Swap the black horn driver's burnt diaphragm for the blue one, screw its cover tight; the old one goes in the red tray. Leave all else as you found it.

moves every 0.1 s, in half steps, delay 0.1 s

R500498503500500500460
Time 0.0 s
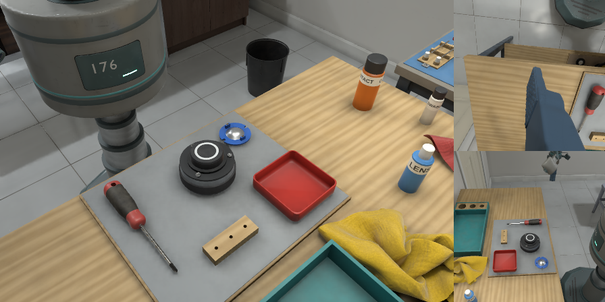C546 R395591333500600500587500550090e407457397

R503498503499510501460
R506498503498528504460
R510498504496550510500
R513500505493570513470
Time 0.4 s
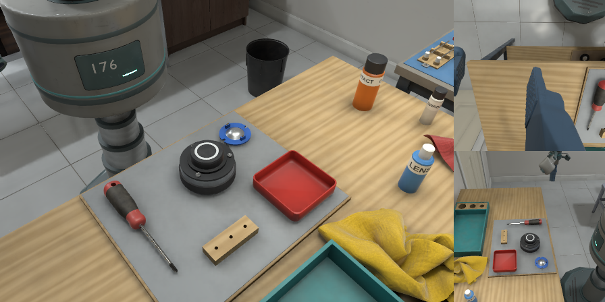C546 R396591333498600499593502537061e408457397

R514502506490582512500
R513502505486588511500
R513500505483590511500
R513500505480590508500
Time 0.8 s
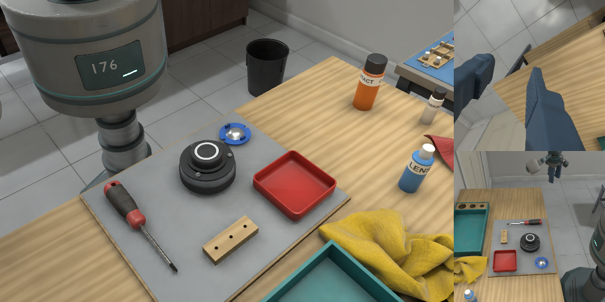C546 R399592333486599495594512469044e413456398

R511500503477590505500
R511500503474590502500
R511500503472590499500
R513500505470588498500
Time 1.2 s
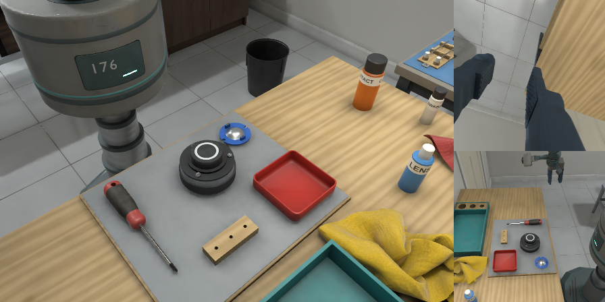C546 R401593333480597489555502417044e416455399

R514500503469586494500
R514500503469586491500
R521502505466582482500
R532504505464576474500
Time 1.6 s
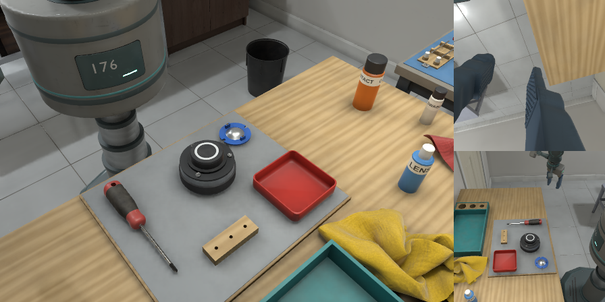C546 R404594334478596481496479402044e418454401

R554510507461550459500
R580518509459516445500
R597518512458498435500
R600516512455496430500
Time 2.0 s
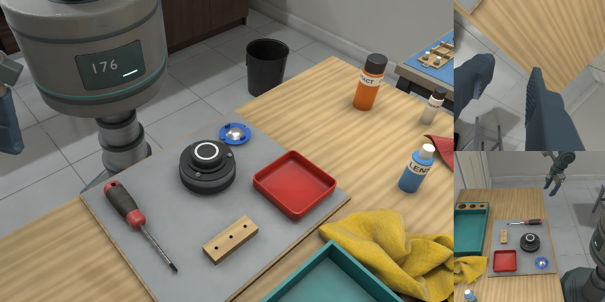C546 R419597335508590457465462414044e416453403

R600516515459502425500
R594514515467510421500
R589516515475512419500
R586524515482512418500
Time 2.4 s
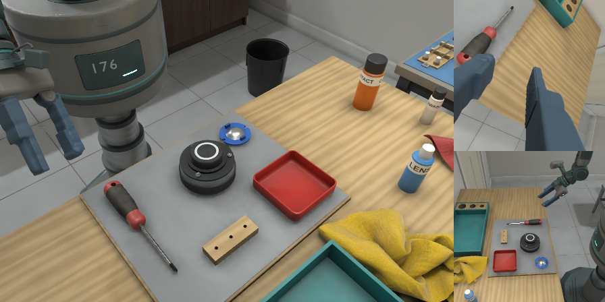C546 R440600338547561437440470426044e409466386

R573542513486512425500
R556562510489512433500
R532568508493510455500
R513560507496504479500
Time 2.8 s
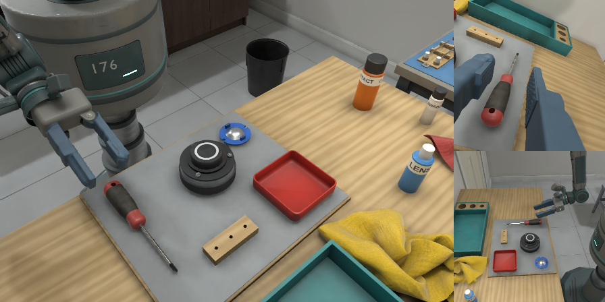C546 R452612340563531429426497433044e408500364

R503536506
R498516504
hold
hold
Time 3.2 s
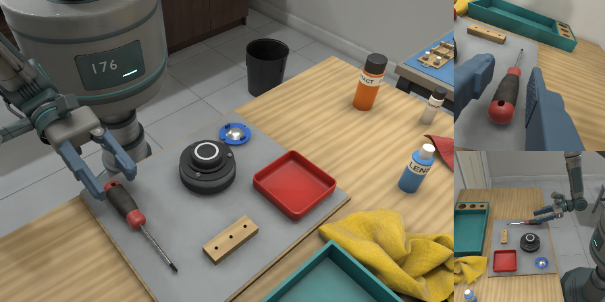C546 R452617340564529429426499433044e407508361

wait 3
R500496503
R501494504
hold
hold
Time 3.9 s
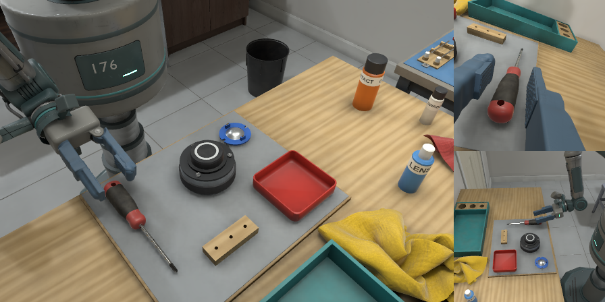C546 R452616340564529429426499433044e407507361

R501502501
R500516503503504497500
R498532504503506494500
R500538506503504494500
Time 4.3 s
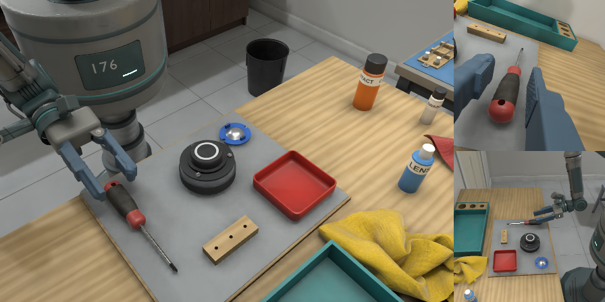C546 R452618340563529428425500434044e407509361

R501534504
R503522506
R504510507
R504502504
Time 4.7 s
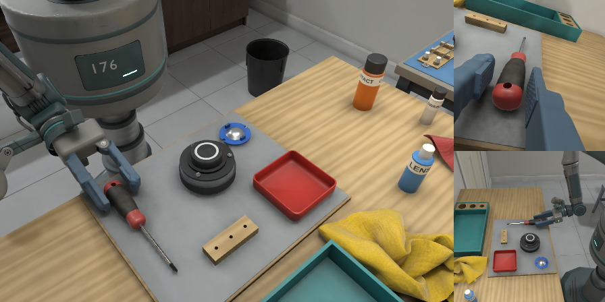C546 R452626341563529428424502435044e408518358

hold
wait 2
R500496503500500500460
R501498504500500500460
R501498504499500501460
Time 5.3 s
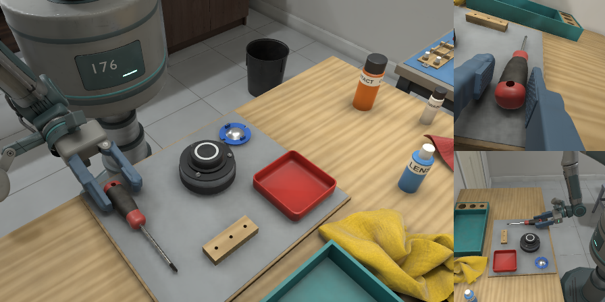C546 R452626341563529428424502435044e408518358

hold
R501496501500500500490
R499496501500500500490
R500490500500500500490
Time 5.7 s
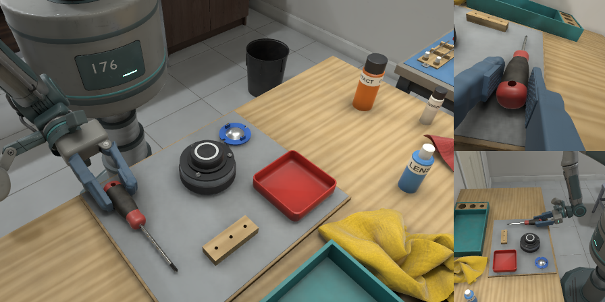C546 R452626341563529428424502435032e408518358

R501478499
R506456492500500503500
R508430482501498510500
R512412475502496523500
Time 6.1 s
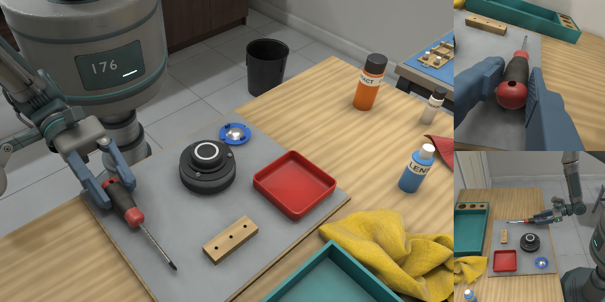C546 R453620340562531428424501435032e411506361

R516400474506494536500
R522396479507496543500
R529396489510498546500
R535400505516500546500
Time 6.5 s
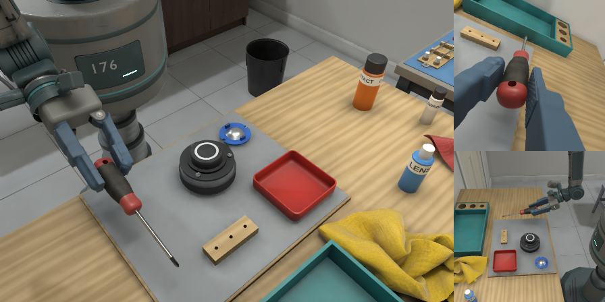C546 R457600335554549432428484432032e423469383

R541404519524502546500
R543410534529502547500
R544418538533494549500
R547428541537488550500
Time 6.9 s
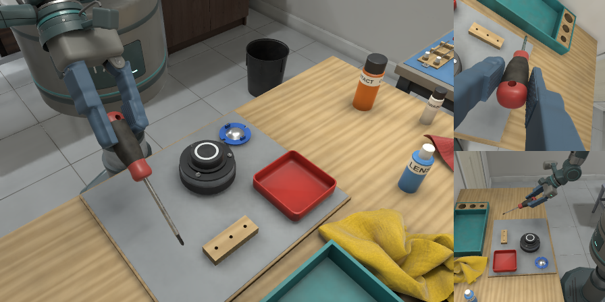C546 R465581339532575442436472428032e432445419

R547440535540490551500
R556450533543496551500
R559462527554508545500
R556474516566526534500
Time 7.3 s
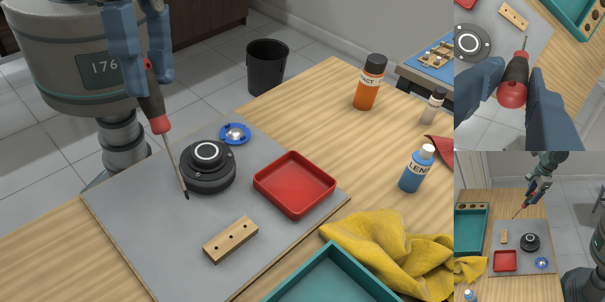C546 R474570346507593465449473418032e436443427

R546496508564534524500
R532520508552528517500
R517534509531518509500
R503534506514508503500
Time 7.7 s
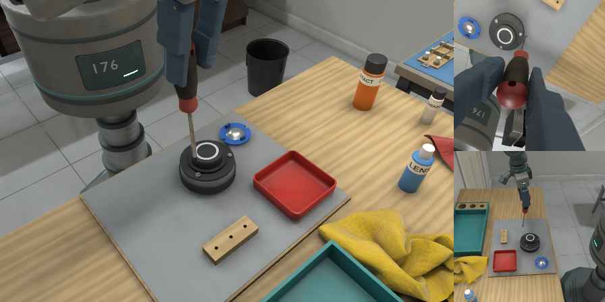C546 R485568349484598508437496422032e450454411

R497524503
R496512501
hold
hold
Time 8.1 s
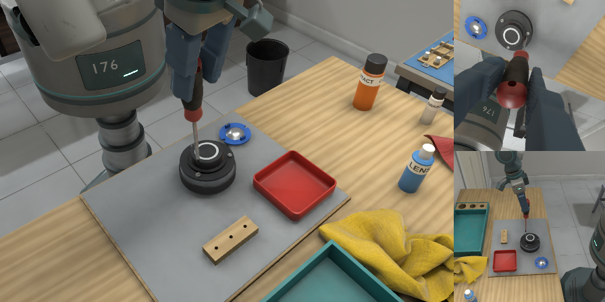C546 R486573350483597515435500424032e453458406

hold
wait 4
R497508500
R497518500
R497522500
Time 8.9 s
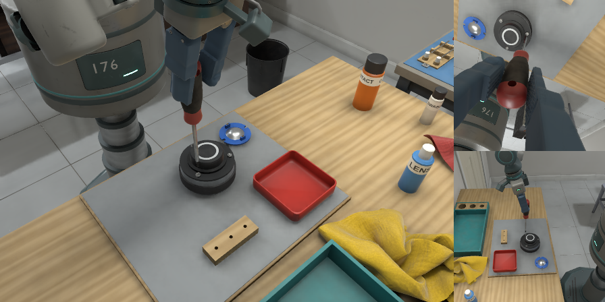C546 R485576349483597515435500424032e453459405

R499516501499502501500
R499510501
R500508503500498500500
R501508501500484500500
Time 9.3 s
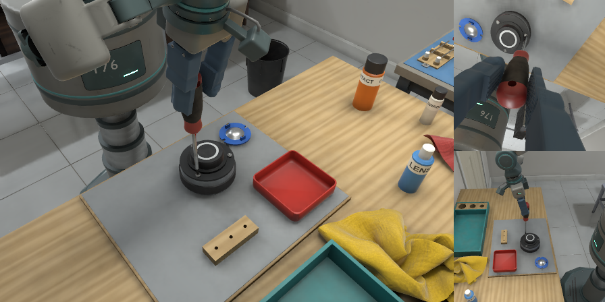C546 R485579349482597515435499424032e454460404

R503506500500464500500
R507506499497430500500
R511506500497402500500
R514506503497388500500
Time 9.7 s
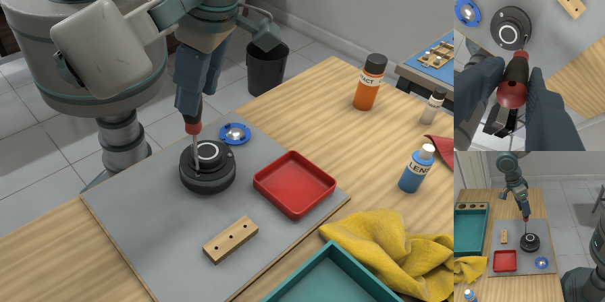C546 R487579349478597505475499403032e456459406

R513506505500384500500
R513506507500382500500
R510506510500382500500
R507506513499384499500
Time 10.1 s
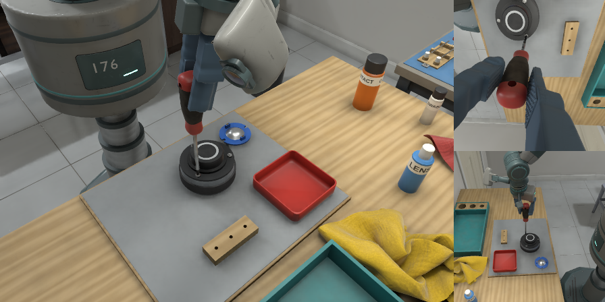C546 R490579350480597488548499412032e457456412

R504504516501384499500
R502504517501386499500
R500504517501390501500
R495504515501400501500
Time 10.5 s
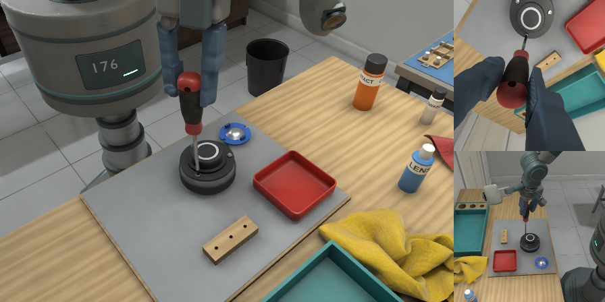C546 R492579354498597476599499487032e450449420

R491504514501408501500
R490504512501414501500
R488504511501418501500
R488504511500420503500
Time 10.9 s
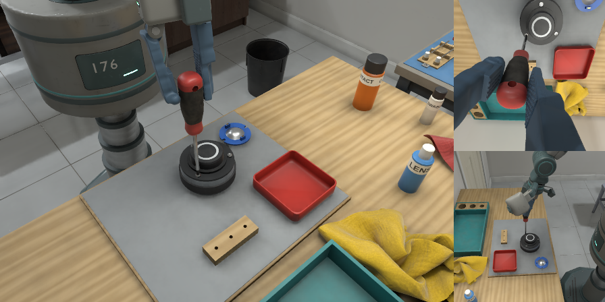C546 R491579356514597480587498549032e444447421

R487504510500420503500
R487504507500418503500
R484504504500418503500
R484504504498412504500
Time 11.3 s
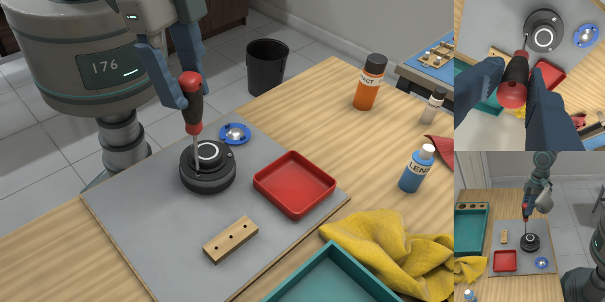C546 R489579357523597491544498590032e441447419

R482504501498402504500
R482504498497392503500
R482504495497386503500
R485504493496384504500
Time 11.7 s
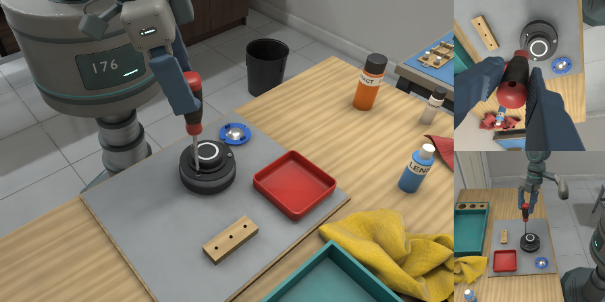C546 R486579357525597507479498598032e440449414

R486504488494384503500
R488504487496386501500
R492504486494386500500
R498504486494384500500
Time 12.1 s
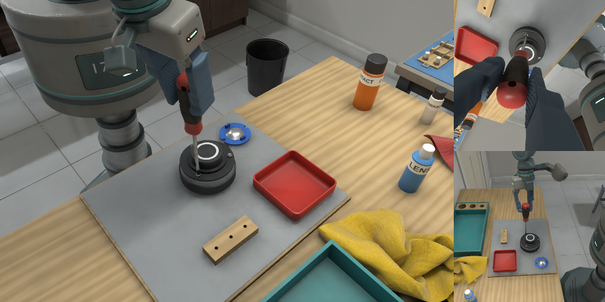C546 R483579354509597523408499540032e445456404

R500504486494384500500
R503500489497406500500
R500492494497450500500
R497488503497506500500
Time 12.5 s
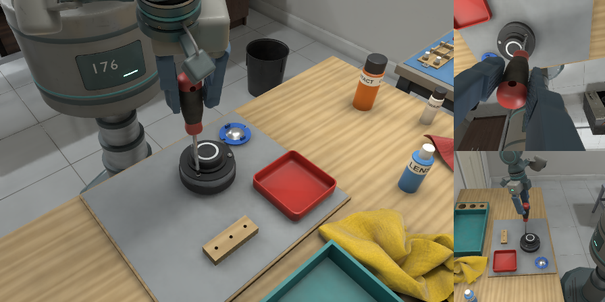C546 R484579351494597523403499477032e450459402

R494488511499566499500
R497492517499606499500
R498496518501620499500
R504496518501620499500
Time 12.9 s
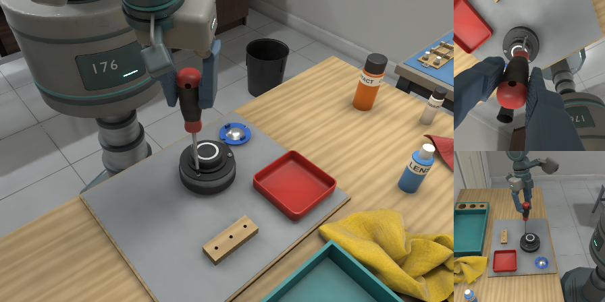C546 R483578354509597521409500541032e444454406

R508498517501618499500
R510496516501618499500
R512496513501620499500
R514496509501616499500
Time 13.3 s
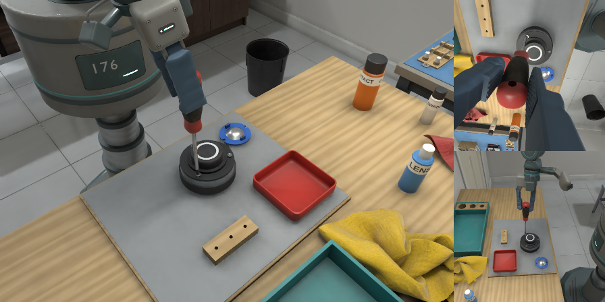C546 R485578357523597506474500597032e440449414

R517498506501610499500
R514498503501604499500
R514496500500594500500
R511496497500586500500
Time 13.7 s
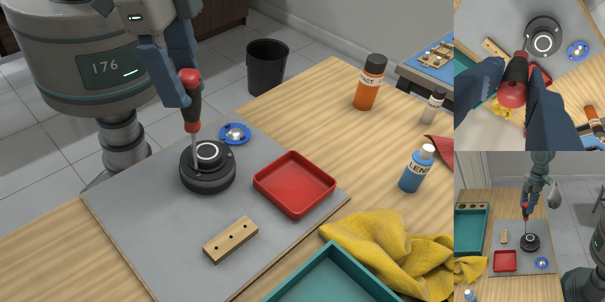C546 R488578357522597491541499591032e440447419

R510496496500584500500
R507496496499582499500
R509496495499580499500
R507498493500582497500
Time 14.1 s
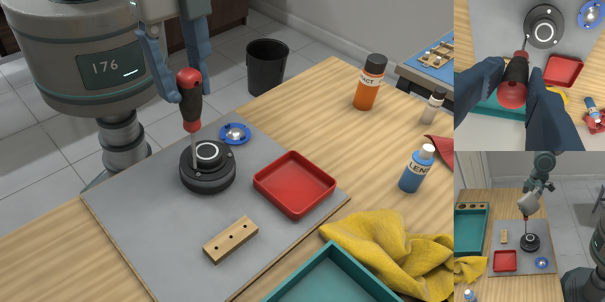C546 R490578356511597480589499546032e444446422

R504498490499586499500
R503498489499590499500
R500498489500600500500
R498496486500612500500
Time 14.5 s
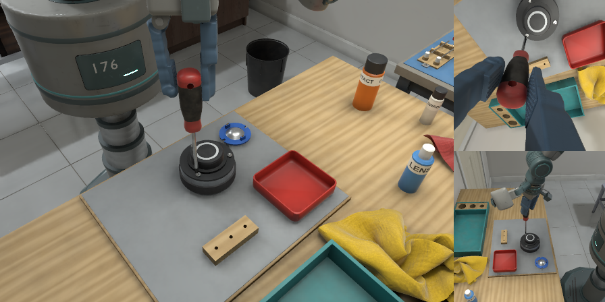C546 R492578354499597477600499490032e448448421

R493496484500618500500
R490498487497620500500
R488498490497620500500
R485498490499620501500
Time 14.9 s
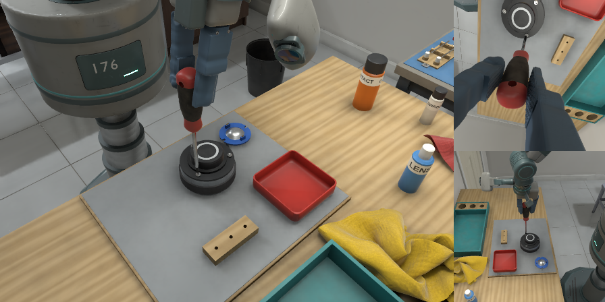C546 R490578350481597488548499412032e455454414

R486496494500594500500
R492498497500552500500
R496496501500518500500
hold
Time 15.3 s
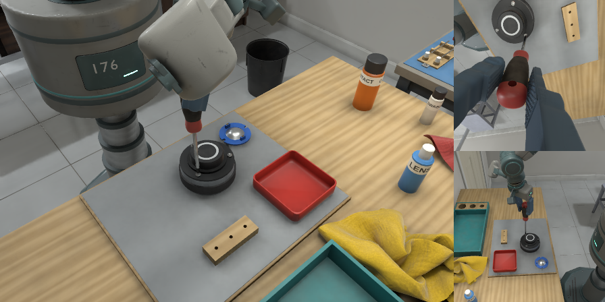C546 R489578349478597498504499400032e456457410

hold
R499498501500500500500
R500502503499502501500
R500506503499498501500
R501508501500484500500
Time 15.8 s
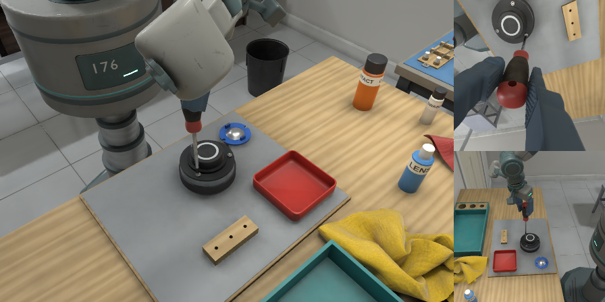C546 R489579349477597498504499400032e457457409

R503506503500466500500
R507502507500432500500
R510502510500400500500
R508502514500384500500
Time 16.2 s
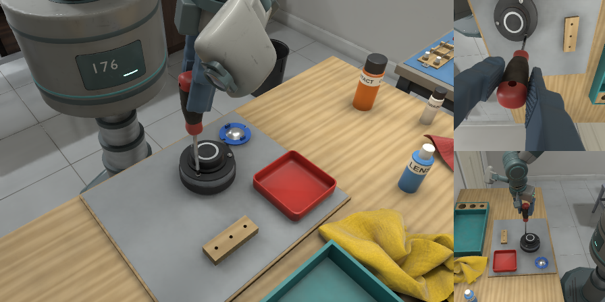C546 R490579350479597490539499408032e457456411

R507502516501380499500
R502502517501380499500
R500502517503384500500
R497502517501394501500
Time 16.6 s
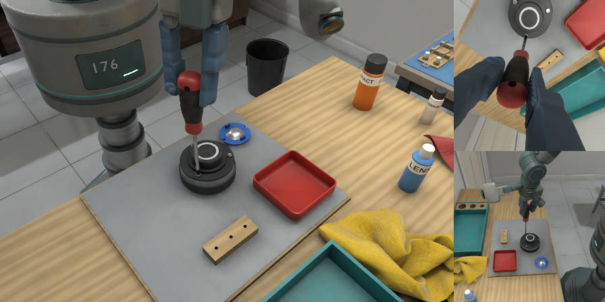C546 R492579353497597476598498480032e450449420

R494502514501406501500
R493502513501414501500
R491502511501418501500
R488502511501420501500
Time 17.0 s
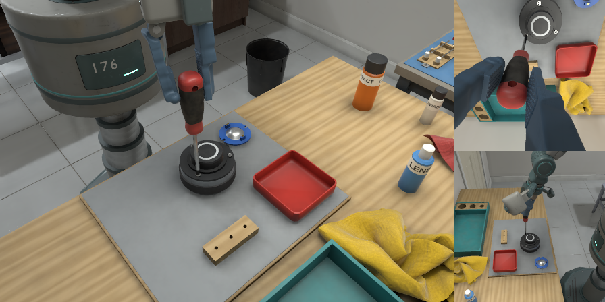C546 R491579356512597479590498544032e445447421

R487502510500420503500
R487502510500418503500
R487502507500418503500
R484502504500414503500
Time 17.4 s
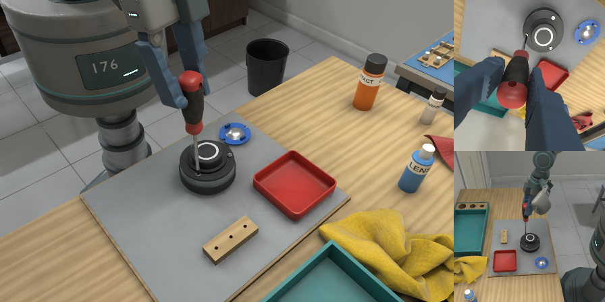C546 R489579357522597489549498587032e441447419

R483502502500404503500
R482502501500396503500
R482502498497388503500
R483502494497384503500
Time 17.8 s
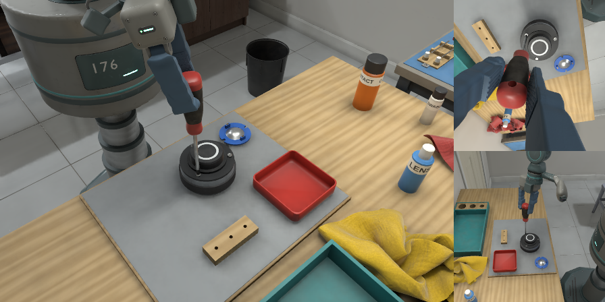C546 R486579357523597507477498597032e440450413

R485502490497382503500
R488502487497382503500
R490502487496380501500
R495502486497380500500
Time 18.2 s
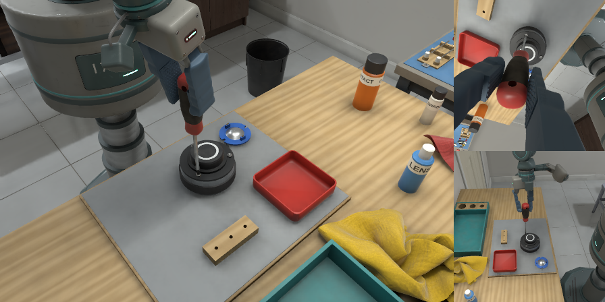C546 R484579354509597523411498545032e445455405

R499502487497382500500
R502500487497396500500
R500492494497438500500
R499488501499494499500
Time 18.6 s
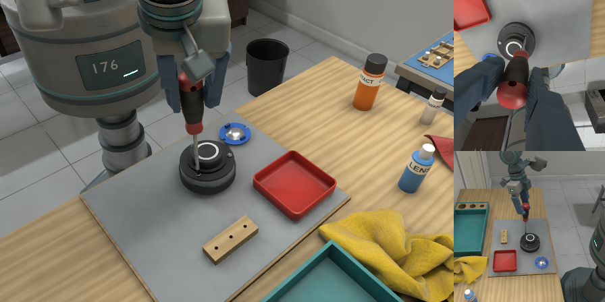C546 R484579351493597523403498477032e450459402

R494488511499556499500
R495492515499600499500
R498496518500618500500
R502496520500620500500
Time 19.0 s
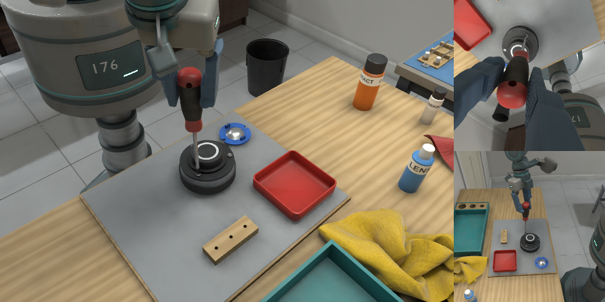C546 R483578354507597521407499537032e445455406

R507496519500620500500
R510496516501620499500
R512498513501618499500
R514498509501616499500
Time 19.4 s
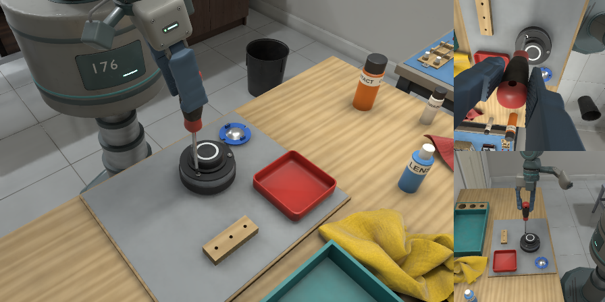C546 R485578357521597508470499595032e440449413

R515496507500612500500
R514496503500606500500
R514496500499596499500
R511498497500588497500
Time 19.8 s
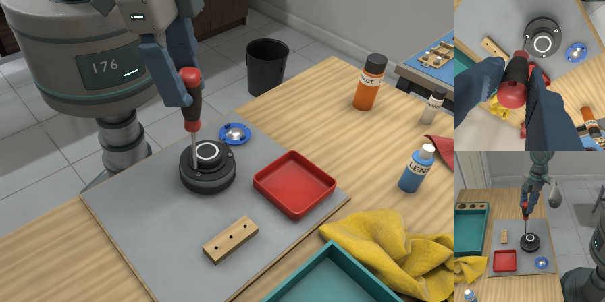C546 R488578357520597490545499589032e441447420

R511496497499584499500
R509496497500584500500
R507496496500582500500
R506498492499584499500
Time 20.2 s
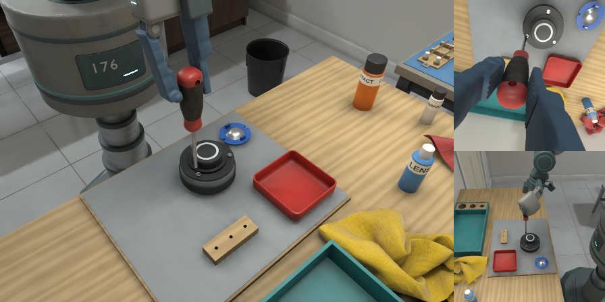C546 R490578356511597481588499547032e444447422

R504498490499588499500
R504496490499590499500
R500498489499598501500
R498498486497610500500
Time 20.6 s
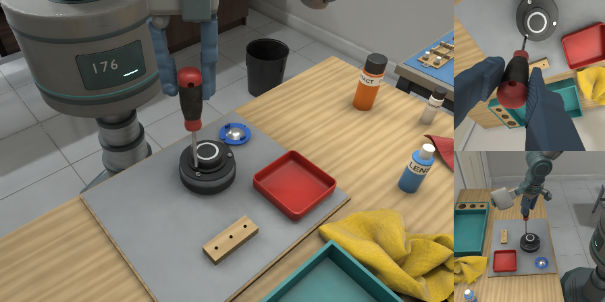C546 R492578354499597477600499492032e448448421

R495498483497618500500
R492496486497620500500
R488496490500620500500
R485498493500620500500
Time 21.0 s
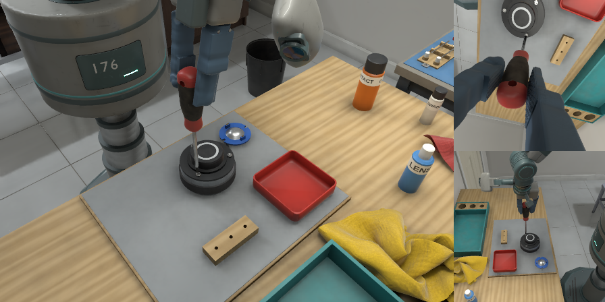C546 R491578351482597486558499419032e454453416

R486498494499598501500
R492498497499556501500
R496496501499522501500
hold
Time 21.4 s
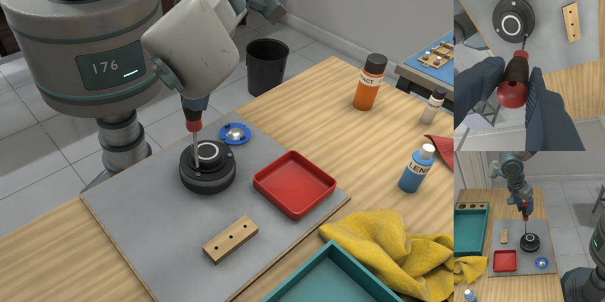C546 R489578349477597498503499400032e456457410

hold
hold
R499502501
R499506501501496499500
R501508501500482497500
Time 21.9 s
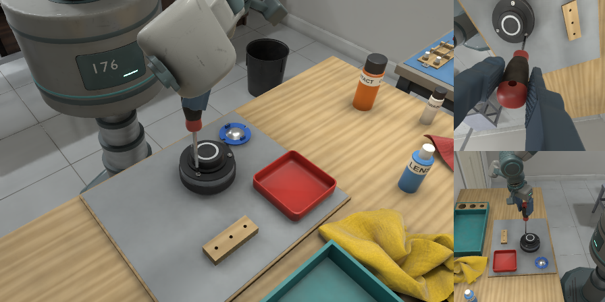C546 R489578349476597498503499400032e457457409

R503506503500464497500
R507502507500432500500
R510502510500400500500
R510502513501384499500
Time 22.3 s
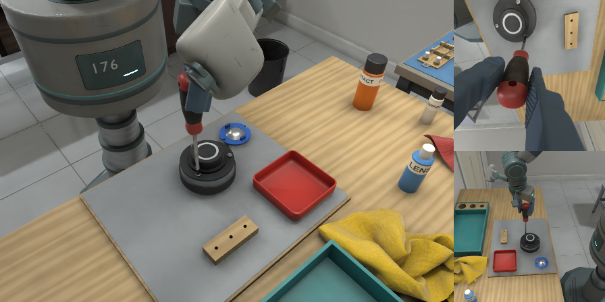C546 R490579350479597490539499408032e456455413

R507502516501382499500
R502502517501384499500
R500502517501388499500
R497502514501396499500
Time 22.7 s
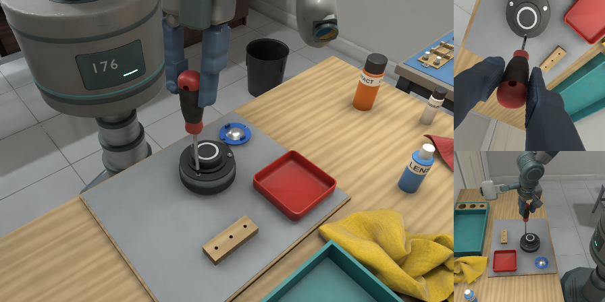C546 R492579353495597477595498470032e450449420

R494502514501406501500
R493502513500412500500
R491502511500416500500
R490502510501418501500
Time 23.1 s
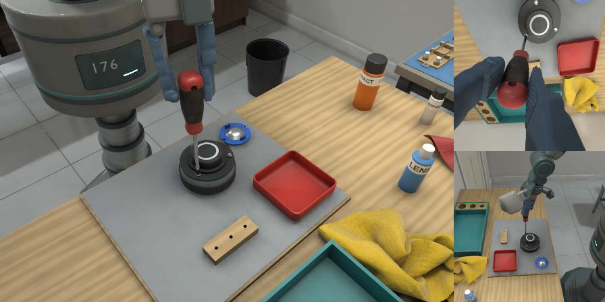C546 R491579356511597479593497538032e444447421

R490502510500418503500
R487502510499418501500
R484502507500416500500
R484502504500410503500
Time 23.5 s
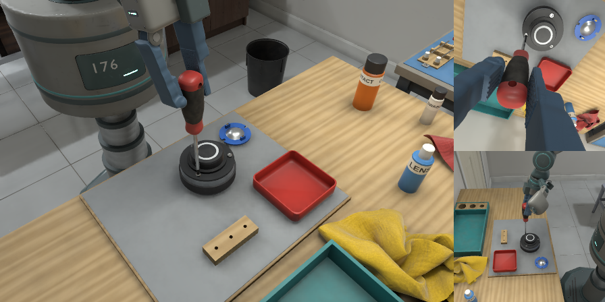C546 R489579357522597488555498583032e441447419

R483502502500402503500
R483502500499394501500
R482502495499388501500
R485502493497384503500
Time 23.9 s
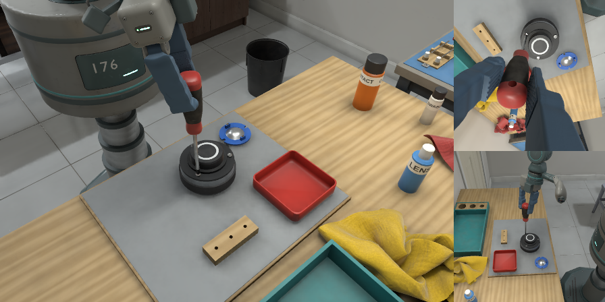C546 R486579357524597506484497599032e440450412

R486502491496382501500
R489502488494382500500
R492502486496382498500
R496502484496382498500
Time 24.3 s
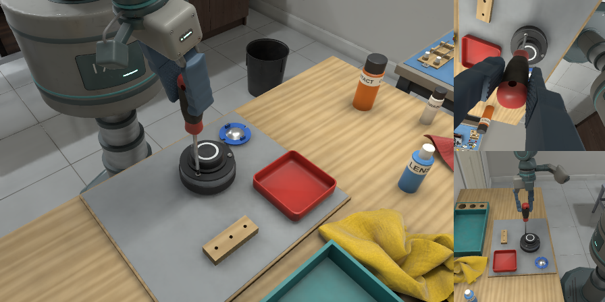C546 R484579355511597522415498552032e445456404

R500502486496382498500
R503498489496400498500
R503492494497444497500
R499486501497500497500
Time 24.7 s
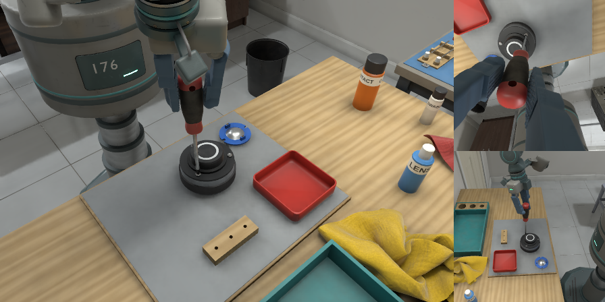C546 R484579352494597524401498484032e450459402

R496488510497562497500
R494492517499602499500
R498496518503618500500
R504496518503620500500
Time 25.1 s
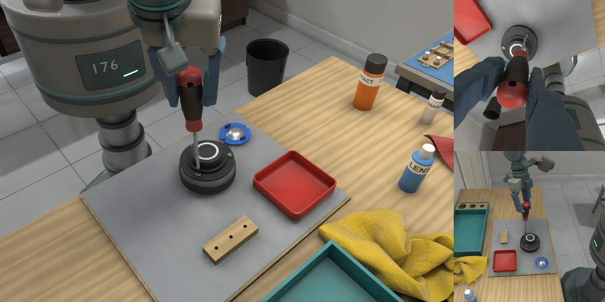C546 R483577353503597522401500517032e446456405

R508498517503620500500
R510496516501620499500
R512496513501618499500
R514496509500616500500
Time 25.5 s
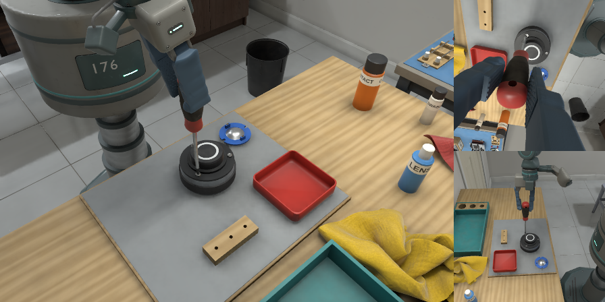C546 R485577356520597512451499587032e441451411

R514498506501610501500
R514498503501604499500
R514496500501596499500
R511496500501588499500
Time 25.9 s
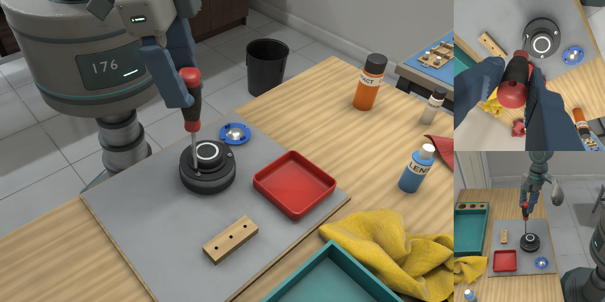C546 R488578357522597493539498592032e441447420

R511496497500584500500
R509496495499582499500
R507496493499582499500
R504498493500584500500
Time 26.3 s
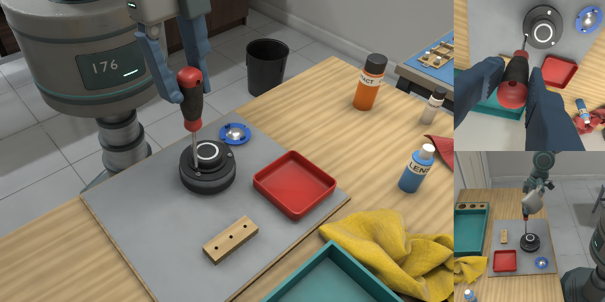C546 R490577356514597481585498553032e444446422

R506498492500586500500
R504498490500590500500
R500498489500598500500
R498496486500608500500
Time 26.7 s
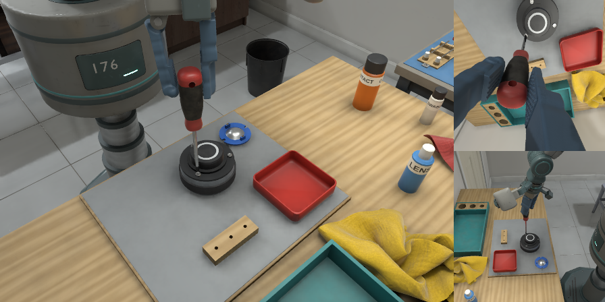C546 R492577354500598478600498491032e449449420

R493496484499616501500
R492498486499620501500
R489498488499620501500
R483498491499620501500
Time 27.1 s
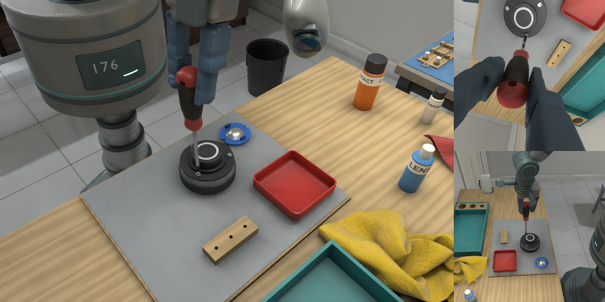C546 R491577351485598484568499426032e454453416

R485498495499598501500
R490496498500556500500
R497496500500522500500
hold
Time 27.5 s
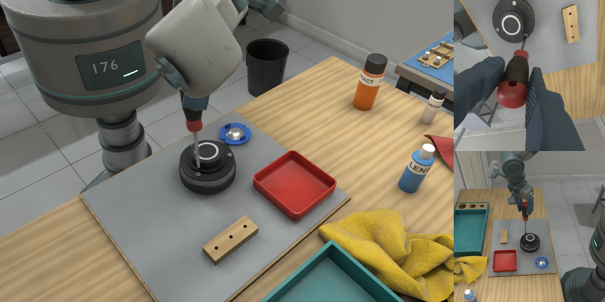C546 R489577349478597498505499400032e456457410

R499498501
hold
hold
R499498501499500501500
hold
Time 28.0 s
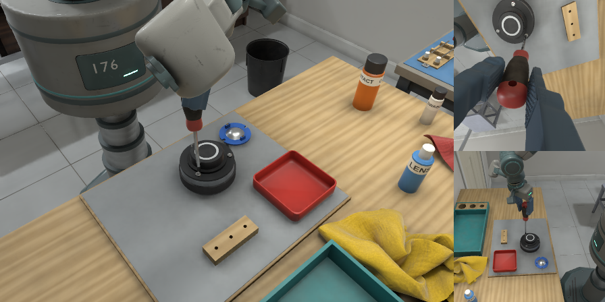C546 R489577349477597498504499400032e456457410

R499502501500500503500
R499506501501498501500
R500506503500484500500
R503504503499464499500
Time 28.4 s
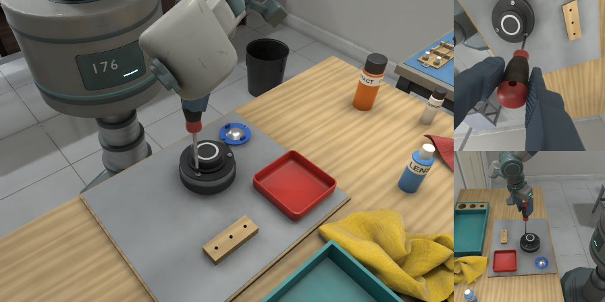C546 R489579349476597498505499400032e457457409

R507502507500430500500
R510502510500400500500
R510502513500386500500
R507502516501382499500
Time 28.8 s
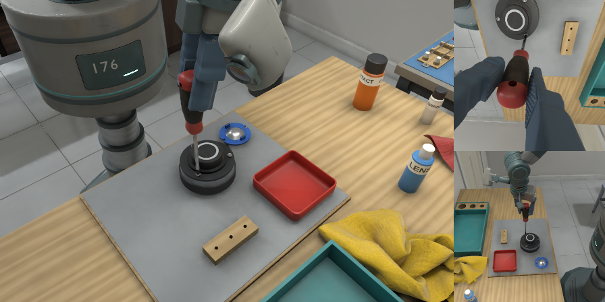C546 R491579351481597484558498419032e455453415

R504502516503384500500
R500502517503388500500
R495502515503396500500
R494502514503406500500
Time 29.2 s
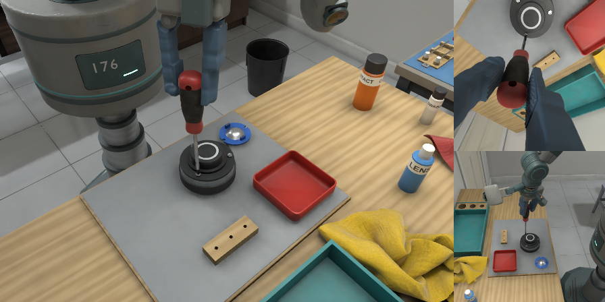C546 R492579354499597476599498489032e449448421

R493502513501414501500
R491502511501418501500
R488502511501420501500
R487502510500420503500
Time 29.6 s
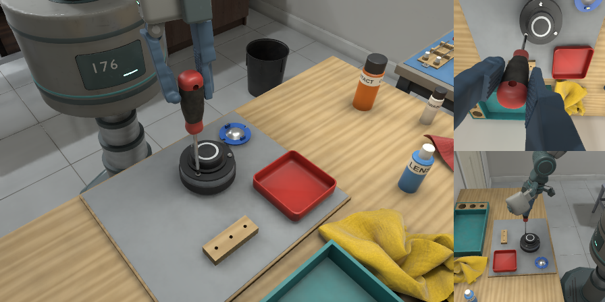C546 R491579356512597479590498544032e445447421

R486502508500420503500
R486502505500420503500
R484502504500416503500
R483502502500406503500
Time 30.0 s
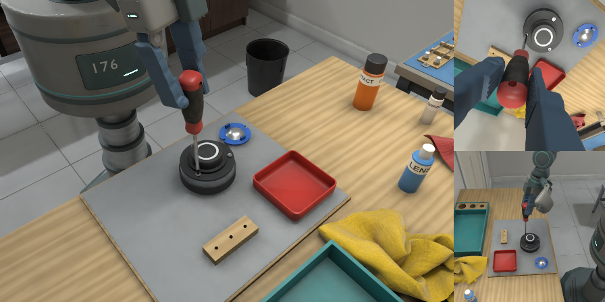C546 R489579357523597491544498590032e441447418

R482502501500396503500
R483502497497388503500
R483502494497384503500
R485502490497382503500
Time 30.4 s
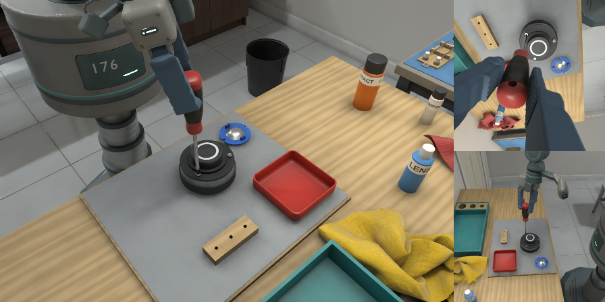C546 R486579357524597508478498598032e440450412

R486502488496382501500
R490502487496382501500
R495502486496382501500
R500502486497382500500
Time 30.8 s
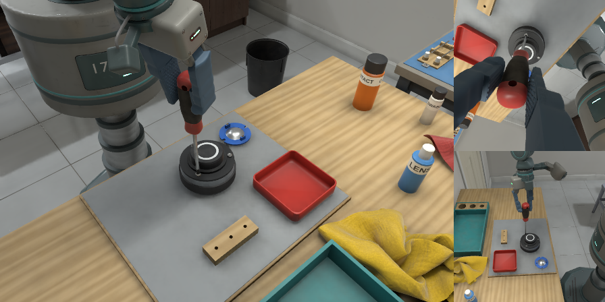C546 R483579354507597524407498536032e446457403

R502500487497392500500
R502494493499434499500
R497488500499488499500
R496488510499552499500
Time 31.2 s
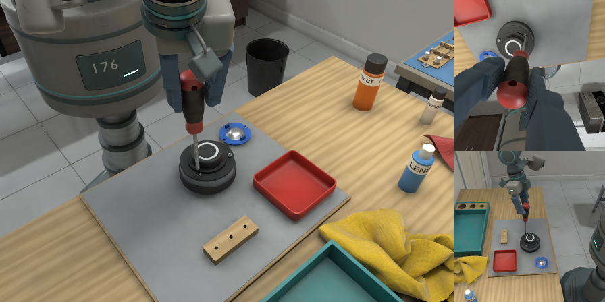C546 R484578351492597523403498476032e450459402

R494492517499598499500
R498496518500616500500
R502496517500618500500
R508496517500620500500
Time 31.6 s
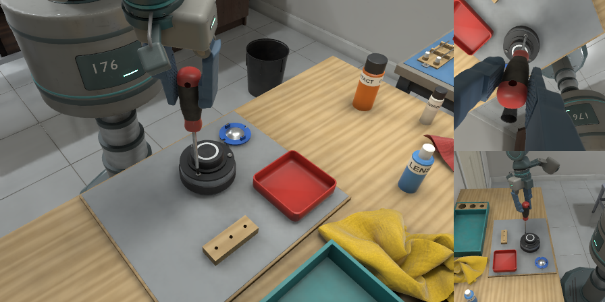C546 R483577354509597521410499544032e444454407

R510496516500620500500
R511496514501620499500
R514498512501618499500
R515498507501612499500
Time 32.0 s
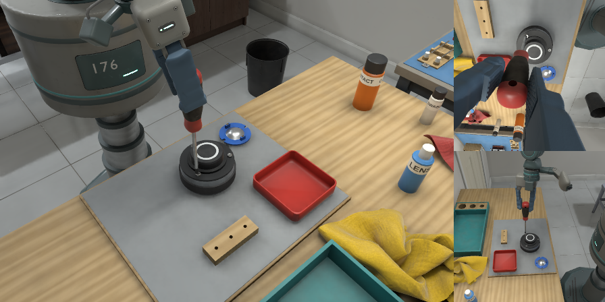C546 R485577357521597509467499594032e440450413

R514496503500606500500
R513496499499596499500
R513496499499588499500
R511498497499584499500
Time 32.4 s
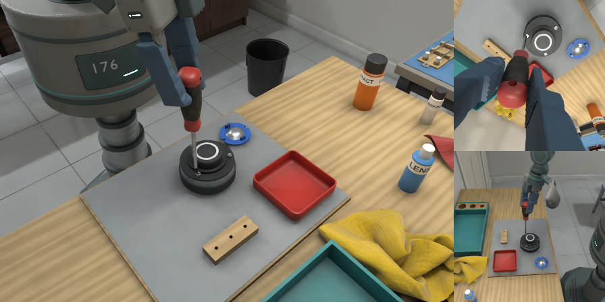C546 R488577357521597491543499590032e441447420

R510498496500582500500
R507498493500582500500
R506496492499582499500
R504496493499584499500
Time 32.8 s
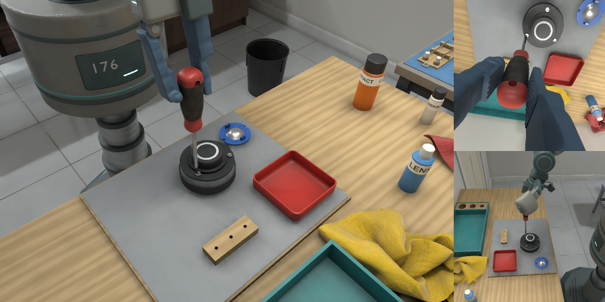C546 R491578356511597480590499543032e445447422

R503496492499586499500
R500498489500592500500
R500498486499606501500
R496498484497616500500
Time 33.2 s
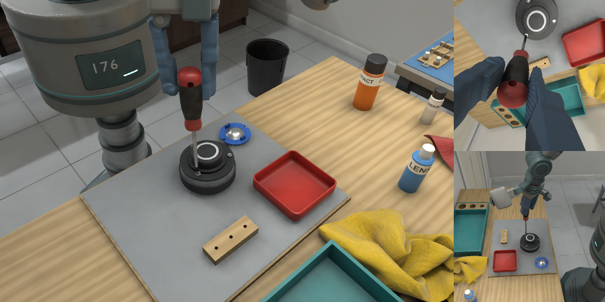C546 R492577354499597477599499488032e449448421

R492498486497620500500
R488496487497620500500
R485498490499620501500
R485498493499608501500
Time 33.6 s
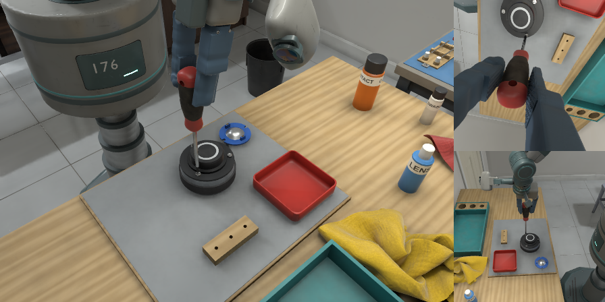C546 R490577350480597488545499411032e456455412

R489498497499568501500
R494496500500530500500
R498496504500508500500
hold
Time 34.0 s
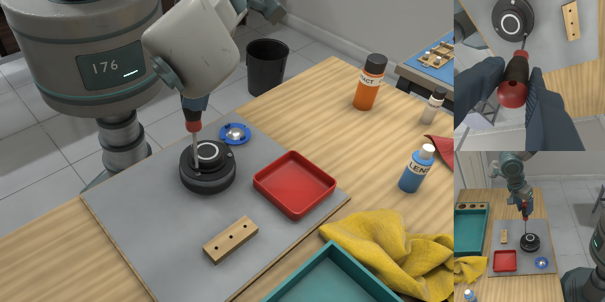C546 R489577349476597498503499400032e457457410

R499498501
hold
hold
R499502501
R499506501499496499500
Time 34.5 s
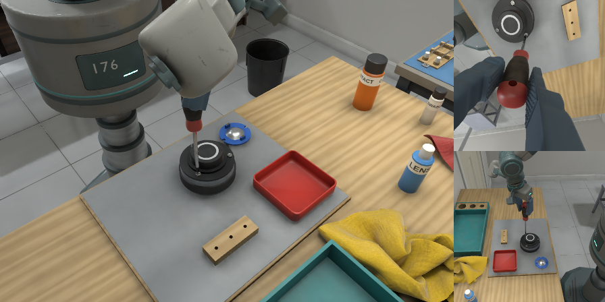C546 R489577349476597498504499400032e457457409

R500508503499482499500
R503504503499458499500
R508502506500424500500
R510502510500396500500
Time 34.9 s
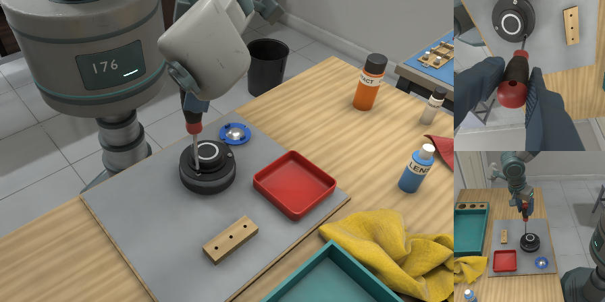C546 R489579349478597493525498403032e457456412

R510502513499382499500
R507502516500382497500
R504502516501384499500
R501502516501388501500
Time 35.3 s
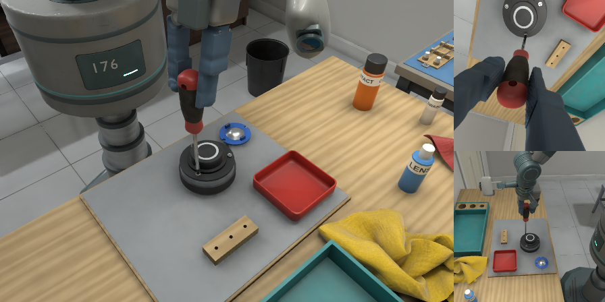C546 R492579352491597478589498454032e451450419

R497502514500398500500
R494502514500408500500
R493502513500414500500
R491502511501416501500
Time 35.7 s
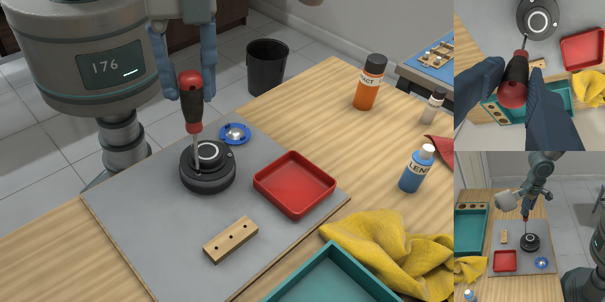C546 R492579355506597477598498517032e447448421

R490502510501420501500
R487502510500420503500
R486504508499418501500
R484502507500416503500
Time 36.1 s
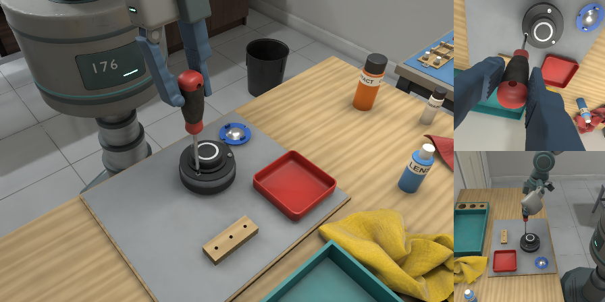C546 R490579356519597484571498570032e442447421

R484504504500410503500
R483504502498400504500
R482504501497392503500
R482504495497388503500
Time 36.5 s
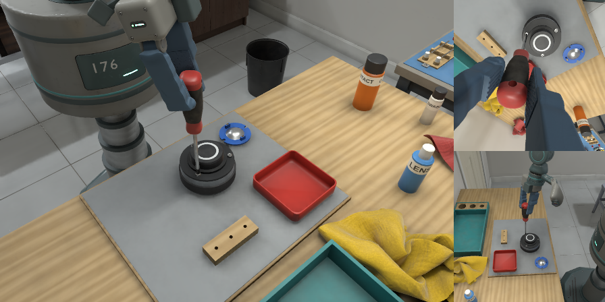C546 R487579357525597502502498600032e440449414

R483504491497384503500
R485504490496382501500
R488504487496382501500
R492504486494382500500
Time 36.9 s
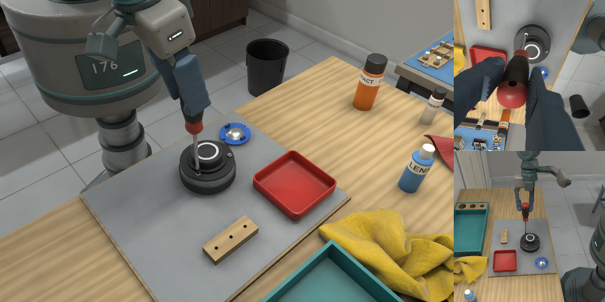C546 R484579355516597520426498568032e443455405

R498504486494380500500
R500504486494380500500
R503500489496404498500
R500492494496450498500
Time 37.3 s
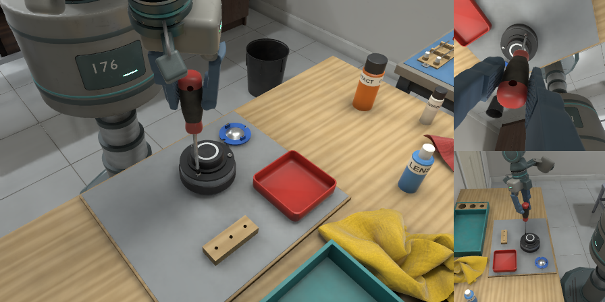C546 R484579352495597524401498489032e450459402

R497488503497506497500
R495488513499566499500
R495494518500606500500
R498496518501620499500
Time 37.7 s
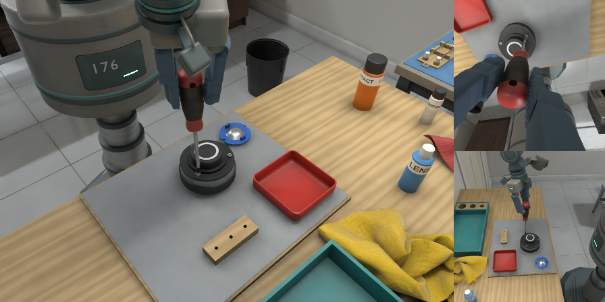C546 R484577353501597523400499508032e446456405

R504496518501620499500
R507496516503618500500
R511498514503618500500
R512496513500620500500
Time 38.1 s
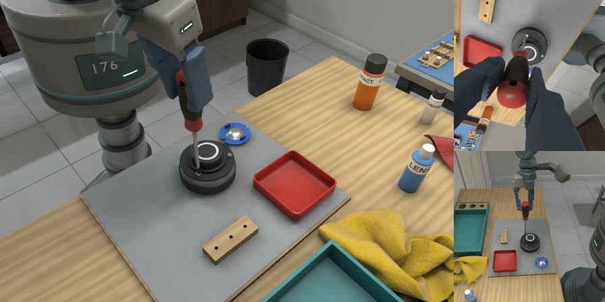C546 R484577356518597514443499582032e441451411

R515496510500616500500
R515496507501610499500
R514498503501604499500
R513496499500594500500
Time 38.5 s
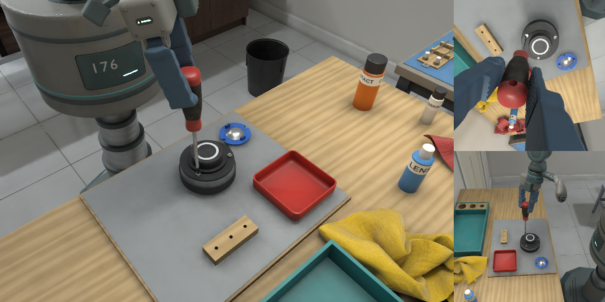C546 R488577357523597496524498597032e440447419

R511496497499586499500
R510496496499584499500
R507498496499582499500
R509498495500580500500
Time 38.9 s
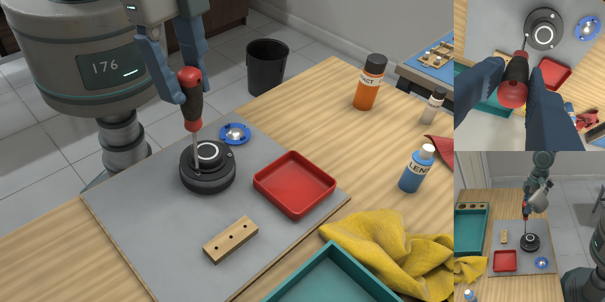C546 R490577356516597483577499564032e443446422

R507496493500582500500
R504496490499586499500
R502498490499588499500
R500498489500596500500
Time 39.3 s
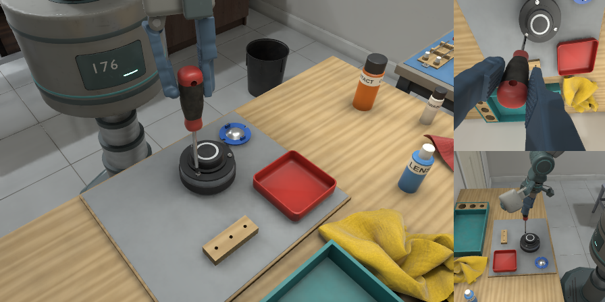C546 R491577354504597477600498508032e448448421

R498496486500608500500
R495498486497618500500
R490498487497620500500
R489498488499620501500
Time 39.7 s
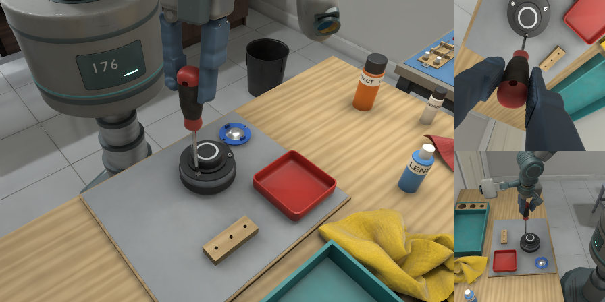C546 R491577352488597481582498443032e452451418

R485496490500620500500
R486498494500598500500
R490496498499556501500
R496496501499522501500
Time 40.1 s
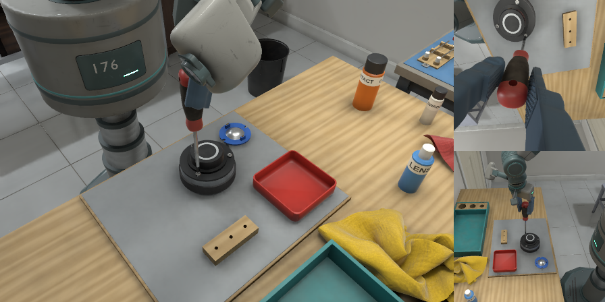C546 R489577349478597497508499400032e456457410

hold
R499498501
hold
hold
R499502501
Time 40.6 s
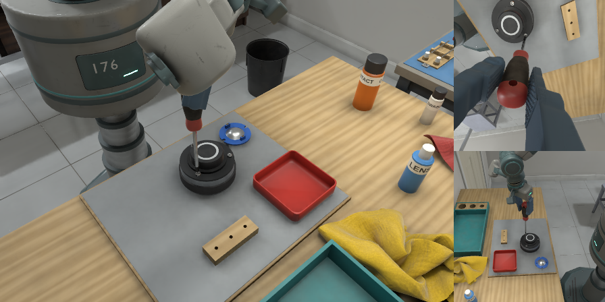C546 R489577349477597497503498400032e456457410

R497506503500496497500
R500508503500484497500
R503504503501464499500
R507502507500430500500
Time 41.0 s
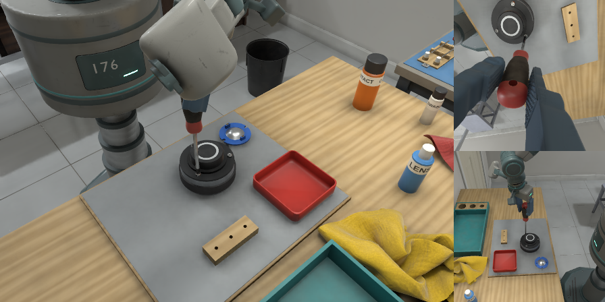C546 R489579349478598496511498401032e456457410

R510502510499400499500
R510502513499384499500
R508502514501382499500
R504502516501384499500
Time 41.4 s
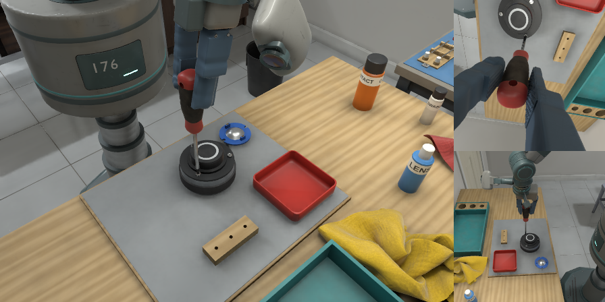C546 R491579351487597482575498433032e453452417

R501502516501386499500
R498502516500396500500
R497502514500406500500
R494502514500412500500
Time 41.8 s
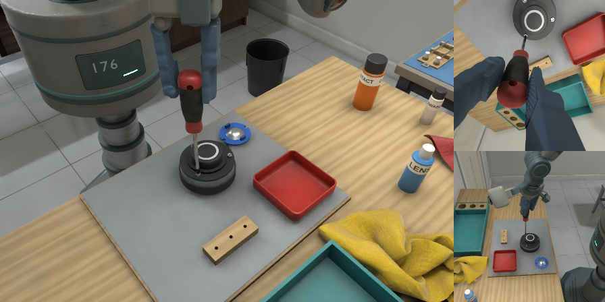C546 R492578354502597477600498498032e448448420

R491502511500416500500
R490502510500418500500
R488502508501418501500
R488502508500416503500
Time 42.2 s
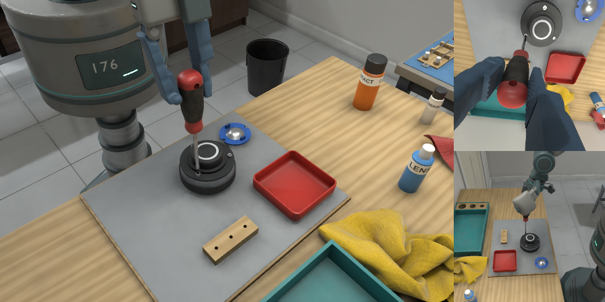C546 R490578356517597484577497563032e443447420

R486502508500412503500
R483502505499406501500
R483502502499400501500
R483502500499392501500
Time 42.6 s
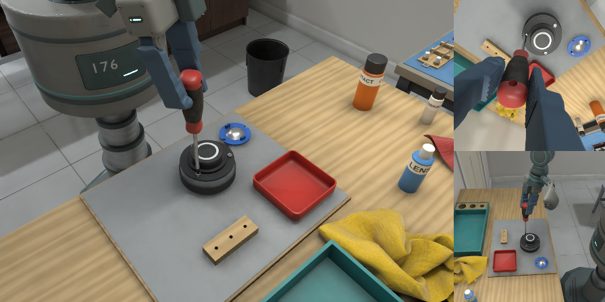C546 R488578357524597497522497598032e440448416

R483502497497386503500
R483502494497384503500
R485502490496382501500
R488502487497382500500
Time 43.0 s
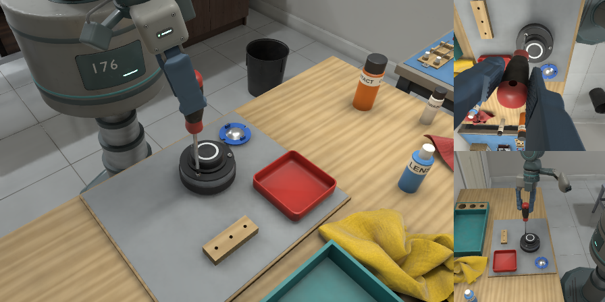C546 R485578356518597516443497582032e442453408

R492502486497382500500
R498502486496382498500
R500502486496380498500
R503498489496402498500
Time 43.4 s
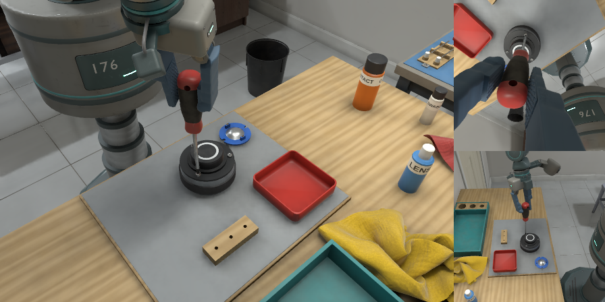C546 R483578353503597524402498520032e447457403

R502490496496448498500
R498486504497508497500
R497488511499568499500
R495494515500606500500
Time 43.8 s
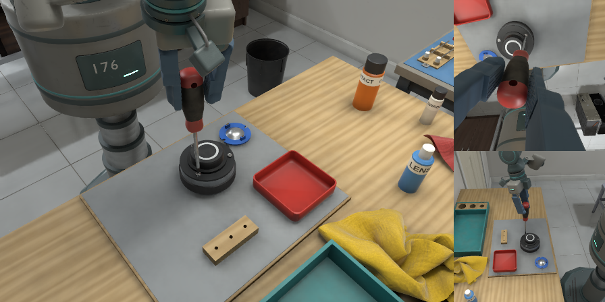C546 R484577352496597522401499488032e448457404

R498498518503618500500
R504496518501618499500
R508496517500620500500
R510496516501620501500
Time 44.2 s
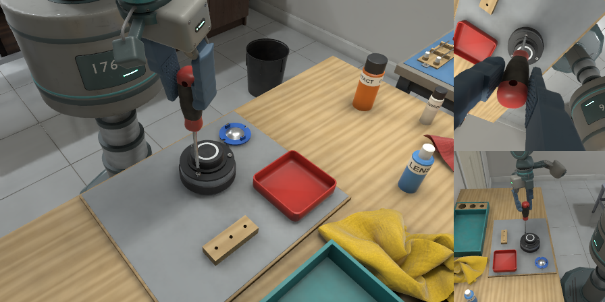C546 R484577355514597517426499568032e442452410

R512498513503620500500
R515498507501616499500
R515496505500612500500
R514496503500608500500
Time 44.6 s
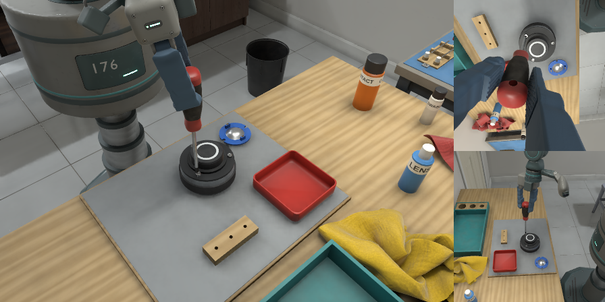C546 R487577357522597501504498600032e440448417

R514496500499598499500
R511498497500590497500
R510496496500586497500
R509496495500584500500
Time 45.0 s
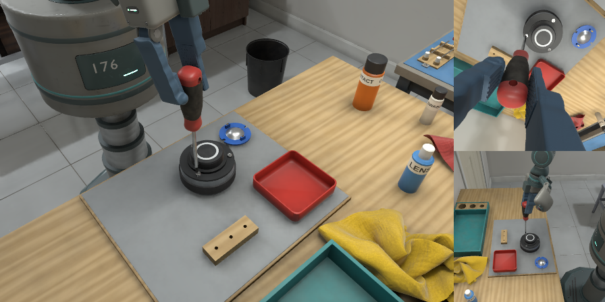C546 R490577357518597486569498573032e442446421

R507496493500582500500
R506498492500584500500
R504498490499590499500
R502498490499594501500
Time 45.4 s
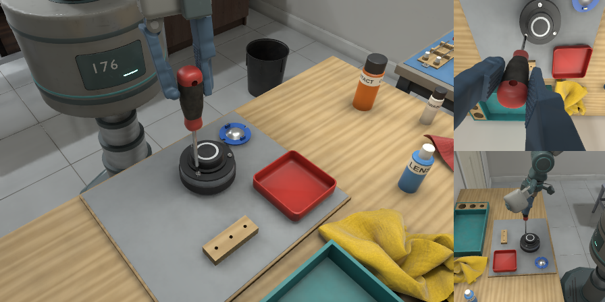C546 R491577355508598480596498528032e445447422

R499498487499604501500
R498498486500614500500
R493498484499620499500
R489496486499620501500
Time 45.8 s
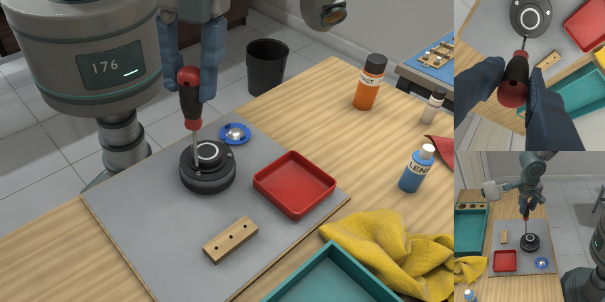C546 R492577352490598481583498445032e453452417

R485496490499620501500
R485498493499616501500
R489498497499580501500
R493498501499538501500
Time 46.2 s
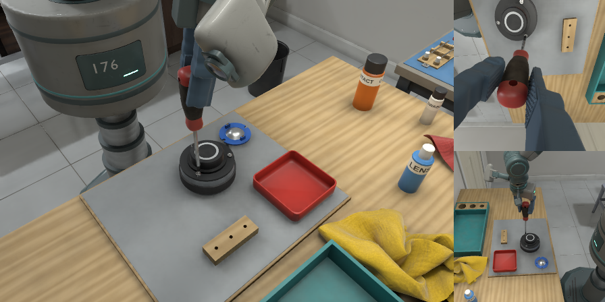C546 R489577349479598494522498402032e455455412

R497496503500512500500
hold
hold
R497498500500500500500
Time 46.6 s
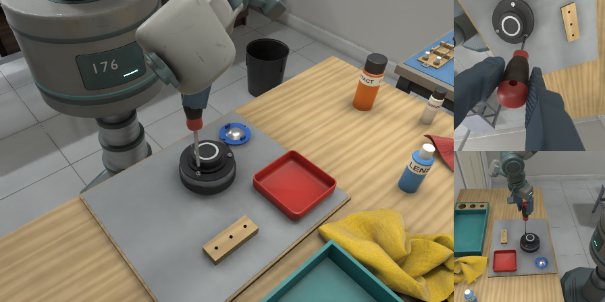C546 R489577349478598498504499400032e456457410

hold
R499498501499502501500
R499498501
R499500501
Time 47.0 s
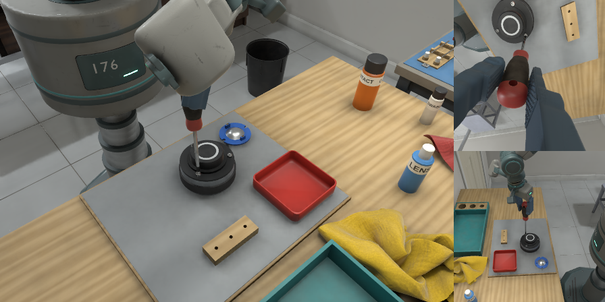C546 R489577349477597497503498400032e456457410

R497504503500498500500
R500506503500486500500
R503506503500468500500
R506504506500434500500
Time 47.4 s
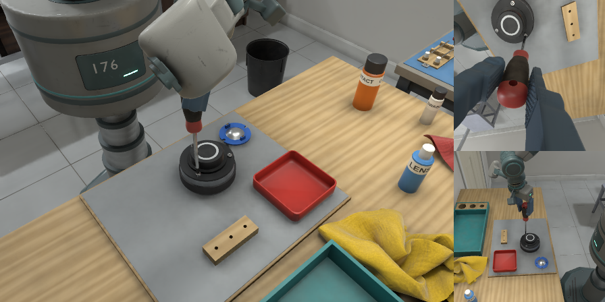C546 R489578349477597497507498400032e456457410

R510502510500402500500
R510502513500386500500
R508502514501382499500
R504502516503384500500
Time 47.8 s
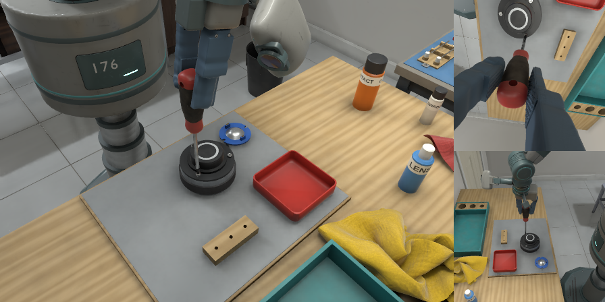C546 R491578351483597483565498424032e455453415

R502502517503386500500
R498502516503396500500
R494502514503406500500
R491502514501412501500
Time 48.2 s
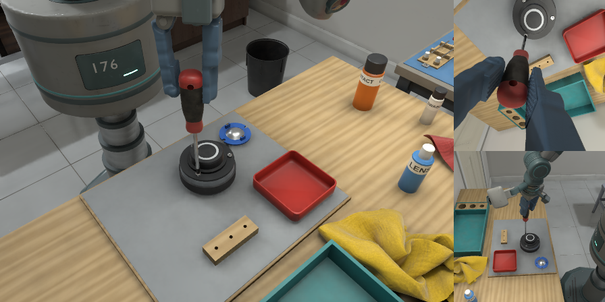C546 R492578354501597477600498496032e449449420

R491502514500414500500
R490502512501416501500
R488502508501418501500
R488502508501418501500
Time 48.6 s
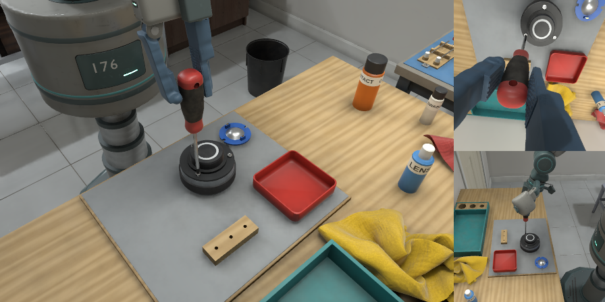C546 R491578356515597482583498556032e444447421

R487502507500418503500
R486502505500412503500
R483502502500402503500
R482502501499394501500
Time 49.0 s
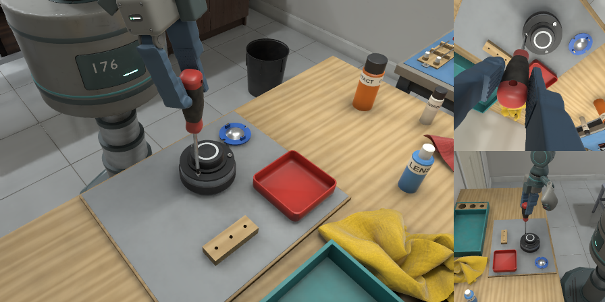C546 R489578357523597494535498594032e441447418

R482502498499388501500
R483502494497384503500
R485502490497382503500
R489502488496382501500
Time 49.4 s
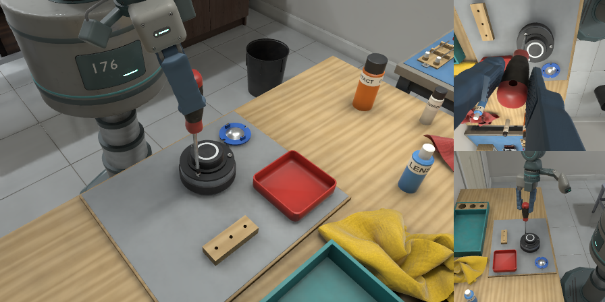C546 R485578356519597515447497585032e442452408

R490502487497382500500
R495502486497382500500
R500502486497380500500
R502500487497396500500
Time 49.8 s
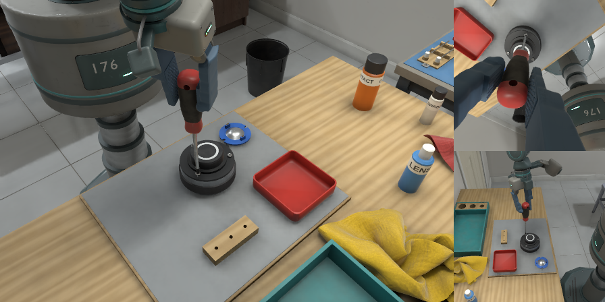C546 R483578353502597524401498514032e448458403

R502492493497438500500
R500484500497484500500
R501478507496514504500
R505478514494536508500
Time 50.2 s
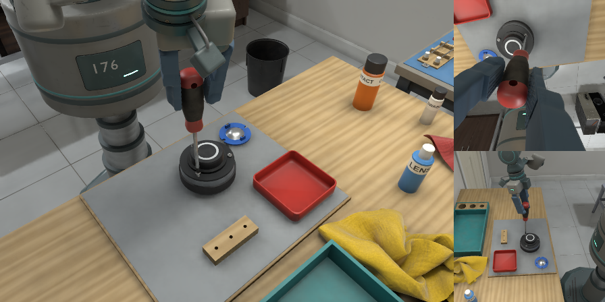C546 R484577351492597522403498477032e450458403

R516480523491566517500
R526482528488592522500
R535488528487604524500
R536494524487610524500
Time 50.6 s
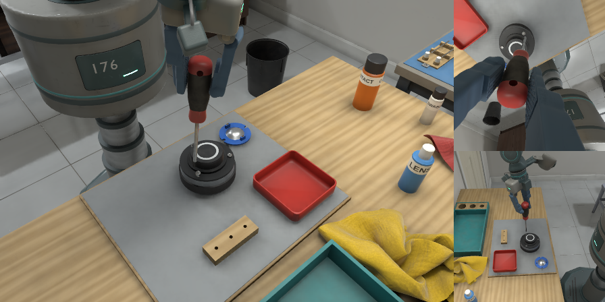C546 R488573356490598518406485532032e451455409

R536498515485612522500
R532502508484614521500
R528504501484614518500
R523504495483614517500
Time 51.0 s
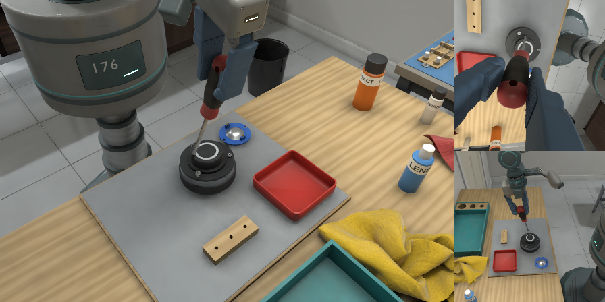C546 R496574359488598516464481591032e456456410

R516502488483614517500
R509502483481614515500
R500502480483614514500
R492500480483614514500
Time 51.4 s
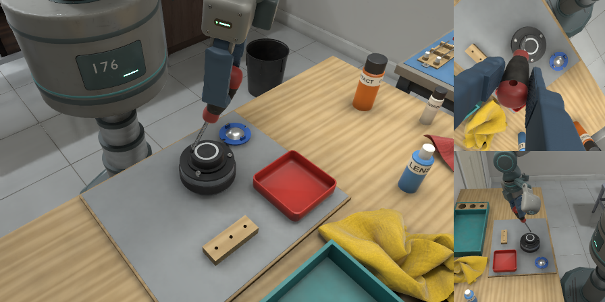C546 R499575356488598513546494589032e457458408

R484500480483614514500
R476498481483614514500
R471496487483614514500
R466496493483614514500
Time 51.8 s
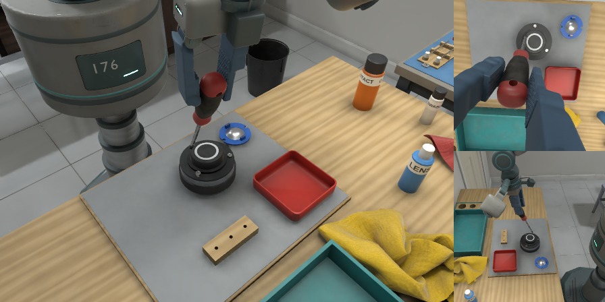C546 R496575351488599512597509525032e456458407

R465494501484614515500
R463492505484614515500
R463492513485614517500
R466494522484614518500
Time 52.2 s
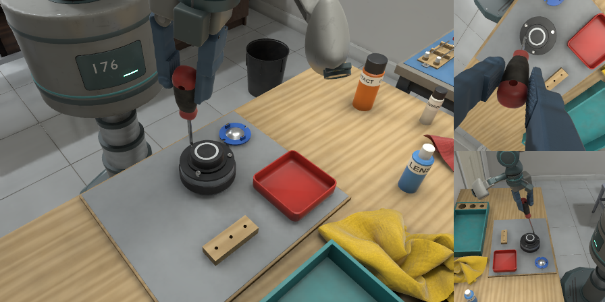C546 R488575351487599511581517443032e452456408

R468492530484614518500
R475492538484614518500
R482492545483612519500
R489496549484608521500
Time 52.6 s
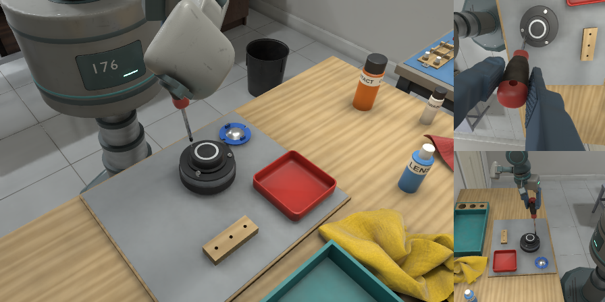C546 R482574357485598511509512401032e449452413

R497500547485598519500
R503506538487578515500
R506512524493546510500
R507516513498520504500
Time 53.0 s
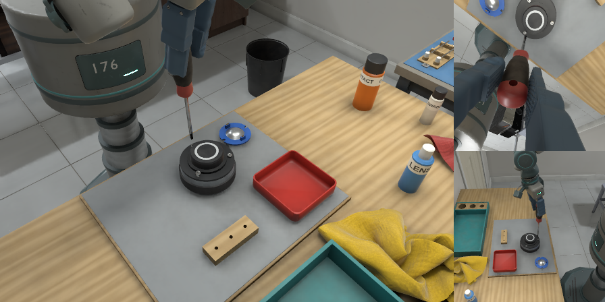C546 R482575366480597511447499415032e451451416

R503510506500506500500
hold
hold
R499496501500502500500
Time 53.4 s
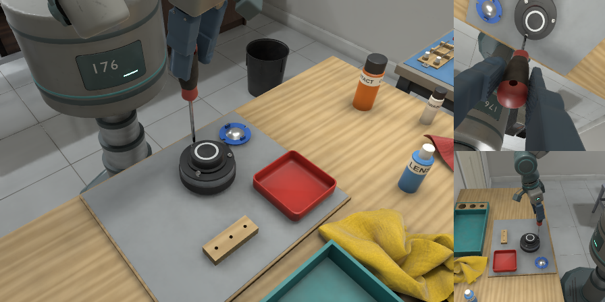C546 R483577367480597512443498418032e451452416

hold
hold
R496504501
R494508500499498499500
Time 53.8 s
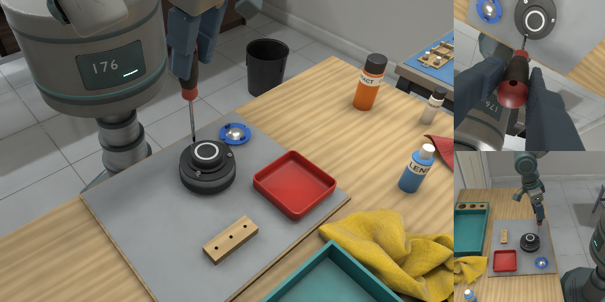C546 R483577367480597512442498418032e451452415

R494510500
R499508501500498500500
R501508501500484500500
R503506500499464501500
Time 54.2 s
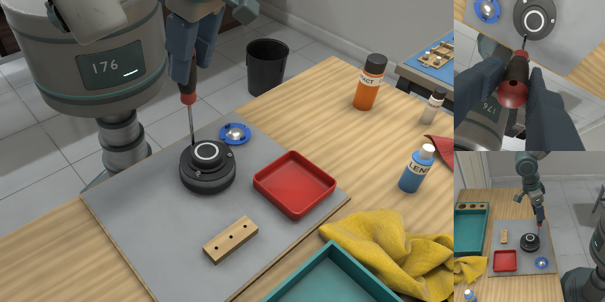C546 R482579367480597512444498417032e452452415

R508506500499432499500
R511506500499402499500
R514506503499386499500
R514506506499384499500
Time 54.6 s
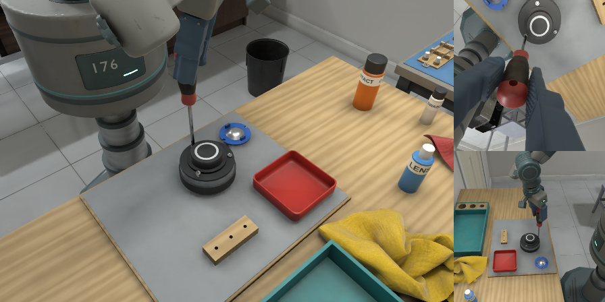C546 R484579366477597502486498401032e454452417

R511506509499384499500
R510506510501384499500
R507504513501384499500
R505504517501384499500
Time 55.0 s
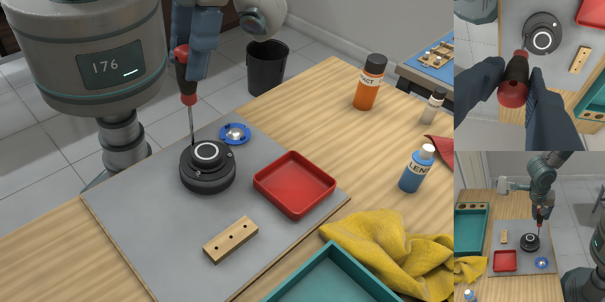C546 R487579368483597483565498424032e452448424

R501504518500388500500
R500504517501394501500
R494504514503404500500
R493504513503414500500
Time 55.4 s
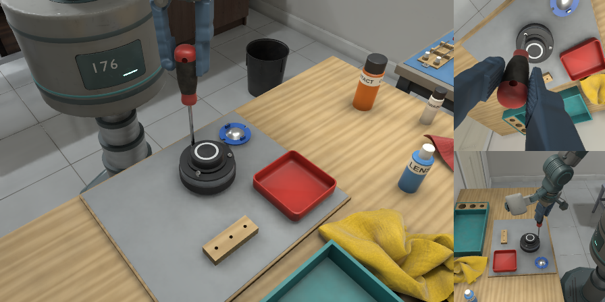C546 R488579372503597476600498504032e444444430

R491504511501422501500
R491504511500426503500
R490504510500426503500
R488504508500428503500
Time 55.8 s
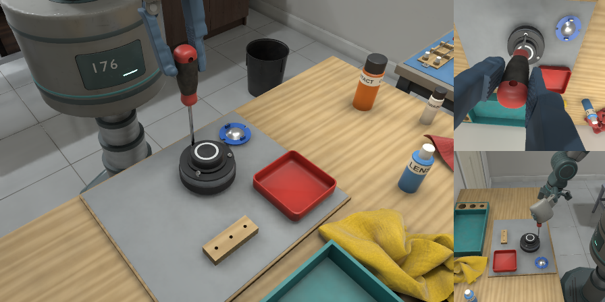C546 R487579374516597482582498557032e440442431

R487504507500426503500
R486504505500422503500
R484504504500418503500
R483504502498406504500
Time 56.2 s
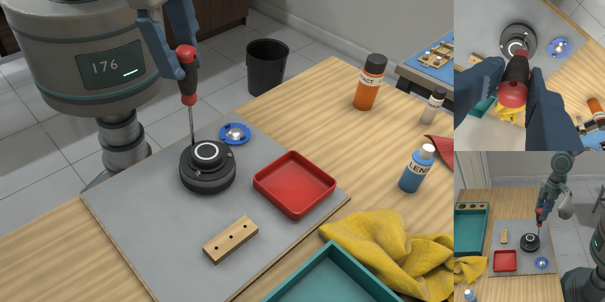C546 R486579374523597491546497589032e438443429

R482504501498394504500
R482504498497386503500
R482504495497384503500
R485504490496384504500
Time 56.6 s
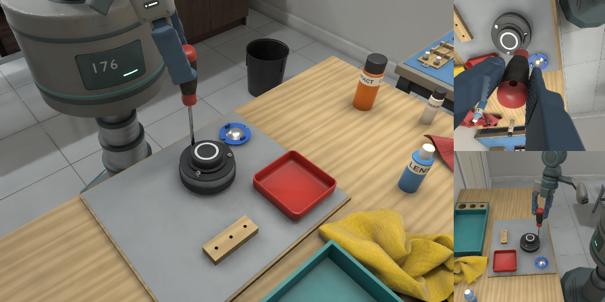C546 R483579374523597509473497596032e438445422

R488504487496384501500
R492504486496384501500
R496504487494384500500
R499504487496384498500
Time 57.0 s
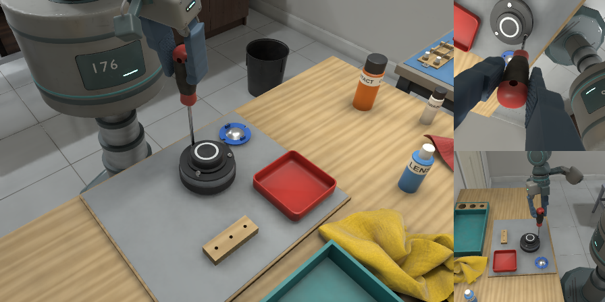C546 R480579371506597523406498534032e444450414

R502502487497388500500
R503496492499422499500
R500488500499470499500
R496486507499532499500
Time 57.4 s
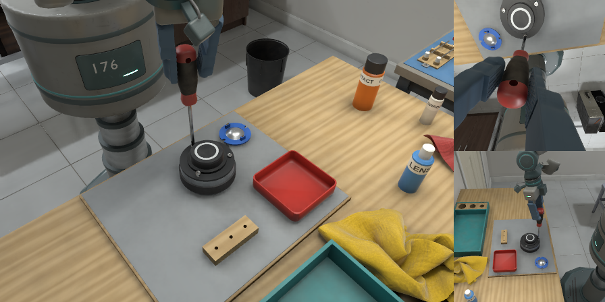C546 R481579368491597521405498469032e447451413

R494490514499586499500
R497496517500614500500
R501496518501620499500
R505496517501620499500
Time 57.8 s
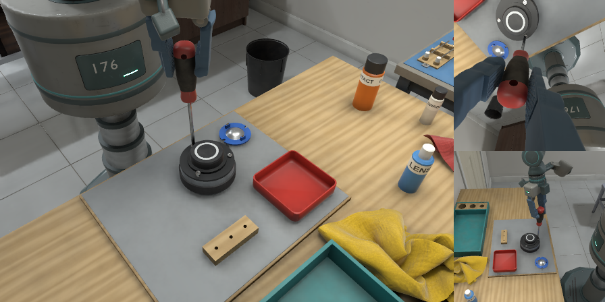C546 R480578371505598521405498531032e441448417

R508498517501618499500
R511498514500618500500
R512496510500618500500
R514496509501614499500
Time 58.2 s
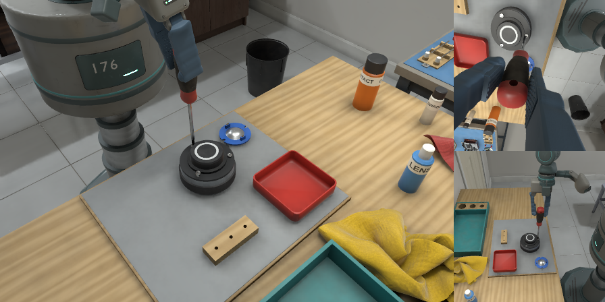C546 R482578374520598509464499593032e437444424

R514498506501608499500
R513498502501600499500
R513496499499588499500
R510496499499580499500
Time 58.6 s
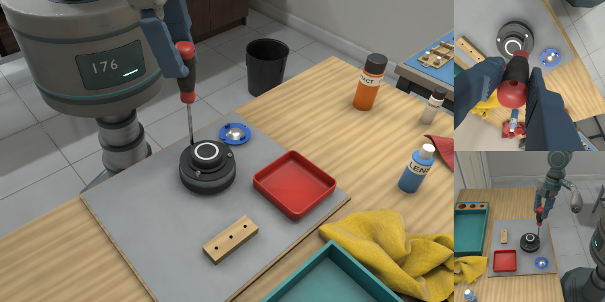C546 R485578375521597493539498592032e437442430

R509496497499576499500
R509498495499576499500
R507498493499576499500
R506498494499576499500
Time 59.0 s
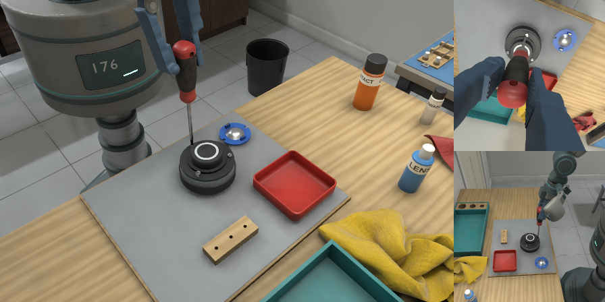C546 R487578374515597483578499563032e439442432

R504496493499578499500
R503496492499582499500
R500498489499588499500
R498498486499600499500
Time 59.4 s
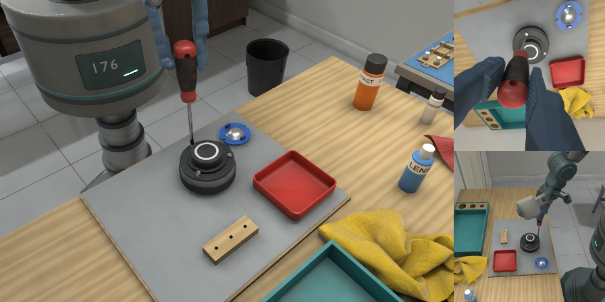C546 R488578372502597477600498502032e444444431

R496498484500612500500
R492496486500618500500
R489496488499620499500
R485498490497620500500
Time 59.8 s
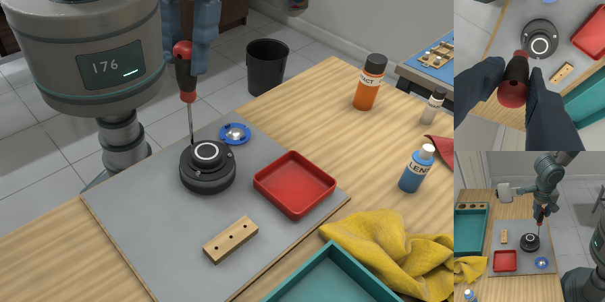C546 R488578368485597483570498428032e450447425

R485498493499606501500
R490498496499568501500
R494496500500530500500
R496496504500508500500
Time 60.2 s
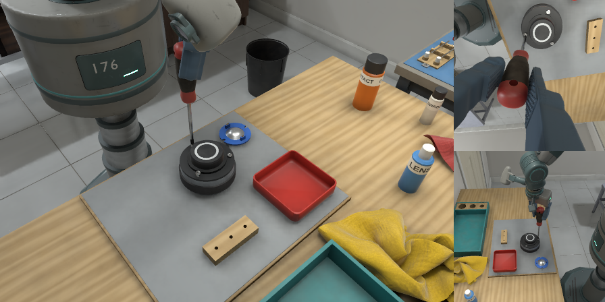C546 R486578366478597495513498401032e453450421

R497498503
R499498501500500500500
hold
R499498501
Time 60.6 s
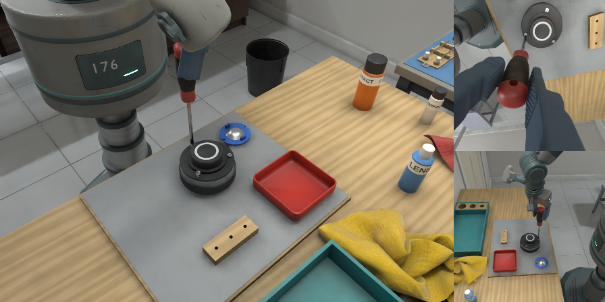C546 R485578367477597495511498401032e453450420

R499502501500502500500
R501506501501498499500
R501508501501482499500
R503506503499458499500
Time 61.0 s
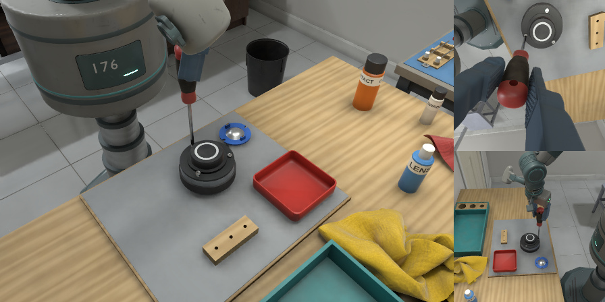C546 R486579367478597496513498401032e453450420

R507500507499424499500
R510500510499396499500
R510502513501384499500
R507502516501382499500
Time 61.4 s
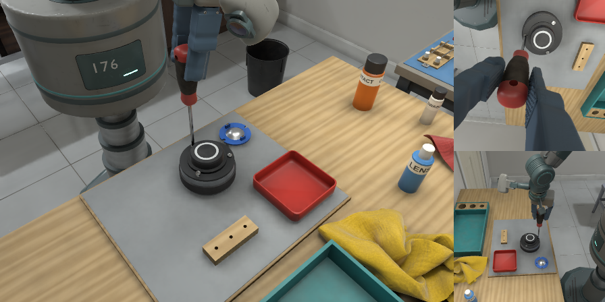C546 R488579368485597483567498426032e450447426

R502500517501384499500
R498500516501390499500
R497500514501402499500
R495500513501414501500
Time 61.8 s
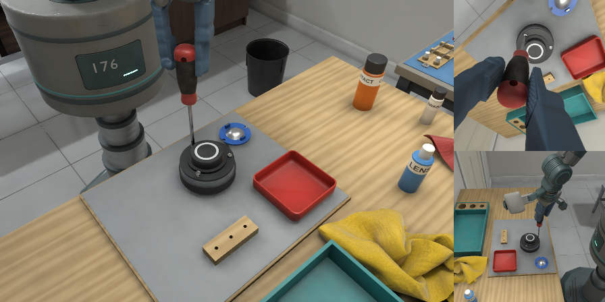C546 R488579371500597477600498490032e445444430

R494500511500420500500
R493500510500424500500
R491500508500426500500
R490500507501426501500
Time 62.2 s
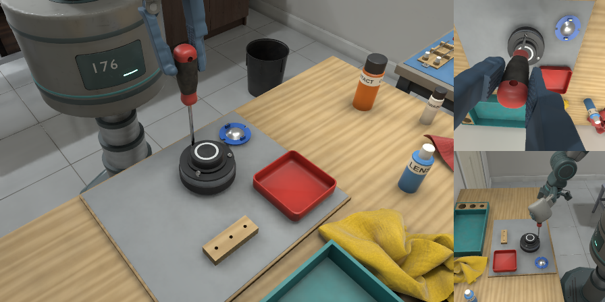C546 R487579374515597482583497555032e440443431

R489500505501424501500
R487500507499422501500
R486500505499420501500
R484500504499412501500
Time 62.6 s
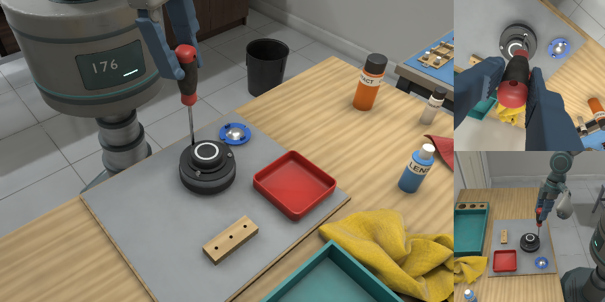C546 R485579375522597493541497591032e437443428

R484500501500400503500
R483500497497390503500
R483500494497386503500
R486500491496384501500
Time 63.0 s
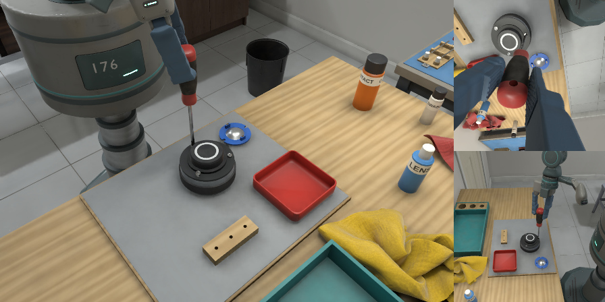C546 R482579374522597511467497594032e438446421

R489502488497382500500
R492500486497382500500
R495500486496382498500
R499500487496382498500
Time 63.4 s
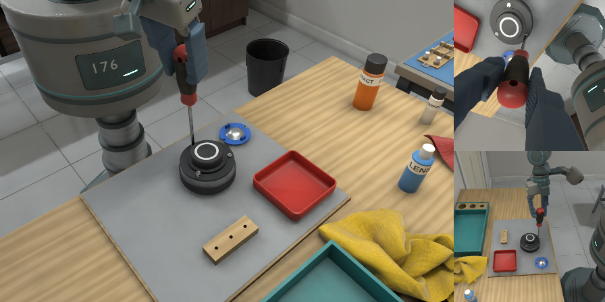C546 R480579371506597524407497536032e444450414

R502500487496386498500
R503494492497422497500
R500488497
R497486506499534499500
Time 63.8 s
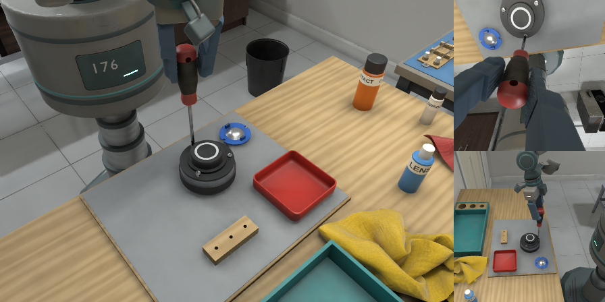C546 R481579369491597522405498470032e447451413

R495490515499588499500
R497496517500614500500
R500496517500618500500
R505496517503620500500
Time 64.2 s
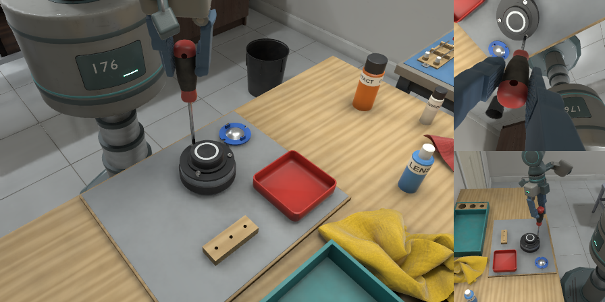C546 R480578371505598521405498532032e441448417

R508496517501620499500
R511498514500620500500
R514498512500618500500
R515496507501614499500
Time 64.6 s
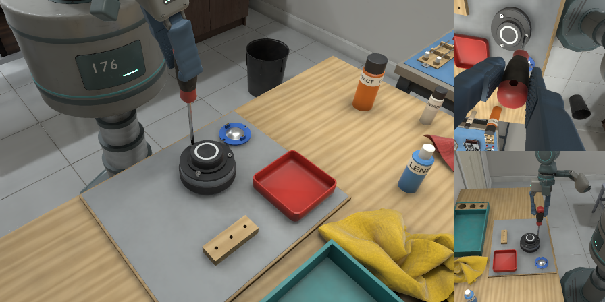C546 R482578374520598509465498594032e437444424

R514496503501608499500
R513496502501600499500
R511498500500588500500
R510496499500582500500
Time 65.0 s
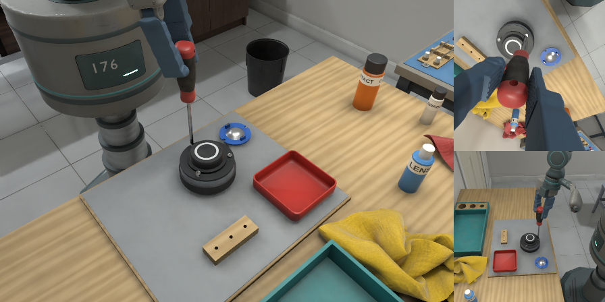C546 R485578374522597495533498594032e437442429

R509496497499580499500
R507496496499578499500
R507498493499576499500
R506498492500578500500
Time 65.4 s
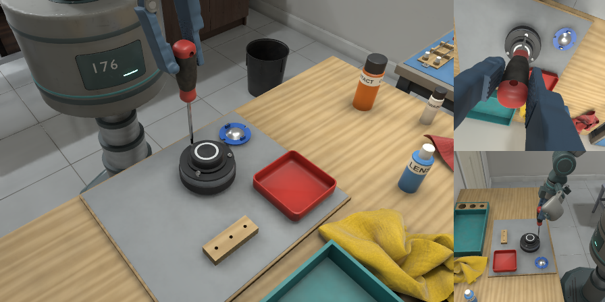C546 R487577374515597483580498561032e439442432

R504498490500584500500
R503496492499586499500
R500496489499594499500
R497498489500606500500
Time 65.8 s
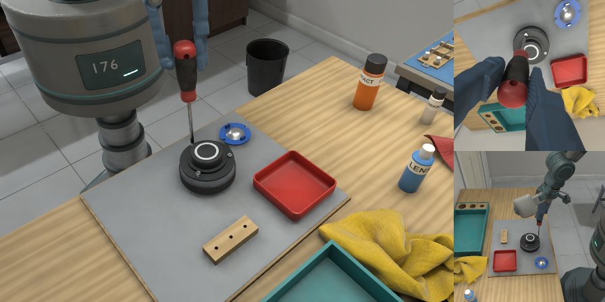C546 R488577371502598478600498497032e444444430

R495498486499614501500
R492498486499618501500
R488496487497620500500
R485498490497620500500
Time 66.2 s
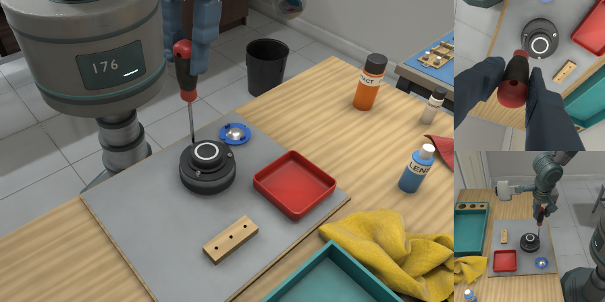C546 R488577368486598483572498431032e450447426

R486498494499596501500
R490498498500554500500
R496496501500522500500
hold
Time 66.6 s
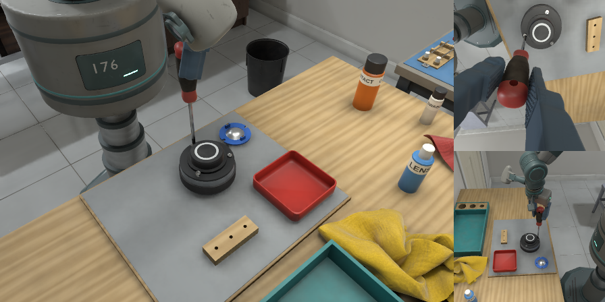C546 R485578366479598495512498401032e452450421

hold
hold
R499498501500500500500
R499500501
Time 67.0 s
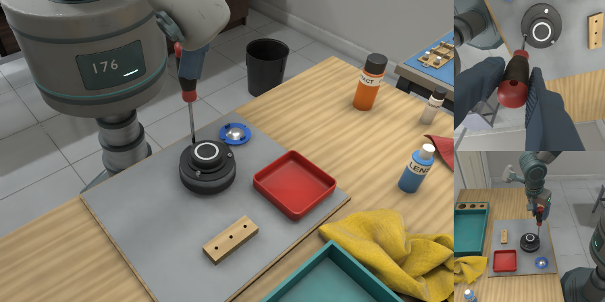C546 R486577367478597496511498401032e452450421

R499504501
R499506501501492501500
R500506503501476501500
R504504504500448500500
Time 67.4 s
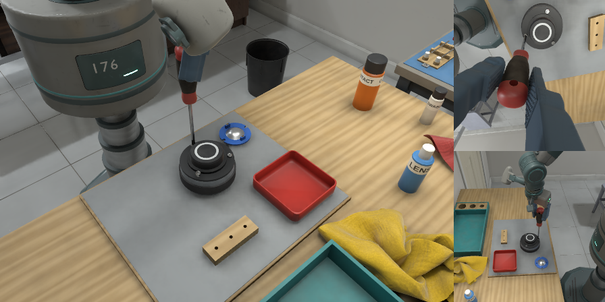C546 R486579367477597495515499401032e453450420

R508500509500414497500
R508500512500392497500
R508500514501382499500
R505500514501384499500
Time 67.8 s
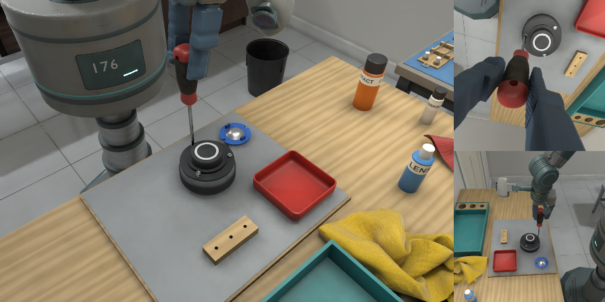C546 R488579369488597480579498439032e450447426

R501500516501386499500
R498500516501394499500
R497500514503406500500
R495500513501416501500
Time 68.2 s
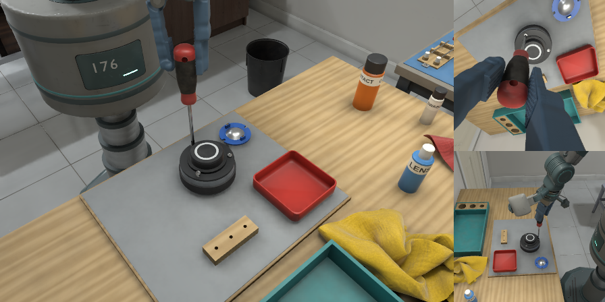C546 R488579372505597478599497512032e443443431

R494500511500422500500
R490500510500424500500
R491500508501426501500
R490500507501426501500
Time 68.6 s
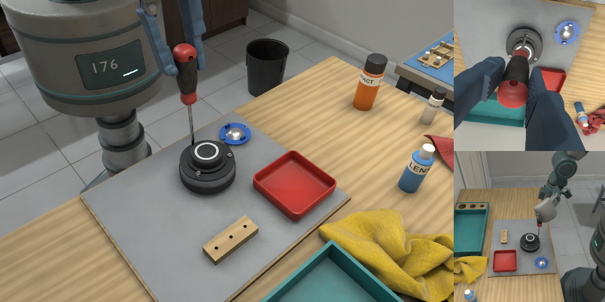C546 R487579374516597483581497559032e440443431

R489500505500424500500
R487500507500422500500
R487500504500418503500
R486500502500408503500
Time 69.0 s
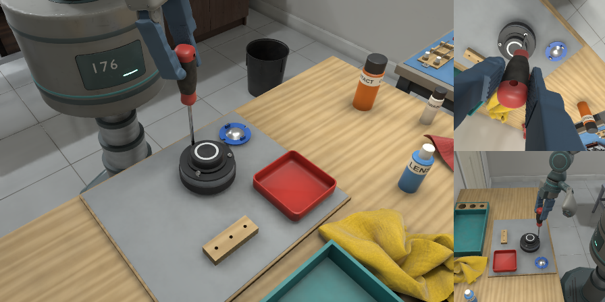C546 R485579375524597496529497596032e437443428

R483500500499396501500
R483500497499388501500
R483500494497384503500
R486500491496384501500
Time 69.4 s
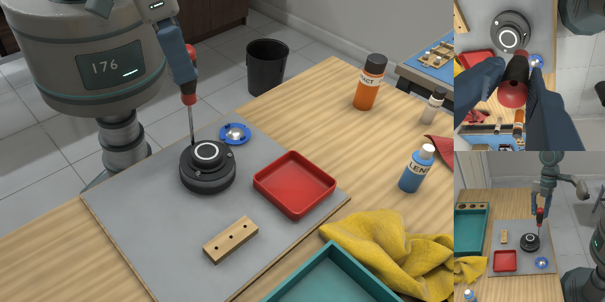C546 R482579374519597515451497587032e439446420

R489500488497384500500
R493500487497382500500
R496500487497382500500
R499500487497382497500
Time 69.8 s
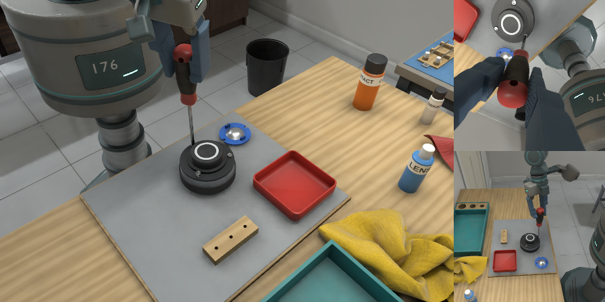C546 R480579371504597524404497529032e442449415

R502498487499394499500
R502492493499436499500
R500486500499488499500
R496486510499552499500
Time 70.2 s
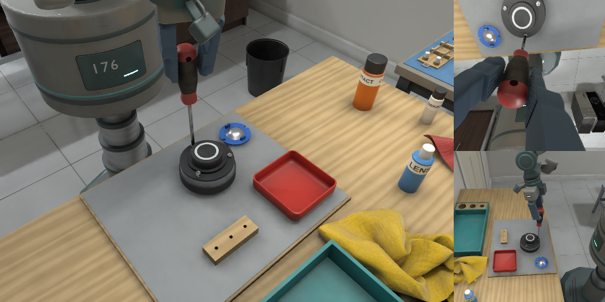C546 R481578369491597522404498471031e447451413

R495492515499598499500
R497496517500618500500
R501498518501620501500
R508498517501620501500
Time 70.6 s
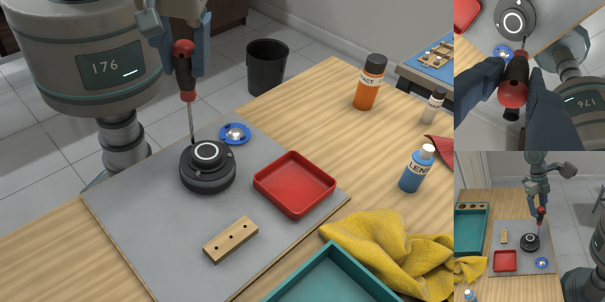C546 R480577372509597521412498548031e441448417

R510496516500618500500
R511496514500618500500
R512496510501618499500
R514498506501612499500
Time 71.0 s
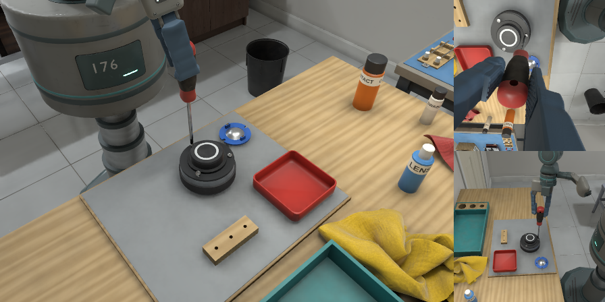C546 R482577374521597509471498596031e438445423

R514498503500606500500
R513496502500596500500
R513496499499586499500
R510498499499582499500
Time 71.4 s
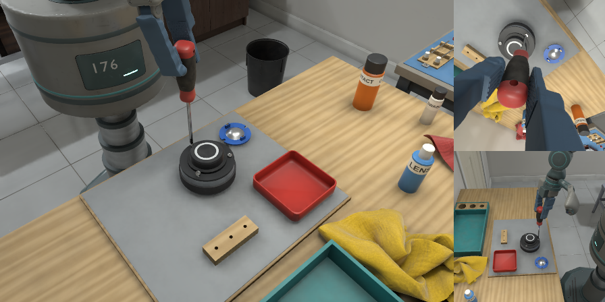C546 R485577374520597491550498586031e437442430

R509498495499580499500
R509496495500576500500
R506496494500574500500
R504496493499578499500
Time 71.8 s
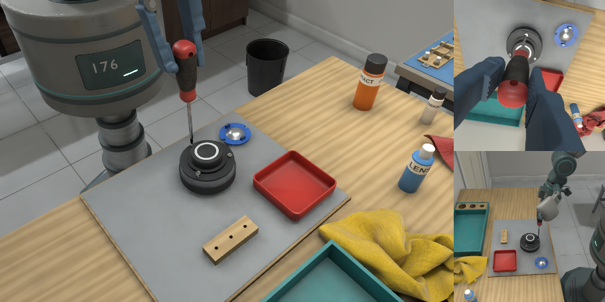C546 R487577373513598482585498552031e439442432

R503498492499582499500
R502498490499586499500
R502498487500596500500
R498498486499608501500
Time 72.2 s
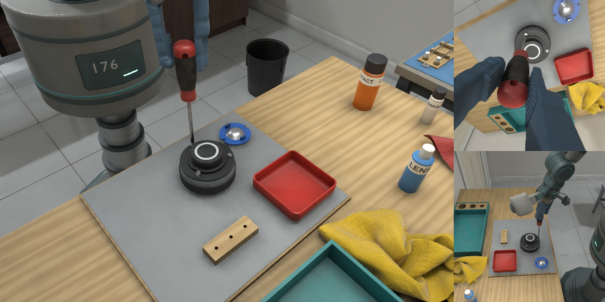C546 R488577371501597478600498494031e443443431

R495498486499616501500
R490498487497618500500
R486496488497620500500
R483496491499618501500
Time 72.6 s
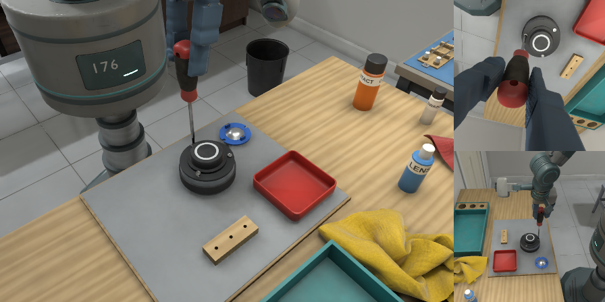C546 R487577367482597487552498415031e451448424

R487498495500588500500
R493498498500548500500
R496496501499518501500
hold
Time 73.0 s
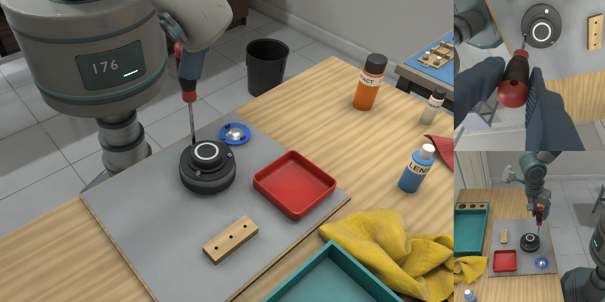C546 R485577367478597496511498401031e452450421

hold
hold
R499502501
R499506501501498499500
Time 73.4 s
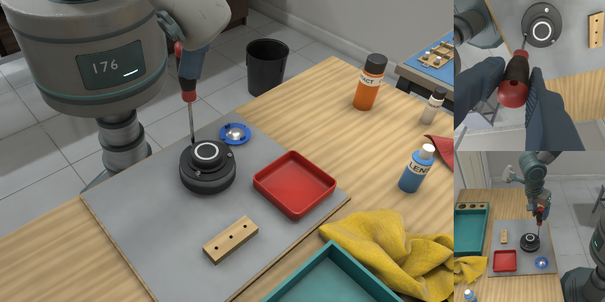C546 R485577367477597495511498401031e453450420

R500508503501484499500
R503506503500464500500
R507502507499430499500
R510502510500400497500
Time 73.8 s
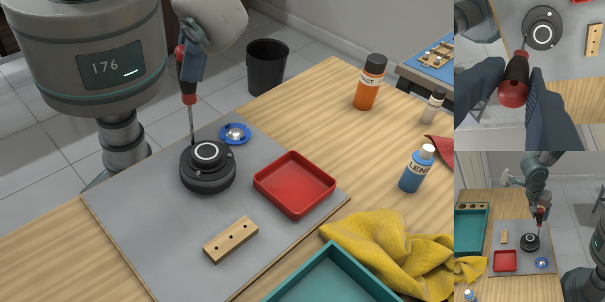C546 R487579367479597489537498407031e453449422

R508502512501384499500
R507502513501382499500
R504502516501386499500
R500502517501392499500
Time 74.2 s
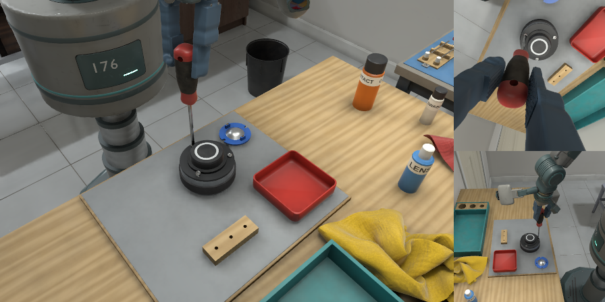C546 R488579370494597478594498467031e447445428

R497502514501402499500
R495502513501414499500
R494502511500420500500
R493502510500422500500
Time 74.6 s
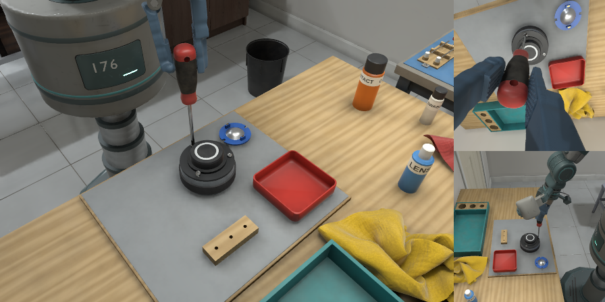C546 R488579372508597479597497525031e443443431

R491502508500424500500
R491502508500426500500
R490502510501426501500
R488502508501424501500
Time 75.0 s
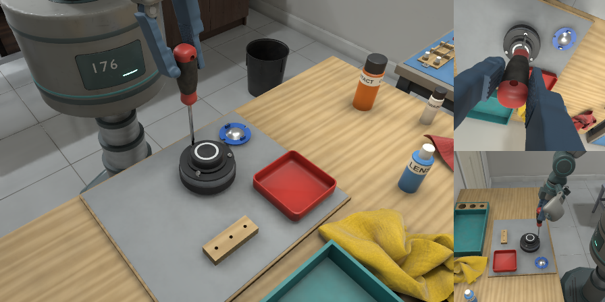C546 R486579374520597487564497577031e438442430

R487502507499422501500
R484502504499412501500
R483502502500400503500
R483502497500390503500
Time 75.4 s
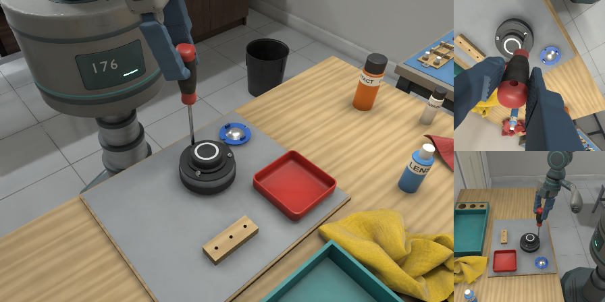C546 R484579375524597502504497600031e437444425

R482502495499384501500
R485502493497382500500
R486502491494382500500
R490502487494382500500
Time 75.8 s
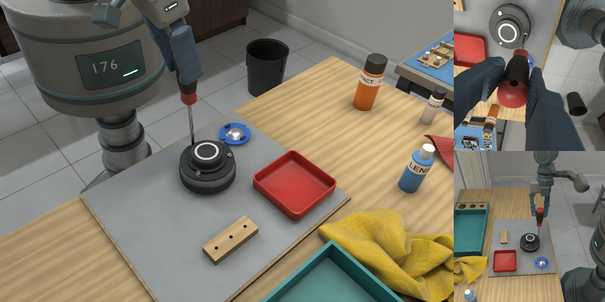C546 R481579373515597520427497568031e440447417

R495502486496382498500
R499502484496382498500
R500502486496382498500
R503498489497408497500
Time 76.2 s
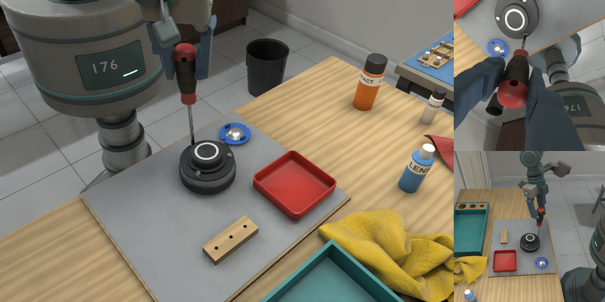C546 R480579369495597524401497489031e446451413

R502490496497454497500
R498486504497514497500
R495488513497572497500
R495494515501608499500
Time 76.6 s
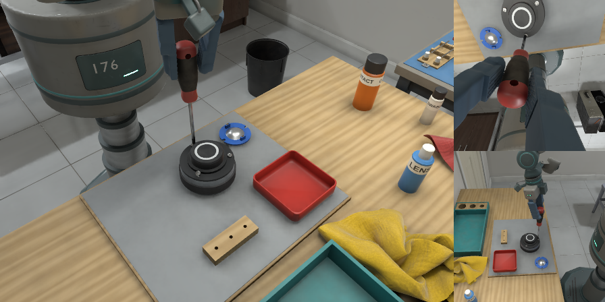C546 R480577370497597522400498492031e445450414

R498498518503620500500
R504498518503620500500
R508496517501618501500
R510496513501618501500
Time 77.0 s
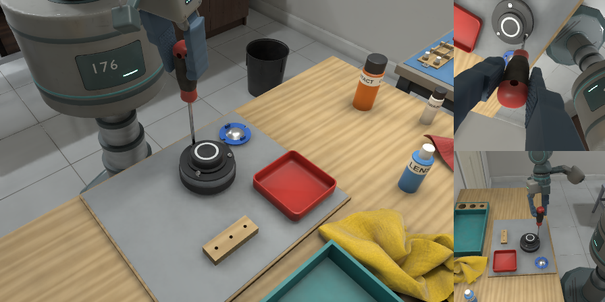C546 R481577373514597519423498564031e440447418

R512496513501620499500
R514498509501618499500
R514496506500612500500
R516496502500604500500
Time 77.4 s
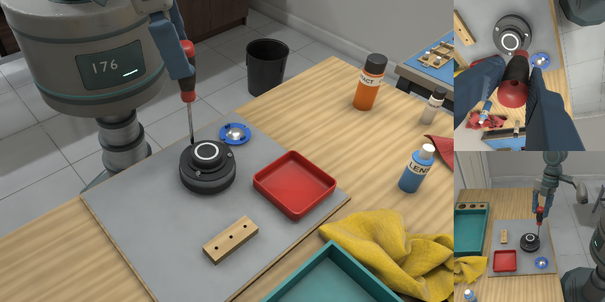C546 R484577374523597500510498599031e437443427

R514496500501594499500
R510498499501584499500
R509498497500580500500
R509496495499576499500
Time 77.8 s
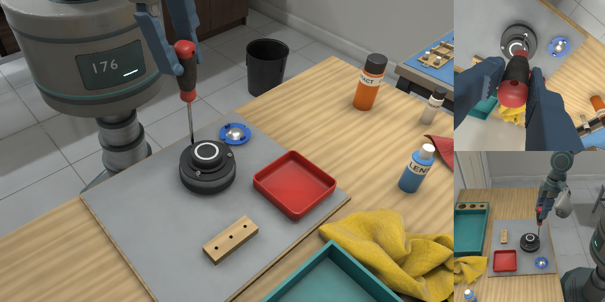C546 R486578374518597487568497574031e438442431

R507496493499576499500
R504498493500576500500
R504498493500578500500
R503498492500582500500
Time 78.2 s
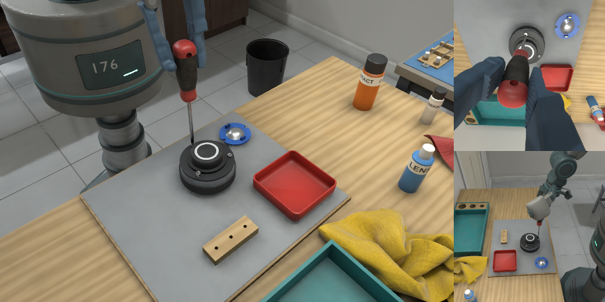C546 R488577372510597480594497534031e440442432

R502496490500588500500
R499496487500600500500
R495498486499610501500
R492498486497616500500
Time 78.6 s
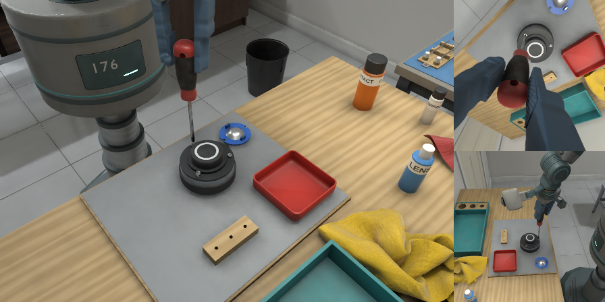C546 R488577369492598480590498457031e447445428

R490498487497618500500
R485498490499620501500
R485498493501610501500
R489498497500574500500
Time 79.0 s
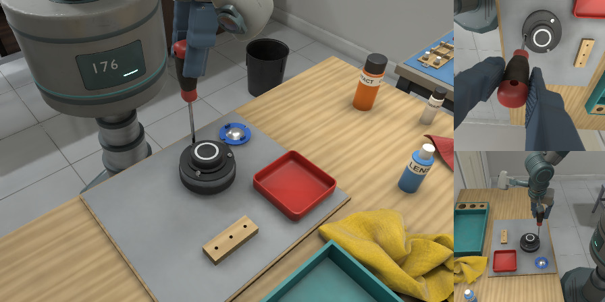C546 R486577367479598493527498404031e452449422

R494496500499534501500
R497496503
R497498503500502500500
R499498501
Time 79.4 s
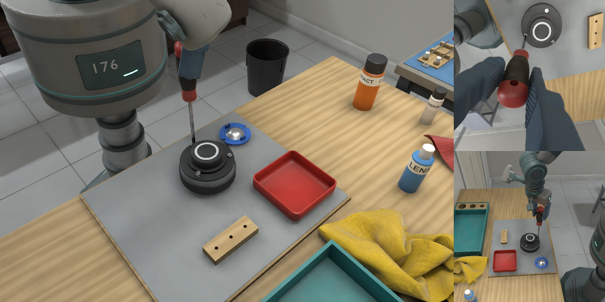C546 R485577367478597495511498401031e452450421

hold
R499498501
R499502501
R499506501500498503500
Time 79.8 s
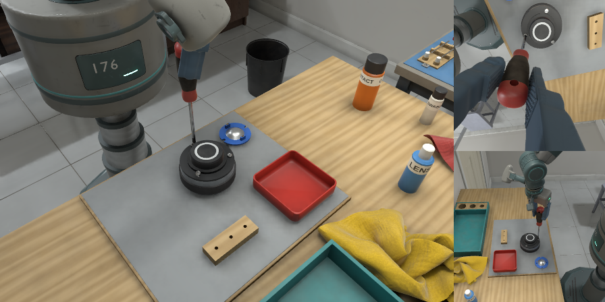C546 R485578367478597496511498401031e452450420

R499506501500484503500
R503506503500462500500
R507502507500428497500
R510502510500398497500
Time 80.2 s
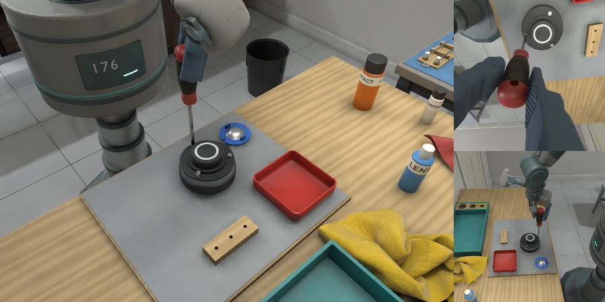C546 R486579367478597491530498405031e453450421

R510502513501382499500
R507502516501382499500
R502502514501386499500
R500502514501392499500
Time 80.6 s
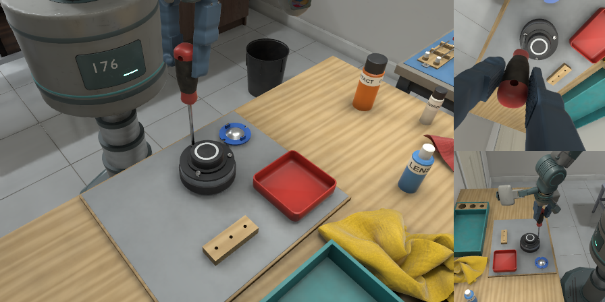C546 R488579370495597477595498468031e447445429

R497502514503404500500
R495502513501414499500
R494502511500420500500
R493502510500422500500
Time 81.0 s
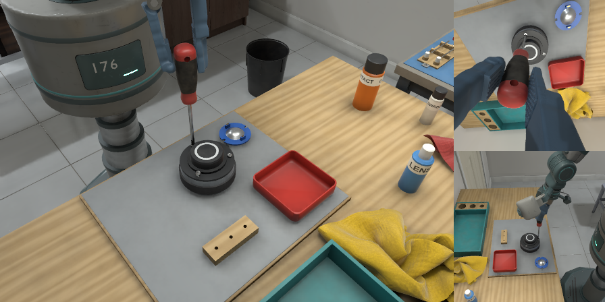C546 R488579372509597478596497526031e443443431

R493502510501424501500
R490502510501426501500
R488502508501426501500
R487502507500424500500
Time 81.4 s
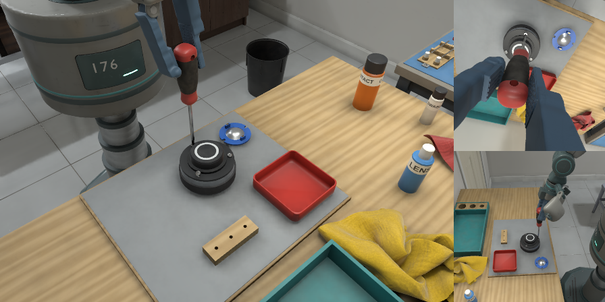C546 R486579374520597488563497578031e438442430

R486502505499422501500
R484502504499412501500
R484502501500398503500
R483502497500388503500
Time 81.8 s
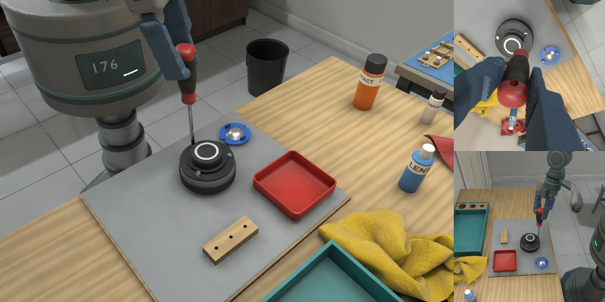C546 R484579375524597503503496600031e437444425

R482502495499384501500
R483502494497382500500
R486502491496382501500
R490502487496382501500
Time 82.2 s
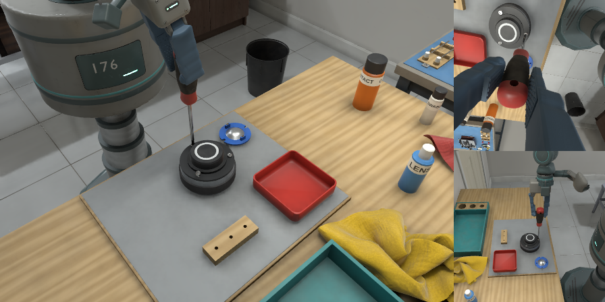C546 R481579373514597520426497567031e440448417

R495502486497382500500
R498502486497380497500
R500502486497382497500
R502498490497412497500
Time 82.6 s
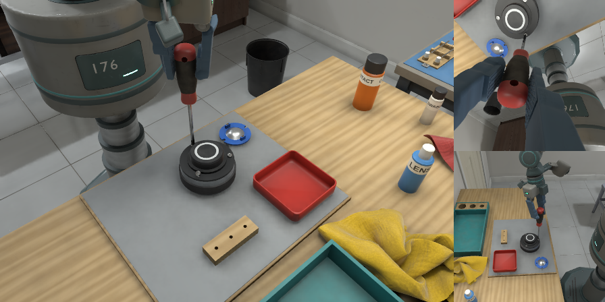C546 R480579369494597524401497487031e447452412

R502490496497458497500
R498488504497520497500
R495490513499578499500
R495494518500610500500
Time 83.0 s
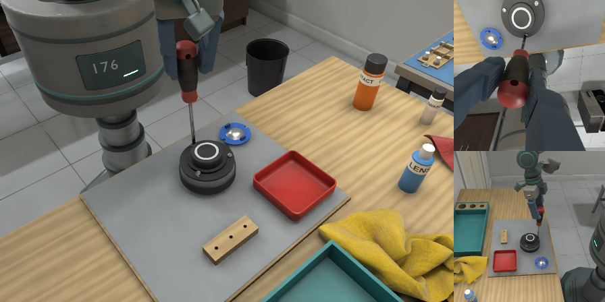C546 R481578369494597522401498484031e447451414

R498496518500620500500
R504498516500620500500
R507498516503618500500
R511496514503618500500
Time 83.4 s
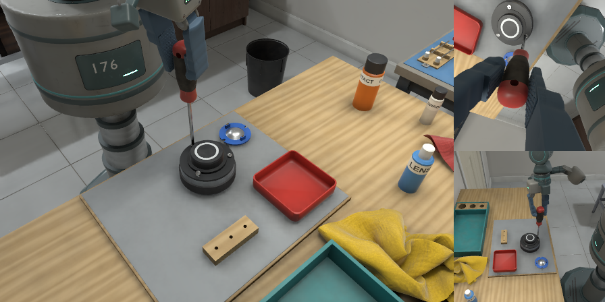C546 R481577373515597517432498574031e439446419

R514496512501620499500
R514496509500618500500
R514498506500612500500
R516498502500604500500
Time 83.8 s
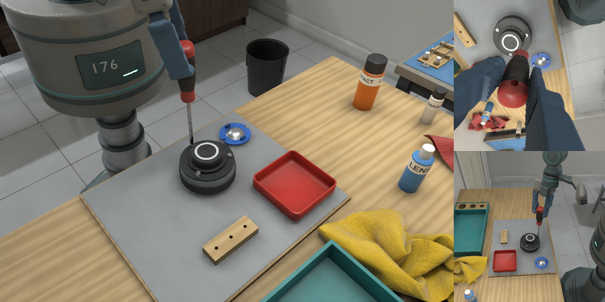C546 R484577374523597500512498599031e437443427

R513498499500592500500
R509496497499584499500
R509496497500580497500
R507496496500576497500
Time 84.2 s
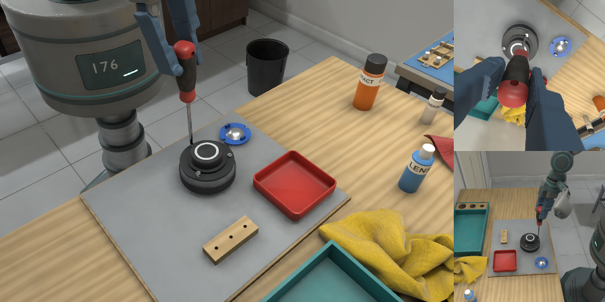C546 R486578374519597487564498577031e438442431

R507496493500574500500
R506498494500576500500
R504498493500580500500
R502498490497582500500
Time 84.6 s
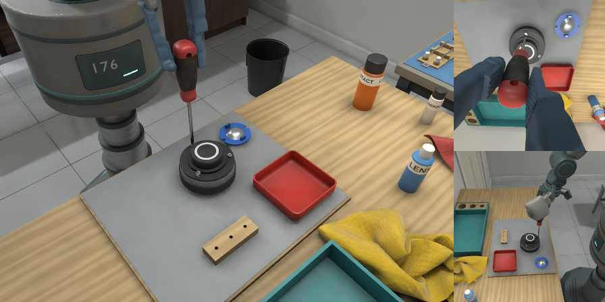C546 R488578372508598479597497525031e441443432

R500496489497588500500
R499498487500600500500
R496498487500612500500
R492498486499618501500
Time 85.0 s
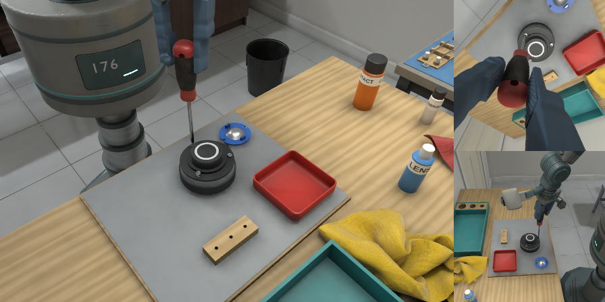C546 R488578369492598480589498454031e447445428

R489496488497620500500
R485498490499620501500
R485498493499606501500
R490498496499568501500
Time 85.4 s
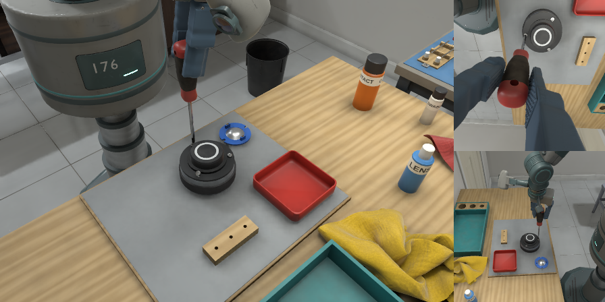C546 R486578367479597493525498403031e452449422

R494496500500530500500
R496496504500508500500
hold
R499498501500500500500
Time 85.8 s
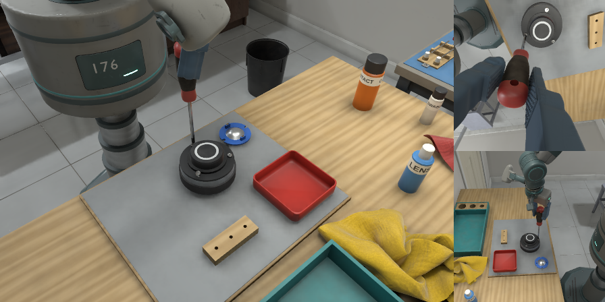C546 R485577367478597495511498401031e452450420

hold
hold
R499502501
R499506501500496500500
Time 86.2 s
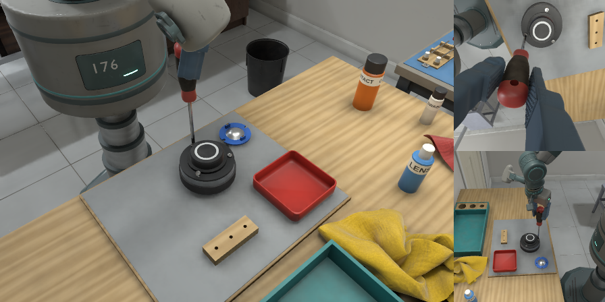C546 R485577366478597496511498401031e453450420

R500508503500482500500
R504506504500460500500
R507502507499424499500
R510502510499396499500
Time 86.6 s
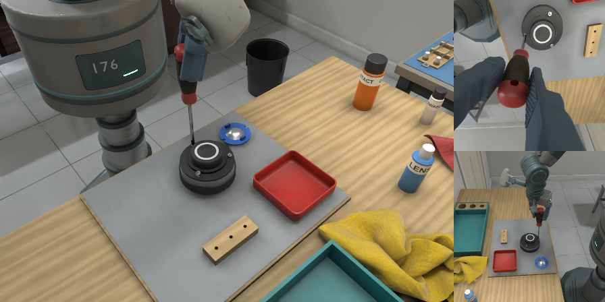C546 R486579367479597489540498409031e452449422

R510502513501384499500
R507504513501382499500
R502502514501386499500
R500502517501392499500
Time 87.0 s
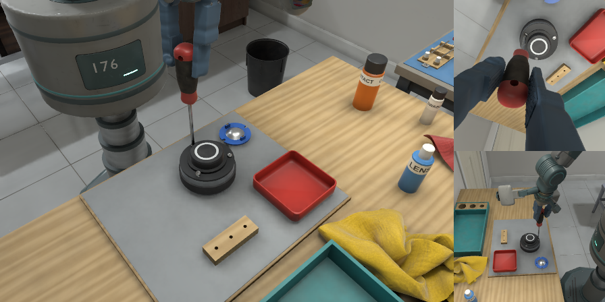C546 R488579370495597477595498470031e447445429

R497502514501404499500
R495502513503414500500
R494504511501420501500
R493504510500422500500
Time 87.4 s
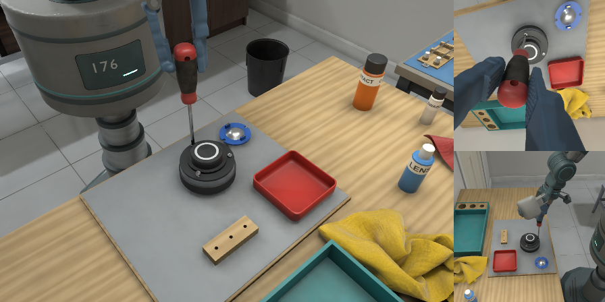C546 R488579372509597479596497527031e442443431

R490502510500426500500
R490504510501426501500
R488504508501424501500
R487504507500422503500
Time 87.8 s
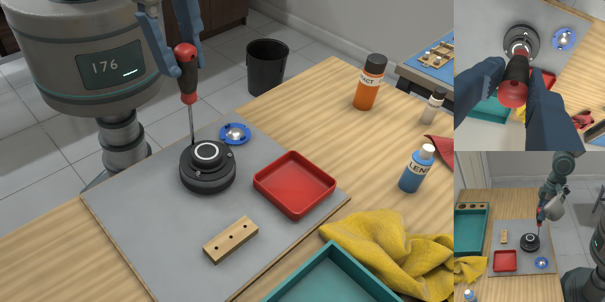C546 R487579374520597487567497574031e439442431

R486504505500422503500
R484504504500410503500
R482504501499396501500
R482504498499388501500
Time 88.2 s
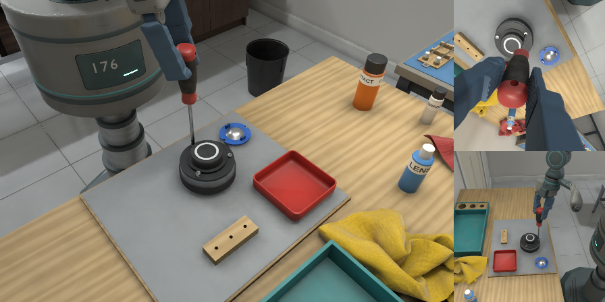C546 R484579374524597503501496600031e437444425

R482504495497384503500
R485504493497382503500
R488504490496382501500
R490504487497380500500
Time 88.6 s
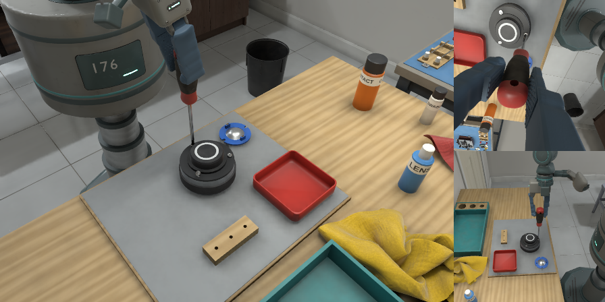C546 R481579373516597519432496574031e439447419

R492504486496380498500
R498504486496382498500
R500504486496384498500
R502498490499416499500
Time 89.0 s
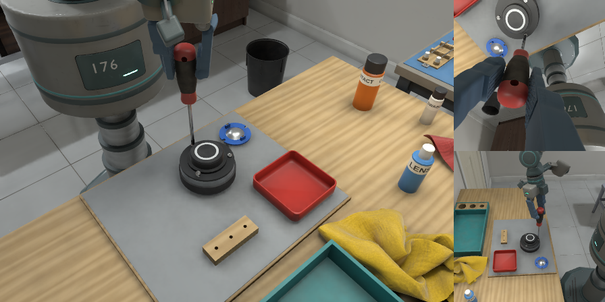C546 R480579369494597524401497486031e447452413

R500490497499462499500
R496488507499526499500
R495490515497582500500
R497496517499612499500
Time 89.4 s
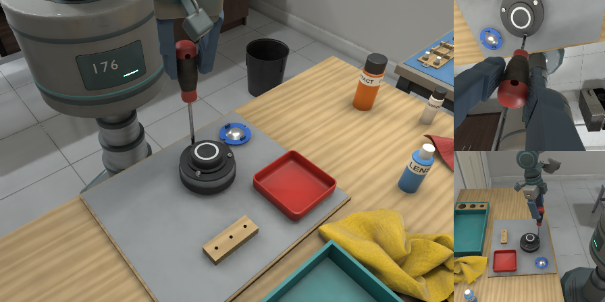C546 R480577369494597523401497486031e447451413

R500496517500620500500
R504496516503620500500
R508498517503618500500
R511498514500618500500
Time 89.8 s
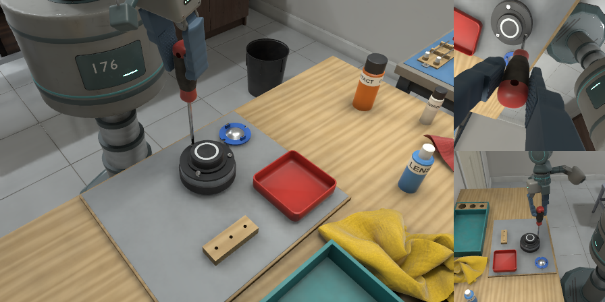C546 R481577373514597519426497568031e440447418

R514496512500620500500
R515496507500616500500
R514498503500612500500
R513498502500604500500
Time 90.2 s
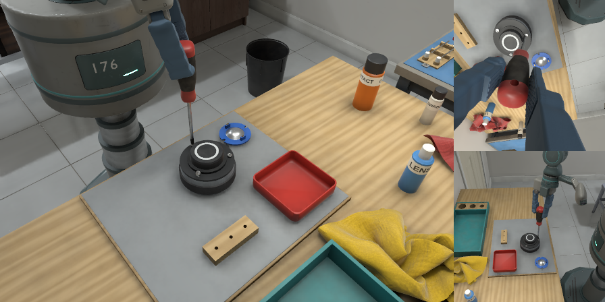C546 R484577374522597499514497599031e437443427

R511496500500592497500
R511496497499582499500
R509498497500578500500
R509498495500576500500
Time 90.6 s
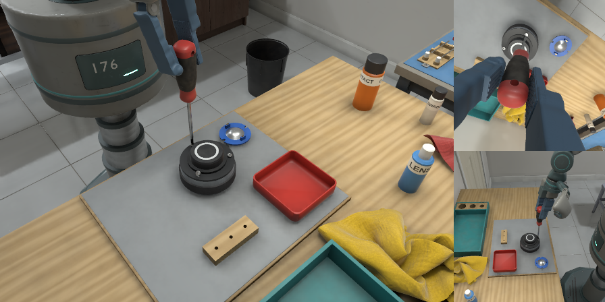C546 R486577374519597487565498576031e437442431

R507496493499576499500
R504496493499576499500
R502498493499580499500
R502498490500582500500
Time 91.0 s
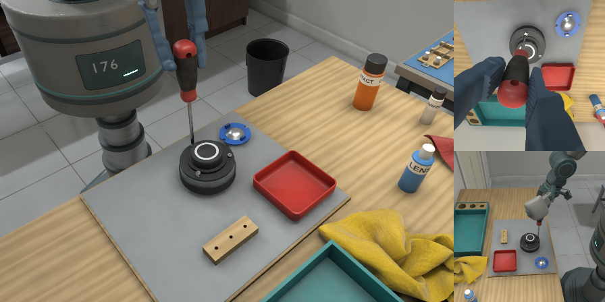C546 R488577372508597479597497523031e442443432

R500498489500590500500
R499498487499602501500
R496498487497612500500
R493496487497616500500
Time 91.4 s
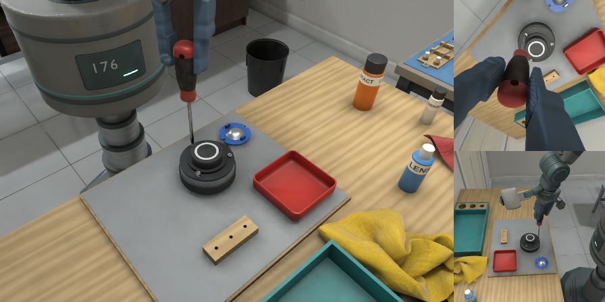C546 R488578369491597479588498452031e448445428

R488496487499620501500
R483498491499620501500
R485498493499604501500
R490496498499564501500
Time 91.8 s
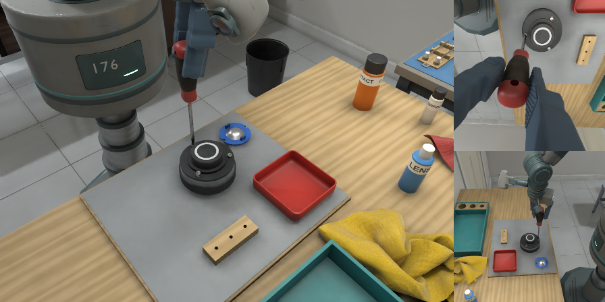C546 R486578367479597491531498405031e452449423

R494496500500528500500
R497498503
hold
hold
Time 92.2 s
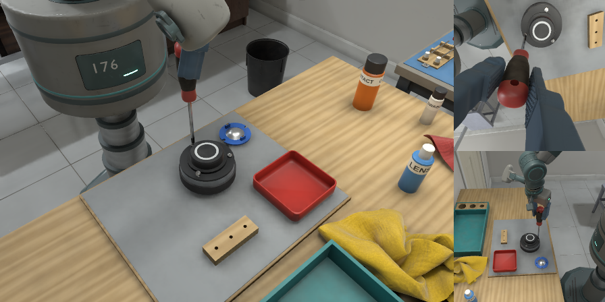C546 R485577367477597495511498401031e453450420

R499500501
R497502503500498500500
R498506504500484500500
R501506504500466500500
R506502506500432500500
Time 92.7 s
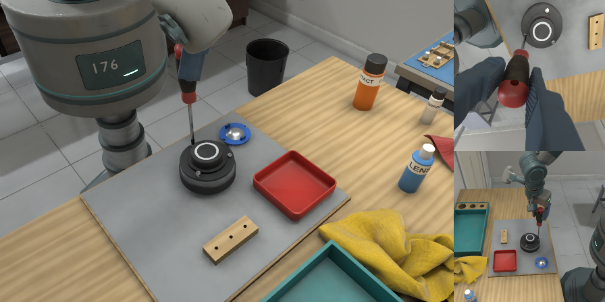C546 R485578367478597494515498401031e453450420

R508502509500400500500
R510502513501384499500
R508502514501382499500
R504502516501386499500
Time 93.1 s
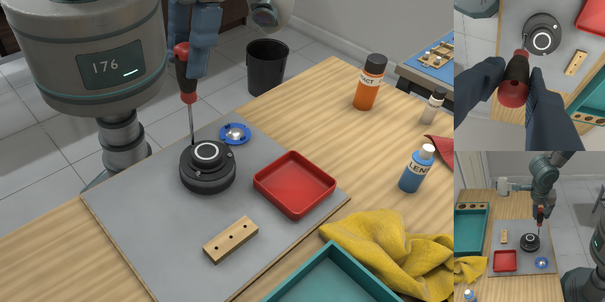C546 R488579369487597480579498439031e449446427

R501502516501390499500
R497502514503402500500
R495502513503414500500
R494502511501420501500
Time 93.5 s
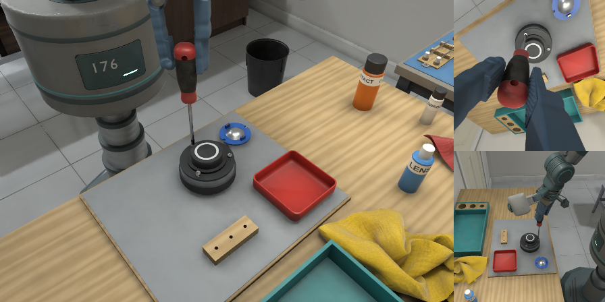C546 R488578372505597477599497510031e443443431

R493502510501422501500
R490502510501424501500
R490502510501426501500
R488502508501424501500
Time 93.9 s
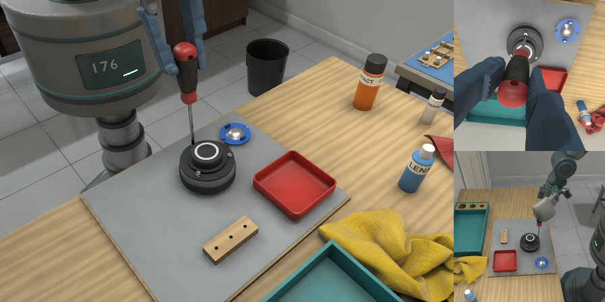C546 R487578373515597483582497556031e440442431

R487502507500422503500
R486502505499418501500
R484502504499408501500
R483502502500398503500
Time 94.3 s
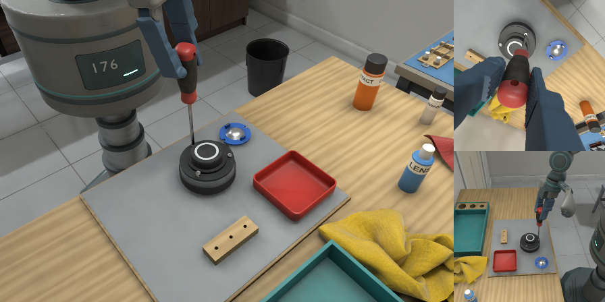C546 R485578375523597495531497595031e437443427

R482502498500390503500
R482502495499384501500
R485502493499382501500
R486502491496382501500
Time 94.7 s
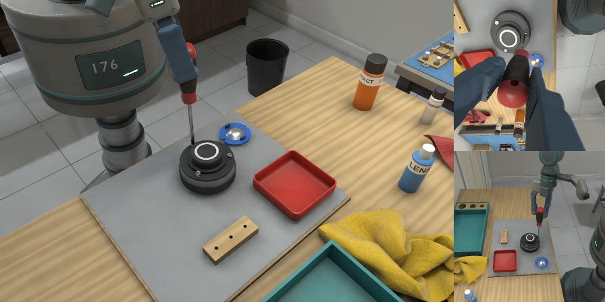C546 R482578374521597512461497592031e438445421

R489502488496380501500
R493502487497380500500
R498502486497382500500
R502502484497382500500
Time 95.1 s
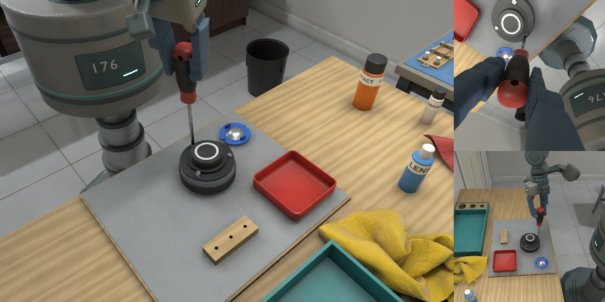C546 R480578371502597524402497519031e445450414

R502496490497412500500
R502488496497458500500
R501482504497498500500
R504478510496518504500
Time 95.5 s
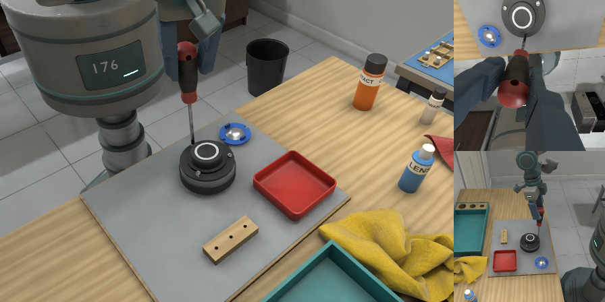C546 R481578369490597521405497469031e448451414

R517478517493542510500
R532480522490570515500
R543486522488590520500
R550490518485598522500
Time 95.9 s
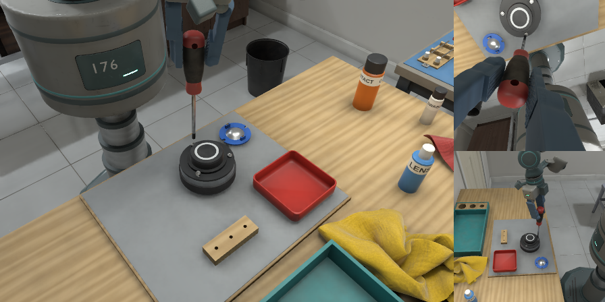C546 R485574372489598518401488508031e449449418

R554496510484602521500
R551500501483604519500
R547502494483606517500
R543502487483606514500
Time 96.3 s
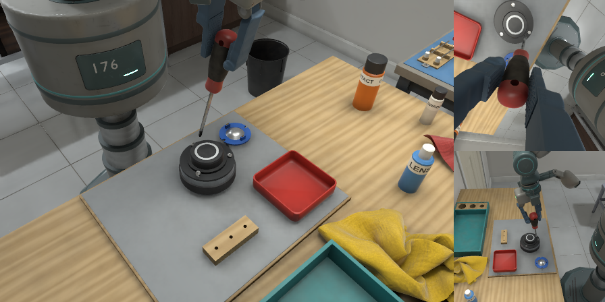C546 R497573374486598515437480575031e455452418

R537504481483606514500
R532504475481608512500
R525504471481608512500
R516502468481606512500
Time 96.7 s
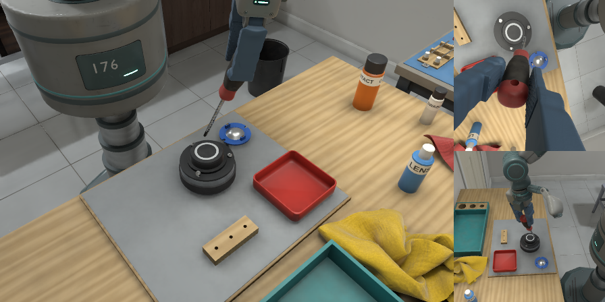C546 R505575369486598513511489599031e460456415

R508500465483606511500
R502498465481606509500
R495498466481608509500
R489498469483608511500
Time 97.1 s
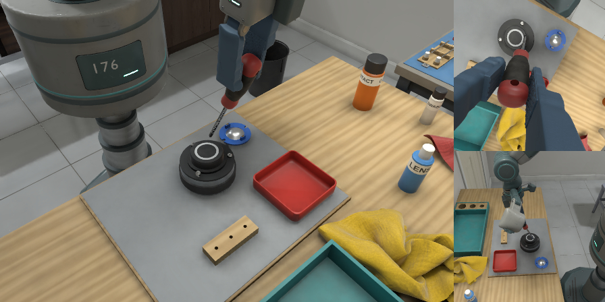C546 R507575362487599511578504562031e461458412

R484496471483608511500
R479496475484606512500
R476494484484606512500
R475494488483608514500
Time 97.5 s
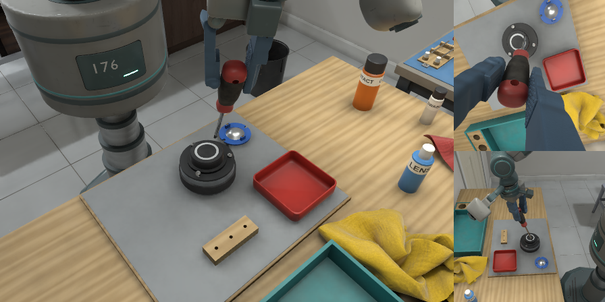C546 R504575356487599510598514487031e460459409

R476492495483608514500
R477492502484606515500
R481492509484606515500
R484492515483608517500
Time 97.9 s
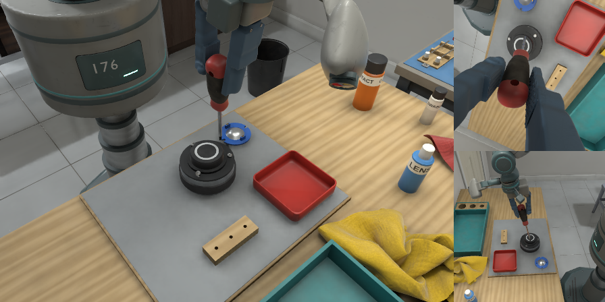C546 R499574355485598510558517420031e458458410

R491494520483608517500
R498496524483606517500
R504498524483596517500
R508502523484582515500
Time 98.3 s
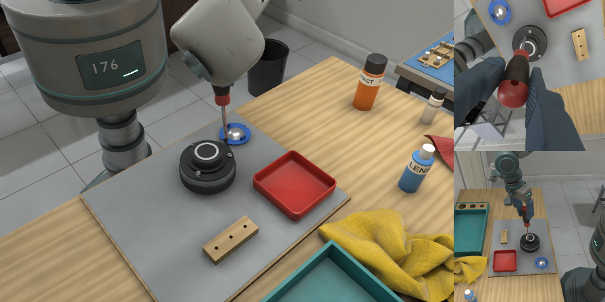C546 R498574358482598510491508401031e458457411

R507508516488558511500
R501516504494530506500
R499514499
hold
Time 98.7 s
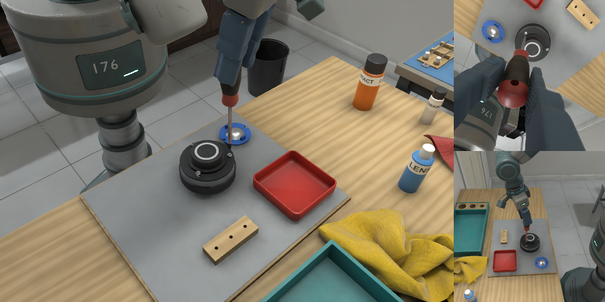C546 R499576361479597510449497414031e460458412

hold
R497496503500502500500
hold
hold
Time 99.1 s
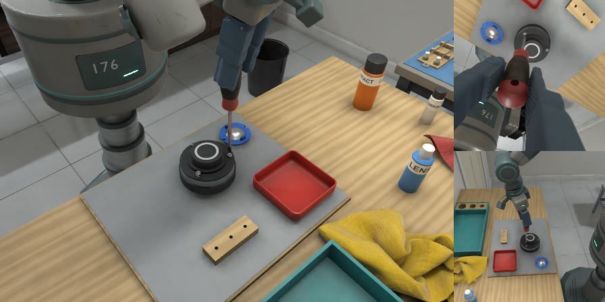C546 R499577361479597510448497414031e461458411

R497502503500500497500
R497506503
R497508503
R499508501499498499500
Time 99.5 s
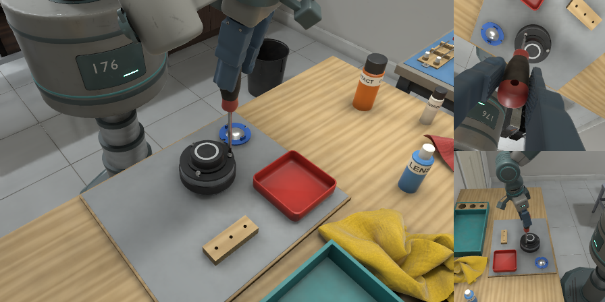C546 R499578361480597510448498414031e461458411

R501508501499484499500
R503506500500462500500
R508506500500428500500
R511506500499400499500
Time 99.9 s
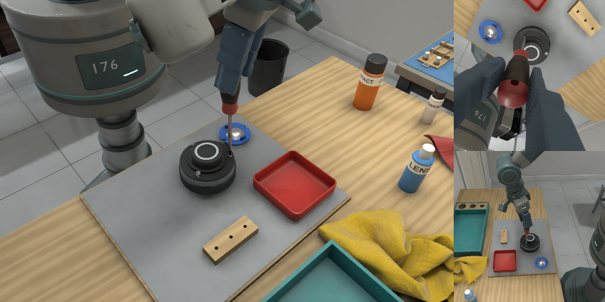C546 R500579361479597507460498408031e462459411

R513504505499386499500
R511504506499384499500
R511506509500382500500
R510506510501382499500
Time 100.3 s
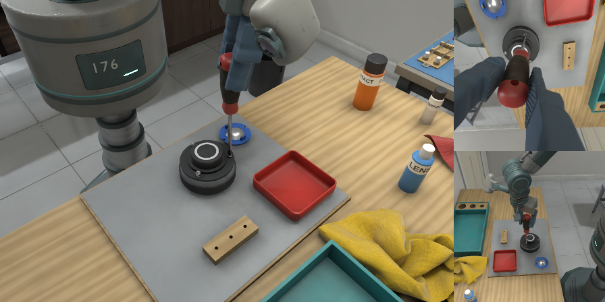C546 R503579362480597489535497407031e462456417

R507502513501384499500
R502502514501386499500
R501502516501388499500
R498502516500392500500
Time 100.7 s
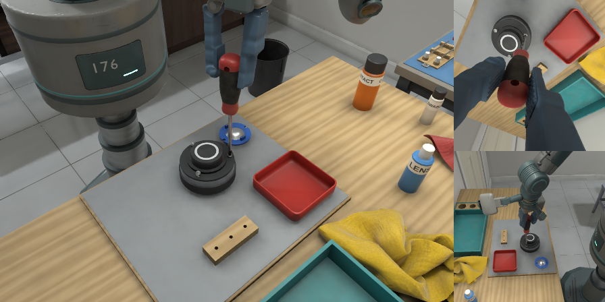C546 R505579364497597477597497475031e455450424

R494502514500402500500
R493502513500412500500
R491502511501416501500
R491502511501418501500
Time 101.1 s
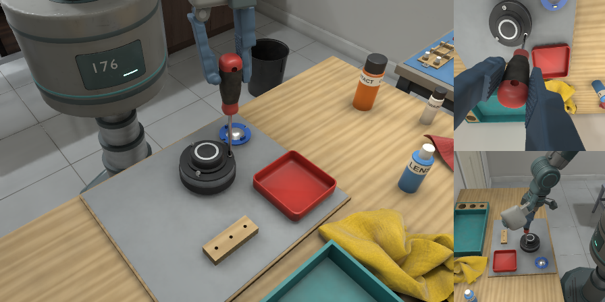C546 R505579367511597479593497536031e451447425

R490502510501420501500
R488502508501420501500
R487502507500416503500
R486502505499412501500
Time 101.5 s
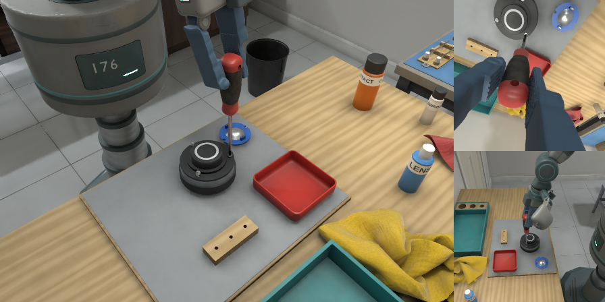C546 R503579369522597491551497586031e447447423

R483502502499404501500
R482502501499394501500
R482502498497386503500
R483502494497384503500
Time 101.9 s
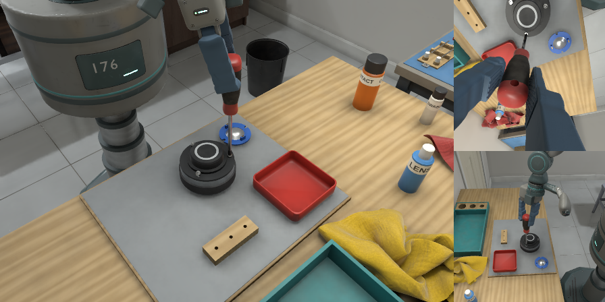C546 R500579369524597507480497598031e447449417

R485502490497384503500
R486502488496384501500
R490502487496384501500
R495502486496384498500
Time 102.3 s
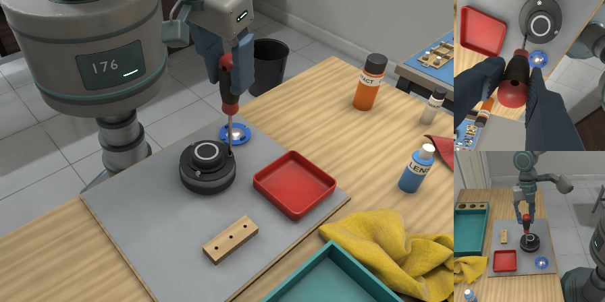C546 R497579367510597522413498549031e451454410

R498502486496384498500
R500502486496384498500
R502496490497412500500
R500488497499458499500
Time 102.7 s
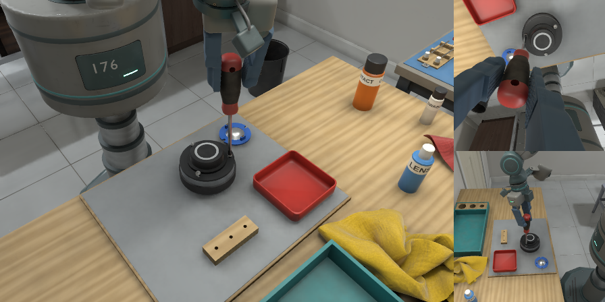C546 R497579364493597522403498478031e456458408

R496486504499520499500
R494488511499578499500
R495494515500610500500
R498496518501618499500
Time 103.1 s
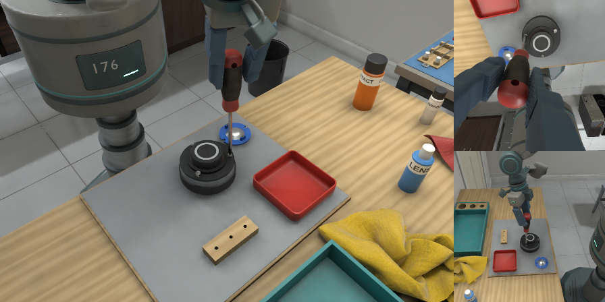C546 R497578364495598521401498485031e455456410

R502498517501620499500
R505496517501620499500
R508496514503620500500
R511496512503618500500
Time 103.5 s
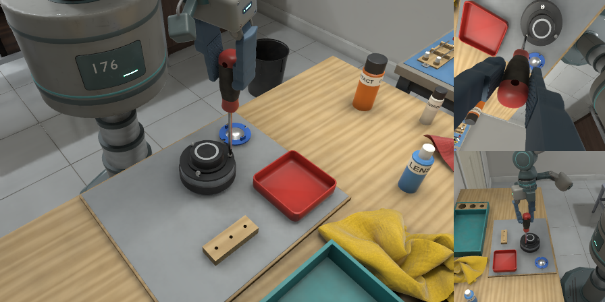C546 R498578368516597516434499575031e447450416

R514498509501616499500
R515498505500612500500
R514496503500606500500
R513496499501596499500
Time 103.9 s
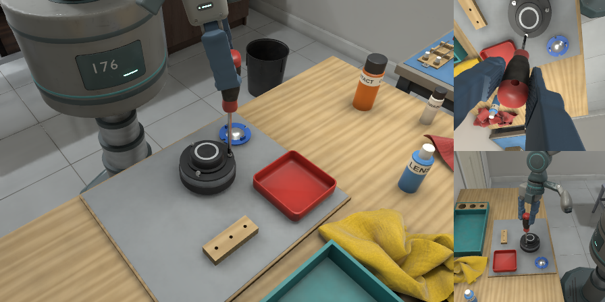C546 R501578369522597499512498599031e446447423

R510496499500588497500
R510496496499584499500
R507496496500584500500
R507498493501584499500
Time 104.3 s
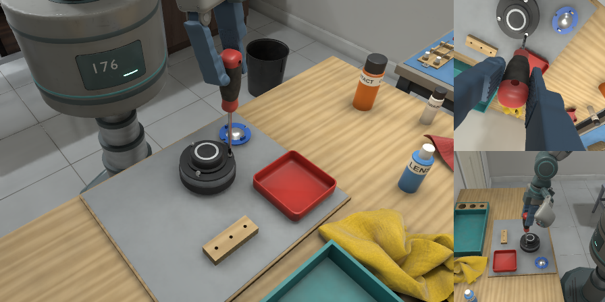C546 R503578368519597487564498577031e447446425

R506498492499584499500
R503496492499586499500
R502496490499590499500
R499498487500600500500
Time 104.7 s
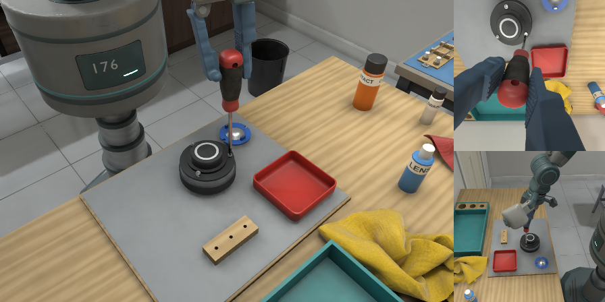C546 R505577366507597478598497517031e452448426

R498498486500610500500
R495498486500616500500
R490496487499620501500
R486496488499620501500
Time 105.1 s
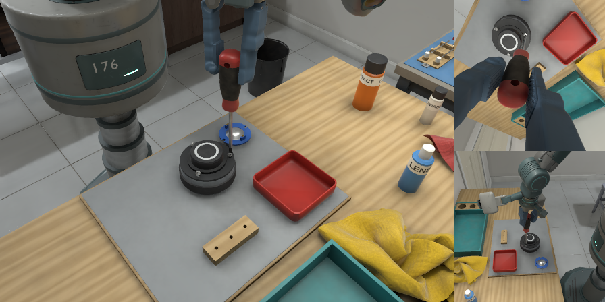C546 R505578363489598481580498440031e459452421

R483498491499616501500
R487498495500582500500
R493498498500540500500
R496496501499512501500
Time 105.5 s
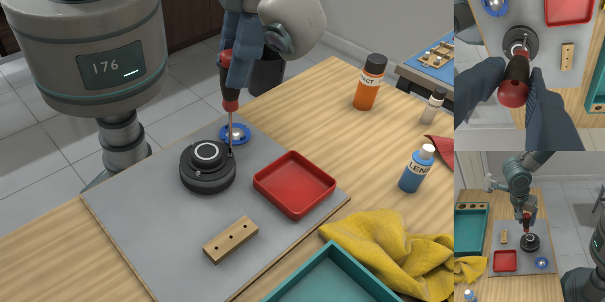C546 R503578361479598493523498403031e462456417

hold
hold
hold
R496504501501500499500
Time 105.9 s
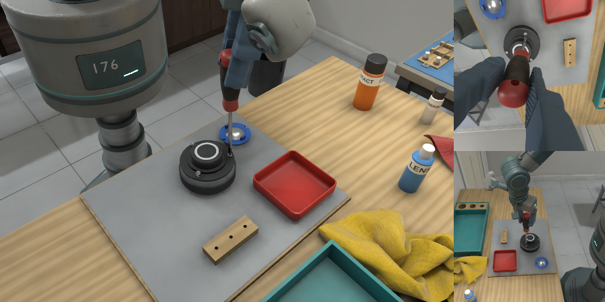C546 R502577361478597493521497402031e462456417

R497508503501498499500
R500508503501486499500
R503504503500466500500
R506502506499430499500
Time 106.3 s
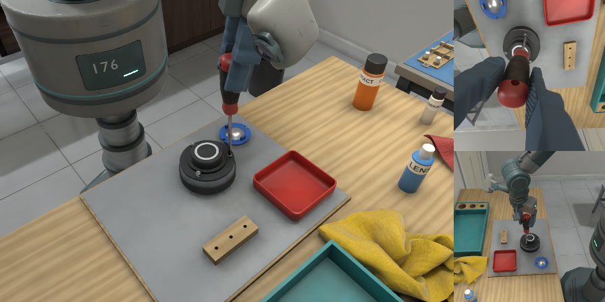C546 R503579361479597491532498405031e462456417

R507500510499400499500
R507500513499384499500
R505500514501382499500
R502500514501384499500
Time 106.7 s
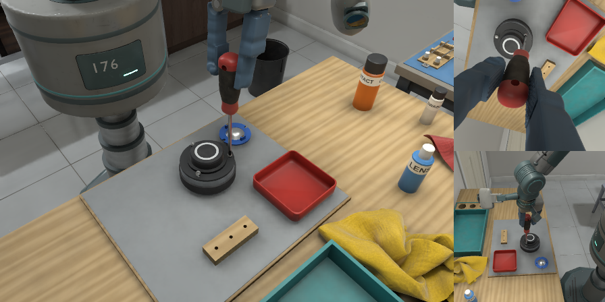C546 R505579364493597478590497457031e458451423

R500500514501388499500
R497500514500400500500
R495500513500410500500
R494500511500416500500
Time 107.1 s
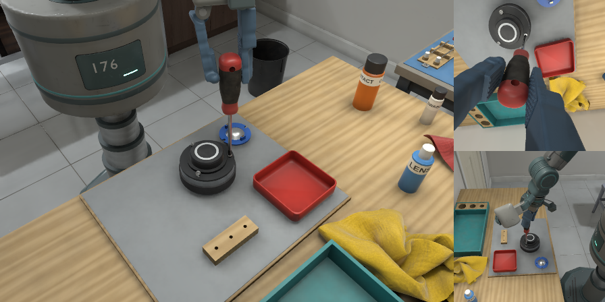C546 R505579366508597478597497522031e453448425

R491500511500418500500
R490500510500418500500
R488500508500418500500
R489500505500416503500
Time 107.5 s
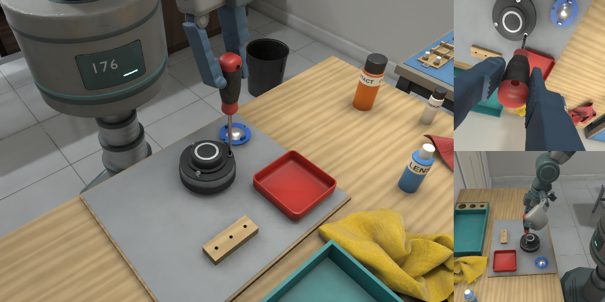C546 R503579368520597487567497575031e448447425

R489500505500414503500
R486500502499408501500
R483500502499398501500
R483500500499390501500
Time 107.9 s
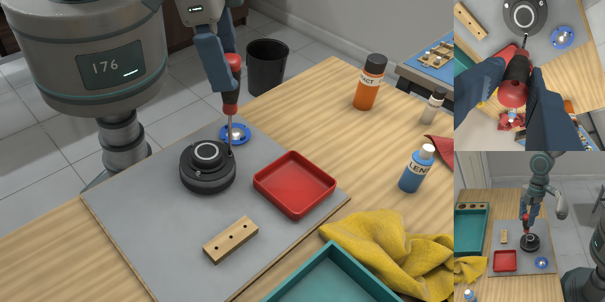C546 R500579369524597503496497600031e446448419

R485500495497386503500
R485500493496384501500
R488500490497382500500
R490500487497382500500
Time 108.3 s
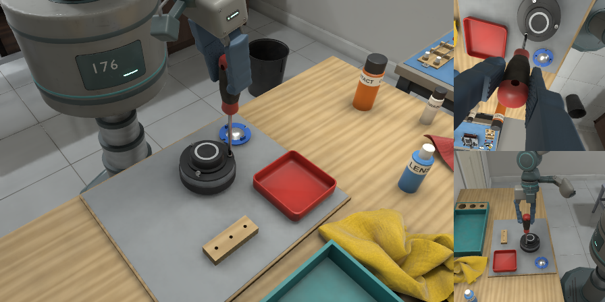C546 R498579368516597519430498571031e448451414

R495500486494382500500
R498500486496382498500
R500500486496382498500
R503498489497404497500
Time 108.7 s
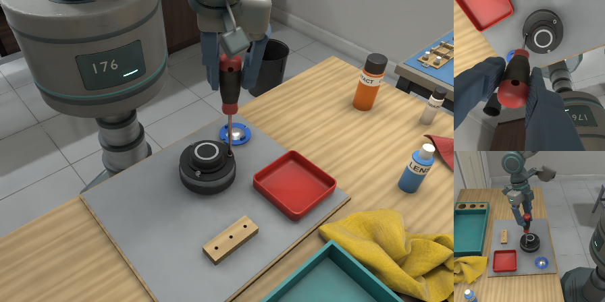C546 R497579364494597523402498481031e456458408

R502490496497450497500
R498486504497508497500
R494486511499568499500
R493494515500606500500
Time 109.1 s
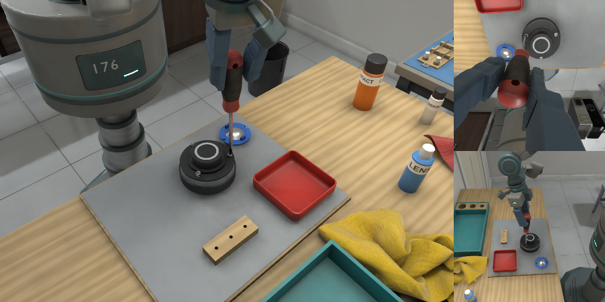C546 R498578364492597521404499471031e456457409

R498496516503620500500
R502496517503620500500
R505496517503620500500
R508498517501620499500
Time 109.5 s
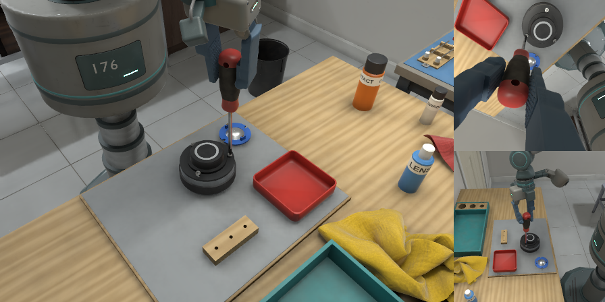C546 R498578367513597519423498564031e448452413

R511496512501620499500
R514496509503616500500
R514496506503612500500
R514498503500606500500
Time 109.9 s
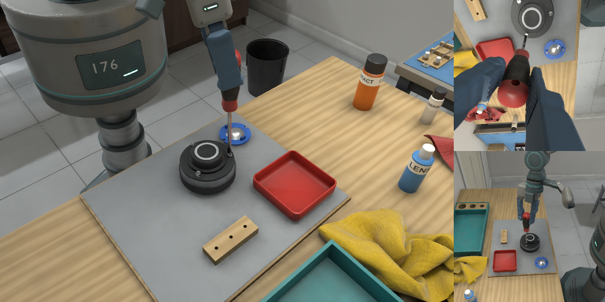C546 R500578369523597503498497600031e446447421

R511496500500598500500
R510496499500590500500
R510496496501586499500
R509498495501584499500
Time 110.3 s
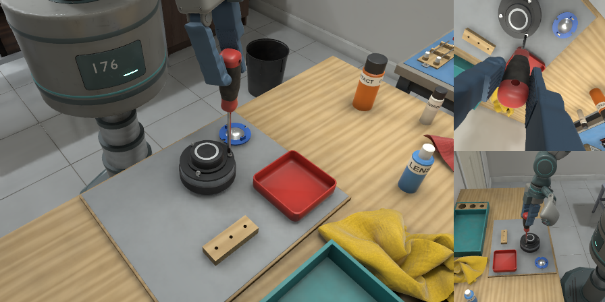C546 R503577368519597488562497579031e447446425

R507498493499582499500
R504496493500584500500
R504496493500588500500
R504498490500590500500
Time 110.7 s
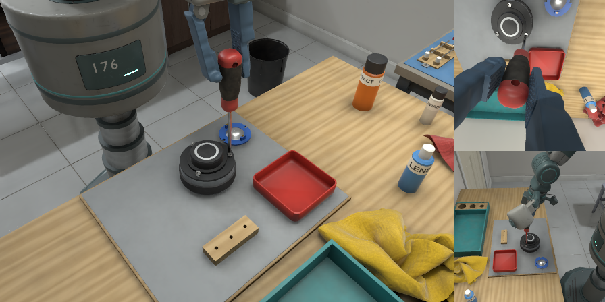C546 R505577366509598480596497528031e451447426

R500498489500598500500
R498496486500608500500
R493496484499616501500
R492498486499618501500
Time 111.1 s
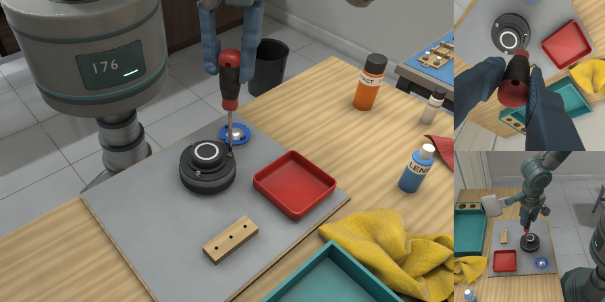C546 R505577363492598480588498453031e457451423

R488498490499620501500
R483498491499620501500
R486498494499590501500
R492498497500546500500
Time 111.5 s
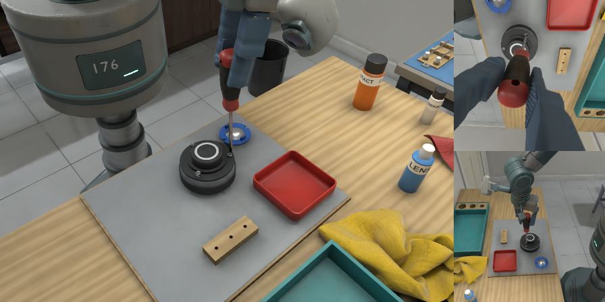C546 R503578361480598491532498405031e461455418

R496496501500516500500
R497496503
hold
hold
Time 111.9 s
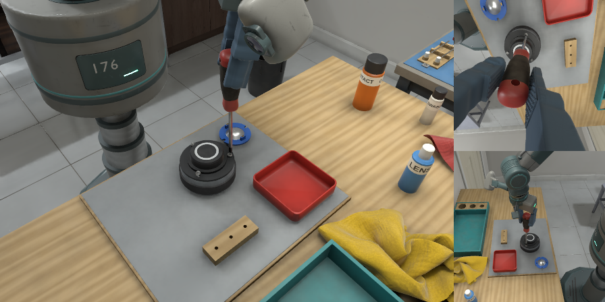C546 R502578361479598494520498402031e461456416

R499502501
R499506501500496503500
R499508501500484503500
R503504503500464500500
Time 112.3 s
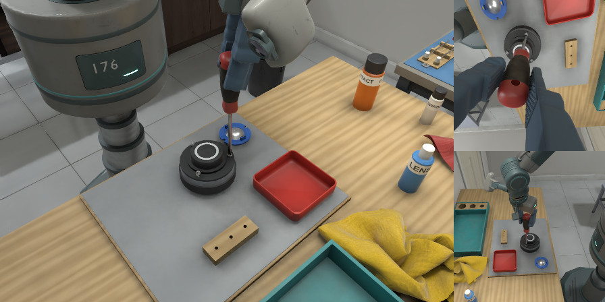C546 R502579361478597493525499403031e463456416

R506500506499430499500
R508500509501400499500
R508500512501386499500
R505500514501384499500
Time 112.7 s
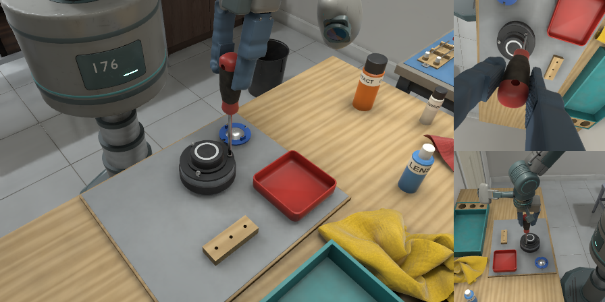C546 R505579363487597481579498439031e460453421

R501500516501386499500
R498500516503388500500
R497500514503398500500
R493500513500408500500
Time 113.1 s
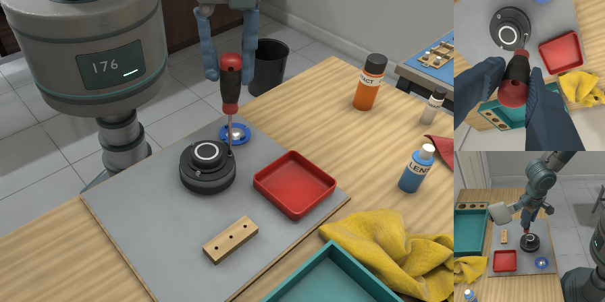C546 R505579366506597478599498515031e453448425

R491500511500412500500
R491500511501416501500
R490500510501418501500
R488500508501418501500
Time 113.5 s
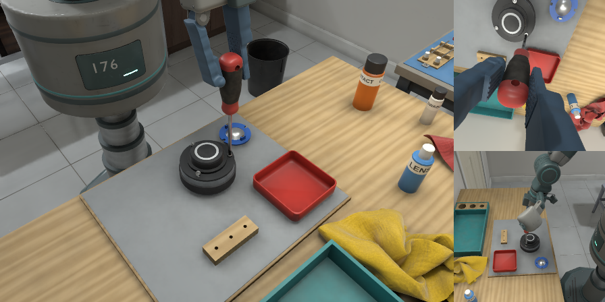C546 R504579368518597485571497571031e448447425

R487500507500418503500
R487500504500418503500
R486500502500410503500
R484500501500398503500
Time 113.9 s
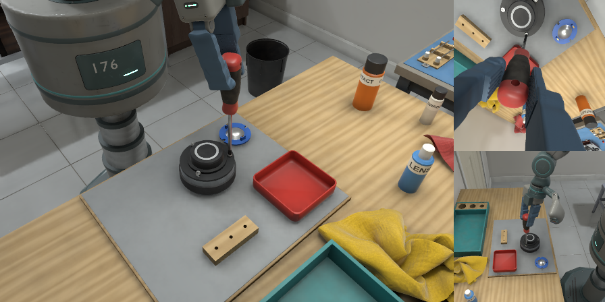C546 R501579369524597499516497599031e446447421

R483500500497390503500
R483500497497386503500
R485500493497382503500
R486500488497382500500
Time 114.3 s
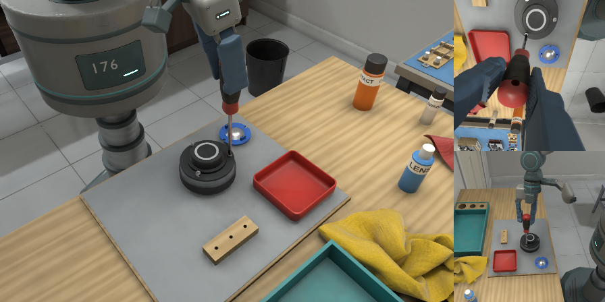C546 R499579368519597515446498584031e447450416

R489500488497382500500
R493500487497382500500
R498500486497382500500
R500500486496384498500
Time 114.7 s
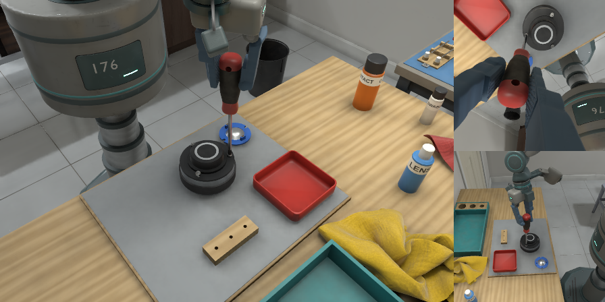C546 R497579364498597524400498502031e454457408

R502496490496404498500
R500490494497450500500
R497486503499508499500
R494488508499568499500
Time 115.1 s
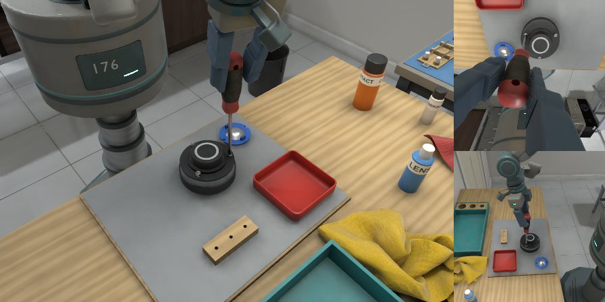C546 R498578363490597521407498465031e457458409

R495494515499606499500
R497496517501620499500
R501496518501620499500
R505496517501618499500
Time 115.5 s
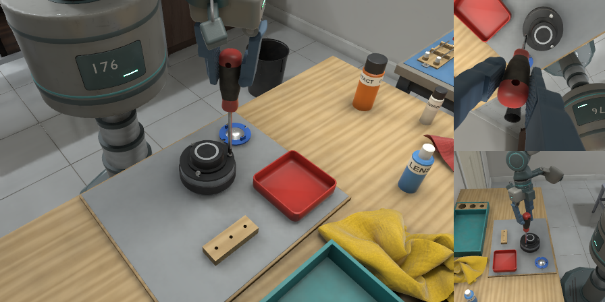C546 R497577366507597522406499535031e452454411

R508496514501618501500
R511496512501620501500
R514498509501618499500
R514498506500614497500
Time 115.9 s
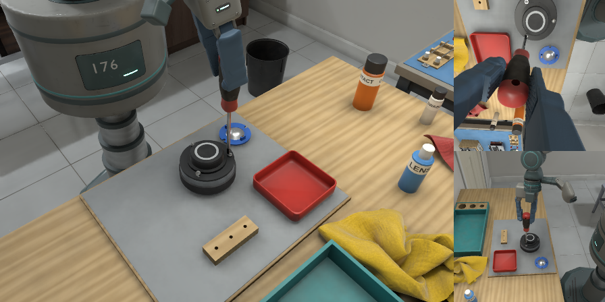C546 R500577368521597507478498597031e446448419

R514496503500606500500
R511496500500596500500
R510498499500590500500
R510496496499586499500
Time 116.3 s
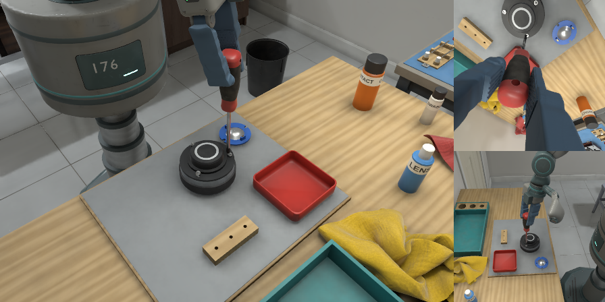C546 R502578368520598491548498588031e446446424

R509496495499584499500
R506496494499584499500
R504498493499586499500
R503498492499588499500
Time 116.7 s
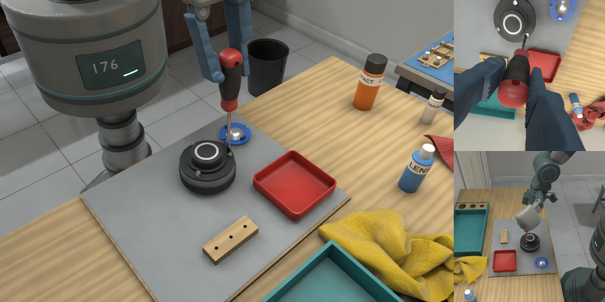C546 R504577367511597480590499543031e450447426

R504496490499590499500
R500498489500598500500
R498498486500608500500
R495498486500614500500
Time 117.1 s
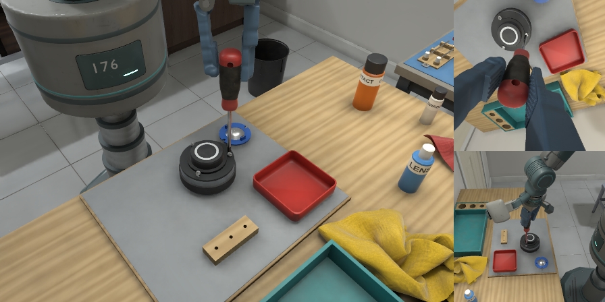C546 R505578364495598479596499473031e456450424

R490496487497618500500
R486496488497620500500
R483498491499618501500
R487498495500588500500
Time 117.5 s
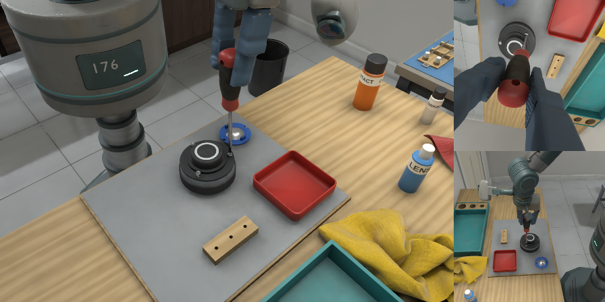C546 R503577361480597489541498409031e461455418

R493498498499548501500
hold
R499496501500504500500
R499496501
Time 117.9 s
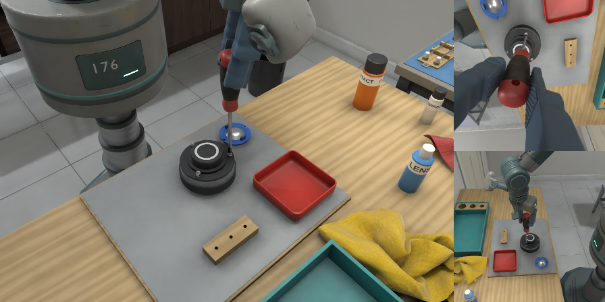C546 R502578361478597493521498402031e462456417

hold
hold
R496500501
R496504501
R499508501500488500500
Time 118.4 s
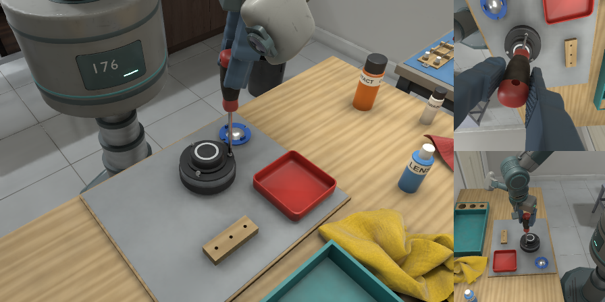C546 R502578361478597494521498402031e462456416

R503506503500472500500
R506502506500442500500
R508502509500408500500
R508502512500386500500
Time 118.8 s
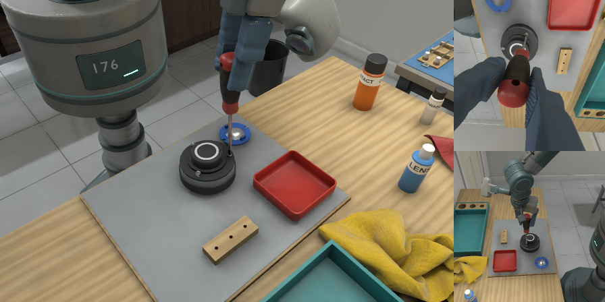C546 R503579362481597487549498413031e462455418

R505502514501382499500
R502502514501384499500
R500502514503386500500
R497500514503394500500
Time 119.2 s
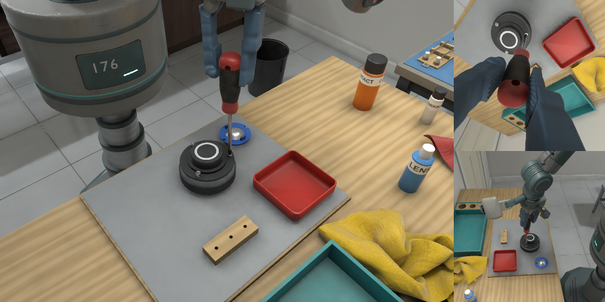C546 R505579365500597476600498491031e455449425

R494500514501406501500
R493500513500414500500
R491500511501418501500
R490500510501418501500
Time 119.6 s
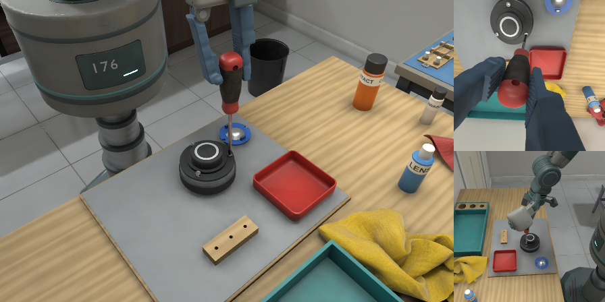C546 R504579367515597481584498554031e449447426

R488500508501418501500
R487500507500418500500
R486500505500418503500
R487502504500414503500
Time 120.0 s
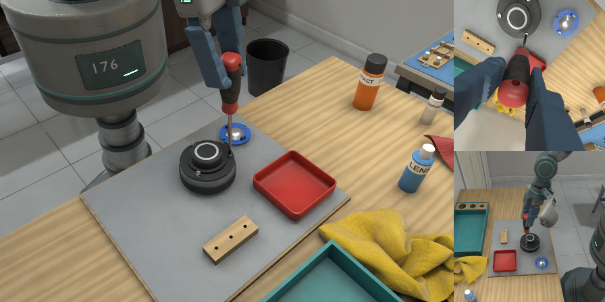C546 R502579369523597493538497592031e446447423

R486502502498404504500
R482502501497392503500
R482502498499386501500
R483500494499384501500
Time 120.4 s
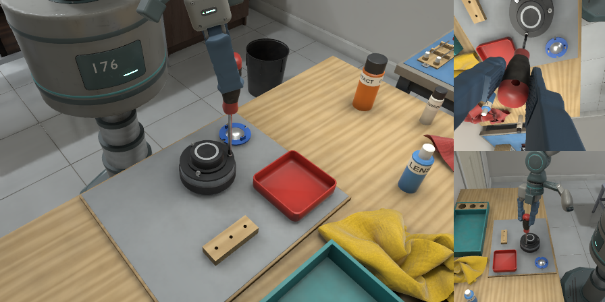C546 R499579368522597511463498593031e447450417

R486500491497382503500
R489500488496382501500
R490502487497382500500
R495502486497382500500
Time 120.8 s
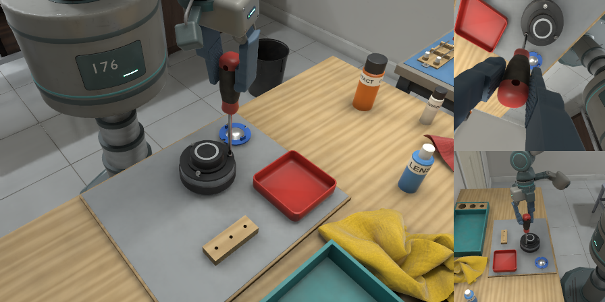C546 R497579366508597523409498542031e450453411

R498500486496382498500
R502500487496390498500
R502494493496430498500
R499486499497482500500
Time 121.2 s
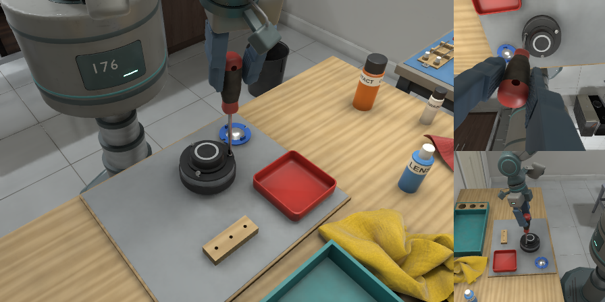C546 R497579363490597522407498463031e457458408

R496486507499546499500
R494492514499594499500
R495496515500616500500
R500496517501620499500
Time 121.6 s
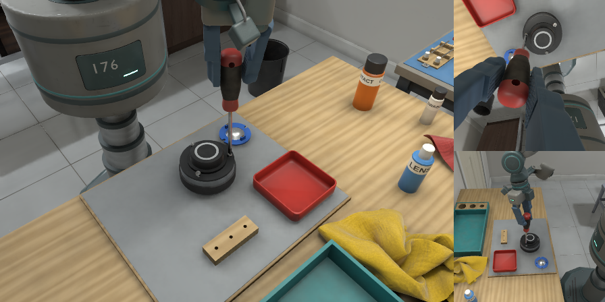C546 R497577365502598522401498515031e452455411

R504496516501620499500
R508496514501620499500
R510496513500618500500
R512498510500618500500
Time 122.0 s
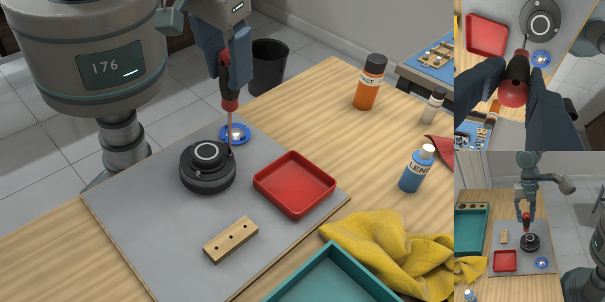C546 R498577368517597514440499580031e448451415

R514498509501614499500
R514496506501610499500
R511496500501602499500
R510496499501592499500
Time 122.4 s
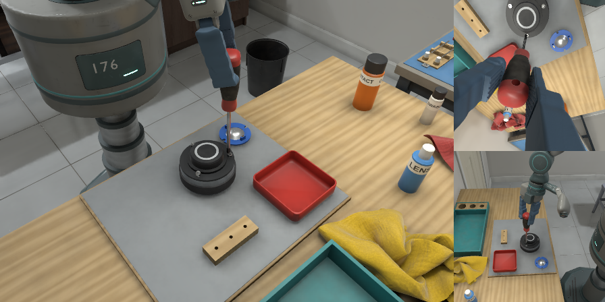C546 R501577369522597495527498596031e446446423

R510496496499586499500
R510496496499584499500
R509498495500584500500
R506498494500584500500
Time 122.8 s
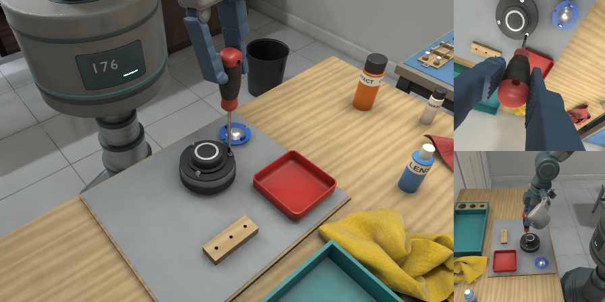C546 R504577368517597484573498568031e447446426

R503498492500586500500
R503496492499588499500
R500498489499594499500
R499498487497604500500
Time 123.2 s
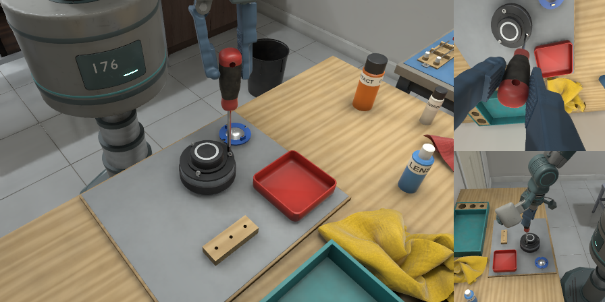C546 R505577365502597478600498502031e453448426

R495496486499614501500
R492496486500618500500
R489498488499620499500
R485498490497620500500
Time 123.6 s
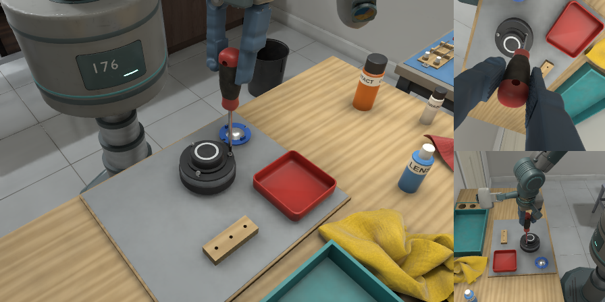C546 R504577362485598484567498426031e459453421

R486498494499604501500
R490498498499564501500
R494496500500526500500
R496496501500506500500
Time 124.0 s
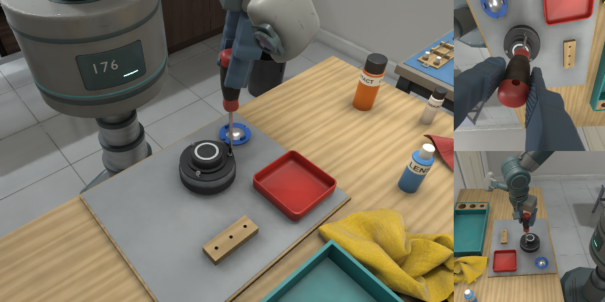C546 R502578361478597493522498403031e462456417

R497496500500502500500
R499498501
hold
R499500501
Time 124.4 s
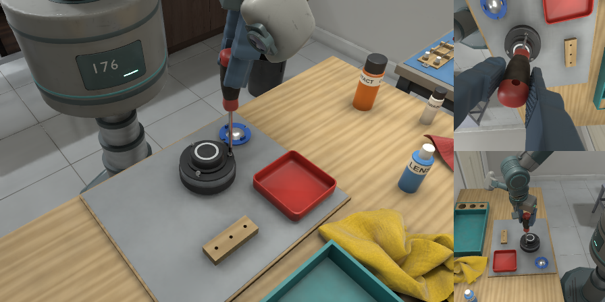C546 R502577361478597493521498402031e462456417

R497502500
R497506500501494501500
R500506503501480501500
R504504504500456500500
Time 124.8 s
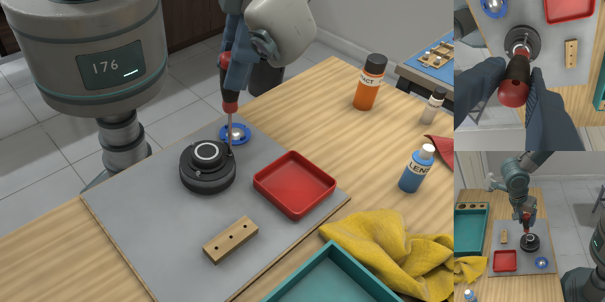C546 R502579361478597493524499403031e462456416

R507502507499420499500
R507502510501394499500
R507502513501382499500
R505502514501382499500
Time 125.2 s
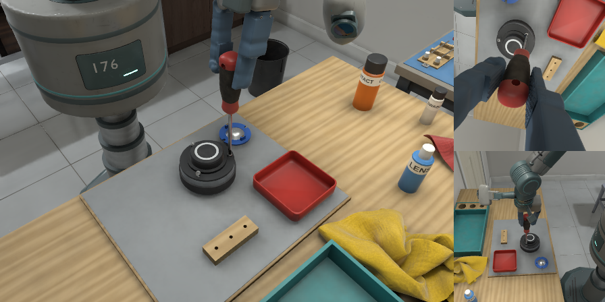C546 R504579363486597481576498435031e461454420

R501502516501384499500
R498502516503390500500
R495502513503402500500
R494502511501412501500
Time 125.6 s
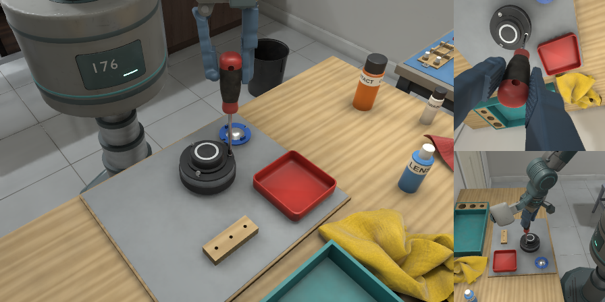C546 R505579366505597477599498512031e454449425

R493502513500416500500
R491502511500418500500
R490502510501418501500
R488502508500418503500
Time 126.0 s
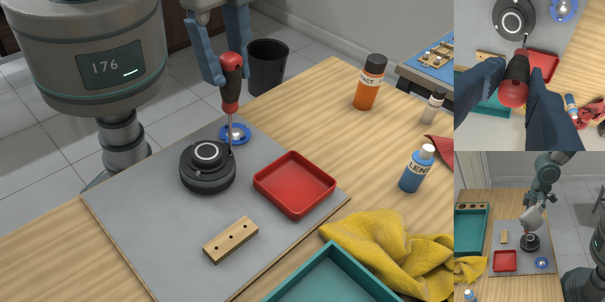C546 R504579368519597486569497572031e448447425

R487502507499416501500
R486502505499416501500
R483502502500408503500
R483502500500396503500
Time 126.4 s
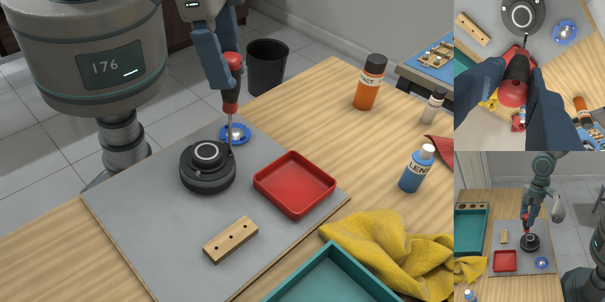C546 R501579369524597499512498599031e446447421

R482502498499388501500
R482502495499384501500
R485502493497382503500
R488502490496382501500
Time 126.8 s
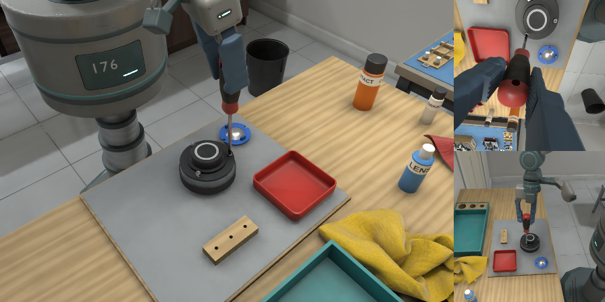C546 R498579368517597518434498575031e448452413

R490502490497382500500
R493502487497382500500
R498502486497382500500
R500502486497382497500
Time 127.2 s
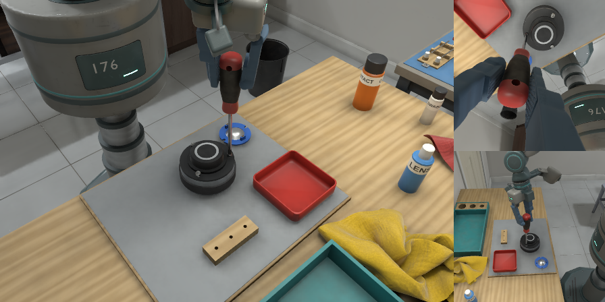C546 R497579365498597524400498498031e454457408

R500496489497412497500
R500488497499458499500
R497486506499520499500
R494490511499578499500
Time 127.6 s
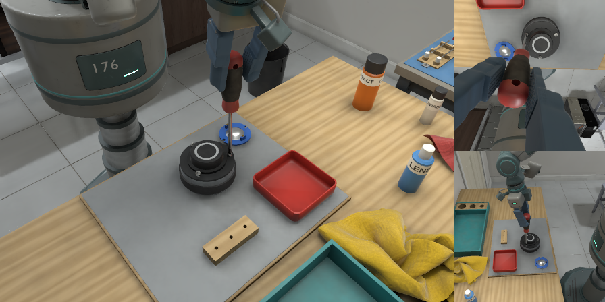C546 R498577363491597522406498467031e456457409

R494496514499610499500
R497496517500618500500
R502496517501620501500
R507496516503620500500
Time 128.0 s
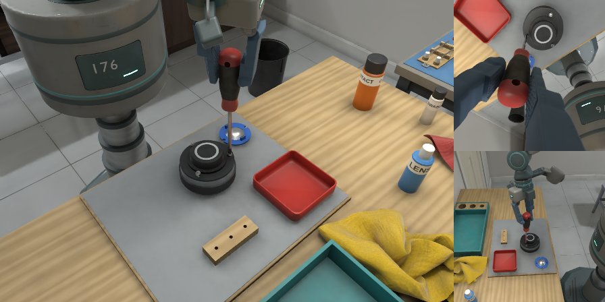C546 R497577366510597520413499549031e450453412

R511498514501620499500
R511496512500620500500
R512496510500616500500
R514496506501612499500
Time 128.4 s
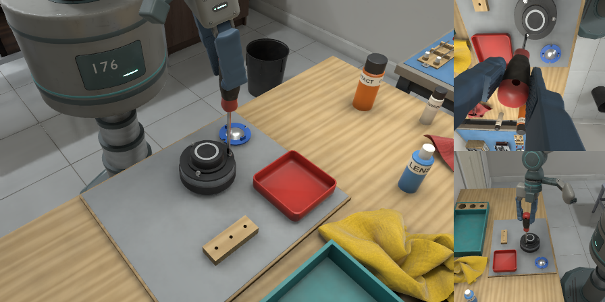C546 R499577368521597508472499596031e446449418

R513498502501604499500
R511496497500596500500
R511496497500588500500
R510496496499584499500
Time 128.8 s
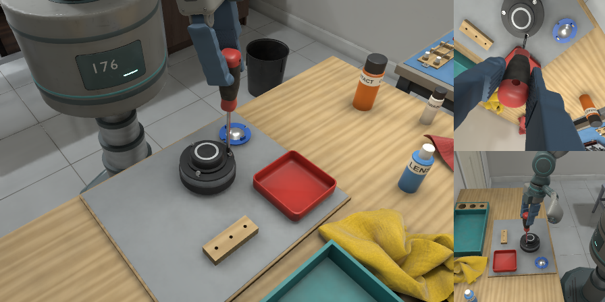C546 R503577368520597490551498586031e446446425

R507498496499584499500
R506498494499584499500
R504498493500586500500
R503496492500588500500
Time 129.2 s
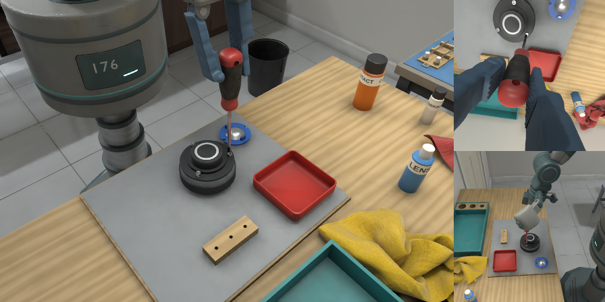C546 R504577367510597480591498541031e450447426

R503496489500590500500
R499498487499600499500
R496498487497610500500
R493498487499616501500
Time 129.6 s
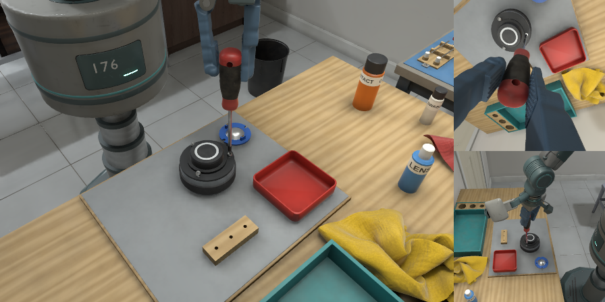C546 R505577364495598478595498469031e456450424

R490496487499620501500
R486498488500620500500
R483498491499614501500
R487498495499580501500
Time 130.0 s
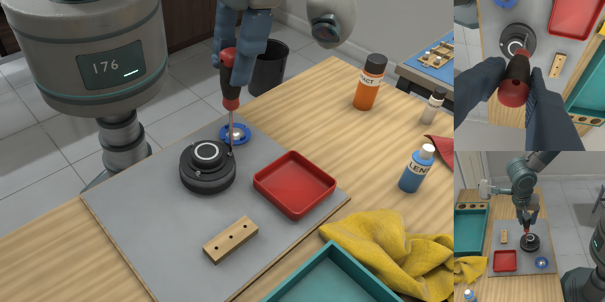C546 R503577361480597491538499408031e461455418

R493496498499540501500
hold
hold
R499498501500500500500
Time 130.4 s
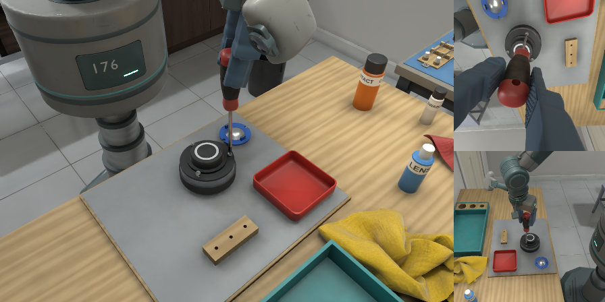C546 R502577361478597494521499402031e462456416

hold
hold
R499500501500502500500
R496504501500500500500
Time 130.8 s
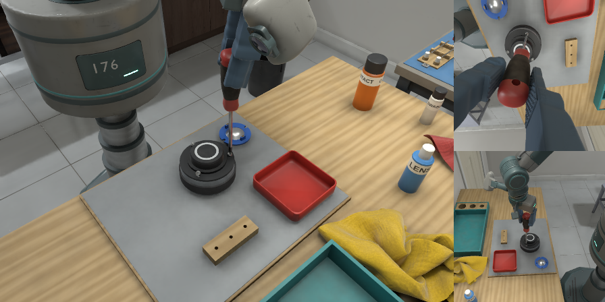C546 R502578361478597494520499402031e462456416

R499506501500486500500
R500506503499468499500
R506502506499436499500
R508502509499402499500
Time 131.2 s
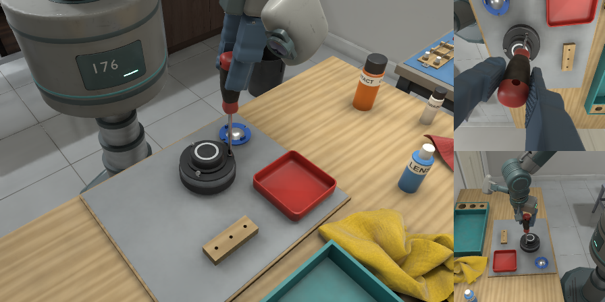C546 R503579362480597488544498410031e462455418

R510502510500384500500
R507502513501382499500
R504502513501384499500
R501502516501386499500
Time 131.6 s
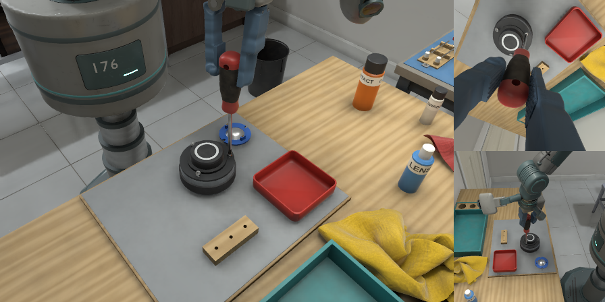C546 R505579364495597477596498474031e456450424

R497502514501396499500
R495502513500408500500
R494502511500416500500
R493502510500418500500
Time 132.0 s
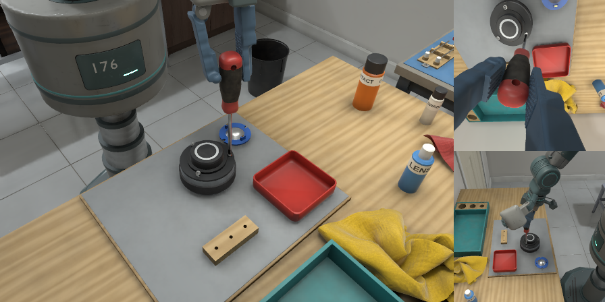C546 R505579367512597479590498543031e450447426

R491502508501418501500
R490502510500418503500
R488502508499418501500
R486502505499416501500
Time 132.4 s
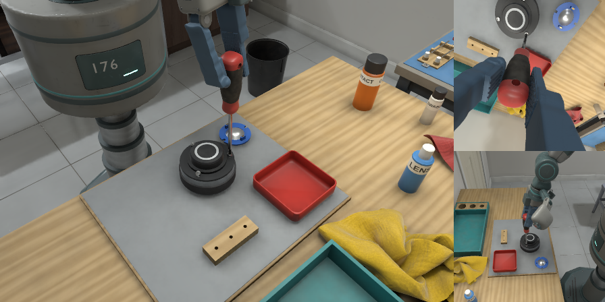C546 R503579369522597490550498587031e447446424

R486502502500412503500
R484502501500402503500
R483502500499392501500
R482502498497384500500
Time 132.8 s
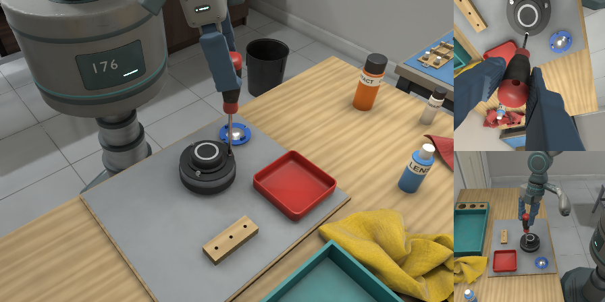C546 R500579369524597507481498598031e446449418

R483502494497382500500
R486502491496382501500
R489502488496382501500
R493502487496382501500
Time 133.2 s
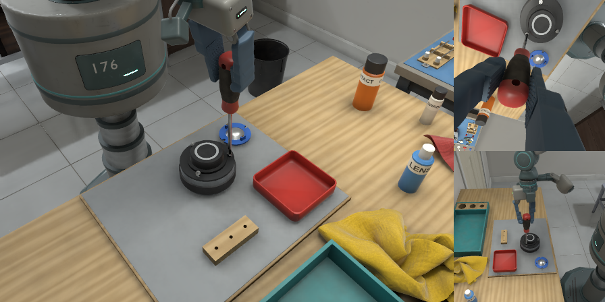C546 R498579367511597522413498549031e450453411

R496502484497382500500
R499502484496382498500
R502500487497396497500
R500492494497440497500
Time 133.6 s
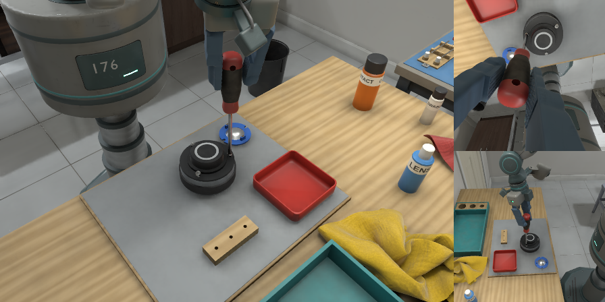C546 R497579364493597523403499476031e455457408

R499486501499494499500
R496486510499556499500
R494494514499600499500
R497498517500618500500
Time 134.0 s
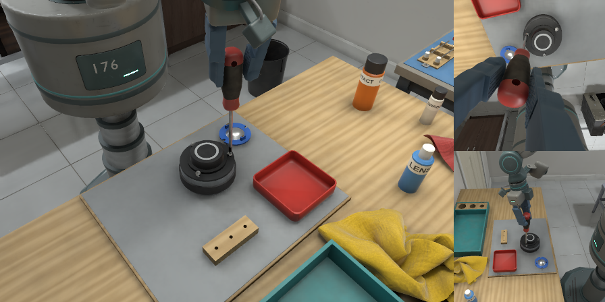C546 R497577364496597522401499487031e455457409

R501496516503620500500
R507496516503620500500
R508496514501618499500
R511496512500618500500
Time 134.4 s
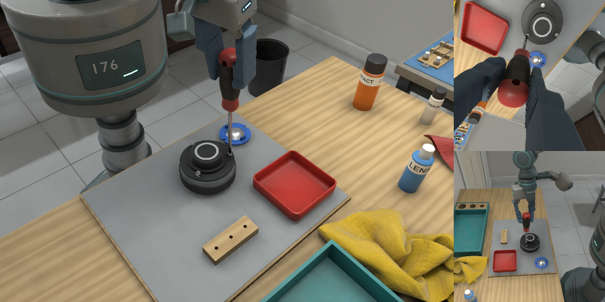C546 R498577367515597517428499569031e449452413

R512496510500618500500
R514498506501614499500
R514498503501608499500
R511496500501600499500
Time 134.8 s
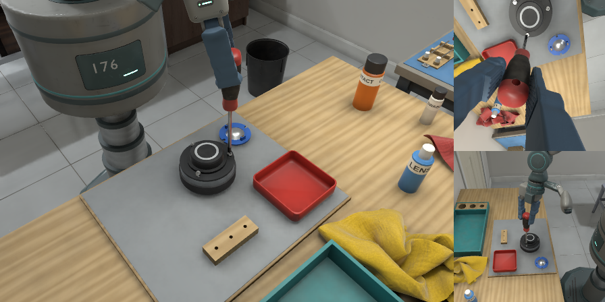C546 R501577369523597498514499599031e445447422

R510496499500592500500
R510496496500586500500
R509498495499584499500
R507498493499584499500
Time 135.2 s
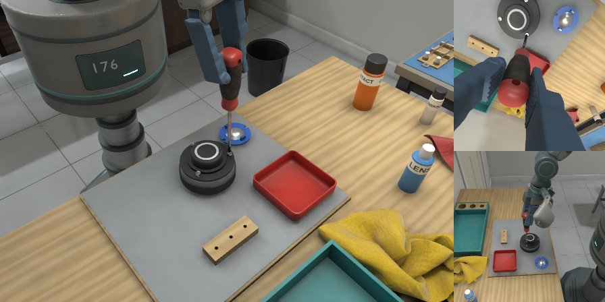C546 R504577368517597485571499570031e448446426

R506496494500584500500
R503496492500586500500
R502496490499590499500
R500498489499596499500
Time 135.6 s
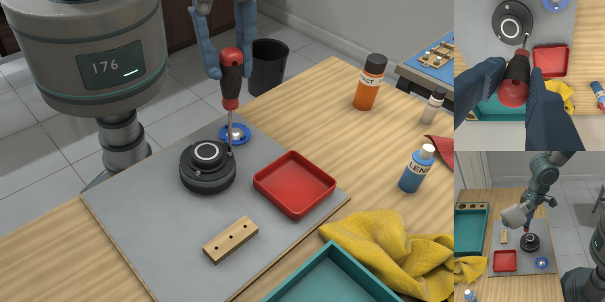C546 R505577366505597478599499515031e452448426

R499498487499606499500
R495498486500614500500
R490498487499618501500
R486498488499620501500
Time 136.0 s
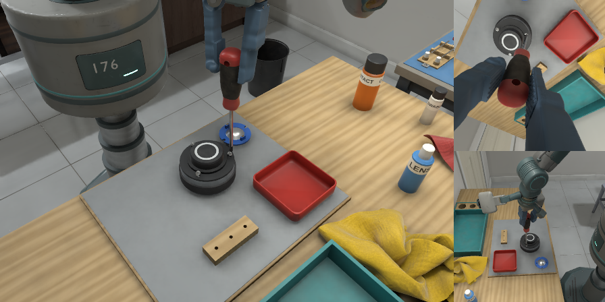C546 R504577363487598482579499438031e459452422

R485496490499620501500
R486496494500598500500
R490498498500556500500
R494498503499522501500
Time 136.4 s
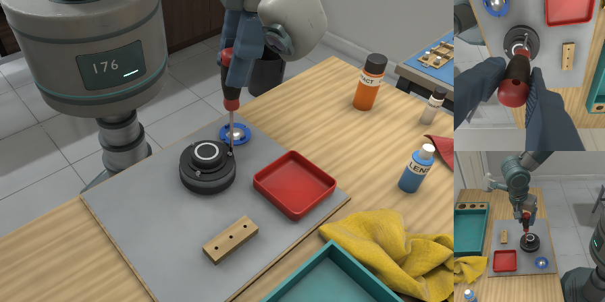C546 R502577361478597494522499402031e462456416

hold
hold
hold
hold
R497502500501498499500
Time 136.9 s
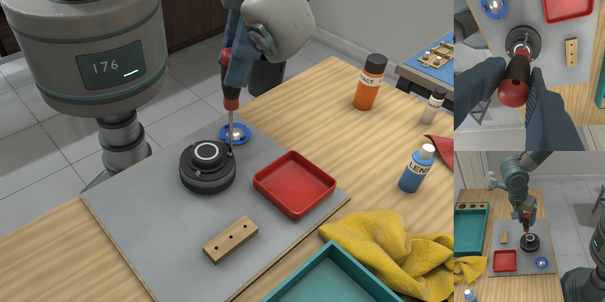C546 R502577361478597494520499402031e462456416

R497506500501496499500
R499506501500482500500
R503504503499464499500
R506502506499430499500
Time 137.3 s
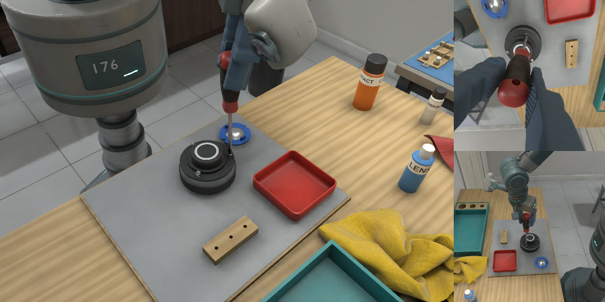C546 R502579361478597493529499404031e462456417

R508502509500400497500
R508502512500384497500
R507502513501382499500
R505502514500384500500
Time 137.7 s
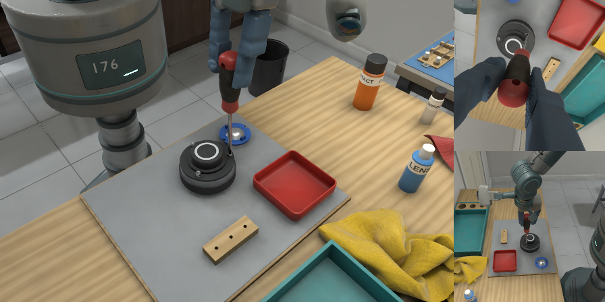C546 R504579363487597481579499438031e459452421

R501502516500388500500
R497500514501396499500
R494500511501406499500
R494500511500412500500
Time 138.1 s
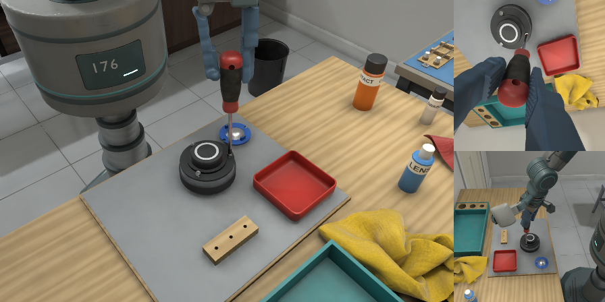C546 R505579366507597478597498524031e451448426

R491502511500416500500
R490502510500418500500
R488502508499420501500
R490502507499418501500
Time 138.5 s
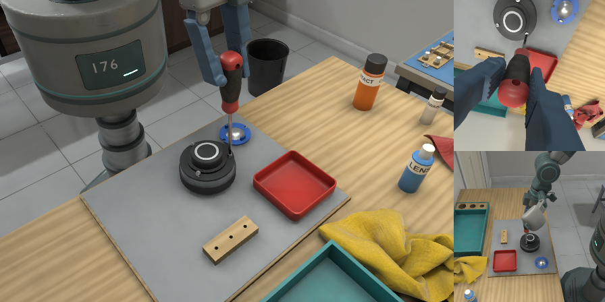C546 R503578368520597486565498576031e447446425

R489502505499416501500
R486502502499410501500
R483502502499402501500
R483502500497394503500
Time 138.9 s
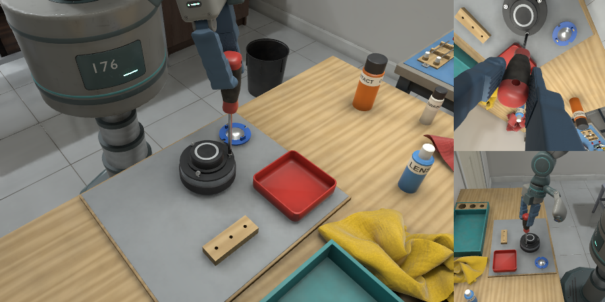C546 R501578369525597500507498600031e446448420

R483502497497388503500
R485502493496384501500
R485502490496382501500
R488502487496382501500
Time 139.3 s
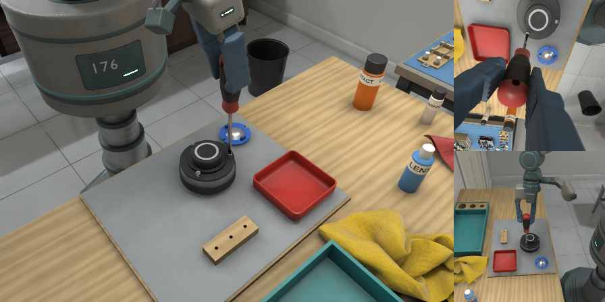C546 R499578368519597516439499579031e447451414

R492500486497382500500
R496500484496382498500
R500500486496382498500
R503498489496400498500
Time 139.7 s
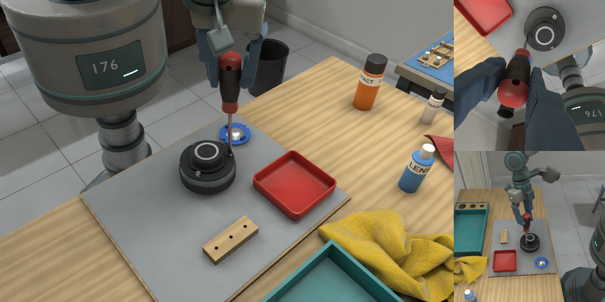C546 R497578364499597525400500494030e455457408

R502490493496444498500
R499478499496482498500
R496462498
R500456503494512503500
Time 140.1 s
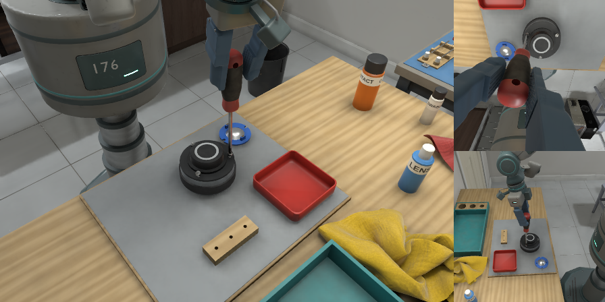C546 R498576363490597521409500459030e455456410

R510462513487540510500
R519474523478566515500
R525486529473584518500
R528494526471590513500
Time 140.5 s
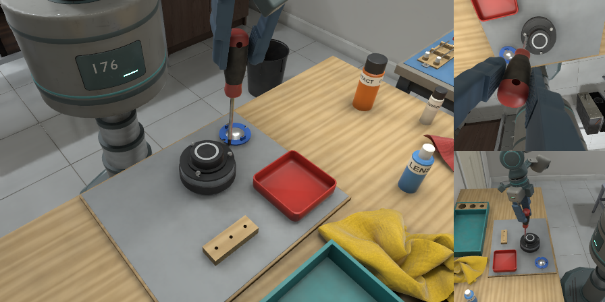C546 R500569366489599512401489493030e455452417

R529498522470594509500
R528500515470594503500
R524502508472594499500
R521504499472596494500
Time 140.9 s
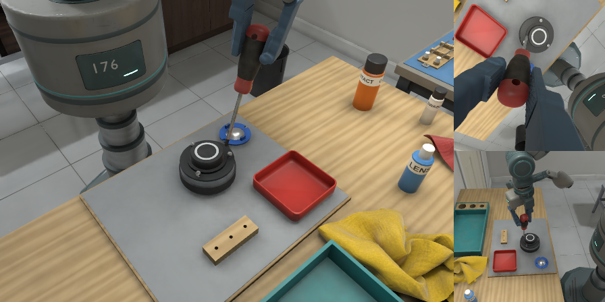C546 R506570370486599500416489552030e457451422

R517502495472596491500
R513500490472596488500
R510498485474596484500
R503496480475596480500
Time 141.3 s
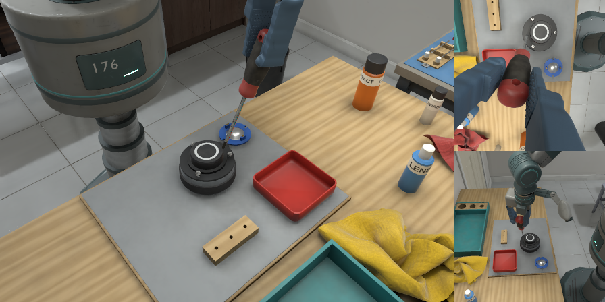C546 R510571368488598487479510597030e459451425

R498494477475596477500
R494492476477596475500
R488490476478594474500
R481490474480594470500
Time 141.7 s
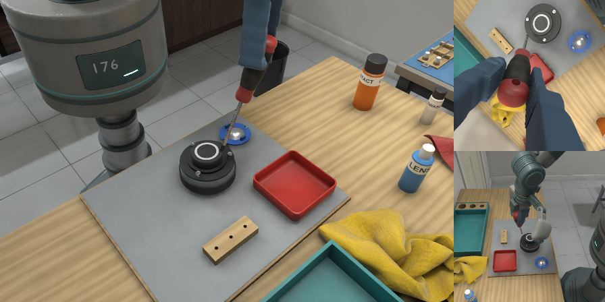C546 R511570363492597477549524584030e457450426

R475488477481594468500
R469488479482594467500
R466488482482594467500
R462490486484594466500
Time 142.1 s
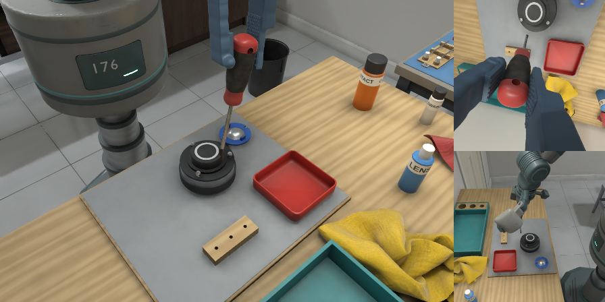C546 R507568358495595470591516538030e453448427

R461490491485592464500
R458494493487592463500
R455496496490592460500
R455500499491592459500
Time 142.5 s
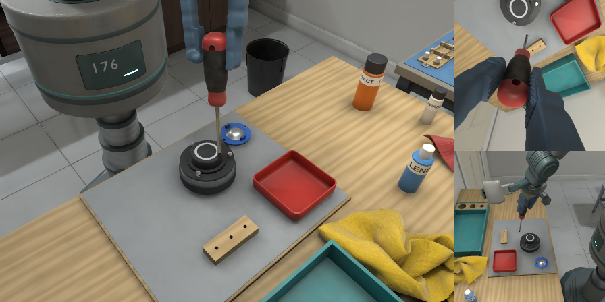C546 R498567356498593463592487463030e446445430

R453502503494590456500
R452506502497588453500
R444510493498580449500
R434518480497568445500
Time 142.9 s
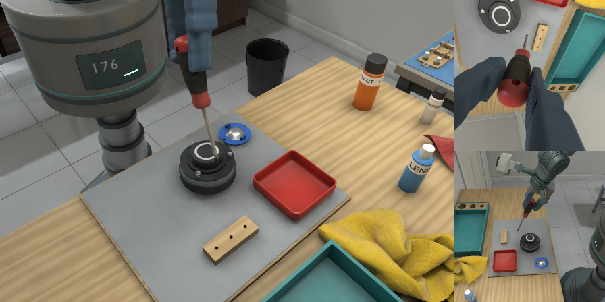C546 R488569355505591460542461418030e440442432

R422530464497546439500
R416540455496532435500
R416548450492528433500
R423554451492530433500
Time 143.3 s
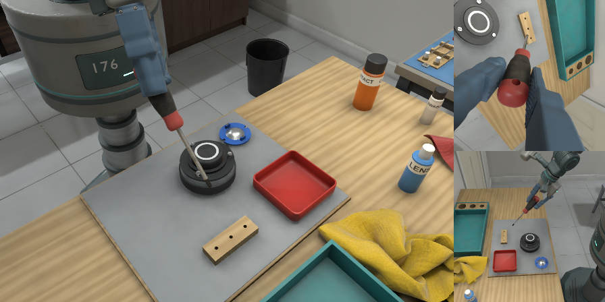C546 R472576347532583454493453412030e431444421

R432560457493534429500
R444568467498536428500
R454574478497534431500
R464582488499532435500
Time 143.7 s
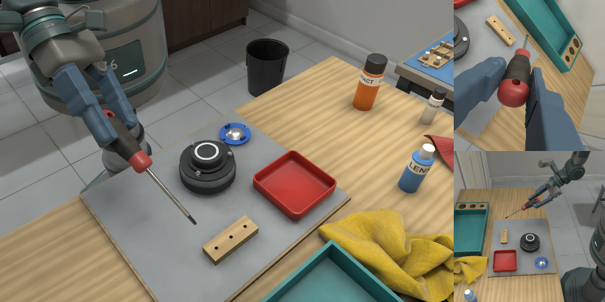C546 R460588339553562443454464419030e423456397

R475590499497530439500
R484598510499526446500
R490600521500518462500
R492592527501510477500
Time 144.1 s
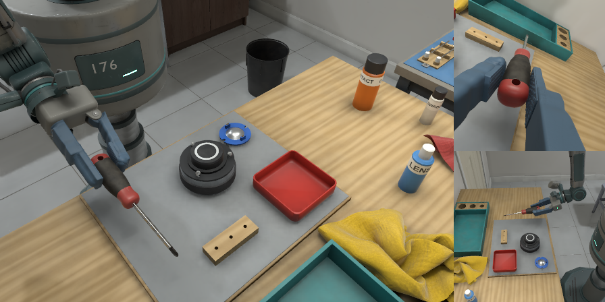C546 R453611338562534429426494433030e411501363

R497570523
R500546514
R500528508500500500500
R500516506
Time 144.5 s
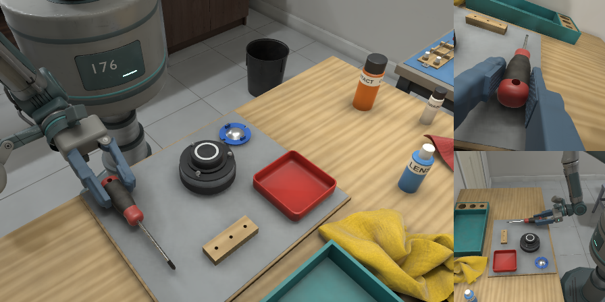C546 R453624341562530427424499435030e409515359

R500506503
hold
hold
hold
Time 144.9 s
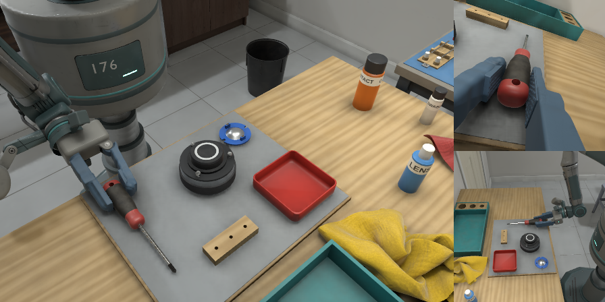C546 R452626342562530427424499435030e409518358

hold
hold
R503496503
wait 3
R501498501500500500513
hold
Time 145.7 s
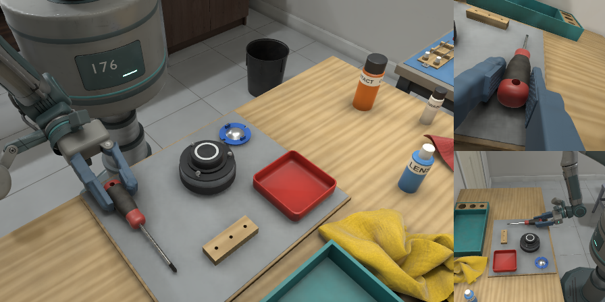C546 R453626342562530427424499435030e410518358

hold
hold
R499496501
R494492500
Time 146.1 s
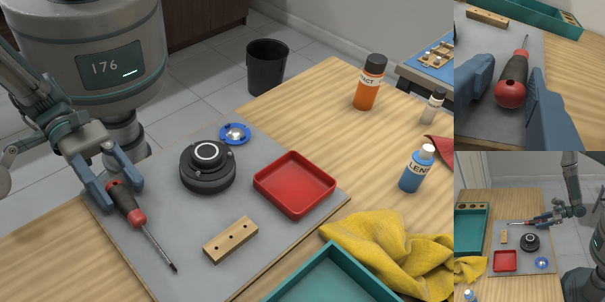C546 R453626341562530427424499435044e410518358

R494482500
R497468500
R501456501
R501452501
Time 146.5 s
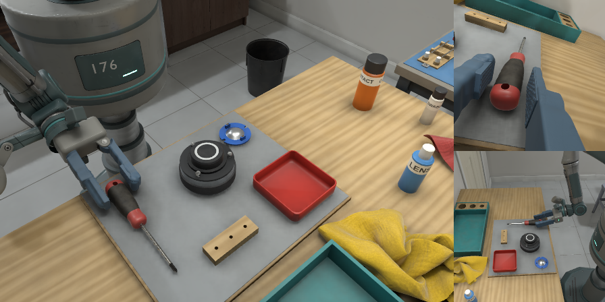C546 R452622341562530427424499435044e409512360

R506440503498494504500
R515422507497486511500
R531420515495468527500
R550440521493446545500
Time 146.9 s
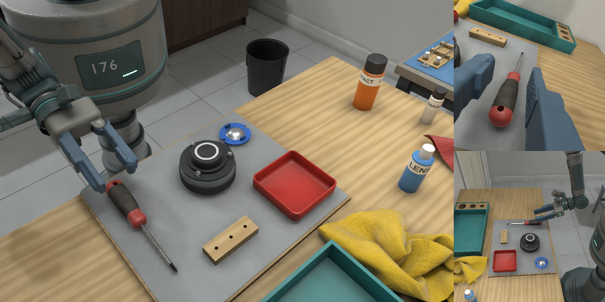C546 R454608342565533431429494430044e410491367

R556464524489432558500
R556484524483428563500
R549496522481430565500
R543502522479430565500
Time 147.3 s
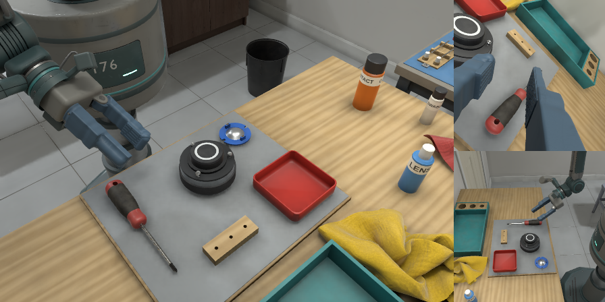C546 R465602346572557460478465409044e420470383

R539502521477432566500
R541504519474436569500
R545504518476444573500
R549504520475454579500
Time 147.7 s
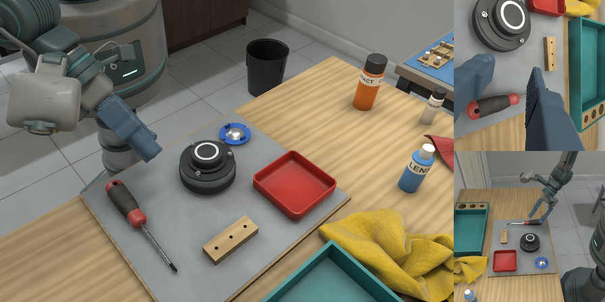C546 R474603350551583479542454422044e436459396

R550500518474464577500
R549498517473472567500
R546498514473476559500
R548500513473468553500
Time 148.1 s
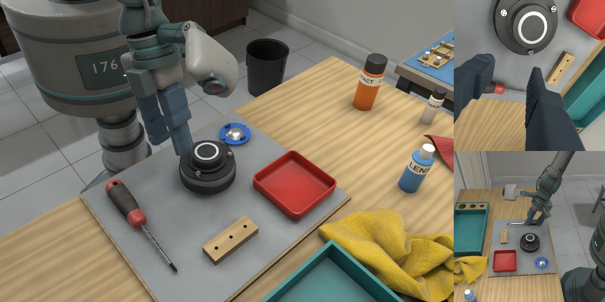C546 R484604353515595471577471443044e452457406

R553498513473458550500
R551502513479464536500
R539510512
R521510508
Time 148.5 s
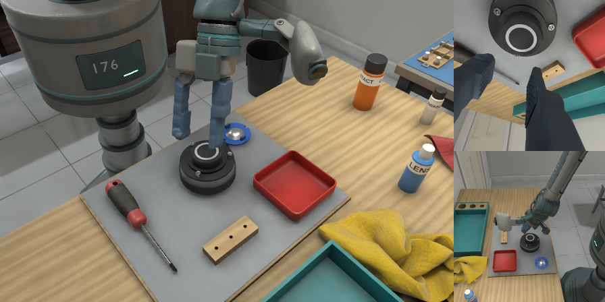C546 R495604356492589454595492469044e469462413

R506504503
hold
hold
R497498500500500500500
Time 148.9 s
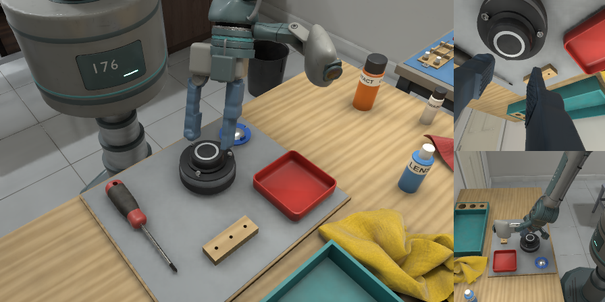C546 R498606357492588453595493470044e471463414

hold
R499498501500500500528
hold
hold
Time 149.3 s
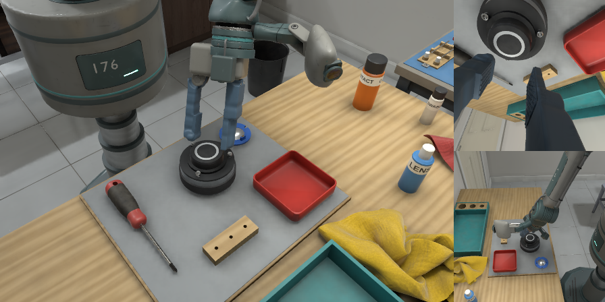C546 R498606357492588453595493470044e472464413

hold
hold
hold
R497502500
R494514500
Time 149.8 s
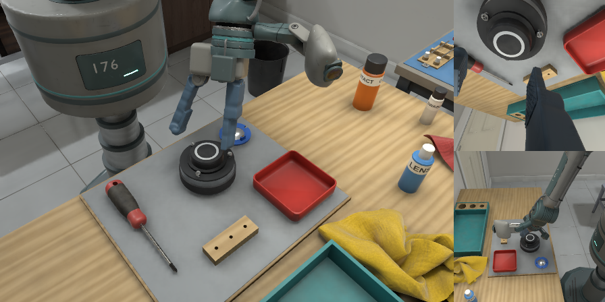C546 R498606357492588453595493470072e472464413

R494526500501502501500
R496534498
R497536500
R496528501
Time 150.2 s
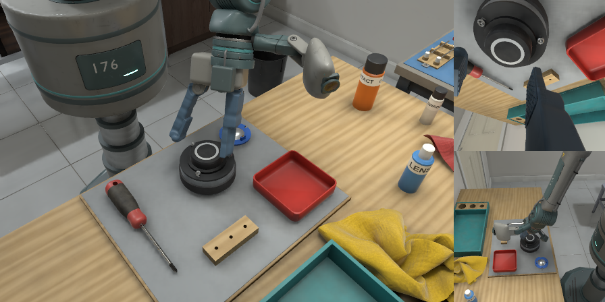C546 R498612357490588454595494469072e475469410

R496518504
R494510503
R494506503
hold
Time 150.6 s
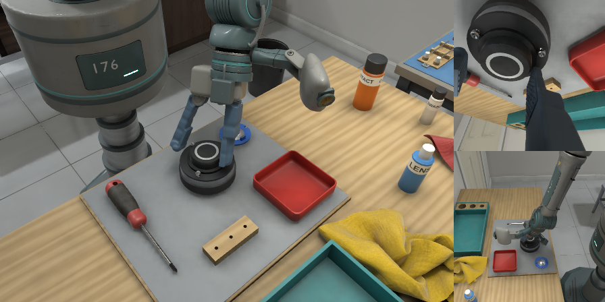C546 R497616357491588454595494469072e477471409

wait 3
R496498501
R494498500
hold
hold
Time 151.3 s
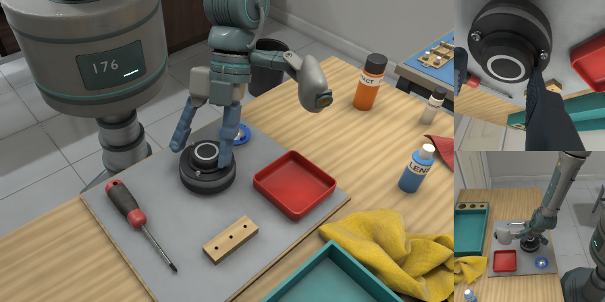C546 R497616357491588454595494469072e477471408

hold
R499498501500500500460
R499498501500500500460
R499498501500500500460
R496498501500500500490
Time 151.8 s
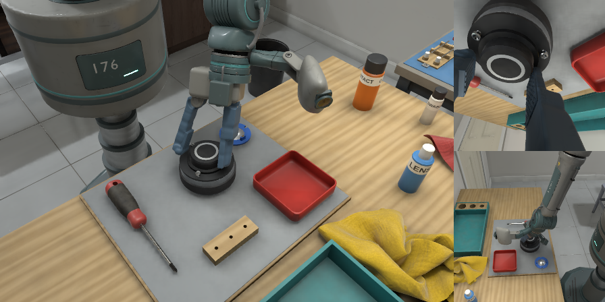C546 R497617357490588454595494469058e477471408

R496498501499500499490
R497494500499500499490
R499492501
R499490501
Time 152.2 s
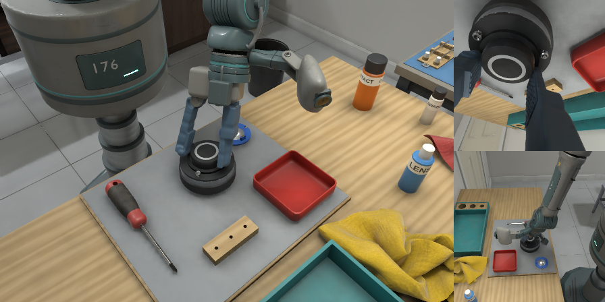C546 R497616357491588454595494469057e476470409

R496490501
R497492500
hold
hold
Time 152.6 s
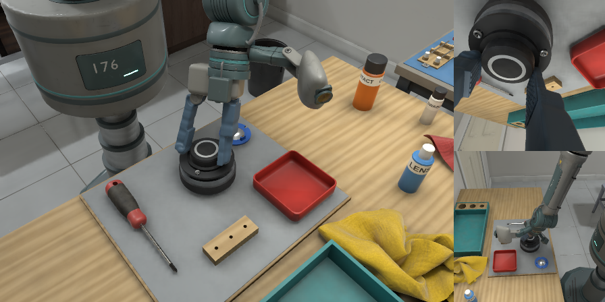C546 R497615357491588454595494469057e476470409

hold
R497482503
R499468496
R506460472
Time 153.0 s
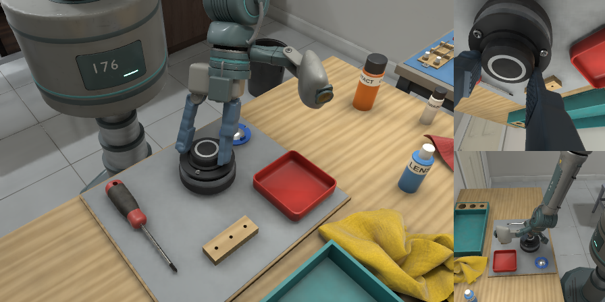C546 R497614357491588454595494469057e475469410

R514466442499502501500
R522480421500500503500
R526492412500498503500
R528498410501496501500
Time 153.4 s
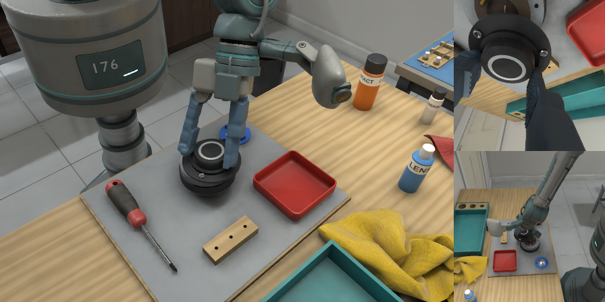C546 R501608344489588454595495469057e473470405

R529498412501496501500
R526506414
R522518421499498499500
R513542449
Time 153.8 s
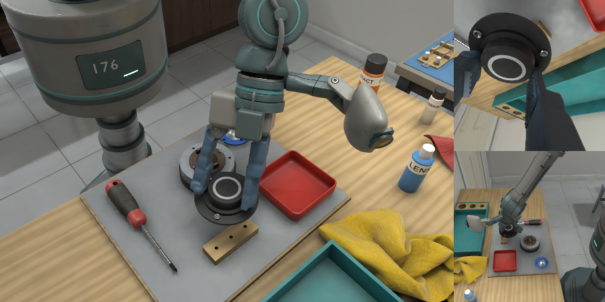C546 R507609326489589455595497470057e474479397

R505562479
R501558499
R498538504
R497522506
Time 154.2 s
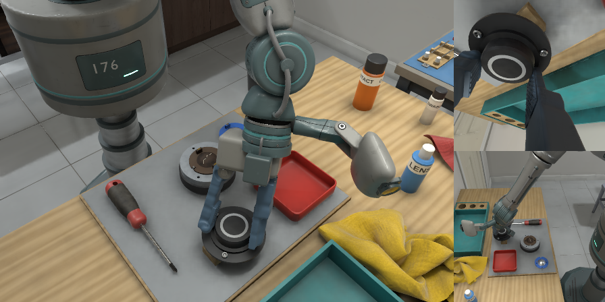C546 R509620321490588455596496471057e477487392

R497512503
hold
R499502501
hold
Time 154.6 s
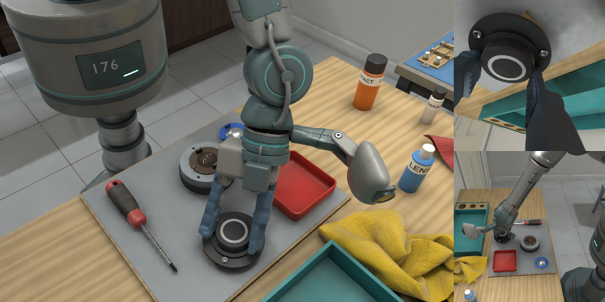C546 R509622321490588455596496471057e478488392

hold
R497502500499500499514
hold
hold
hold
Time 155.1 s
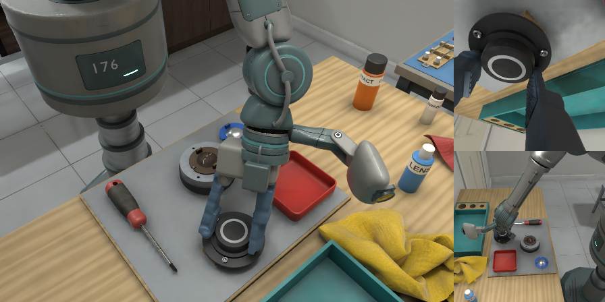C546 R509622321490588454596496471057e478488392

hold
hold
hold
hold
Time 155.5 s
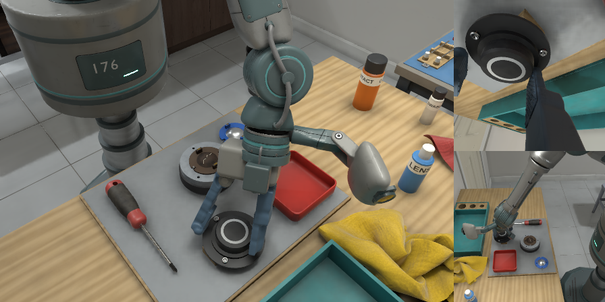C546 R509623320490588454596496471071e478489391

R497498503
R500496503
R501486501
R500470500
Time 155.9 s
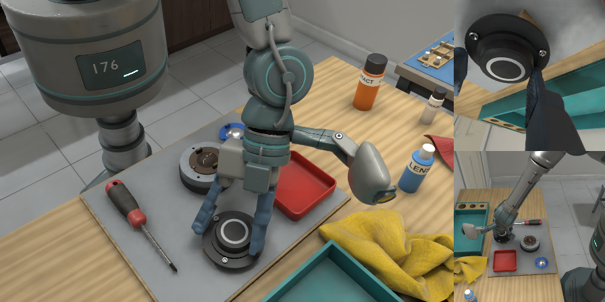C546 R509622321490588454596496471071e478488392

R497460506501500499500
R494458514503502497500
R485466536510512493500
R474474566520526486500
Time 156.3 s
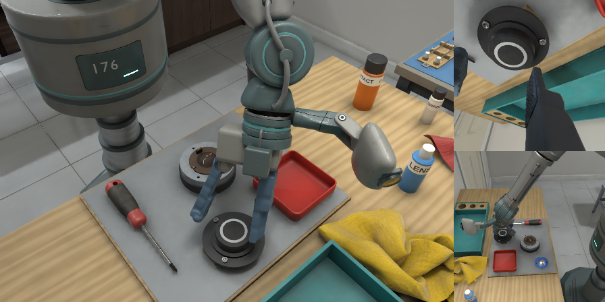C546 R508614324491590457594494468071e475481395

R464484590530538477500
R462490599536548471500
R462494599538552470500
R466494598535548473500
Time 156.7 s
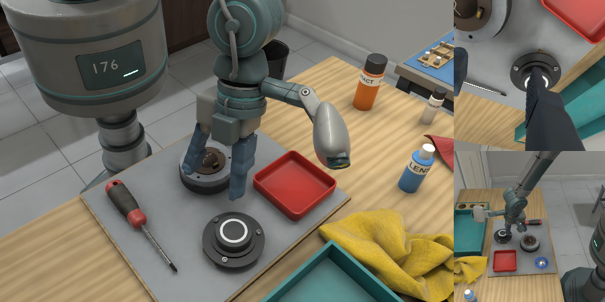C546 R502612341497598478581489442071e469474397

R468494585526536481500
R474496566516520490500
R483498541
R492498518
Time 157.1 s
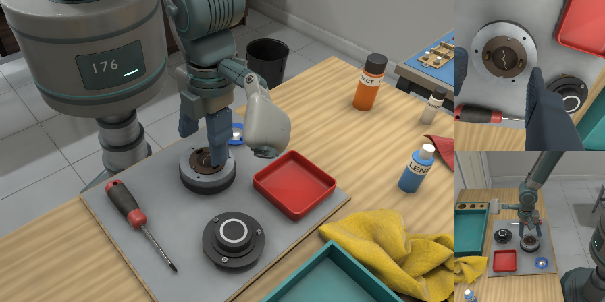C546 R496612357505600493565491424071e462466400

hold
hold
R499498501
R500506503
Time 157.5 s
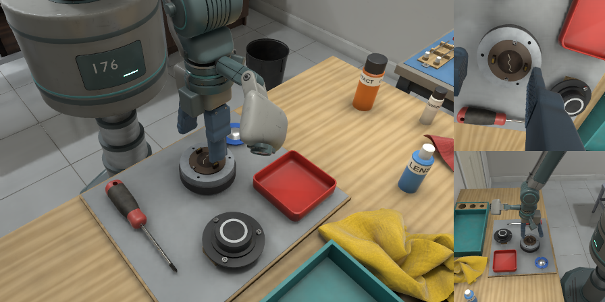C546 R495612357505600494565492424071e462466400

R501522501499500499500
R501532501
R499530501
R497520503
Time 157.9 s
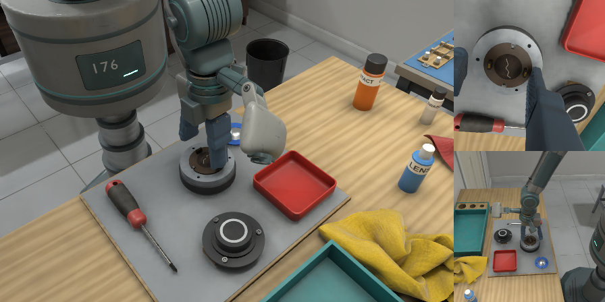C546 R496617358506600493565491424071e464469399

R496512504
R496506504
R497502503
hold
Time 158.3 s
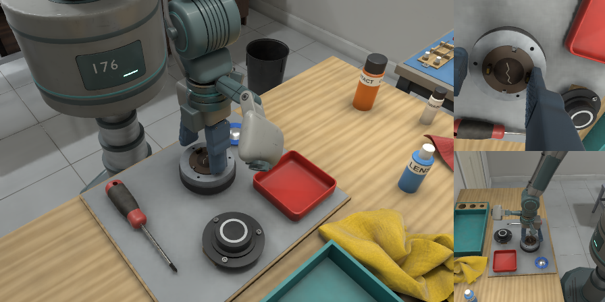C546 R495620358506600493565491424071e465471397

hold
R499498501500500500474
hold
hold
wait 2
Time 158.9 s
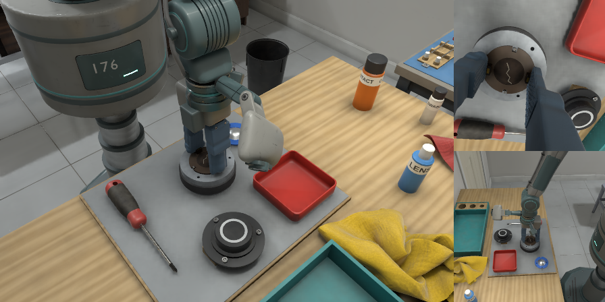C546 R495620358506600493565491424050e465471397

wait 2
R500494500
R500490500
R500486500
R503480500
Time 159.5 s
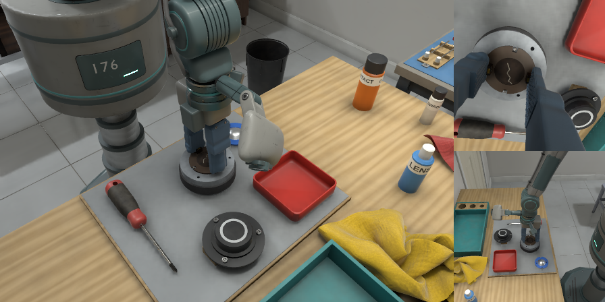C546 R495619358505600493565491424050e464470397

R507474499
R526474495
R553480489
R574490482
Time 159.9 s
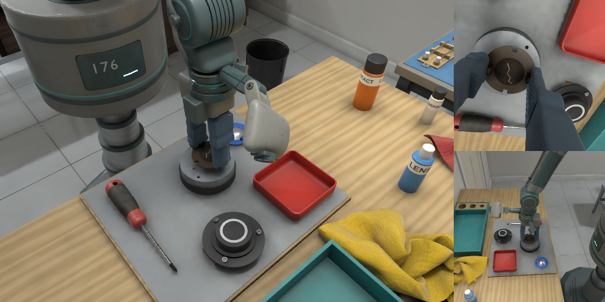C546 R498615357506600493565491424050e464469399

R584496481500498500500
R584498481
R584498481499498499500
R582498482
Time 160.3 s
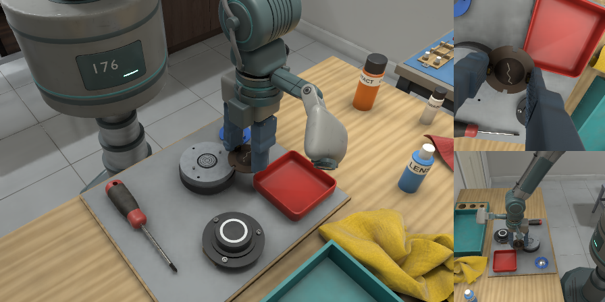C546 R517614353505600494565492425050e474476400

R581500481
R568506485
R546516490
R520516495
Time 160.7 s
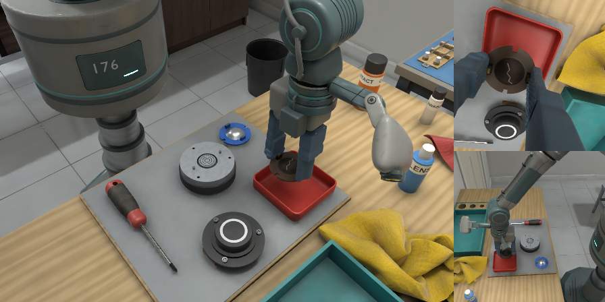C546 R533615350505600493566492425050e481484399

R504508499
hold
hold
R494512500
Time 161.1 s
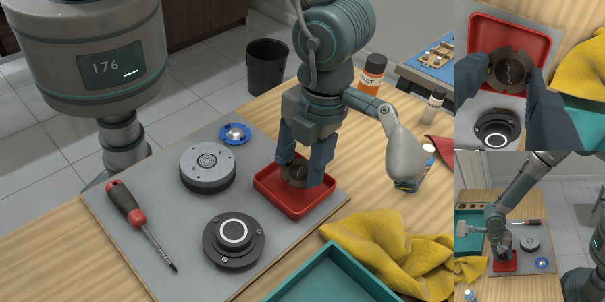C546 R535617349506600493566491425050e482485399

R493526498500504500500
R494536497
R496536498499502499500
R496530501
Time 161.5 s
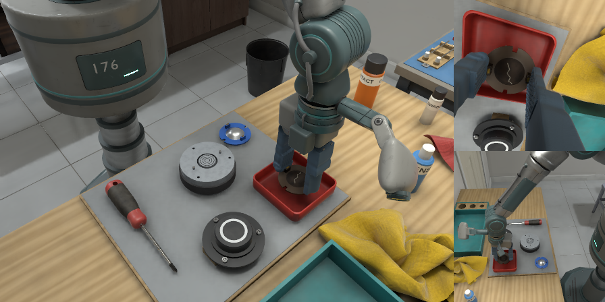C546 R535623349505600493564491424050e484490397

R499520501
R499510501
R499508501
hold
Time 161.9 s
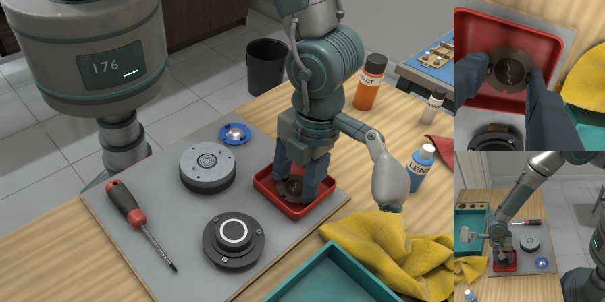C546 R535628349506600493564491424050e485492396

hold
R497502500499500499510
R497502500499500499506
hold
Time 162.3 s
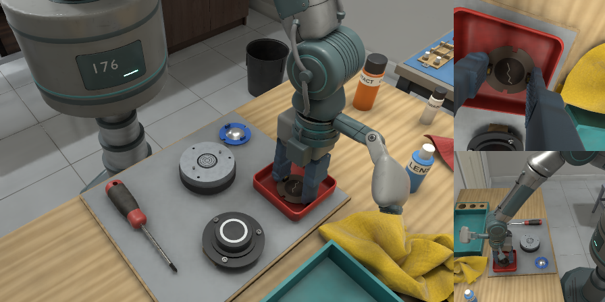C546 R535628349505600493564491424052e485492396

hold
hold
R497496500
R499484499
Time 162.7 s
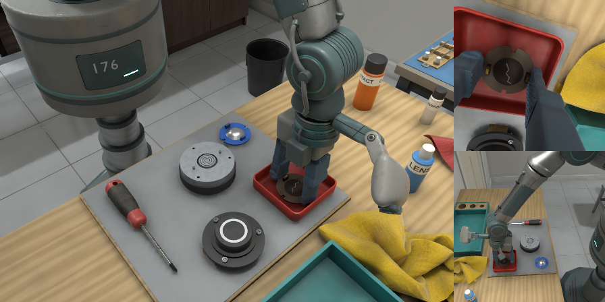C546 R535628349506600493564491424056e485492396

R499468499
R497456503
R493458510
R481464524
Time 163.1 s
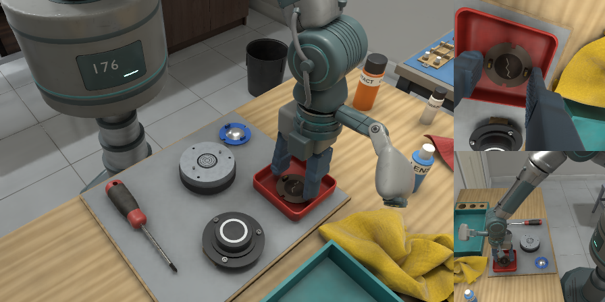C546 R535623348506600493564491424056e483488397

R463472549
R449480571
R440488582500498500500
R438494586501496501500
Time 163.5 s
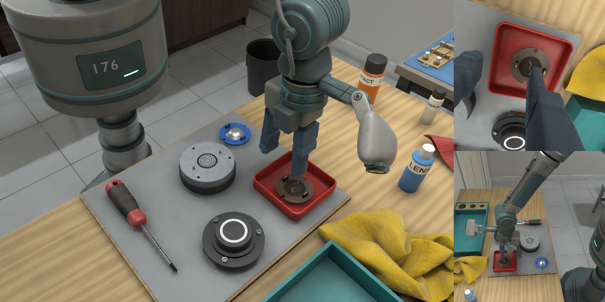C546 R527617360506600492564490424056e478476404

R437498588
R438500583503498500500
R440504579503498500500
R453510564
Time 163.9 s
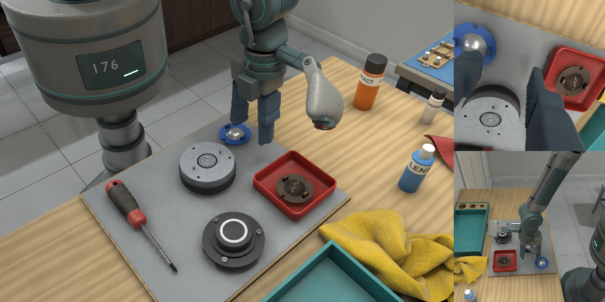C546 R514617377507600493566490425056e475468410

R471518542
R484518521
R493510507
hold
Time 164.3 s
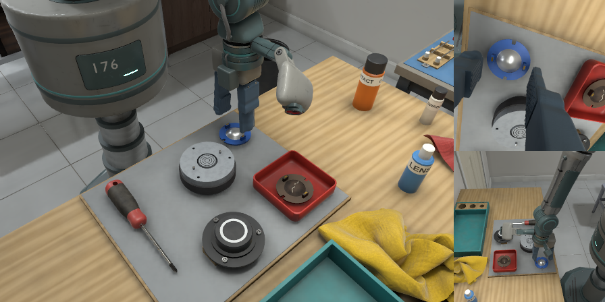C546 R508621385506600493566491426056e476469411

hold
hold
R499514501500502500505
R499528501500504500500
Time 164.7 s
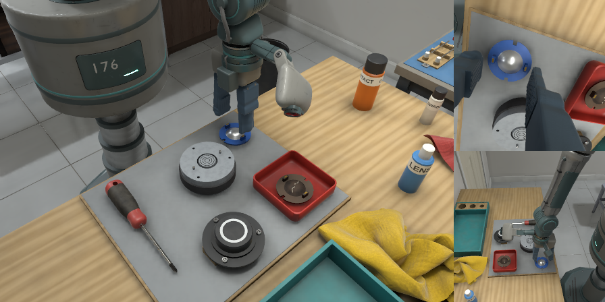C546 R508622385506600494566491425056e477469411

R499532501
R499526501
R497516503
R496510504
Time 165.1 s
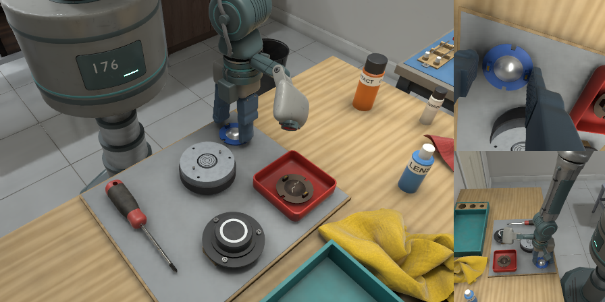C546 R508628385506600494565492424061e480474408

hold
hold
hold
R497498500500500500484
hold
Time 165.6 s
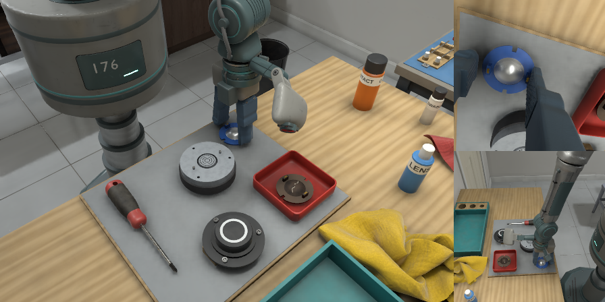C546 R508629385506600494565491424061e480475408

hold
hold
R499492501
R499482501
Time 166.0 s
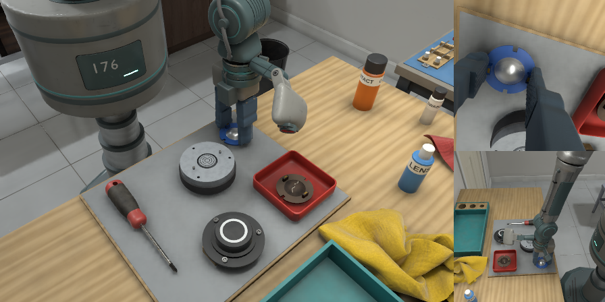C546 R508629385506600494565492424050e480475408

R497464500
R497442500
R490434490
R481440468
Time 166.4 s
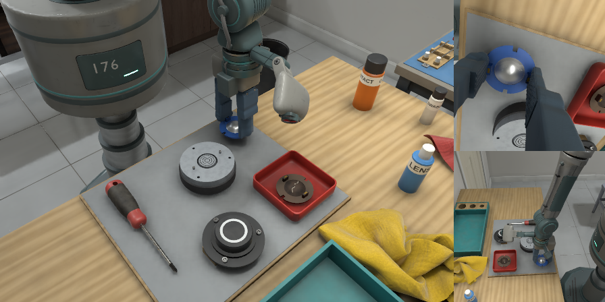C546 R508620385506600494565491424050e475467412

R472458444
R464478427
R461494421
R458498421499498501500
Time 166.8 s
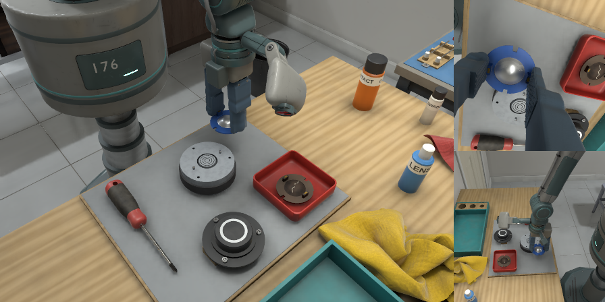C546 R502613372506600494565492424050e467465406

R462502431
R470510448
R484516468
R493516487
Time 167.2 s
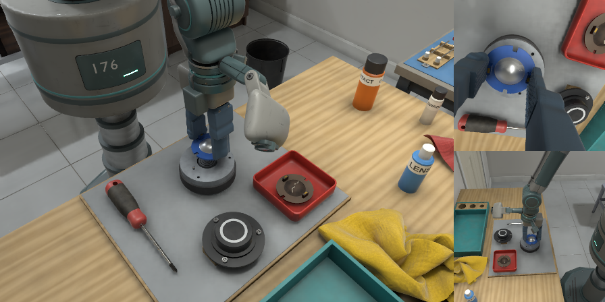C546 R496615359505600494566492425050e463468399

R497512497
hold
hold
hold
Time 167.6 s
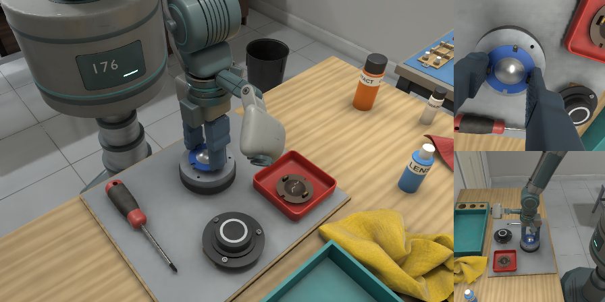C546 R495617358505600494566492425050e464469398

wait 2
R499500501499502499500
R499504501
R499504501500502500500
R499504501
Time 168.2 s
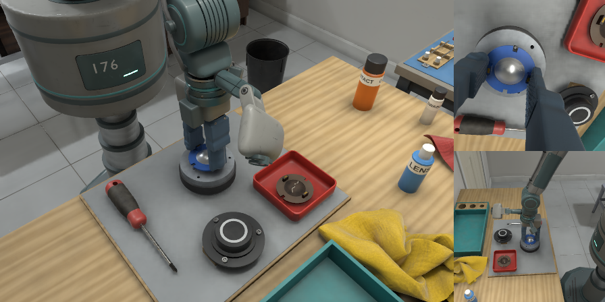C546 R495618358506600493565491424050e464470398

R499502501
R497502503
hold
hold
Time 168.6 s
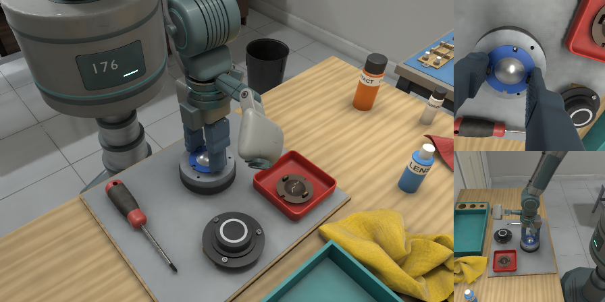C546 R495619358505600493565491424050e465470397

R500498500
hold
R500500500
R499500501
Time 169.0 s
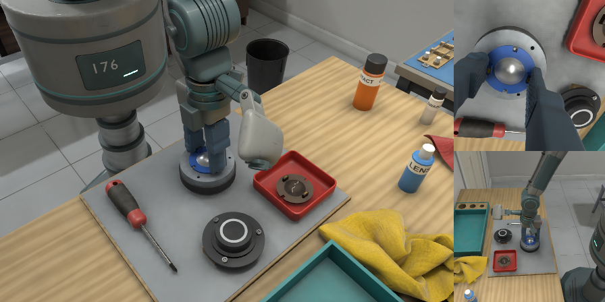C546 R495619358505600493565491424050e465471397

R499500501
R499502501
hold
hold
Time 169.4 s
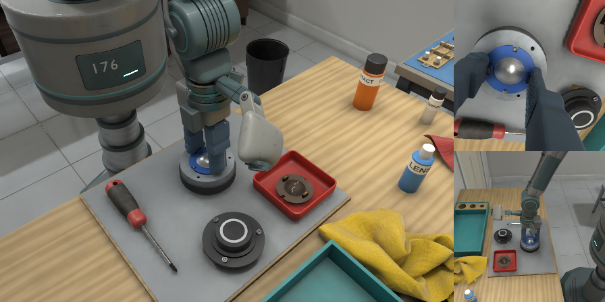C546 R495620358505600494565492424050e465471397

hold
R499498501499500499521
hold
hold
hold
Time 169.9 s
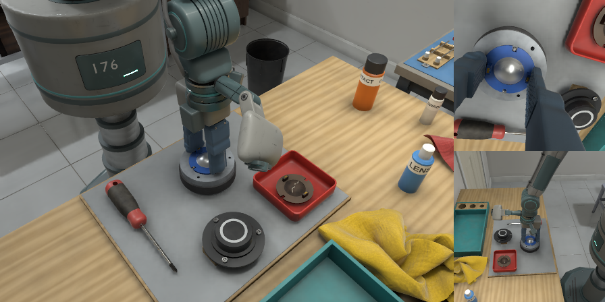C546 R495620358506600493565491424072e465471397

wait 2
R499496501
R500494500
R501488499
R500480500
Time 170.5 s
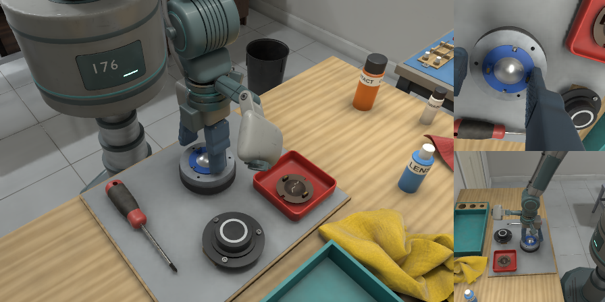C546 R495619358506600493565491424072e465471397

R500478503500490500500
R501482504501474501500
R506486506501460501500
R508490506500450500500
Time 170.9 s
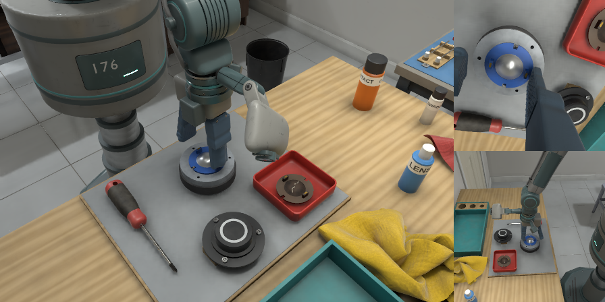C546 R496616358506600494571492430072e464469399

R507492507500446500500
R504496507501452501500
R503498506503466500500
R501498504501484499500
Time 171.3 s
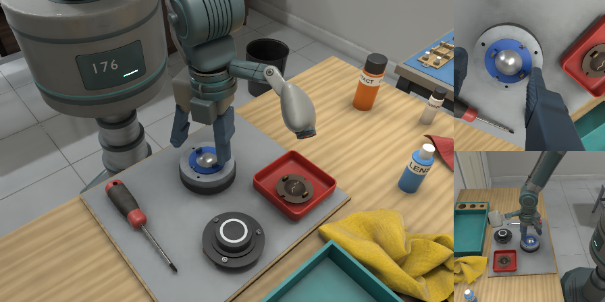C546 R498615359506600497593493463072e464469399

hold
hold
hold
hold
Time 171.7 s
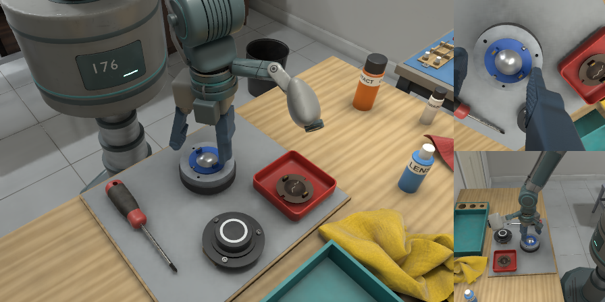C546 R498615360507600498594492467072e464468399

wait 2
R502494487
R509490469
R517490445
R525494424
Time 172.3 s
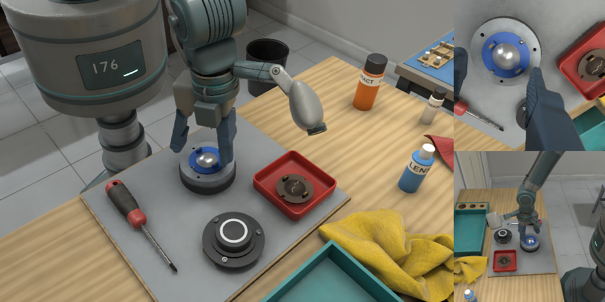C546 R499614355507600498594492467072e463470397

R528498410499498501500
R529500403
R529500406500498500500
R526500414
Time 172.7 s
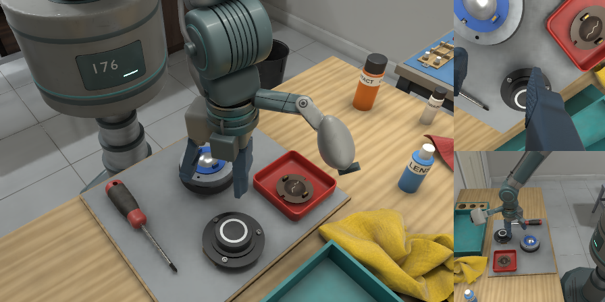C546 R506614336506600498594494468072e465480388

R520500434
R514498456
R508496479
hold
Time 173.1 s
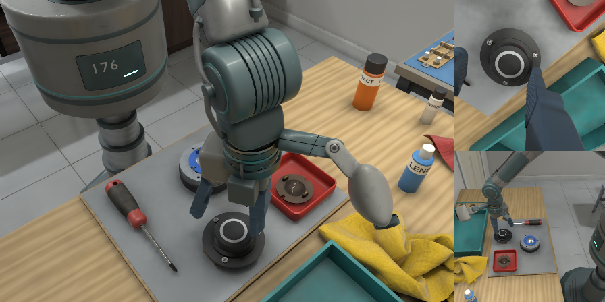C546 R510614323506600499595494468072e466487384

hold
hold
hold
hold
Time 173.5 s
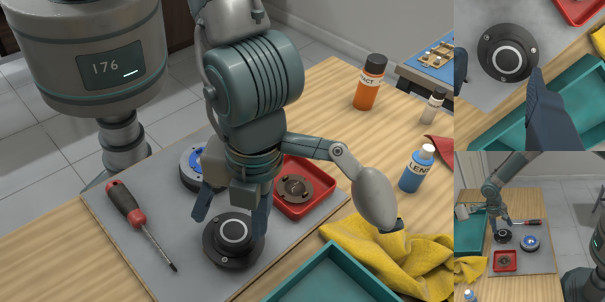C546 R510614323507600498594493468072e466487384

hold
R500498503
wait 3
R497510503
R498524504497498500500
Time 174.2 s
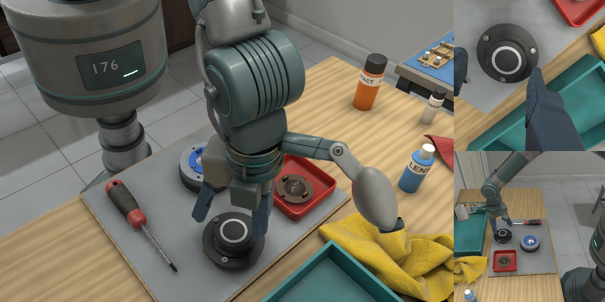C546 R511615323507600498594493468072e467487384

R498532504
R500532503
R499526501
R496518501
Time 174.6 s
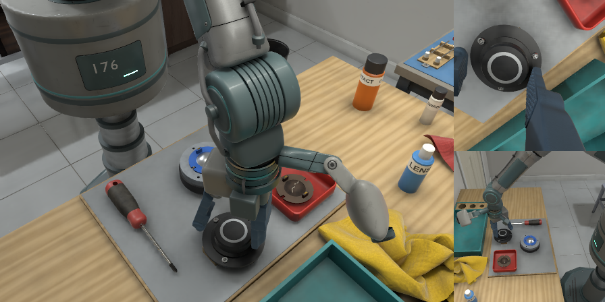C546 R511622323506600497595493469072e468491382

R494510503
R494506503
hold
hold
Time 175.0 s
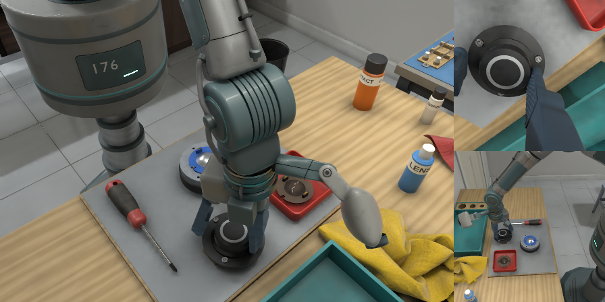C546 R510624323507600497595493469072e468492382

hold
R499498501500500500460
R499498501500500500460
R499496501500500500460
R499496501500500500460
R499496501500500500490
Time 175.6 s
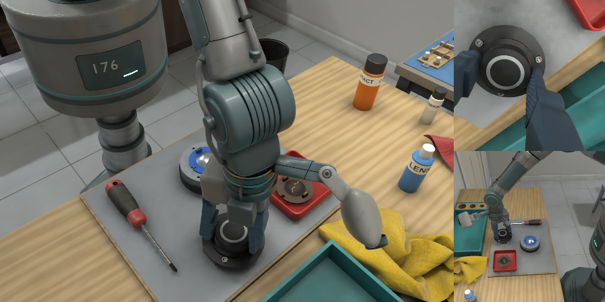C546 R510624323506600497595493469058e468492382

R500498503500500500490
R500492503500500500490
R499484501
R499466501
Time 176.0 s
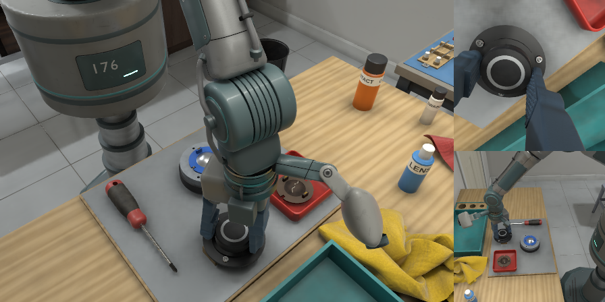C546 R510623324506600497595493469057e468491382

R499450501
R494438514
R488440536
R480454560
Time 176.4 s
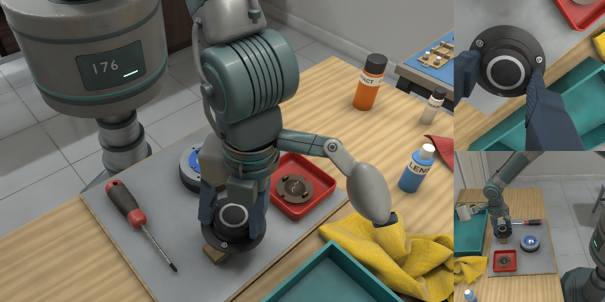C546 R509613325507600497595493469057e466486385

R475476576501502501500
R472492584
R472498587503502500500
R472498587
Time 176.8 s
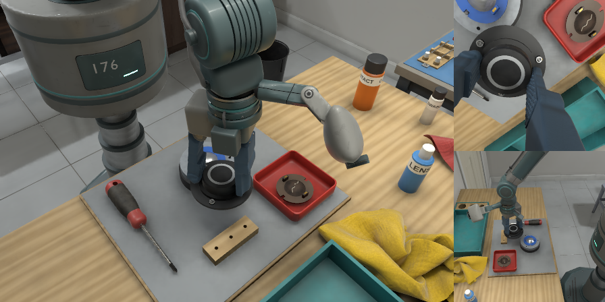C546 R503609343507600497594493468057e463472395

R472500587
R476508573
R483520552500502500500
R489526529
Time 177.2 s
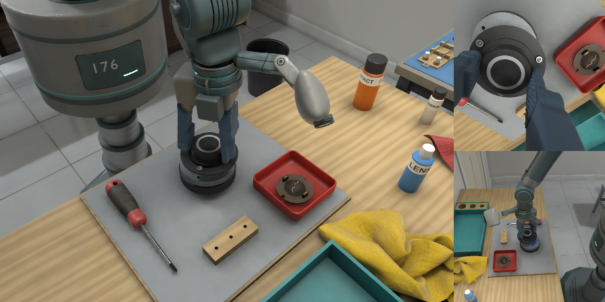C546 R498611358507600497594492467057e463467400

R495522513501500501500
R497512503
hold
hold
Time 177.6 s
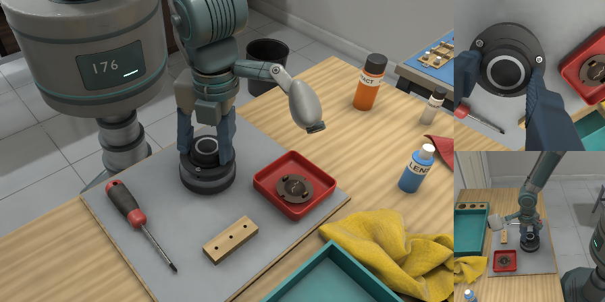C546 R498615360506600498594493467057e464469399

hold
R499498501
hold
R499502501
R497504500
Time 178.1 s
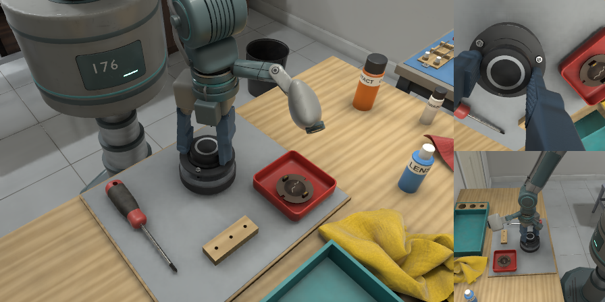C546 R498615360506600498594493467057e464469399

R499504499
hold
hold
R500498503
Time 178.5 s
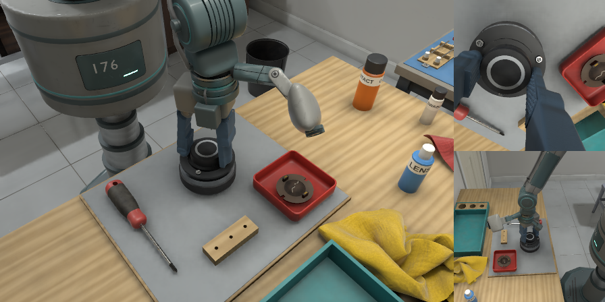C546 R498616359506600498594493467057e464470398

R498498504
R497498506
R496498504
R496498501
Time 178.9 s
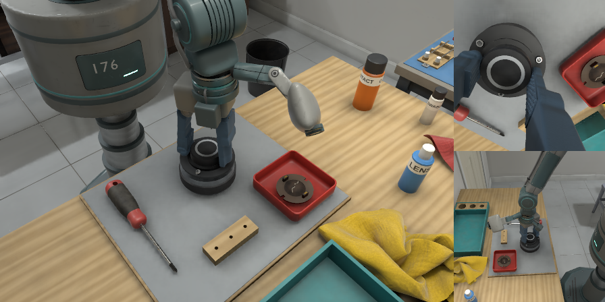C546 R498616360506600498594493467057e464470398

R496498498
hold
R500498500
hold
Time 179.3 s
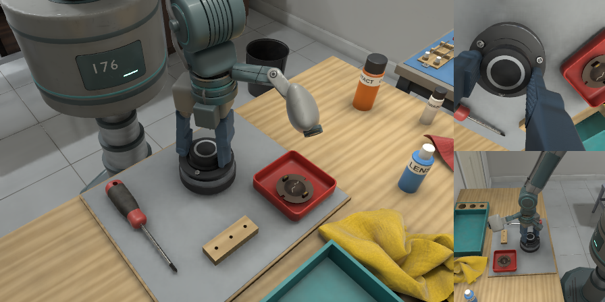C546 R498617359506600498594493467057e464470398

R501496501
hold
R500496503
R497498503
hold
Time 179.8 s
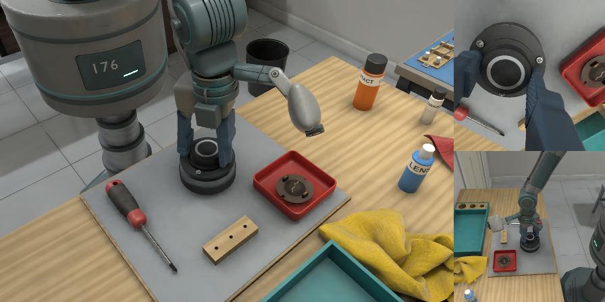C546 R498616360506600498594493467057e464470398

R496498501
hold
hold
R500496500
hold
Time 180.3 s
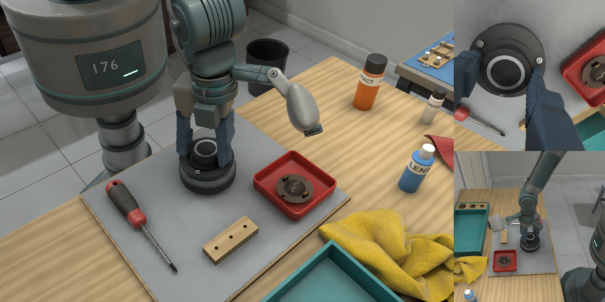C546 R498617360506600498594493467057e464470398

hold
R499498501
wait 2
R499496501
R499494501
R499496501
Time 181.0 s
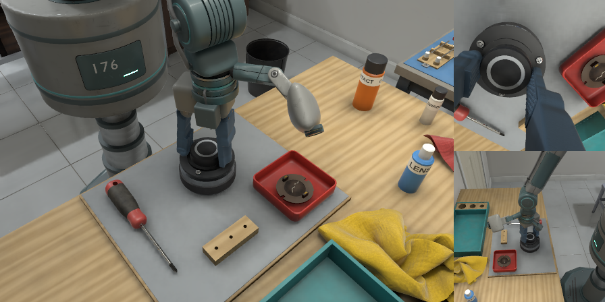C546 R498616360506600498594493467057e464469398

hold
R499500501
hold
hold
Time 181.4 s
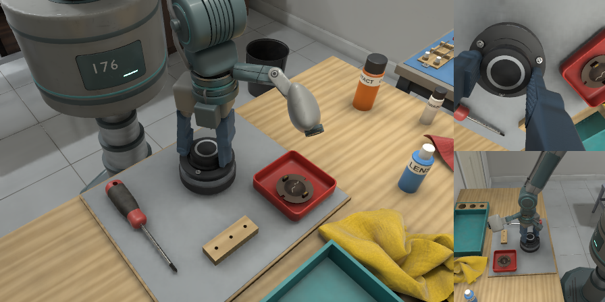C546 R498617360506600498594493467057e464470398

hold
R499502501
R499504501
R499504501
hold
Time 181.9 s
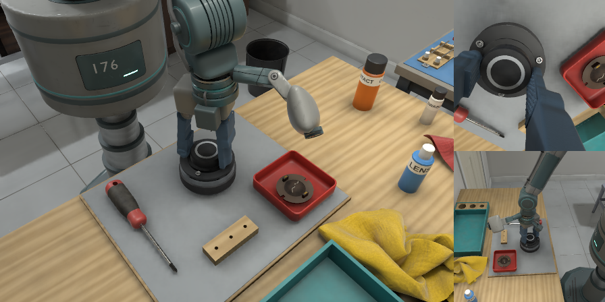C546 R498617360506600498594493467057e465470398

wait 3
R497500503
hold
R499502501
hold
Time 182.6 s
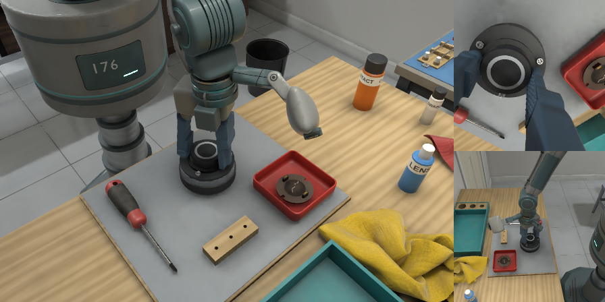C546 R498618360506600498594493467057e465471397

hold
hold
hold
R499498501500500500514
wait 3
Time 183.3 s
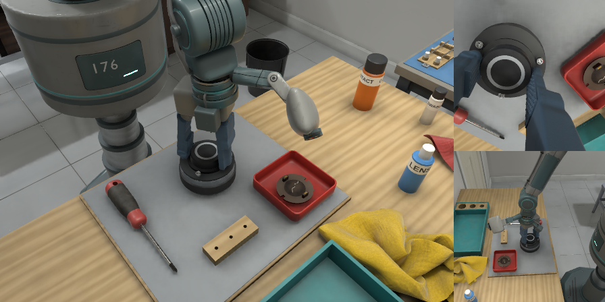C546 R498618360506600498594493467067e465471397

hold
hold
R500496500
R501494499
R503484500
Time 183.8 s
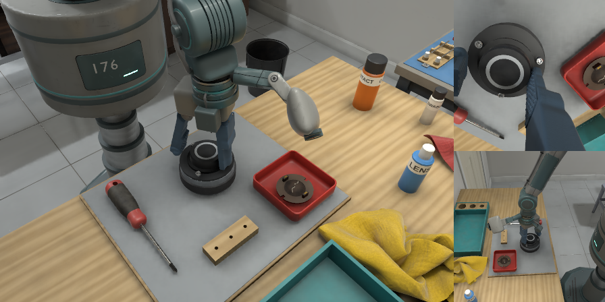C546 R498618360506600498594493467071e465471397

R501470501
R499460501
R494456500499502499500
R490462498496516501500
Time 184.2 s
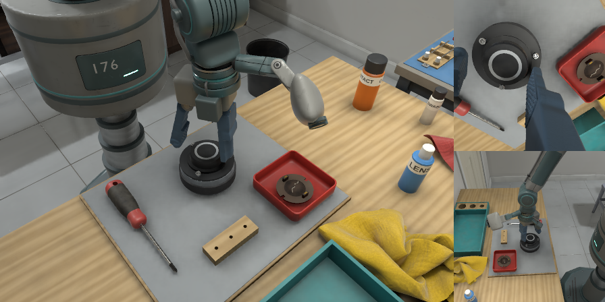C546 R498611359506600497594493467071e462466401

R486472494489544505500
R483482494484564504500
R482486492480570500500
R480488494482570495500
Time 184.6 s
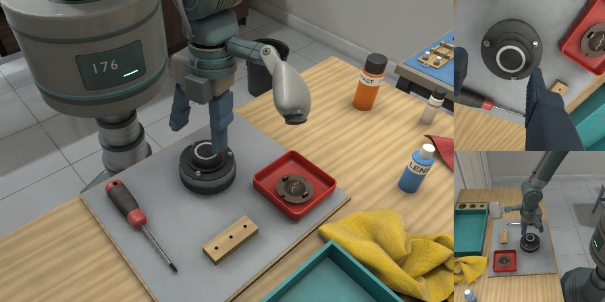C546 R495607358502599486574489434071e461462406

R480490494483570488500
R476492492486568483500
R466492491491558473500
R461490485492546466500
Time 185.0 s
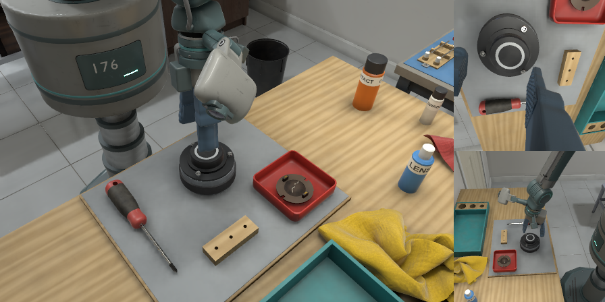C546 R490605356505597475533475409071e458459407

R466492488495528472500
R479496495499514482500
R487500504500506486500
R487502504500504486500
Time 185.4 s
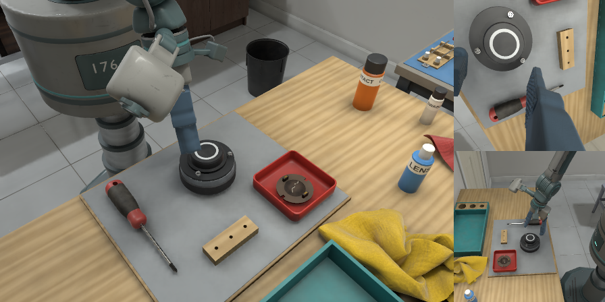C546 R485605354518595473515470406071e452457405

R483498497496506487500
R482498492495508489500
R485498495496506487500
R484500498499506487500
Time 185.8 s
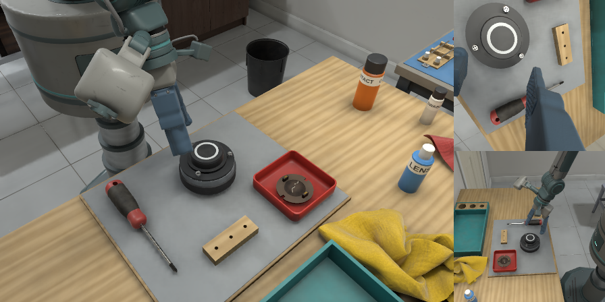C546 R482605353526592470508467406071e448457403

R483498497499506487500
R470496492495514472500
R452494485493526452500
R440492480493534440500
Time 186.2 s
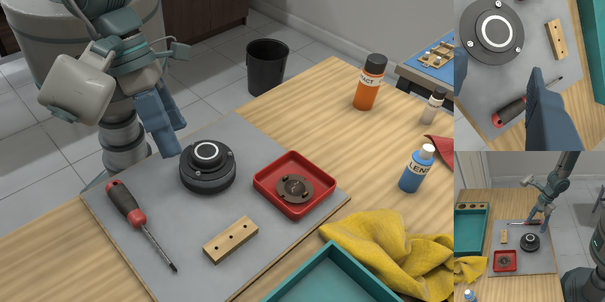C546 R478604351537586466495465406071e444458401

R440492480492538439500
R442492480492540439500
R441494479493540440500
R438500479493538440500
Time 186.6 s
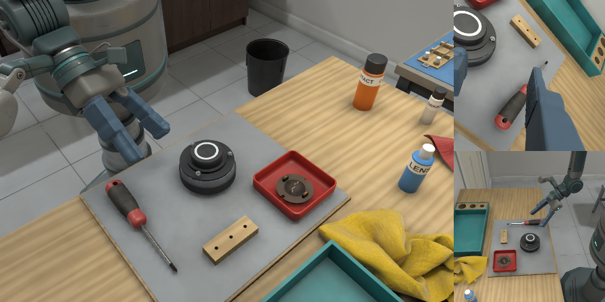C546 R463603346560559446451474417071e424470382

R437512480492538442500
R447532482493532446500
R461552485494526453500
R479558495495516472500
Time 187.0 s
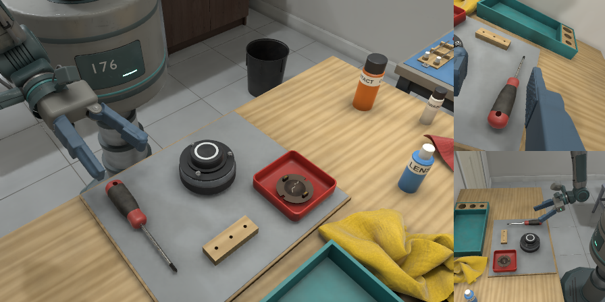C546 R453608341563536431428494430071e411488369

R493550501
R500526503499502499500
hold
R500500503
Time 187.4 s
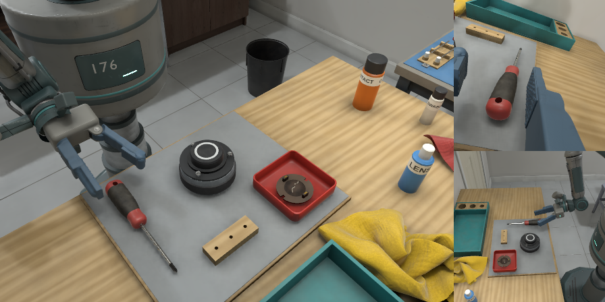C546 R451616341563529428424500434071e406507361

hold
R501500501500500500472
R506512503501502499500
R510530504503504497500
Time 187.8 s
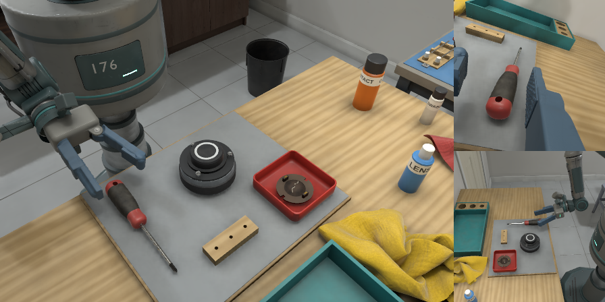C546 R451618341562529427424500435062e407509361

R508538506
R504534504
R503522506
R506512506
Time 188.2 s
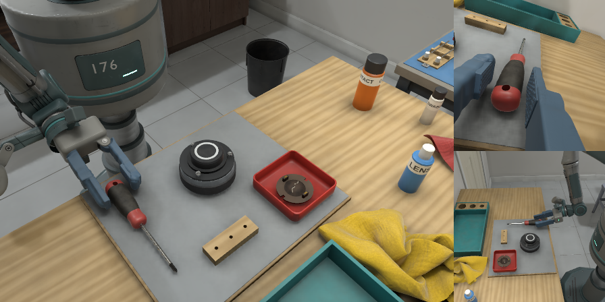C546 R452625341562529427423501436043e409516359

R506504506
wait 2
R500498503500500500460
R500498503500500500460
R500498503500500500460
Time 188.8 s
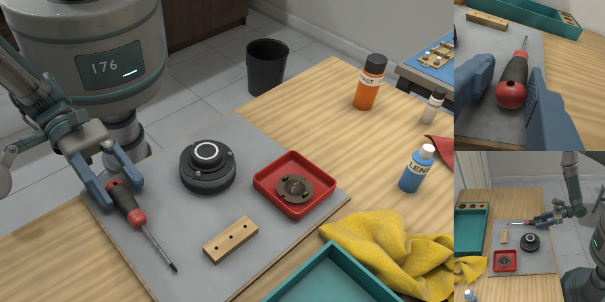C546 R453626342562529427423501436043e410518358

hold
R501498501500500500490
R501498501500500500490
R501496501500500500490
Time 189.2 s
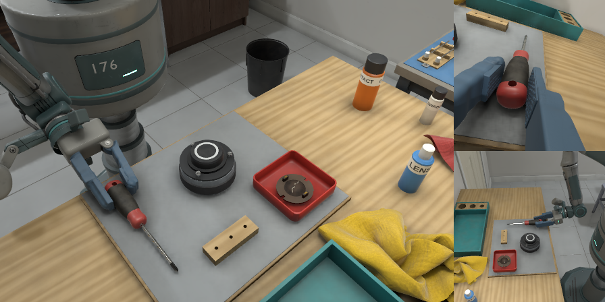C546 R453626342562529427423502436032e410518358

R501486501
R501470501
R499442501498498507500
R496416496500494517500
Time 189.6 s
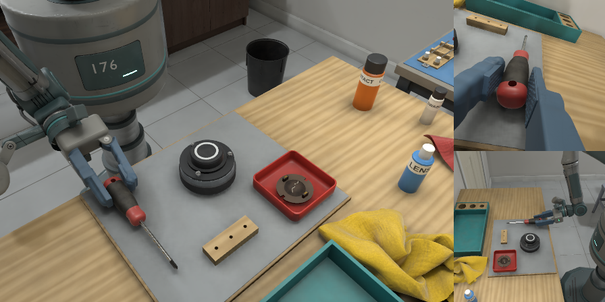C546 R453622342562530427423501436032e410515359

R497400494502486531500
R499396493500480544500
R506396494499476554500
R513400499497474558500
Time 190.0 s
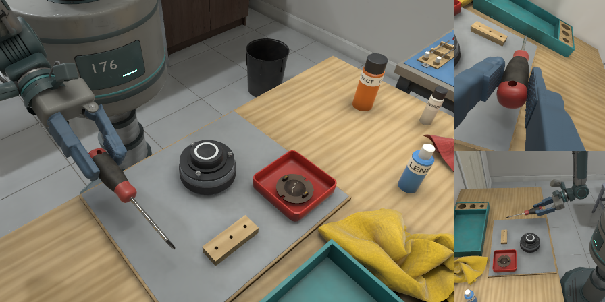C546 R452599340558549435436479426032e414474379

R522402506498474562500
R532406514498470568500
R546412517502468572500
R559422521507470574500
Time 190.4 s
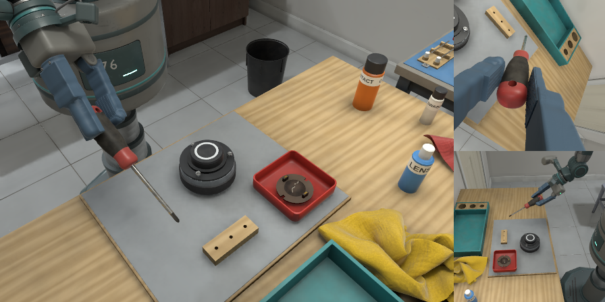C546 R458583342545570444466456417032e423451406

R572434526509474574500
R580446529511476572500
R577458523508466570500
R563472511504446565500
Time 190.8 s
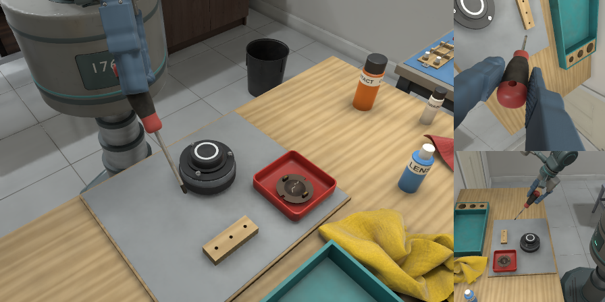C546 R475568347507589456515455412032e436442430

R550484500506426558500
R540490493509418550500
R537492492510414543500
R537494495512412541500
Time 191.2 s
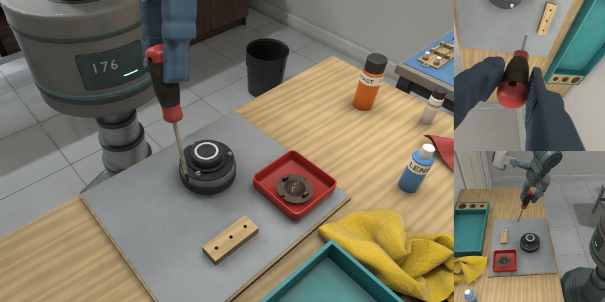C546 R484566347495591460568474432032e442444428

R535496499513410540500
R534500501515410539500
R532504505517408536500
R532504508519408534500
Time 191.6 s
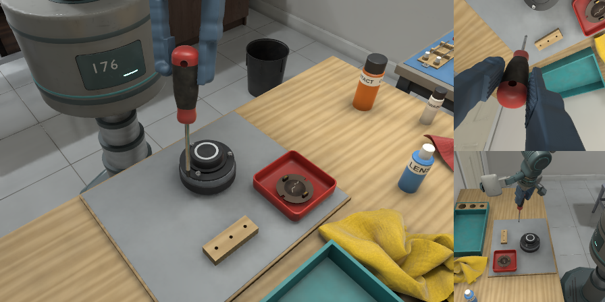C546 R493567347492594465600507497032e448447424

R528504512520408533500
R524506516520408530500
R521506519522406529500
R514504520523406527500
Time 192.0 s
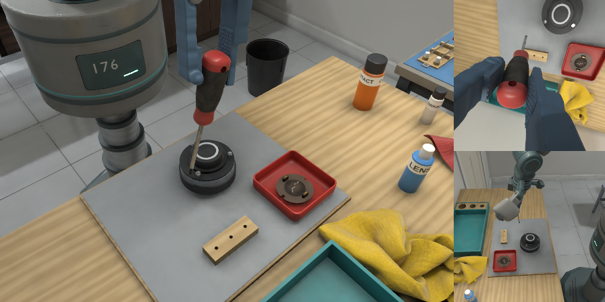C546 R499568349491596473575524562032e452449422

R508502520525406526500
R504502521526406525500
R498500521528406521500
R492498518528406518500
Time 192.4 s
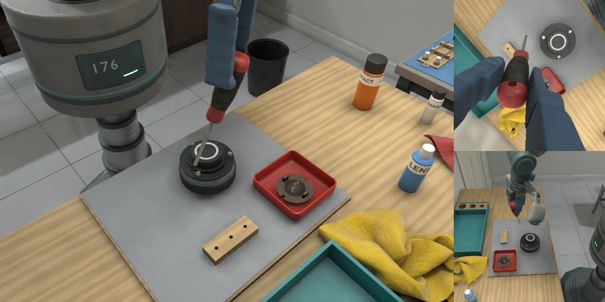C546 R501569354488598484512517598032e454451420

R484496515528406512500
R480494511528406509500
R476490506530404505500
R472490502530404502500
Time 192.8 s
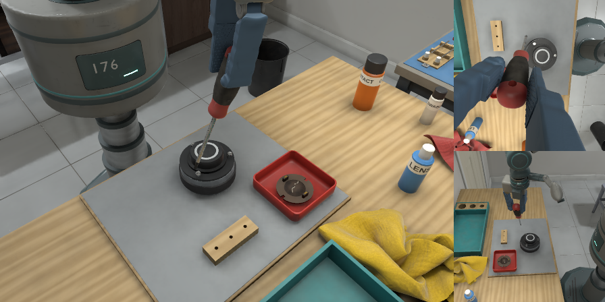C546 R497568356488599497445496584032e453451418

R466490496530404497500
R463492491528406492500
R462494486529406487500
R459498481527406482500
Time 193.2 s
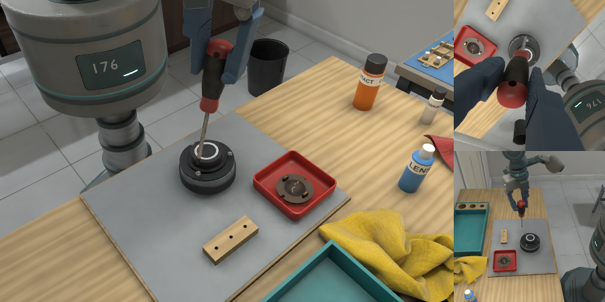C546 R490567354491599511404488527032e450453412

R464504482525416479500
R472514491517436481500
R484522501510458488500
R494528506
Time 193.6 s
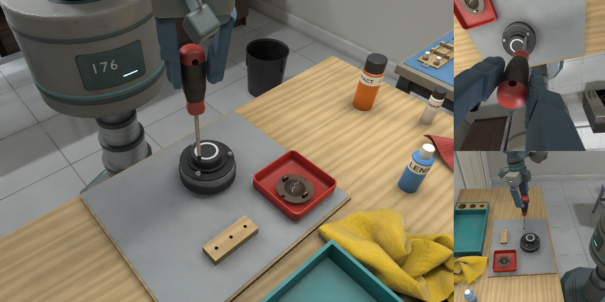C546 R484570351495597522402501478032e448456406

R498524504
hold
hold
hold
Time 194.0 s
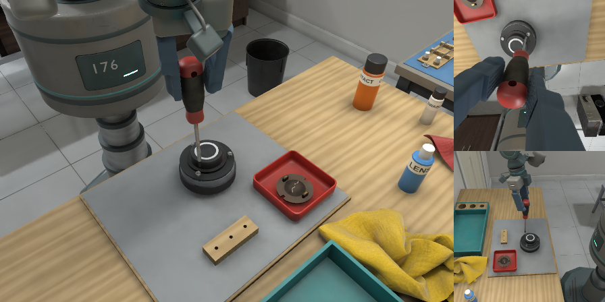C546 R484574352495597522403500476032e448457405

R497506503
R496512501500498503500
R496514501
R499510501
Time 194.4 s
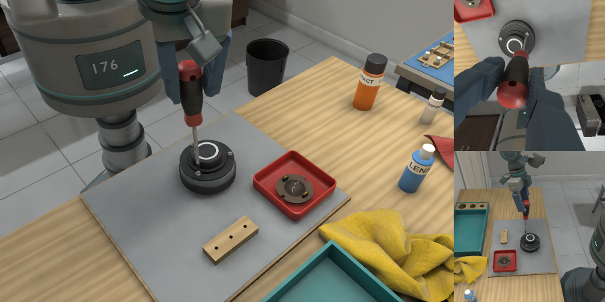C546 R484576351494597522403499476032e449457404

R500508503
R498506504500504500500
R498506504500516500500
R497506506500536500500
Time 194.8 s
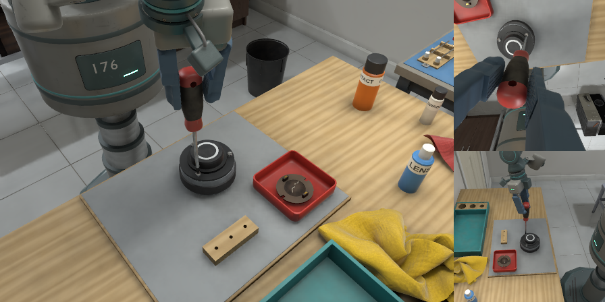C546 R484578352494597523402499480032e449458403

R497502511500570500500
R497502517500600500500
R501502518500614500500
R504502518501618501500
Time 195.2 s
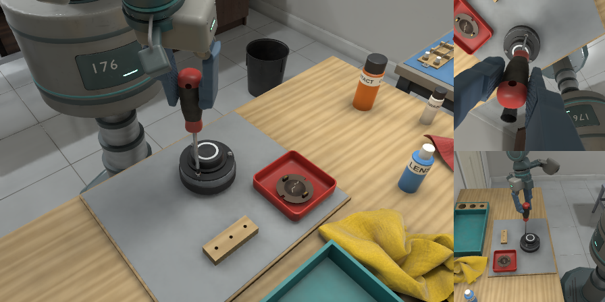C546 R483578354507597522406500533032e446456404

R507502516501620501500
R511502514501620501500
R514502512503618500500
R514502509501616499500
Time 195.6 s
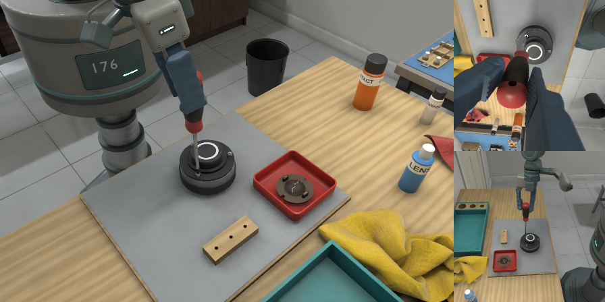C546 R486578357522597506476499597032e440449413

R514502506501610499500
R514502503501604499500
R513502499501594499500
R511502497501584499500
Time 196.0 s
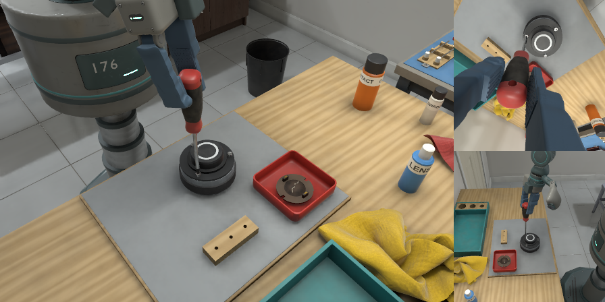C546 R489578357520597489550499587032e441447420

R510502496500580497500
R509502497500578497500
R507502496500578497500
R507502493500578497500
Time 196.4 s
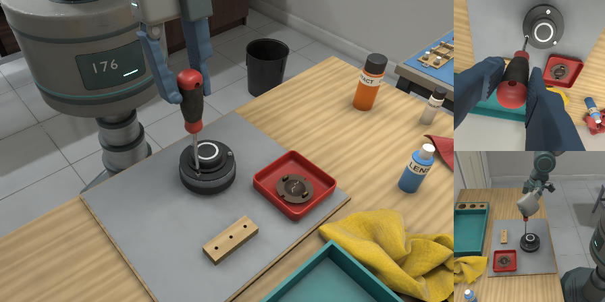C546 R490578356512597481586500551032e444447422

R506502492500582497500
R504502490500588497500
R500502489497596497500
R498502486497606497500
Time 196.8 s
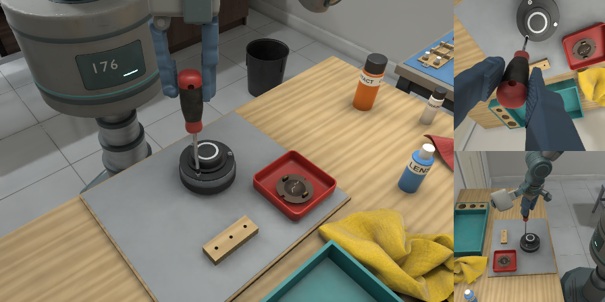C546 R492578354496597477598500482032e450449420

R495502486497614497500
R490502484499618499500
R488502487497618500500
R485502490497618500500
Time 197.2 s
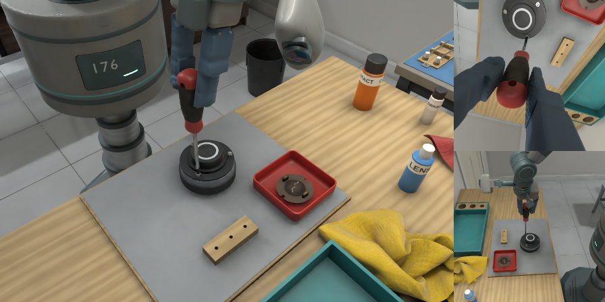C546 R491578351482597486560500420032e455453415

R483500494496608501500
R489494497497566500500
R494488500497512500500
R504486504496448501500
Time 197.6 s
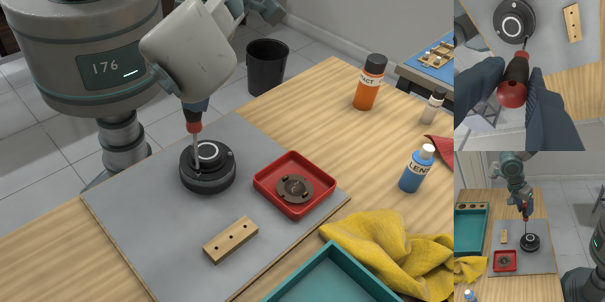C546 R489578349478597499504500400032e456457409

R510492510497402500500
R512496513500384500500
R508496514500382500500
R505496514500380500500
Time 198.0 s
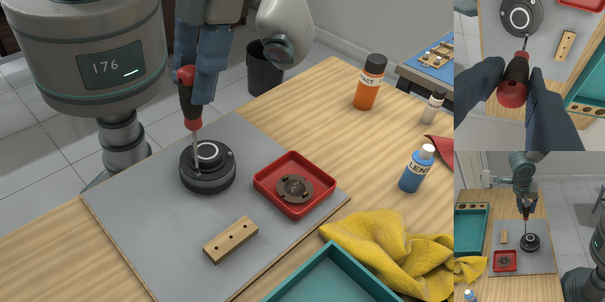C546 R491577352485597481575498434032e453452417

R502496517501382499500
R498498516503394500500
R495498515501404499500
R494498514500410500500
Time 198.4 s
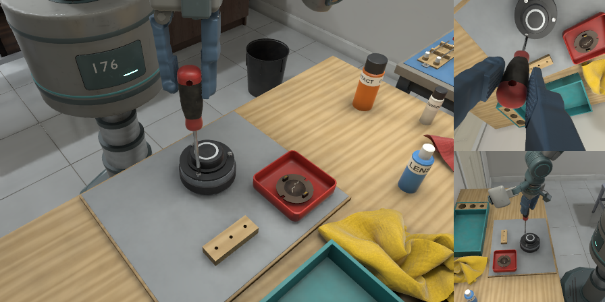C546 R492577355503597476600498507032e447447422

R491496511500414500500
R491496511501418501500
R491496508501420501500
R488498508501420501500
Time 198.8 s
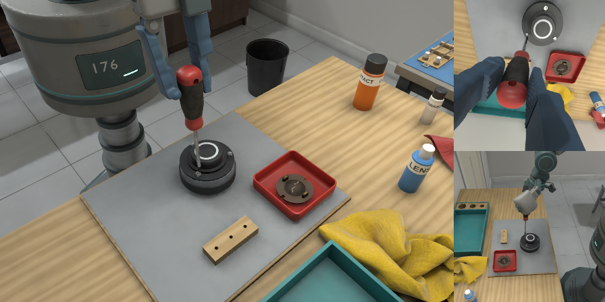C546 R490577357516597482578499563032e442446423

R487498507500420500500
R487498507500414500500
R487498504500406500500
R484498501501400501500
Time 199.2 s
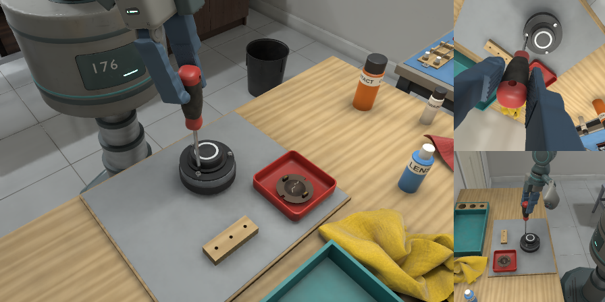C546 R488577358524597495525499597032e440447419

R483498497499390501500
R485498495499382501500
R485498493499380501500
R488498490499380501500
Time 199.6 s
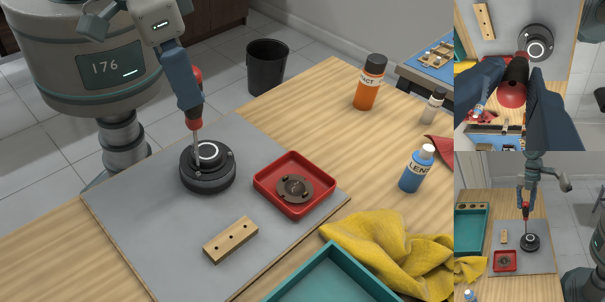C546 R485577356521597512454499589032e440450413

R492498488499380501500
R495498486499380501500
R498498486499380499500
R500498486499390499500
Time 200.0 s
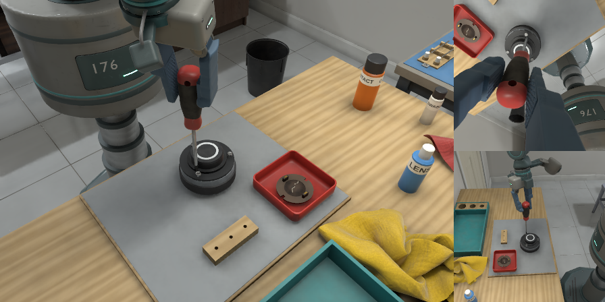C546 R483577353501597524400499510032e447457404

R502498493497428500500
R501498499499468501500
hold
hold
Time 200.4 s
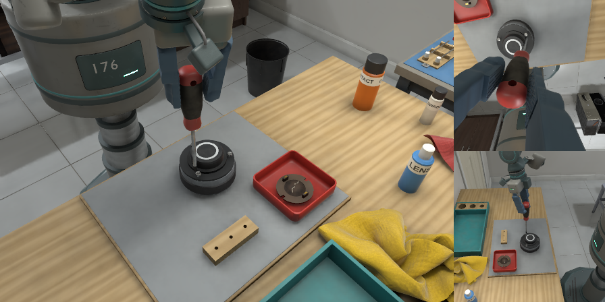C546 R484577352493597523403498476032e450458403

R499496501499500499500
R499498501499500496500
R500498503499502496500
R501502501499502496500
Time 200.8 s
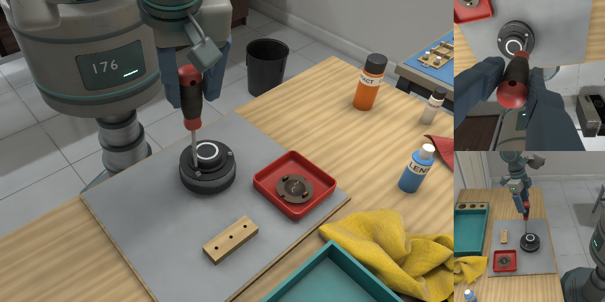C546 R484577352495597522403500476032e449458404

R500506500500504497500
R497508503500516500500
R497506506500534500500
R498502513499568499500
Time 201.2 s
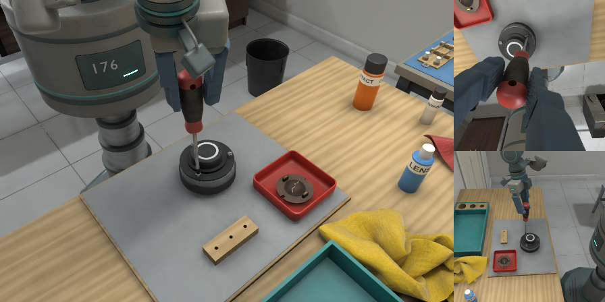C546 R484578352498597523401501489032e448458403

R497502517499600499500
R501502518501616499500
R505502517501620499500
R510502516503620500500
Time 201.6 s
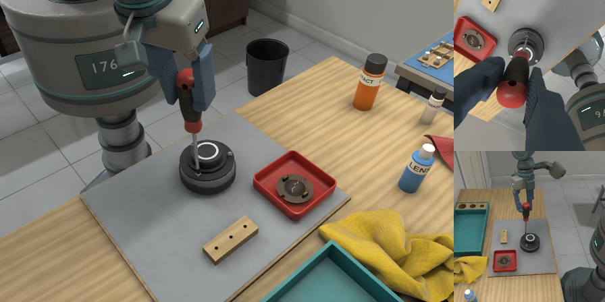C546 R483578355514597518416502553032e444454406

R512502513503620500500
R514502512501618499500
R515502510501616499500
R515502505501610499500
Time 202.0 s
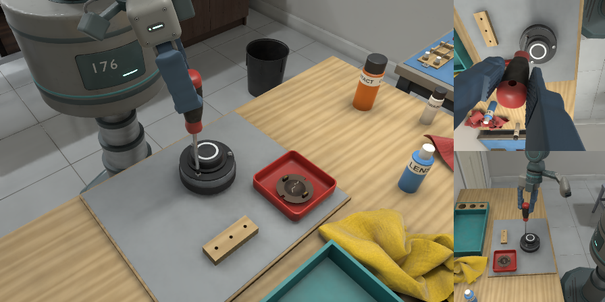C546 R486579357523597500497501600032e440448416

R516502502501600499500
R513502499500592497500
R510502499500584497500
R509500497500580497500
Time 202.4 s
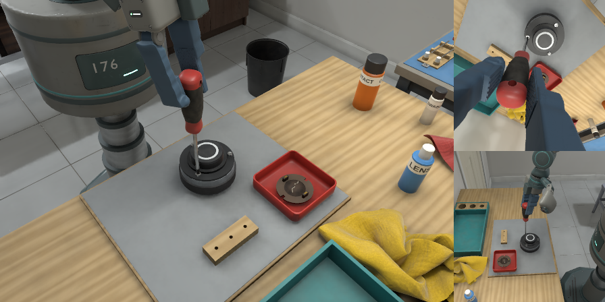C546 R489579357518597485561501579032e442447421

R510500496500580497500
R509500495500580497500
R507500493500582497500
R506500492500586497500
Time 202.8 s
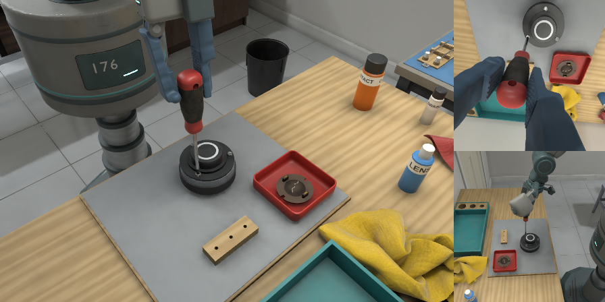C546 R491579355506597478595501531032e446447421

R504500490500592497500
R502500487500600497500
R499500487499608496500
R495500486497614497500
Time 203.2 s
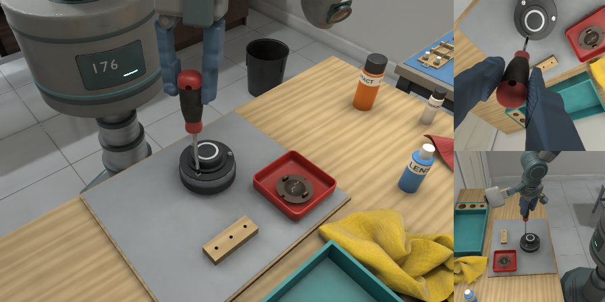C546 R492579353490598480592501460032e452451418

R492502486499616499500
R489502488499618499500
R486502491497618500500
R485498495497604500500
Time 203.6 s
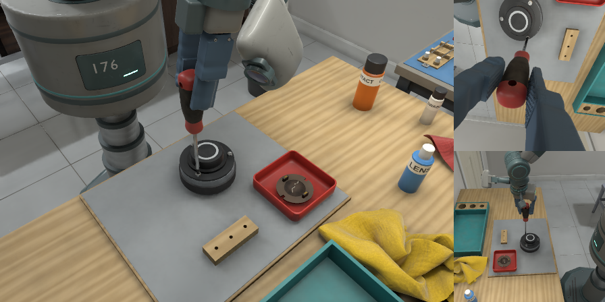C546 R490579350478597495529501404032e457456411

R489492497497560500500
R496486501497504500500
R506486506497442500500
R512492510497400500500
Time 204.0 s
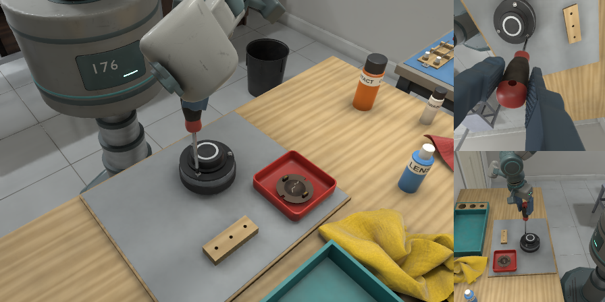C546 R489577349478598498511500401032e456457409

R512496513499382501500
R508498514500380500500
R504498516501382499500
R502496517501384499500
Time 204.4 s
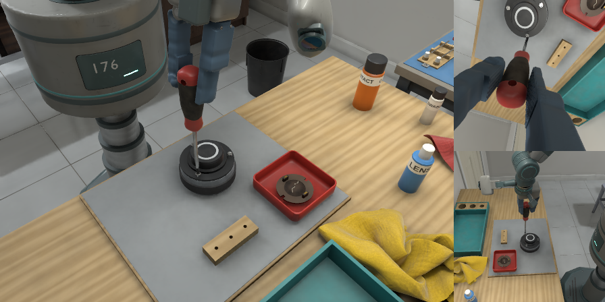C546 R492577352489597479588500453032e452450419

R498496516500392500500
R495496515500400500500
R493498513500408500500
R491498511501414501500
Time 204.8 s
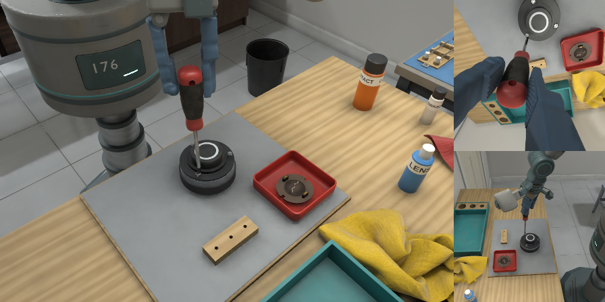C546 R491577355507597477597500526032e446447423

R491498511501416501500
R490496510500418500500
R488496508500418500500
R487498507500418500500
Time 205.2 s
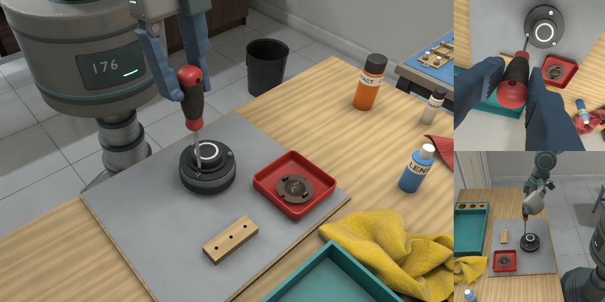C546 R490577357517597483570500571032e442446423

R487498504500414503500
R486498502499408501500
R484498501499400501500
R484498498499390501500
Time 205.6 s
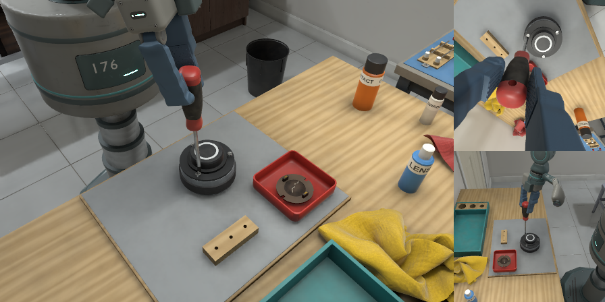C546 R487577357524597498503501600032e439447418

R485498495499384501500
R486498491499380501500
R488498490499380501500
R492498488499380501500
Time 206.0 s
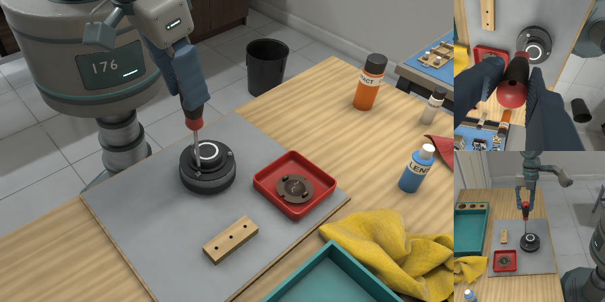C546 R484577355517597517426501567032e442452409

R496498487497380500500
R500498486497380500500
R502498487497396500500
R502498493499436501500
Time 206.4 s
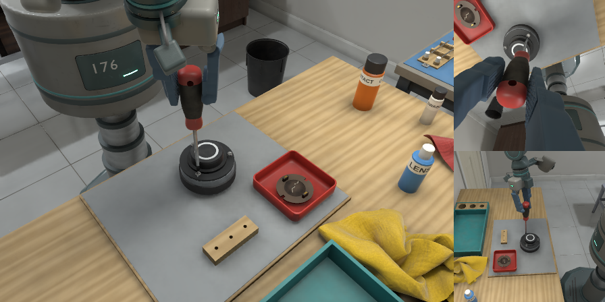C546 R484577352499597523401501488032e448457404

R500496500497474500500
R499496501499494499500
hold
hold
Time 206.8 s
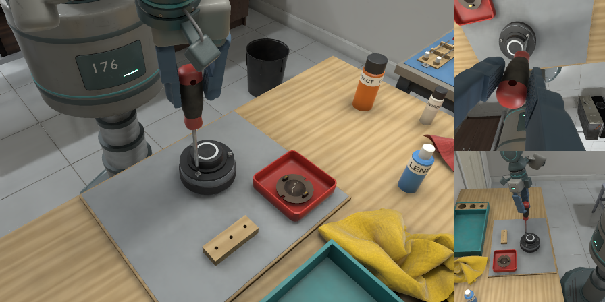C546 R484577352496597522403501477032e449457404

hold
R499502501
R499508501499502499500
R498508504499516499500
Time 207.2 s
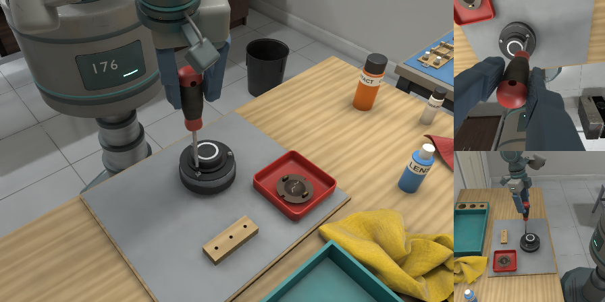C546 R484578351496597522403501477032e449458403

R497506508500536500500
R497502511500570500500
R498502516500600500500
R501502518500616500500
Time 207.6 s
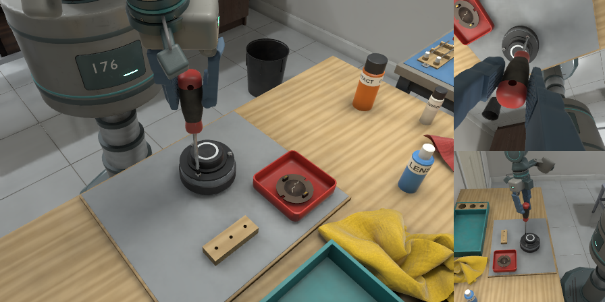C546 R483579353505598522401502514032e447457404

R505502517500618500500
R510502516501618501500
R512502513501618501500
R514502512500618500500
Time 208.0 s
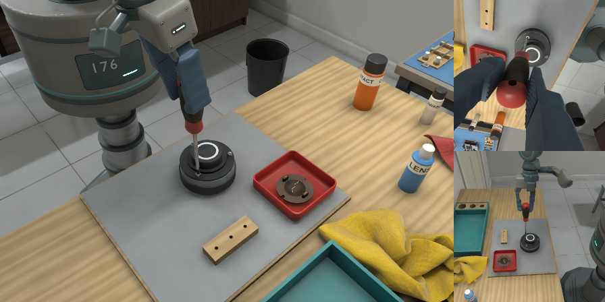C546 R485579356520598508456501590032e441450412

R514502509500618500500
R514502503501608499500
R513502502500596497500
R513502499500590497500
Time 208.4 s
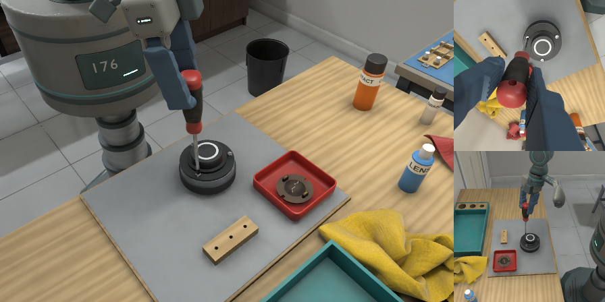C546 R488579357520598492533501595032e441447419

R511502497499586499500
R510502496499582499500
R509502495499582499500
R507502493500584497500
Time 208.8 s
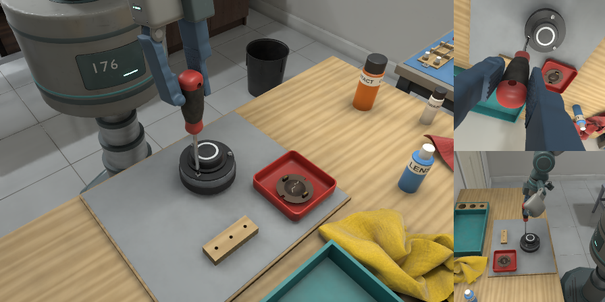C546 R490579357512598482577502564032e444447421

R507502493500584497500
R506502492500590497500
R503502489499596499500
R500502489499604499500
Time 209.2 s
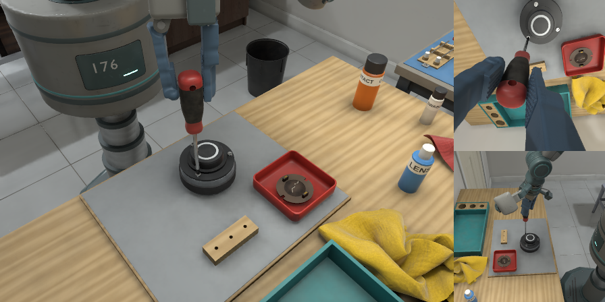C546 R492579354497598478600502496032e450449420

R496502487499612499500
R493502487497618497500
R490502487499618499500
R486502488497618500500
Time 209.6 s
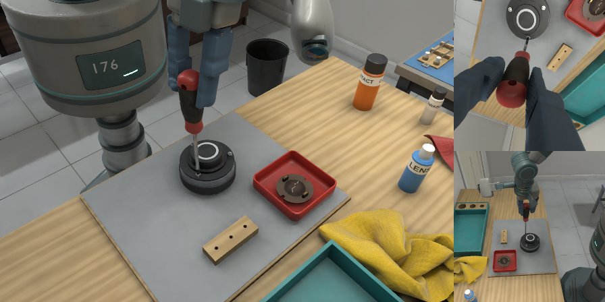C546 R491579351483598486571502430032e454453416

R483502491497618500500
R485498495497598500500
R490490498499552501500
R499486501497492503500
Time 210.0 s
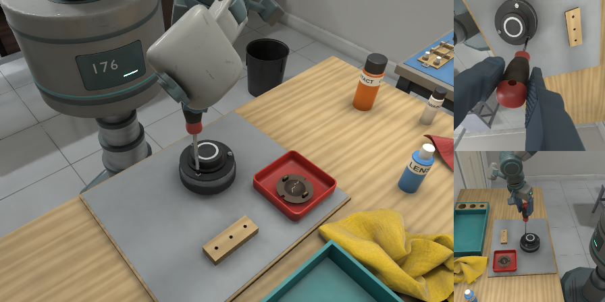C546 R489578349478598502503502400032e456458408

R507488507496432501500
R512494513500394500500
R512496513500382500500
R510498513501382499500
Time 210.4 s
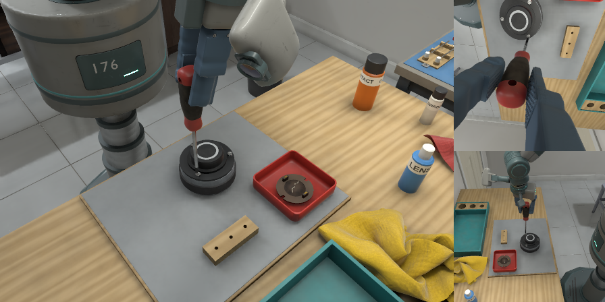C546 R491577351480597489555501416032e456455413

R505498517501382499500
R500496517501384499500
R497496517501392499500
R495496515501400499500
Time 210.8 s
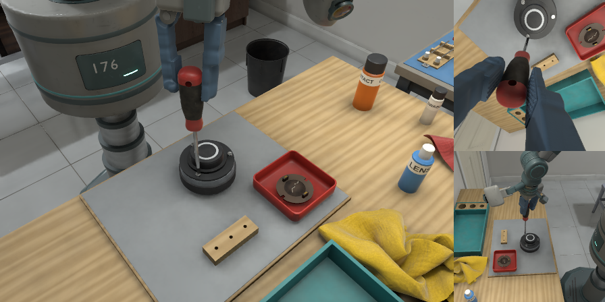C546 R492577354498597477600501496032e449448421

R493498513501408501500
R491498511501414501500
R490498510501416501500
R488496508500416500500
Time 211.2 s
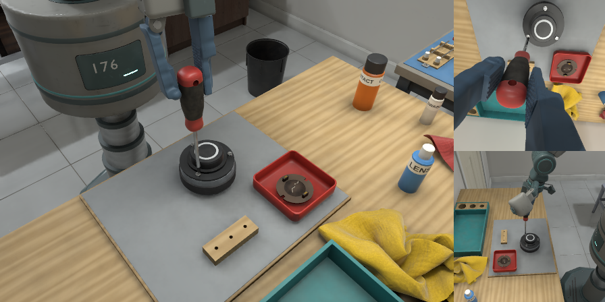C546 R491577356511597480586501551032e445447422

R487496507500416500500
R487498507500414500500
R487498504501410501500
R486498502501406501500
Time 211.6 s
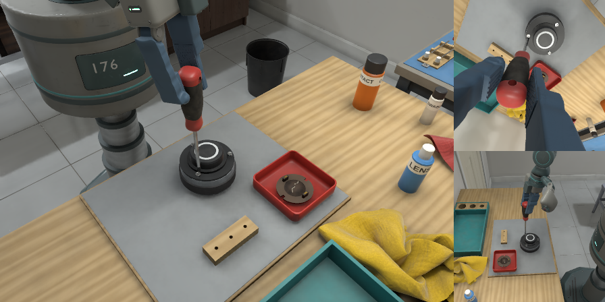C546 R488577357521597490540501592032e441446421

R484498501500396500500
R483498497500386500500
R485498493499380501500
R488498490499380501500
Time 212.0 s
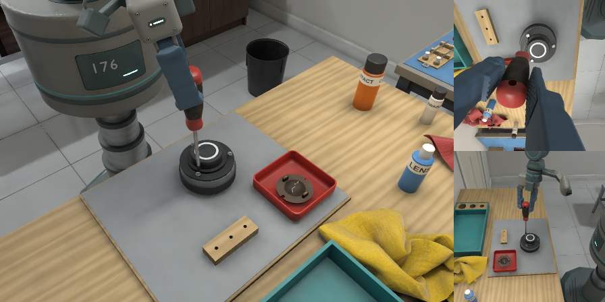C546 R485577356521597510453501588032e440450412

R490498490497380500500
R493498487497380500500
R498498486499380501500
R500498486499382501500
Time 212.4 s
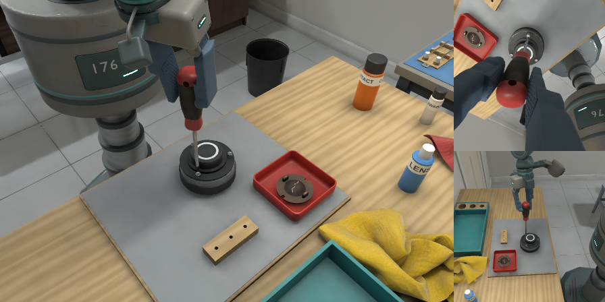C546 R484577353506597522402501519032e445455405

R502498490500412500500
R502498496499454499500
R497498500499484499500
hold
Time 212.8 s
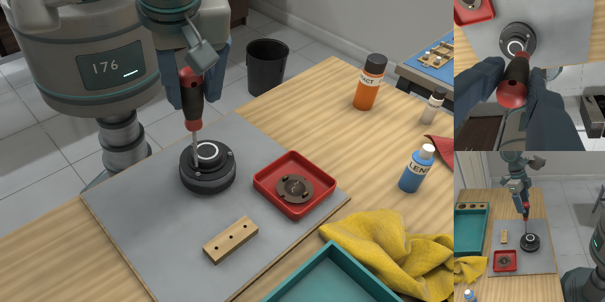C546 R484577351496597522403501477032e449458403

hold
hold
R501498501499500499500
hold
R500502503499502499500
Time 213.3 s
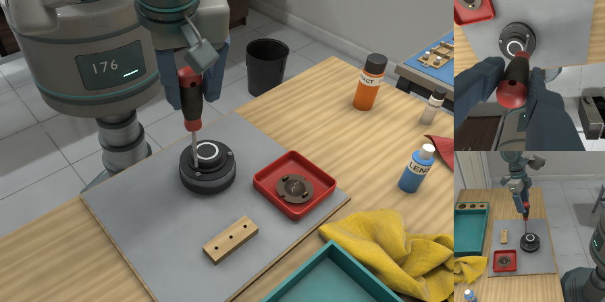C546 R484577351497598522403502477032e449458404

R498506504499504499500
R497506506500516500500
R497504506500534500500
R497502511500570500500
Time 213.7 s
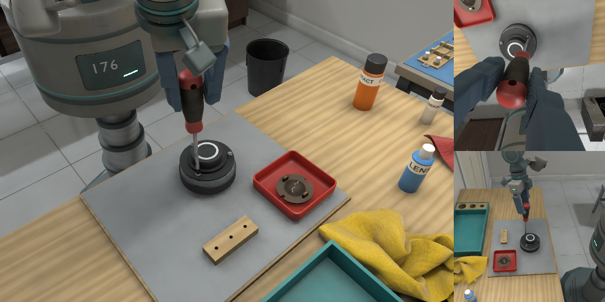C546 R484579352499598522401502485032e448457403

R498502516500600500500
R501502518500616500500
R505502517500618500500
R508502514500618500500
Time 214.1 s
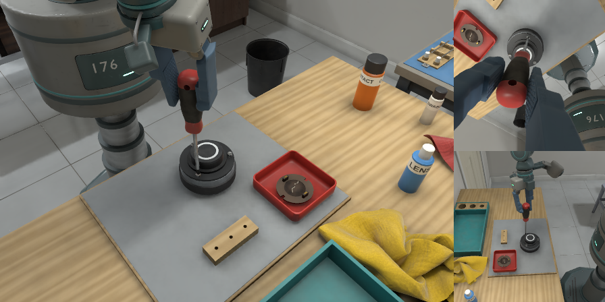C546 R484579355514598517416503554032e442452408

R512502513500618500500
R514502509500618500500
R515502507500616500500
R514502503501608499500
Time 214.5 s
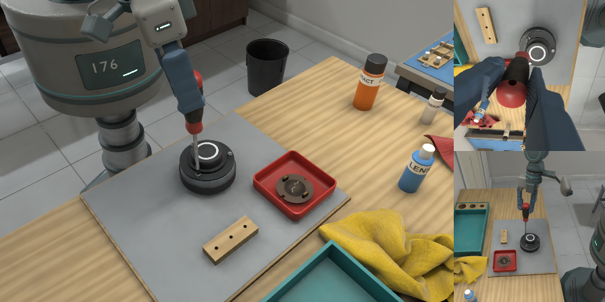C546 R486579357521598500487502599032e441448416

R513502502500598497500
R513502499499590499500
R511502497499584499500
R510502496499582499500
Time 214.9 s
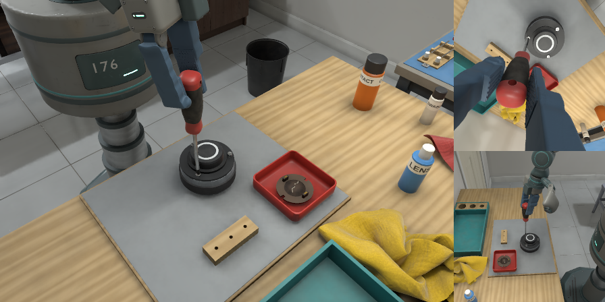C546 R489579357516598486555503583032e443447420

R507502496500582497500
R506502494500582497500
R506502492500584497500
R504502490499590499500
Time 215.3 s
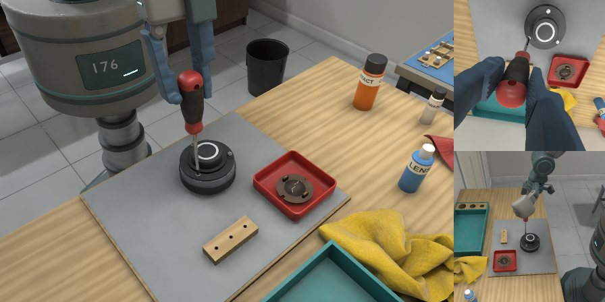C546 R491579356506598479593503537032e447448421

R503502489499600499500
R500502489499608499500
R498502486499614499500
R492502486499616499500
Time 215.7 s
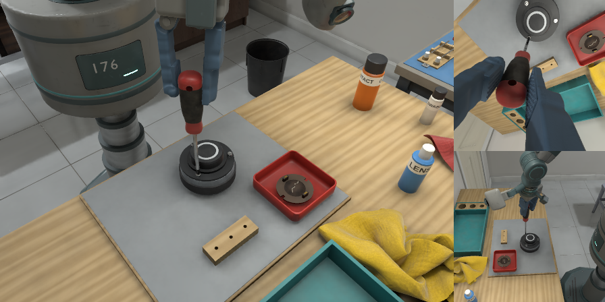C546 R492579353489598481593503464032e454452417

R489502486499618499500
R485502490497618500500
R485502493496618501500
R486498497497592503500
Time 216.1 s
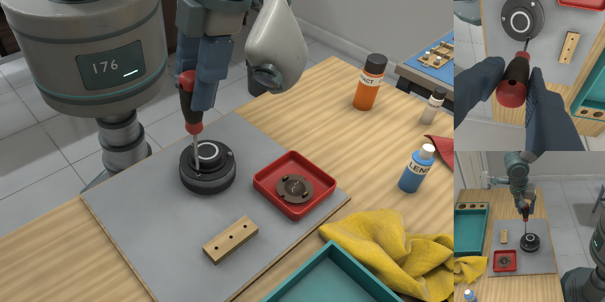C546 R490579350479598496533503406032e457457409

R490490498499546501500
R497486503499486501500
R507488507497428500500
R512494510499392501500
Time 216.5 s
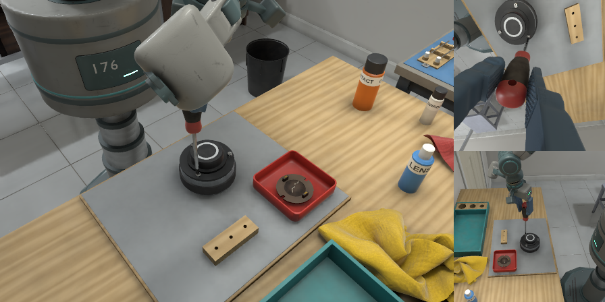C546 R489578349478597499516503401032e456456411

R512496513500382500500
R508498514501380499500
R505498517501380499500
R501496518501384499500
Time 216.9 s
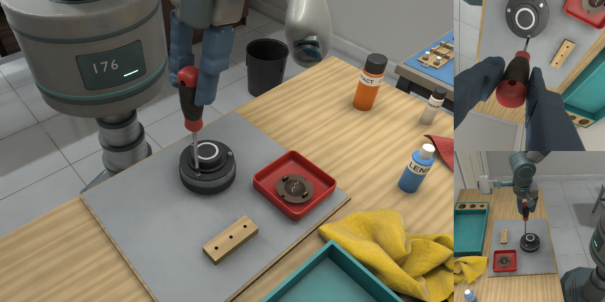C546 R491578352484597483580502440032e454452417

R497496517501392499500
R494496514501398499500
R493498513501404501500
R491498511501410501500
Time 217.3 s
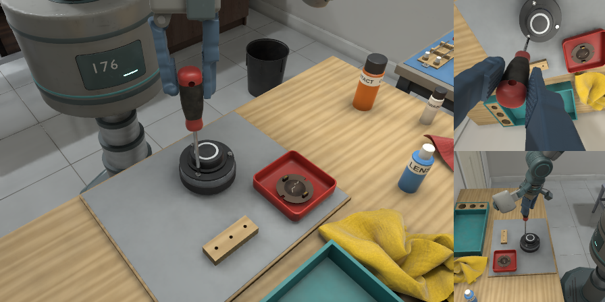C546 R491577355504597477597502526032e446447422

R490498510501414501500
R488496508500416500500
R488496508500418500500
R487498507500414500500
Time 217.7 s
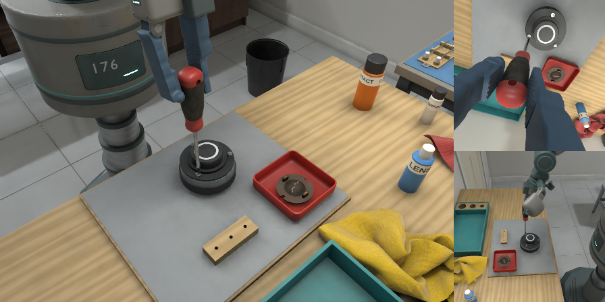C546 R489577357516597484563502577032e442446422

R487498504501410501500
R484498501501406501500
R484498498500396500500
R483498497499386501500
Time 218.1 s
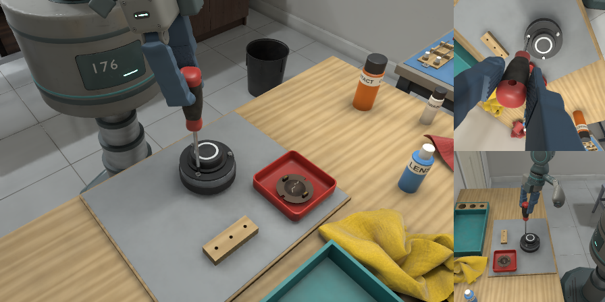C546 R487577357523597498502502600032e440448417

R485498493499382501500
R488498490499380501500
R492498488500380500500
R493498487500380500500
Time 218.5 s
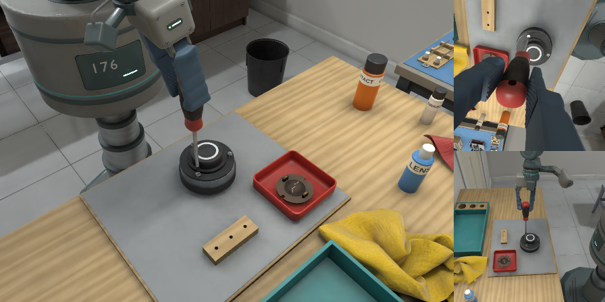C546 R484577356518597514432502574032e441451410

R498498486497380500500
R500498486497384500500
R502498493497420500500
R500498497499462499500
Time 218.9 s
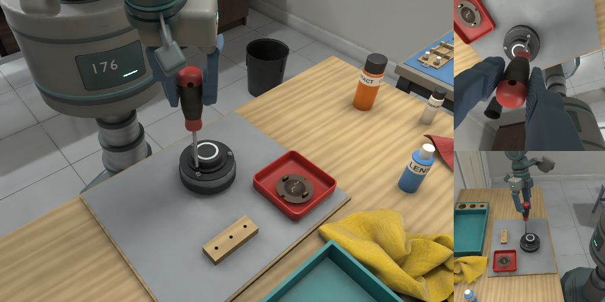C546 R484577352501597523400502495032e447457404

R499496501500488500500
hold
R499498501500500500500
hold
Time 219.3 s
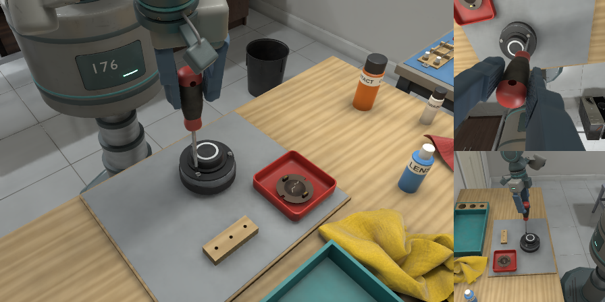C546 R484577352497597523403502477032e449458403

hold
R500498503499500499500
R500498503499500496500
R500502503
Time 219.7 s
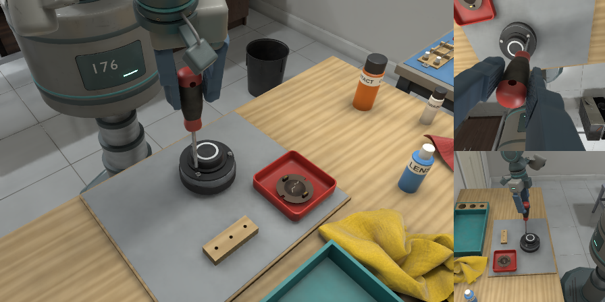C546 R484578351497597522403502477032e448457403

R499504501499502499500
R499506501500514500500
R497506506500532500500
R498504510500566500500
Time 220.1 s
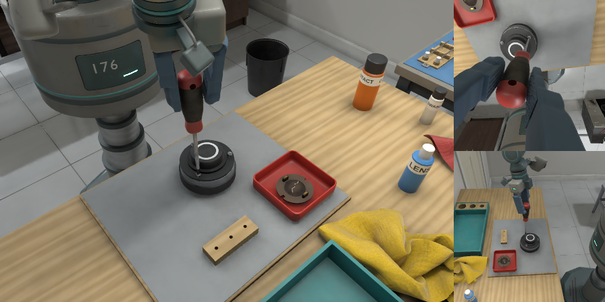C546 R484579352500598522401504484032e447457403

R500502517500598500500
R502502517500614500500
R505502517500618500500
R510502516501618499500
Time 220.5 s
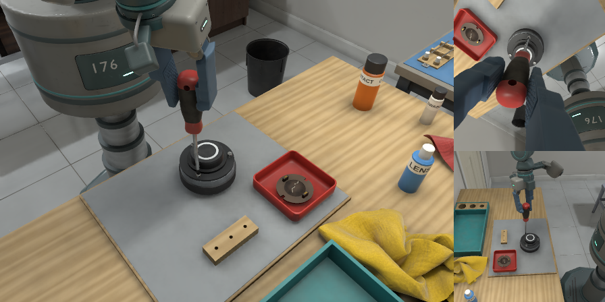C546 R484579355514598517415504552032e442453408

R512502513501620499500
R515502510501620499500
R515502507500616500500
R514502506499606499500
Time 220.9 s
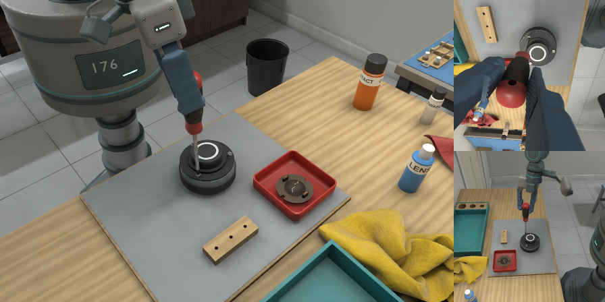C546 R486579357522598500485503599032e441448416

R513502502500596497500
R513502499500588497500
R511502497501584499500
R509502497500582497500
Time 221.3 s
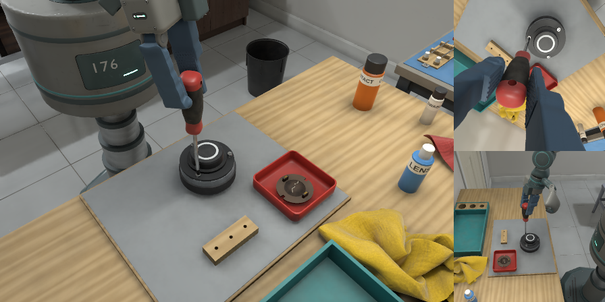C546 R489579357517597486552503585032e443447420

R509502497500582497500
R507502496500582497500
R507502493501584499500
R506502492500590497500
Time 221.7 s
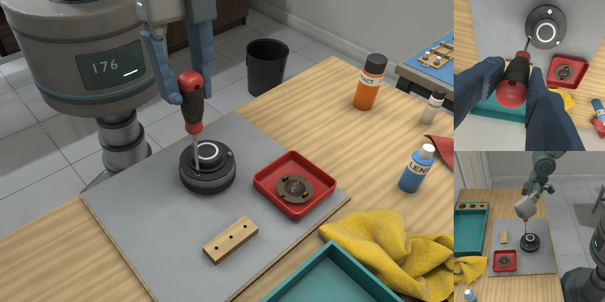C546 R491579356506597478592503540032e447448421

R503500489500598497500
R500500489500606497500
R498502486499612499500
R495502486499616499500
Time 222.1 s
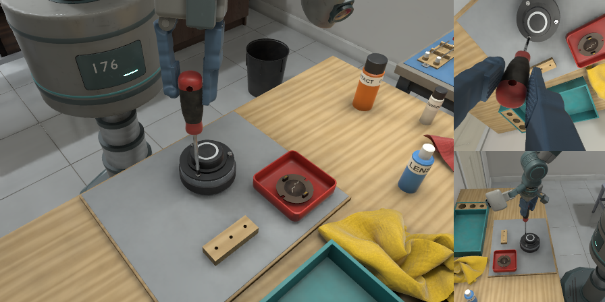C546 R492579353490598481595503468032e453452417

R490502487499618499500
R486500488499618499500
R485502493497618500500
R485498495499600501500
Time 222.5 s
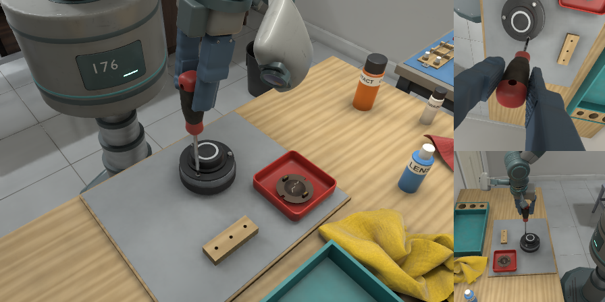C546 R490579350479598495537503407032e457457409

R489490500499556501500
R497486503499500501500
R507488507499438501500
R512494510499396501500
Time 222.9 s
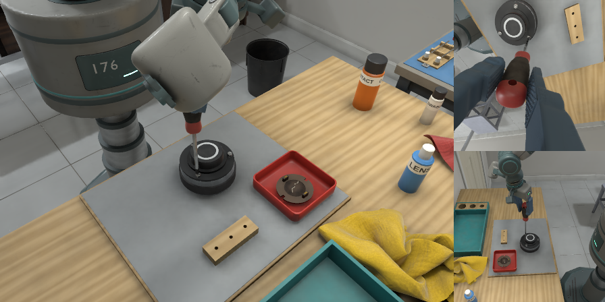C546 R489578349478598500512503401032e456457410

R512496513499382499500
R508496514499380499500
R504496516500380500500
R502496517500384500500
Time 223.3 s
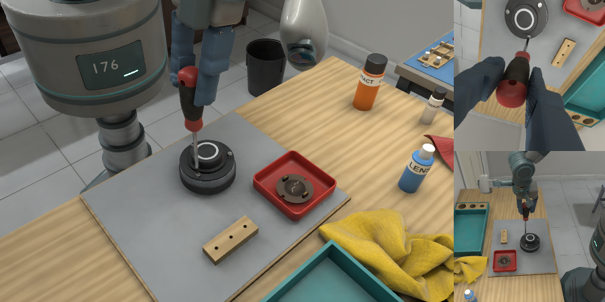C546 R491578352486597482584502446032e453451418

R500498517501390499500
R495498515501396499500
R493496513501404501500
R491496511501412501500
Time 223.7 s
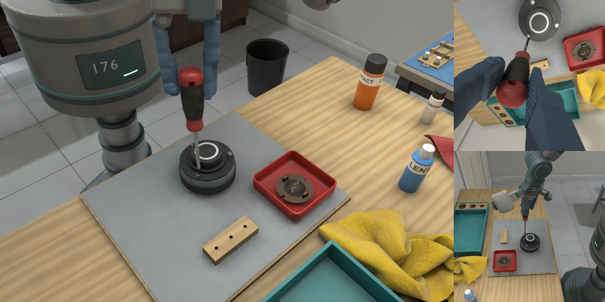C546 R491578355503597477597502522032e446447422

R491498511500418500500
R488498508500420500500
R487496507499418501500
R489496505499418501500
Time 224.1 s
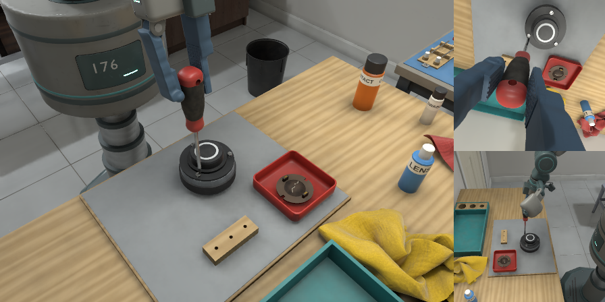C546 R490578357516597482568503574032e442446422

R487498504501416501500
R487498504501412501500
R486498500500404500500
R484498498499392501500
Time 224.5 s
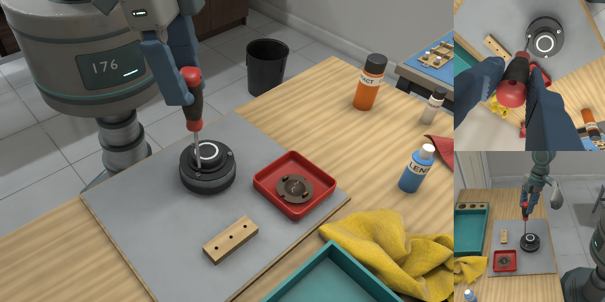C546 R488578357522597493520503598032e440447419

R485498495499382501500
R486498491499380501500
R488498490497380500500
R490498487497380500500
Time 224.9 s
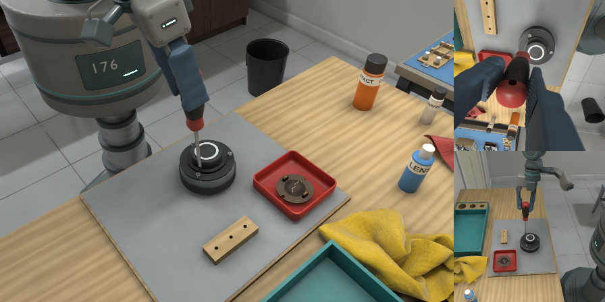C546 R485577356521597511441503580032e441450411

R495498486497380500500
R500498486499380501500
R502498490499400501500
R502498496497442500500
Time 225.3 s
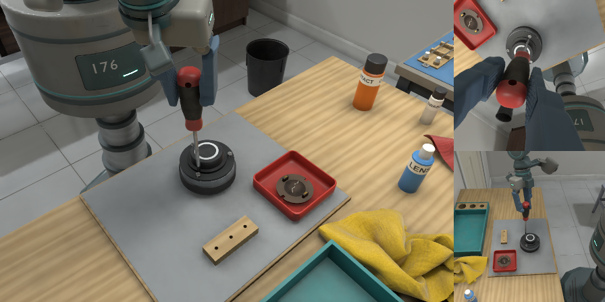C546 R484578352502597523400504495032e447457403

R500498500497476500500
R499496501499494499500
hold
hold
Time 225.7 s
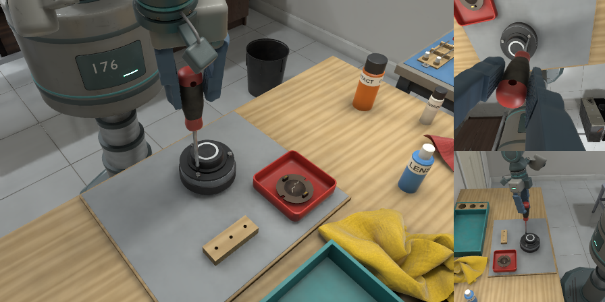C546 R484577352498597522403504477032e448457404

R499498501
hold
R499500501499500501500
R497502503
R498504504
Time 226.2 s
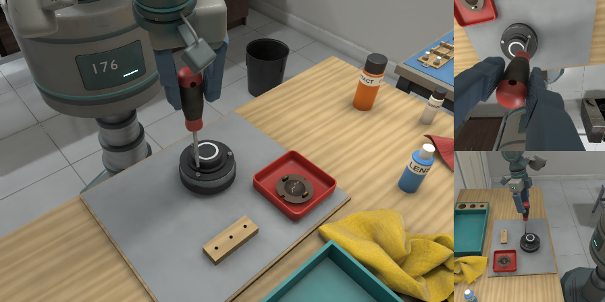C546 R484578351498598522403503477032e448457403

R500504503499506499500
R498506504499520499500
R497504508500548500500
R497502514500584500500
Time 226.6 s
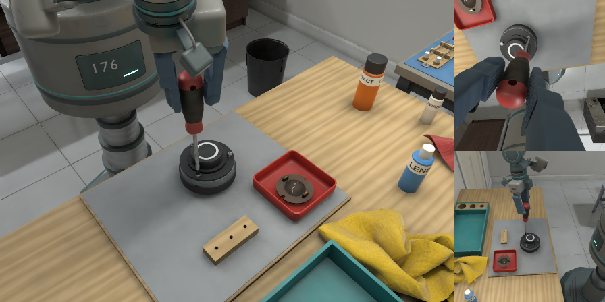C546 R484579352501598521401503488032e447457404

R500502517500608500500
R502502517500618500500
R507502516501618501500
R511500514501618501500
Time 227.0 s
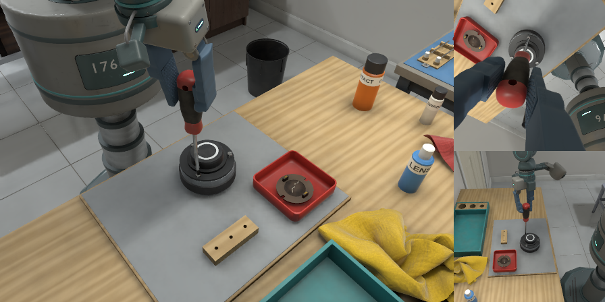C546 R483579355514598516415504552032e443453408

R512500513501618501500
R514502509501616499500
R514502506500610497500
R514502503500600497500
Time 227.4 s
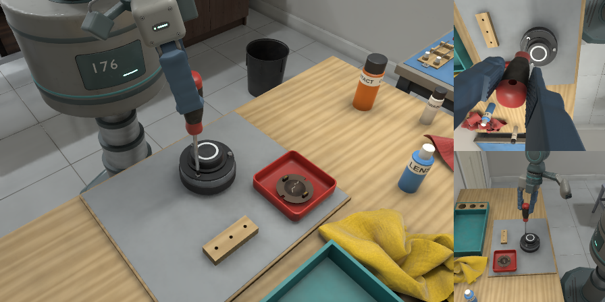C546 R486579357521598500484503599032e441449415

R513500502500594500500
R513500499500590500500
R511500497499586499500
R510500496500584497500
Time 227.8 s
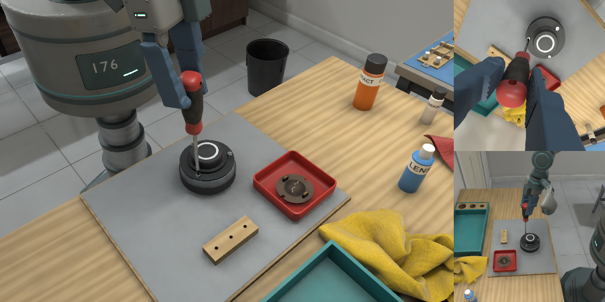C546 R489579357514598485559503581032e444447421

R507500493500586497500
R507502493499586499500
R506502492499588499500
R503502489499596499500
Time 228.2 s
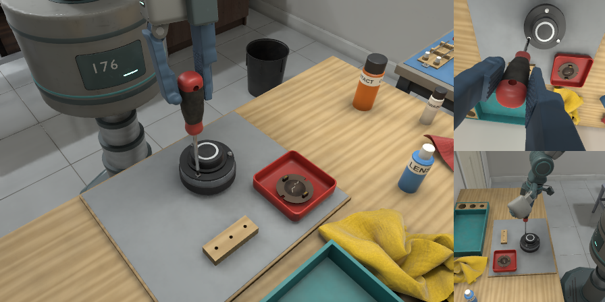C546 R491579356505598479592504538032e447448421

R502502487499606499500
R498502486499612499500
R495502486499616499500
R490502487499618499500
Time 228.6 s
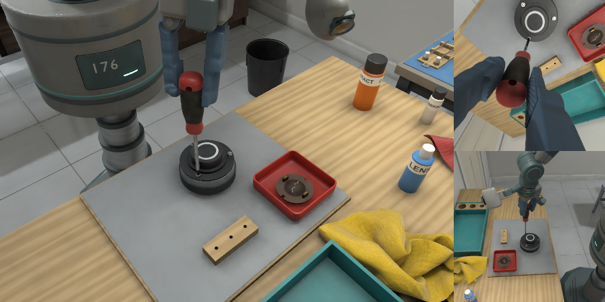C546 R492579352487598483589504454032e455453415

R486502488497618500500
R483502491497618500500
R483500494497610503500
R487494498499570501500
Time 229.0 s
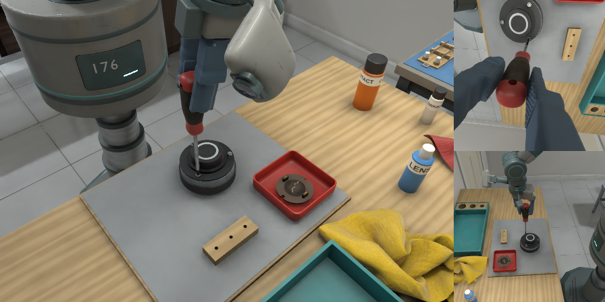C546 R490579350479598499523504403032e457458408

R494486503499518501500
R503486506499456501500
R511492509499406501500
R512498510500384500500
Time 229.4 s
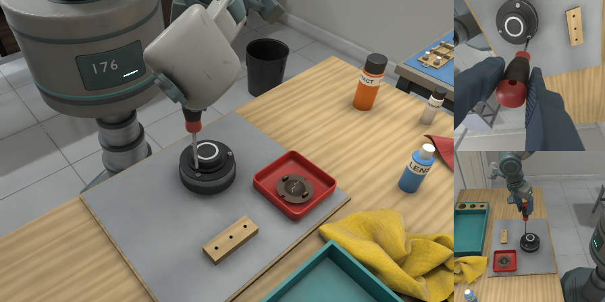C546 R489578350478598500516503401032e456457409

R511496514500380497500
R505496517500382497500
R502496517501382499500
R500498517500386500500
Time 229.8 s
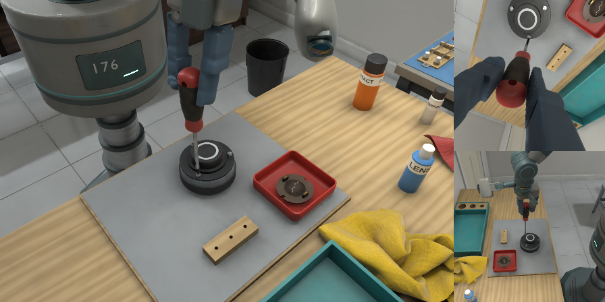C546 R492578353488597481591503459032e452450419

R497498514501394499500
R494496514503402500500
R491496511501410501500
R491498511500412500500
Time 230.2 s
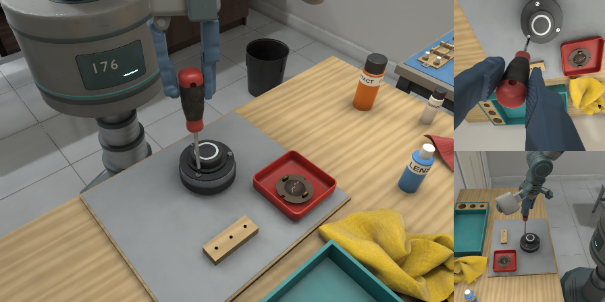C546 R491578355505598478594503534032e446447422

R488498511500414500500
R488496508500416500500
R487496507501416501500
R487498504501412501500
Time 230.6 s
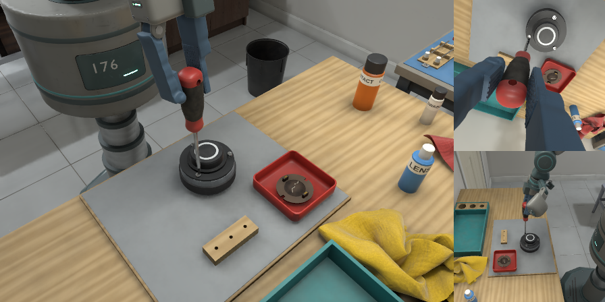C546 R489578357517597485557503582032e442446421

R486498502500410500500
R484498501500402500500
R484498498499390501500
R485500495499382501500
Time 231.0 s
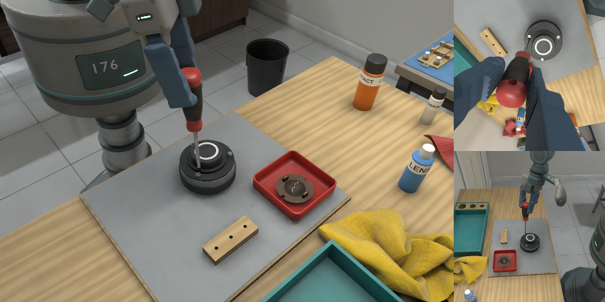C546 R486578357523597499491503600032e440448416

R486498491500380500500
R488498490500380500500
R490498487499380501500
R495498486497380500500
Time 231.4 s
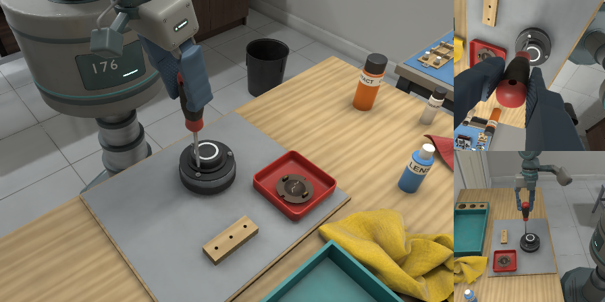C546 R484578355515597517417503556032e443453407

R500498486497380500500
R502498490499400499500
R500498494500442500500
R499496499497476500500
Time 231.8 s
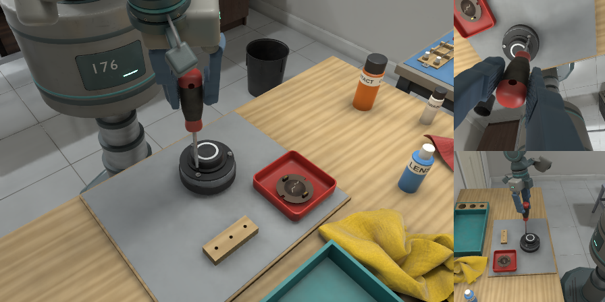C546 R484578352500597523401503487032e447457403

R499496501
hold
hold
hold
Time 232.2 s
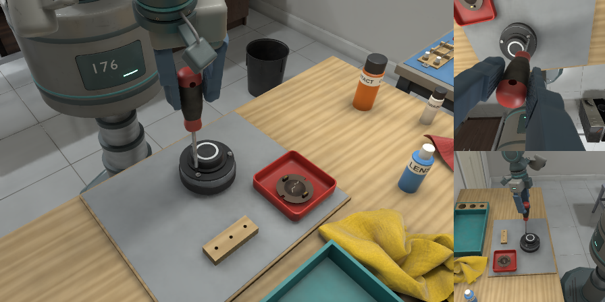C546 R484578352498598522403503477032e448457404

hold
R500502503
R500506503500504497500
R498510504500516497500
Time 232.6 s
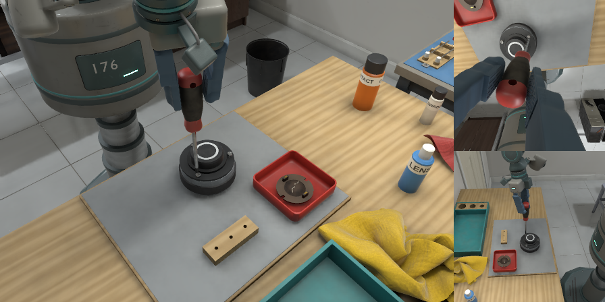C546 R484578352498598522403503477032e448458403

R496508507500534500500
R498506513500568500500
R500506517500598500500
R502506517501612501500
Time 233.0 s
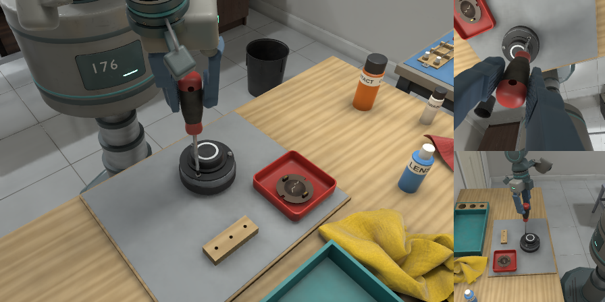C546 R483579353507598521401504513032e445455405

R505506517501614501500
R510506516501616501500
R511506514501616501500
R514506512503614500500
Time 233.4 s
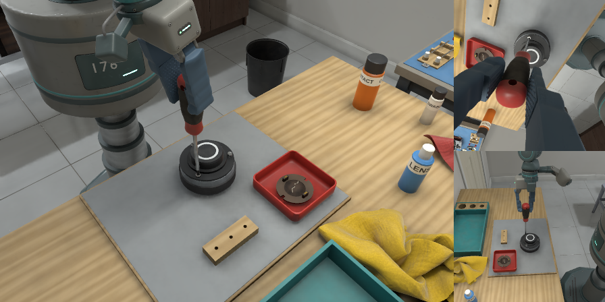C546 R485579356520598509444504583032e441450412

R514506509501612499500
R514506506500606500500
R513506505500598500500
R511504500501590499500
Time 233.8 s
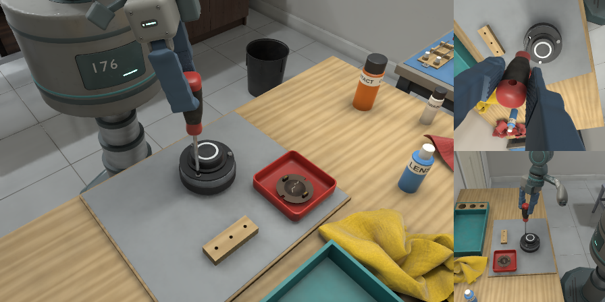C546 R487579357521598494511504599032e441448417

R510504499501584499500
R510504499501582499500
R509504497500584500500
R507504496501584499500
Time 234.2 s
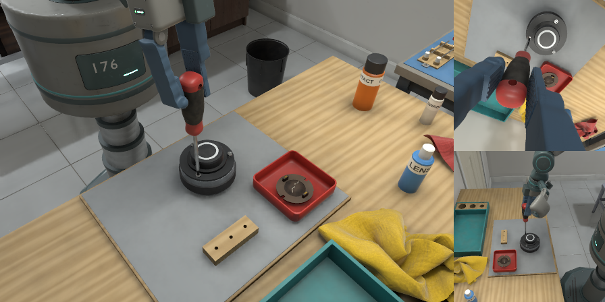C546 R490579356512598482574504568032e445447421

R506504494500586497500
R503504492500592497500
R502506490499600499500
R500506489500608500500
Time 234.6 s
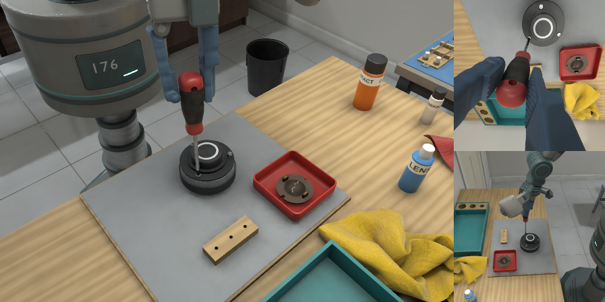C546 R492579354498598479600504509032e451450419

R496506487500610500500
R495506491499578499500
R496504498499534499500
hold
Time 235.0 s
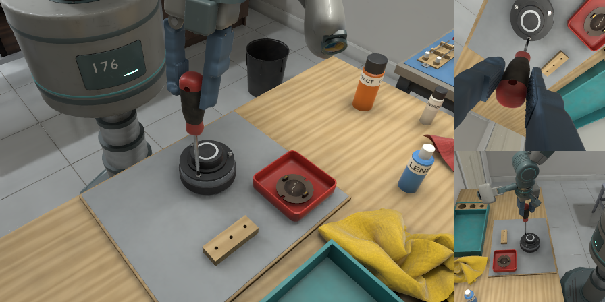C546 R492579352486598484586504449032e454453416

hold
R496506498500526500500
R494506494500548500500
R492506494500556500500
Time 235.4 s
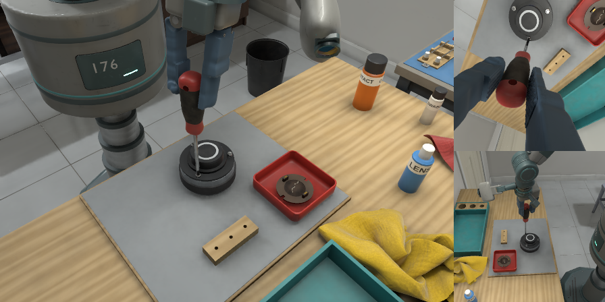C546 R492579352485598485583504444032e455453415

R492506497499552501500
R493504498497536500500
hold
hold
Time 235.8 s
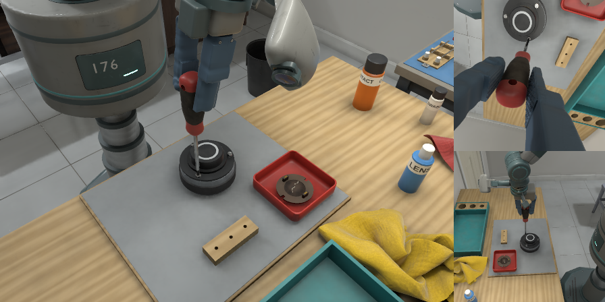C546 R491579351481598491560504420032e456455412

hold
R497502503499490501500
R498500504499478501500
R500494506500480500500
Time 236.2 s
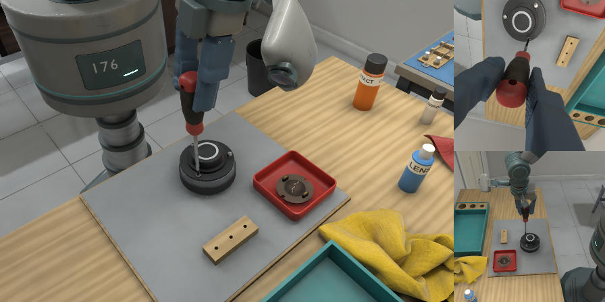C546 R491579351481598490561504421032e456455412

R498486504500488500500
R497478500503482500500
R499476496506468500500
R504478496513440502500
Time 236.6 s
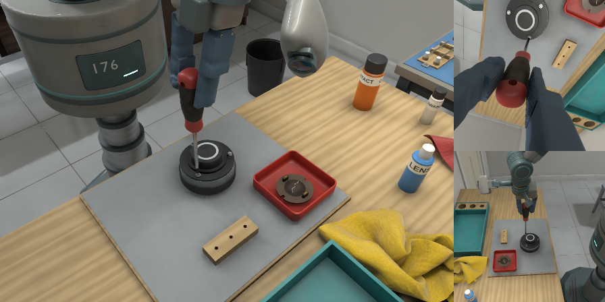C546 R491577351482598488574505433032e454453415

R510482499518414505500
R515488505521398505500
R517492512523392503500
R515494519523388503500
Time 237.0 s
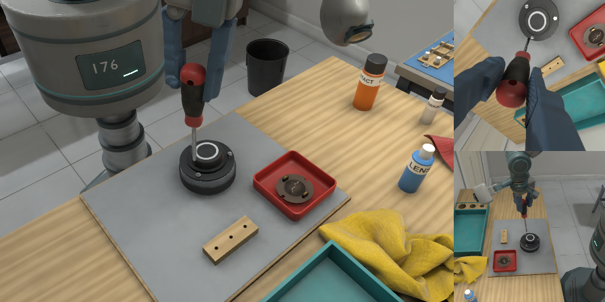C546 R494574351486599491599513491032e454453415

R515496524523388503500
R513498529523388503500
R511498531523388501500
R503498533524388499500
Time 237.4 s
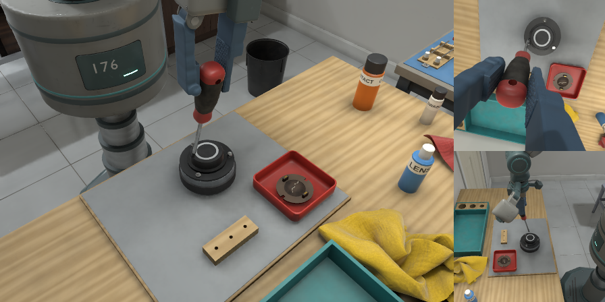C546 R497574356489599496572511569032e454453416

R496496534523388498500
R491496534521388496500
R484494532521388493500
R475494529521388491500
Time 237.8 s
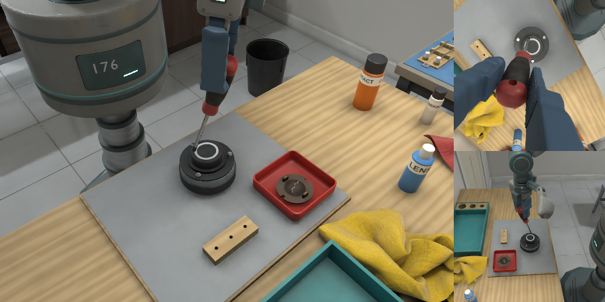C546 R496574363491600503498497600032e452451418

R470492526520388489500
R464490523520388486500
R460492519520390484500
R456494512516390479500
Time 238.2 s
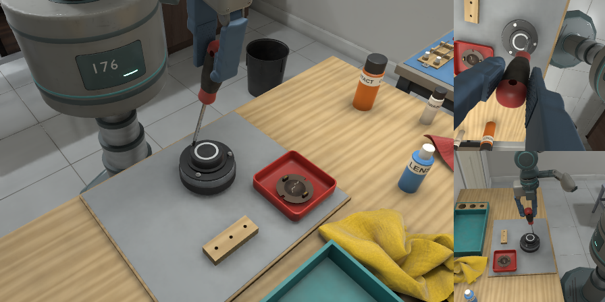C546 R491573367494599511432487572032e449450418

R455496507515392475500
R460502505512404478500
R467508501509420480500
R483514502507448487500
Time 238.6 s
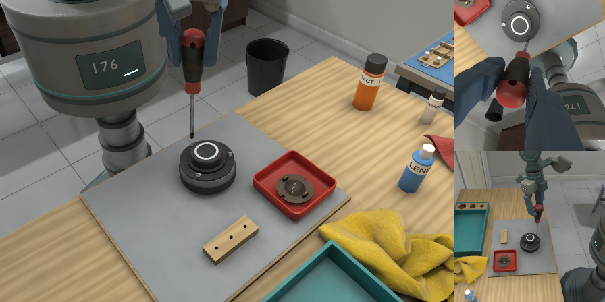C546 R482573369499598521400499496032e444449416

R497516506503476494500
R503510506
hold
hold
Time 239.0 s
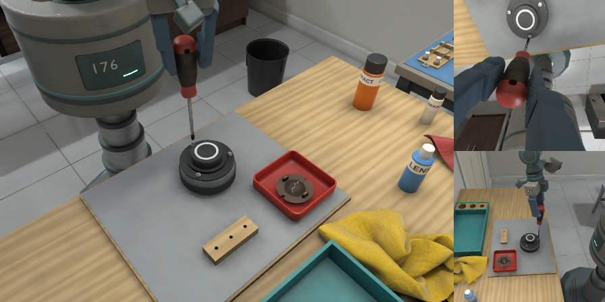C546 R481576369499597523402504479032e444450415

hold
R497502500499498499500
R496508501
R497508503499498499500
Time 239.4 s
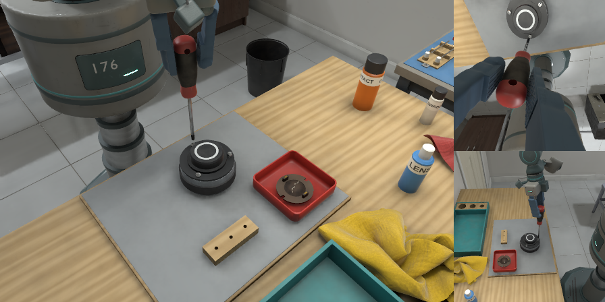C546 R480577369499598522402504478032e444450415

R499508501499502499500
R498506504499516499500
R497506506500536500500
R497504511500570500500
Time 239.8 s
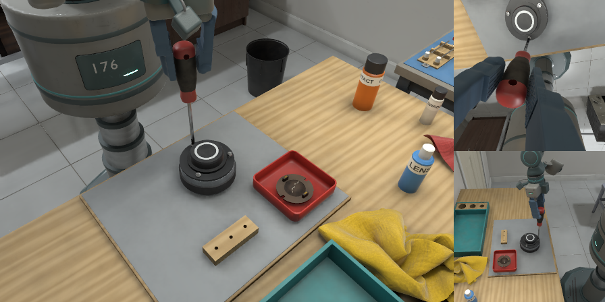C546 R480578369501598521401504486032e444450415

R498504516500600500500
R502502517500616500500
R507502516501618501500
R511502514501618501500
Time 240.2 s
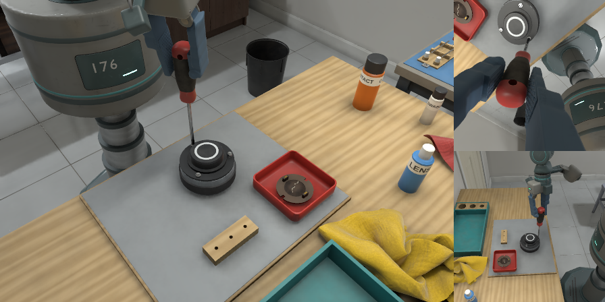C546 R480578372516598515417505555032e439446420

R512502513500618500500
R512502510501614499500
R513502507501610499500
R514502503501600499500
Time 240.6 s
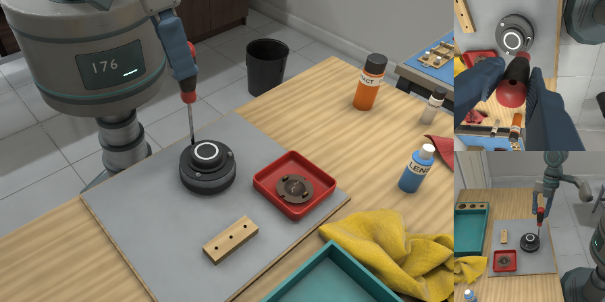C546 R482578374521598501476504597032e437443426

R513502502500588500500
R511502500501580499500
R510502499500578497500
R509502497499576499500
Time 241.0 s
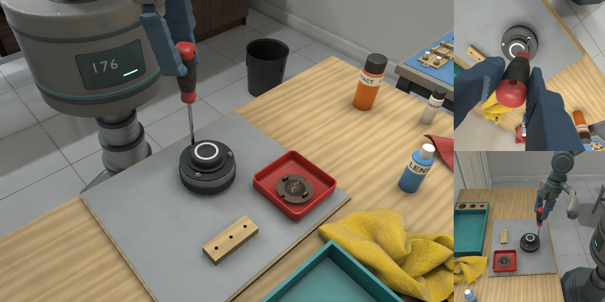C546 R485578375517598487548503588032e438442431

R509502497500576500500
R507502496501578499500
R504502493501582499500
R504502493501586499500
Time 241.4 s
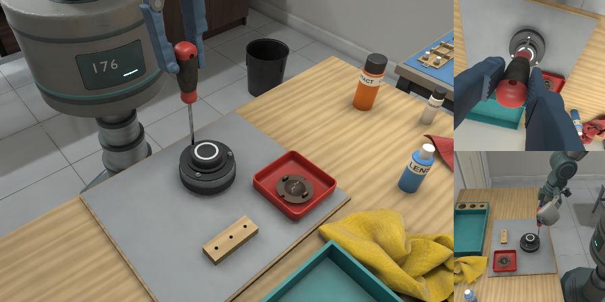C546 R487578373507598480588504548032e442443431

R503502492501596499500
R500502489499606499500
R498502486500612500500
R495500486500616500500
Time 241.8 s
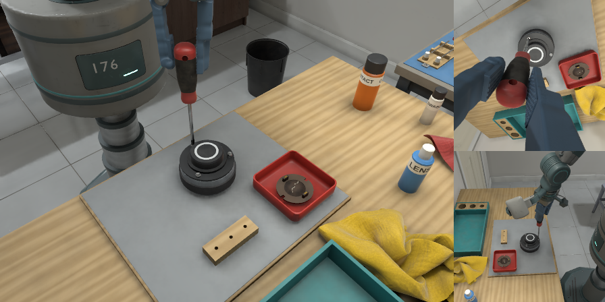C546 R488579371494598480599503487032e447445429

R489502486500618500500
R486502488499618501500
R482502492499618501500
R482500495499616501500
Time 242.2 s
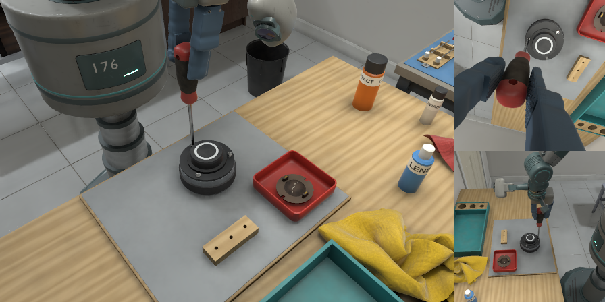C546 R487579367481598494546504411032e452450420

R486494500500580503500
R493488501501530501500
R503486506500466500500
R510490507500412500500
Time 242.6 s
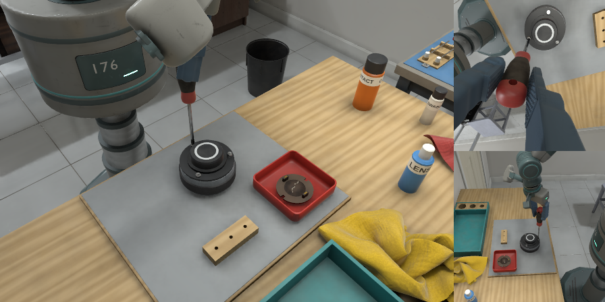C546 R485578367480598503504504400031e452450419

R512496510497386500500
R511498512499382499500
R505496514500382497500
R504496516501380499500
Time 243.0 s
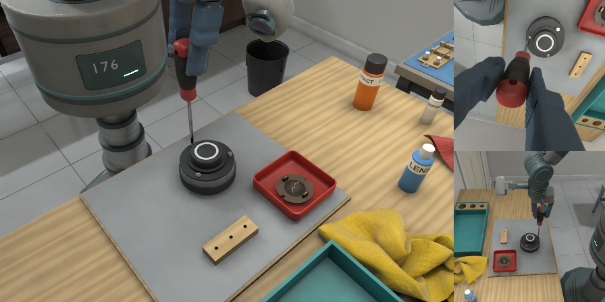C546 R488577369484598486576503435031e449447426

R500498517501382499500
R497498517500386500500
R494496514500396500500
R493496513500406500500
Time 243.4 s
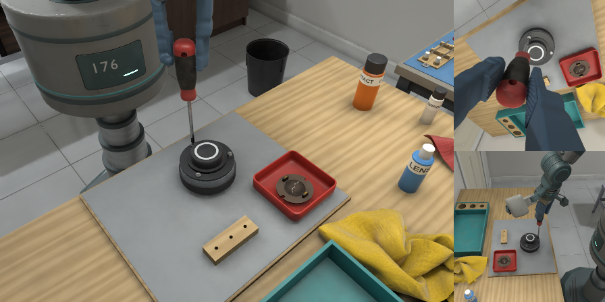C546 R488577372500598478599503515031e443443432

R491498511501412499500
R490498510500416500500
R487498507500418500500
R489498505501420501500
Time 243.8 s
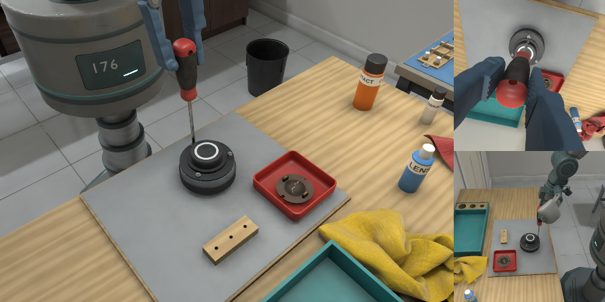C546 R486577374514597482570503571031e438442433

R489498505501418501500
R487498504499416501500
R486496502499414501500
R486496500500406500500
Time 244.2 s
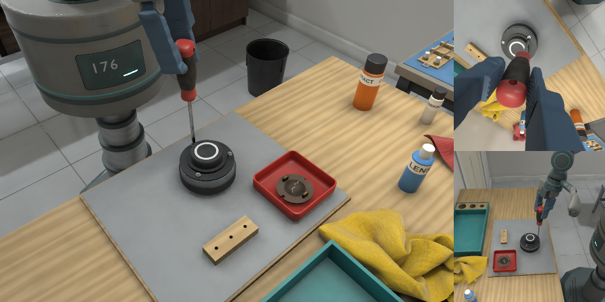C546 R484577375520598492525503597031e437442431

R486498497500396500500
R486500494500388500500
R486500491497384500500
R489498488497380500500
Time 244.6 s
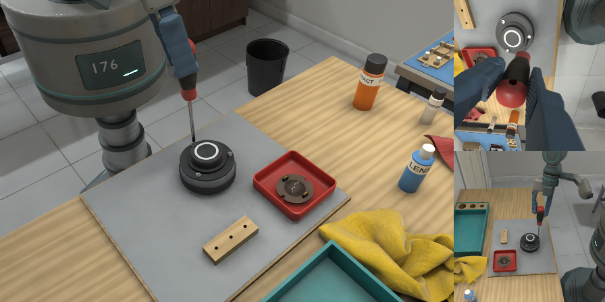C546 R481577373520597510444503583031e437445422

R492498488497380500500
R498498486497380500500
R500498486497384500500
R502498490500416500500
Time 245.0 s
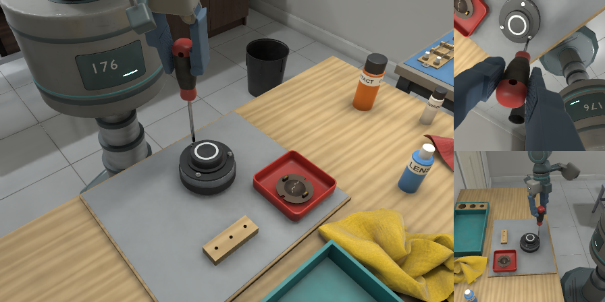C546 R480577370506598521400504509031e443449415

R500498497500456500500
R497498500499486499500
hold
R499496501499500499500
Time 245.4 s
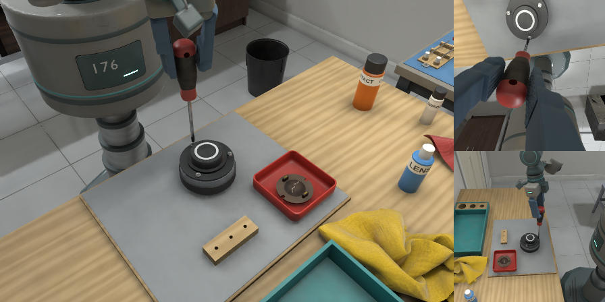C546 R480577369500598522402504479031e444450414

hold
hold
R500502503499500501500
R500506503
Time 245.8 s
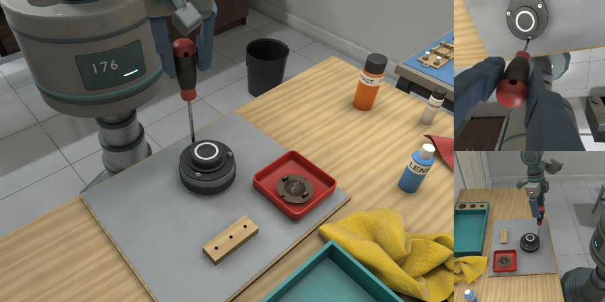C546 R480577369500598521402505479031e444450415

R498508504499510501500
R497506506500528500500
R497502511499562499500
R498502516499596499500
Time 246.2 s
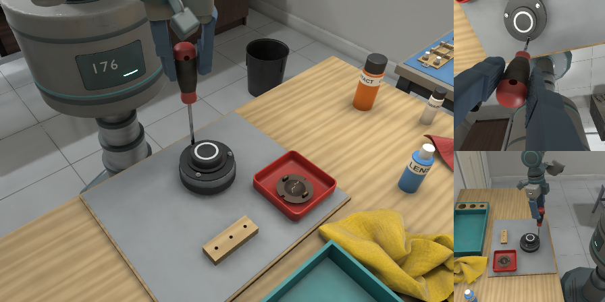C546 R480579370502598521400504493031e443449415

R502502517500614500500
R507502516500620500500
R508502514500620500500
R510502513501618499500
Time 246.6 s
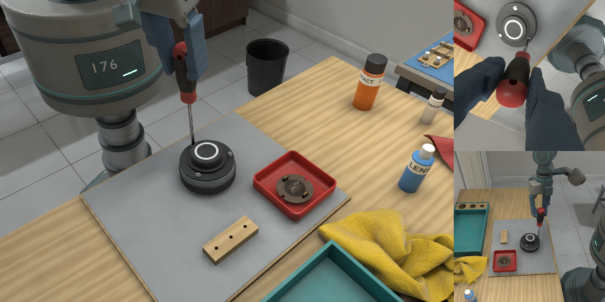C546 R480579373515598513420504560031e439446420

R511502509501614499500
R514502506500608500500
R514502503500600500500
R513502502499590499500
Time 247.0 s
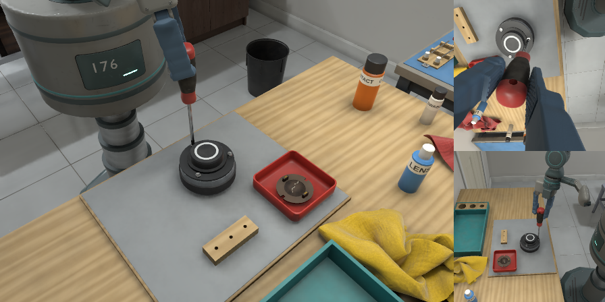C546 R483579375520598498491504599031e437443427

R510502499499584499500
R509502497499580499500
R510502496499580499500
R509502495499580499500
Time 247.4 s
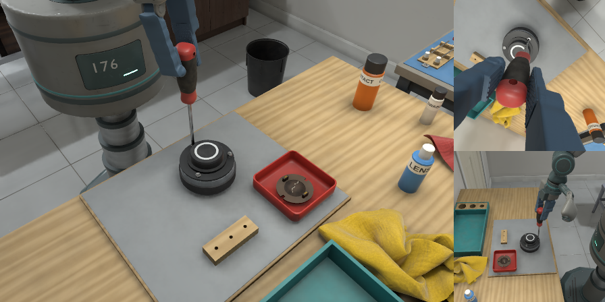C546 R485579375515598487551504586031e439442431

R506502494499580499500
R504502493500584497500
R504502493500588497500
R504502490499598499500
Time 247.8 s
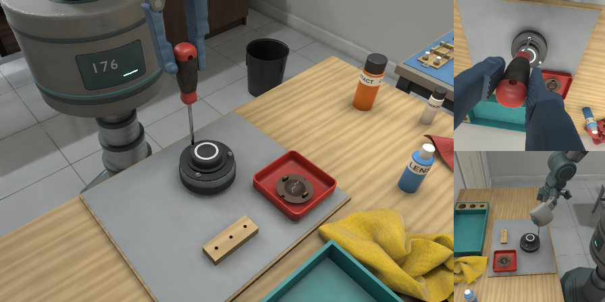C546 R487579373503598480594504534031e444444430

R502502487499606499500
R498502486499614499500
R493502484499618499500
R490502487499618499500
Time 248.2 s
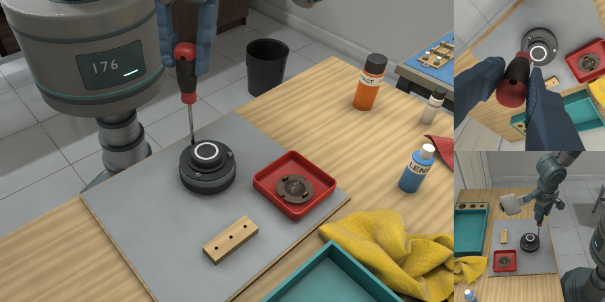C546 R488579370490598482595504468031e449446427

R486502488499618499500
R483502491497620500500
R483502494499616501500
R487496498499580501500
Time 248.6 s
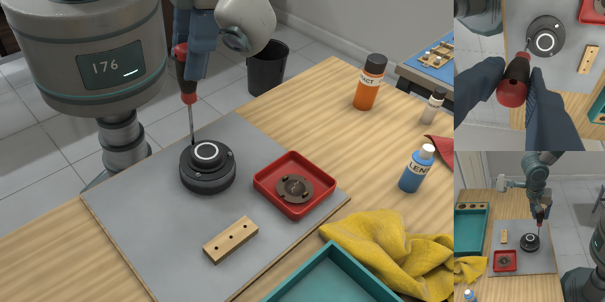C546 R486579367480598497536504407031e453450420

R493490501
R501488504499468501500
R510490507499412501500
R512496510500386500500
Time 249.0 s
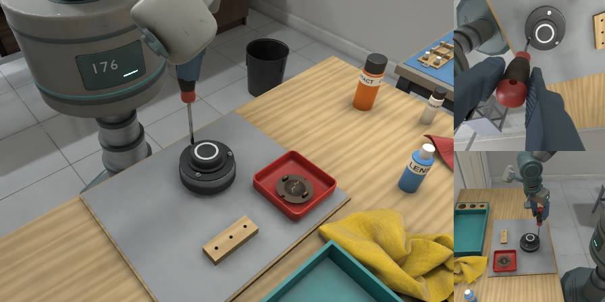C546 R486578367479598499521504402031e452450421

R511496514501382499500
R505496514501382499500
R504496516500380497500
R500498517501382499500
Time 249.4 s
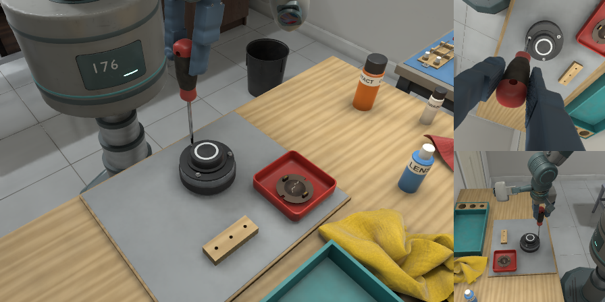C546 R488577370487598483589504454031e448446428

R497498517500386500500
R494498514500396500500
R491496511500406500500
R491496511501412501500
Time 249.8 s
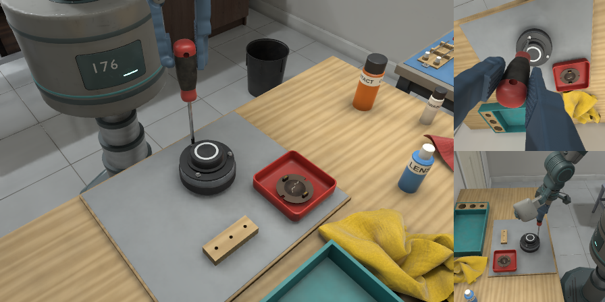C546 R488578373504598478595503532031e442443432

R491498508501416501500
R488498508501418501500
R489498505500420500500
R487498504500418500500
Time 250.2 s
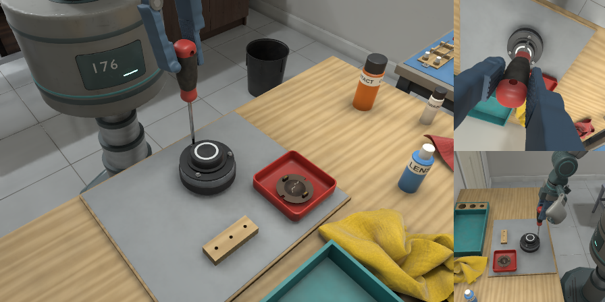C546 R486577374515598485559504581031e438442432

R487498504501418501500
R487498501500416503500
R486498500499406501500
R484498498500394500500
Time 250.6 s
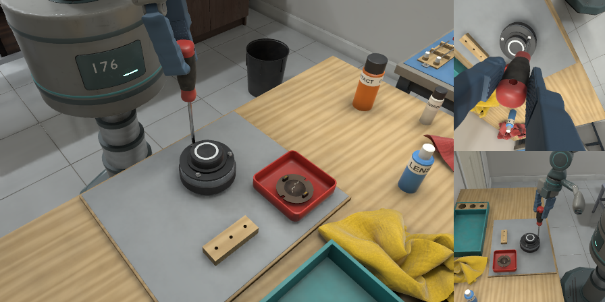C546 R483578374521598496502504600031e437443428

R486498494500386500500
R488498490499382501500
R489498488499380501500
R492498488499380501500
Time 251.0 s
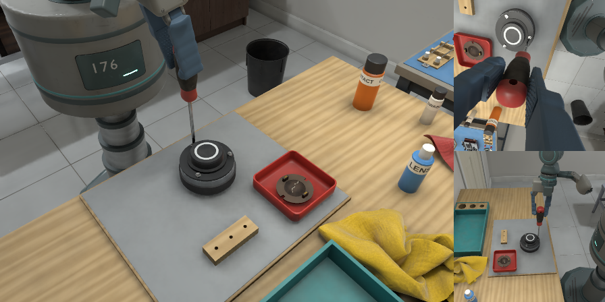C546 R481578373517598513427504568031e439446420

R496498487499382499500
R500498486499384499500
R502498490497416500500
R500498497499456501500
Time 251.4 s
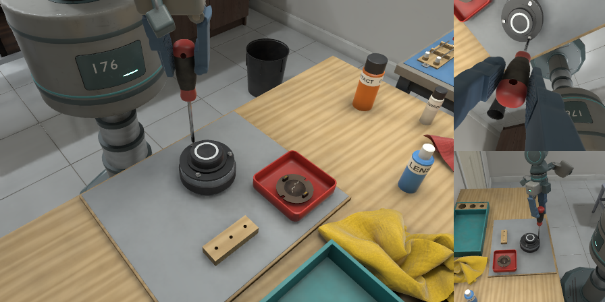C546 R480578369502598522401504489031e444450415

hold
R499496501499496499500
hold
hold
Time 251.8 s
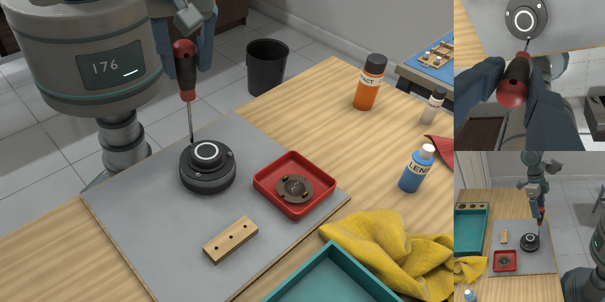C546 R480577369499598520403504478031e444450415

R500502503500502500500
R498506504500504500500
R498508504500516500500
R497506506500536500500
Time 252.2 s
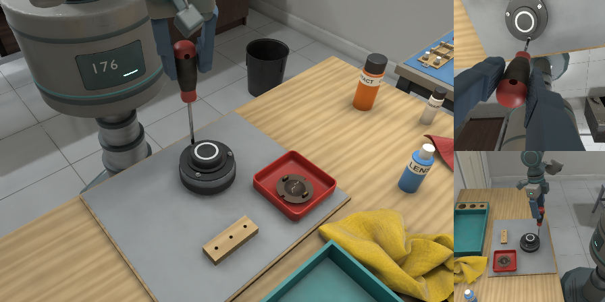C546 R481579369500598520402504480031e444450415

R497502511500570500500
R498504516500600500500
R501502518500616500500
R505502517500618500500
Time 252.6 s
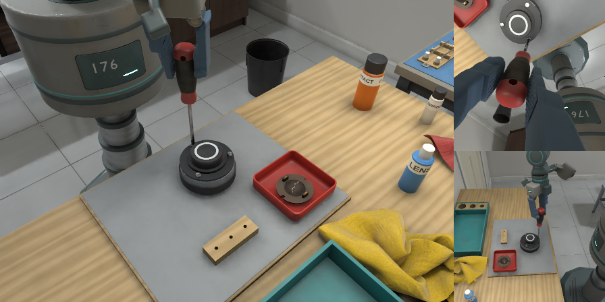C546 R480579371509598518403504526032e441448417

R508502514501618501500
R511502512503618500500
R514502509501614499500
R513502507500606500500
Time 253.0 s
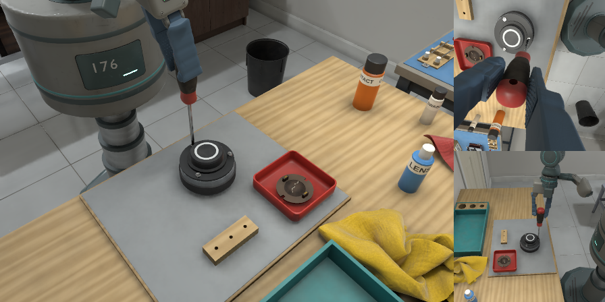C546 R482579374520598505457504590031e438444424

R513502505500596500500
R511502500500588500500
R510502499501584499500
R509502497500582497500
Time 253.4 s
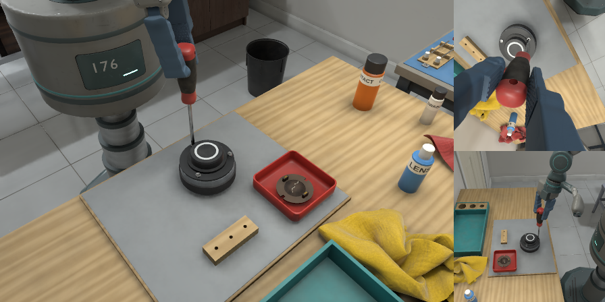C546 R485579375517598490535504594032e439442430

R509502497499580499500
R509502495500578500500
R507502493500580500500
R504502493499584499500
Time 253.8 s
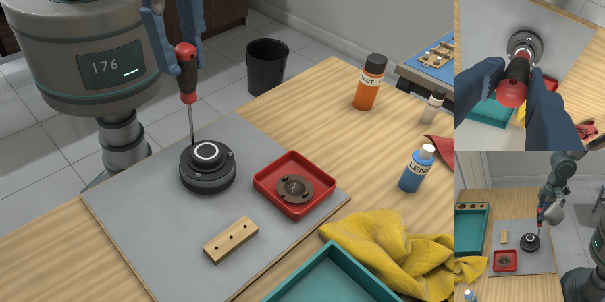C546 R487579374508598482581504559032e442443431

R503502492499590499500
R502502490500602500500
R500502486500614500500
R495502486500618500500
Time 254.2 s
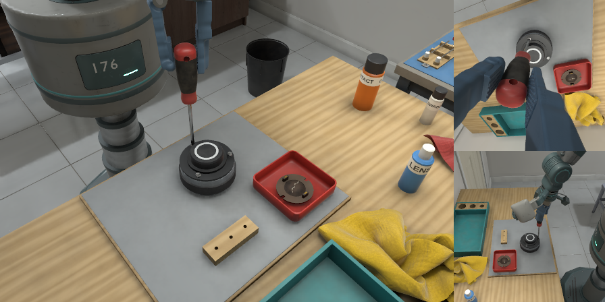C546 R488579372496598480600504503032e446445429

R492502486499618499500
R488502487499618501500
R485502490499620501500
R482502492499620501500
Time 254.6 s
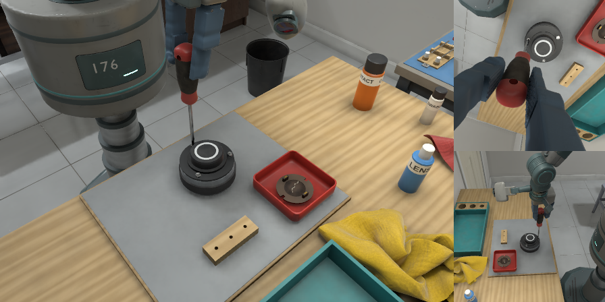C546 R487579368482598492559504419032e452450421

R483500497499608501500
R489494500501566501500
R494488503501512501500
R504488507500450500500
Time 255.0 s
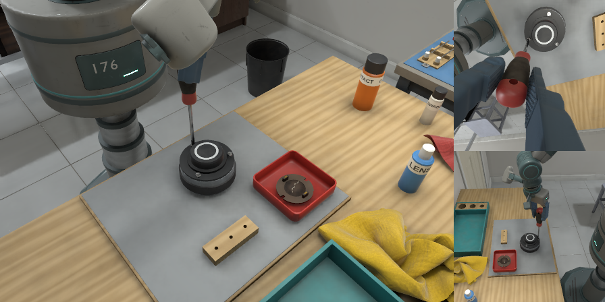C546 R485579367480598504501504400032e452451418

R511492509500404500500
R512496510499382499500
R511498512500380497500
R505496514500382497500
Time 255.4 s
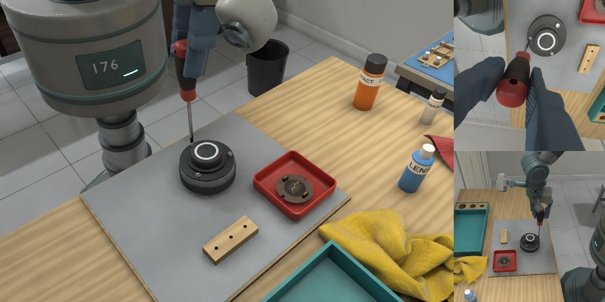C546 R487578368482598490565504424032e451448424

R502496517501382499500
R500496517500384500500
R497498517500388500500
R494498514501396499500
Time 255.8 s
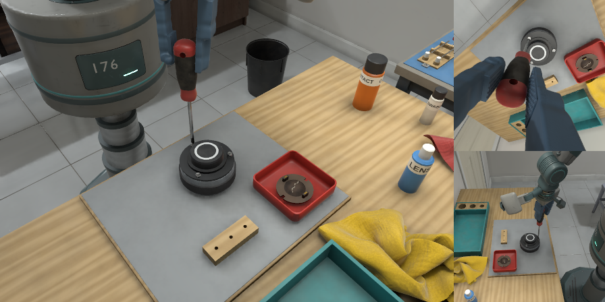C546 R488578372496598479600504501032e445444431

R491498511501406499500
R490498510500412500500
R488496508500416500500
R488496508501418501500
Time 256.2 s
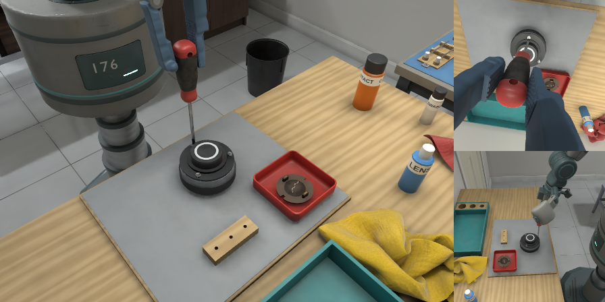C546 R487578374511598482577503564032e439442432

R489498505501418501500
R487498504500418500500
R487498504500418500500
R486498502499412501500
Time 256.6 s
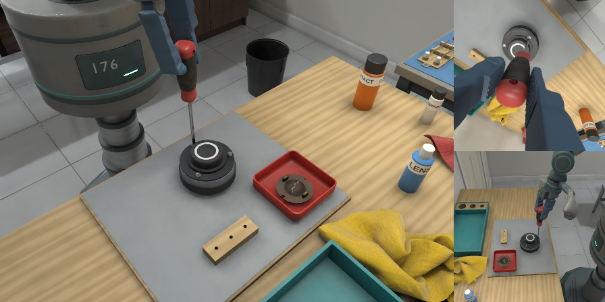C546 R484578375519598491528503596032e437442430

R486498500499402501500
R485498495500392500500
R486498491500384500500
R488498490500380500500
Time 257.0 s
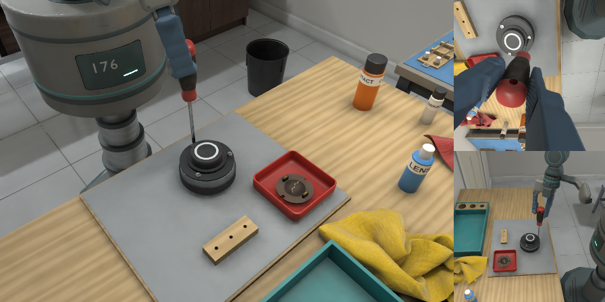C546 R482578374521598504466504594032e437443426

R490498490499380501500
R493498487497380500500
R498498486499380499500
R499498487499394499500
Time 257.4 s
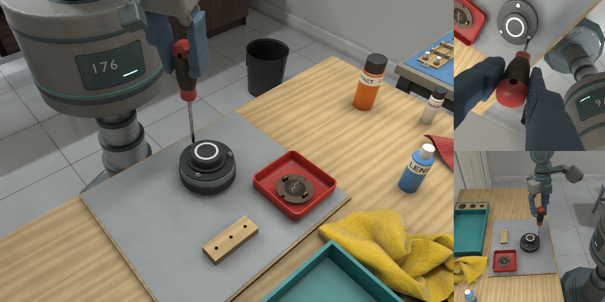C546 R480578371508598520403504522032e442449416

R502498493497434500500
R501498499497470500500
hold
hold
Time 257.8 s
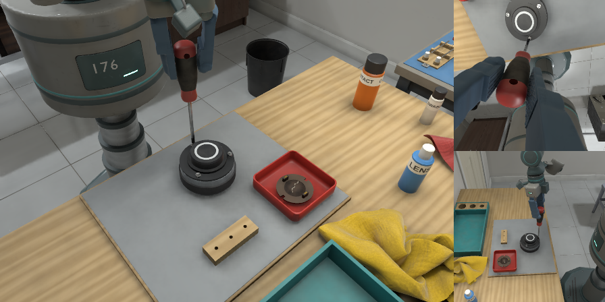C546 R481578369499598521402504479032e444450415

R499502501499500499500
R497504503
R496506504499514499500
R497506506500534500500
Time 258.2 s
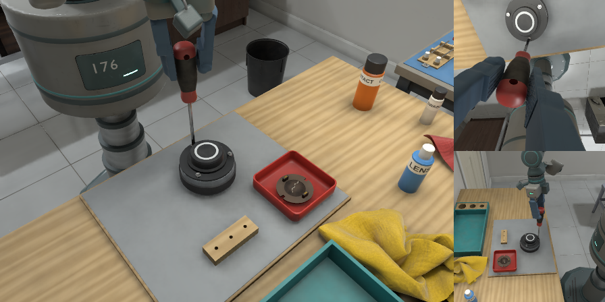C546 R480579369500598520402504480032e444450415

R500504511500570500500
R501502516500602500500
R502502517500616500500
R505502517500618500500
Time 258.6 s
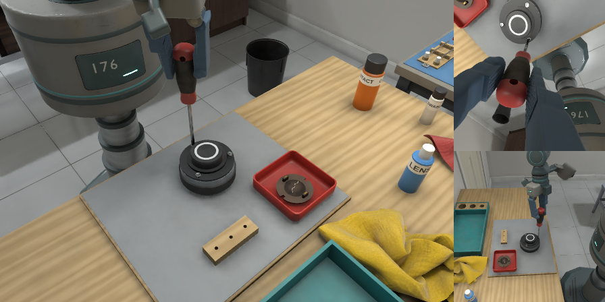C546 R480579372511598517407504536031e440447419

R510502513501618499500
R511502512501618499500
R513502507501614499500
R514502506500606500500
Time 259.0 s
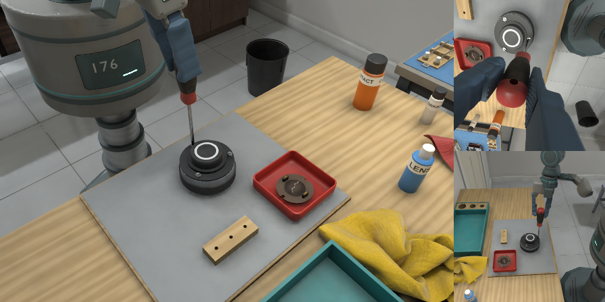C546 R482579374520598503466504594031e437444426

R514502503500598500500
R513502502501588499500
R510502499500582497500
R509502497499582499500
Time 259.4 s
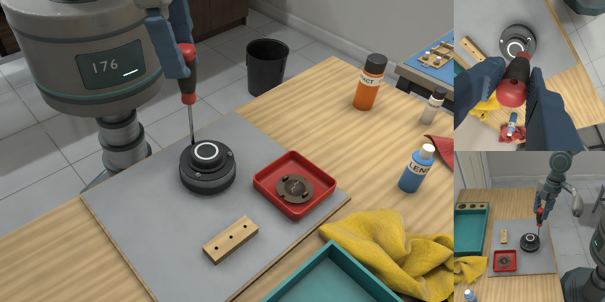C546 R485579375517598490534504594031e439442430

R509502497500582500500
R509502495501582499500
R506502494500584497500
R506502494499586499500
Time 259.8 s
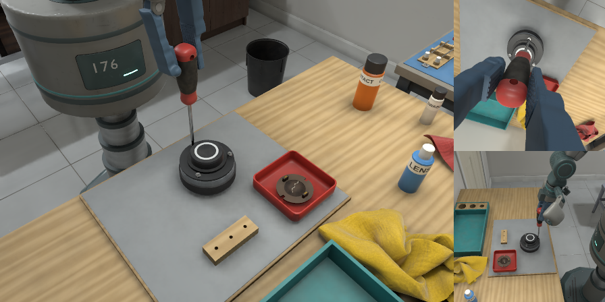C546 R487579374509598483577504564031e441443431

R504502493500592500500
R503502489501602499500
R500502486500612497500
R495502486499618499500
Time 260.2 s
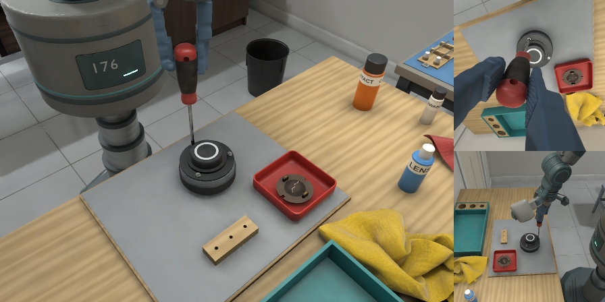C546 R488579371496598481600504501031e446445429

R492502486499620499500
R488502487497620500500
R486502488499618501500
R485502493499618501500
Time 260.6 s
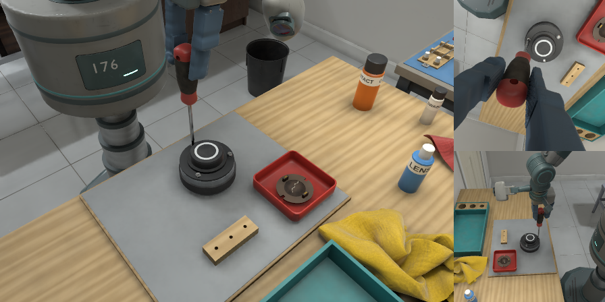C546 R487579368482598492557504418031e452450421

R483500497499606501500
R489492500499562501500
R497486503499506501500
R506488506499444501500
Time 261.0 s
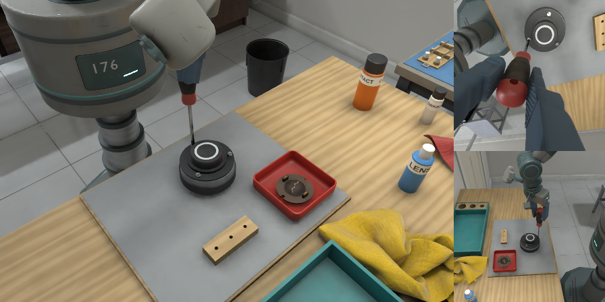C546 R485579367481598504502504400031e452451418

R511494509500400500500
R511498512500382500500
R510496513500382497500
R505496514500382497500
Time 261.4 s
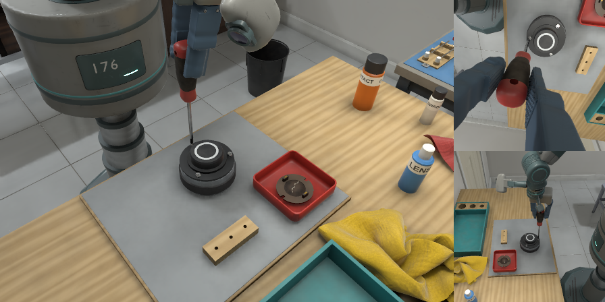C546 R487578368482598489567504426031e451448425

R502496517501382499500
R500498517500384500500
R495498515500388500500
R491498514500398500500
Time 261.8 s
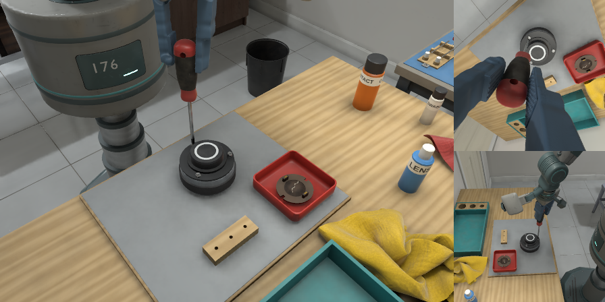C546 R488578372497598479600503503031e444444431

R491496511501408501500
R491498511501416501500
R491498508500418500500
R488498508500418500500
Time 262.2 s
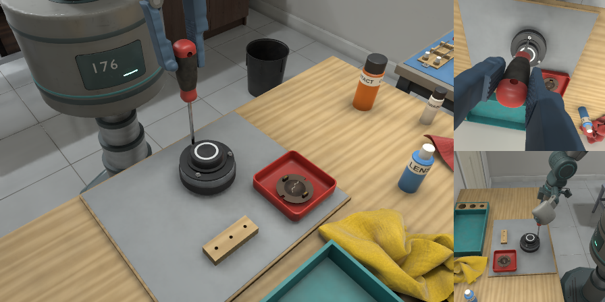C546 R487578374509598481581504559031e441442432

R489496505500418500500
R487496504501418501500
R486498502501418501500
R486498502500412500500
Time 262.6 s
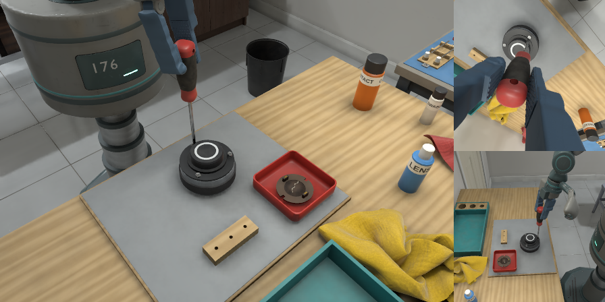C546 R484578375519598491527503596031e437442430

R486498500499402501500
R486498497499392501500
R486498491499386501500
R488500490500382500500
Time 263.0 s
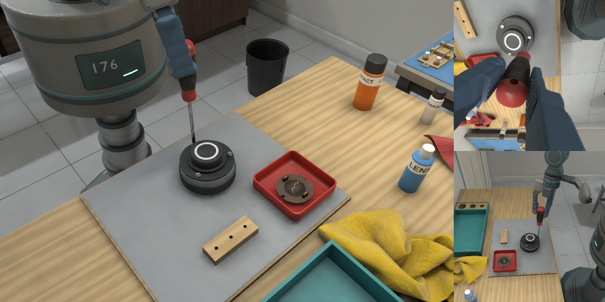C546 R482578374520598506455504589031e437444424

R489498488500380500500
R493498487497380500500
R498498486497380500500
R500498489497392500500
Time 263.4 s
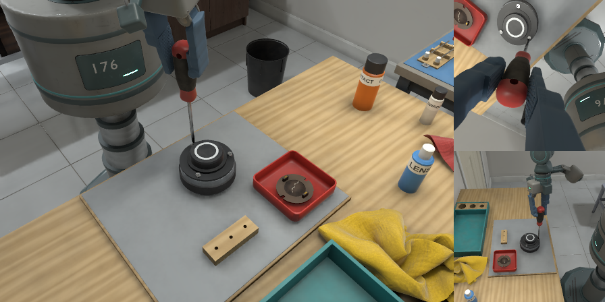C546 R480578371509598519403504522031e442448416

R502498493500432500500
R499498499499470499500
hold
R499496501
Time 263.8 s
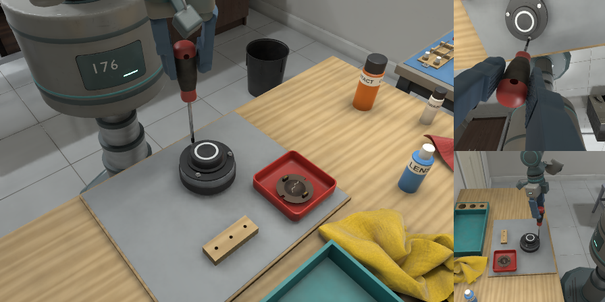C546 R480578369500598521402504479031e444450415

R500496500500500500500
hold
R500500503
R498504504497500500500
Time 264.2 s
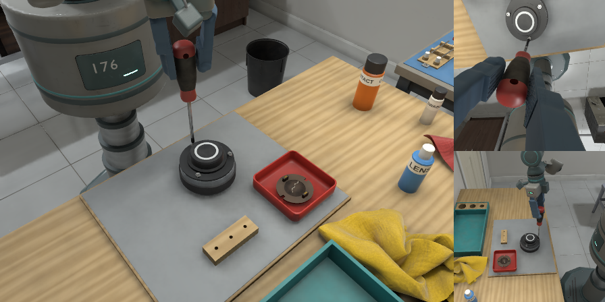C546 R480578369500598521402504478031e444450415

R498506504497504500500
R498506504497518500500
R498504507500540500500
R497502511500576500500
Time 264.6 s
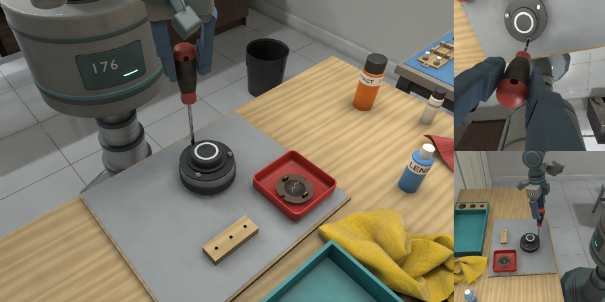C546 R480579369501598519401504484031e444450415

R500502514500606500500
R502502517500618500500
R507502516500618500500
R510502513500618500500
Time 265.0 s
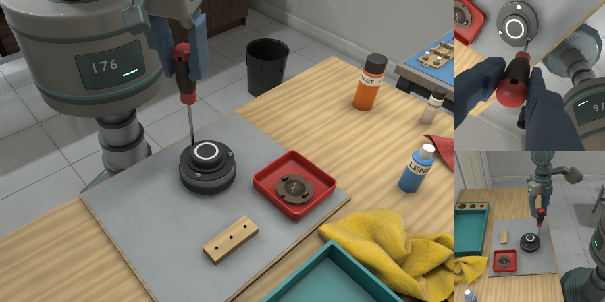C546 R480579373514598513419504558031e439446421

R512502510501616499500
R513502507501612499500
R513502505500606500500
R513502502500596500500
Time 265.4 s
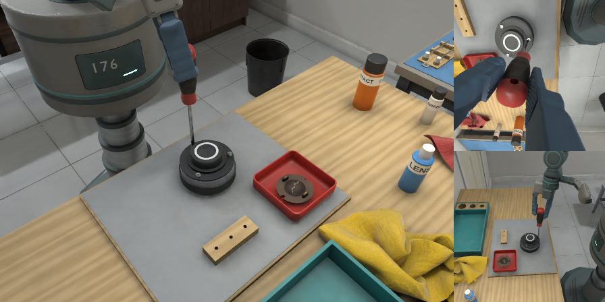C546 R483579374519598499489504599031e438443427

R511502500499590499500
R510502499499586499500
R509502497499582499500
R509502495499582499500
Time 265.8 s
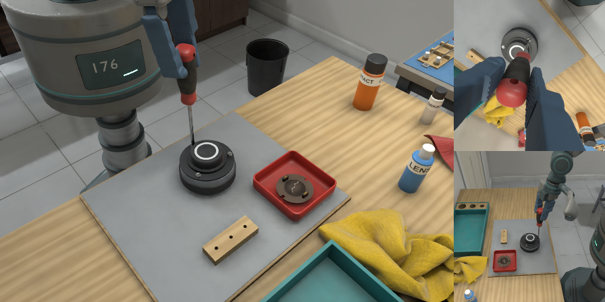C546 R485579375515598488545504589031e439443430

R507502493499584499500
R507502493499586499500
R504502493499588499500
R502502490499598499500
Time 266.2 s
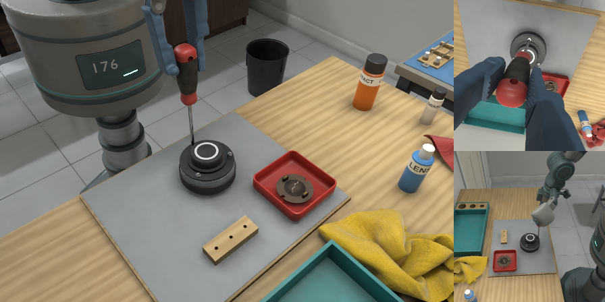C546 R487579373505598481588505547031e443443430

R500502489499610499500
R498502486499616499500
R495502486499618499500
R490502487497618500500
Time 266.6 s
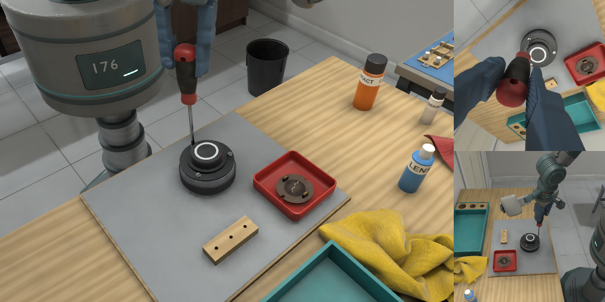C546 R488579370490598483596505472031e449446427

R488502487497620500500
R485502490497620500500
R482502492499618501500
R486498497497588503500
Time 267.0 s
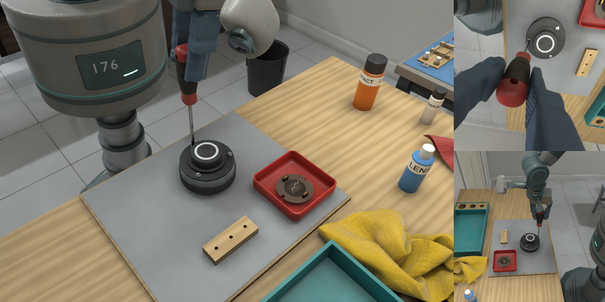C546 R486579367481598499530505405031e453451418

R492490500497542503500
R498486504499480501500
R507490507499422501500
R511496509500390500500
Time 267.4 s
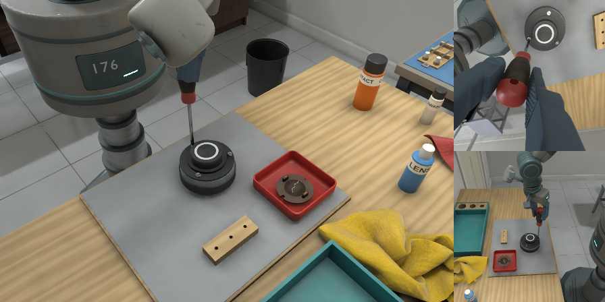C546 R485578367480598500517504402031e452450420

R512496510500382500500
R508496514501382499500
R505498517501380499500
R501496516501382499500
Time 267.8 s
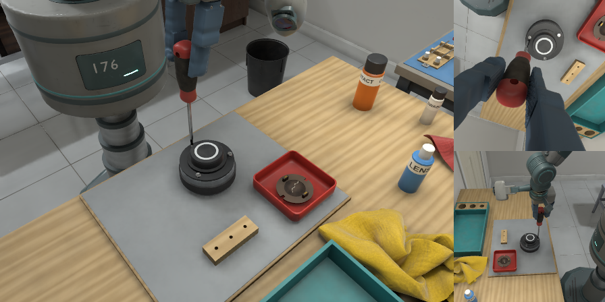C546 R488578370486598484587504450031e449446427

R497496517501386499500
R493498515501392499500
R493498513501402499500
R493496510501408501500
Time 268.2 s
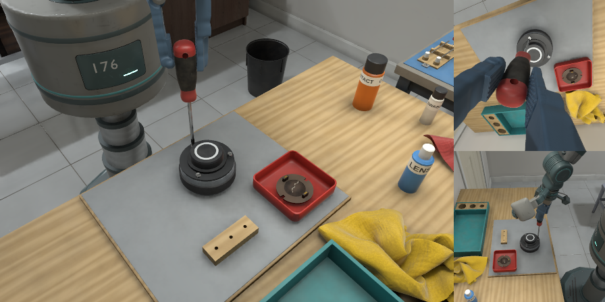C546 R488578373503598479595503530031e442443431

R490498510501412501500
R488498508500416500500
R487498507500418500500
R489496505501416501500
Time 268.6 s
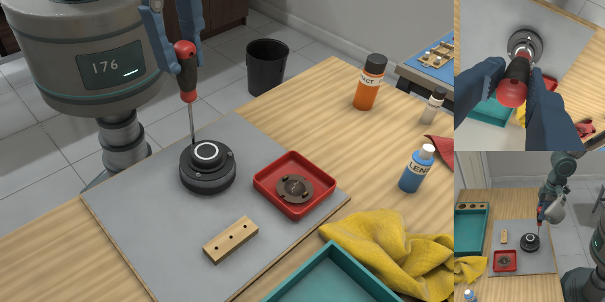C546 R486578374514598485559504580031e438442431

R487498504501414501500
R487498501500410500500
R486498500499402501500
R484498498499394501500
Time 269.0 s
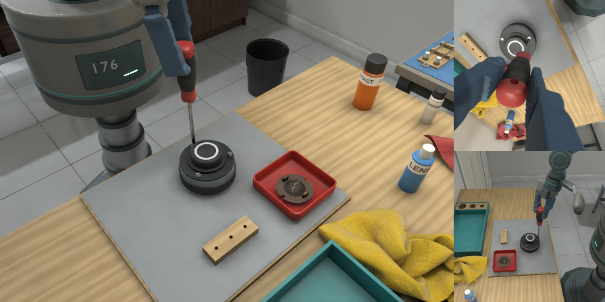C546 R483578374521598497499503600031e437443428

R486498494500388500500
R486498491500382500500
R489498488499380501500
R493498487499380501500
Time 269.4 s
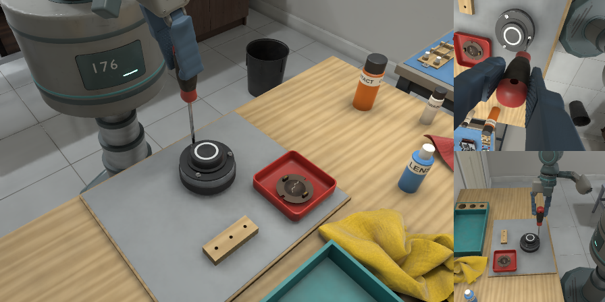C546 R481578373516598513425504566031e439446420

R496498487497380500500
R499498487499386499500
R500498492499420499500
R500498497499460501500
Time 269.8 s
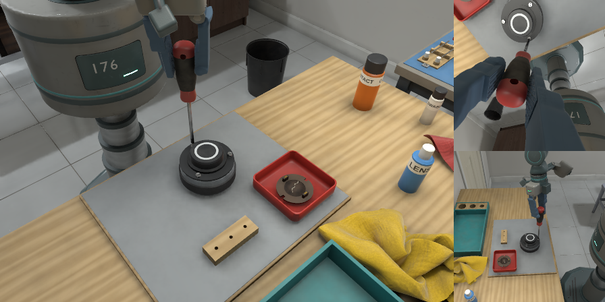C546 R480578369502598521401504488031e444450415

R500496500497488500500
R499496501499498499500
hold
hold
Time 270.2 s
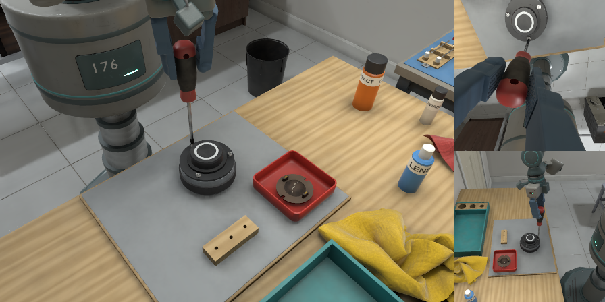C546 R480578369499598520402504478031e444450415

R500502503
R500506503499502499500
R498508504499514499500
R497506508500534500500
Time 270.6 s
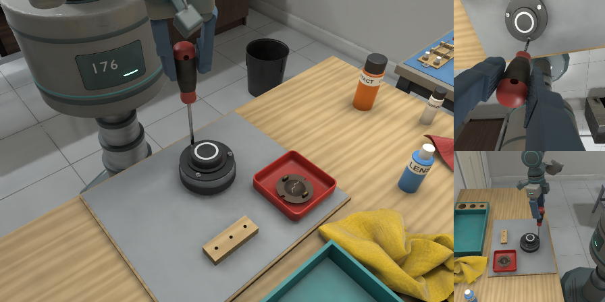C546 R480579369500598520402504480031e444450415

R497502511500570500500
R498502516500600500500
R502502517500616500500
R507502516501618501500
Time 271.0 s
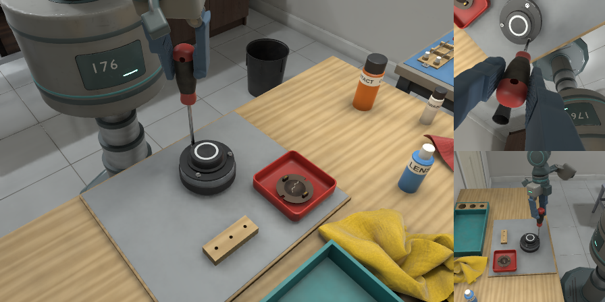C546 R480579371509598517403505525031e441448417

R510502513503618500500
R511502512501618499500
R511502509500614500500
R514502506500606500500
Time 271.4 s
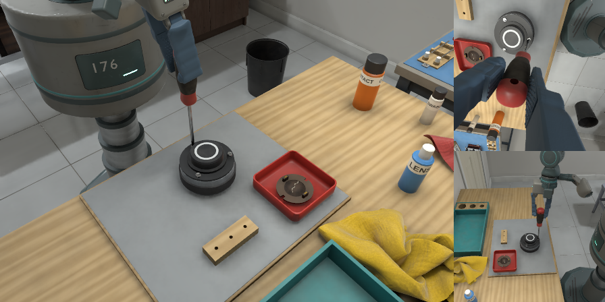C546 R482579374519598503466504594031e438444426

R513502502501598499500
R511502500500590497500
R510502499499586499500
R510502499499584499500
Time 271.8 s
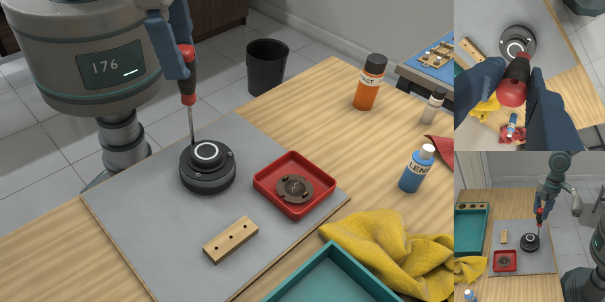C546 R485579375516598490535504594031e439443430

R510502496499582499500
R509500495499582499500
R506500492500586497500
R504502493500588497500
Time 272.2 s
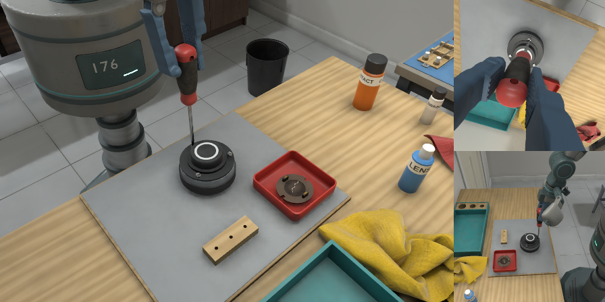C546 R487579374508598483578505563031e442443430

R503502492499594499500
R503502489499606499500
R499502484499616499500
R495502486499618499500
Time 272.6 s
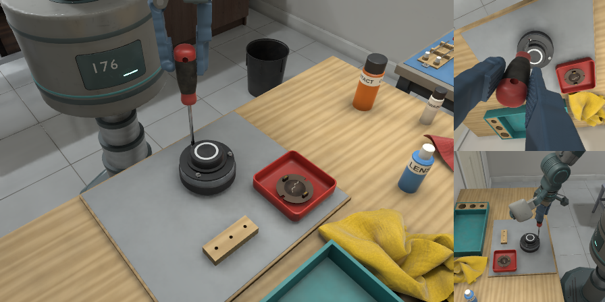C546 R488579371495598481600504497031e447445428

R490502487497618500500
R489502488497618500500
R485502490499618501500
R482502492499620501500
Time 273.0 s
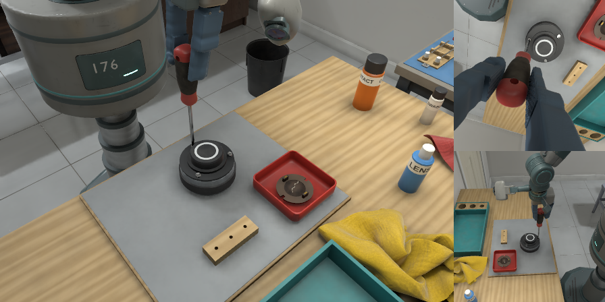C546 R487579368483598492563505422031e452449422

R483498497499598501500
R490490501499552501500
R498486504499492501500
R506488506499432501500
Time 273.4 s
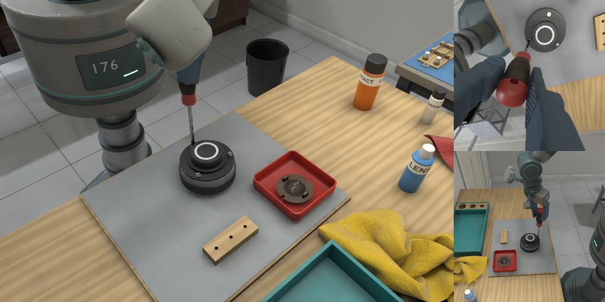C546 R485579367482598504502505400031e452451417

R511496509499394501500
R512498510500382500500
R510496513501382499500
R505496514501382499500
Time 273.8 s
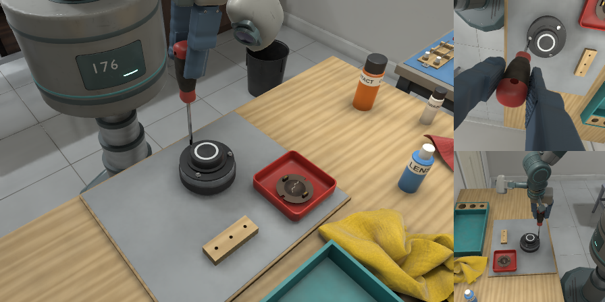C546 R487578369483598489570504429031e451448425

R502496517501382499500
R498498518501384499500
R495498515501390499500
R493496513500400500500
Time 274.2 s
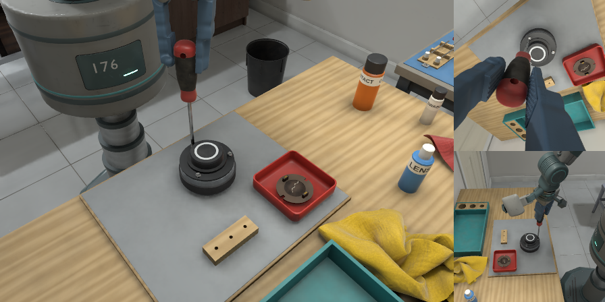C546 R488578372498598480600504507031e444444430

R491496511500408500500
R490498510500412500500
R488498508500414500500
R487498507501416501500
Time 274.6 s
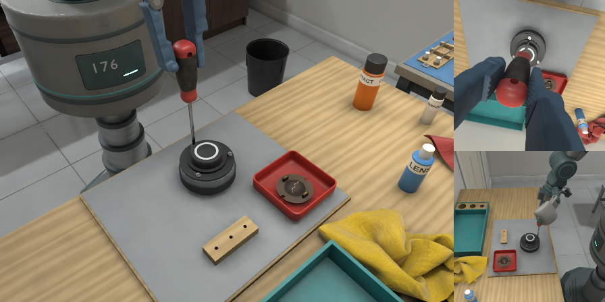C546 R486578374511598482573504568031e439442432

R489496505501416501500
R487498504500414500500
R486498502500412500500
R486498500500406500500
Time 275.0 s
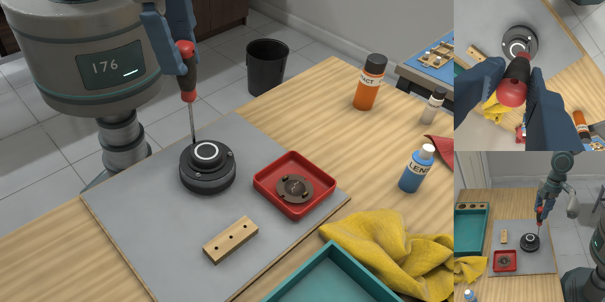C546 R484578375519598492520504598031e437442429

R486498497499396501500
R486498494499388501500
R487498493499382501500
R490498490500380500500
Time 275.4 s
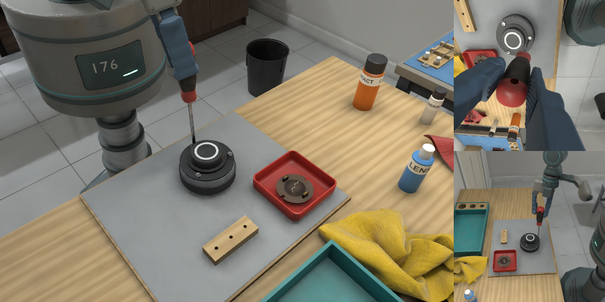C546 R482578374520598506455504589031e437444425

R492498488500380500500
R495498486497380500500
R498498486497382500500
R500498492499412499500
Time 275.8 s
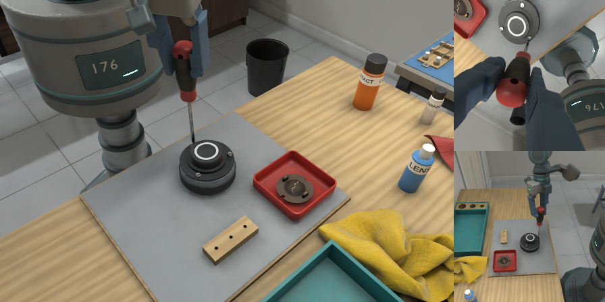C546 R480578370506598520401504510031e443449416

R502498496500454500500
R500496500497484500500
hold
hold
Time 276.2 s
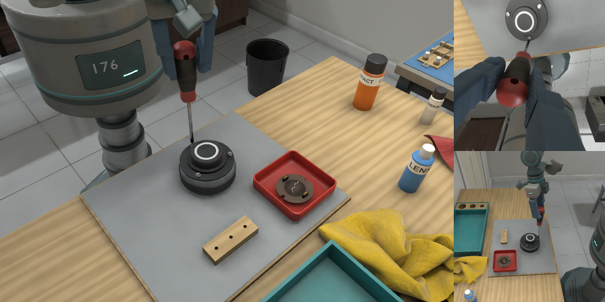C546 R480578369499598520402504478031e444450415

R499498501501500499500
hold
hold
R499498501497500500500
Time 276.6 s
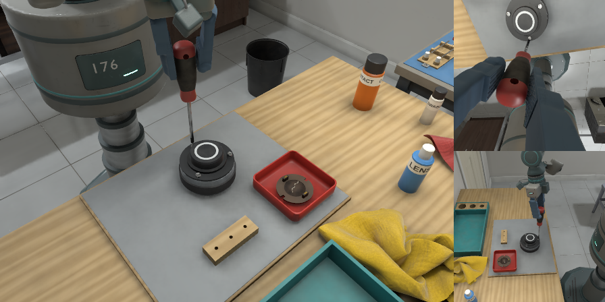C546 R480578369500598521402505478031e444450415

R499498501496500498500
R500502503496500498500
R498504504497504500500
R498508504500516500500
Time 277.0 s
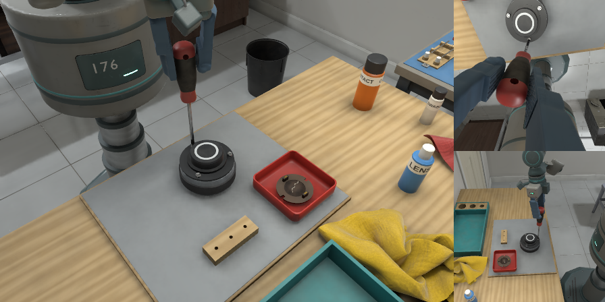C546 R480578369501598519403505478031e444449415

R497508506500534500500
R498504510500568500500
R498504516500598500500
R501504516500612500500
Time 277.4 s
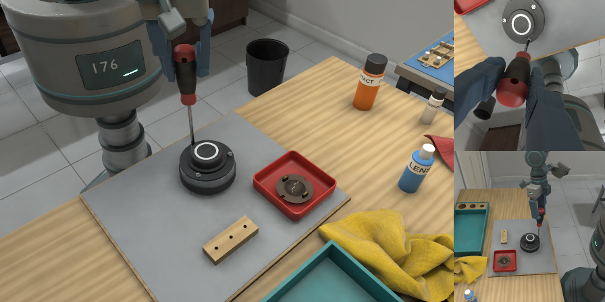C546 R480579371507598517401505515031e441448417

R505504514500614500500
R510504513500614500500
R511504512500614500500
R512504510499612499500
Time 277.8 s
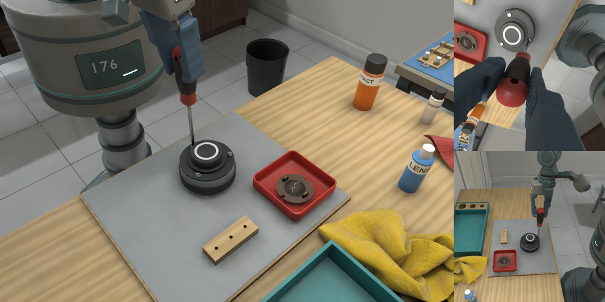C546 R481580374517598506444505583031e438444424

R514504506500606497500
R513504502500598497500
R511504500500590497500
R510504499499586499500
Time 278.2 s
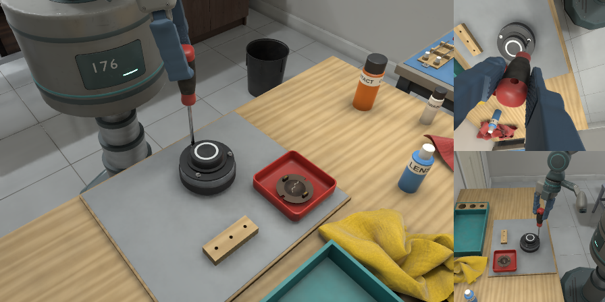C546 R484580375517598493516504599031e439443429

R509504497499584499500
R510504496499582499500
R509504495497582497500
R507504493497584497500
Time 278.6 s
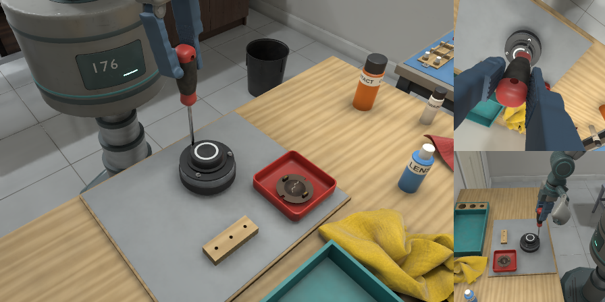C546 R486580374510598484570505571031e442443430

R504504493499588499500
R503504492499594499500
R502504490499602499500
R499504487500608497500
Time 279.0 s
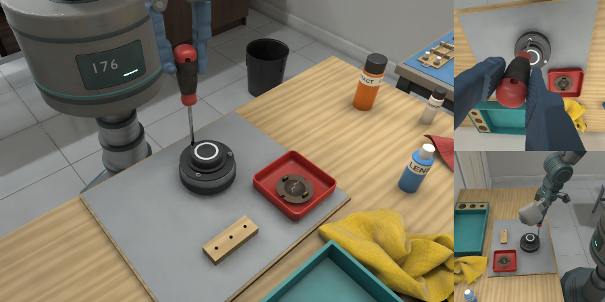C546 R488580372497598480599505512031e447445428

R496504487497612497500
R496504490497586497500
R496504496499542499500
hold
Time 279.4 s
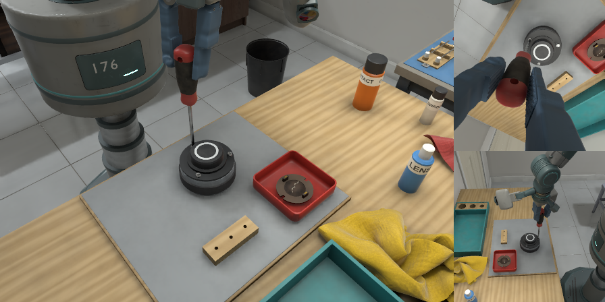C546 R488580369486598486587505450031e451448425

hold
R497502500497504500500
R494504497497534500500
R493504493499564499500
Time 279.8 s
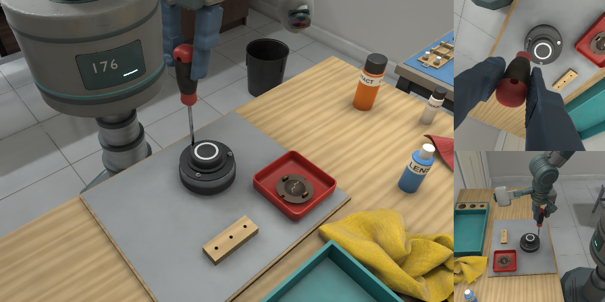C546 R488580369485598487582505443031e451448424

R489504491499580499500
R487504493497584500500
R487504495497584500500
R486504497497584500500
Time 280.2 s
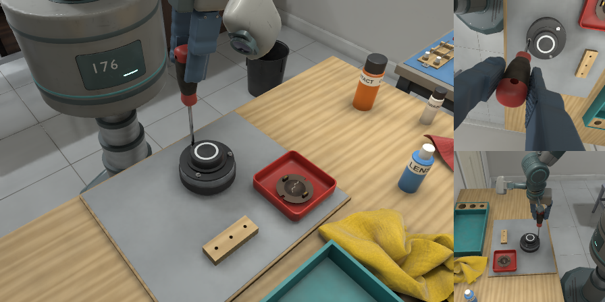C546 R487580368481598496545505411031e453450420

R484504498499586501500
R486504500499580501500
R490504501499552501500
hold
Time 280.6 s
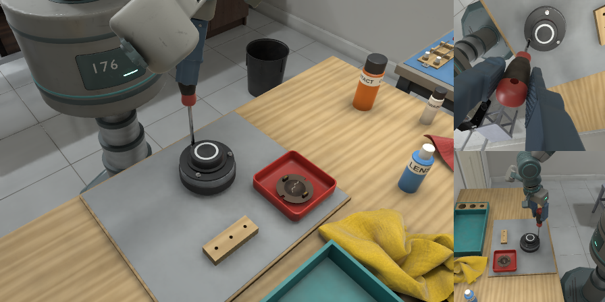C546 R484580367483598508483505402031e452452416

hold
hold
R499500501499490501500
R500498500499478501500
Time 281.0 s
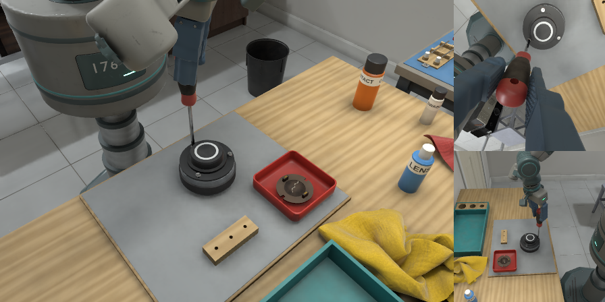C546 R484580367483598508480505402031e452452416

R500492500499480501500
R499484501499488501500
R499478501501482499500
R500478497504466496500
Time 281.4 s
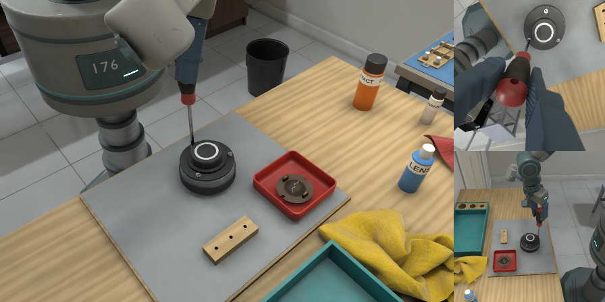C546 R484579367481598506492504400031e452451417

R504480490510438493500
R509484483516412490500
R516488482517396486500
R524492482517390486500
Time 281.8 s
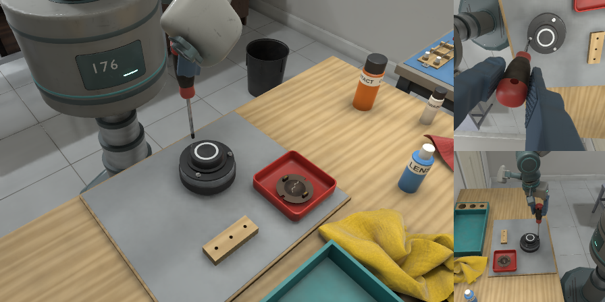C546 R486575364484598505544512411031e451451417

R530492485516388488500
R533494491516386488500
R533496497516386488500
R533498499514386486500
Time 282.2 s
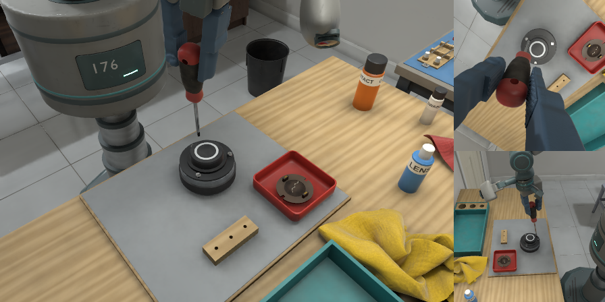C546 R492574361487599505592514464031e452452416

R532500505516386488500
R529498511514386489500
R525496515514386489500
R522496518513386488500
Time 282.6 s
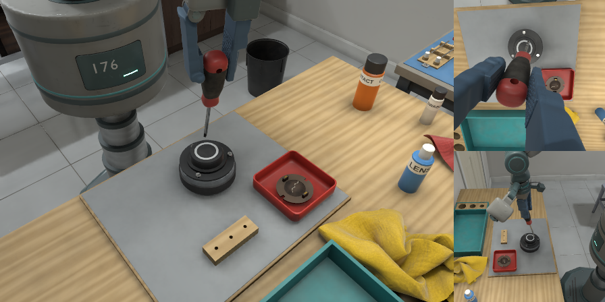C546 R499574362490599506588506546031e455453415

R515496519514386486500
R511496520516386488500
R504494518514386489500
R500494517513386488500
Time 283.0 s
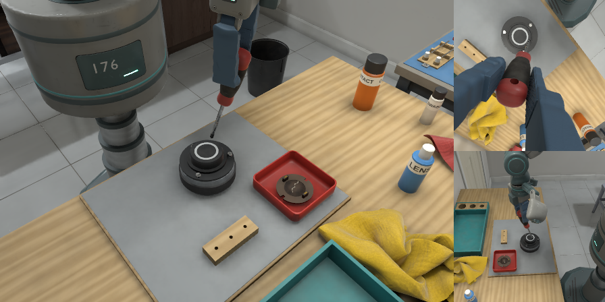C546 R503573366493599510514491599031e456453416

R493494515513386485500
R488492511515386483500
R484492504513388482500
R482494498512388480500
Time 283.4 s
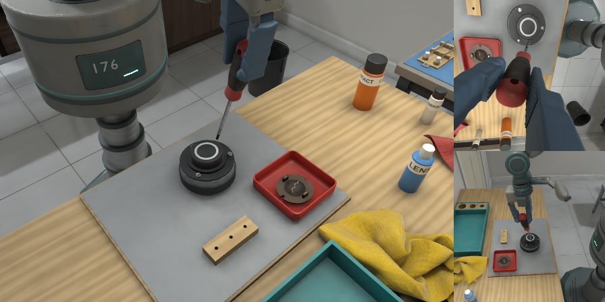C546 R502573369494599514435485574031e454453416

R480496494509388478500
R480498488508388479500
R482502481506400480500
R486506480505416482500
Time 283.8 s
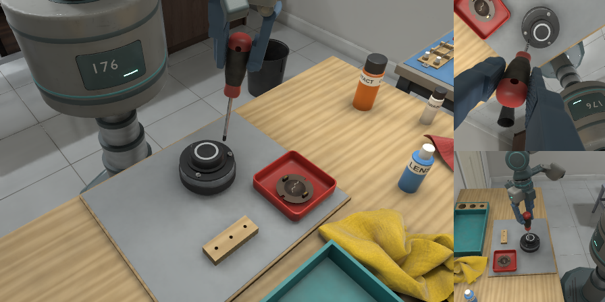C546 R498573367496598518400496502031e453453414

R492512483502446487500
R495516489500476494500
R499510496500492497500
hold
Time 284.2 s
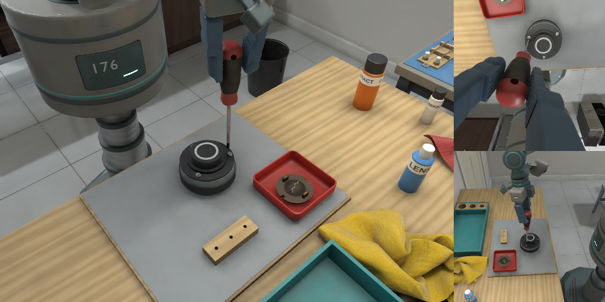C546 R497576363498598519405504469031e453455411

hold
R499502501
R499508501499500499500
R500510503
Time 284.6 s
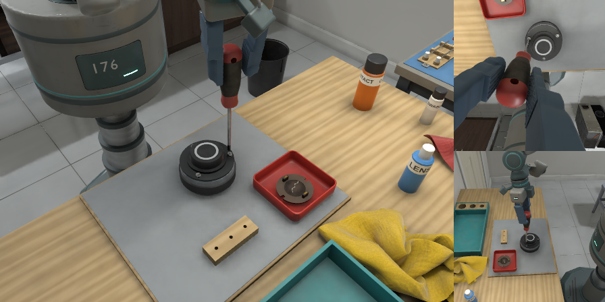C546 R497576363498598519405504469031e453455411

R498508504501502499500
R497506506501514499500
R496506507500534500500
R497502511500570500500
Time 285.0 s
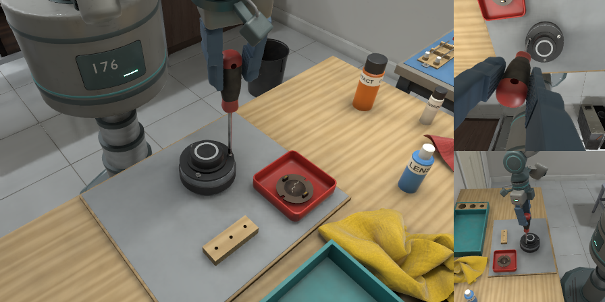C546 R497578363499598519404505472031e453455410

R497502514500600500500
R501502516500616500500
R504502516500618500500
R508502514500618500500
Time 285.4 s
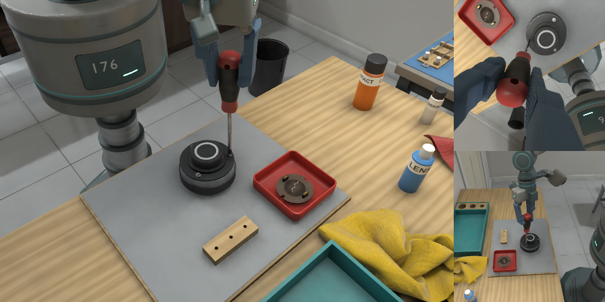C546 R497579366513598514411505546031e448451415

R510502513501618499500
R511502509501614499500
R513502507501610499500
R514502503501602499500
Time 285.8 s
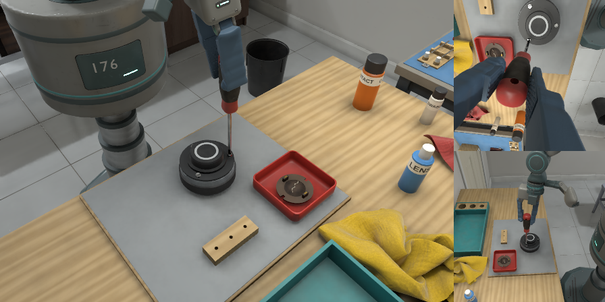C546 R499579369519598500476505597031e447447422

R513502502500596497500
R511502500500592497500
R511502497499590499500
R511502495499590499500
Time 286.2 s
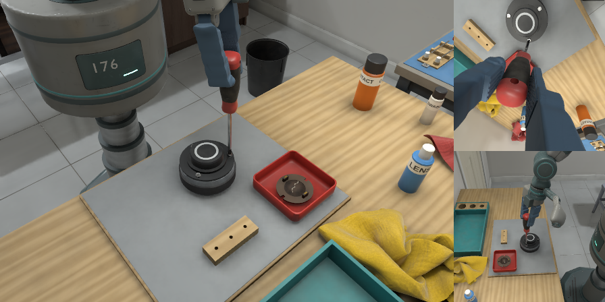C546 R502579369515598489537504593031e448447424

R509502492500592497500
R506502492500596497500
R504502490499600499500
R503502489499608499500
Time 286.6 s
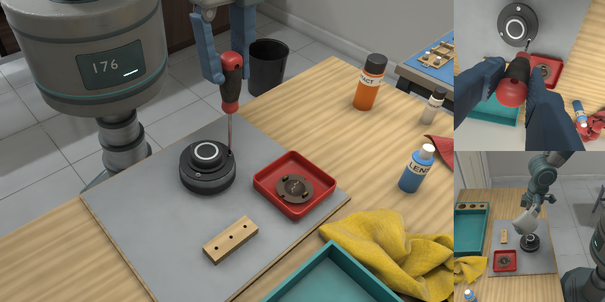C546 R504579367503598482591504540031e454449424

R500502486499614499500
R496502484499618499500
R492502486499618499500
R489502488497620500500
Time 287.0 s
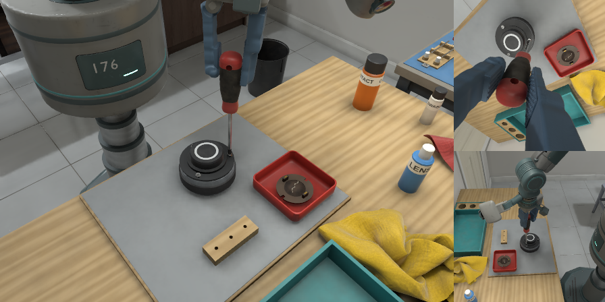C546 R505579364490598485595505469031e458452421

R488502490499620501500
R483502491499618501500
R483500494500604500500
R487492498499562501500
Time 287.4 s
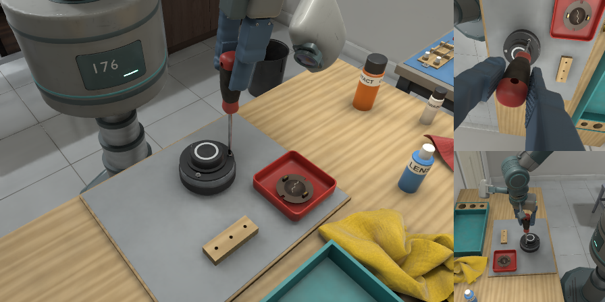C546 R503579361482598500529505404031e461457414

R497486503499506501500
R506488506499444501500
R511494509500400500500
R511496512500382500500
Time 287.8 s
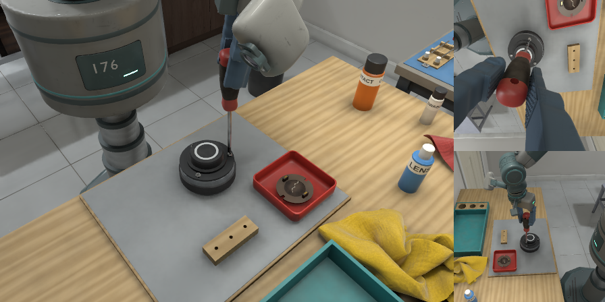C546 R503577361482598499529505404031e461456415

R507496513499380499500
R502496514500382497500
R501496516501382499500
R498496516500380500500
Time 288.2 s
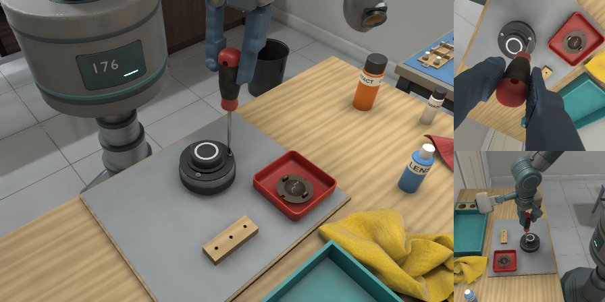C546 R505577364491598483596504471031e457451423

R494496517500384500500
R490496515501392499500
R490498512503400500500
R488498508501404501500
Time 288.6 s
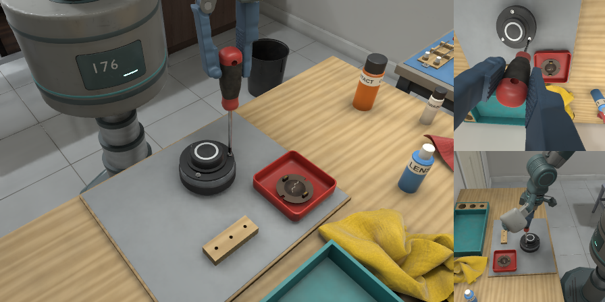C546 R504577368507598482586504551031e450447426

R487498507500406500500
R487496507500408500500
R487496504499408501500
R486498502499406501500
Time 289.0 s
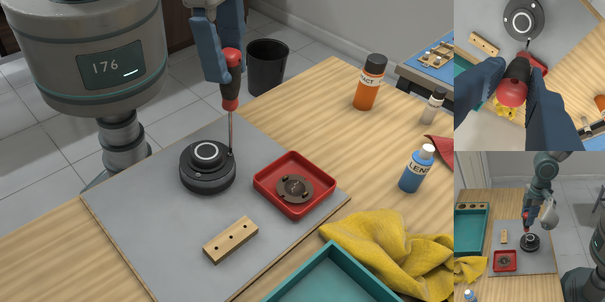C546 R502577369517598490534504594031e446446425

R486498500500402500500
R485498495500398500500
R485498495499390501500
R486498494499384501500
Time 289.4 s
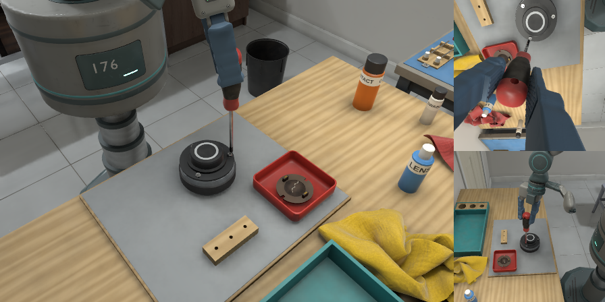C546 R499577368520598501472505596031e446447421

R488498490499382501500
R490498487499380501500
R495498486499380499500
R499498487499380499500
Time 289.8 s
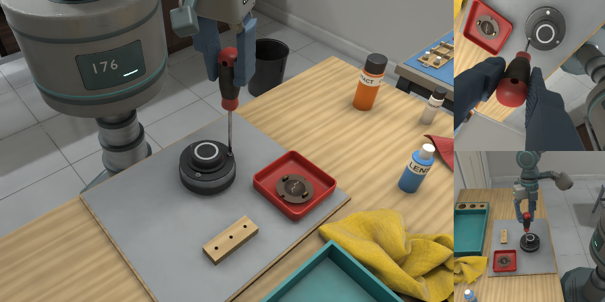C546 R497577365510598517405505531031e450452413

R500498489497396500500
R502498493497436500500
R499496499499474499500
hold
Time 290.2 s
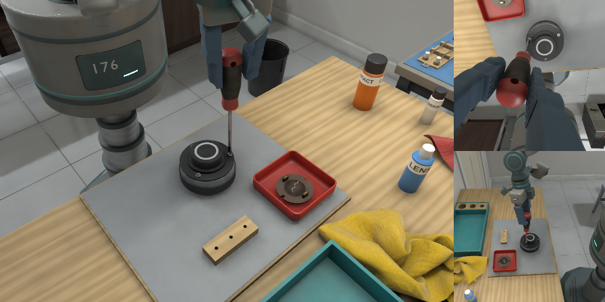C546 R498577363499598519405505470031e453455411

hold
R500498500500500500500
hold
R500498503
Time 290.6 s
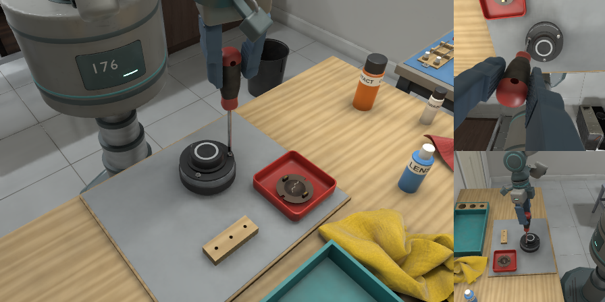C546 R497577363499598519405505468031e453455410

hold
hold
hold
R497498503
hold
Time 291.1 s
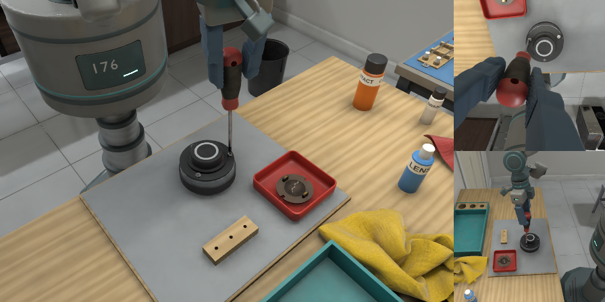C546 R497577363499598519405505468031e453455411

hold
hold
R499496501499500501500
R499498501
R499502501
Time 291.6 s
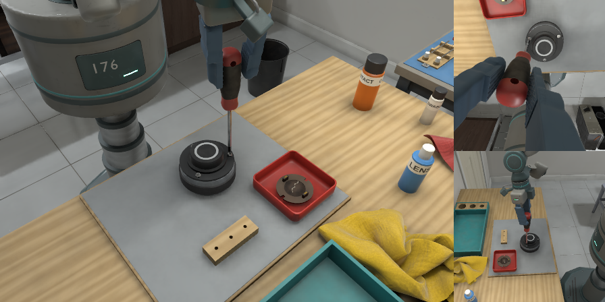C546 R497577363498598519405504468031e453455411

R499506501499502499500
R497506503499514499500
R497504506500534500500
R497502511500570500500
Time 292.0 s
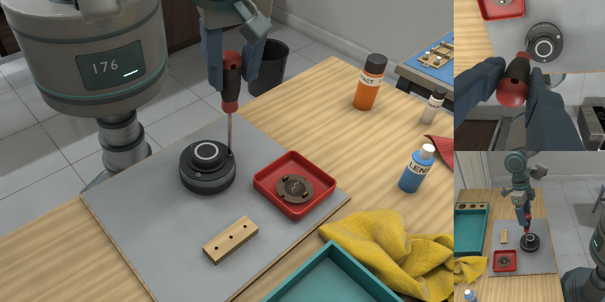C546 R497579364500598518403505475031e453455411

R497502514500600500500
R500502517500616500500
R504502516501618501500
R508500514501618501500
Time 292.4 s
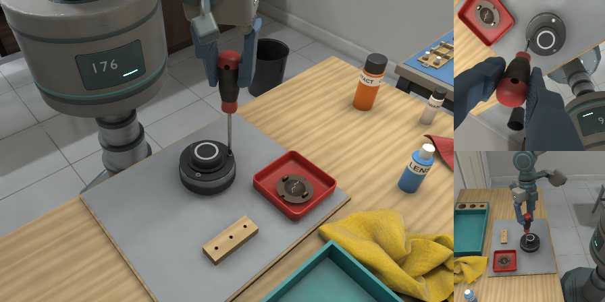C546 R497579366512598513411505546031e448451415

R510502513500618500500
R512502510500614500500
R513502507500608497500
R511502503500602497500
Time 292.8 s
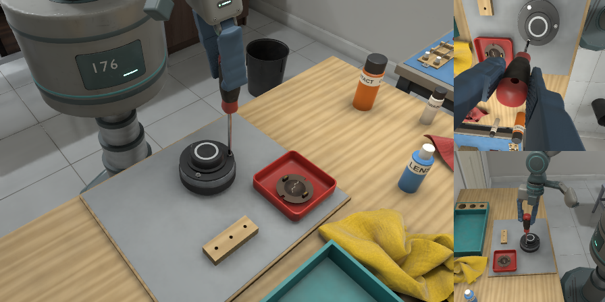C546 R499579369517599500476504597031e447448422

R511500500500598497500
R513500499499594499500
R511502497499592499500
R509500495497592497500
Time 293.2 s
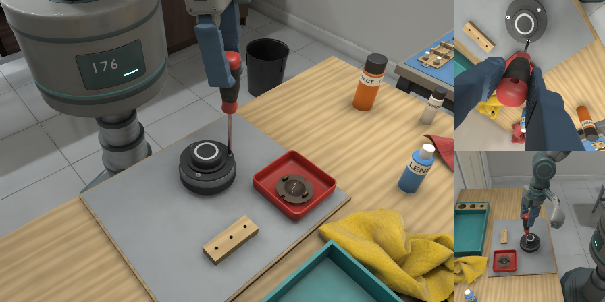C546 R502579369513599488546505589031e449447425

R507500493497594497500
R506500492499596499500
R505500487499600499500
R502500487499608499500
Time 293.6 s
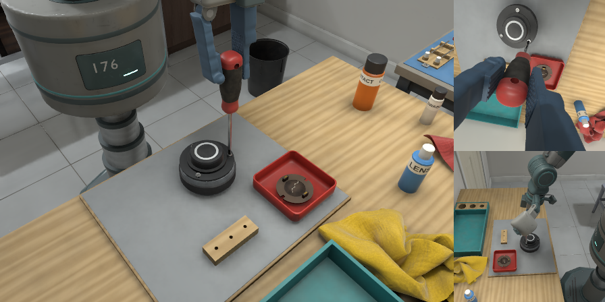C546 R504579368504598483588505547031e453448425

R498500486497614500500
R495500486497618500500
R492500486497618500500
R488500487499618501500
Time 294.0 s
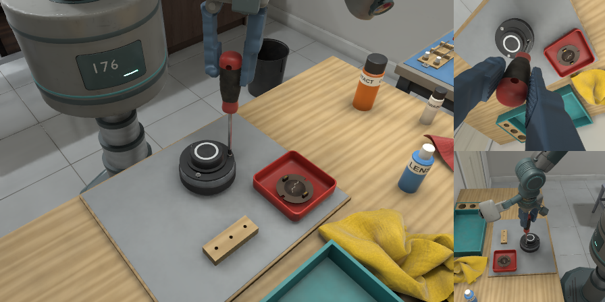C546 R505579364489598487590504457031e459453420

R486500488499618501500
R483500491499618501500
R485498495498600504500
R489490500498554504500
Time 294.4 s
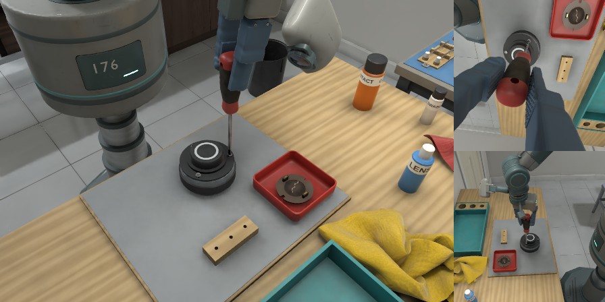C546 R503579361483599500526504404031e461457414

R496486504500498503500
R504488507500438500500
R510494507500398500500
R510496510500382500500
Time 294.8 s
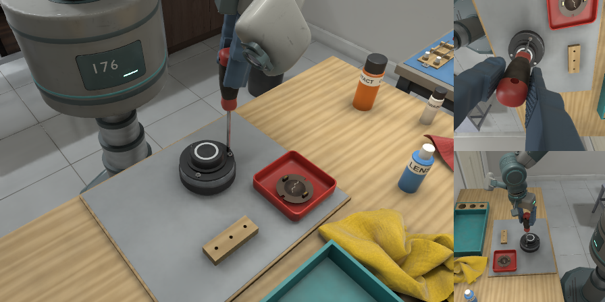C546 R502577362482598499531505405031e461456415

R508496514499380499500
R504496516500380497500
R501496516501382499500
R498496516503382500500
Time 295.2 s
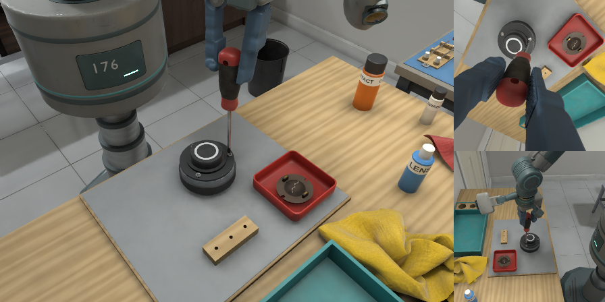C546 R505577365491598483596504474031e456450423

R495496515503384500500
R491498514500390500500
R488498511500398500500
R487496510501402501500
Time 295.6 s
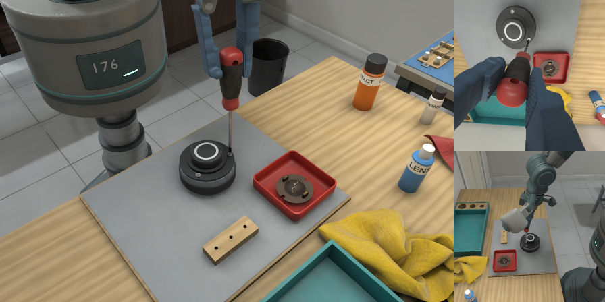C546 R504577368506598482584504554031e450447426

R487496507501406501500
R486498505500408500500
R486498502500408500500
R486496502501406501500
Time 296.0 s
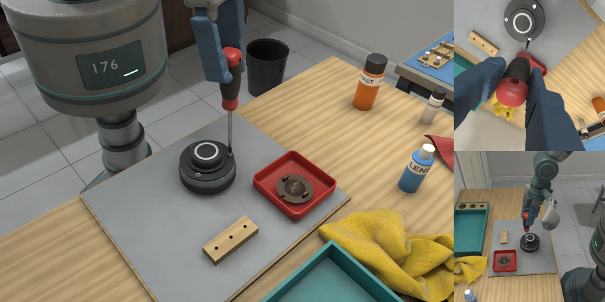C546 R502577369515598489539504592031e447446425

R486496500501402501500
R486498497499396501500
R485498495499388501500
R487498493500382500500
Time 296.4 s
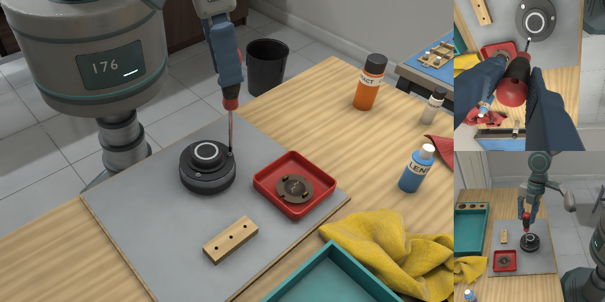C546 R499577368518598503459505591031e446448420

R489498488500380500500
R490500487499380501500
R496498487497380500500
R499496487499380499500
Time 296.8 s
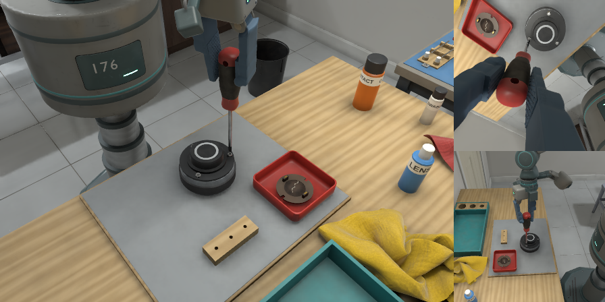C546 R497577365509598517404504526031e450453413

R500496489500404500500
R500498494500446500500
R500498500499480499500
R497498503499494499500
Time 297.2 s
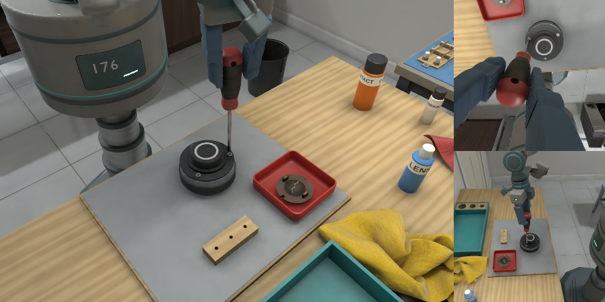C546 R498577363498598519405504469031e453455411

hold
hold
hold
hold
R499496501
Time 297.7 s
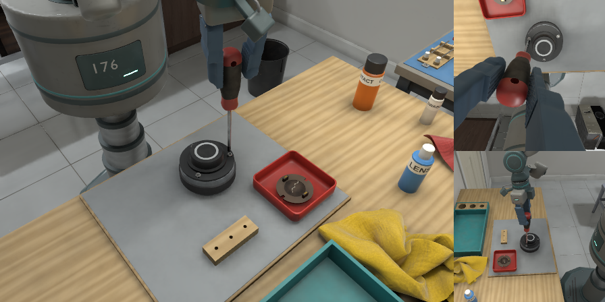C546 R497577363498598519405505468031e453455411

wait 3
R500498500499500499500
R500500500497500500500
R499502501
R497506503499502499500
R497506503499514499500
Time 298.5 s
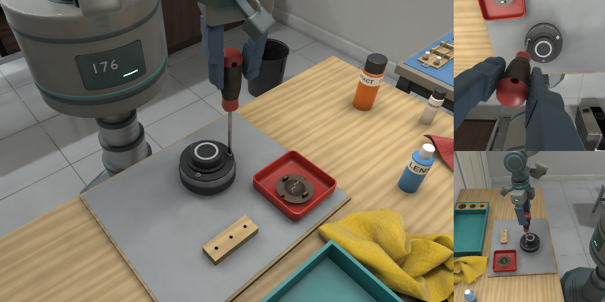C546 R498578363498598517405504468031e453455411

R497504506500534500500
R497502508500570500500
R497500514499600499500
R500502517499616499500
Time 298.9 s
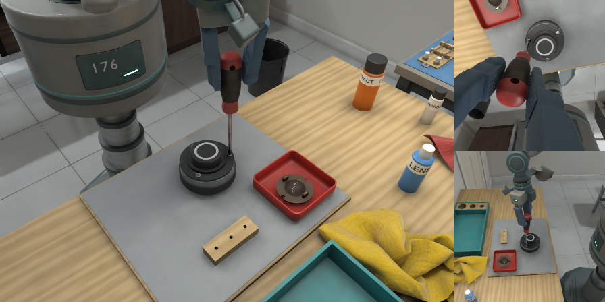C546 R497579365505598517400504505031e450453413

R504500516500618500500
R510500513501618499500
R511500512501618499500
R511502509500614497500
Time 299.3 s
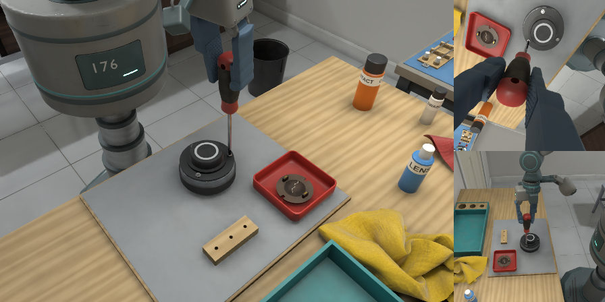C546 R498579368516599507439504579031e447449419

R513502507500610497500
R514502503499602499500
R514500500499596499500
R511500497497594497500
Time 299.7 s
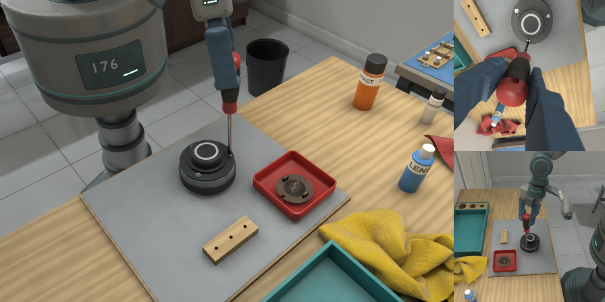C546 R501579369515599494513504599031e448447423

R510500496497594497500
R509500495497594497500
R509500492497596497500
R506500489497596497500
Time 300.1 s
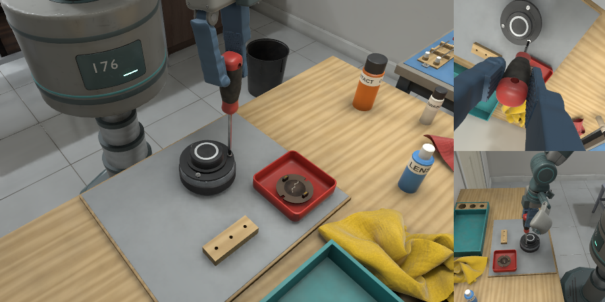C546 R503579368508599485574505567031e452448425

R505500487497600497500
R502500487499610499500
R499500484497616500500
R496500484497618500500
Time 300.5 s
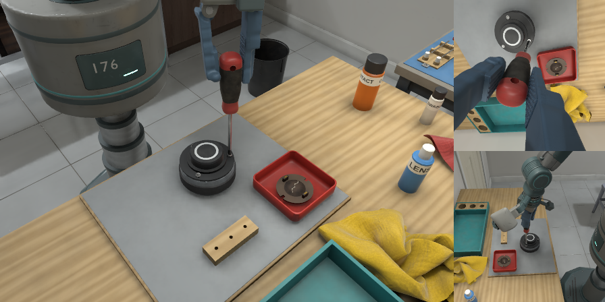C546 R505579366497599483600505507031e456450423

R492500486497618500500
R488500487497618500500
R485500490497616500500
R482500492497616500500
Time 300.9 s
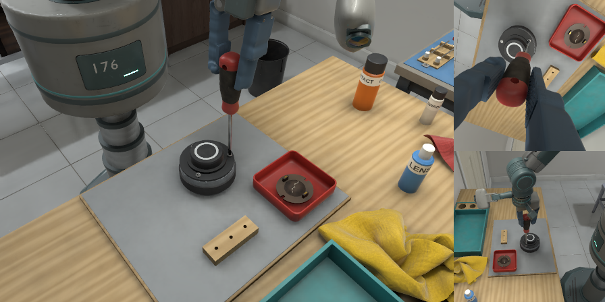C546 R504579362484599494562505421031e461456416

R485498495499596501500
R490490498499552501500
R499486501497492503500
R506488506497432503500
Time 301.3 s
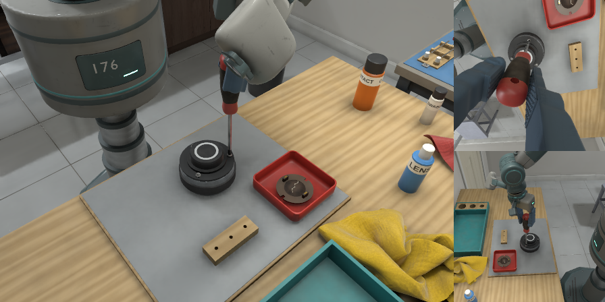C546 R502578361483598502513504401031e460456414

R510494510499394501500
R511496512500382500500
R508496514501380499500
R504496516501380499500
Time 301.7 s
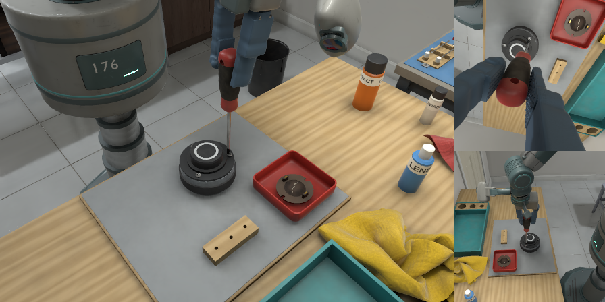C546 R504577363485598488577504437031e459453421

R500498517501380499500
R497498517501382501500
R493496515501386501500
R490496512501392501500
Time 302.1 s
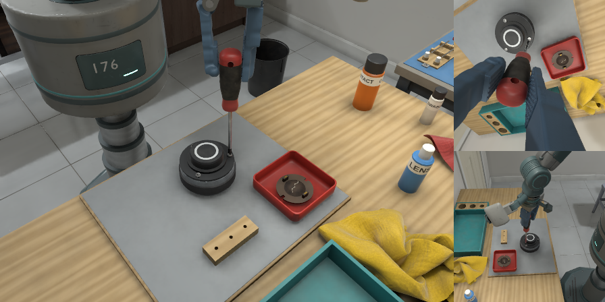C546 R505578366497598481600504509031e455449424

R488498511503398500500
R488498508501402499500
R487498507500406500500
R486496505499406501500
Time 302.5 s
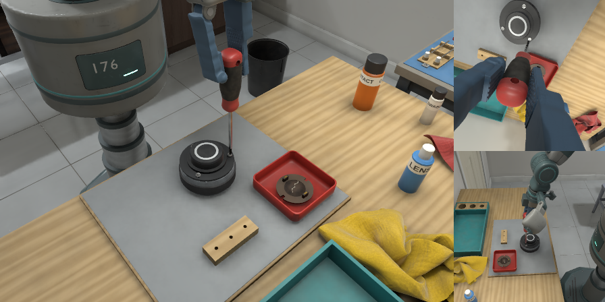C546 R503578368513598486559504581031e448446425

R487496504500406503500
R486498502501404501500
R484498498501398501500
R485498495499392501500
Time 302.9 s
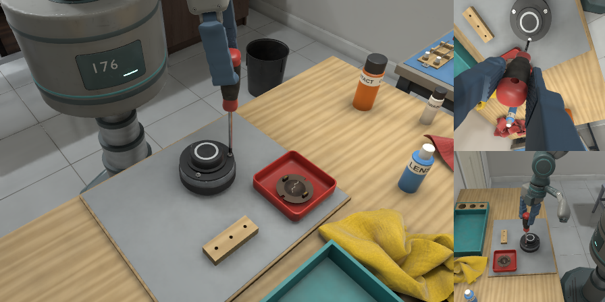C546 R500578369518598497494504600031e446447422

R485498495499388501500
R487498493499382501500
R489498488500380500500
R493498487500380500500
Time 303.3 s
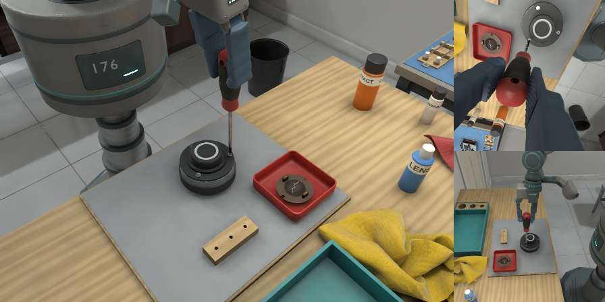C546 R498577367516598509429505570031e447449417

R496498487497380500500
R500498486497382500500
R502498490497412500500
R499498496499454501500
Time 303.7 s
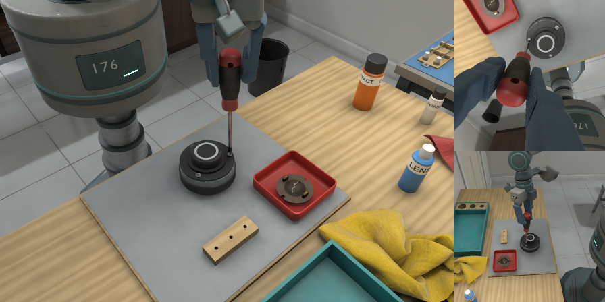C546 R497578363501598518402505481031e453455411

R497496500499484499500
hold
R499496501500500500500
hold
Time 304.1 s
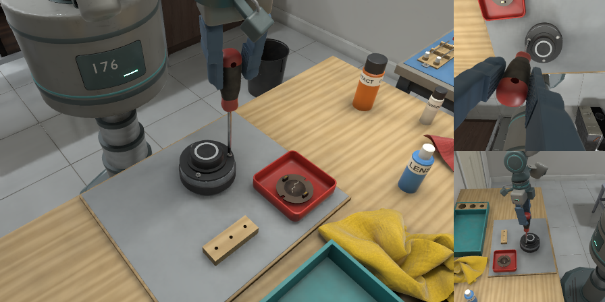C546 R497578363499598518405505468031e453455411

hold
R499502501
R499506501499500499500
R497506503499510499500
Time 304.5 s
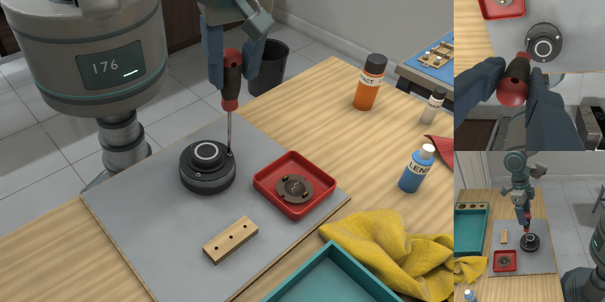C546 R497578363499598518405504468031e454455411

R497506506500526500500
R496504510500558500500
R497502514500592500500
R500502517500614500500
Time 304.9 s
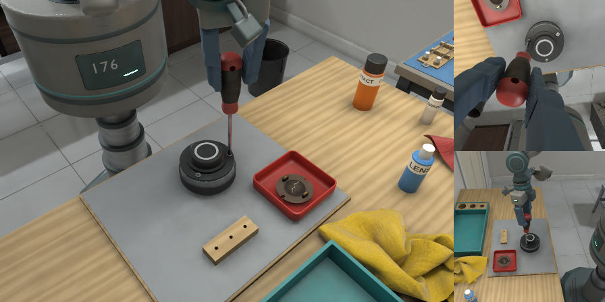C546 R497579364502598517401504489031e452454411

R502502517500618500500
R507502516500618500500
R510502513500618500500
R511502509501616499500
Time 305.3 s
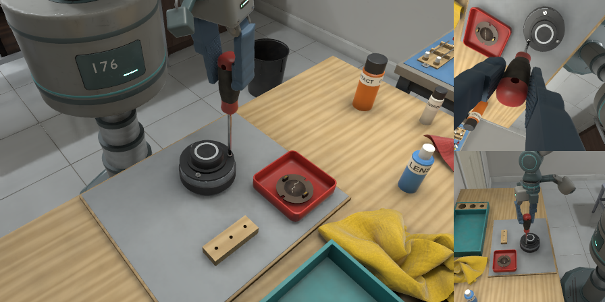C546 R498579368515599507434505575031e447449418

R513502507501612499500
R513502505501606499500
R513502502499600499500
R513502499497596497500
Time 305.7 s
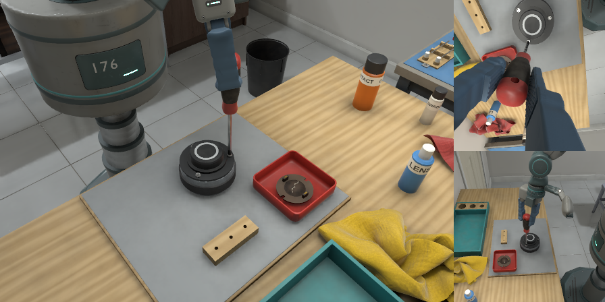C546 R501579369515599495508504600031e448447423

R511502497497594497500
R509502495499594496500
R509502492497596497500
R507502490499598499500
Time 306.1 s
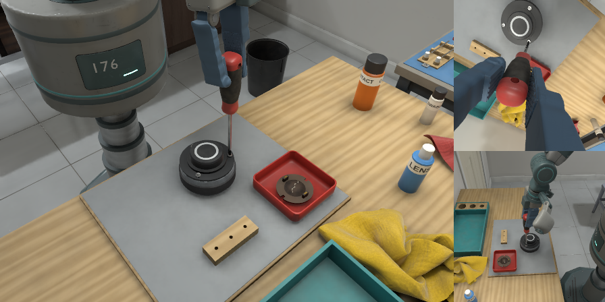C546 R503579368508599486570504571031e452448424

R506502489499602499500
R502502487497610497500
R500502486496616498500
R496502484497618500500
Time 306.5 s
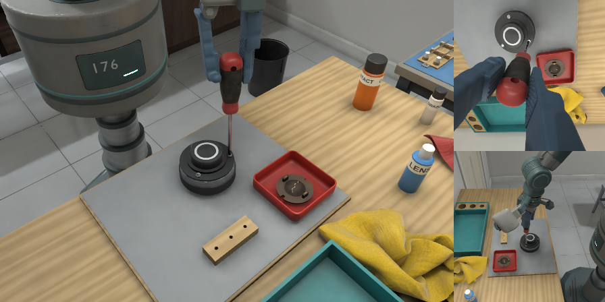C546 R505579366497599484599505512031e456450423

R493502484497618500500
R488502487497618500500
R485502490497620500500
R483502491497620500500
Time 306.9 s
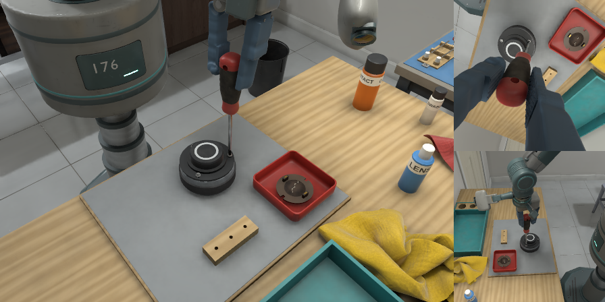C546 R504579362485599493566505425031e461455416

R485500495499604501500
R490492498499560501500
R496486501499506501500
R503488506499444501500
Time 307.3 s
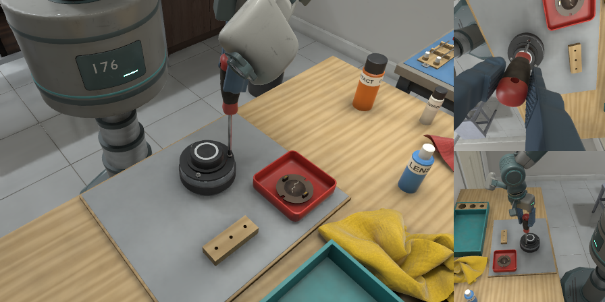C546 R502579361483599502513505401031e460456414

R508494509499400501500
R511496512500382500500
R510496513501382499500
R505496514501382499500
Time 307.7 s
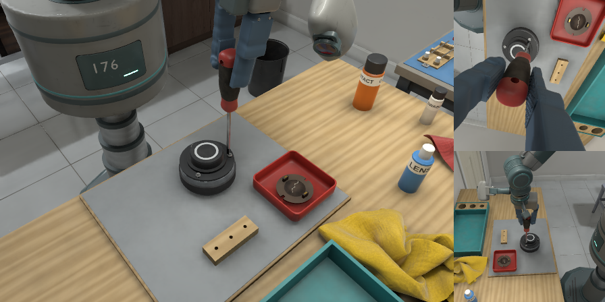C546 R504578363485598490575505434031e459453420

R501498516501380499500
R497496517501380499500
R493496515500384500500
R491496514500390500500
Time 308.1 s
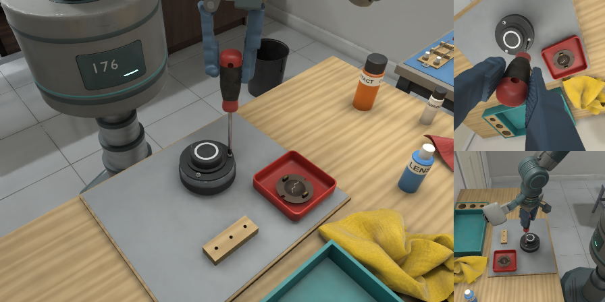C546 R505578366499598482599504515031e454449425

R490498512500398500500
R488498508503402500500
R487498507501402501500
R486498505501402501500
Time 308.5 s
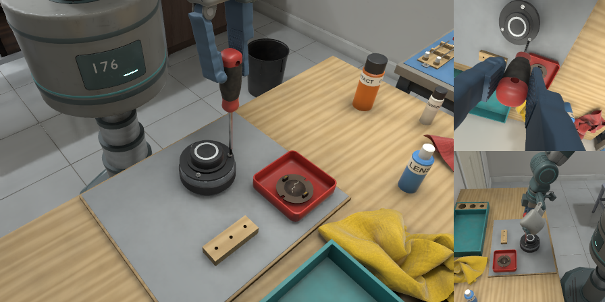C546 R503578368512598486562504579031e449447425

R486496505500404500500
R486496502500404500500
R486498500500400500500
R483498497499394501500
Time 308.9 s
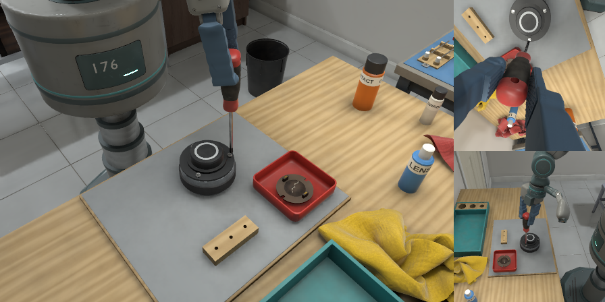C546 R501578369518598495505504600031e446447423

R485498495499388501500
R487498493500382500500
R489498488500380500500
R492498486499380501500
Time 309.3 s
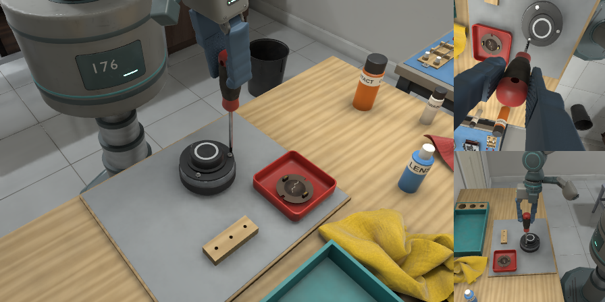C546 R498578367515598511423504563031e448451415

R496498487497380500500
R499498487499380499500
R500498489499408499500
R500498494499450501500
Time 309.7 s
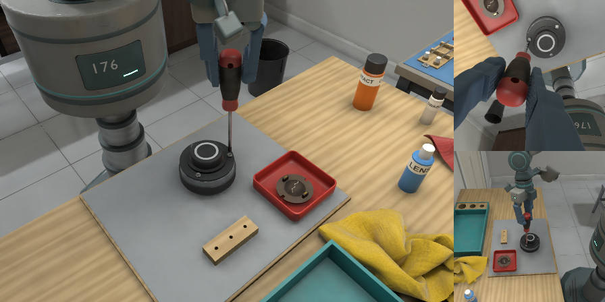C546 R497578364501598519402505482031e453455411

R500496500497482500500
R499496501499494499500
hold
R499498501
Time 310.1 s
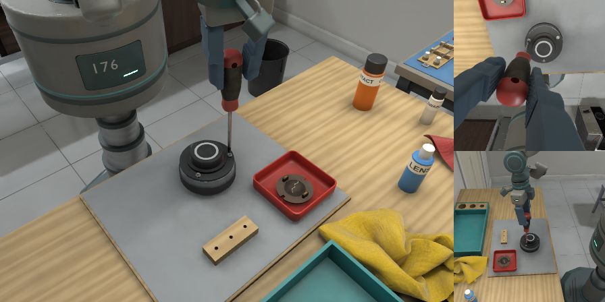C546 R497578363499598518405505468031e453455411

hold
R499500501
R497504503499502499500
R497508503496512498500
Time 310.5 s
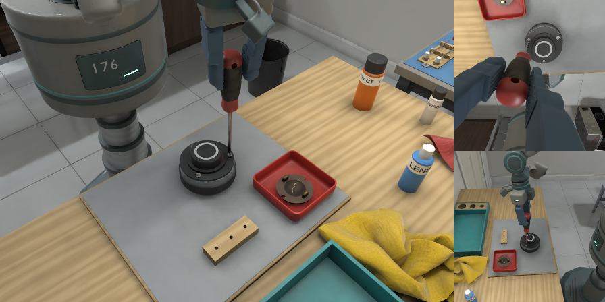C546 R497578363499598518405505468031e453455411

R497506506497526500500
R498502510500554500500
R498502513500588500500
R498502516501612499500
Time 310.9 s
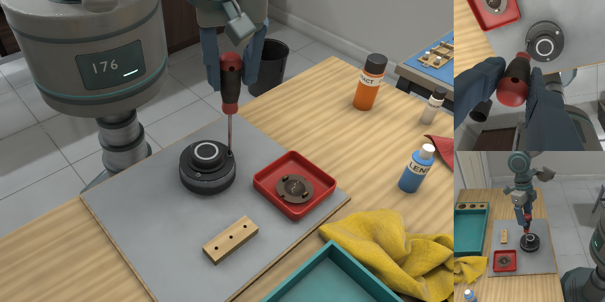C546 R497579365505599515400504507031e451453412

R502502517501618499500
R507502516500618500500
R510502513500618500500
R512502510501616499500
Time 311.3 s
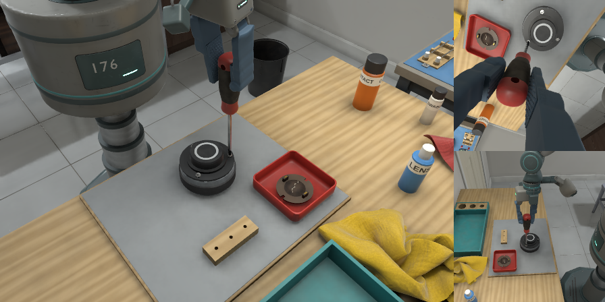C546 R498579368514599507432505574031e448450417

R514502506501612499500
R514502503500606497500
R513502502499600496500
R511502500499596496500
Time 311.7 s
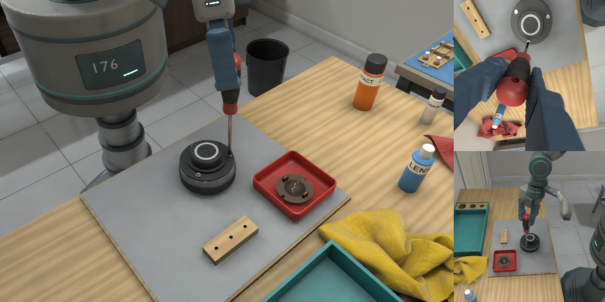C546 R501579369514599494515504599031e448448423

R511502497499594499500
R511502495499594499500
R510502493497596497500
R507502490497600497500
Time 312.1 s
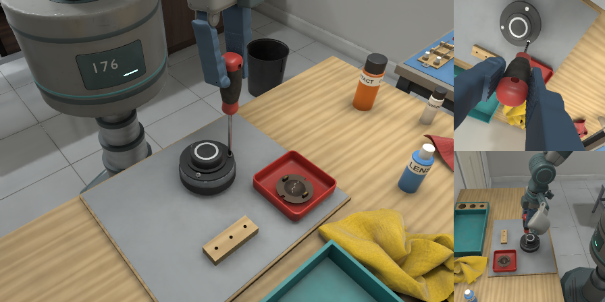C546 R504579368506599485575505566031e452448424

R506502489497602497500
R503502486499608499500
R500502486499616499500
R496502484497618500500
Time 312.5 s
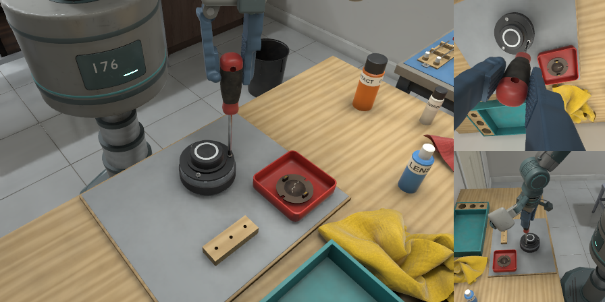C546 R505579365495599485600505503031e456450423

R492502486496618498500
R488502487497618500500
R486502488497618500500
R483502491499620501500
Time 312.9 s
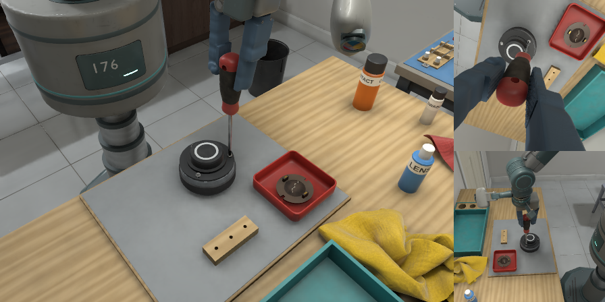C546 R504579362485599495559505419031e461455416

R483500494497608503500
R487494498499566501500
R496488501499512501500
R503486506499450501500
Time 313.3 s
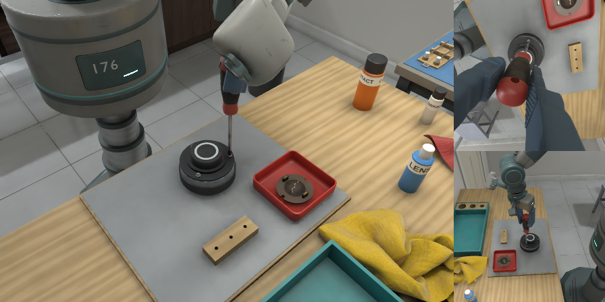C546 R502579361484599502514505401031e460457414

R510492510499404501500
R511496512500382500500
R510496513500380500500
R505496514500382497500
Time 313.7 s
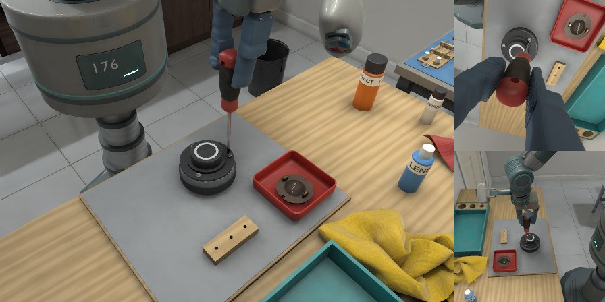C546 R504578363486598489580505440031e460453420

R501496516501382499500
R497496517501380499500
R495498515501382499500
R491498514500390500500
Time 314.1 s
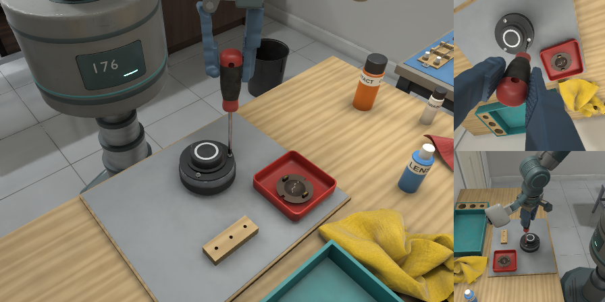C546 R505578366500598482597504523031e454449424

R488498511500398500500
R487498510501400501500
R488496508501402501500
R487496507501404501500
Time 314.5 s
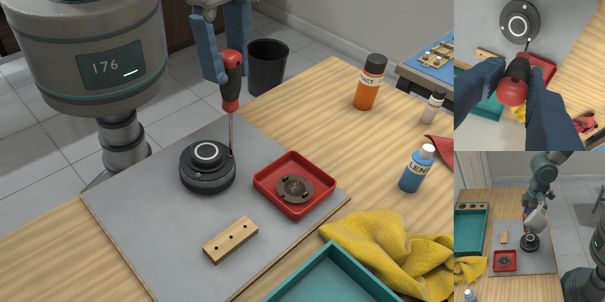C546 R503578368512598487556504583031e449447425

R484498504500404500500
R483498502500402500500
R484498501500400500500
R486498497499394501500
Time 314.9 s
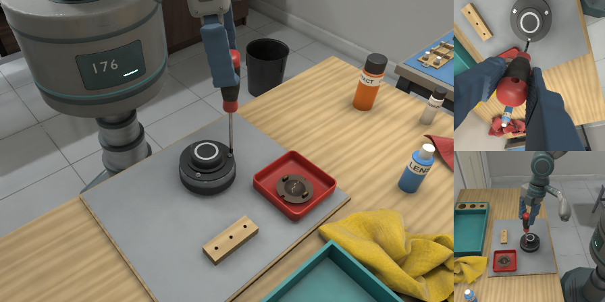C546 R500578369518598498488504599031e446447422

R486498494499388501500
R486496491499384501500
R489498488500382500500
R492498488499380499500
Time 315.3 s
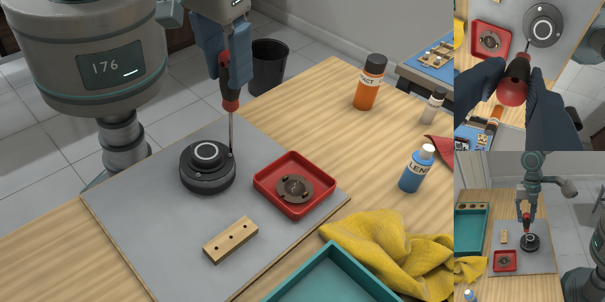C546 R498578367514598512418504557031e448450416

R495498486497380500500
R499498487497380500500
R502498490499402501500
R500498494499444499500
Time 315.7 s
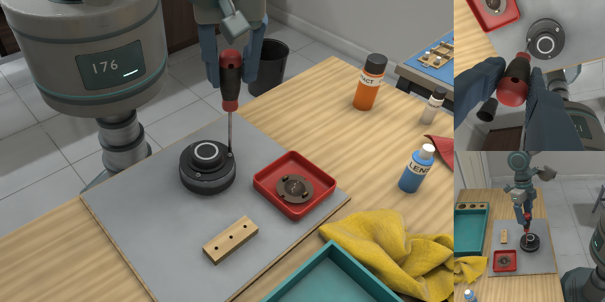C546 R497578364500598518403504478031e453455411

R499496499499480499500
R497496500499496499500
hold
R499498501500500500500
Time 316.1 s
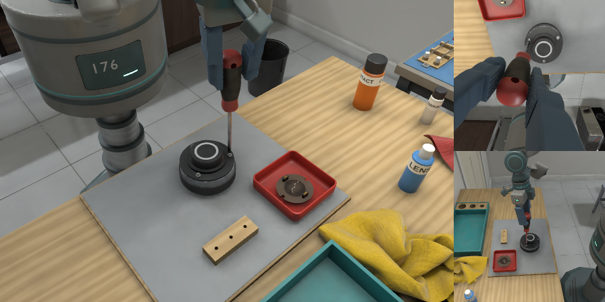C546 R497578363499598517405505469031e453455411

hold
R500500503
R500504503497498500500
R497506503497506500500
R497506506499522499500
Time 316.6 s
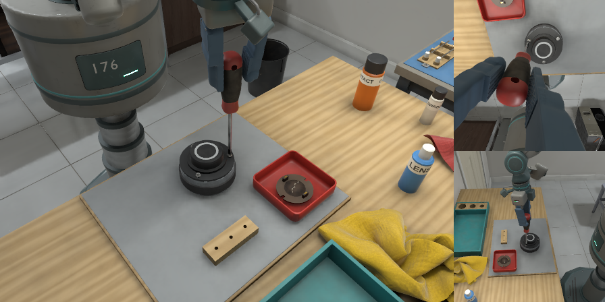C546 R498579363499599516405504468031e453455411

R496504510500552500500
R497502514500588500500
R498502516500610500500
R501502516500618500500
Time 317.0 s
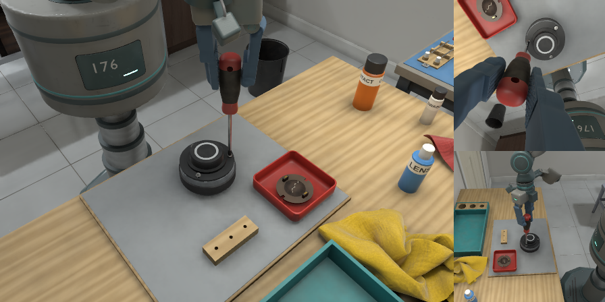C546 R497579366508599513403505526031e450452414

R505502514501618501500
R510502513503618500500
R511502512501616499500
R511502509500612497500
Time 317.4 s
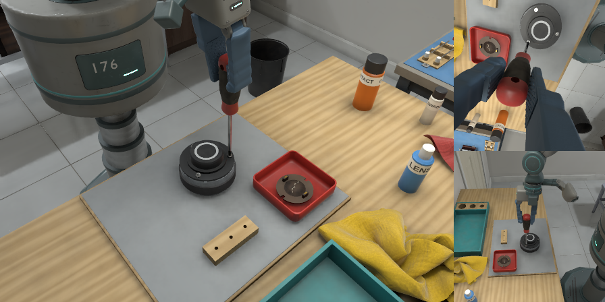C546 R499579368515599503457504590031e448449419

R514502506500608497500
R513502502500604497500
R513502499500600497500
R511502497500598497500
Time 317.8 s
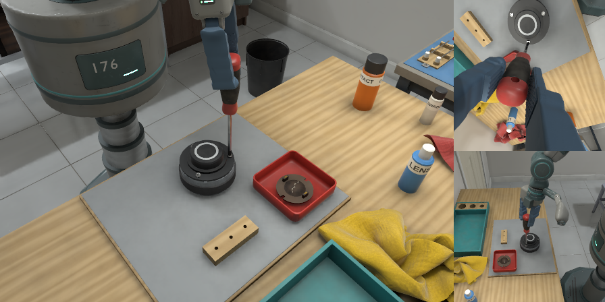C546 R502579369513599492532504595031e449448423

R511502495499598499500
R510502493497598497500
R507502490497600497500
R504502490497604497500
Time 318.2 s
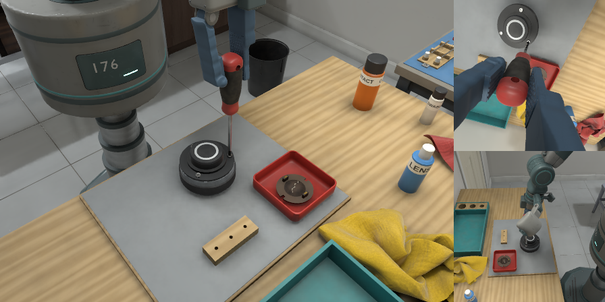C546 R504579368505599485581505558031e452448424

R502502487499610499500
R499502484497616500500
R496502484497618500500
R492502486497620500500
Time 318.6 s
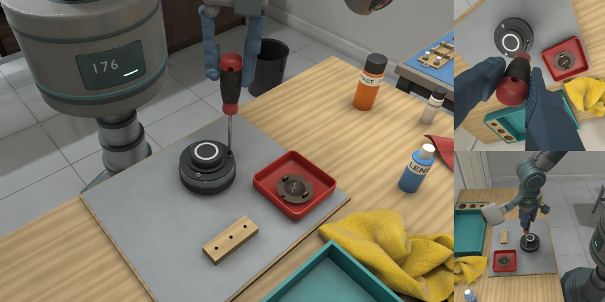C546 R505579364491599487595505470031e459453420

R488502487496620501500
R485502490497618503500
R483502491497618503500
R483500494499604501500
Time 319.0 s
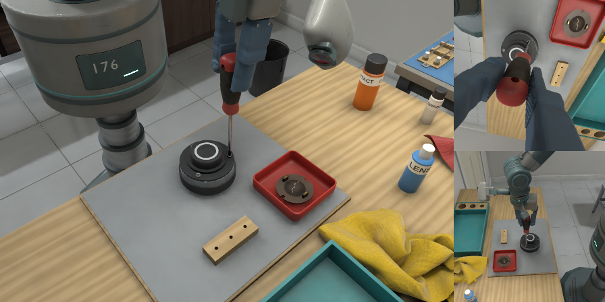C546 R504579362484599497548505412031e461455416

R487494498499562501500
R494488503500506503500
R503488506498444504500
R510492507499400501500
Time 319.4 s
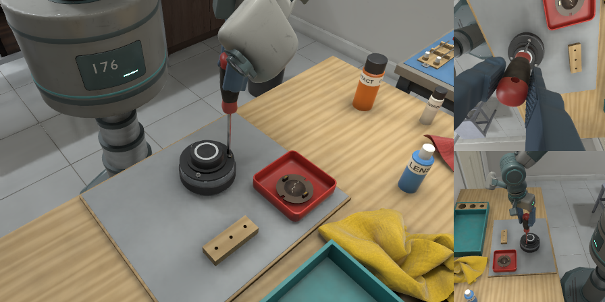C546 R502578361483598500529505404031e461456415

R511496512500382500500
R508496514501380499500
R505496514501382499500
R501496516501382499500
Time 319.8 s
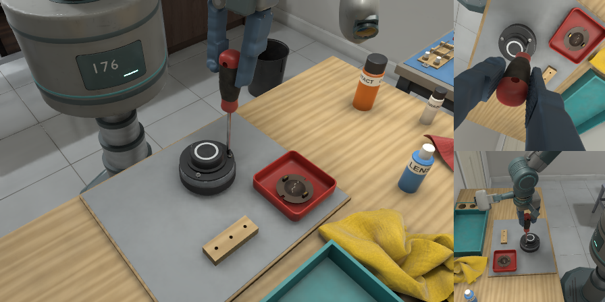C546 R505578364489598486592505461031e458452421

R497498517501380499500
R494498517501382499500
R491496514503390500500
R490496512503398500500
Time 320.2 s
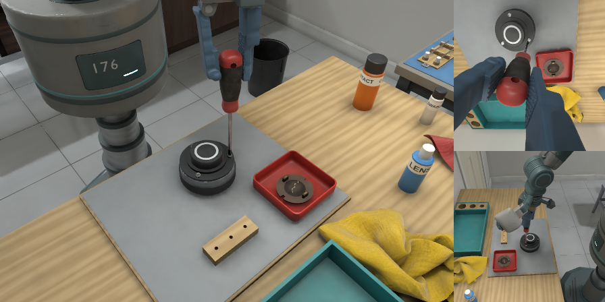C546 R504578367504598483590504544031e452448425

R488498508501402501500
R487498507500402500500
R487496507500402500500
R484498504501404501500
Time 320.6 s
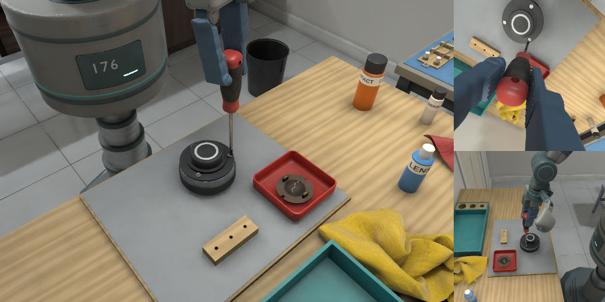C546 R502578368513598488546504589031e449447425

R484498504501404501500
R486498500500400500500
R484498498500394500500
R486498494500388500500
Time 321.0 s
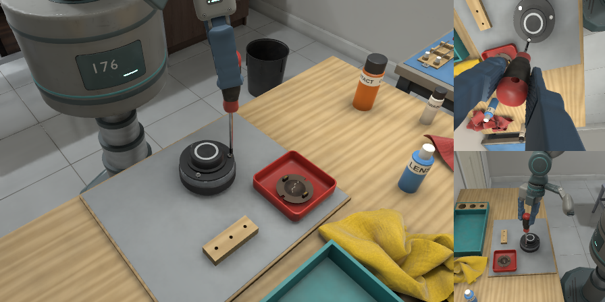C546 R499578368517598502466504594031e447448420

R486496491499382501500
R489498488499380501500
R492498486500380500500
R495498486500380500500
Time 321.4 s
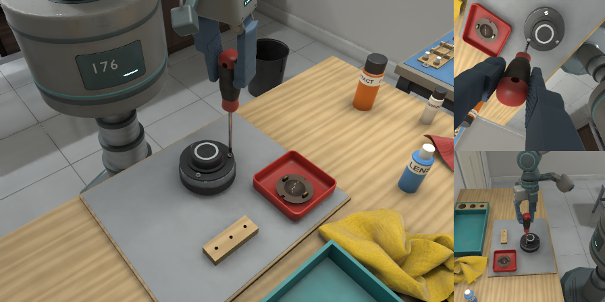C546 R497578366510598515406504535031e449452414

R498498486499380499500
R500498492499408499500
R502498496499450499500
R499496499497482500500
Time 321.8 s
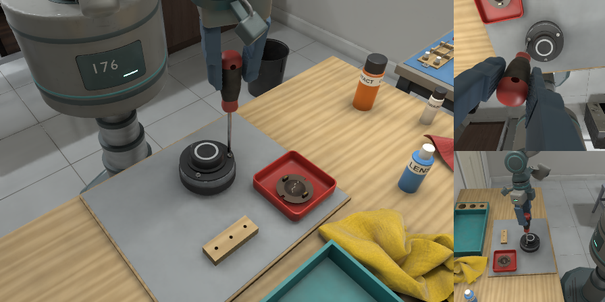C546 R497578363499598518405504470031e453455411

hold
hold
R499498501501500499500
hold
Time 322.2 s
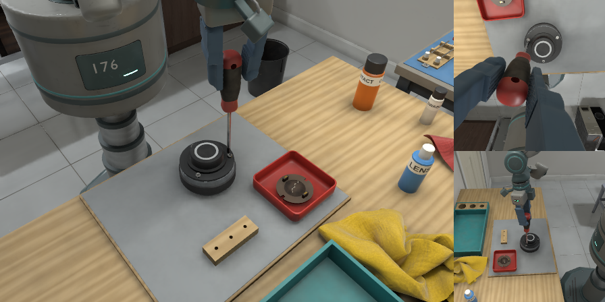C546 R497578363499598517405504468031e453455411

hold
hold
R500496503496500498500
R500498503
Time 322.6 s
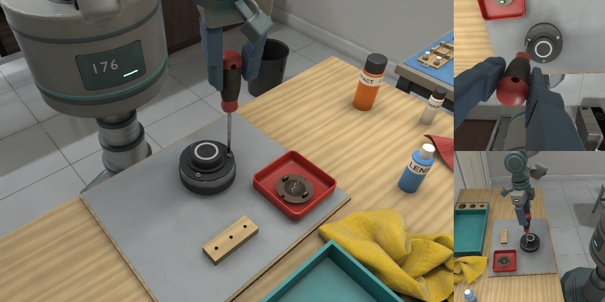C546 R497578363499599517405505468031e453455411

R497500503496498498500
R497506503497502500500
R497508503500516500500
R497508506500534500500
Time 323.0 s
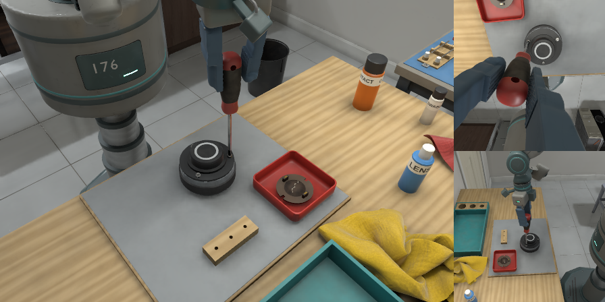C546 R497579364500599515404504472031e453454411

R498506510500568500500
R500506514500598500500
R501506516500612500500
R502506514501614499500
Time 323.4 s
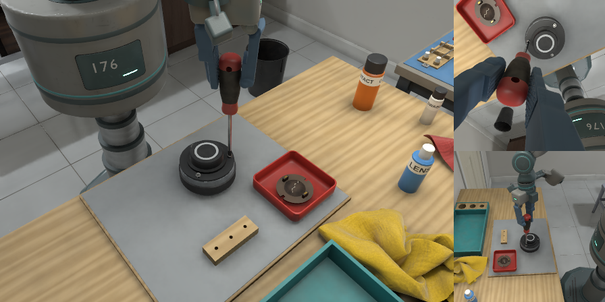C546 R497579366509599512406504534031e450452414

R507506513501616499500
R510506513501616499500
R512506510499614499500
R513506507500614497500
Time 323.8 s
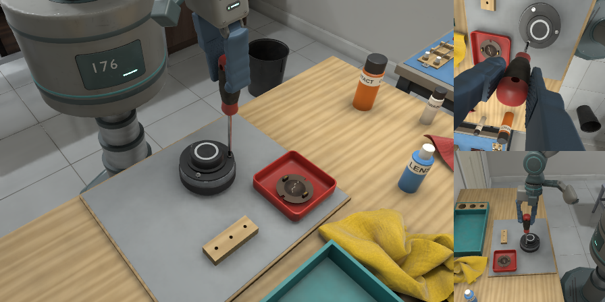C546 R499580368515599503453504588031e448449418

R514506503500610497500
R513506502499602496500
R513506499499598496500
R511506495499596496500
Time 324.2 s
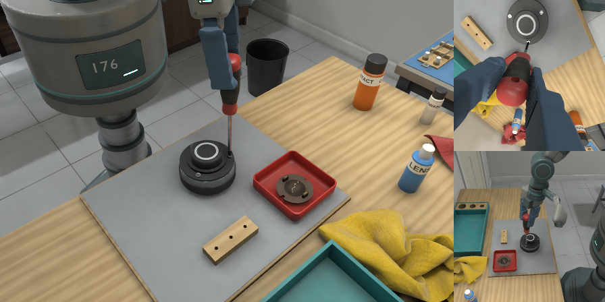C546 R501580369513599491529505596031e449448423

R510504493499596496500
R509504492499598499500
R507504490499600499500
R503504489497606497500
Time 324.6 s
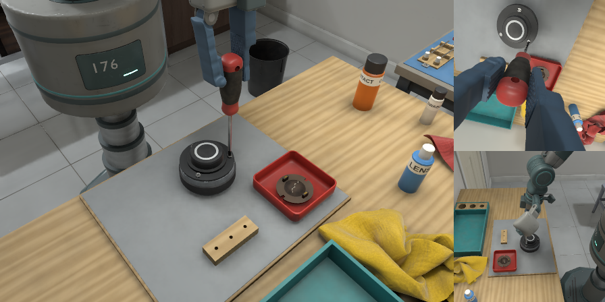C546 R504580367502599485589505545031e454449423

R502504487497612497500
R498504486497614497500
R496504487497608497500
R495504491496570498500
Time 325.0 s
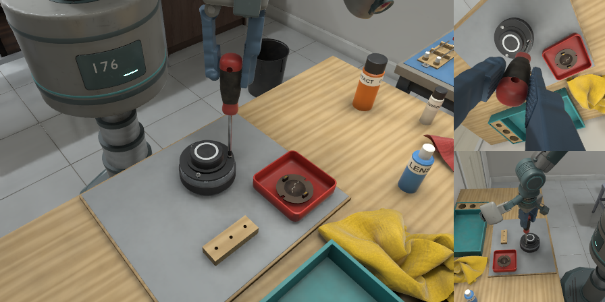C546 R505580365492599486597504476031e458452421

hold
hold
hold
R496504496499530499500
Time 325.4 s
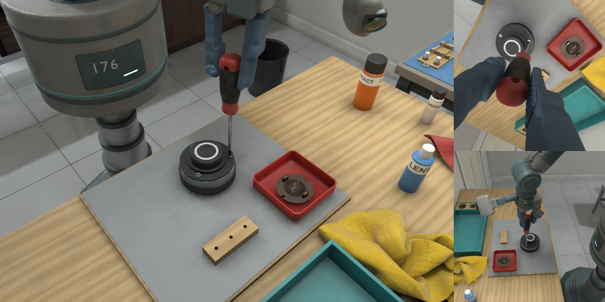C546 R505580364489599487590504457031e459453420

R493504493499558499500
R492504491499570499500
R490504493497570500500
R489504494497572500500
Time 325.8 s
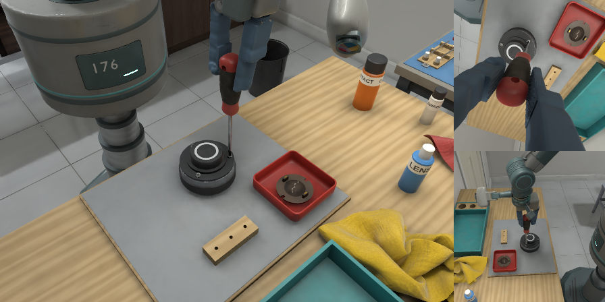C546 R504580362485599493563504423031e461455417

R490504496497568500500
R492504497497544500500
hold
R496504501499508501500
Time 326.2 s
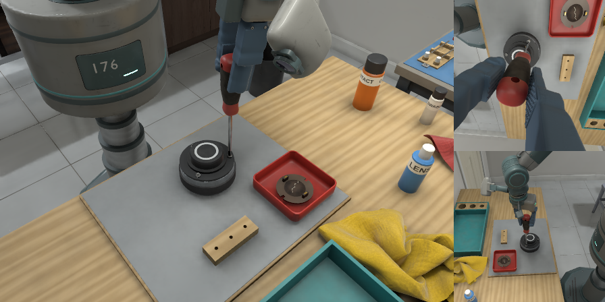C546 R503580362484599498538504408031e461456415

hold
hold
R496502501499490501500
R497500503499478501500
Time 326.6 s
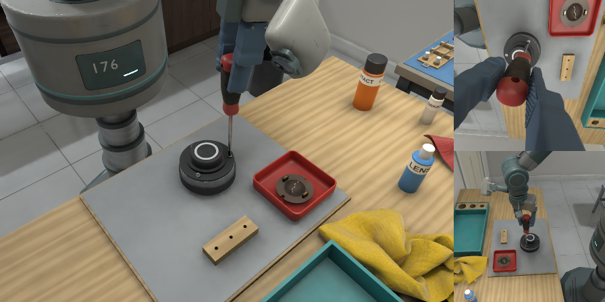C546 R503580362484599497540504408031e461456415

R497494503499480501500
R496484501499490501500
R496468498500496500500
R494456503496500498500
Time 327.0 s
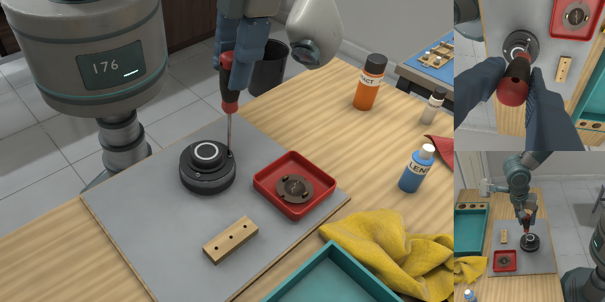C546 R503577362484599495548504413031e460455417

R480450514473508495500
R464452523451514489500
R447472517448522475500
R435496498457528464500
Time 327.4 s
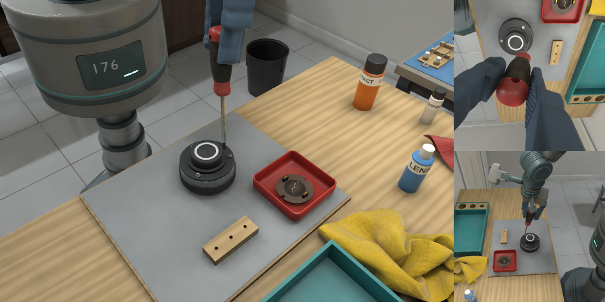C546 R497568365492595469539474411031e448445431

R427512473473530454500
R423518454487528446500
R430516453496522452500
R453510468499514467500
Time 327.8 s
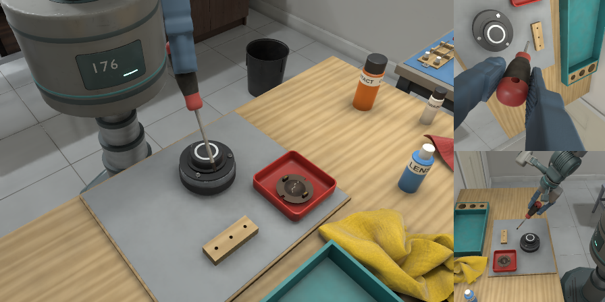C546 R482572356518588457507455411031e436441433

R476508487502508479500
R483506488500506483500
R478506482496508484500
R476506481496508484500
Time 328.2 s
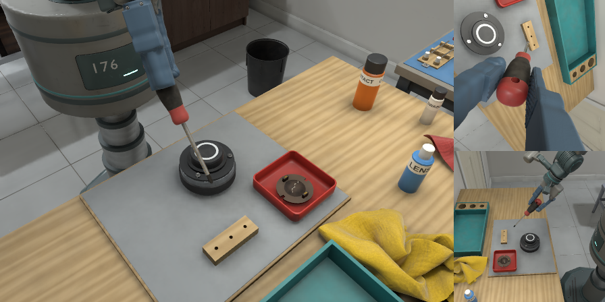C546 R477575353528585456496455411031e433442429

R479506484496508484500
R478508485498508483500
R464522474498514466500
R446540460499522446500
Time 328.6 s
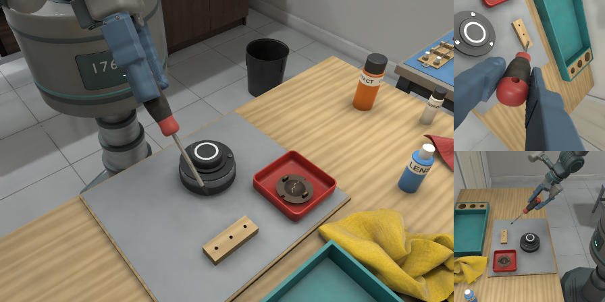C546 R472577348538579452482455412031e431444422

R436558456497526433500
R439564459495530431500
R448570469493530432500
R458574479493528435500
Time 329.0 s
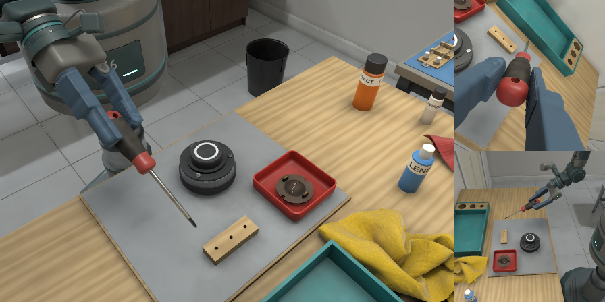C546 R460591339561553441446473420031e420463389

R469582491494524442500
R479590504494522448500
R487596515495518460500
R491594525496512476500
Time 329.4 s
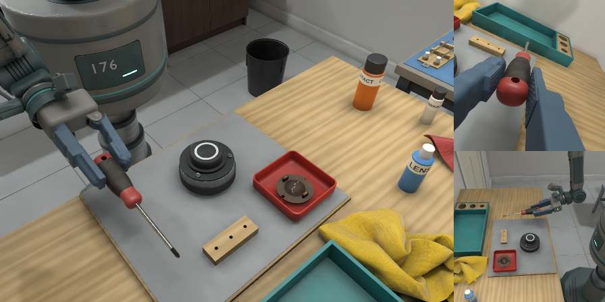C546 R455611338565527429428495431031e410502363

R492580524499506487500
R495558518
R498536510
R501520504
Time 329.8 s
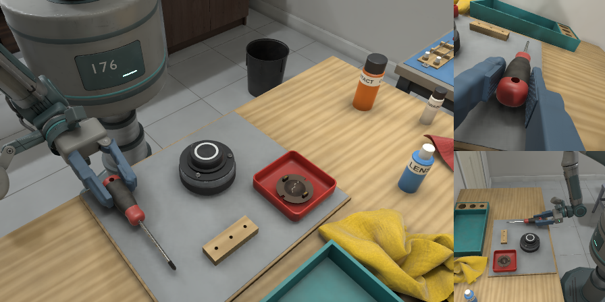C546 R453624342565523428426499433031e407521358

R501510501
hold
hold
hold
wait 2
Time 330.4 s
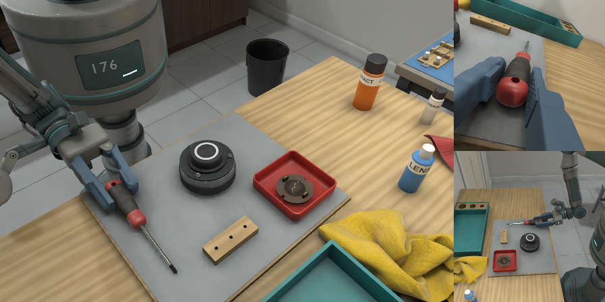C546 R453626342565523428426499433031e407522358

R503498503
hold
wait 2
R503496503500498500513
hold
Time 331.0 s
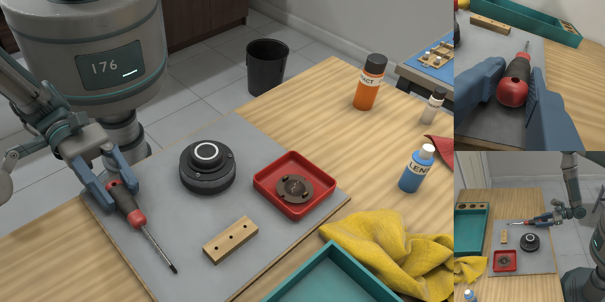C546 R454626342565523428426499433031e408523357

hold
hold
R497496500
R496494498
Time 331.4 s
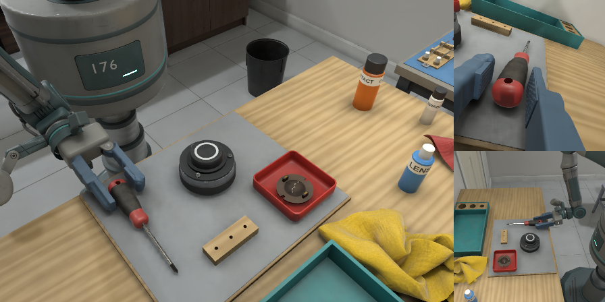C546 R454626342565523428426499433044e407522358

R496484498
R497468500
R499456501
R500452503
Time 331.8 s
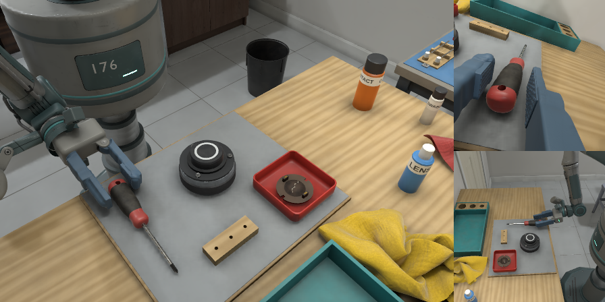C546 R453620341565523428426499433044e406516359

R503444500495496513500
R504428496489490529500
R504416490485484542500
R505412487482480548500
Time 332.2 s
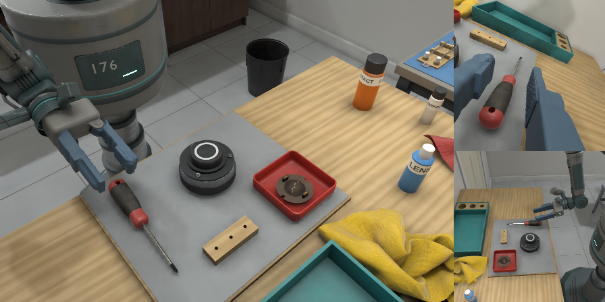C546 R453606340565530430432481429044e409495366

R505424485483480543500
R505442487489486529500
R503464492494494517500
hold
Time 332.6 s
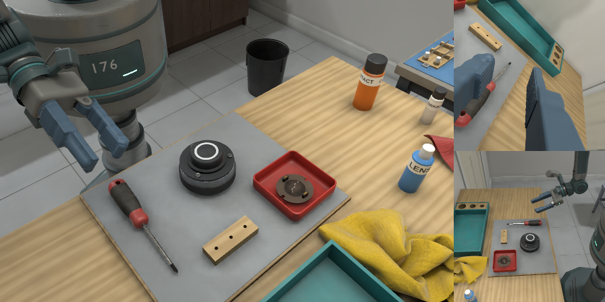C546 R454594337564540434447460425044e412474379

R501494501
hold
hold
hold
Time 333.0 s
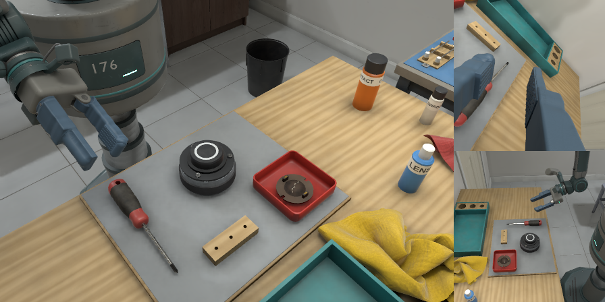C546 R454594337563540434447460425044e412474379

hold
hold
hold
hold
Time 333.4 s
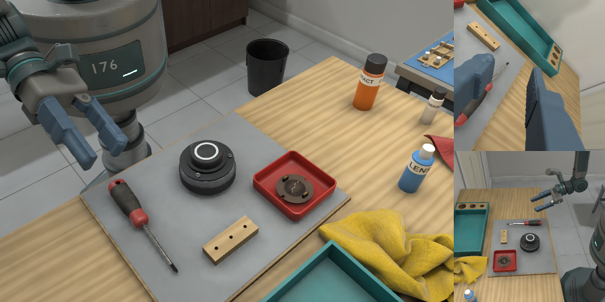C546 R454594337563540434447460425044e412474379

hold
hold
hold
hold
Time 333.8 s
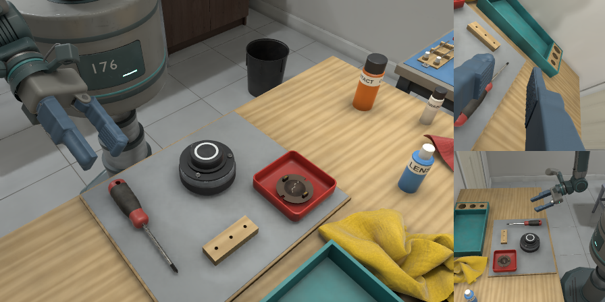C546 R454594337563540434447460425044e412474379

done
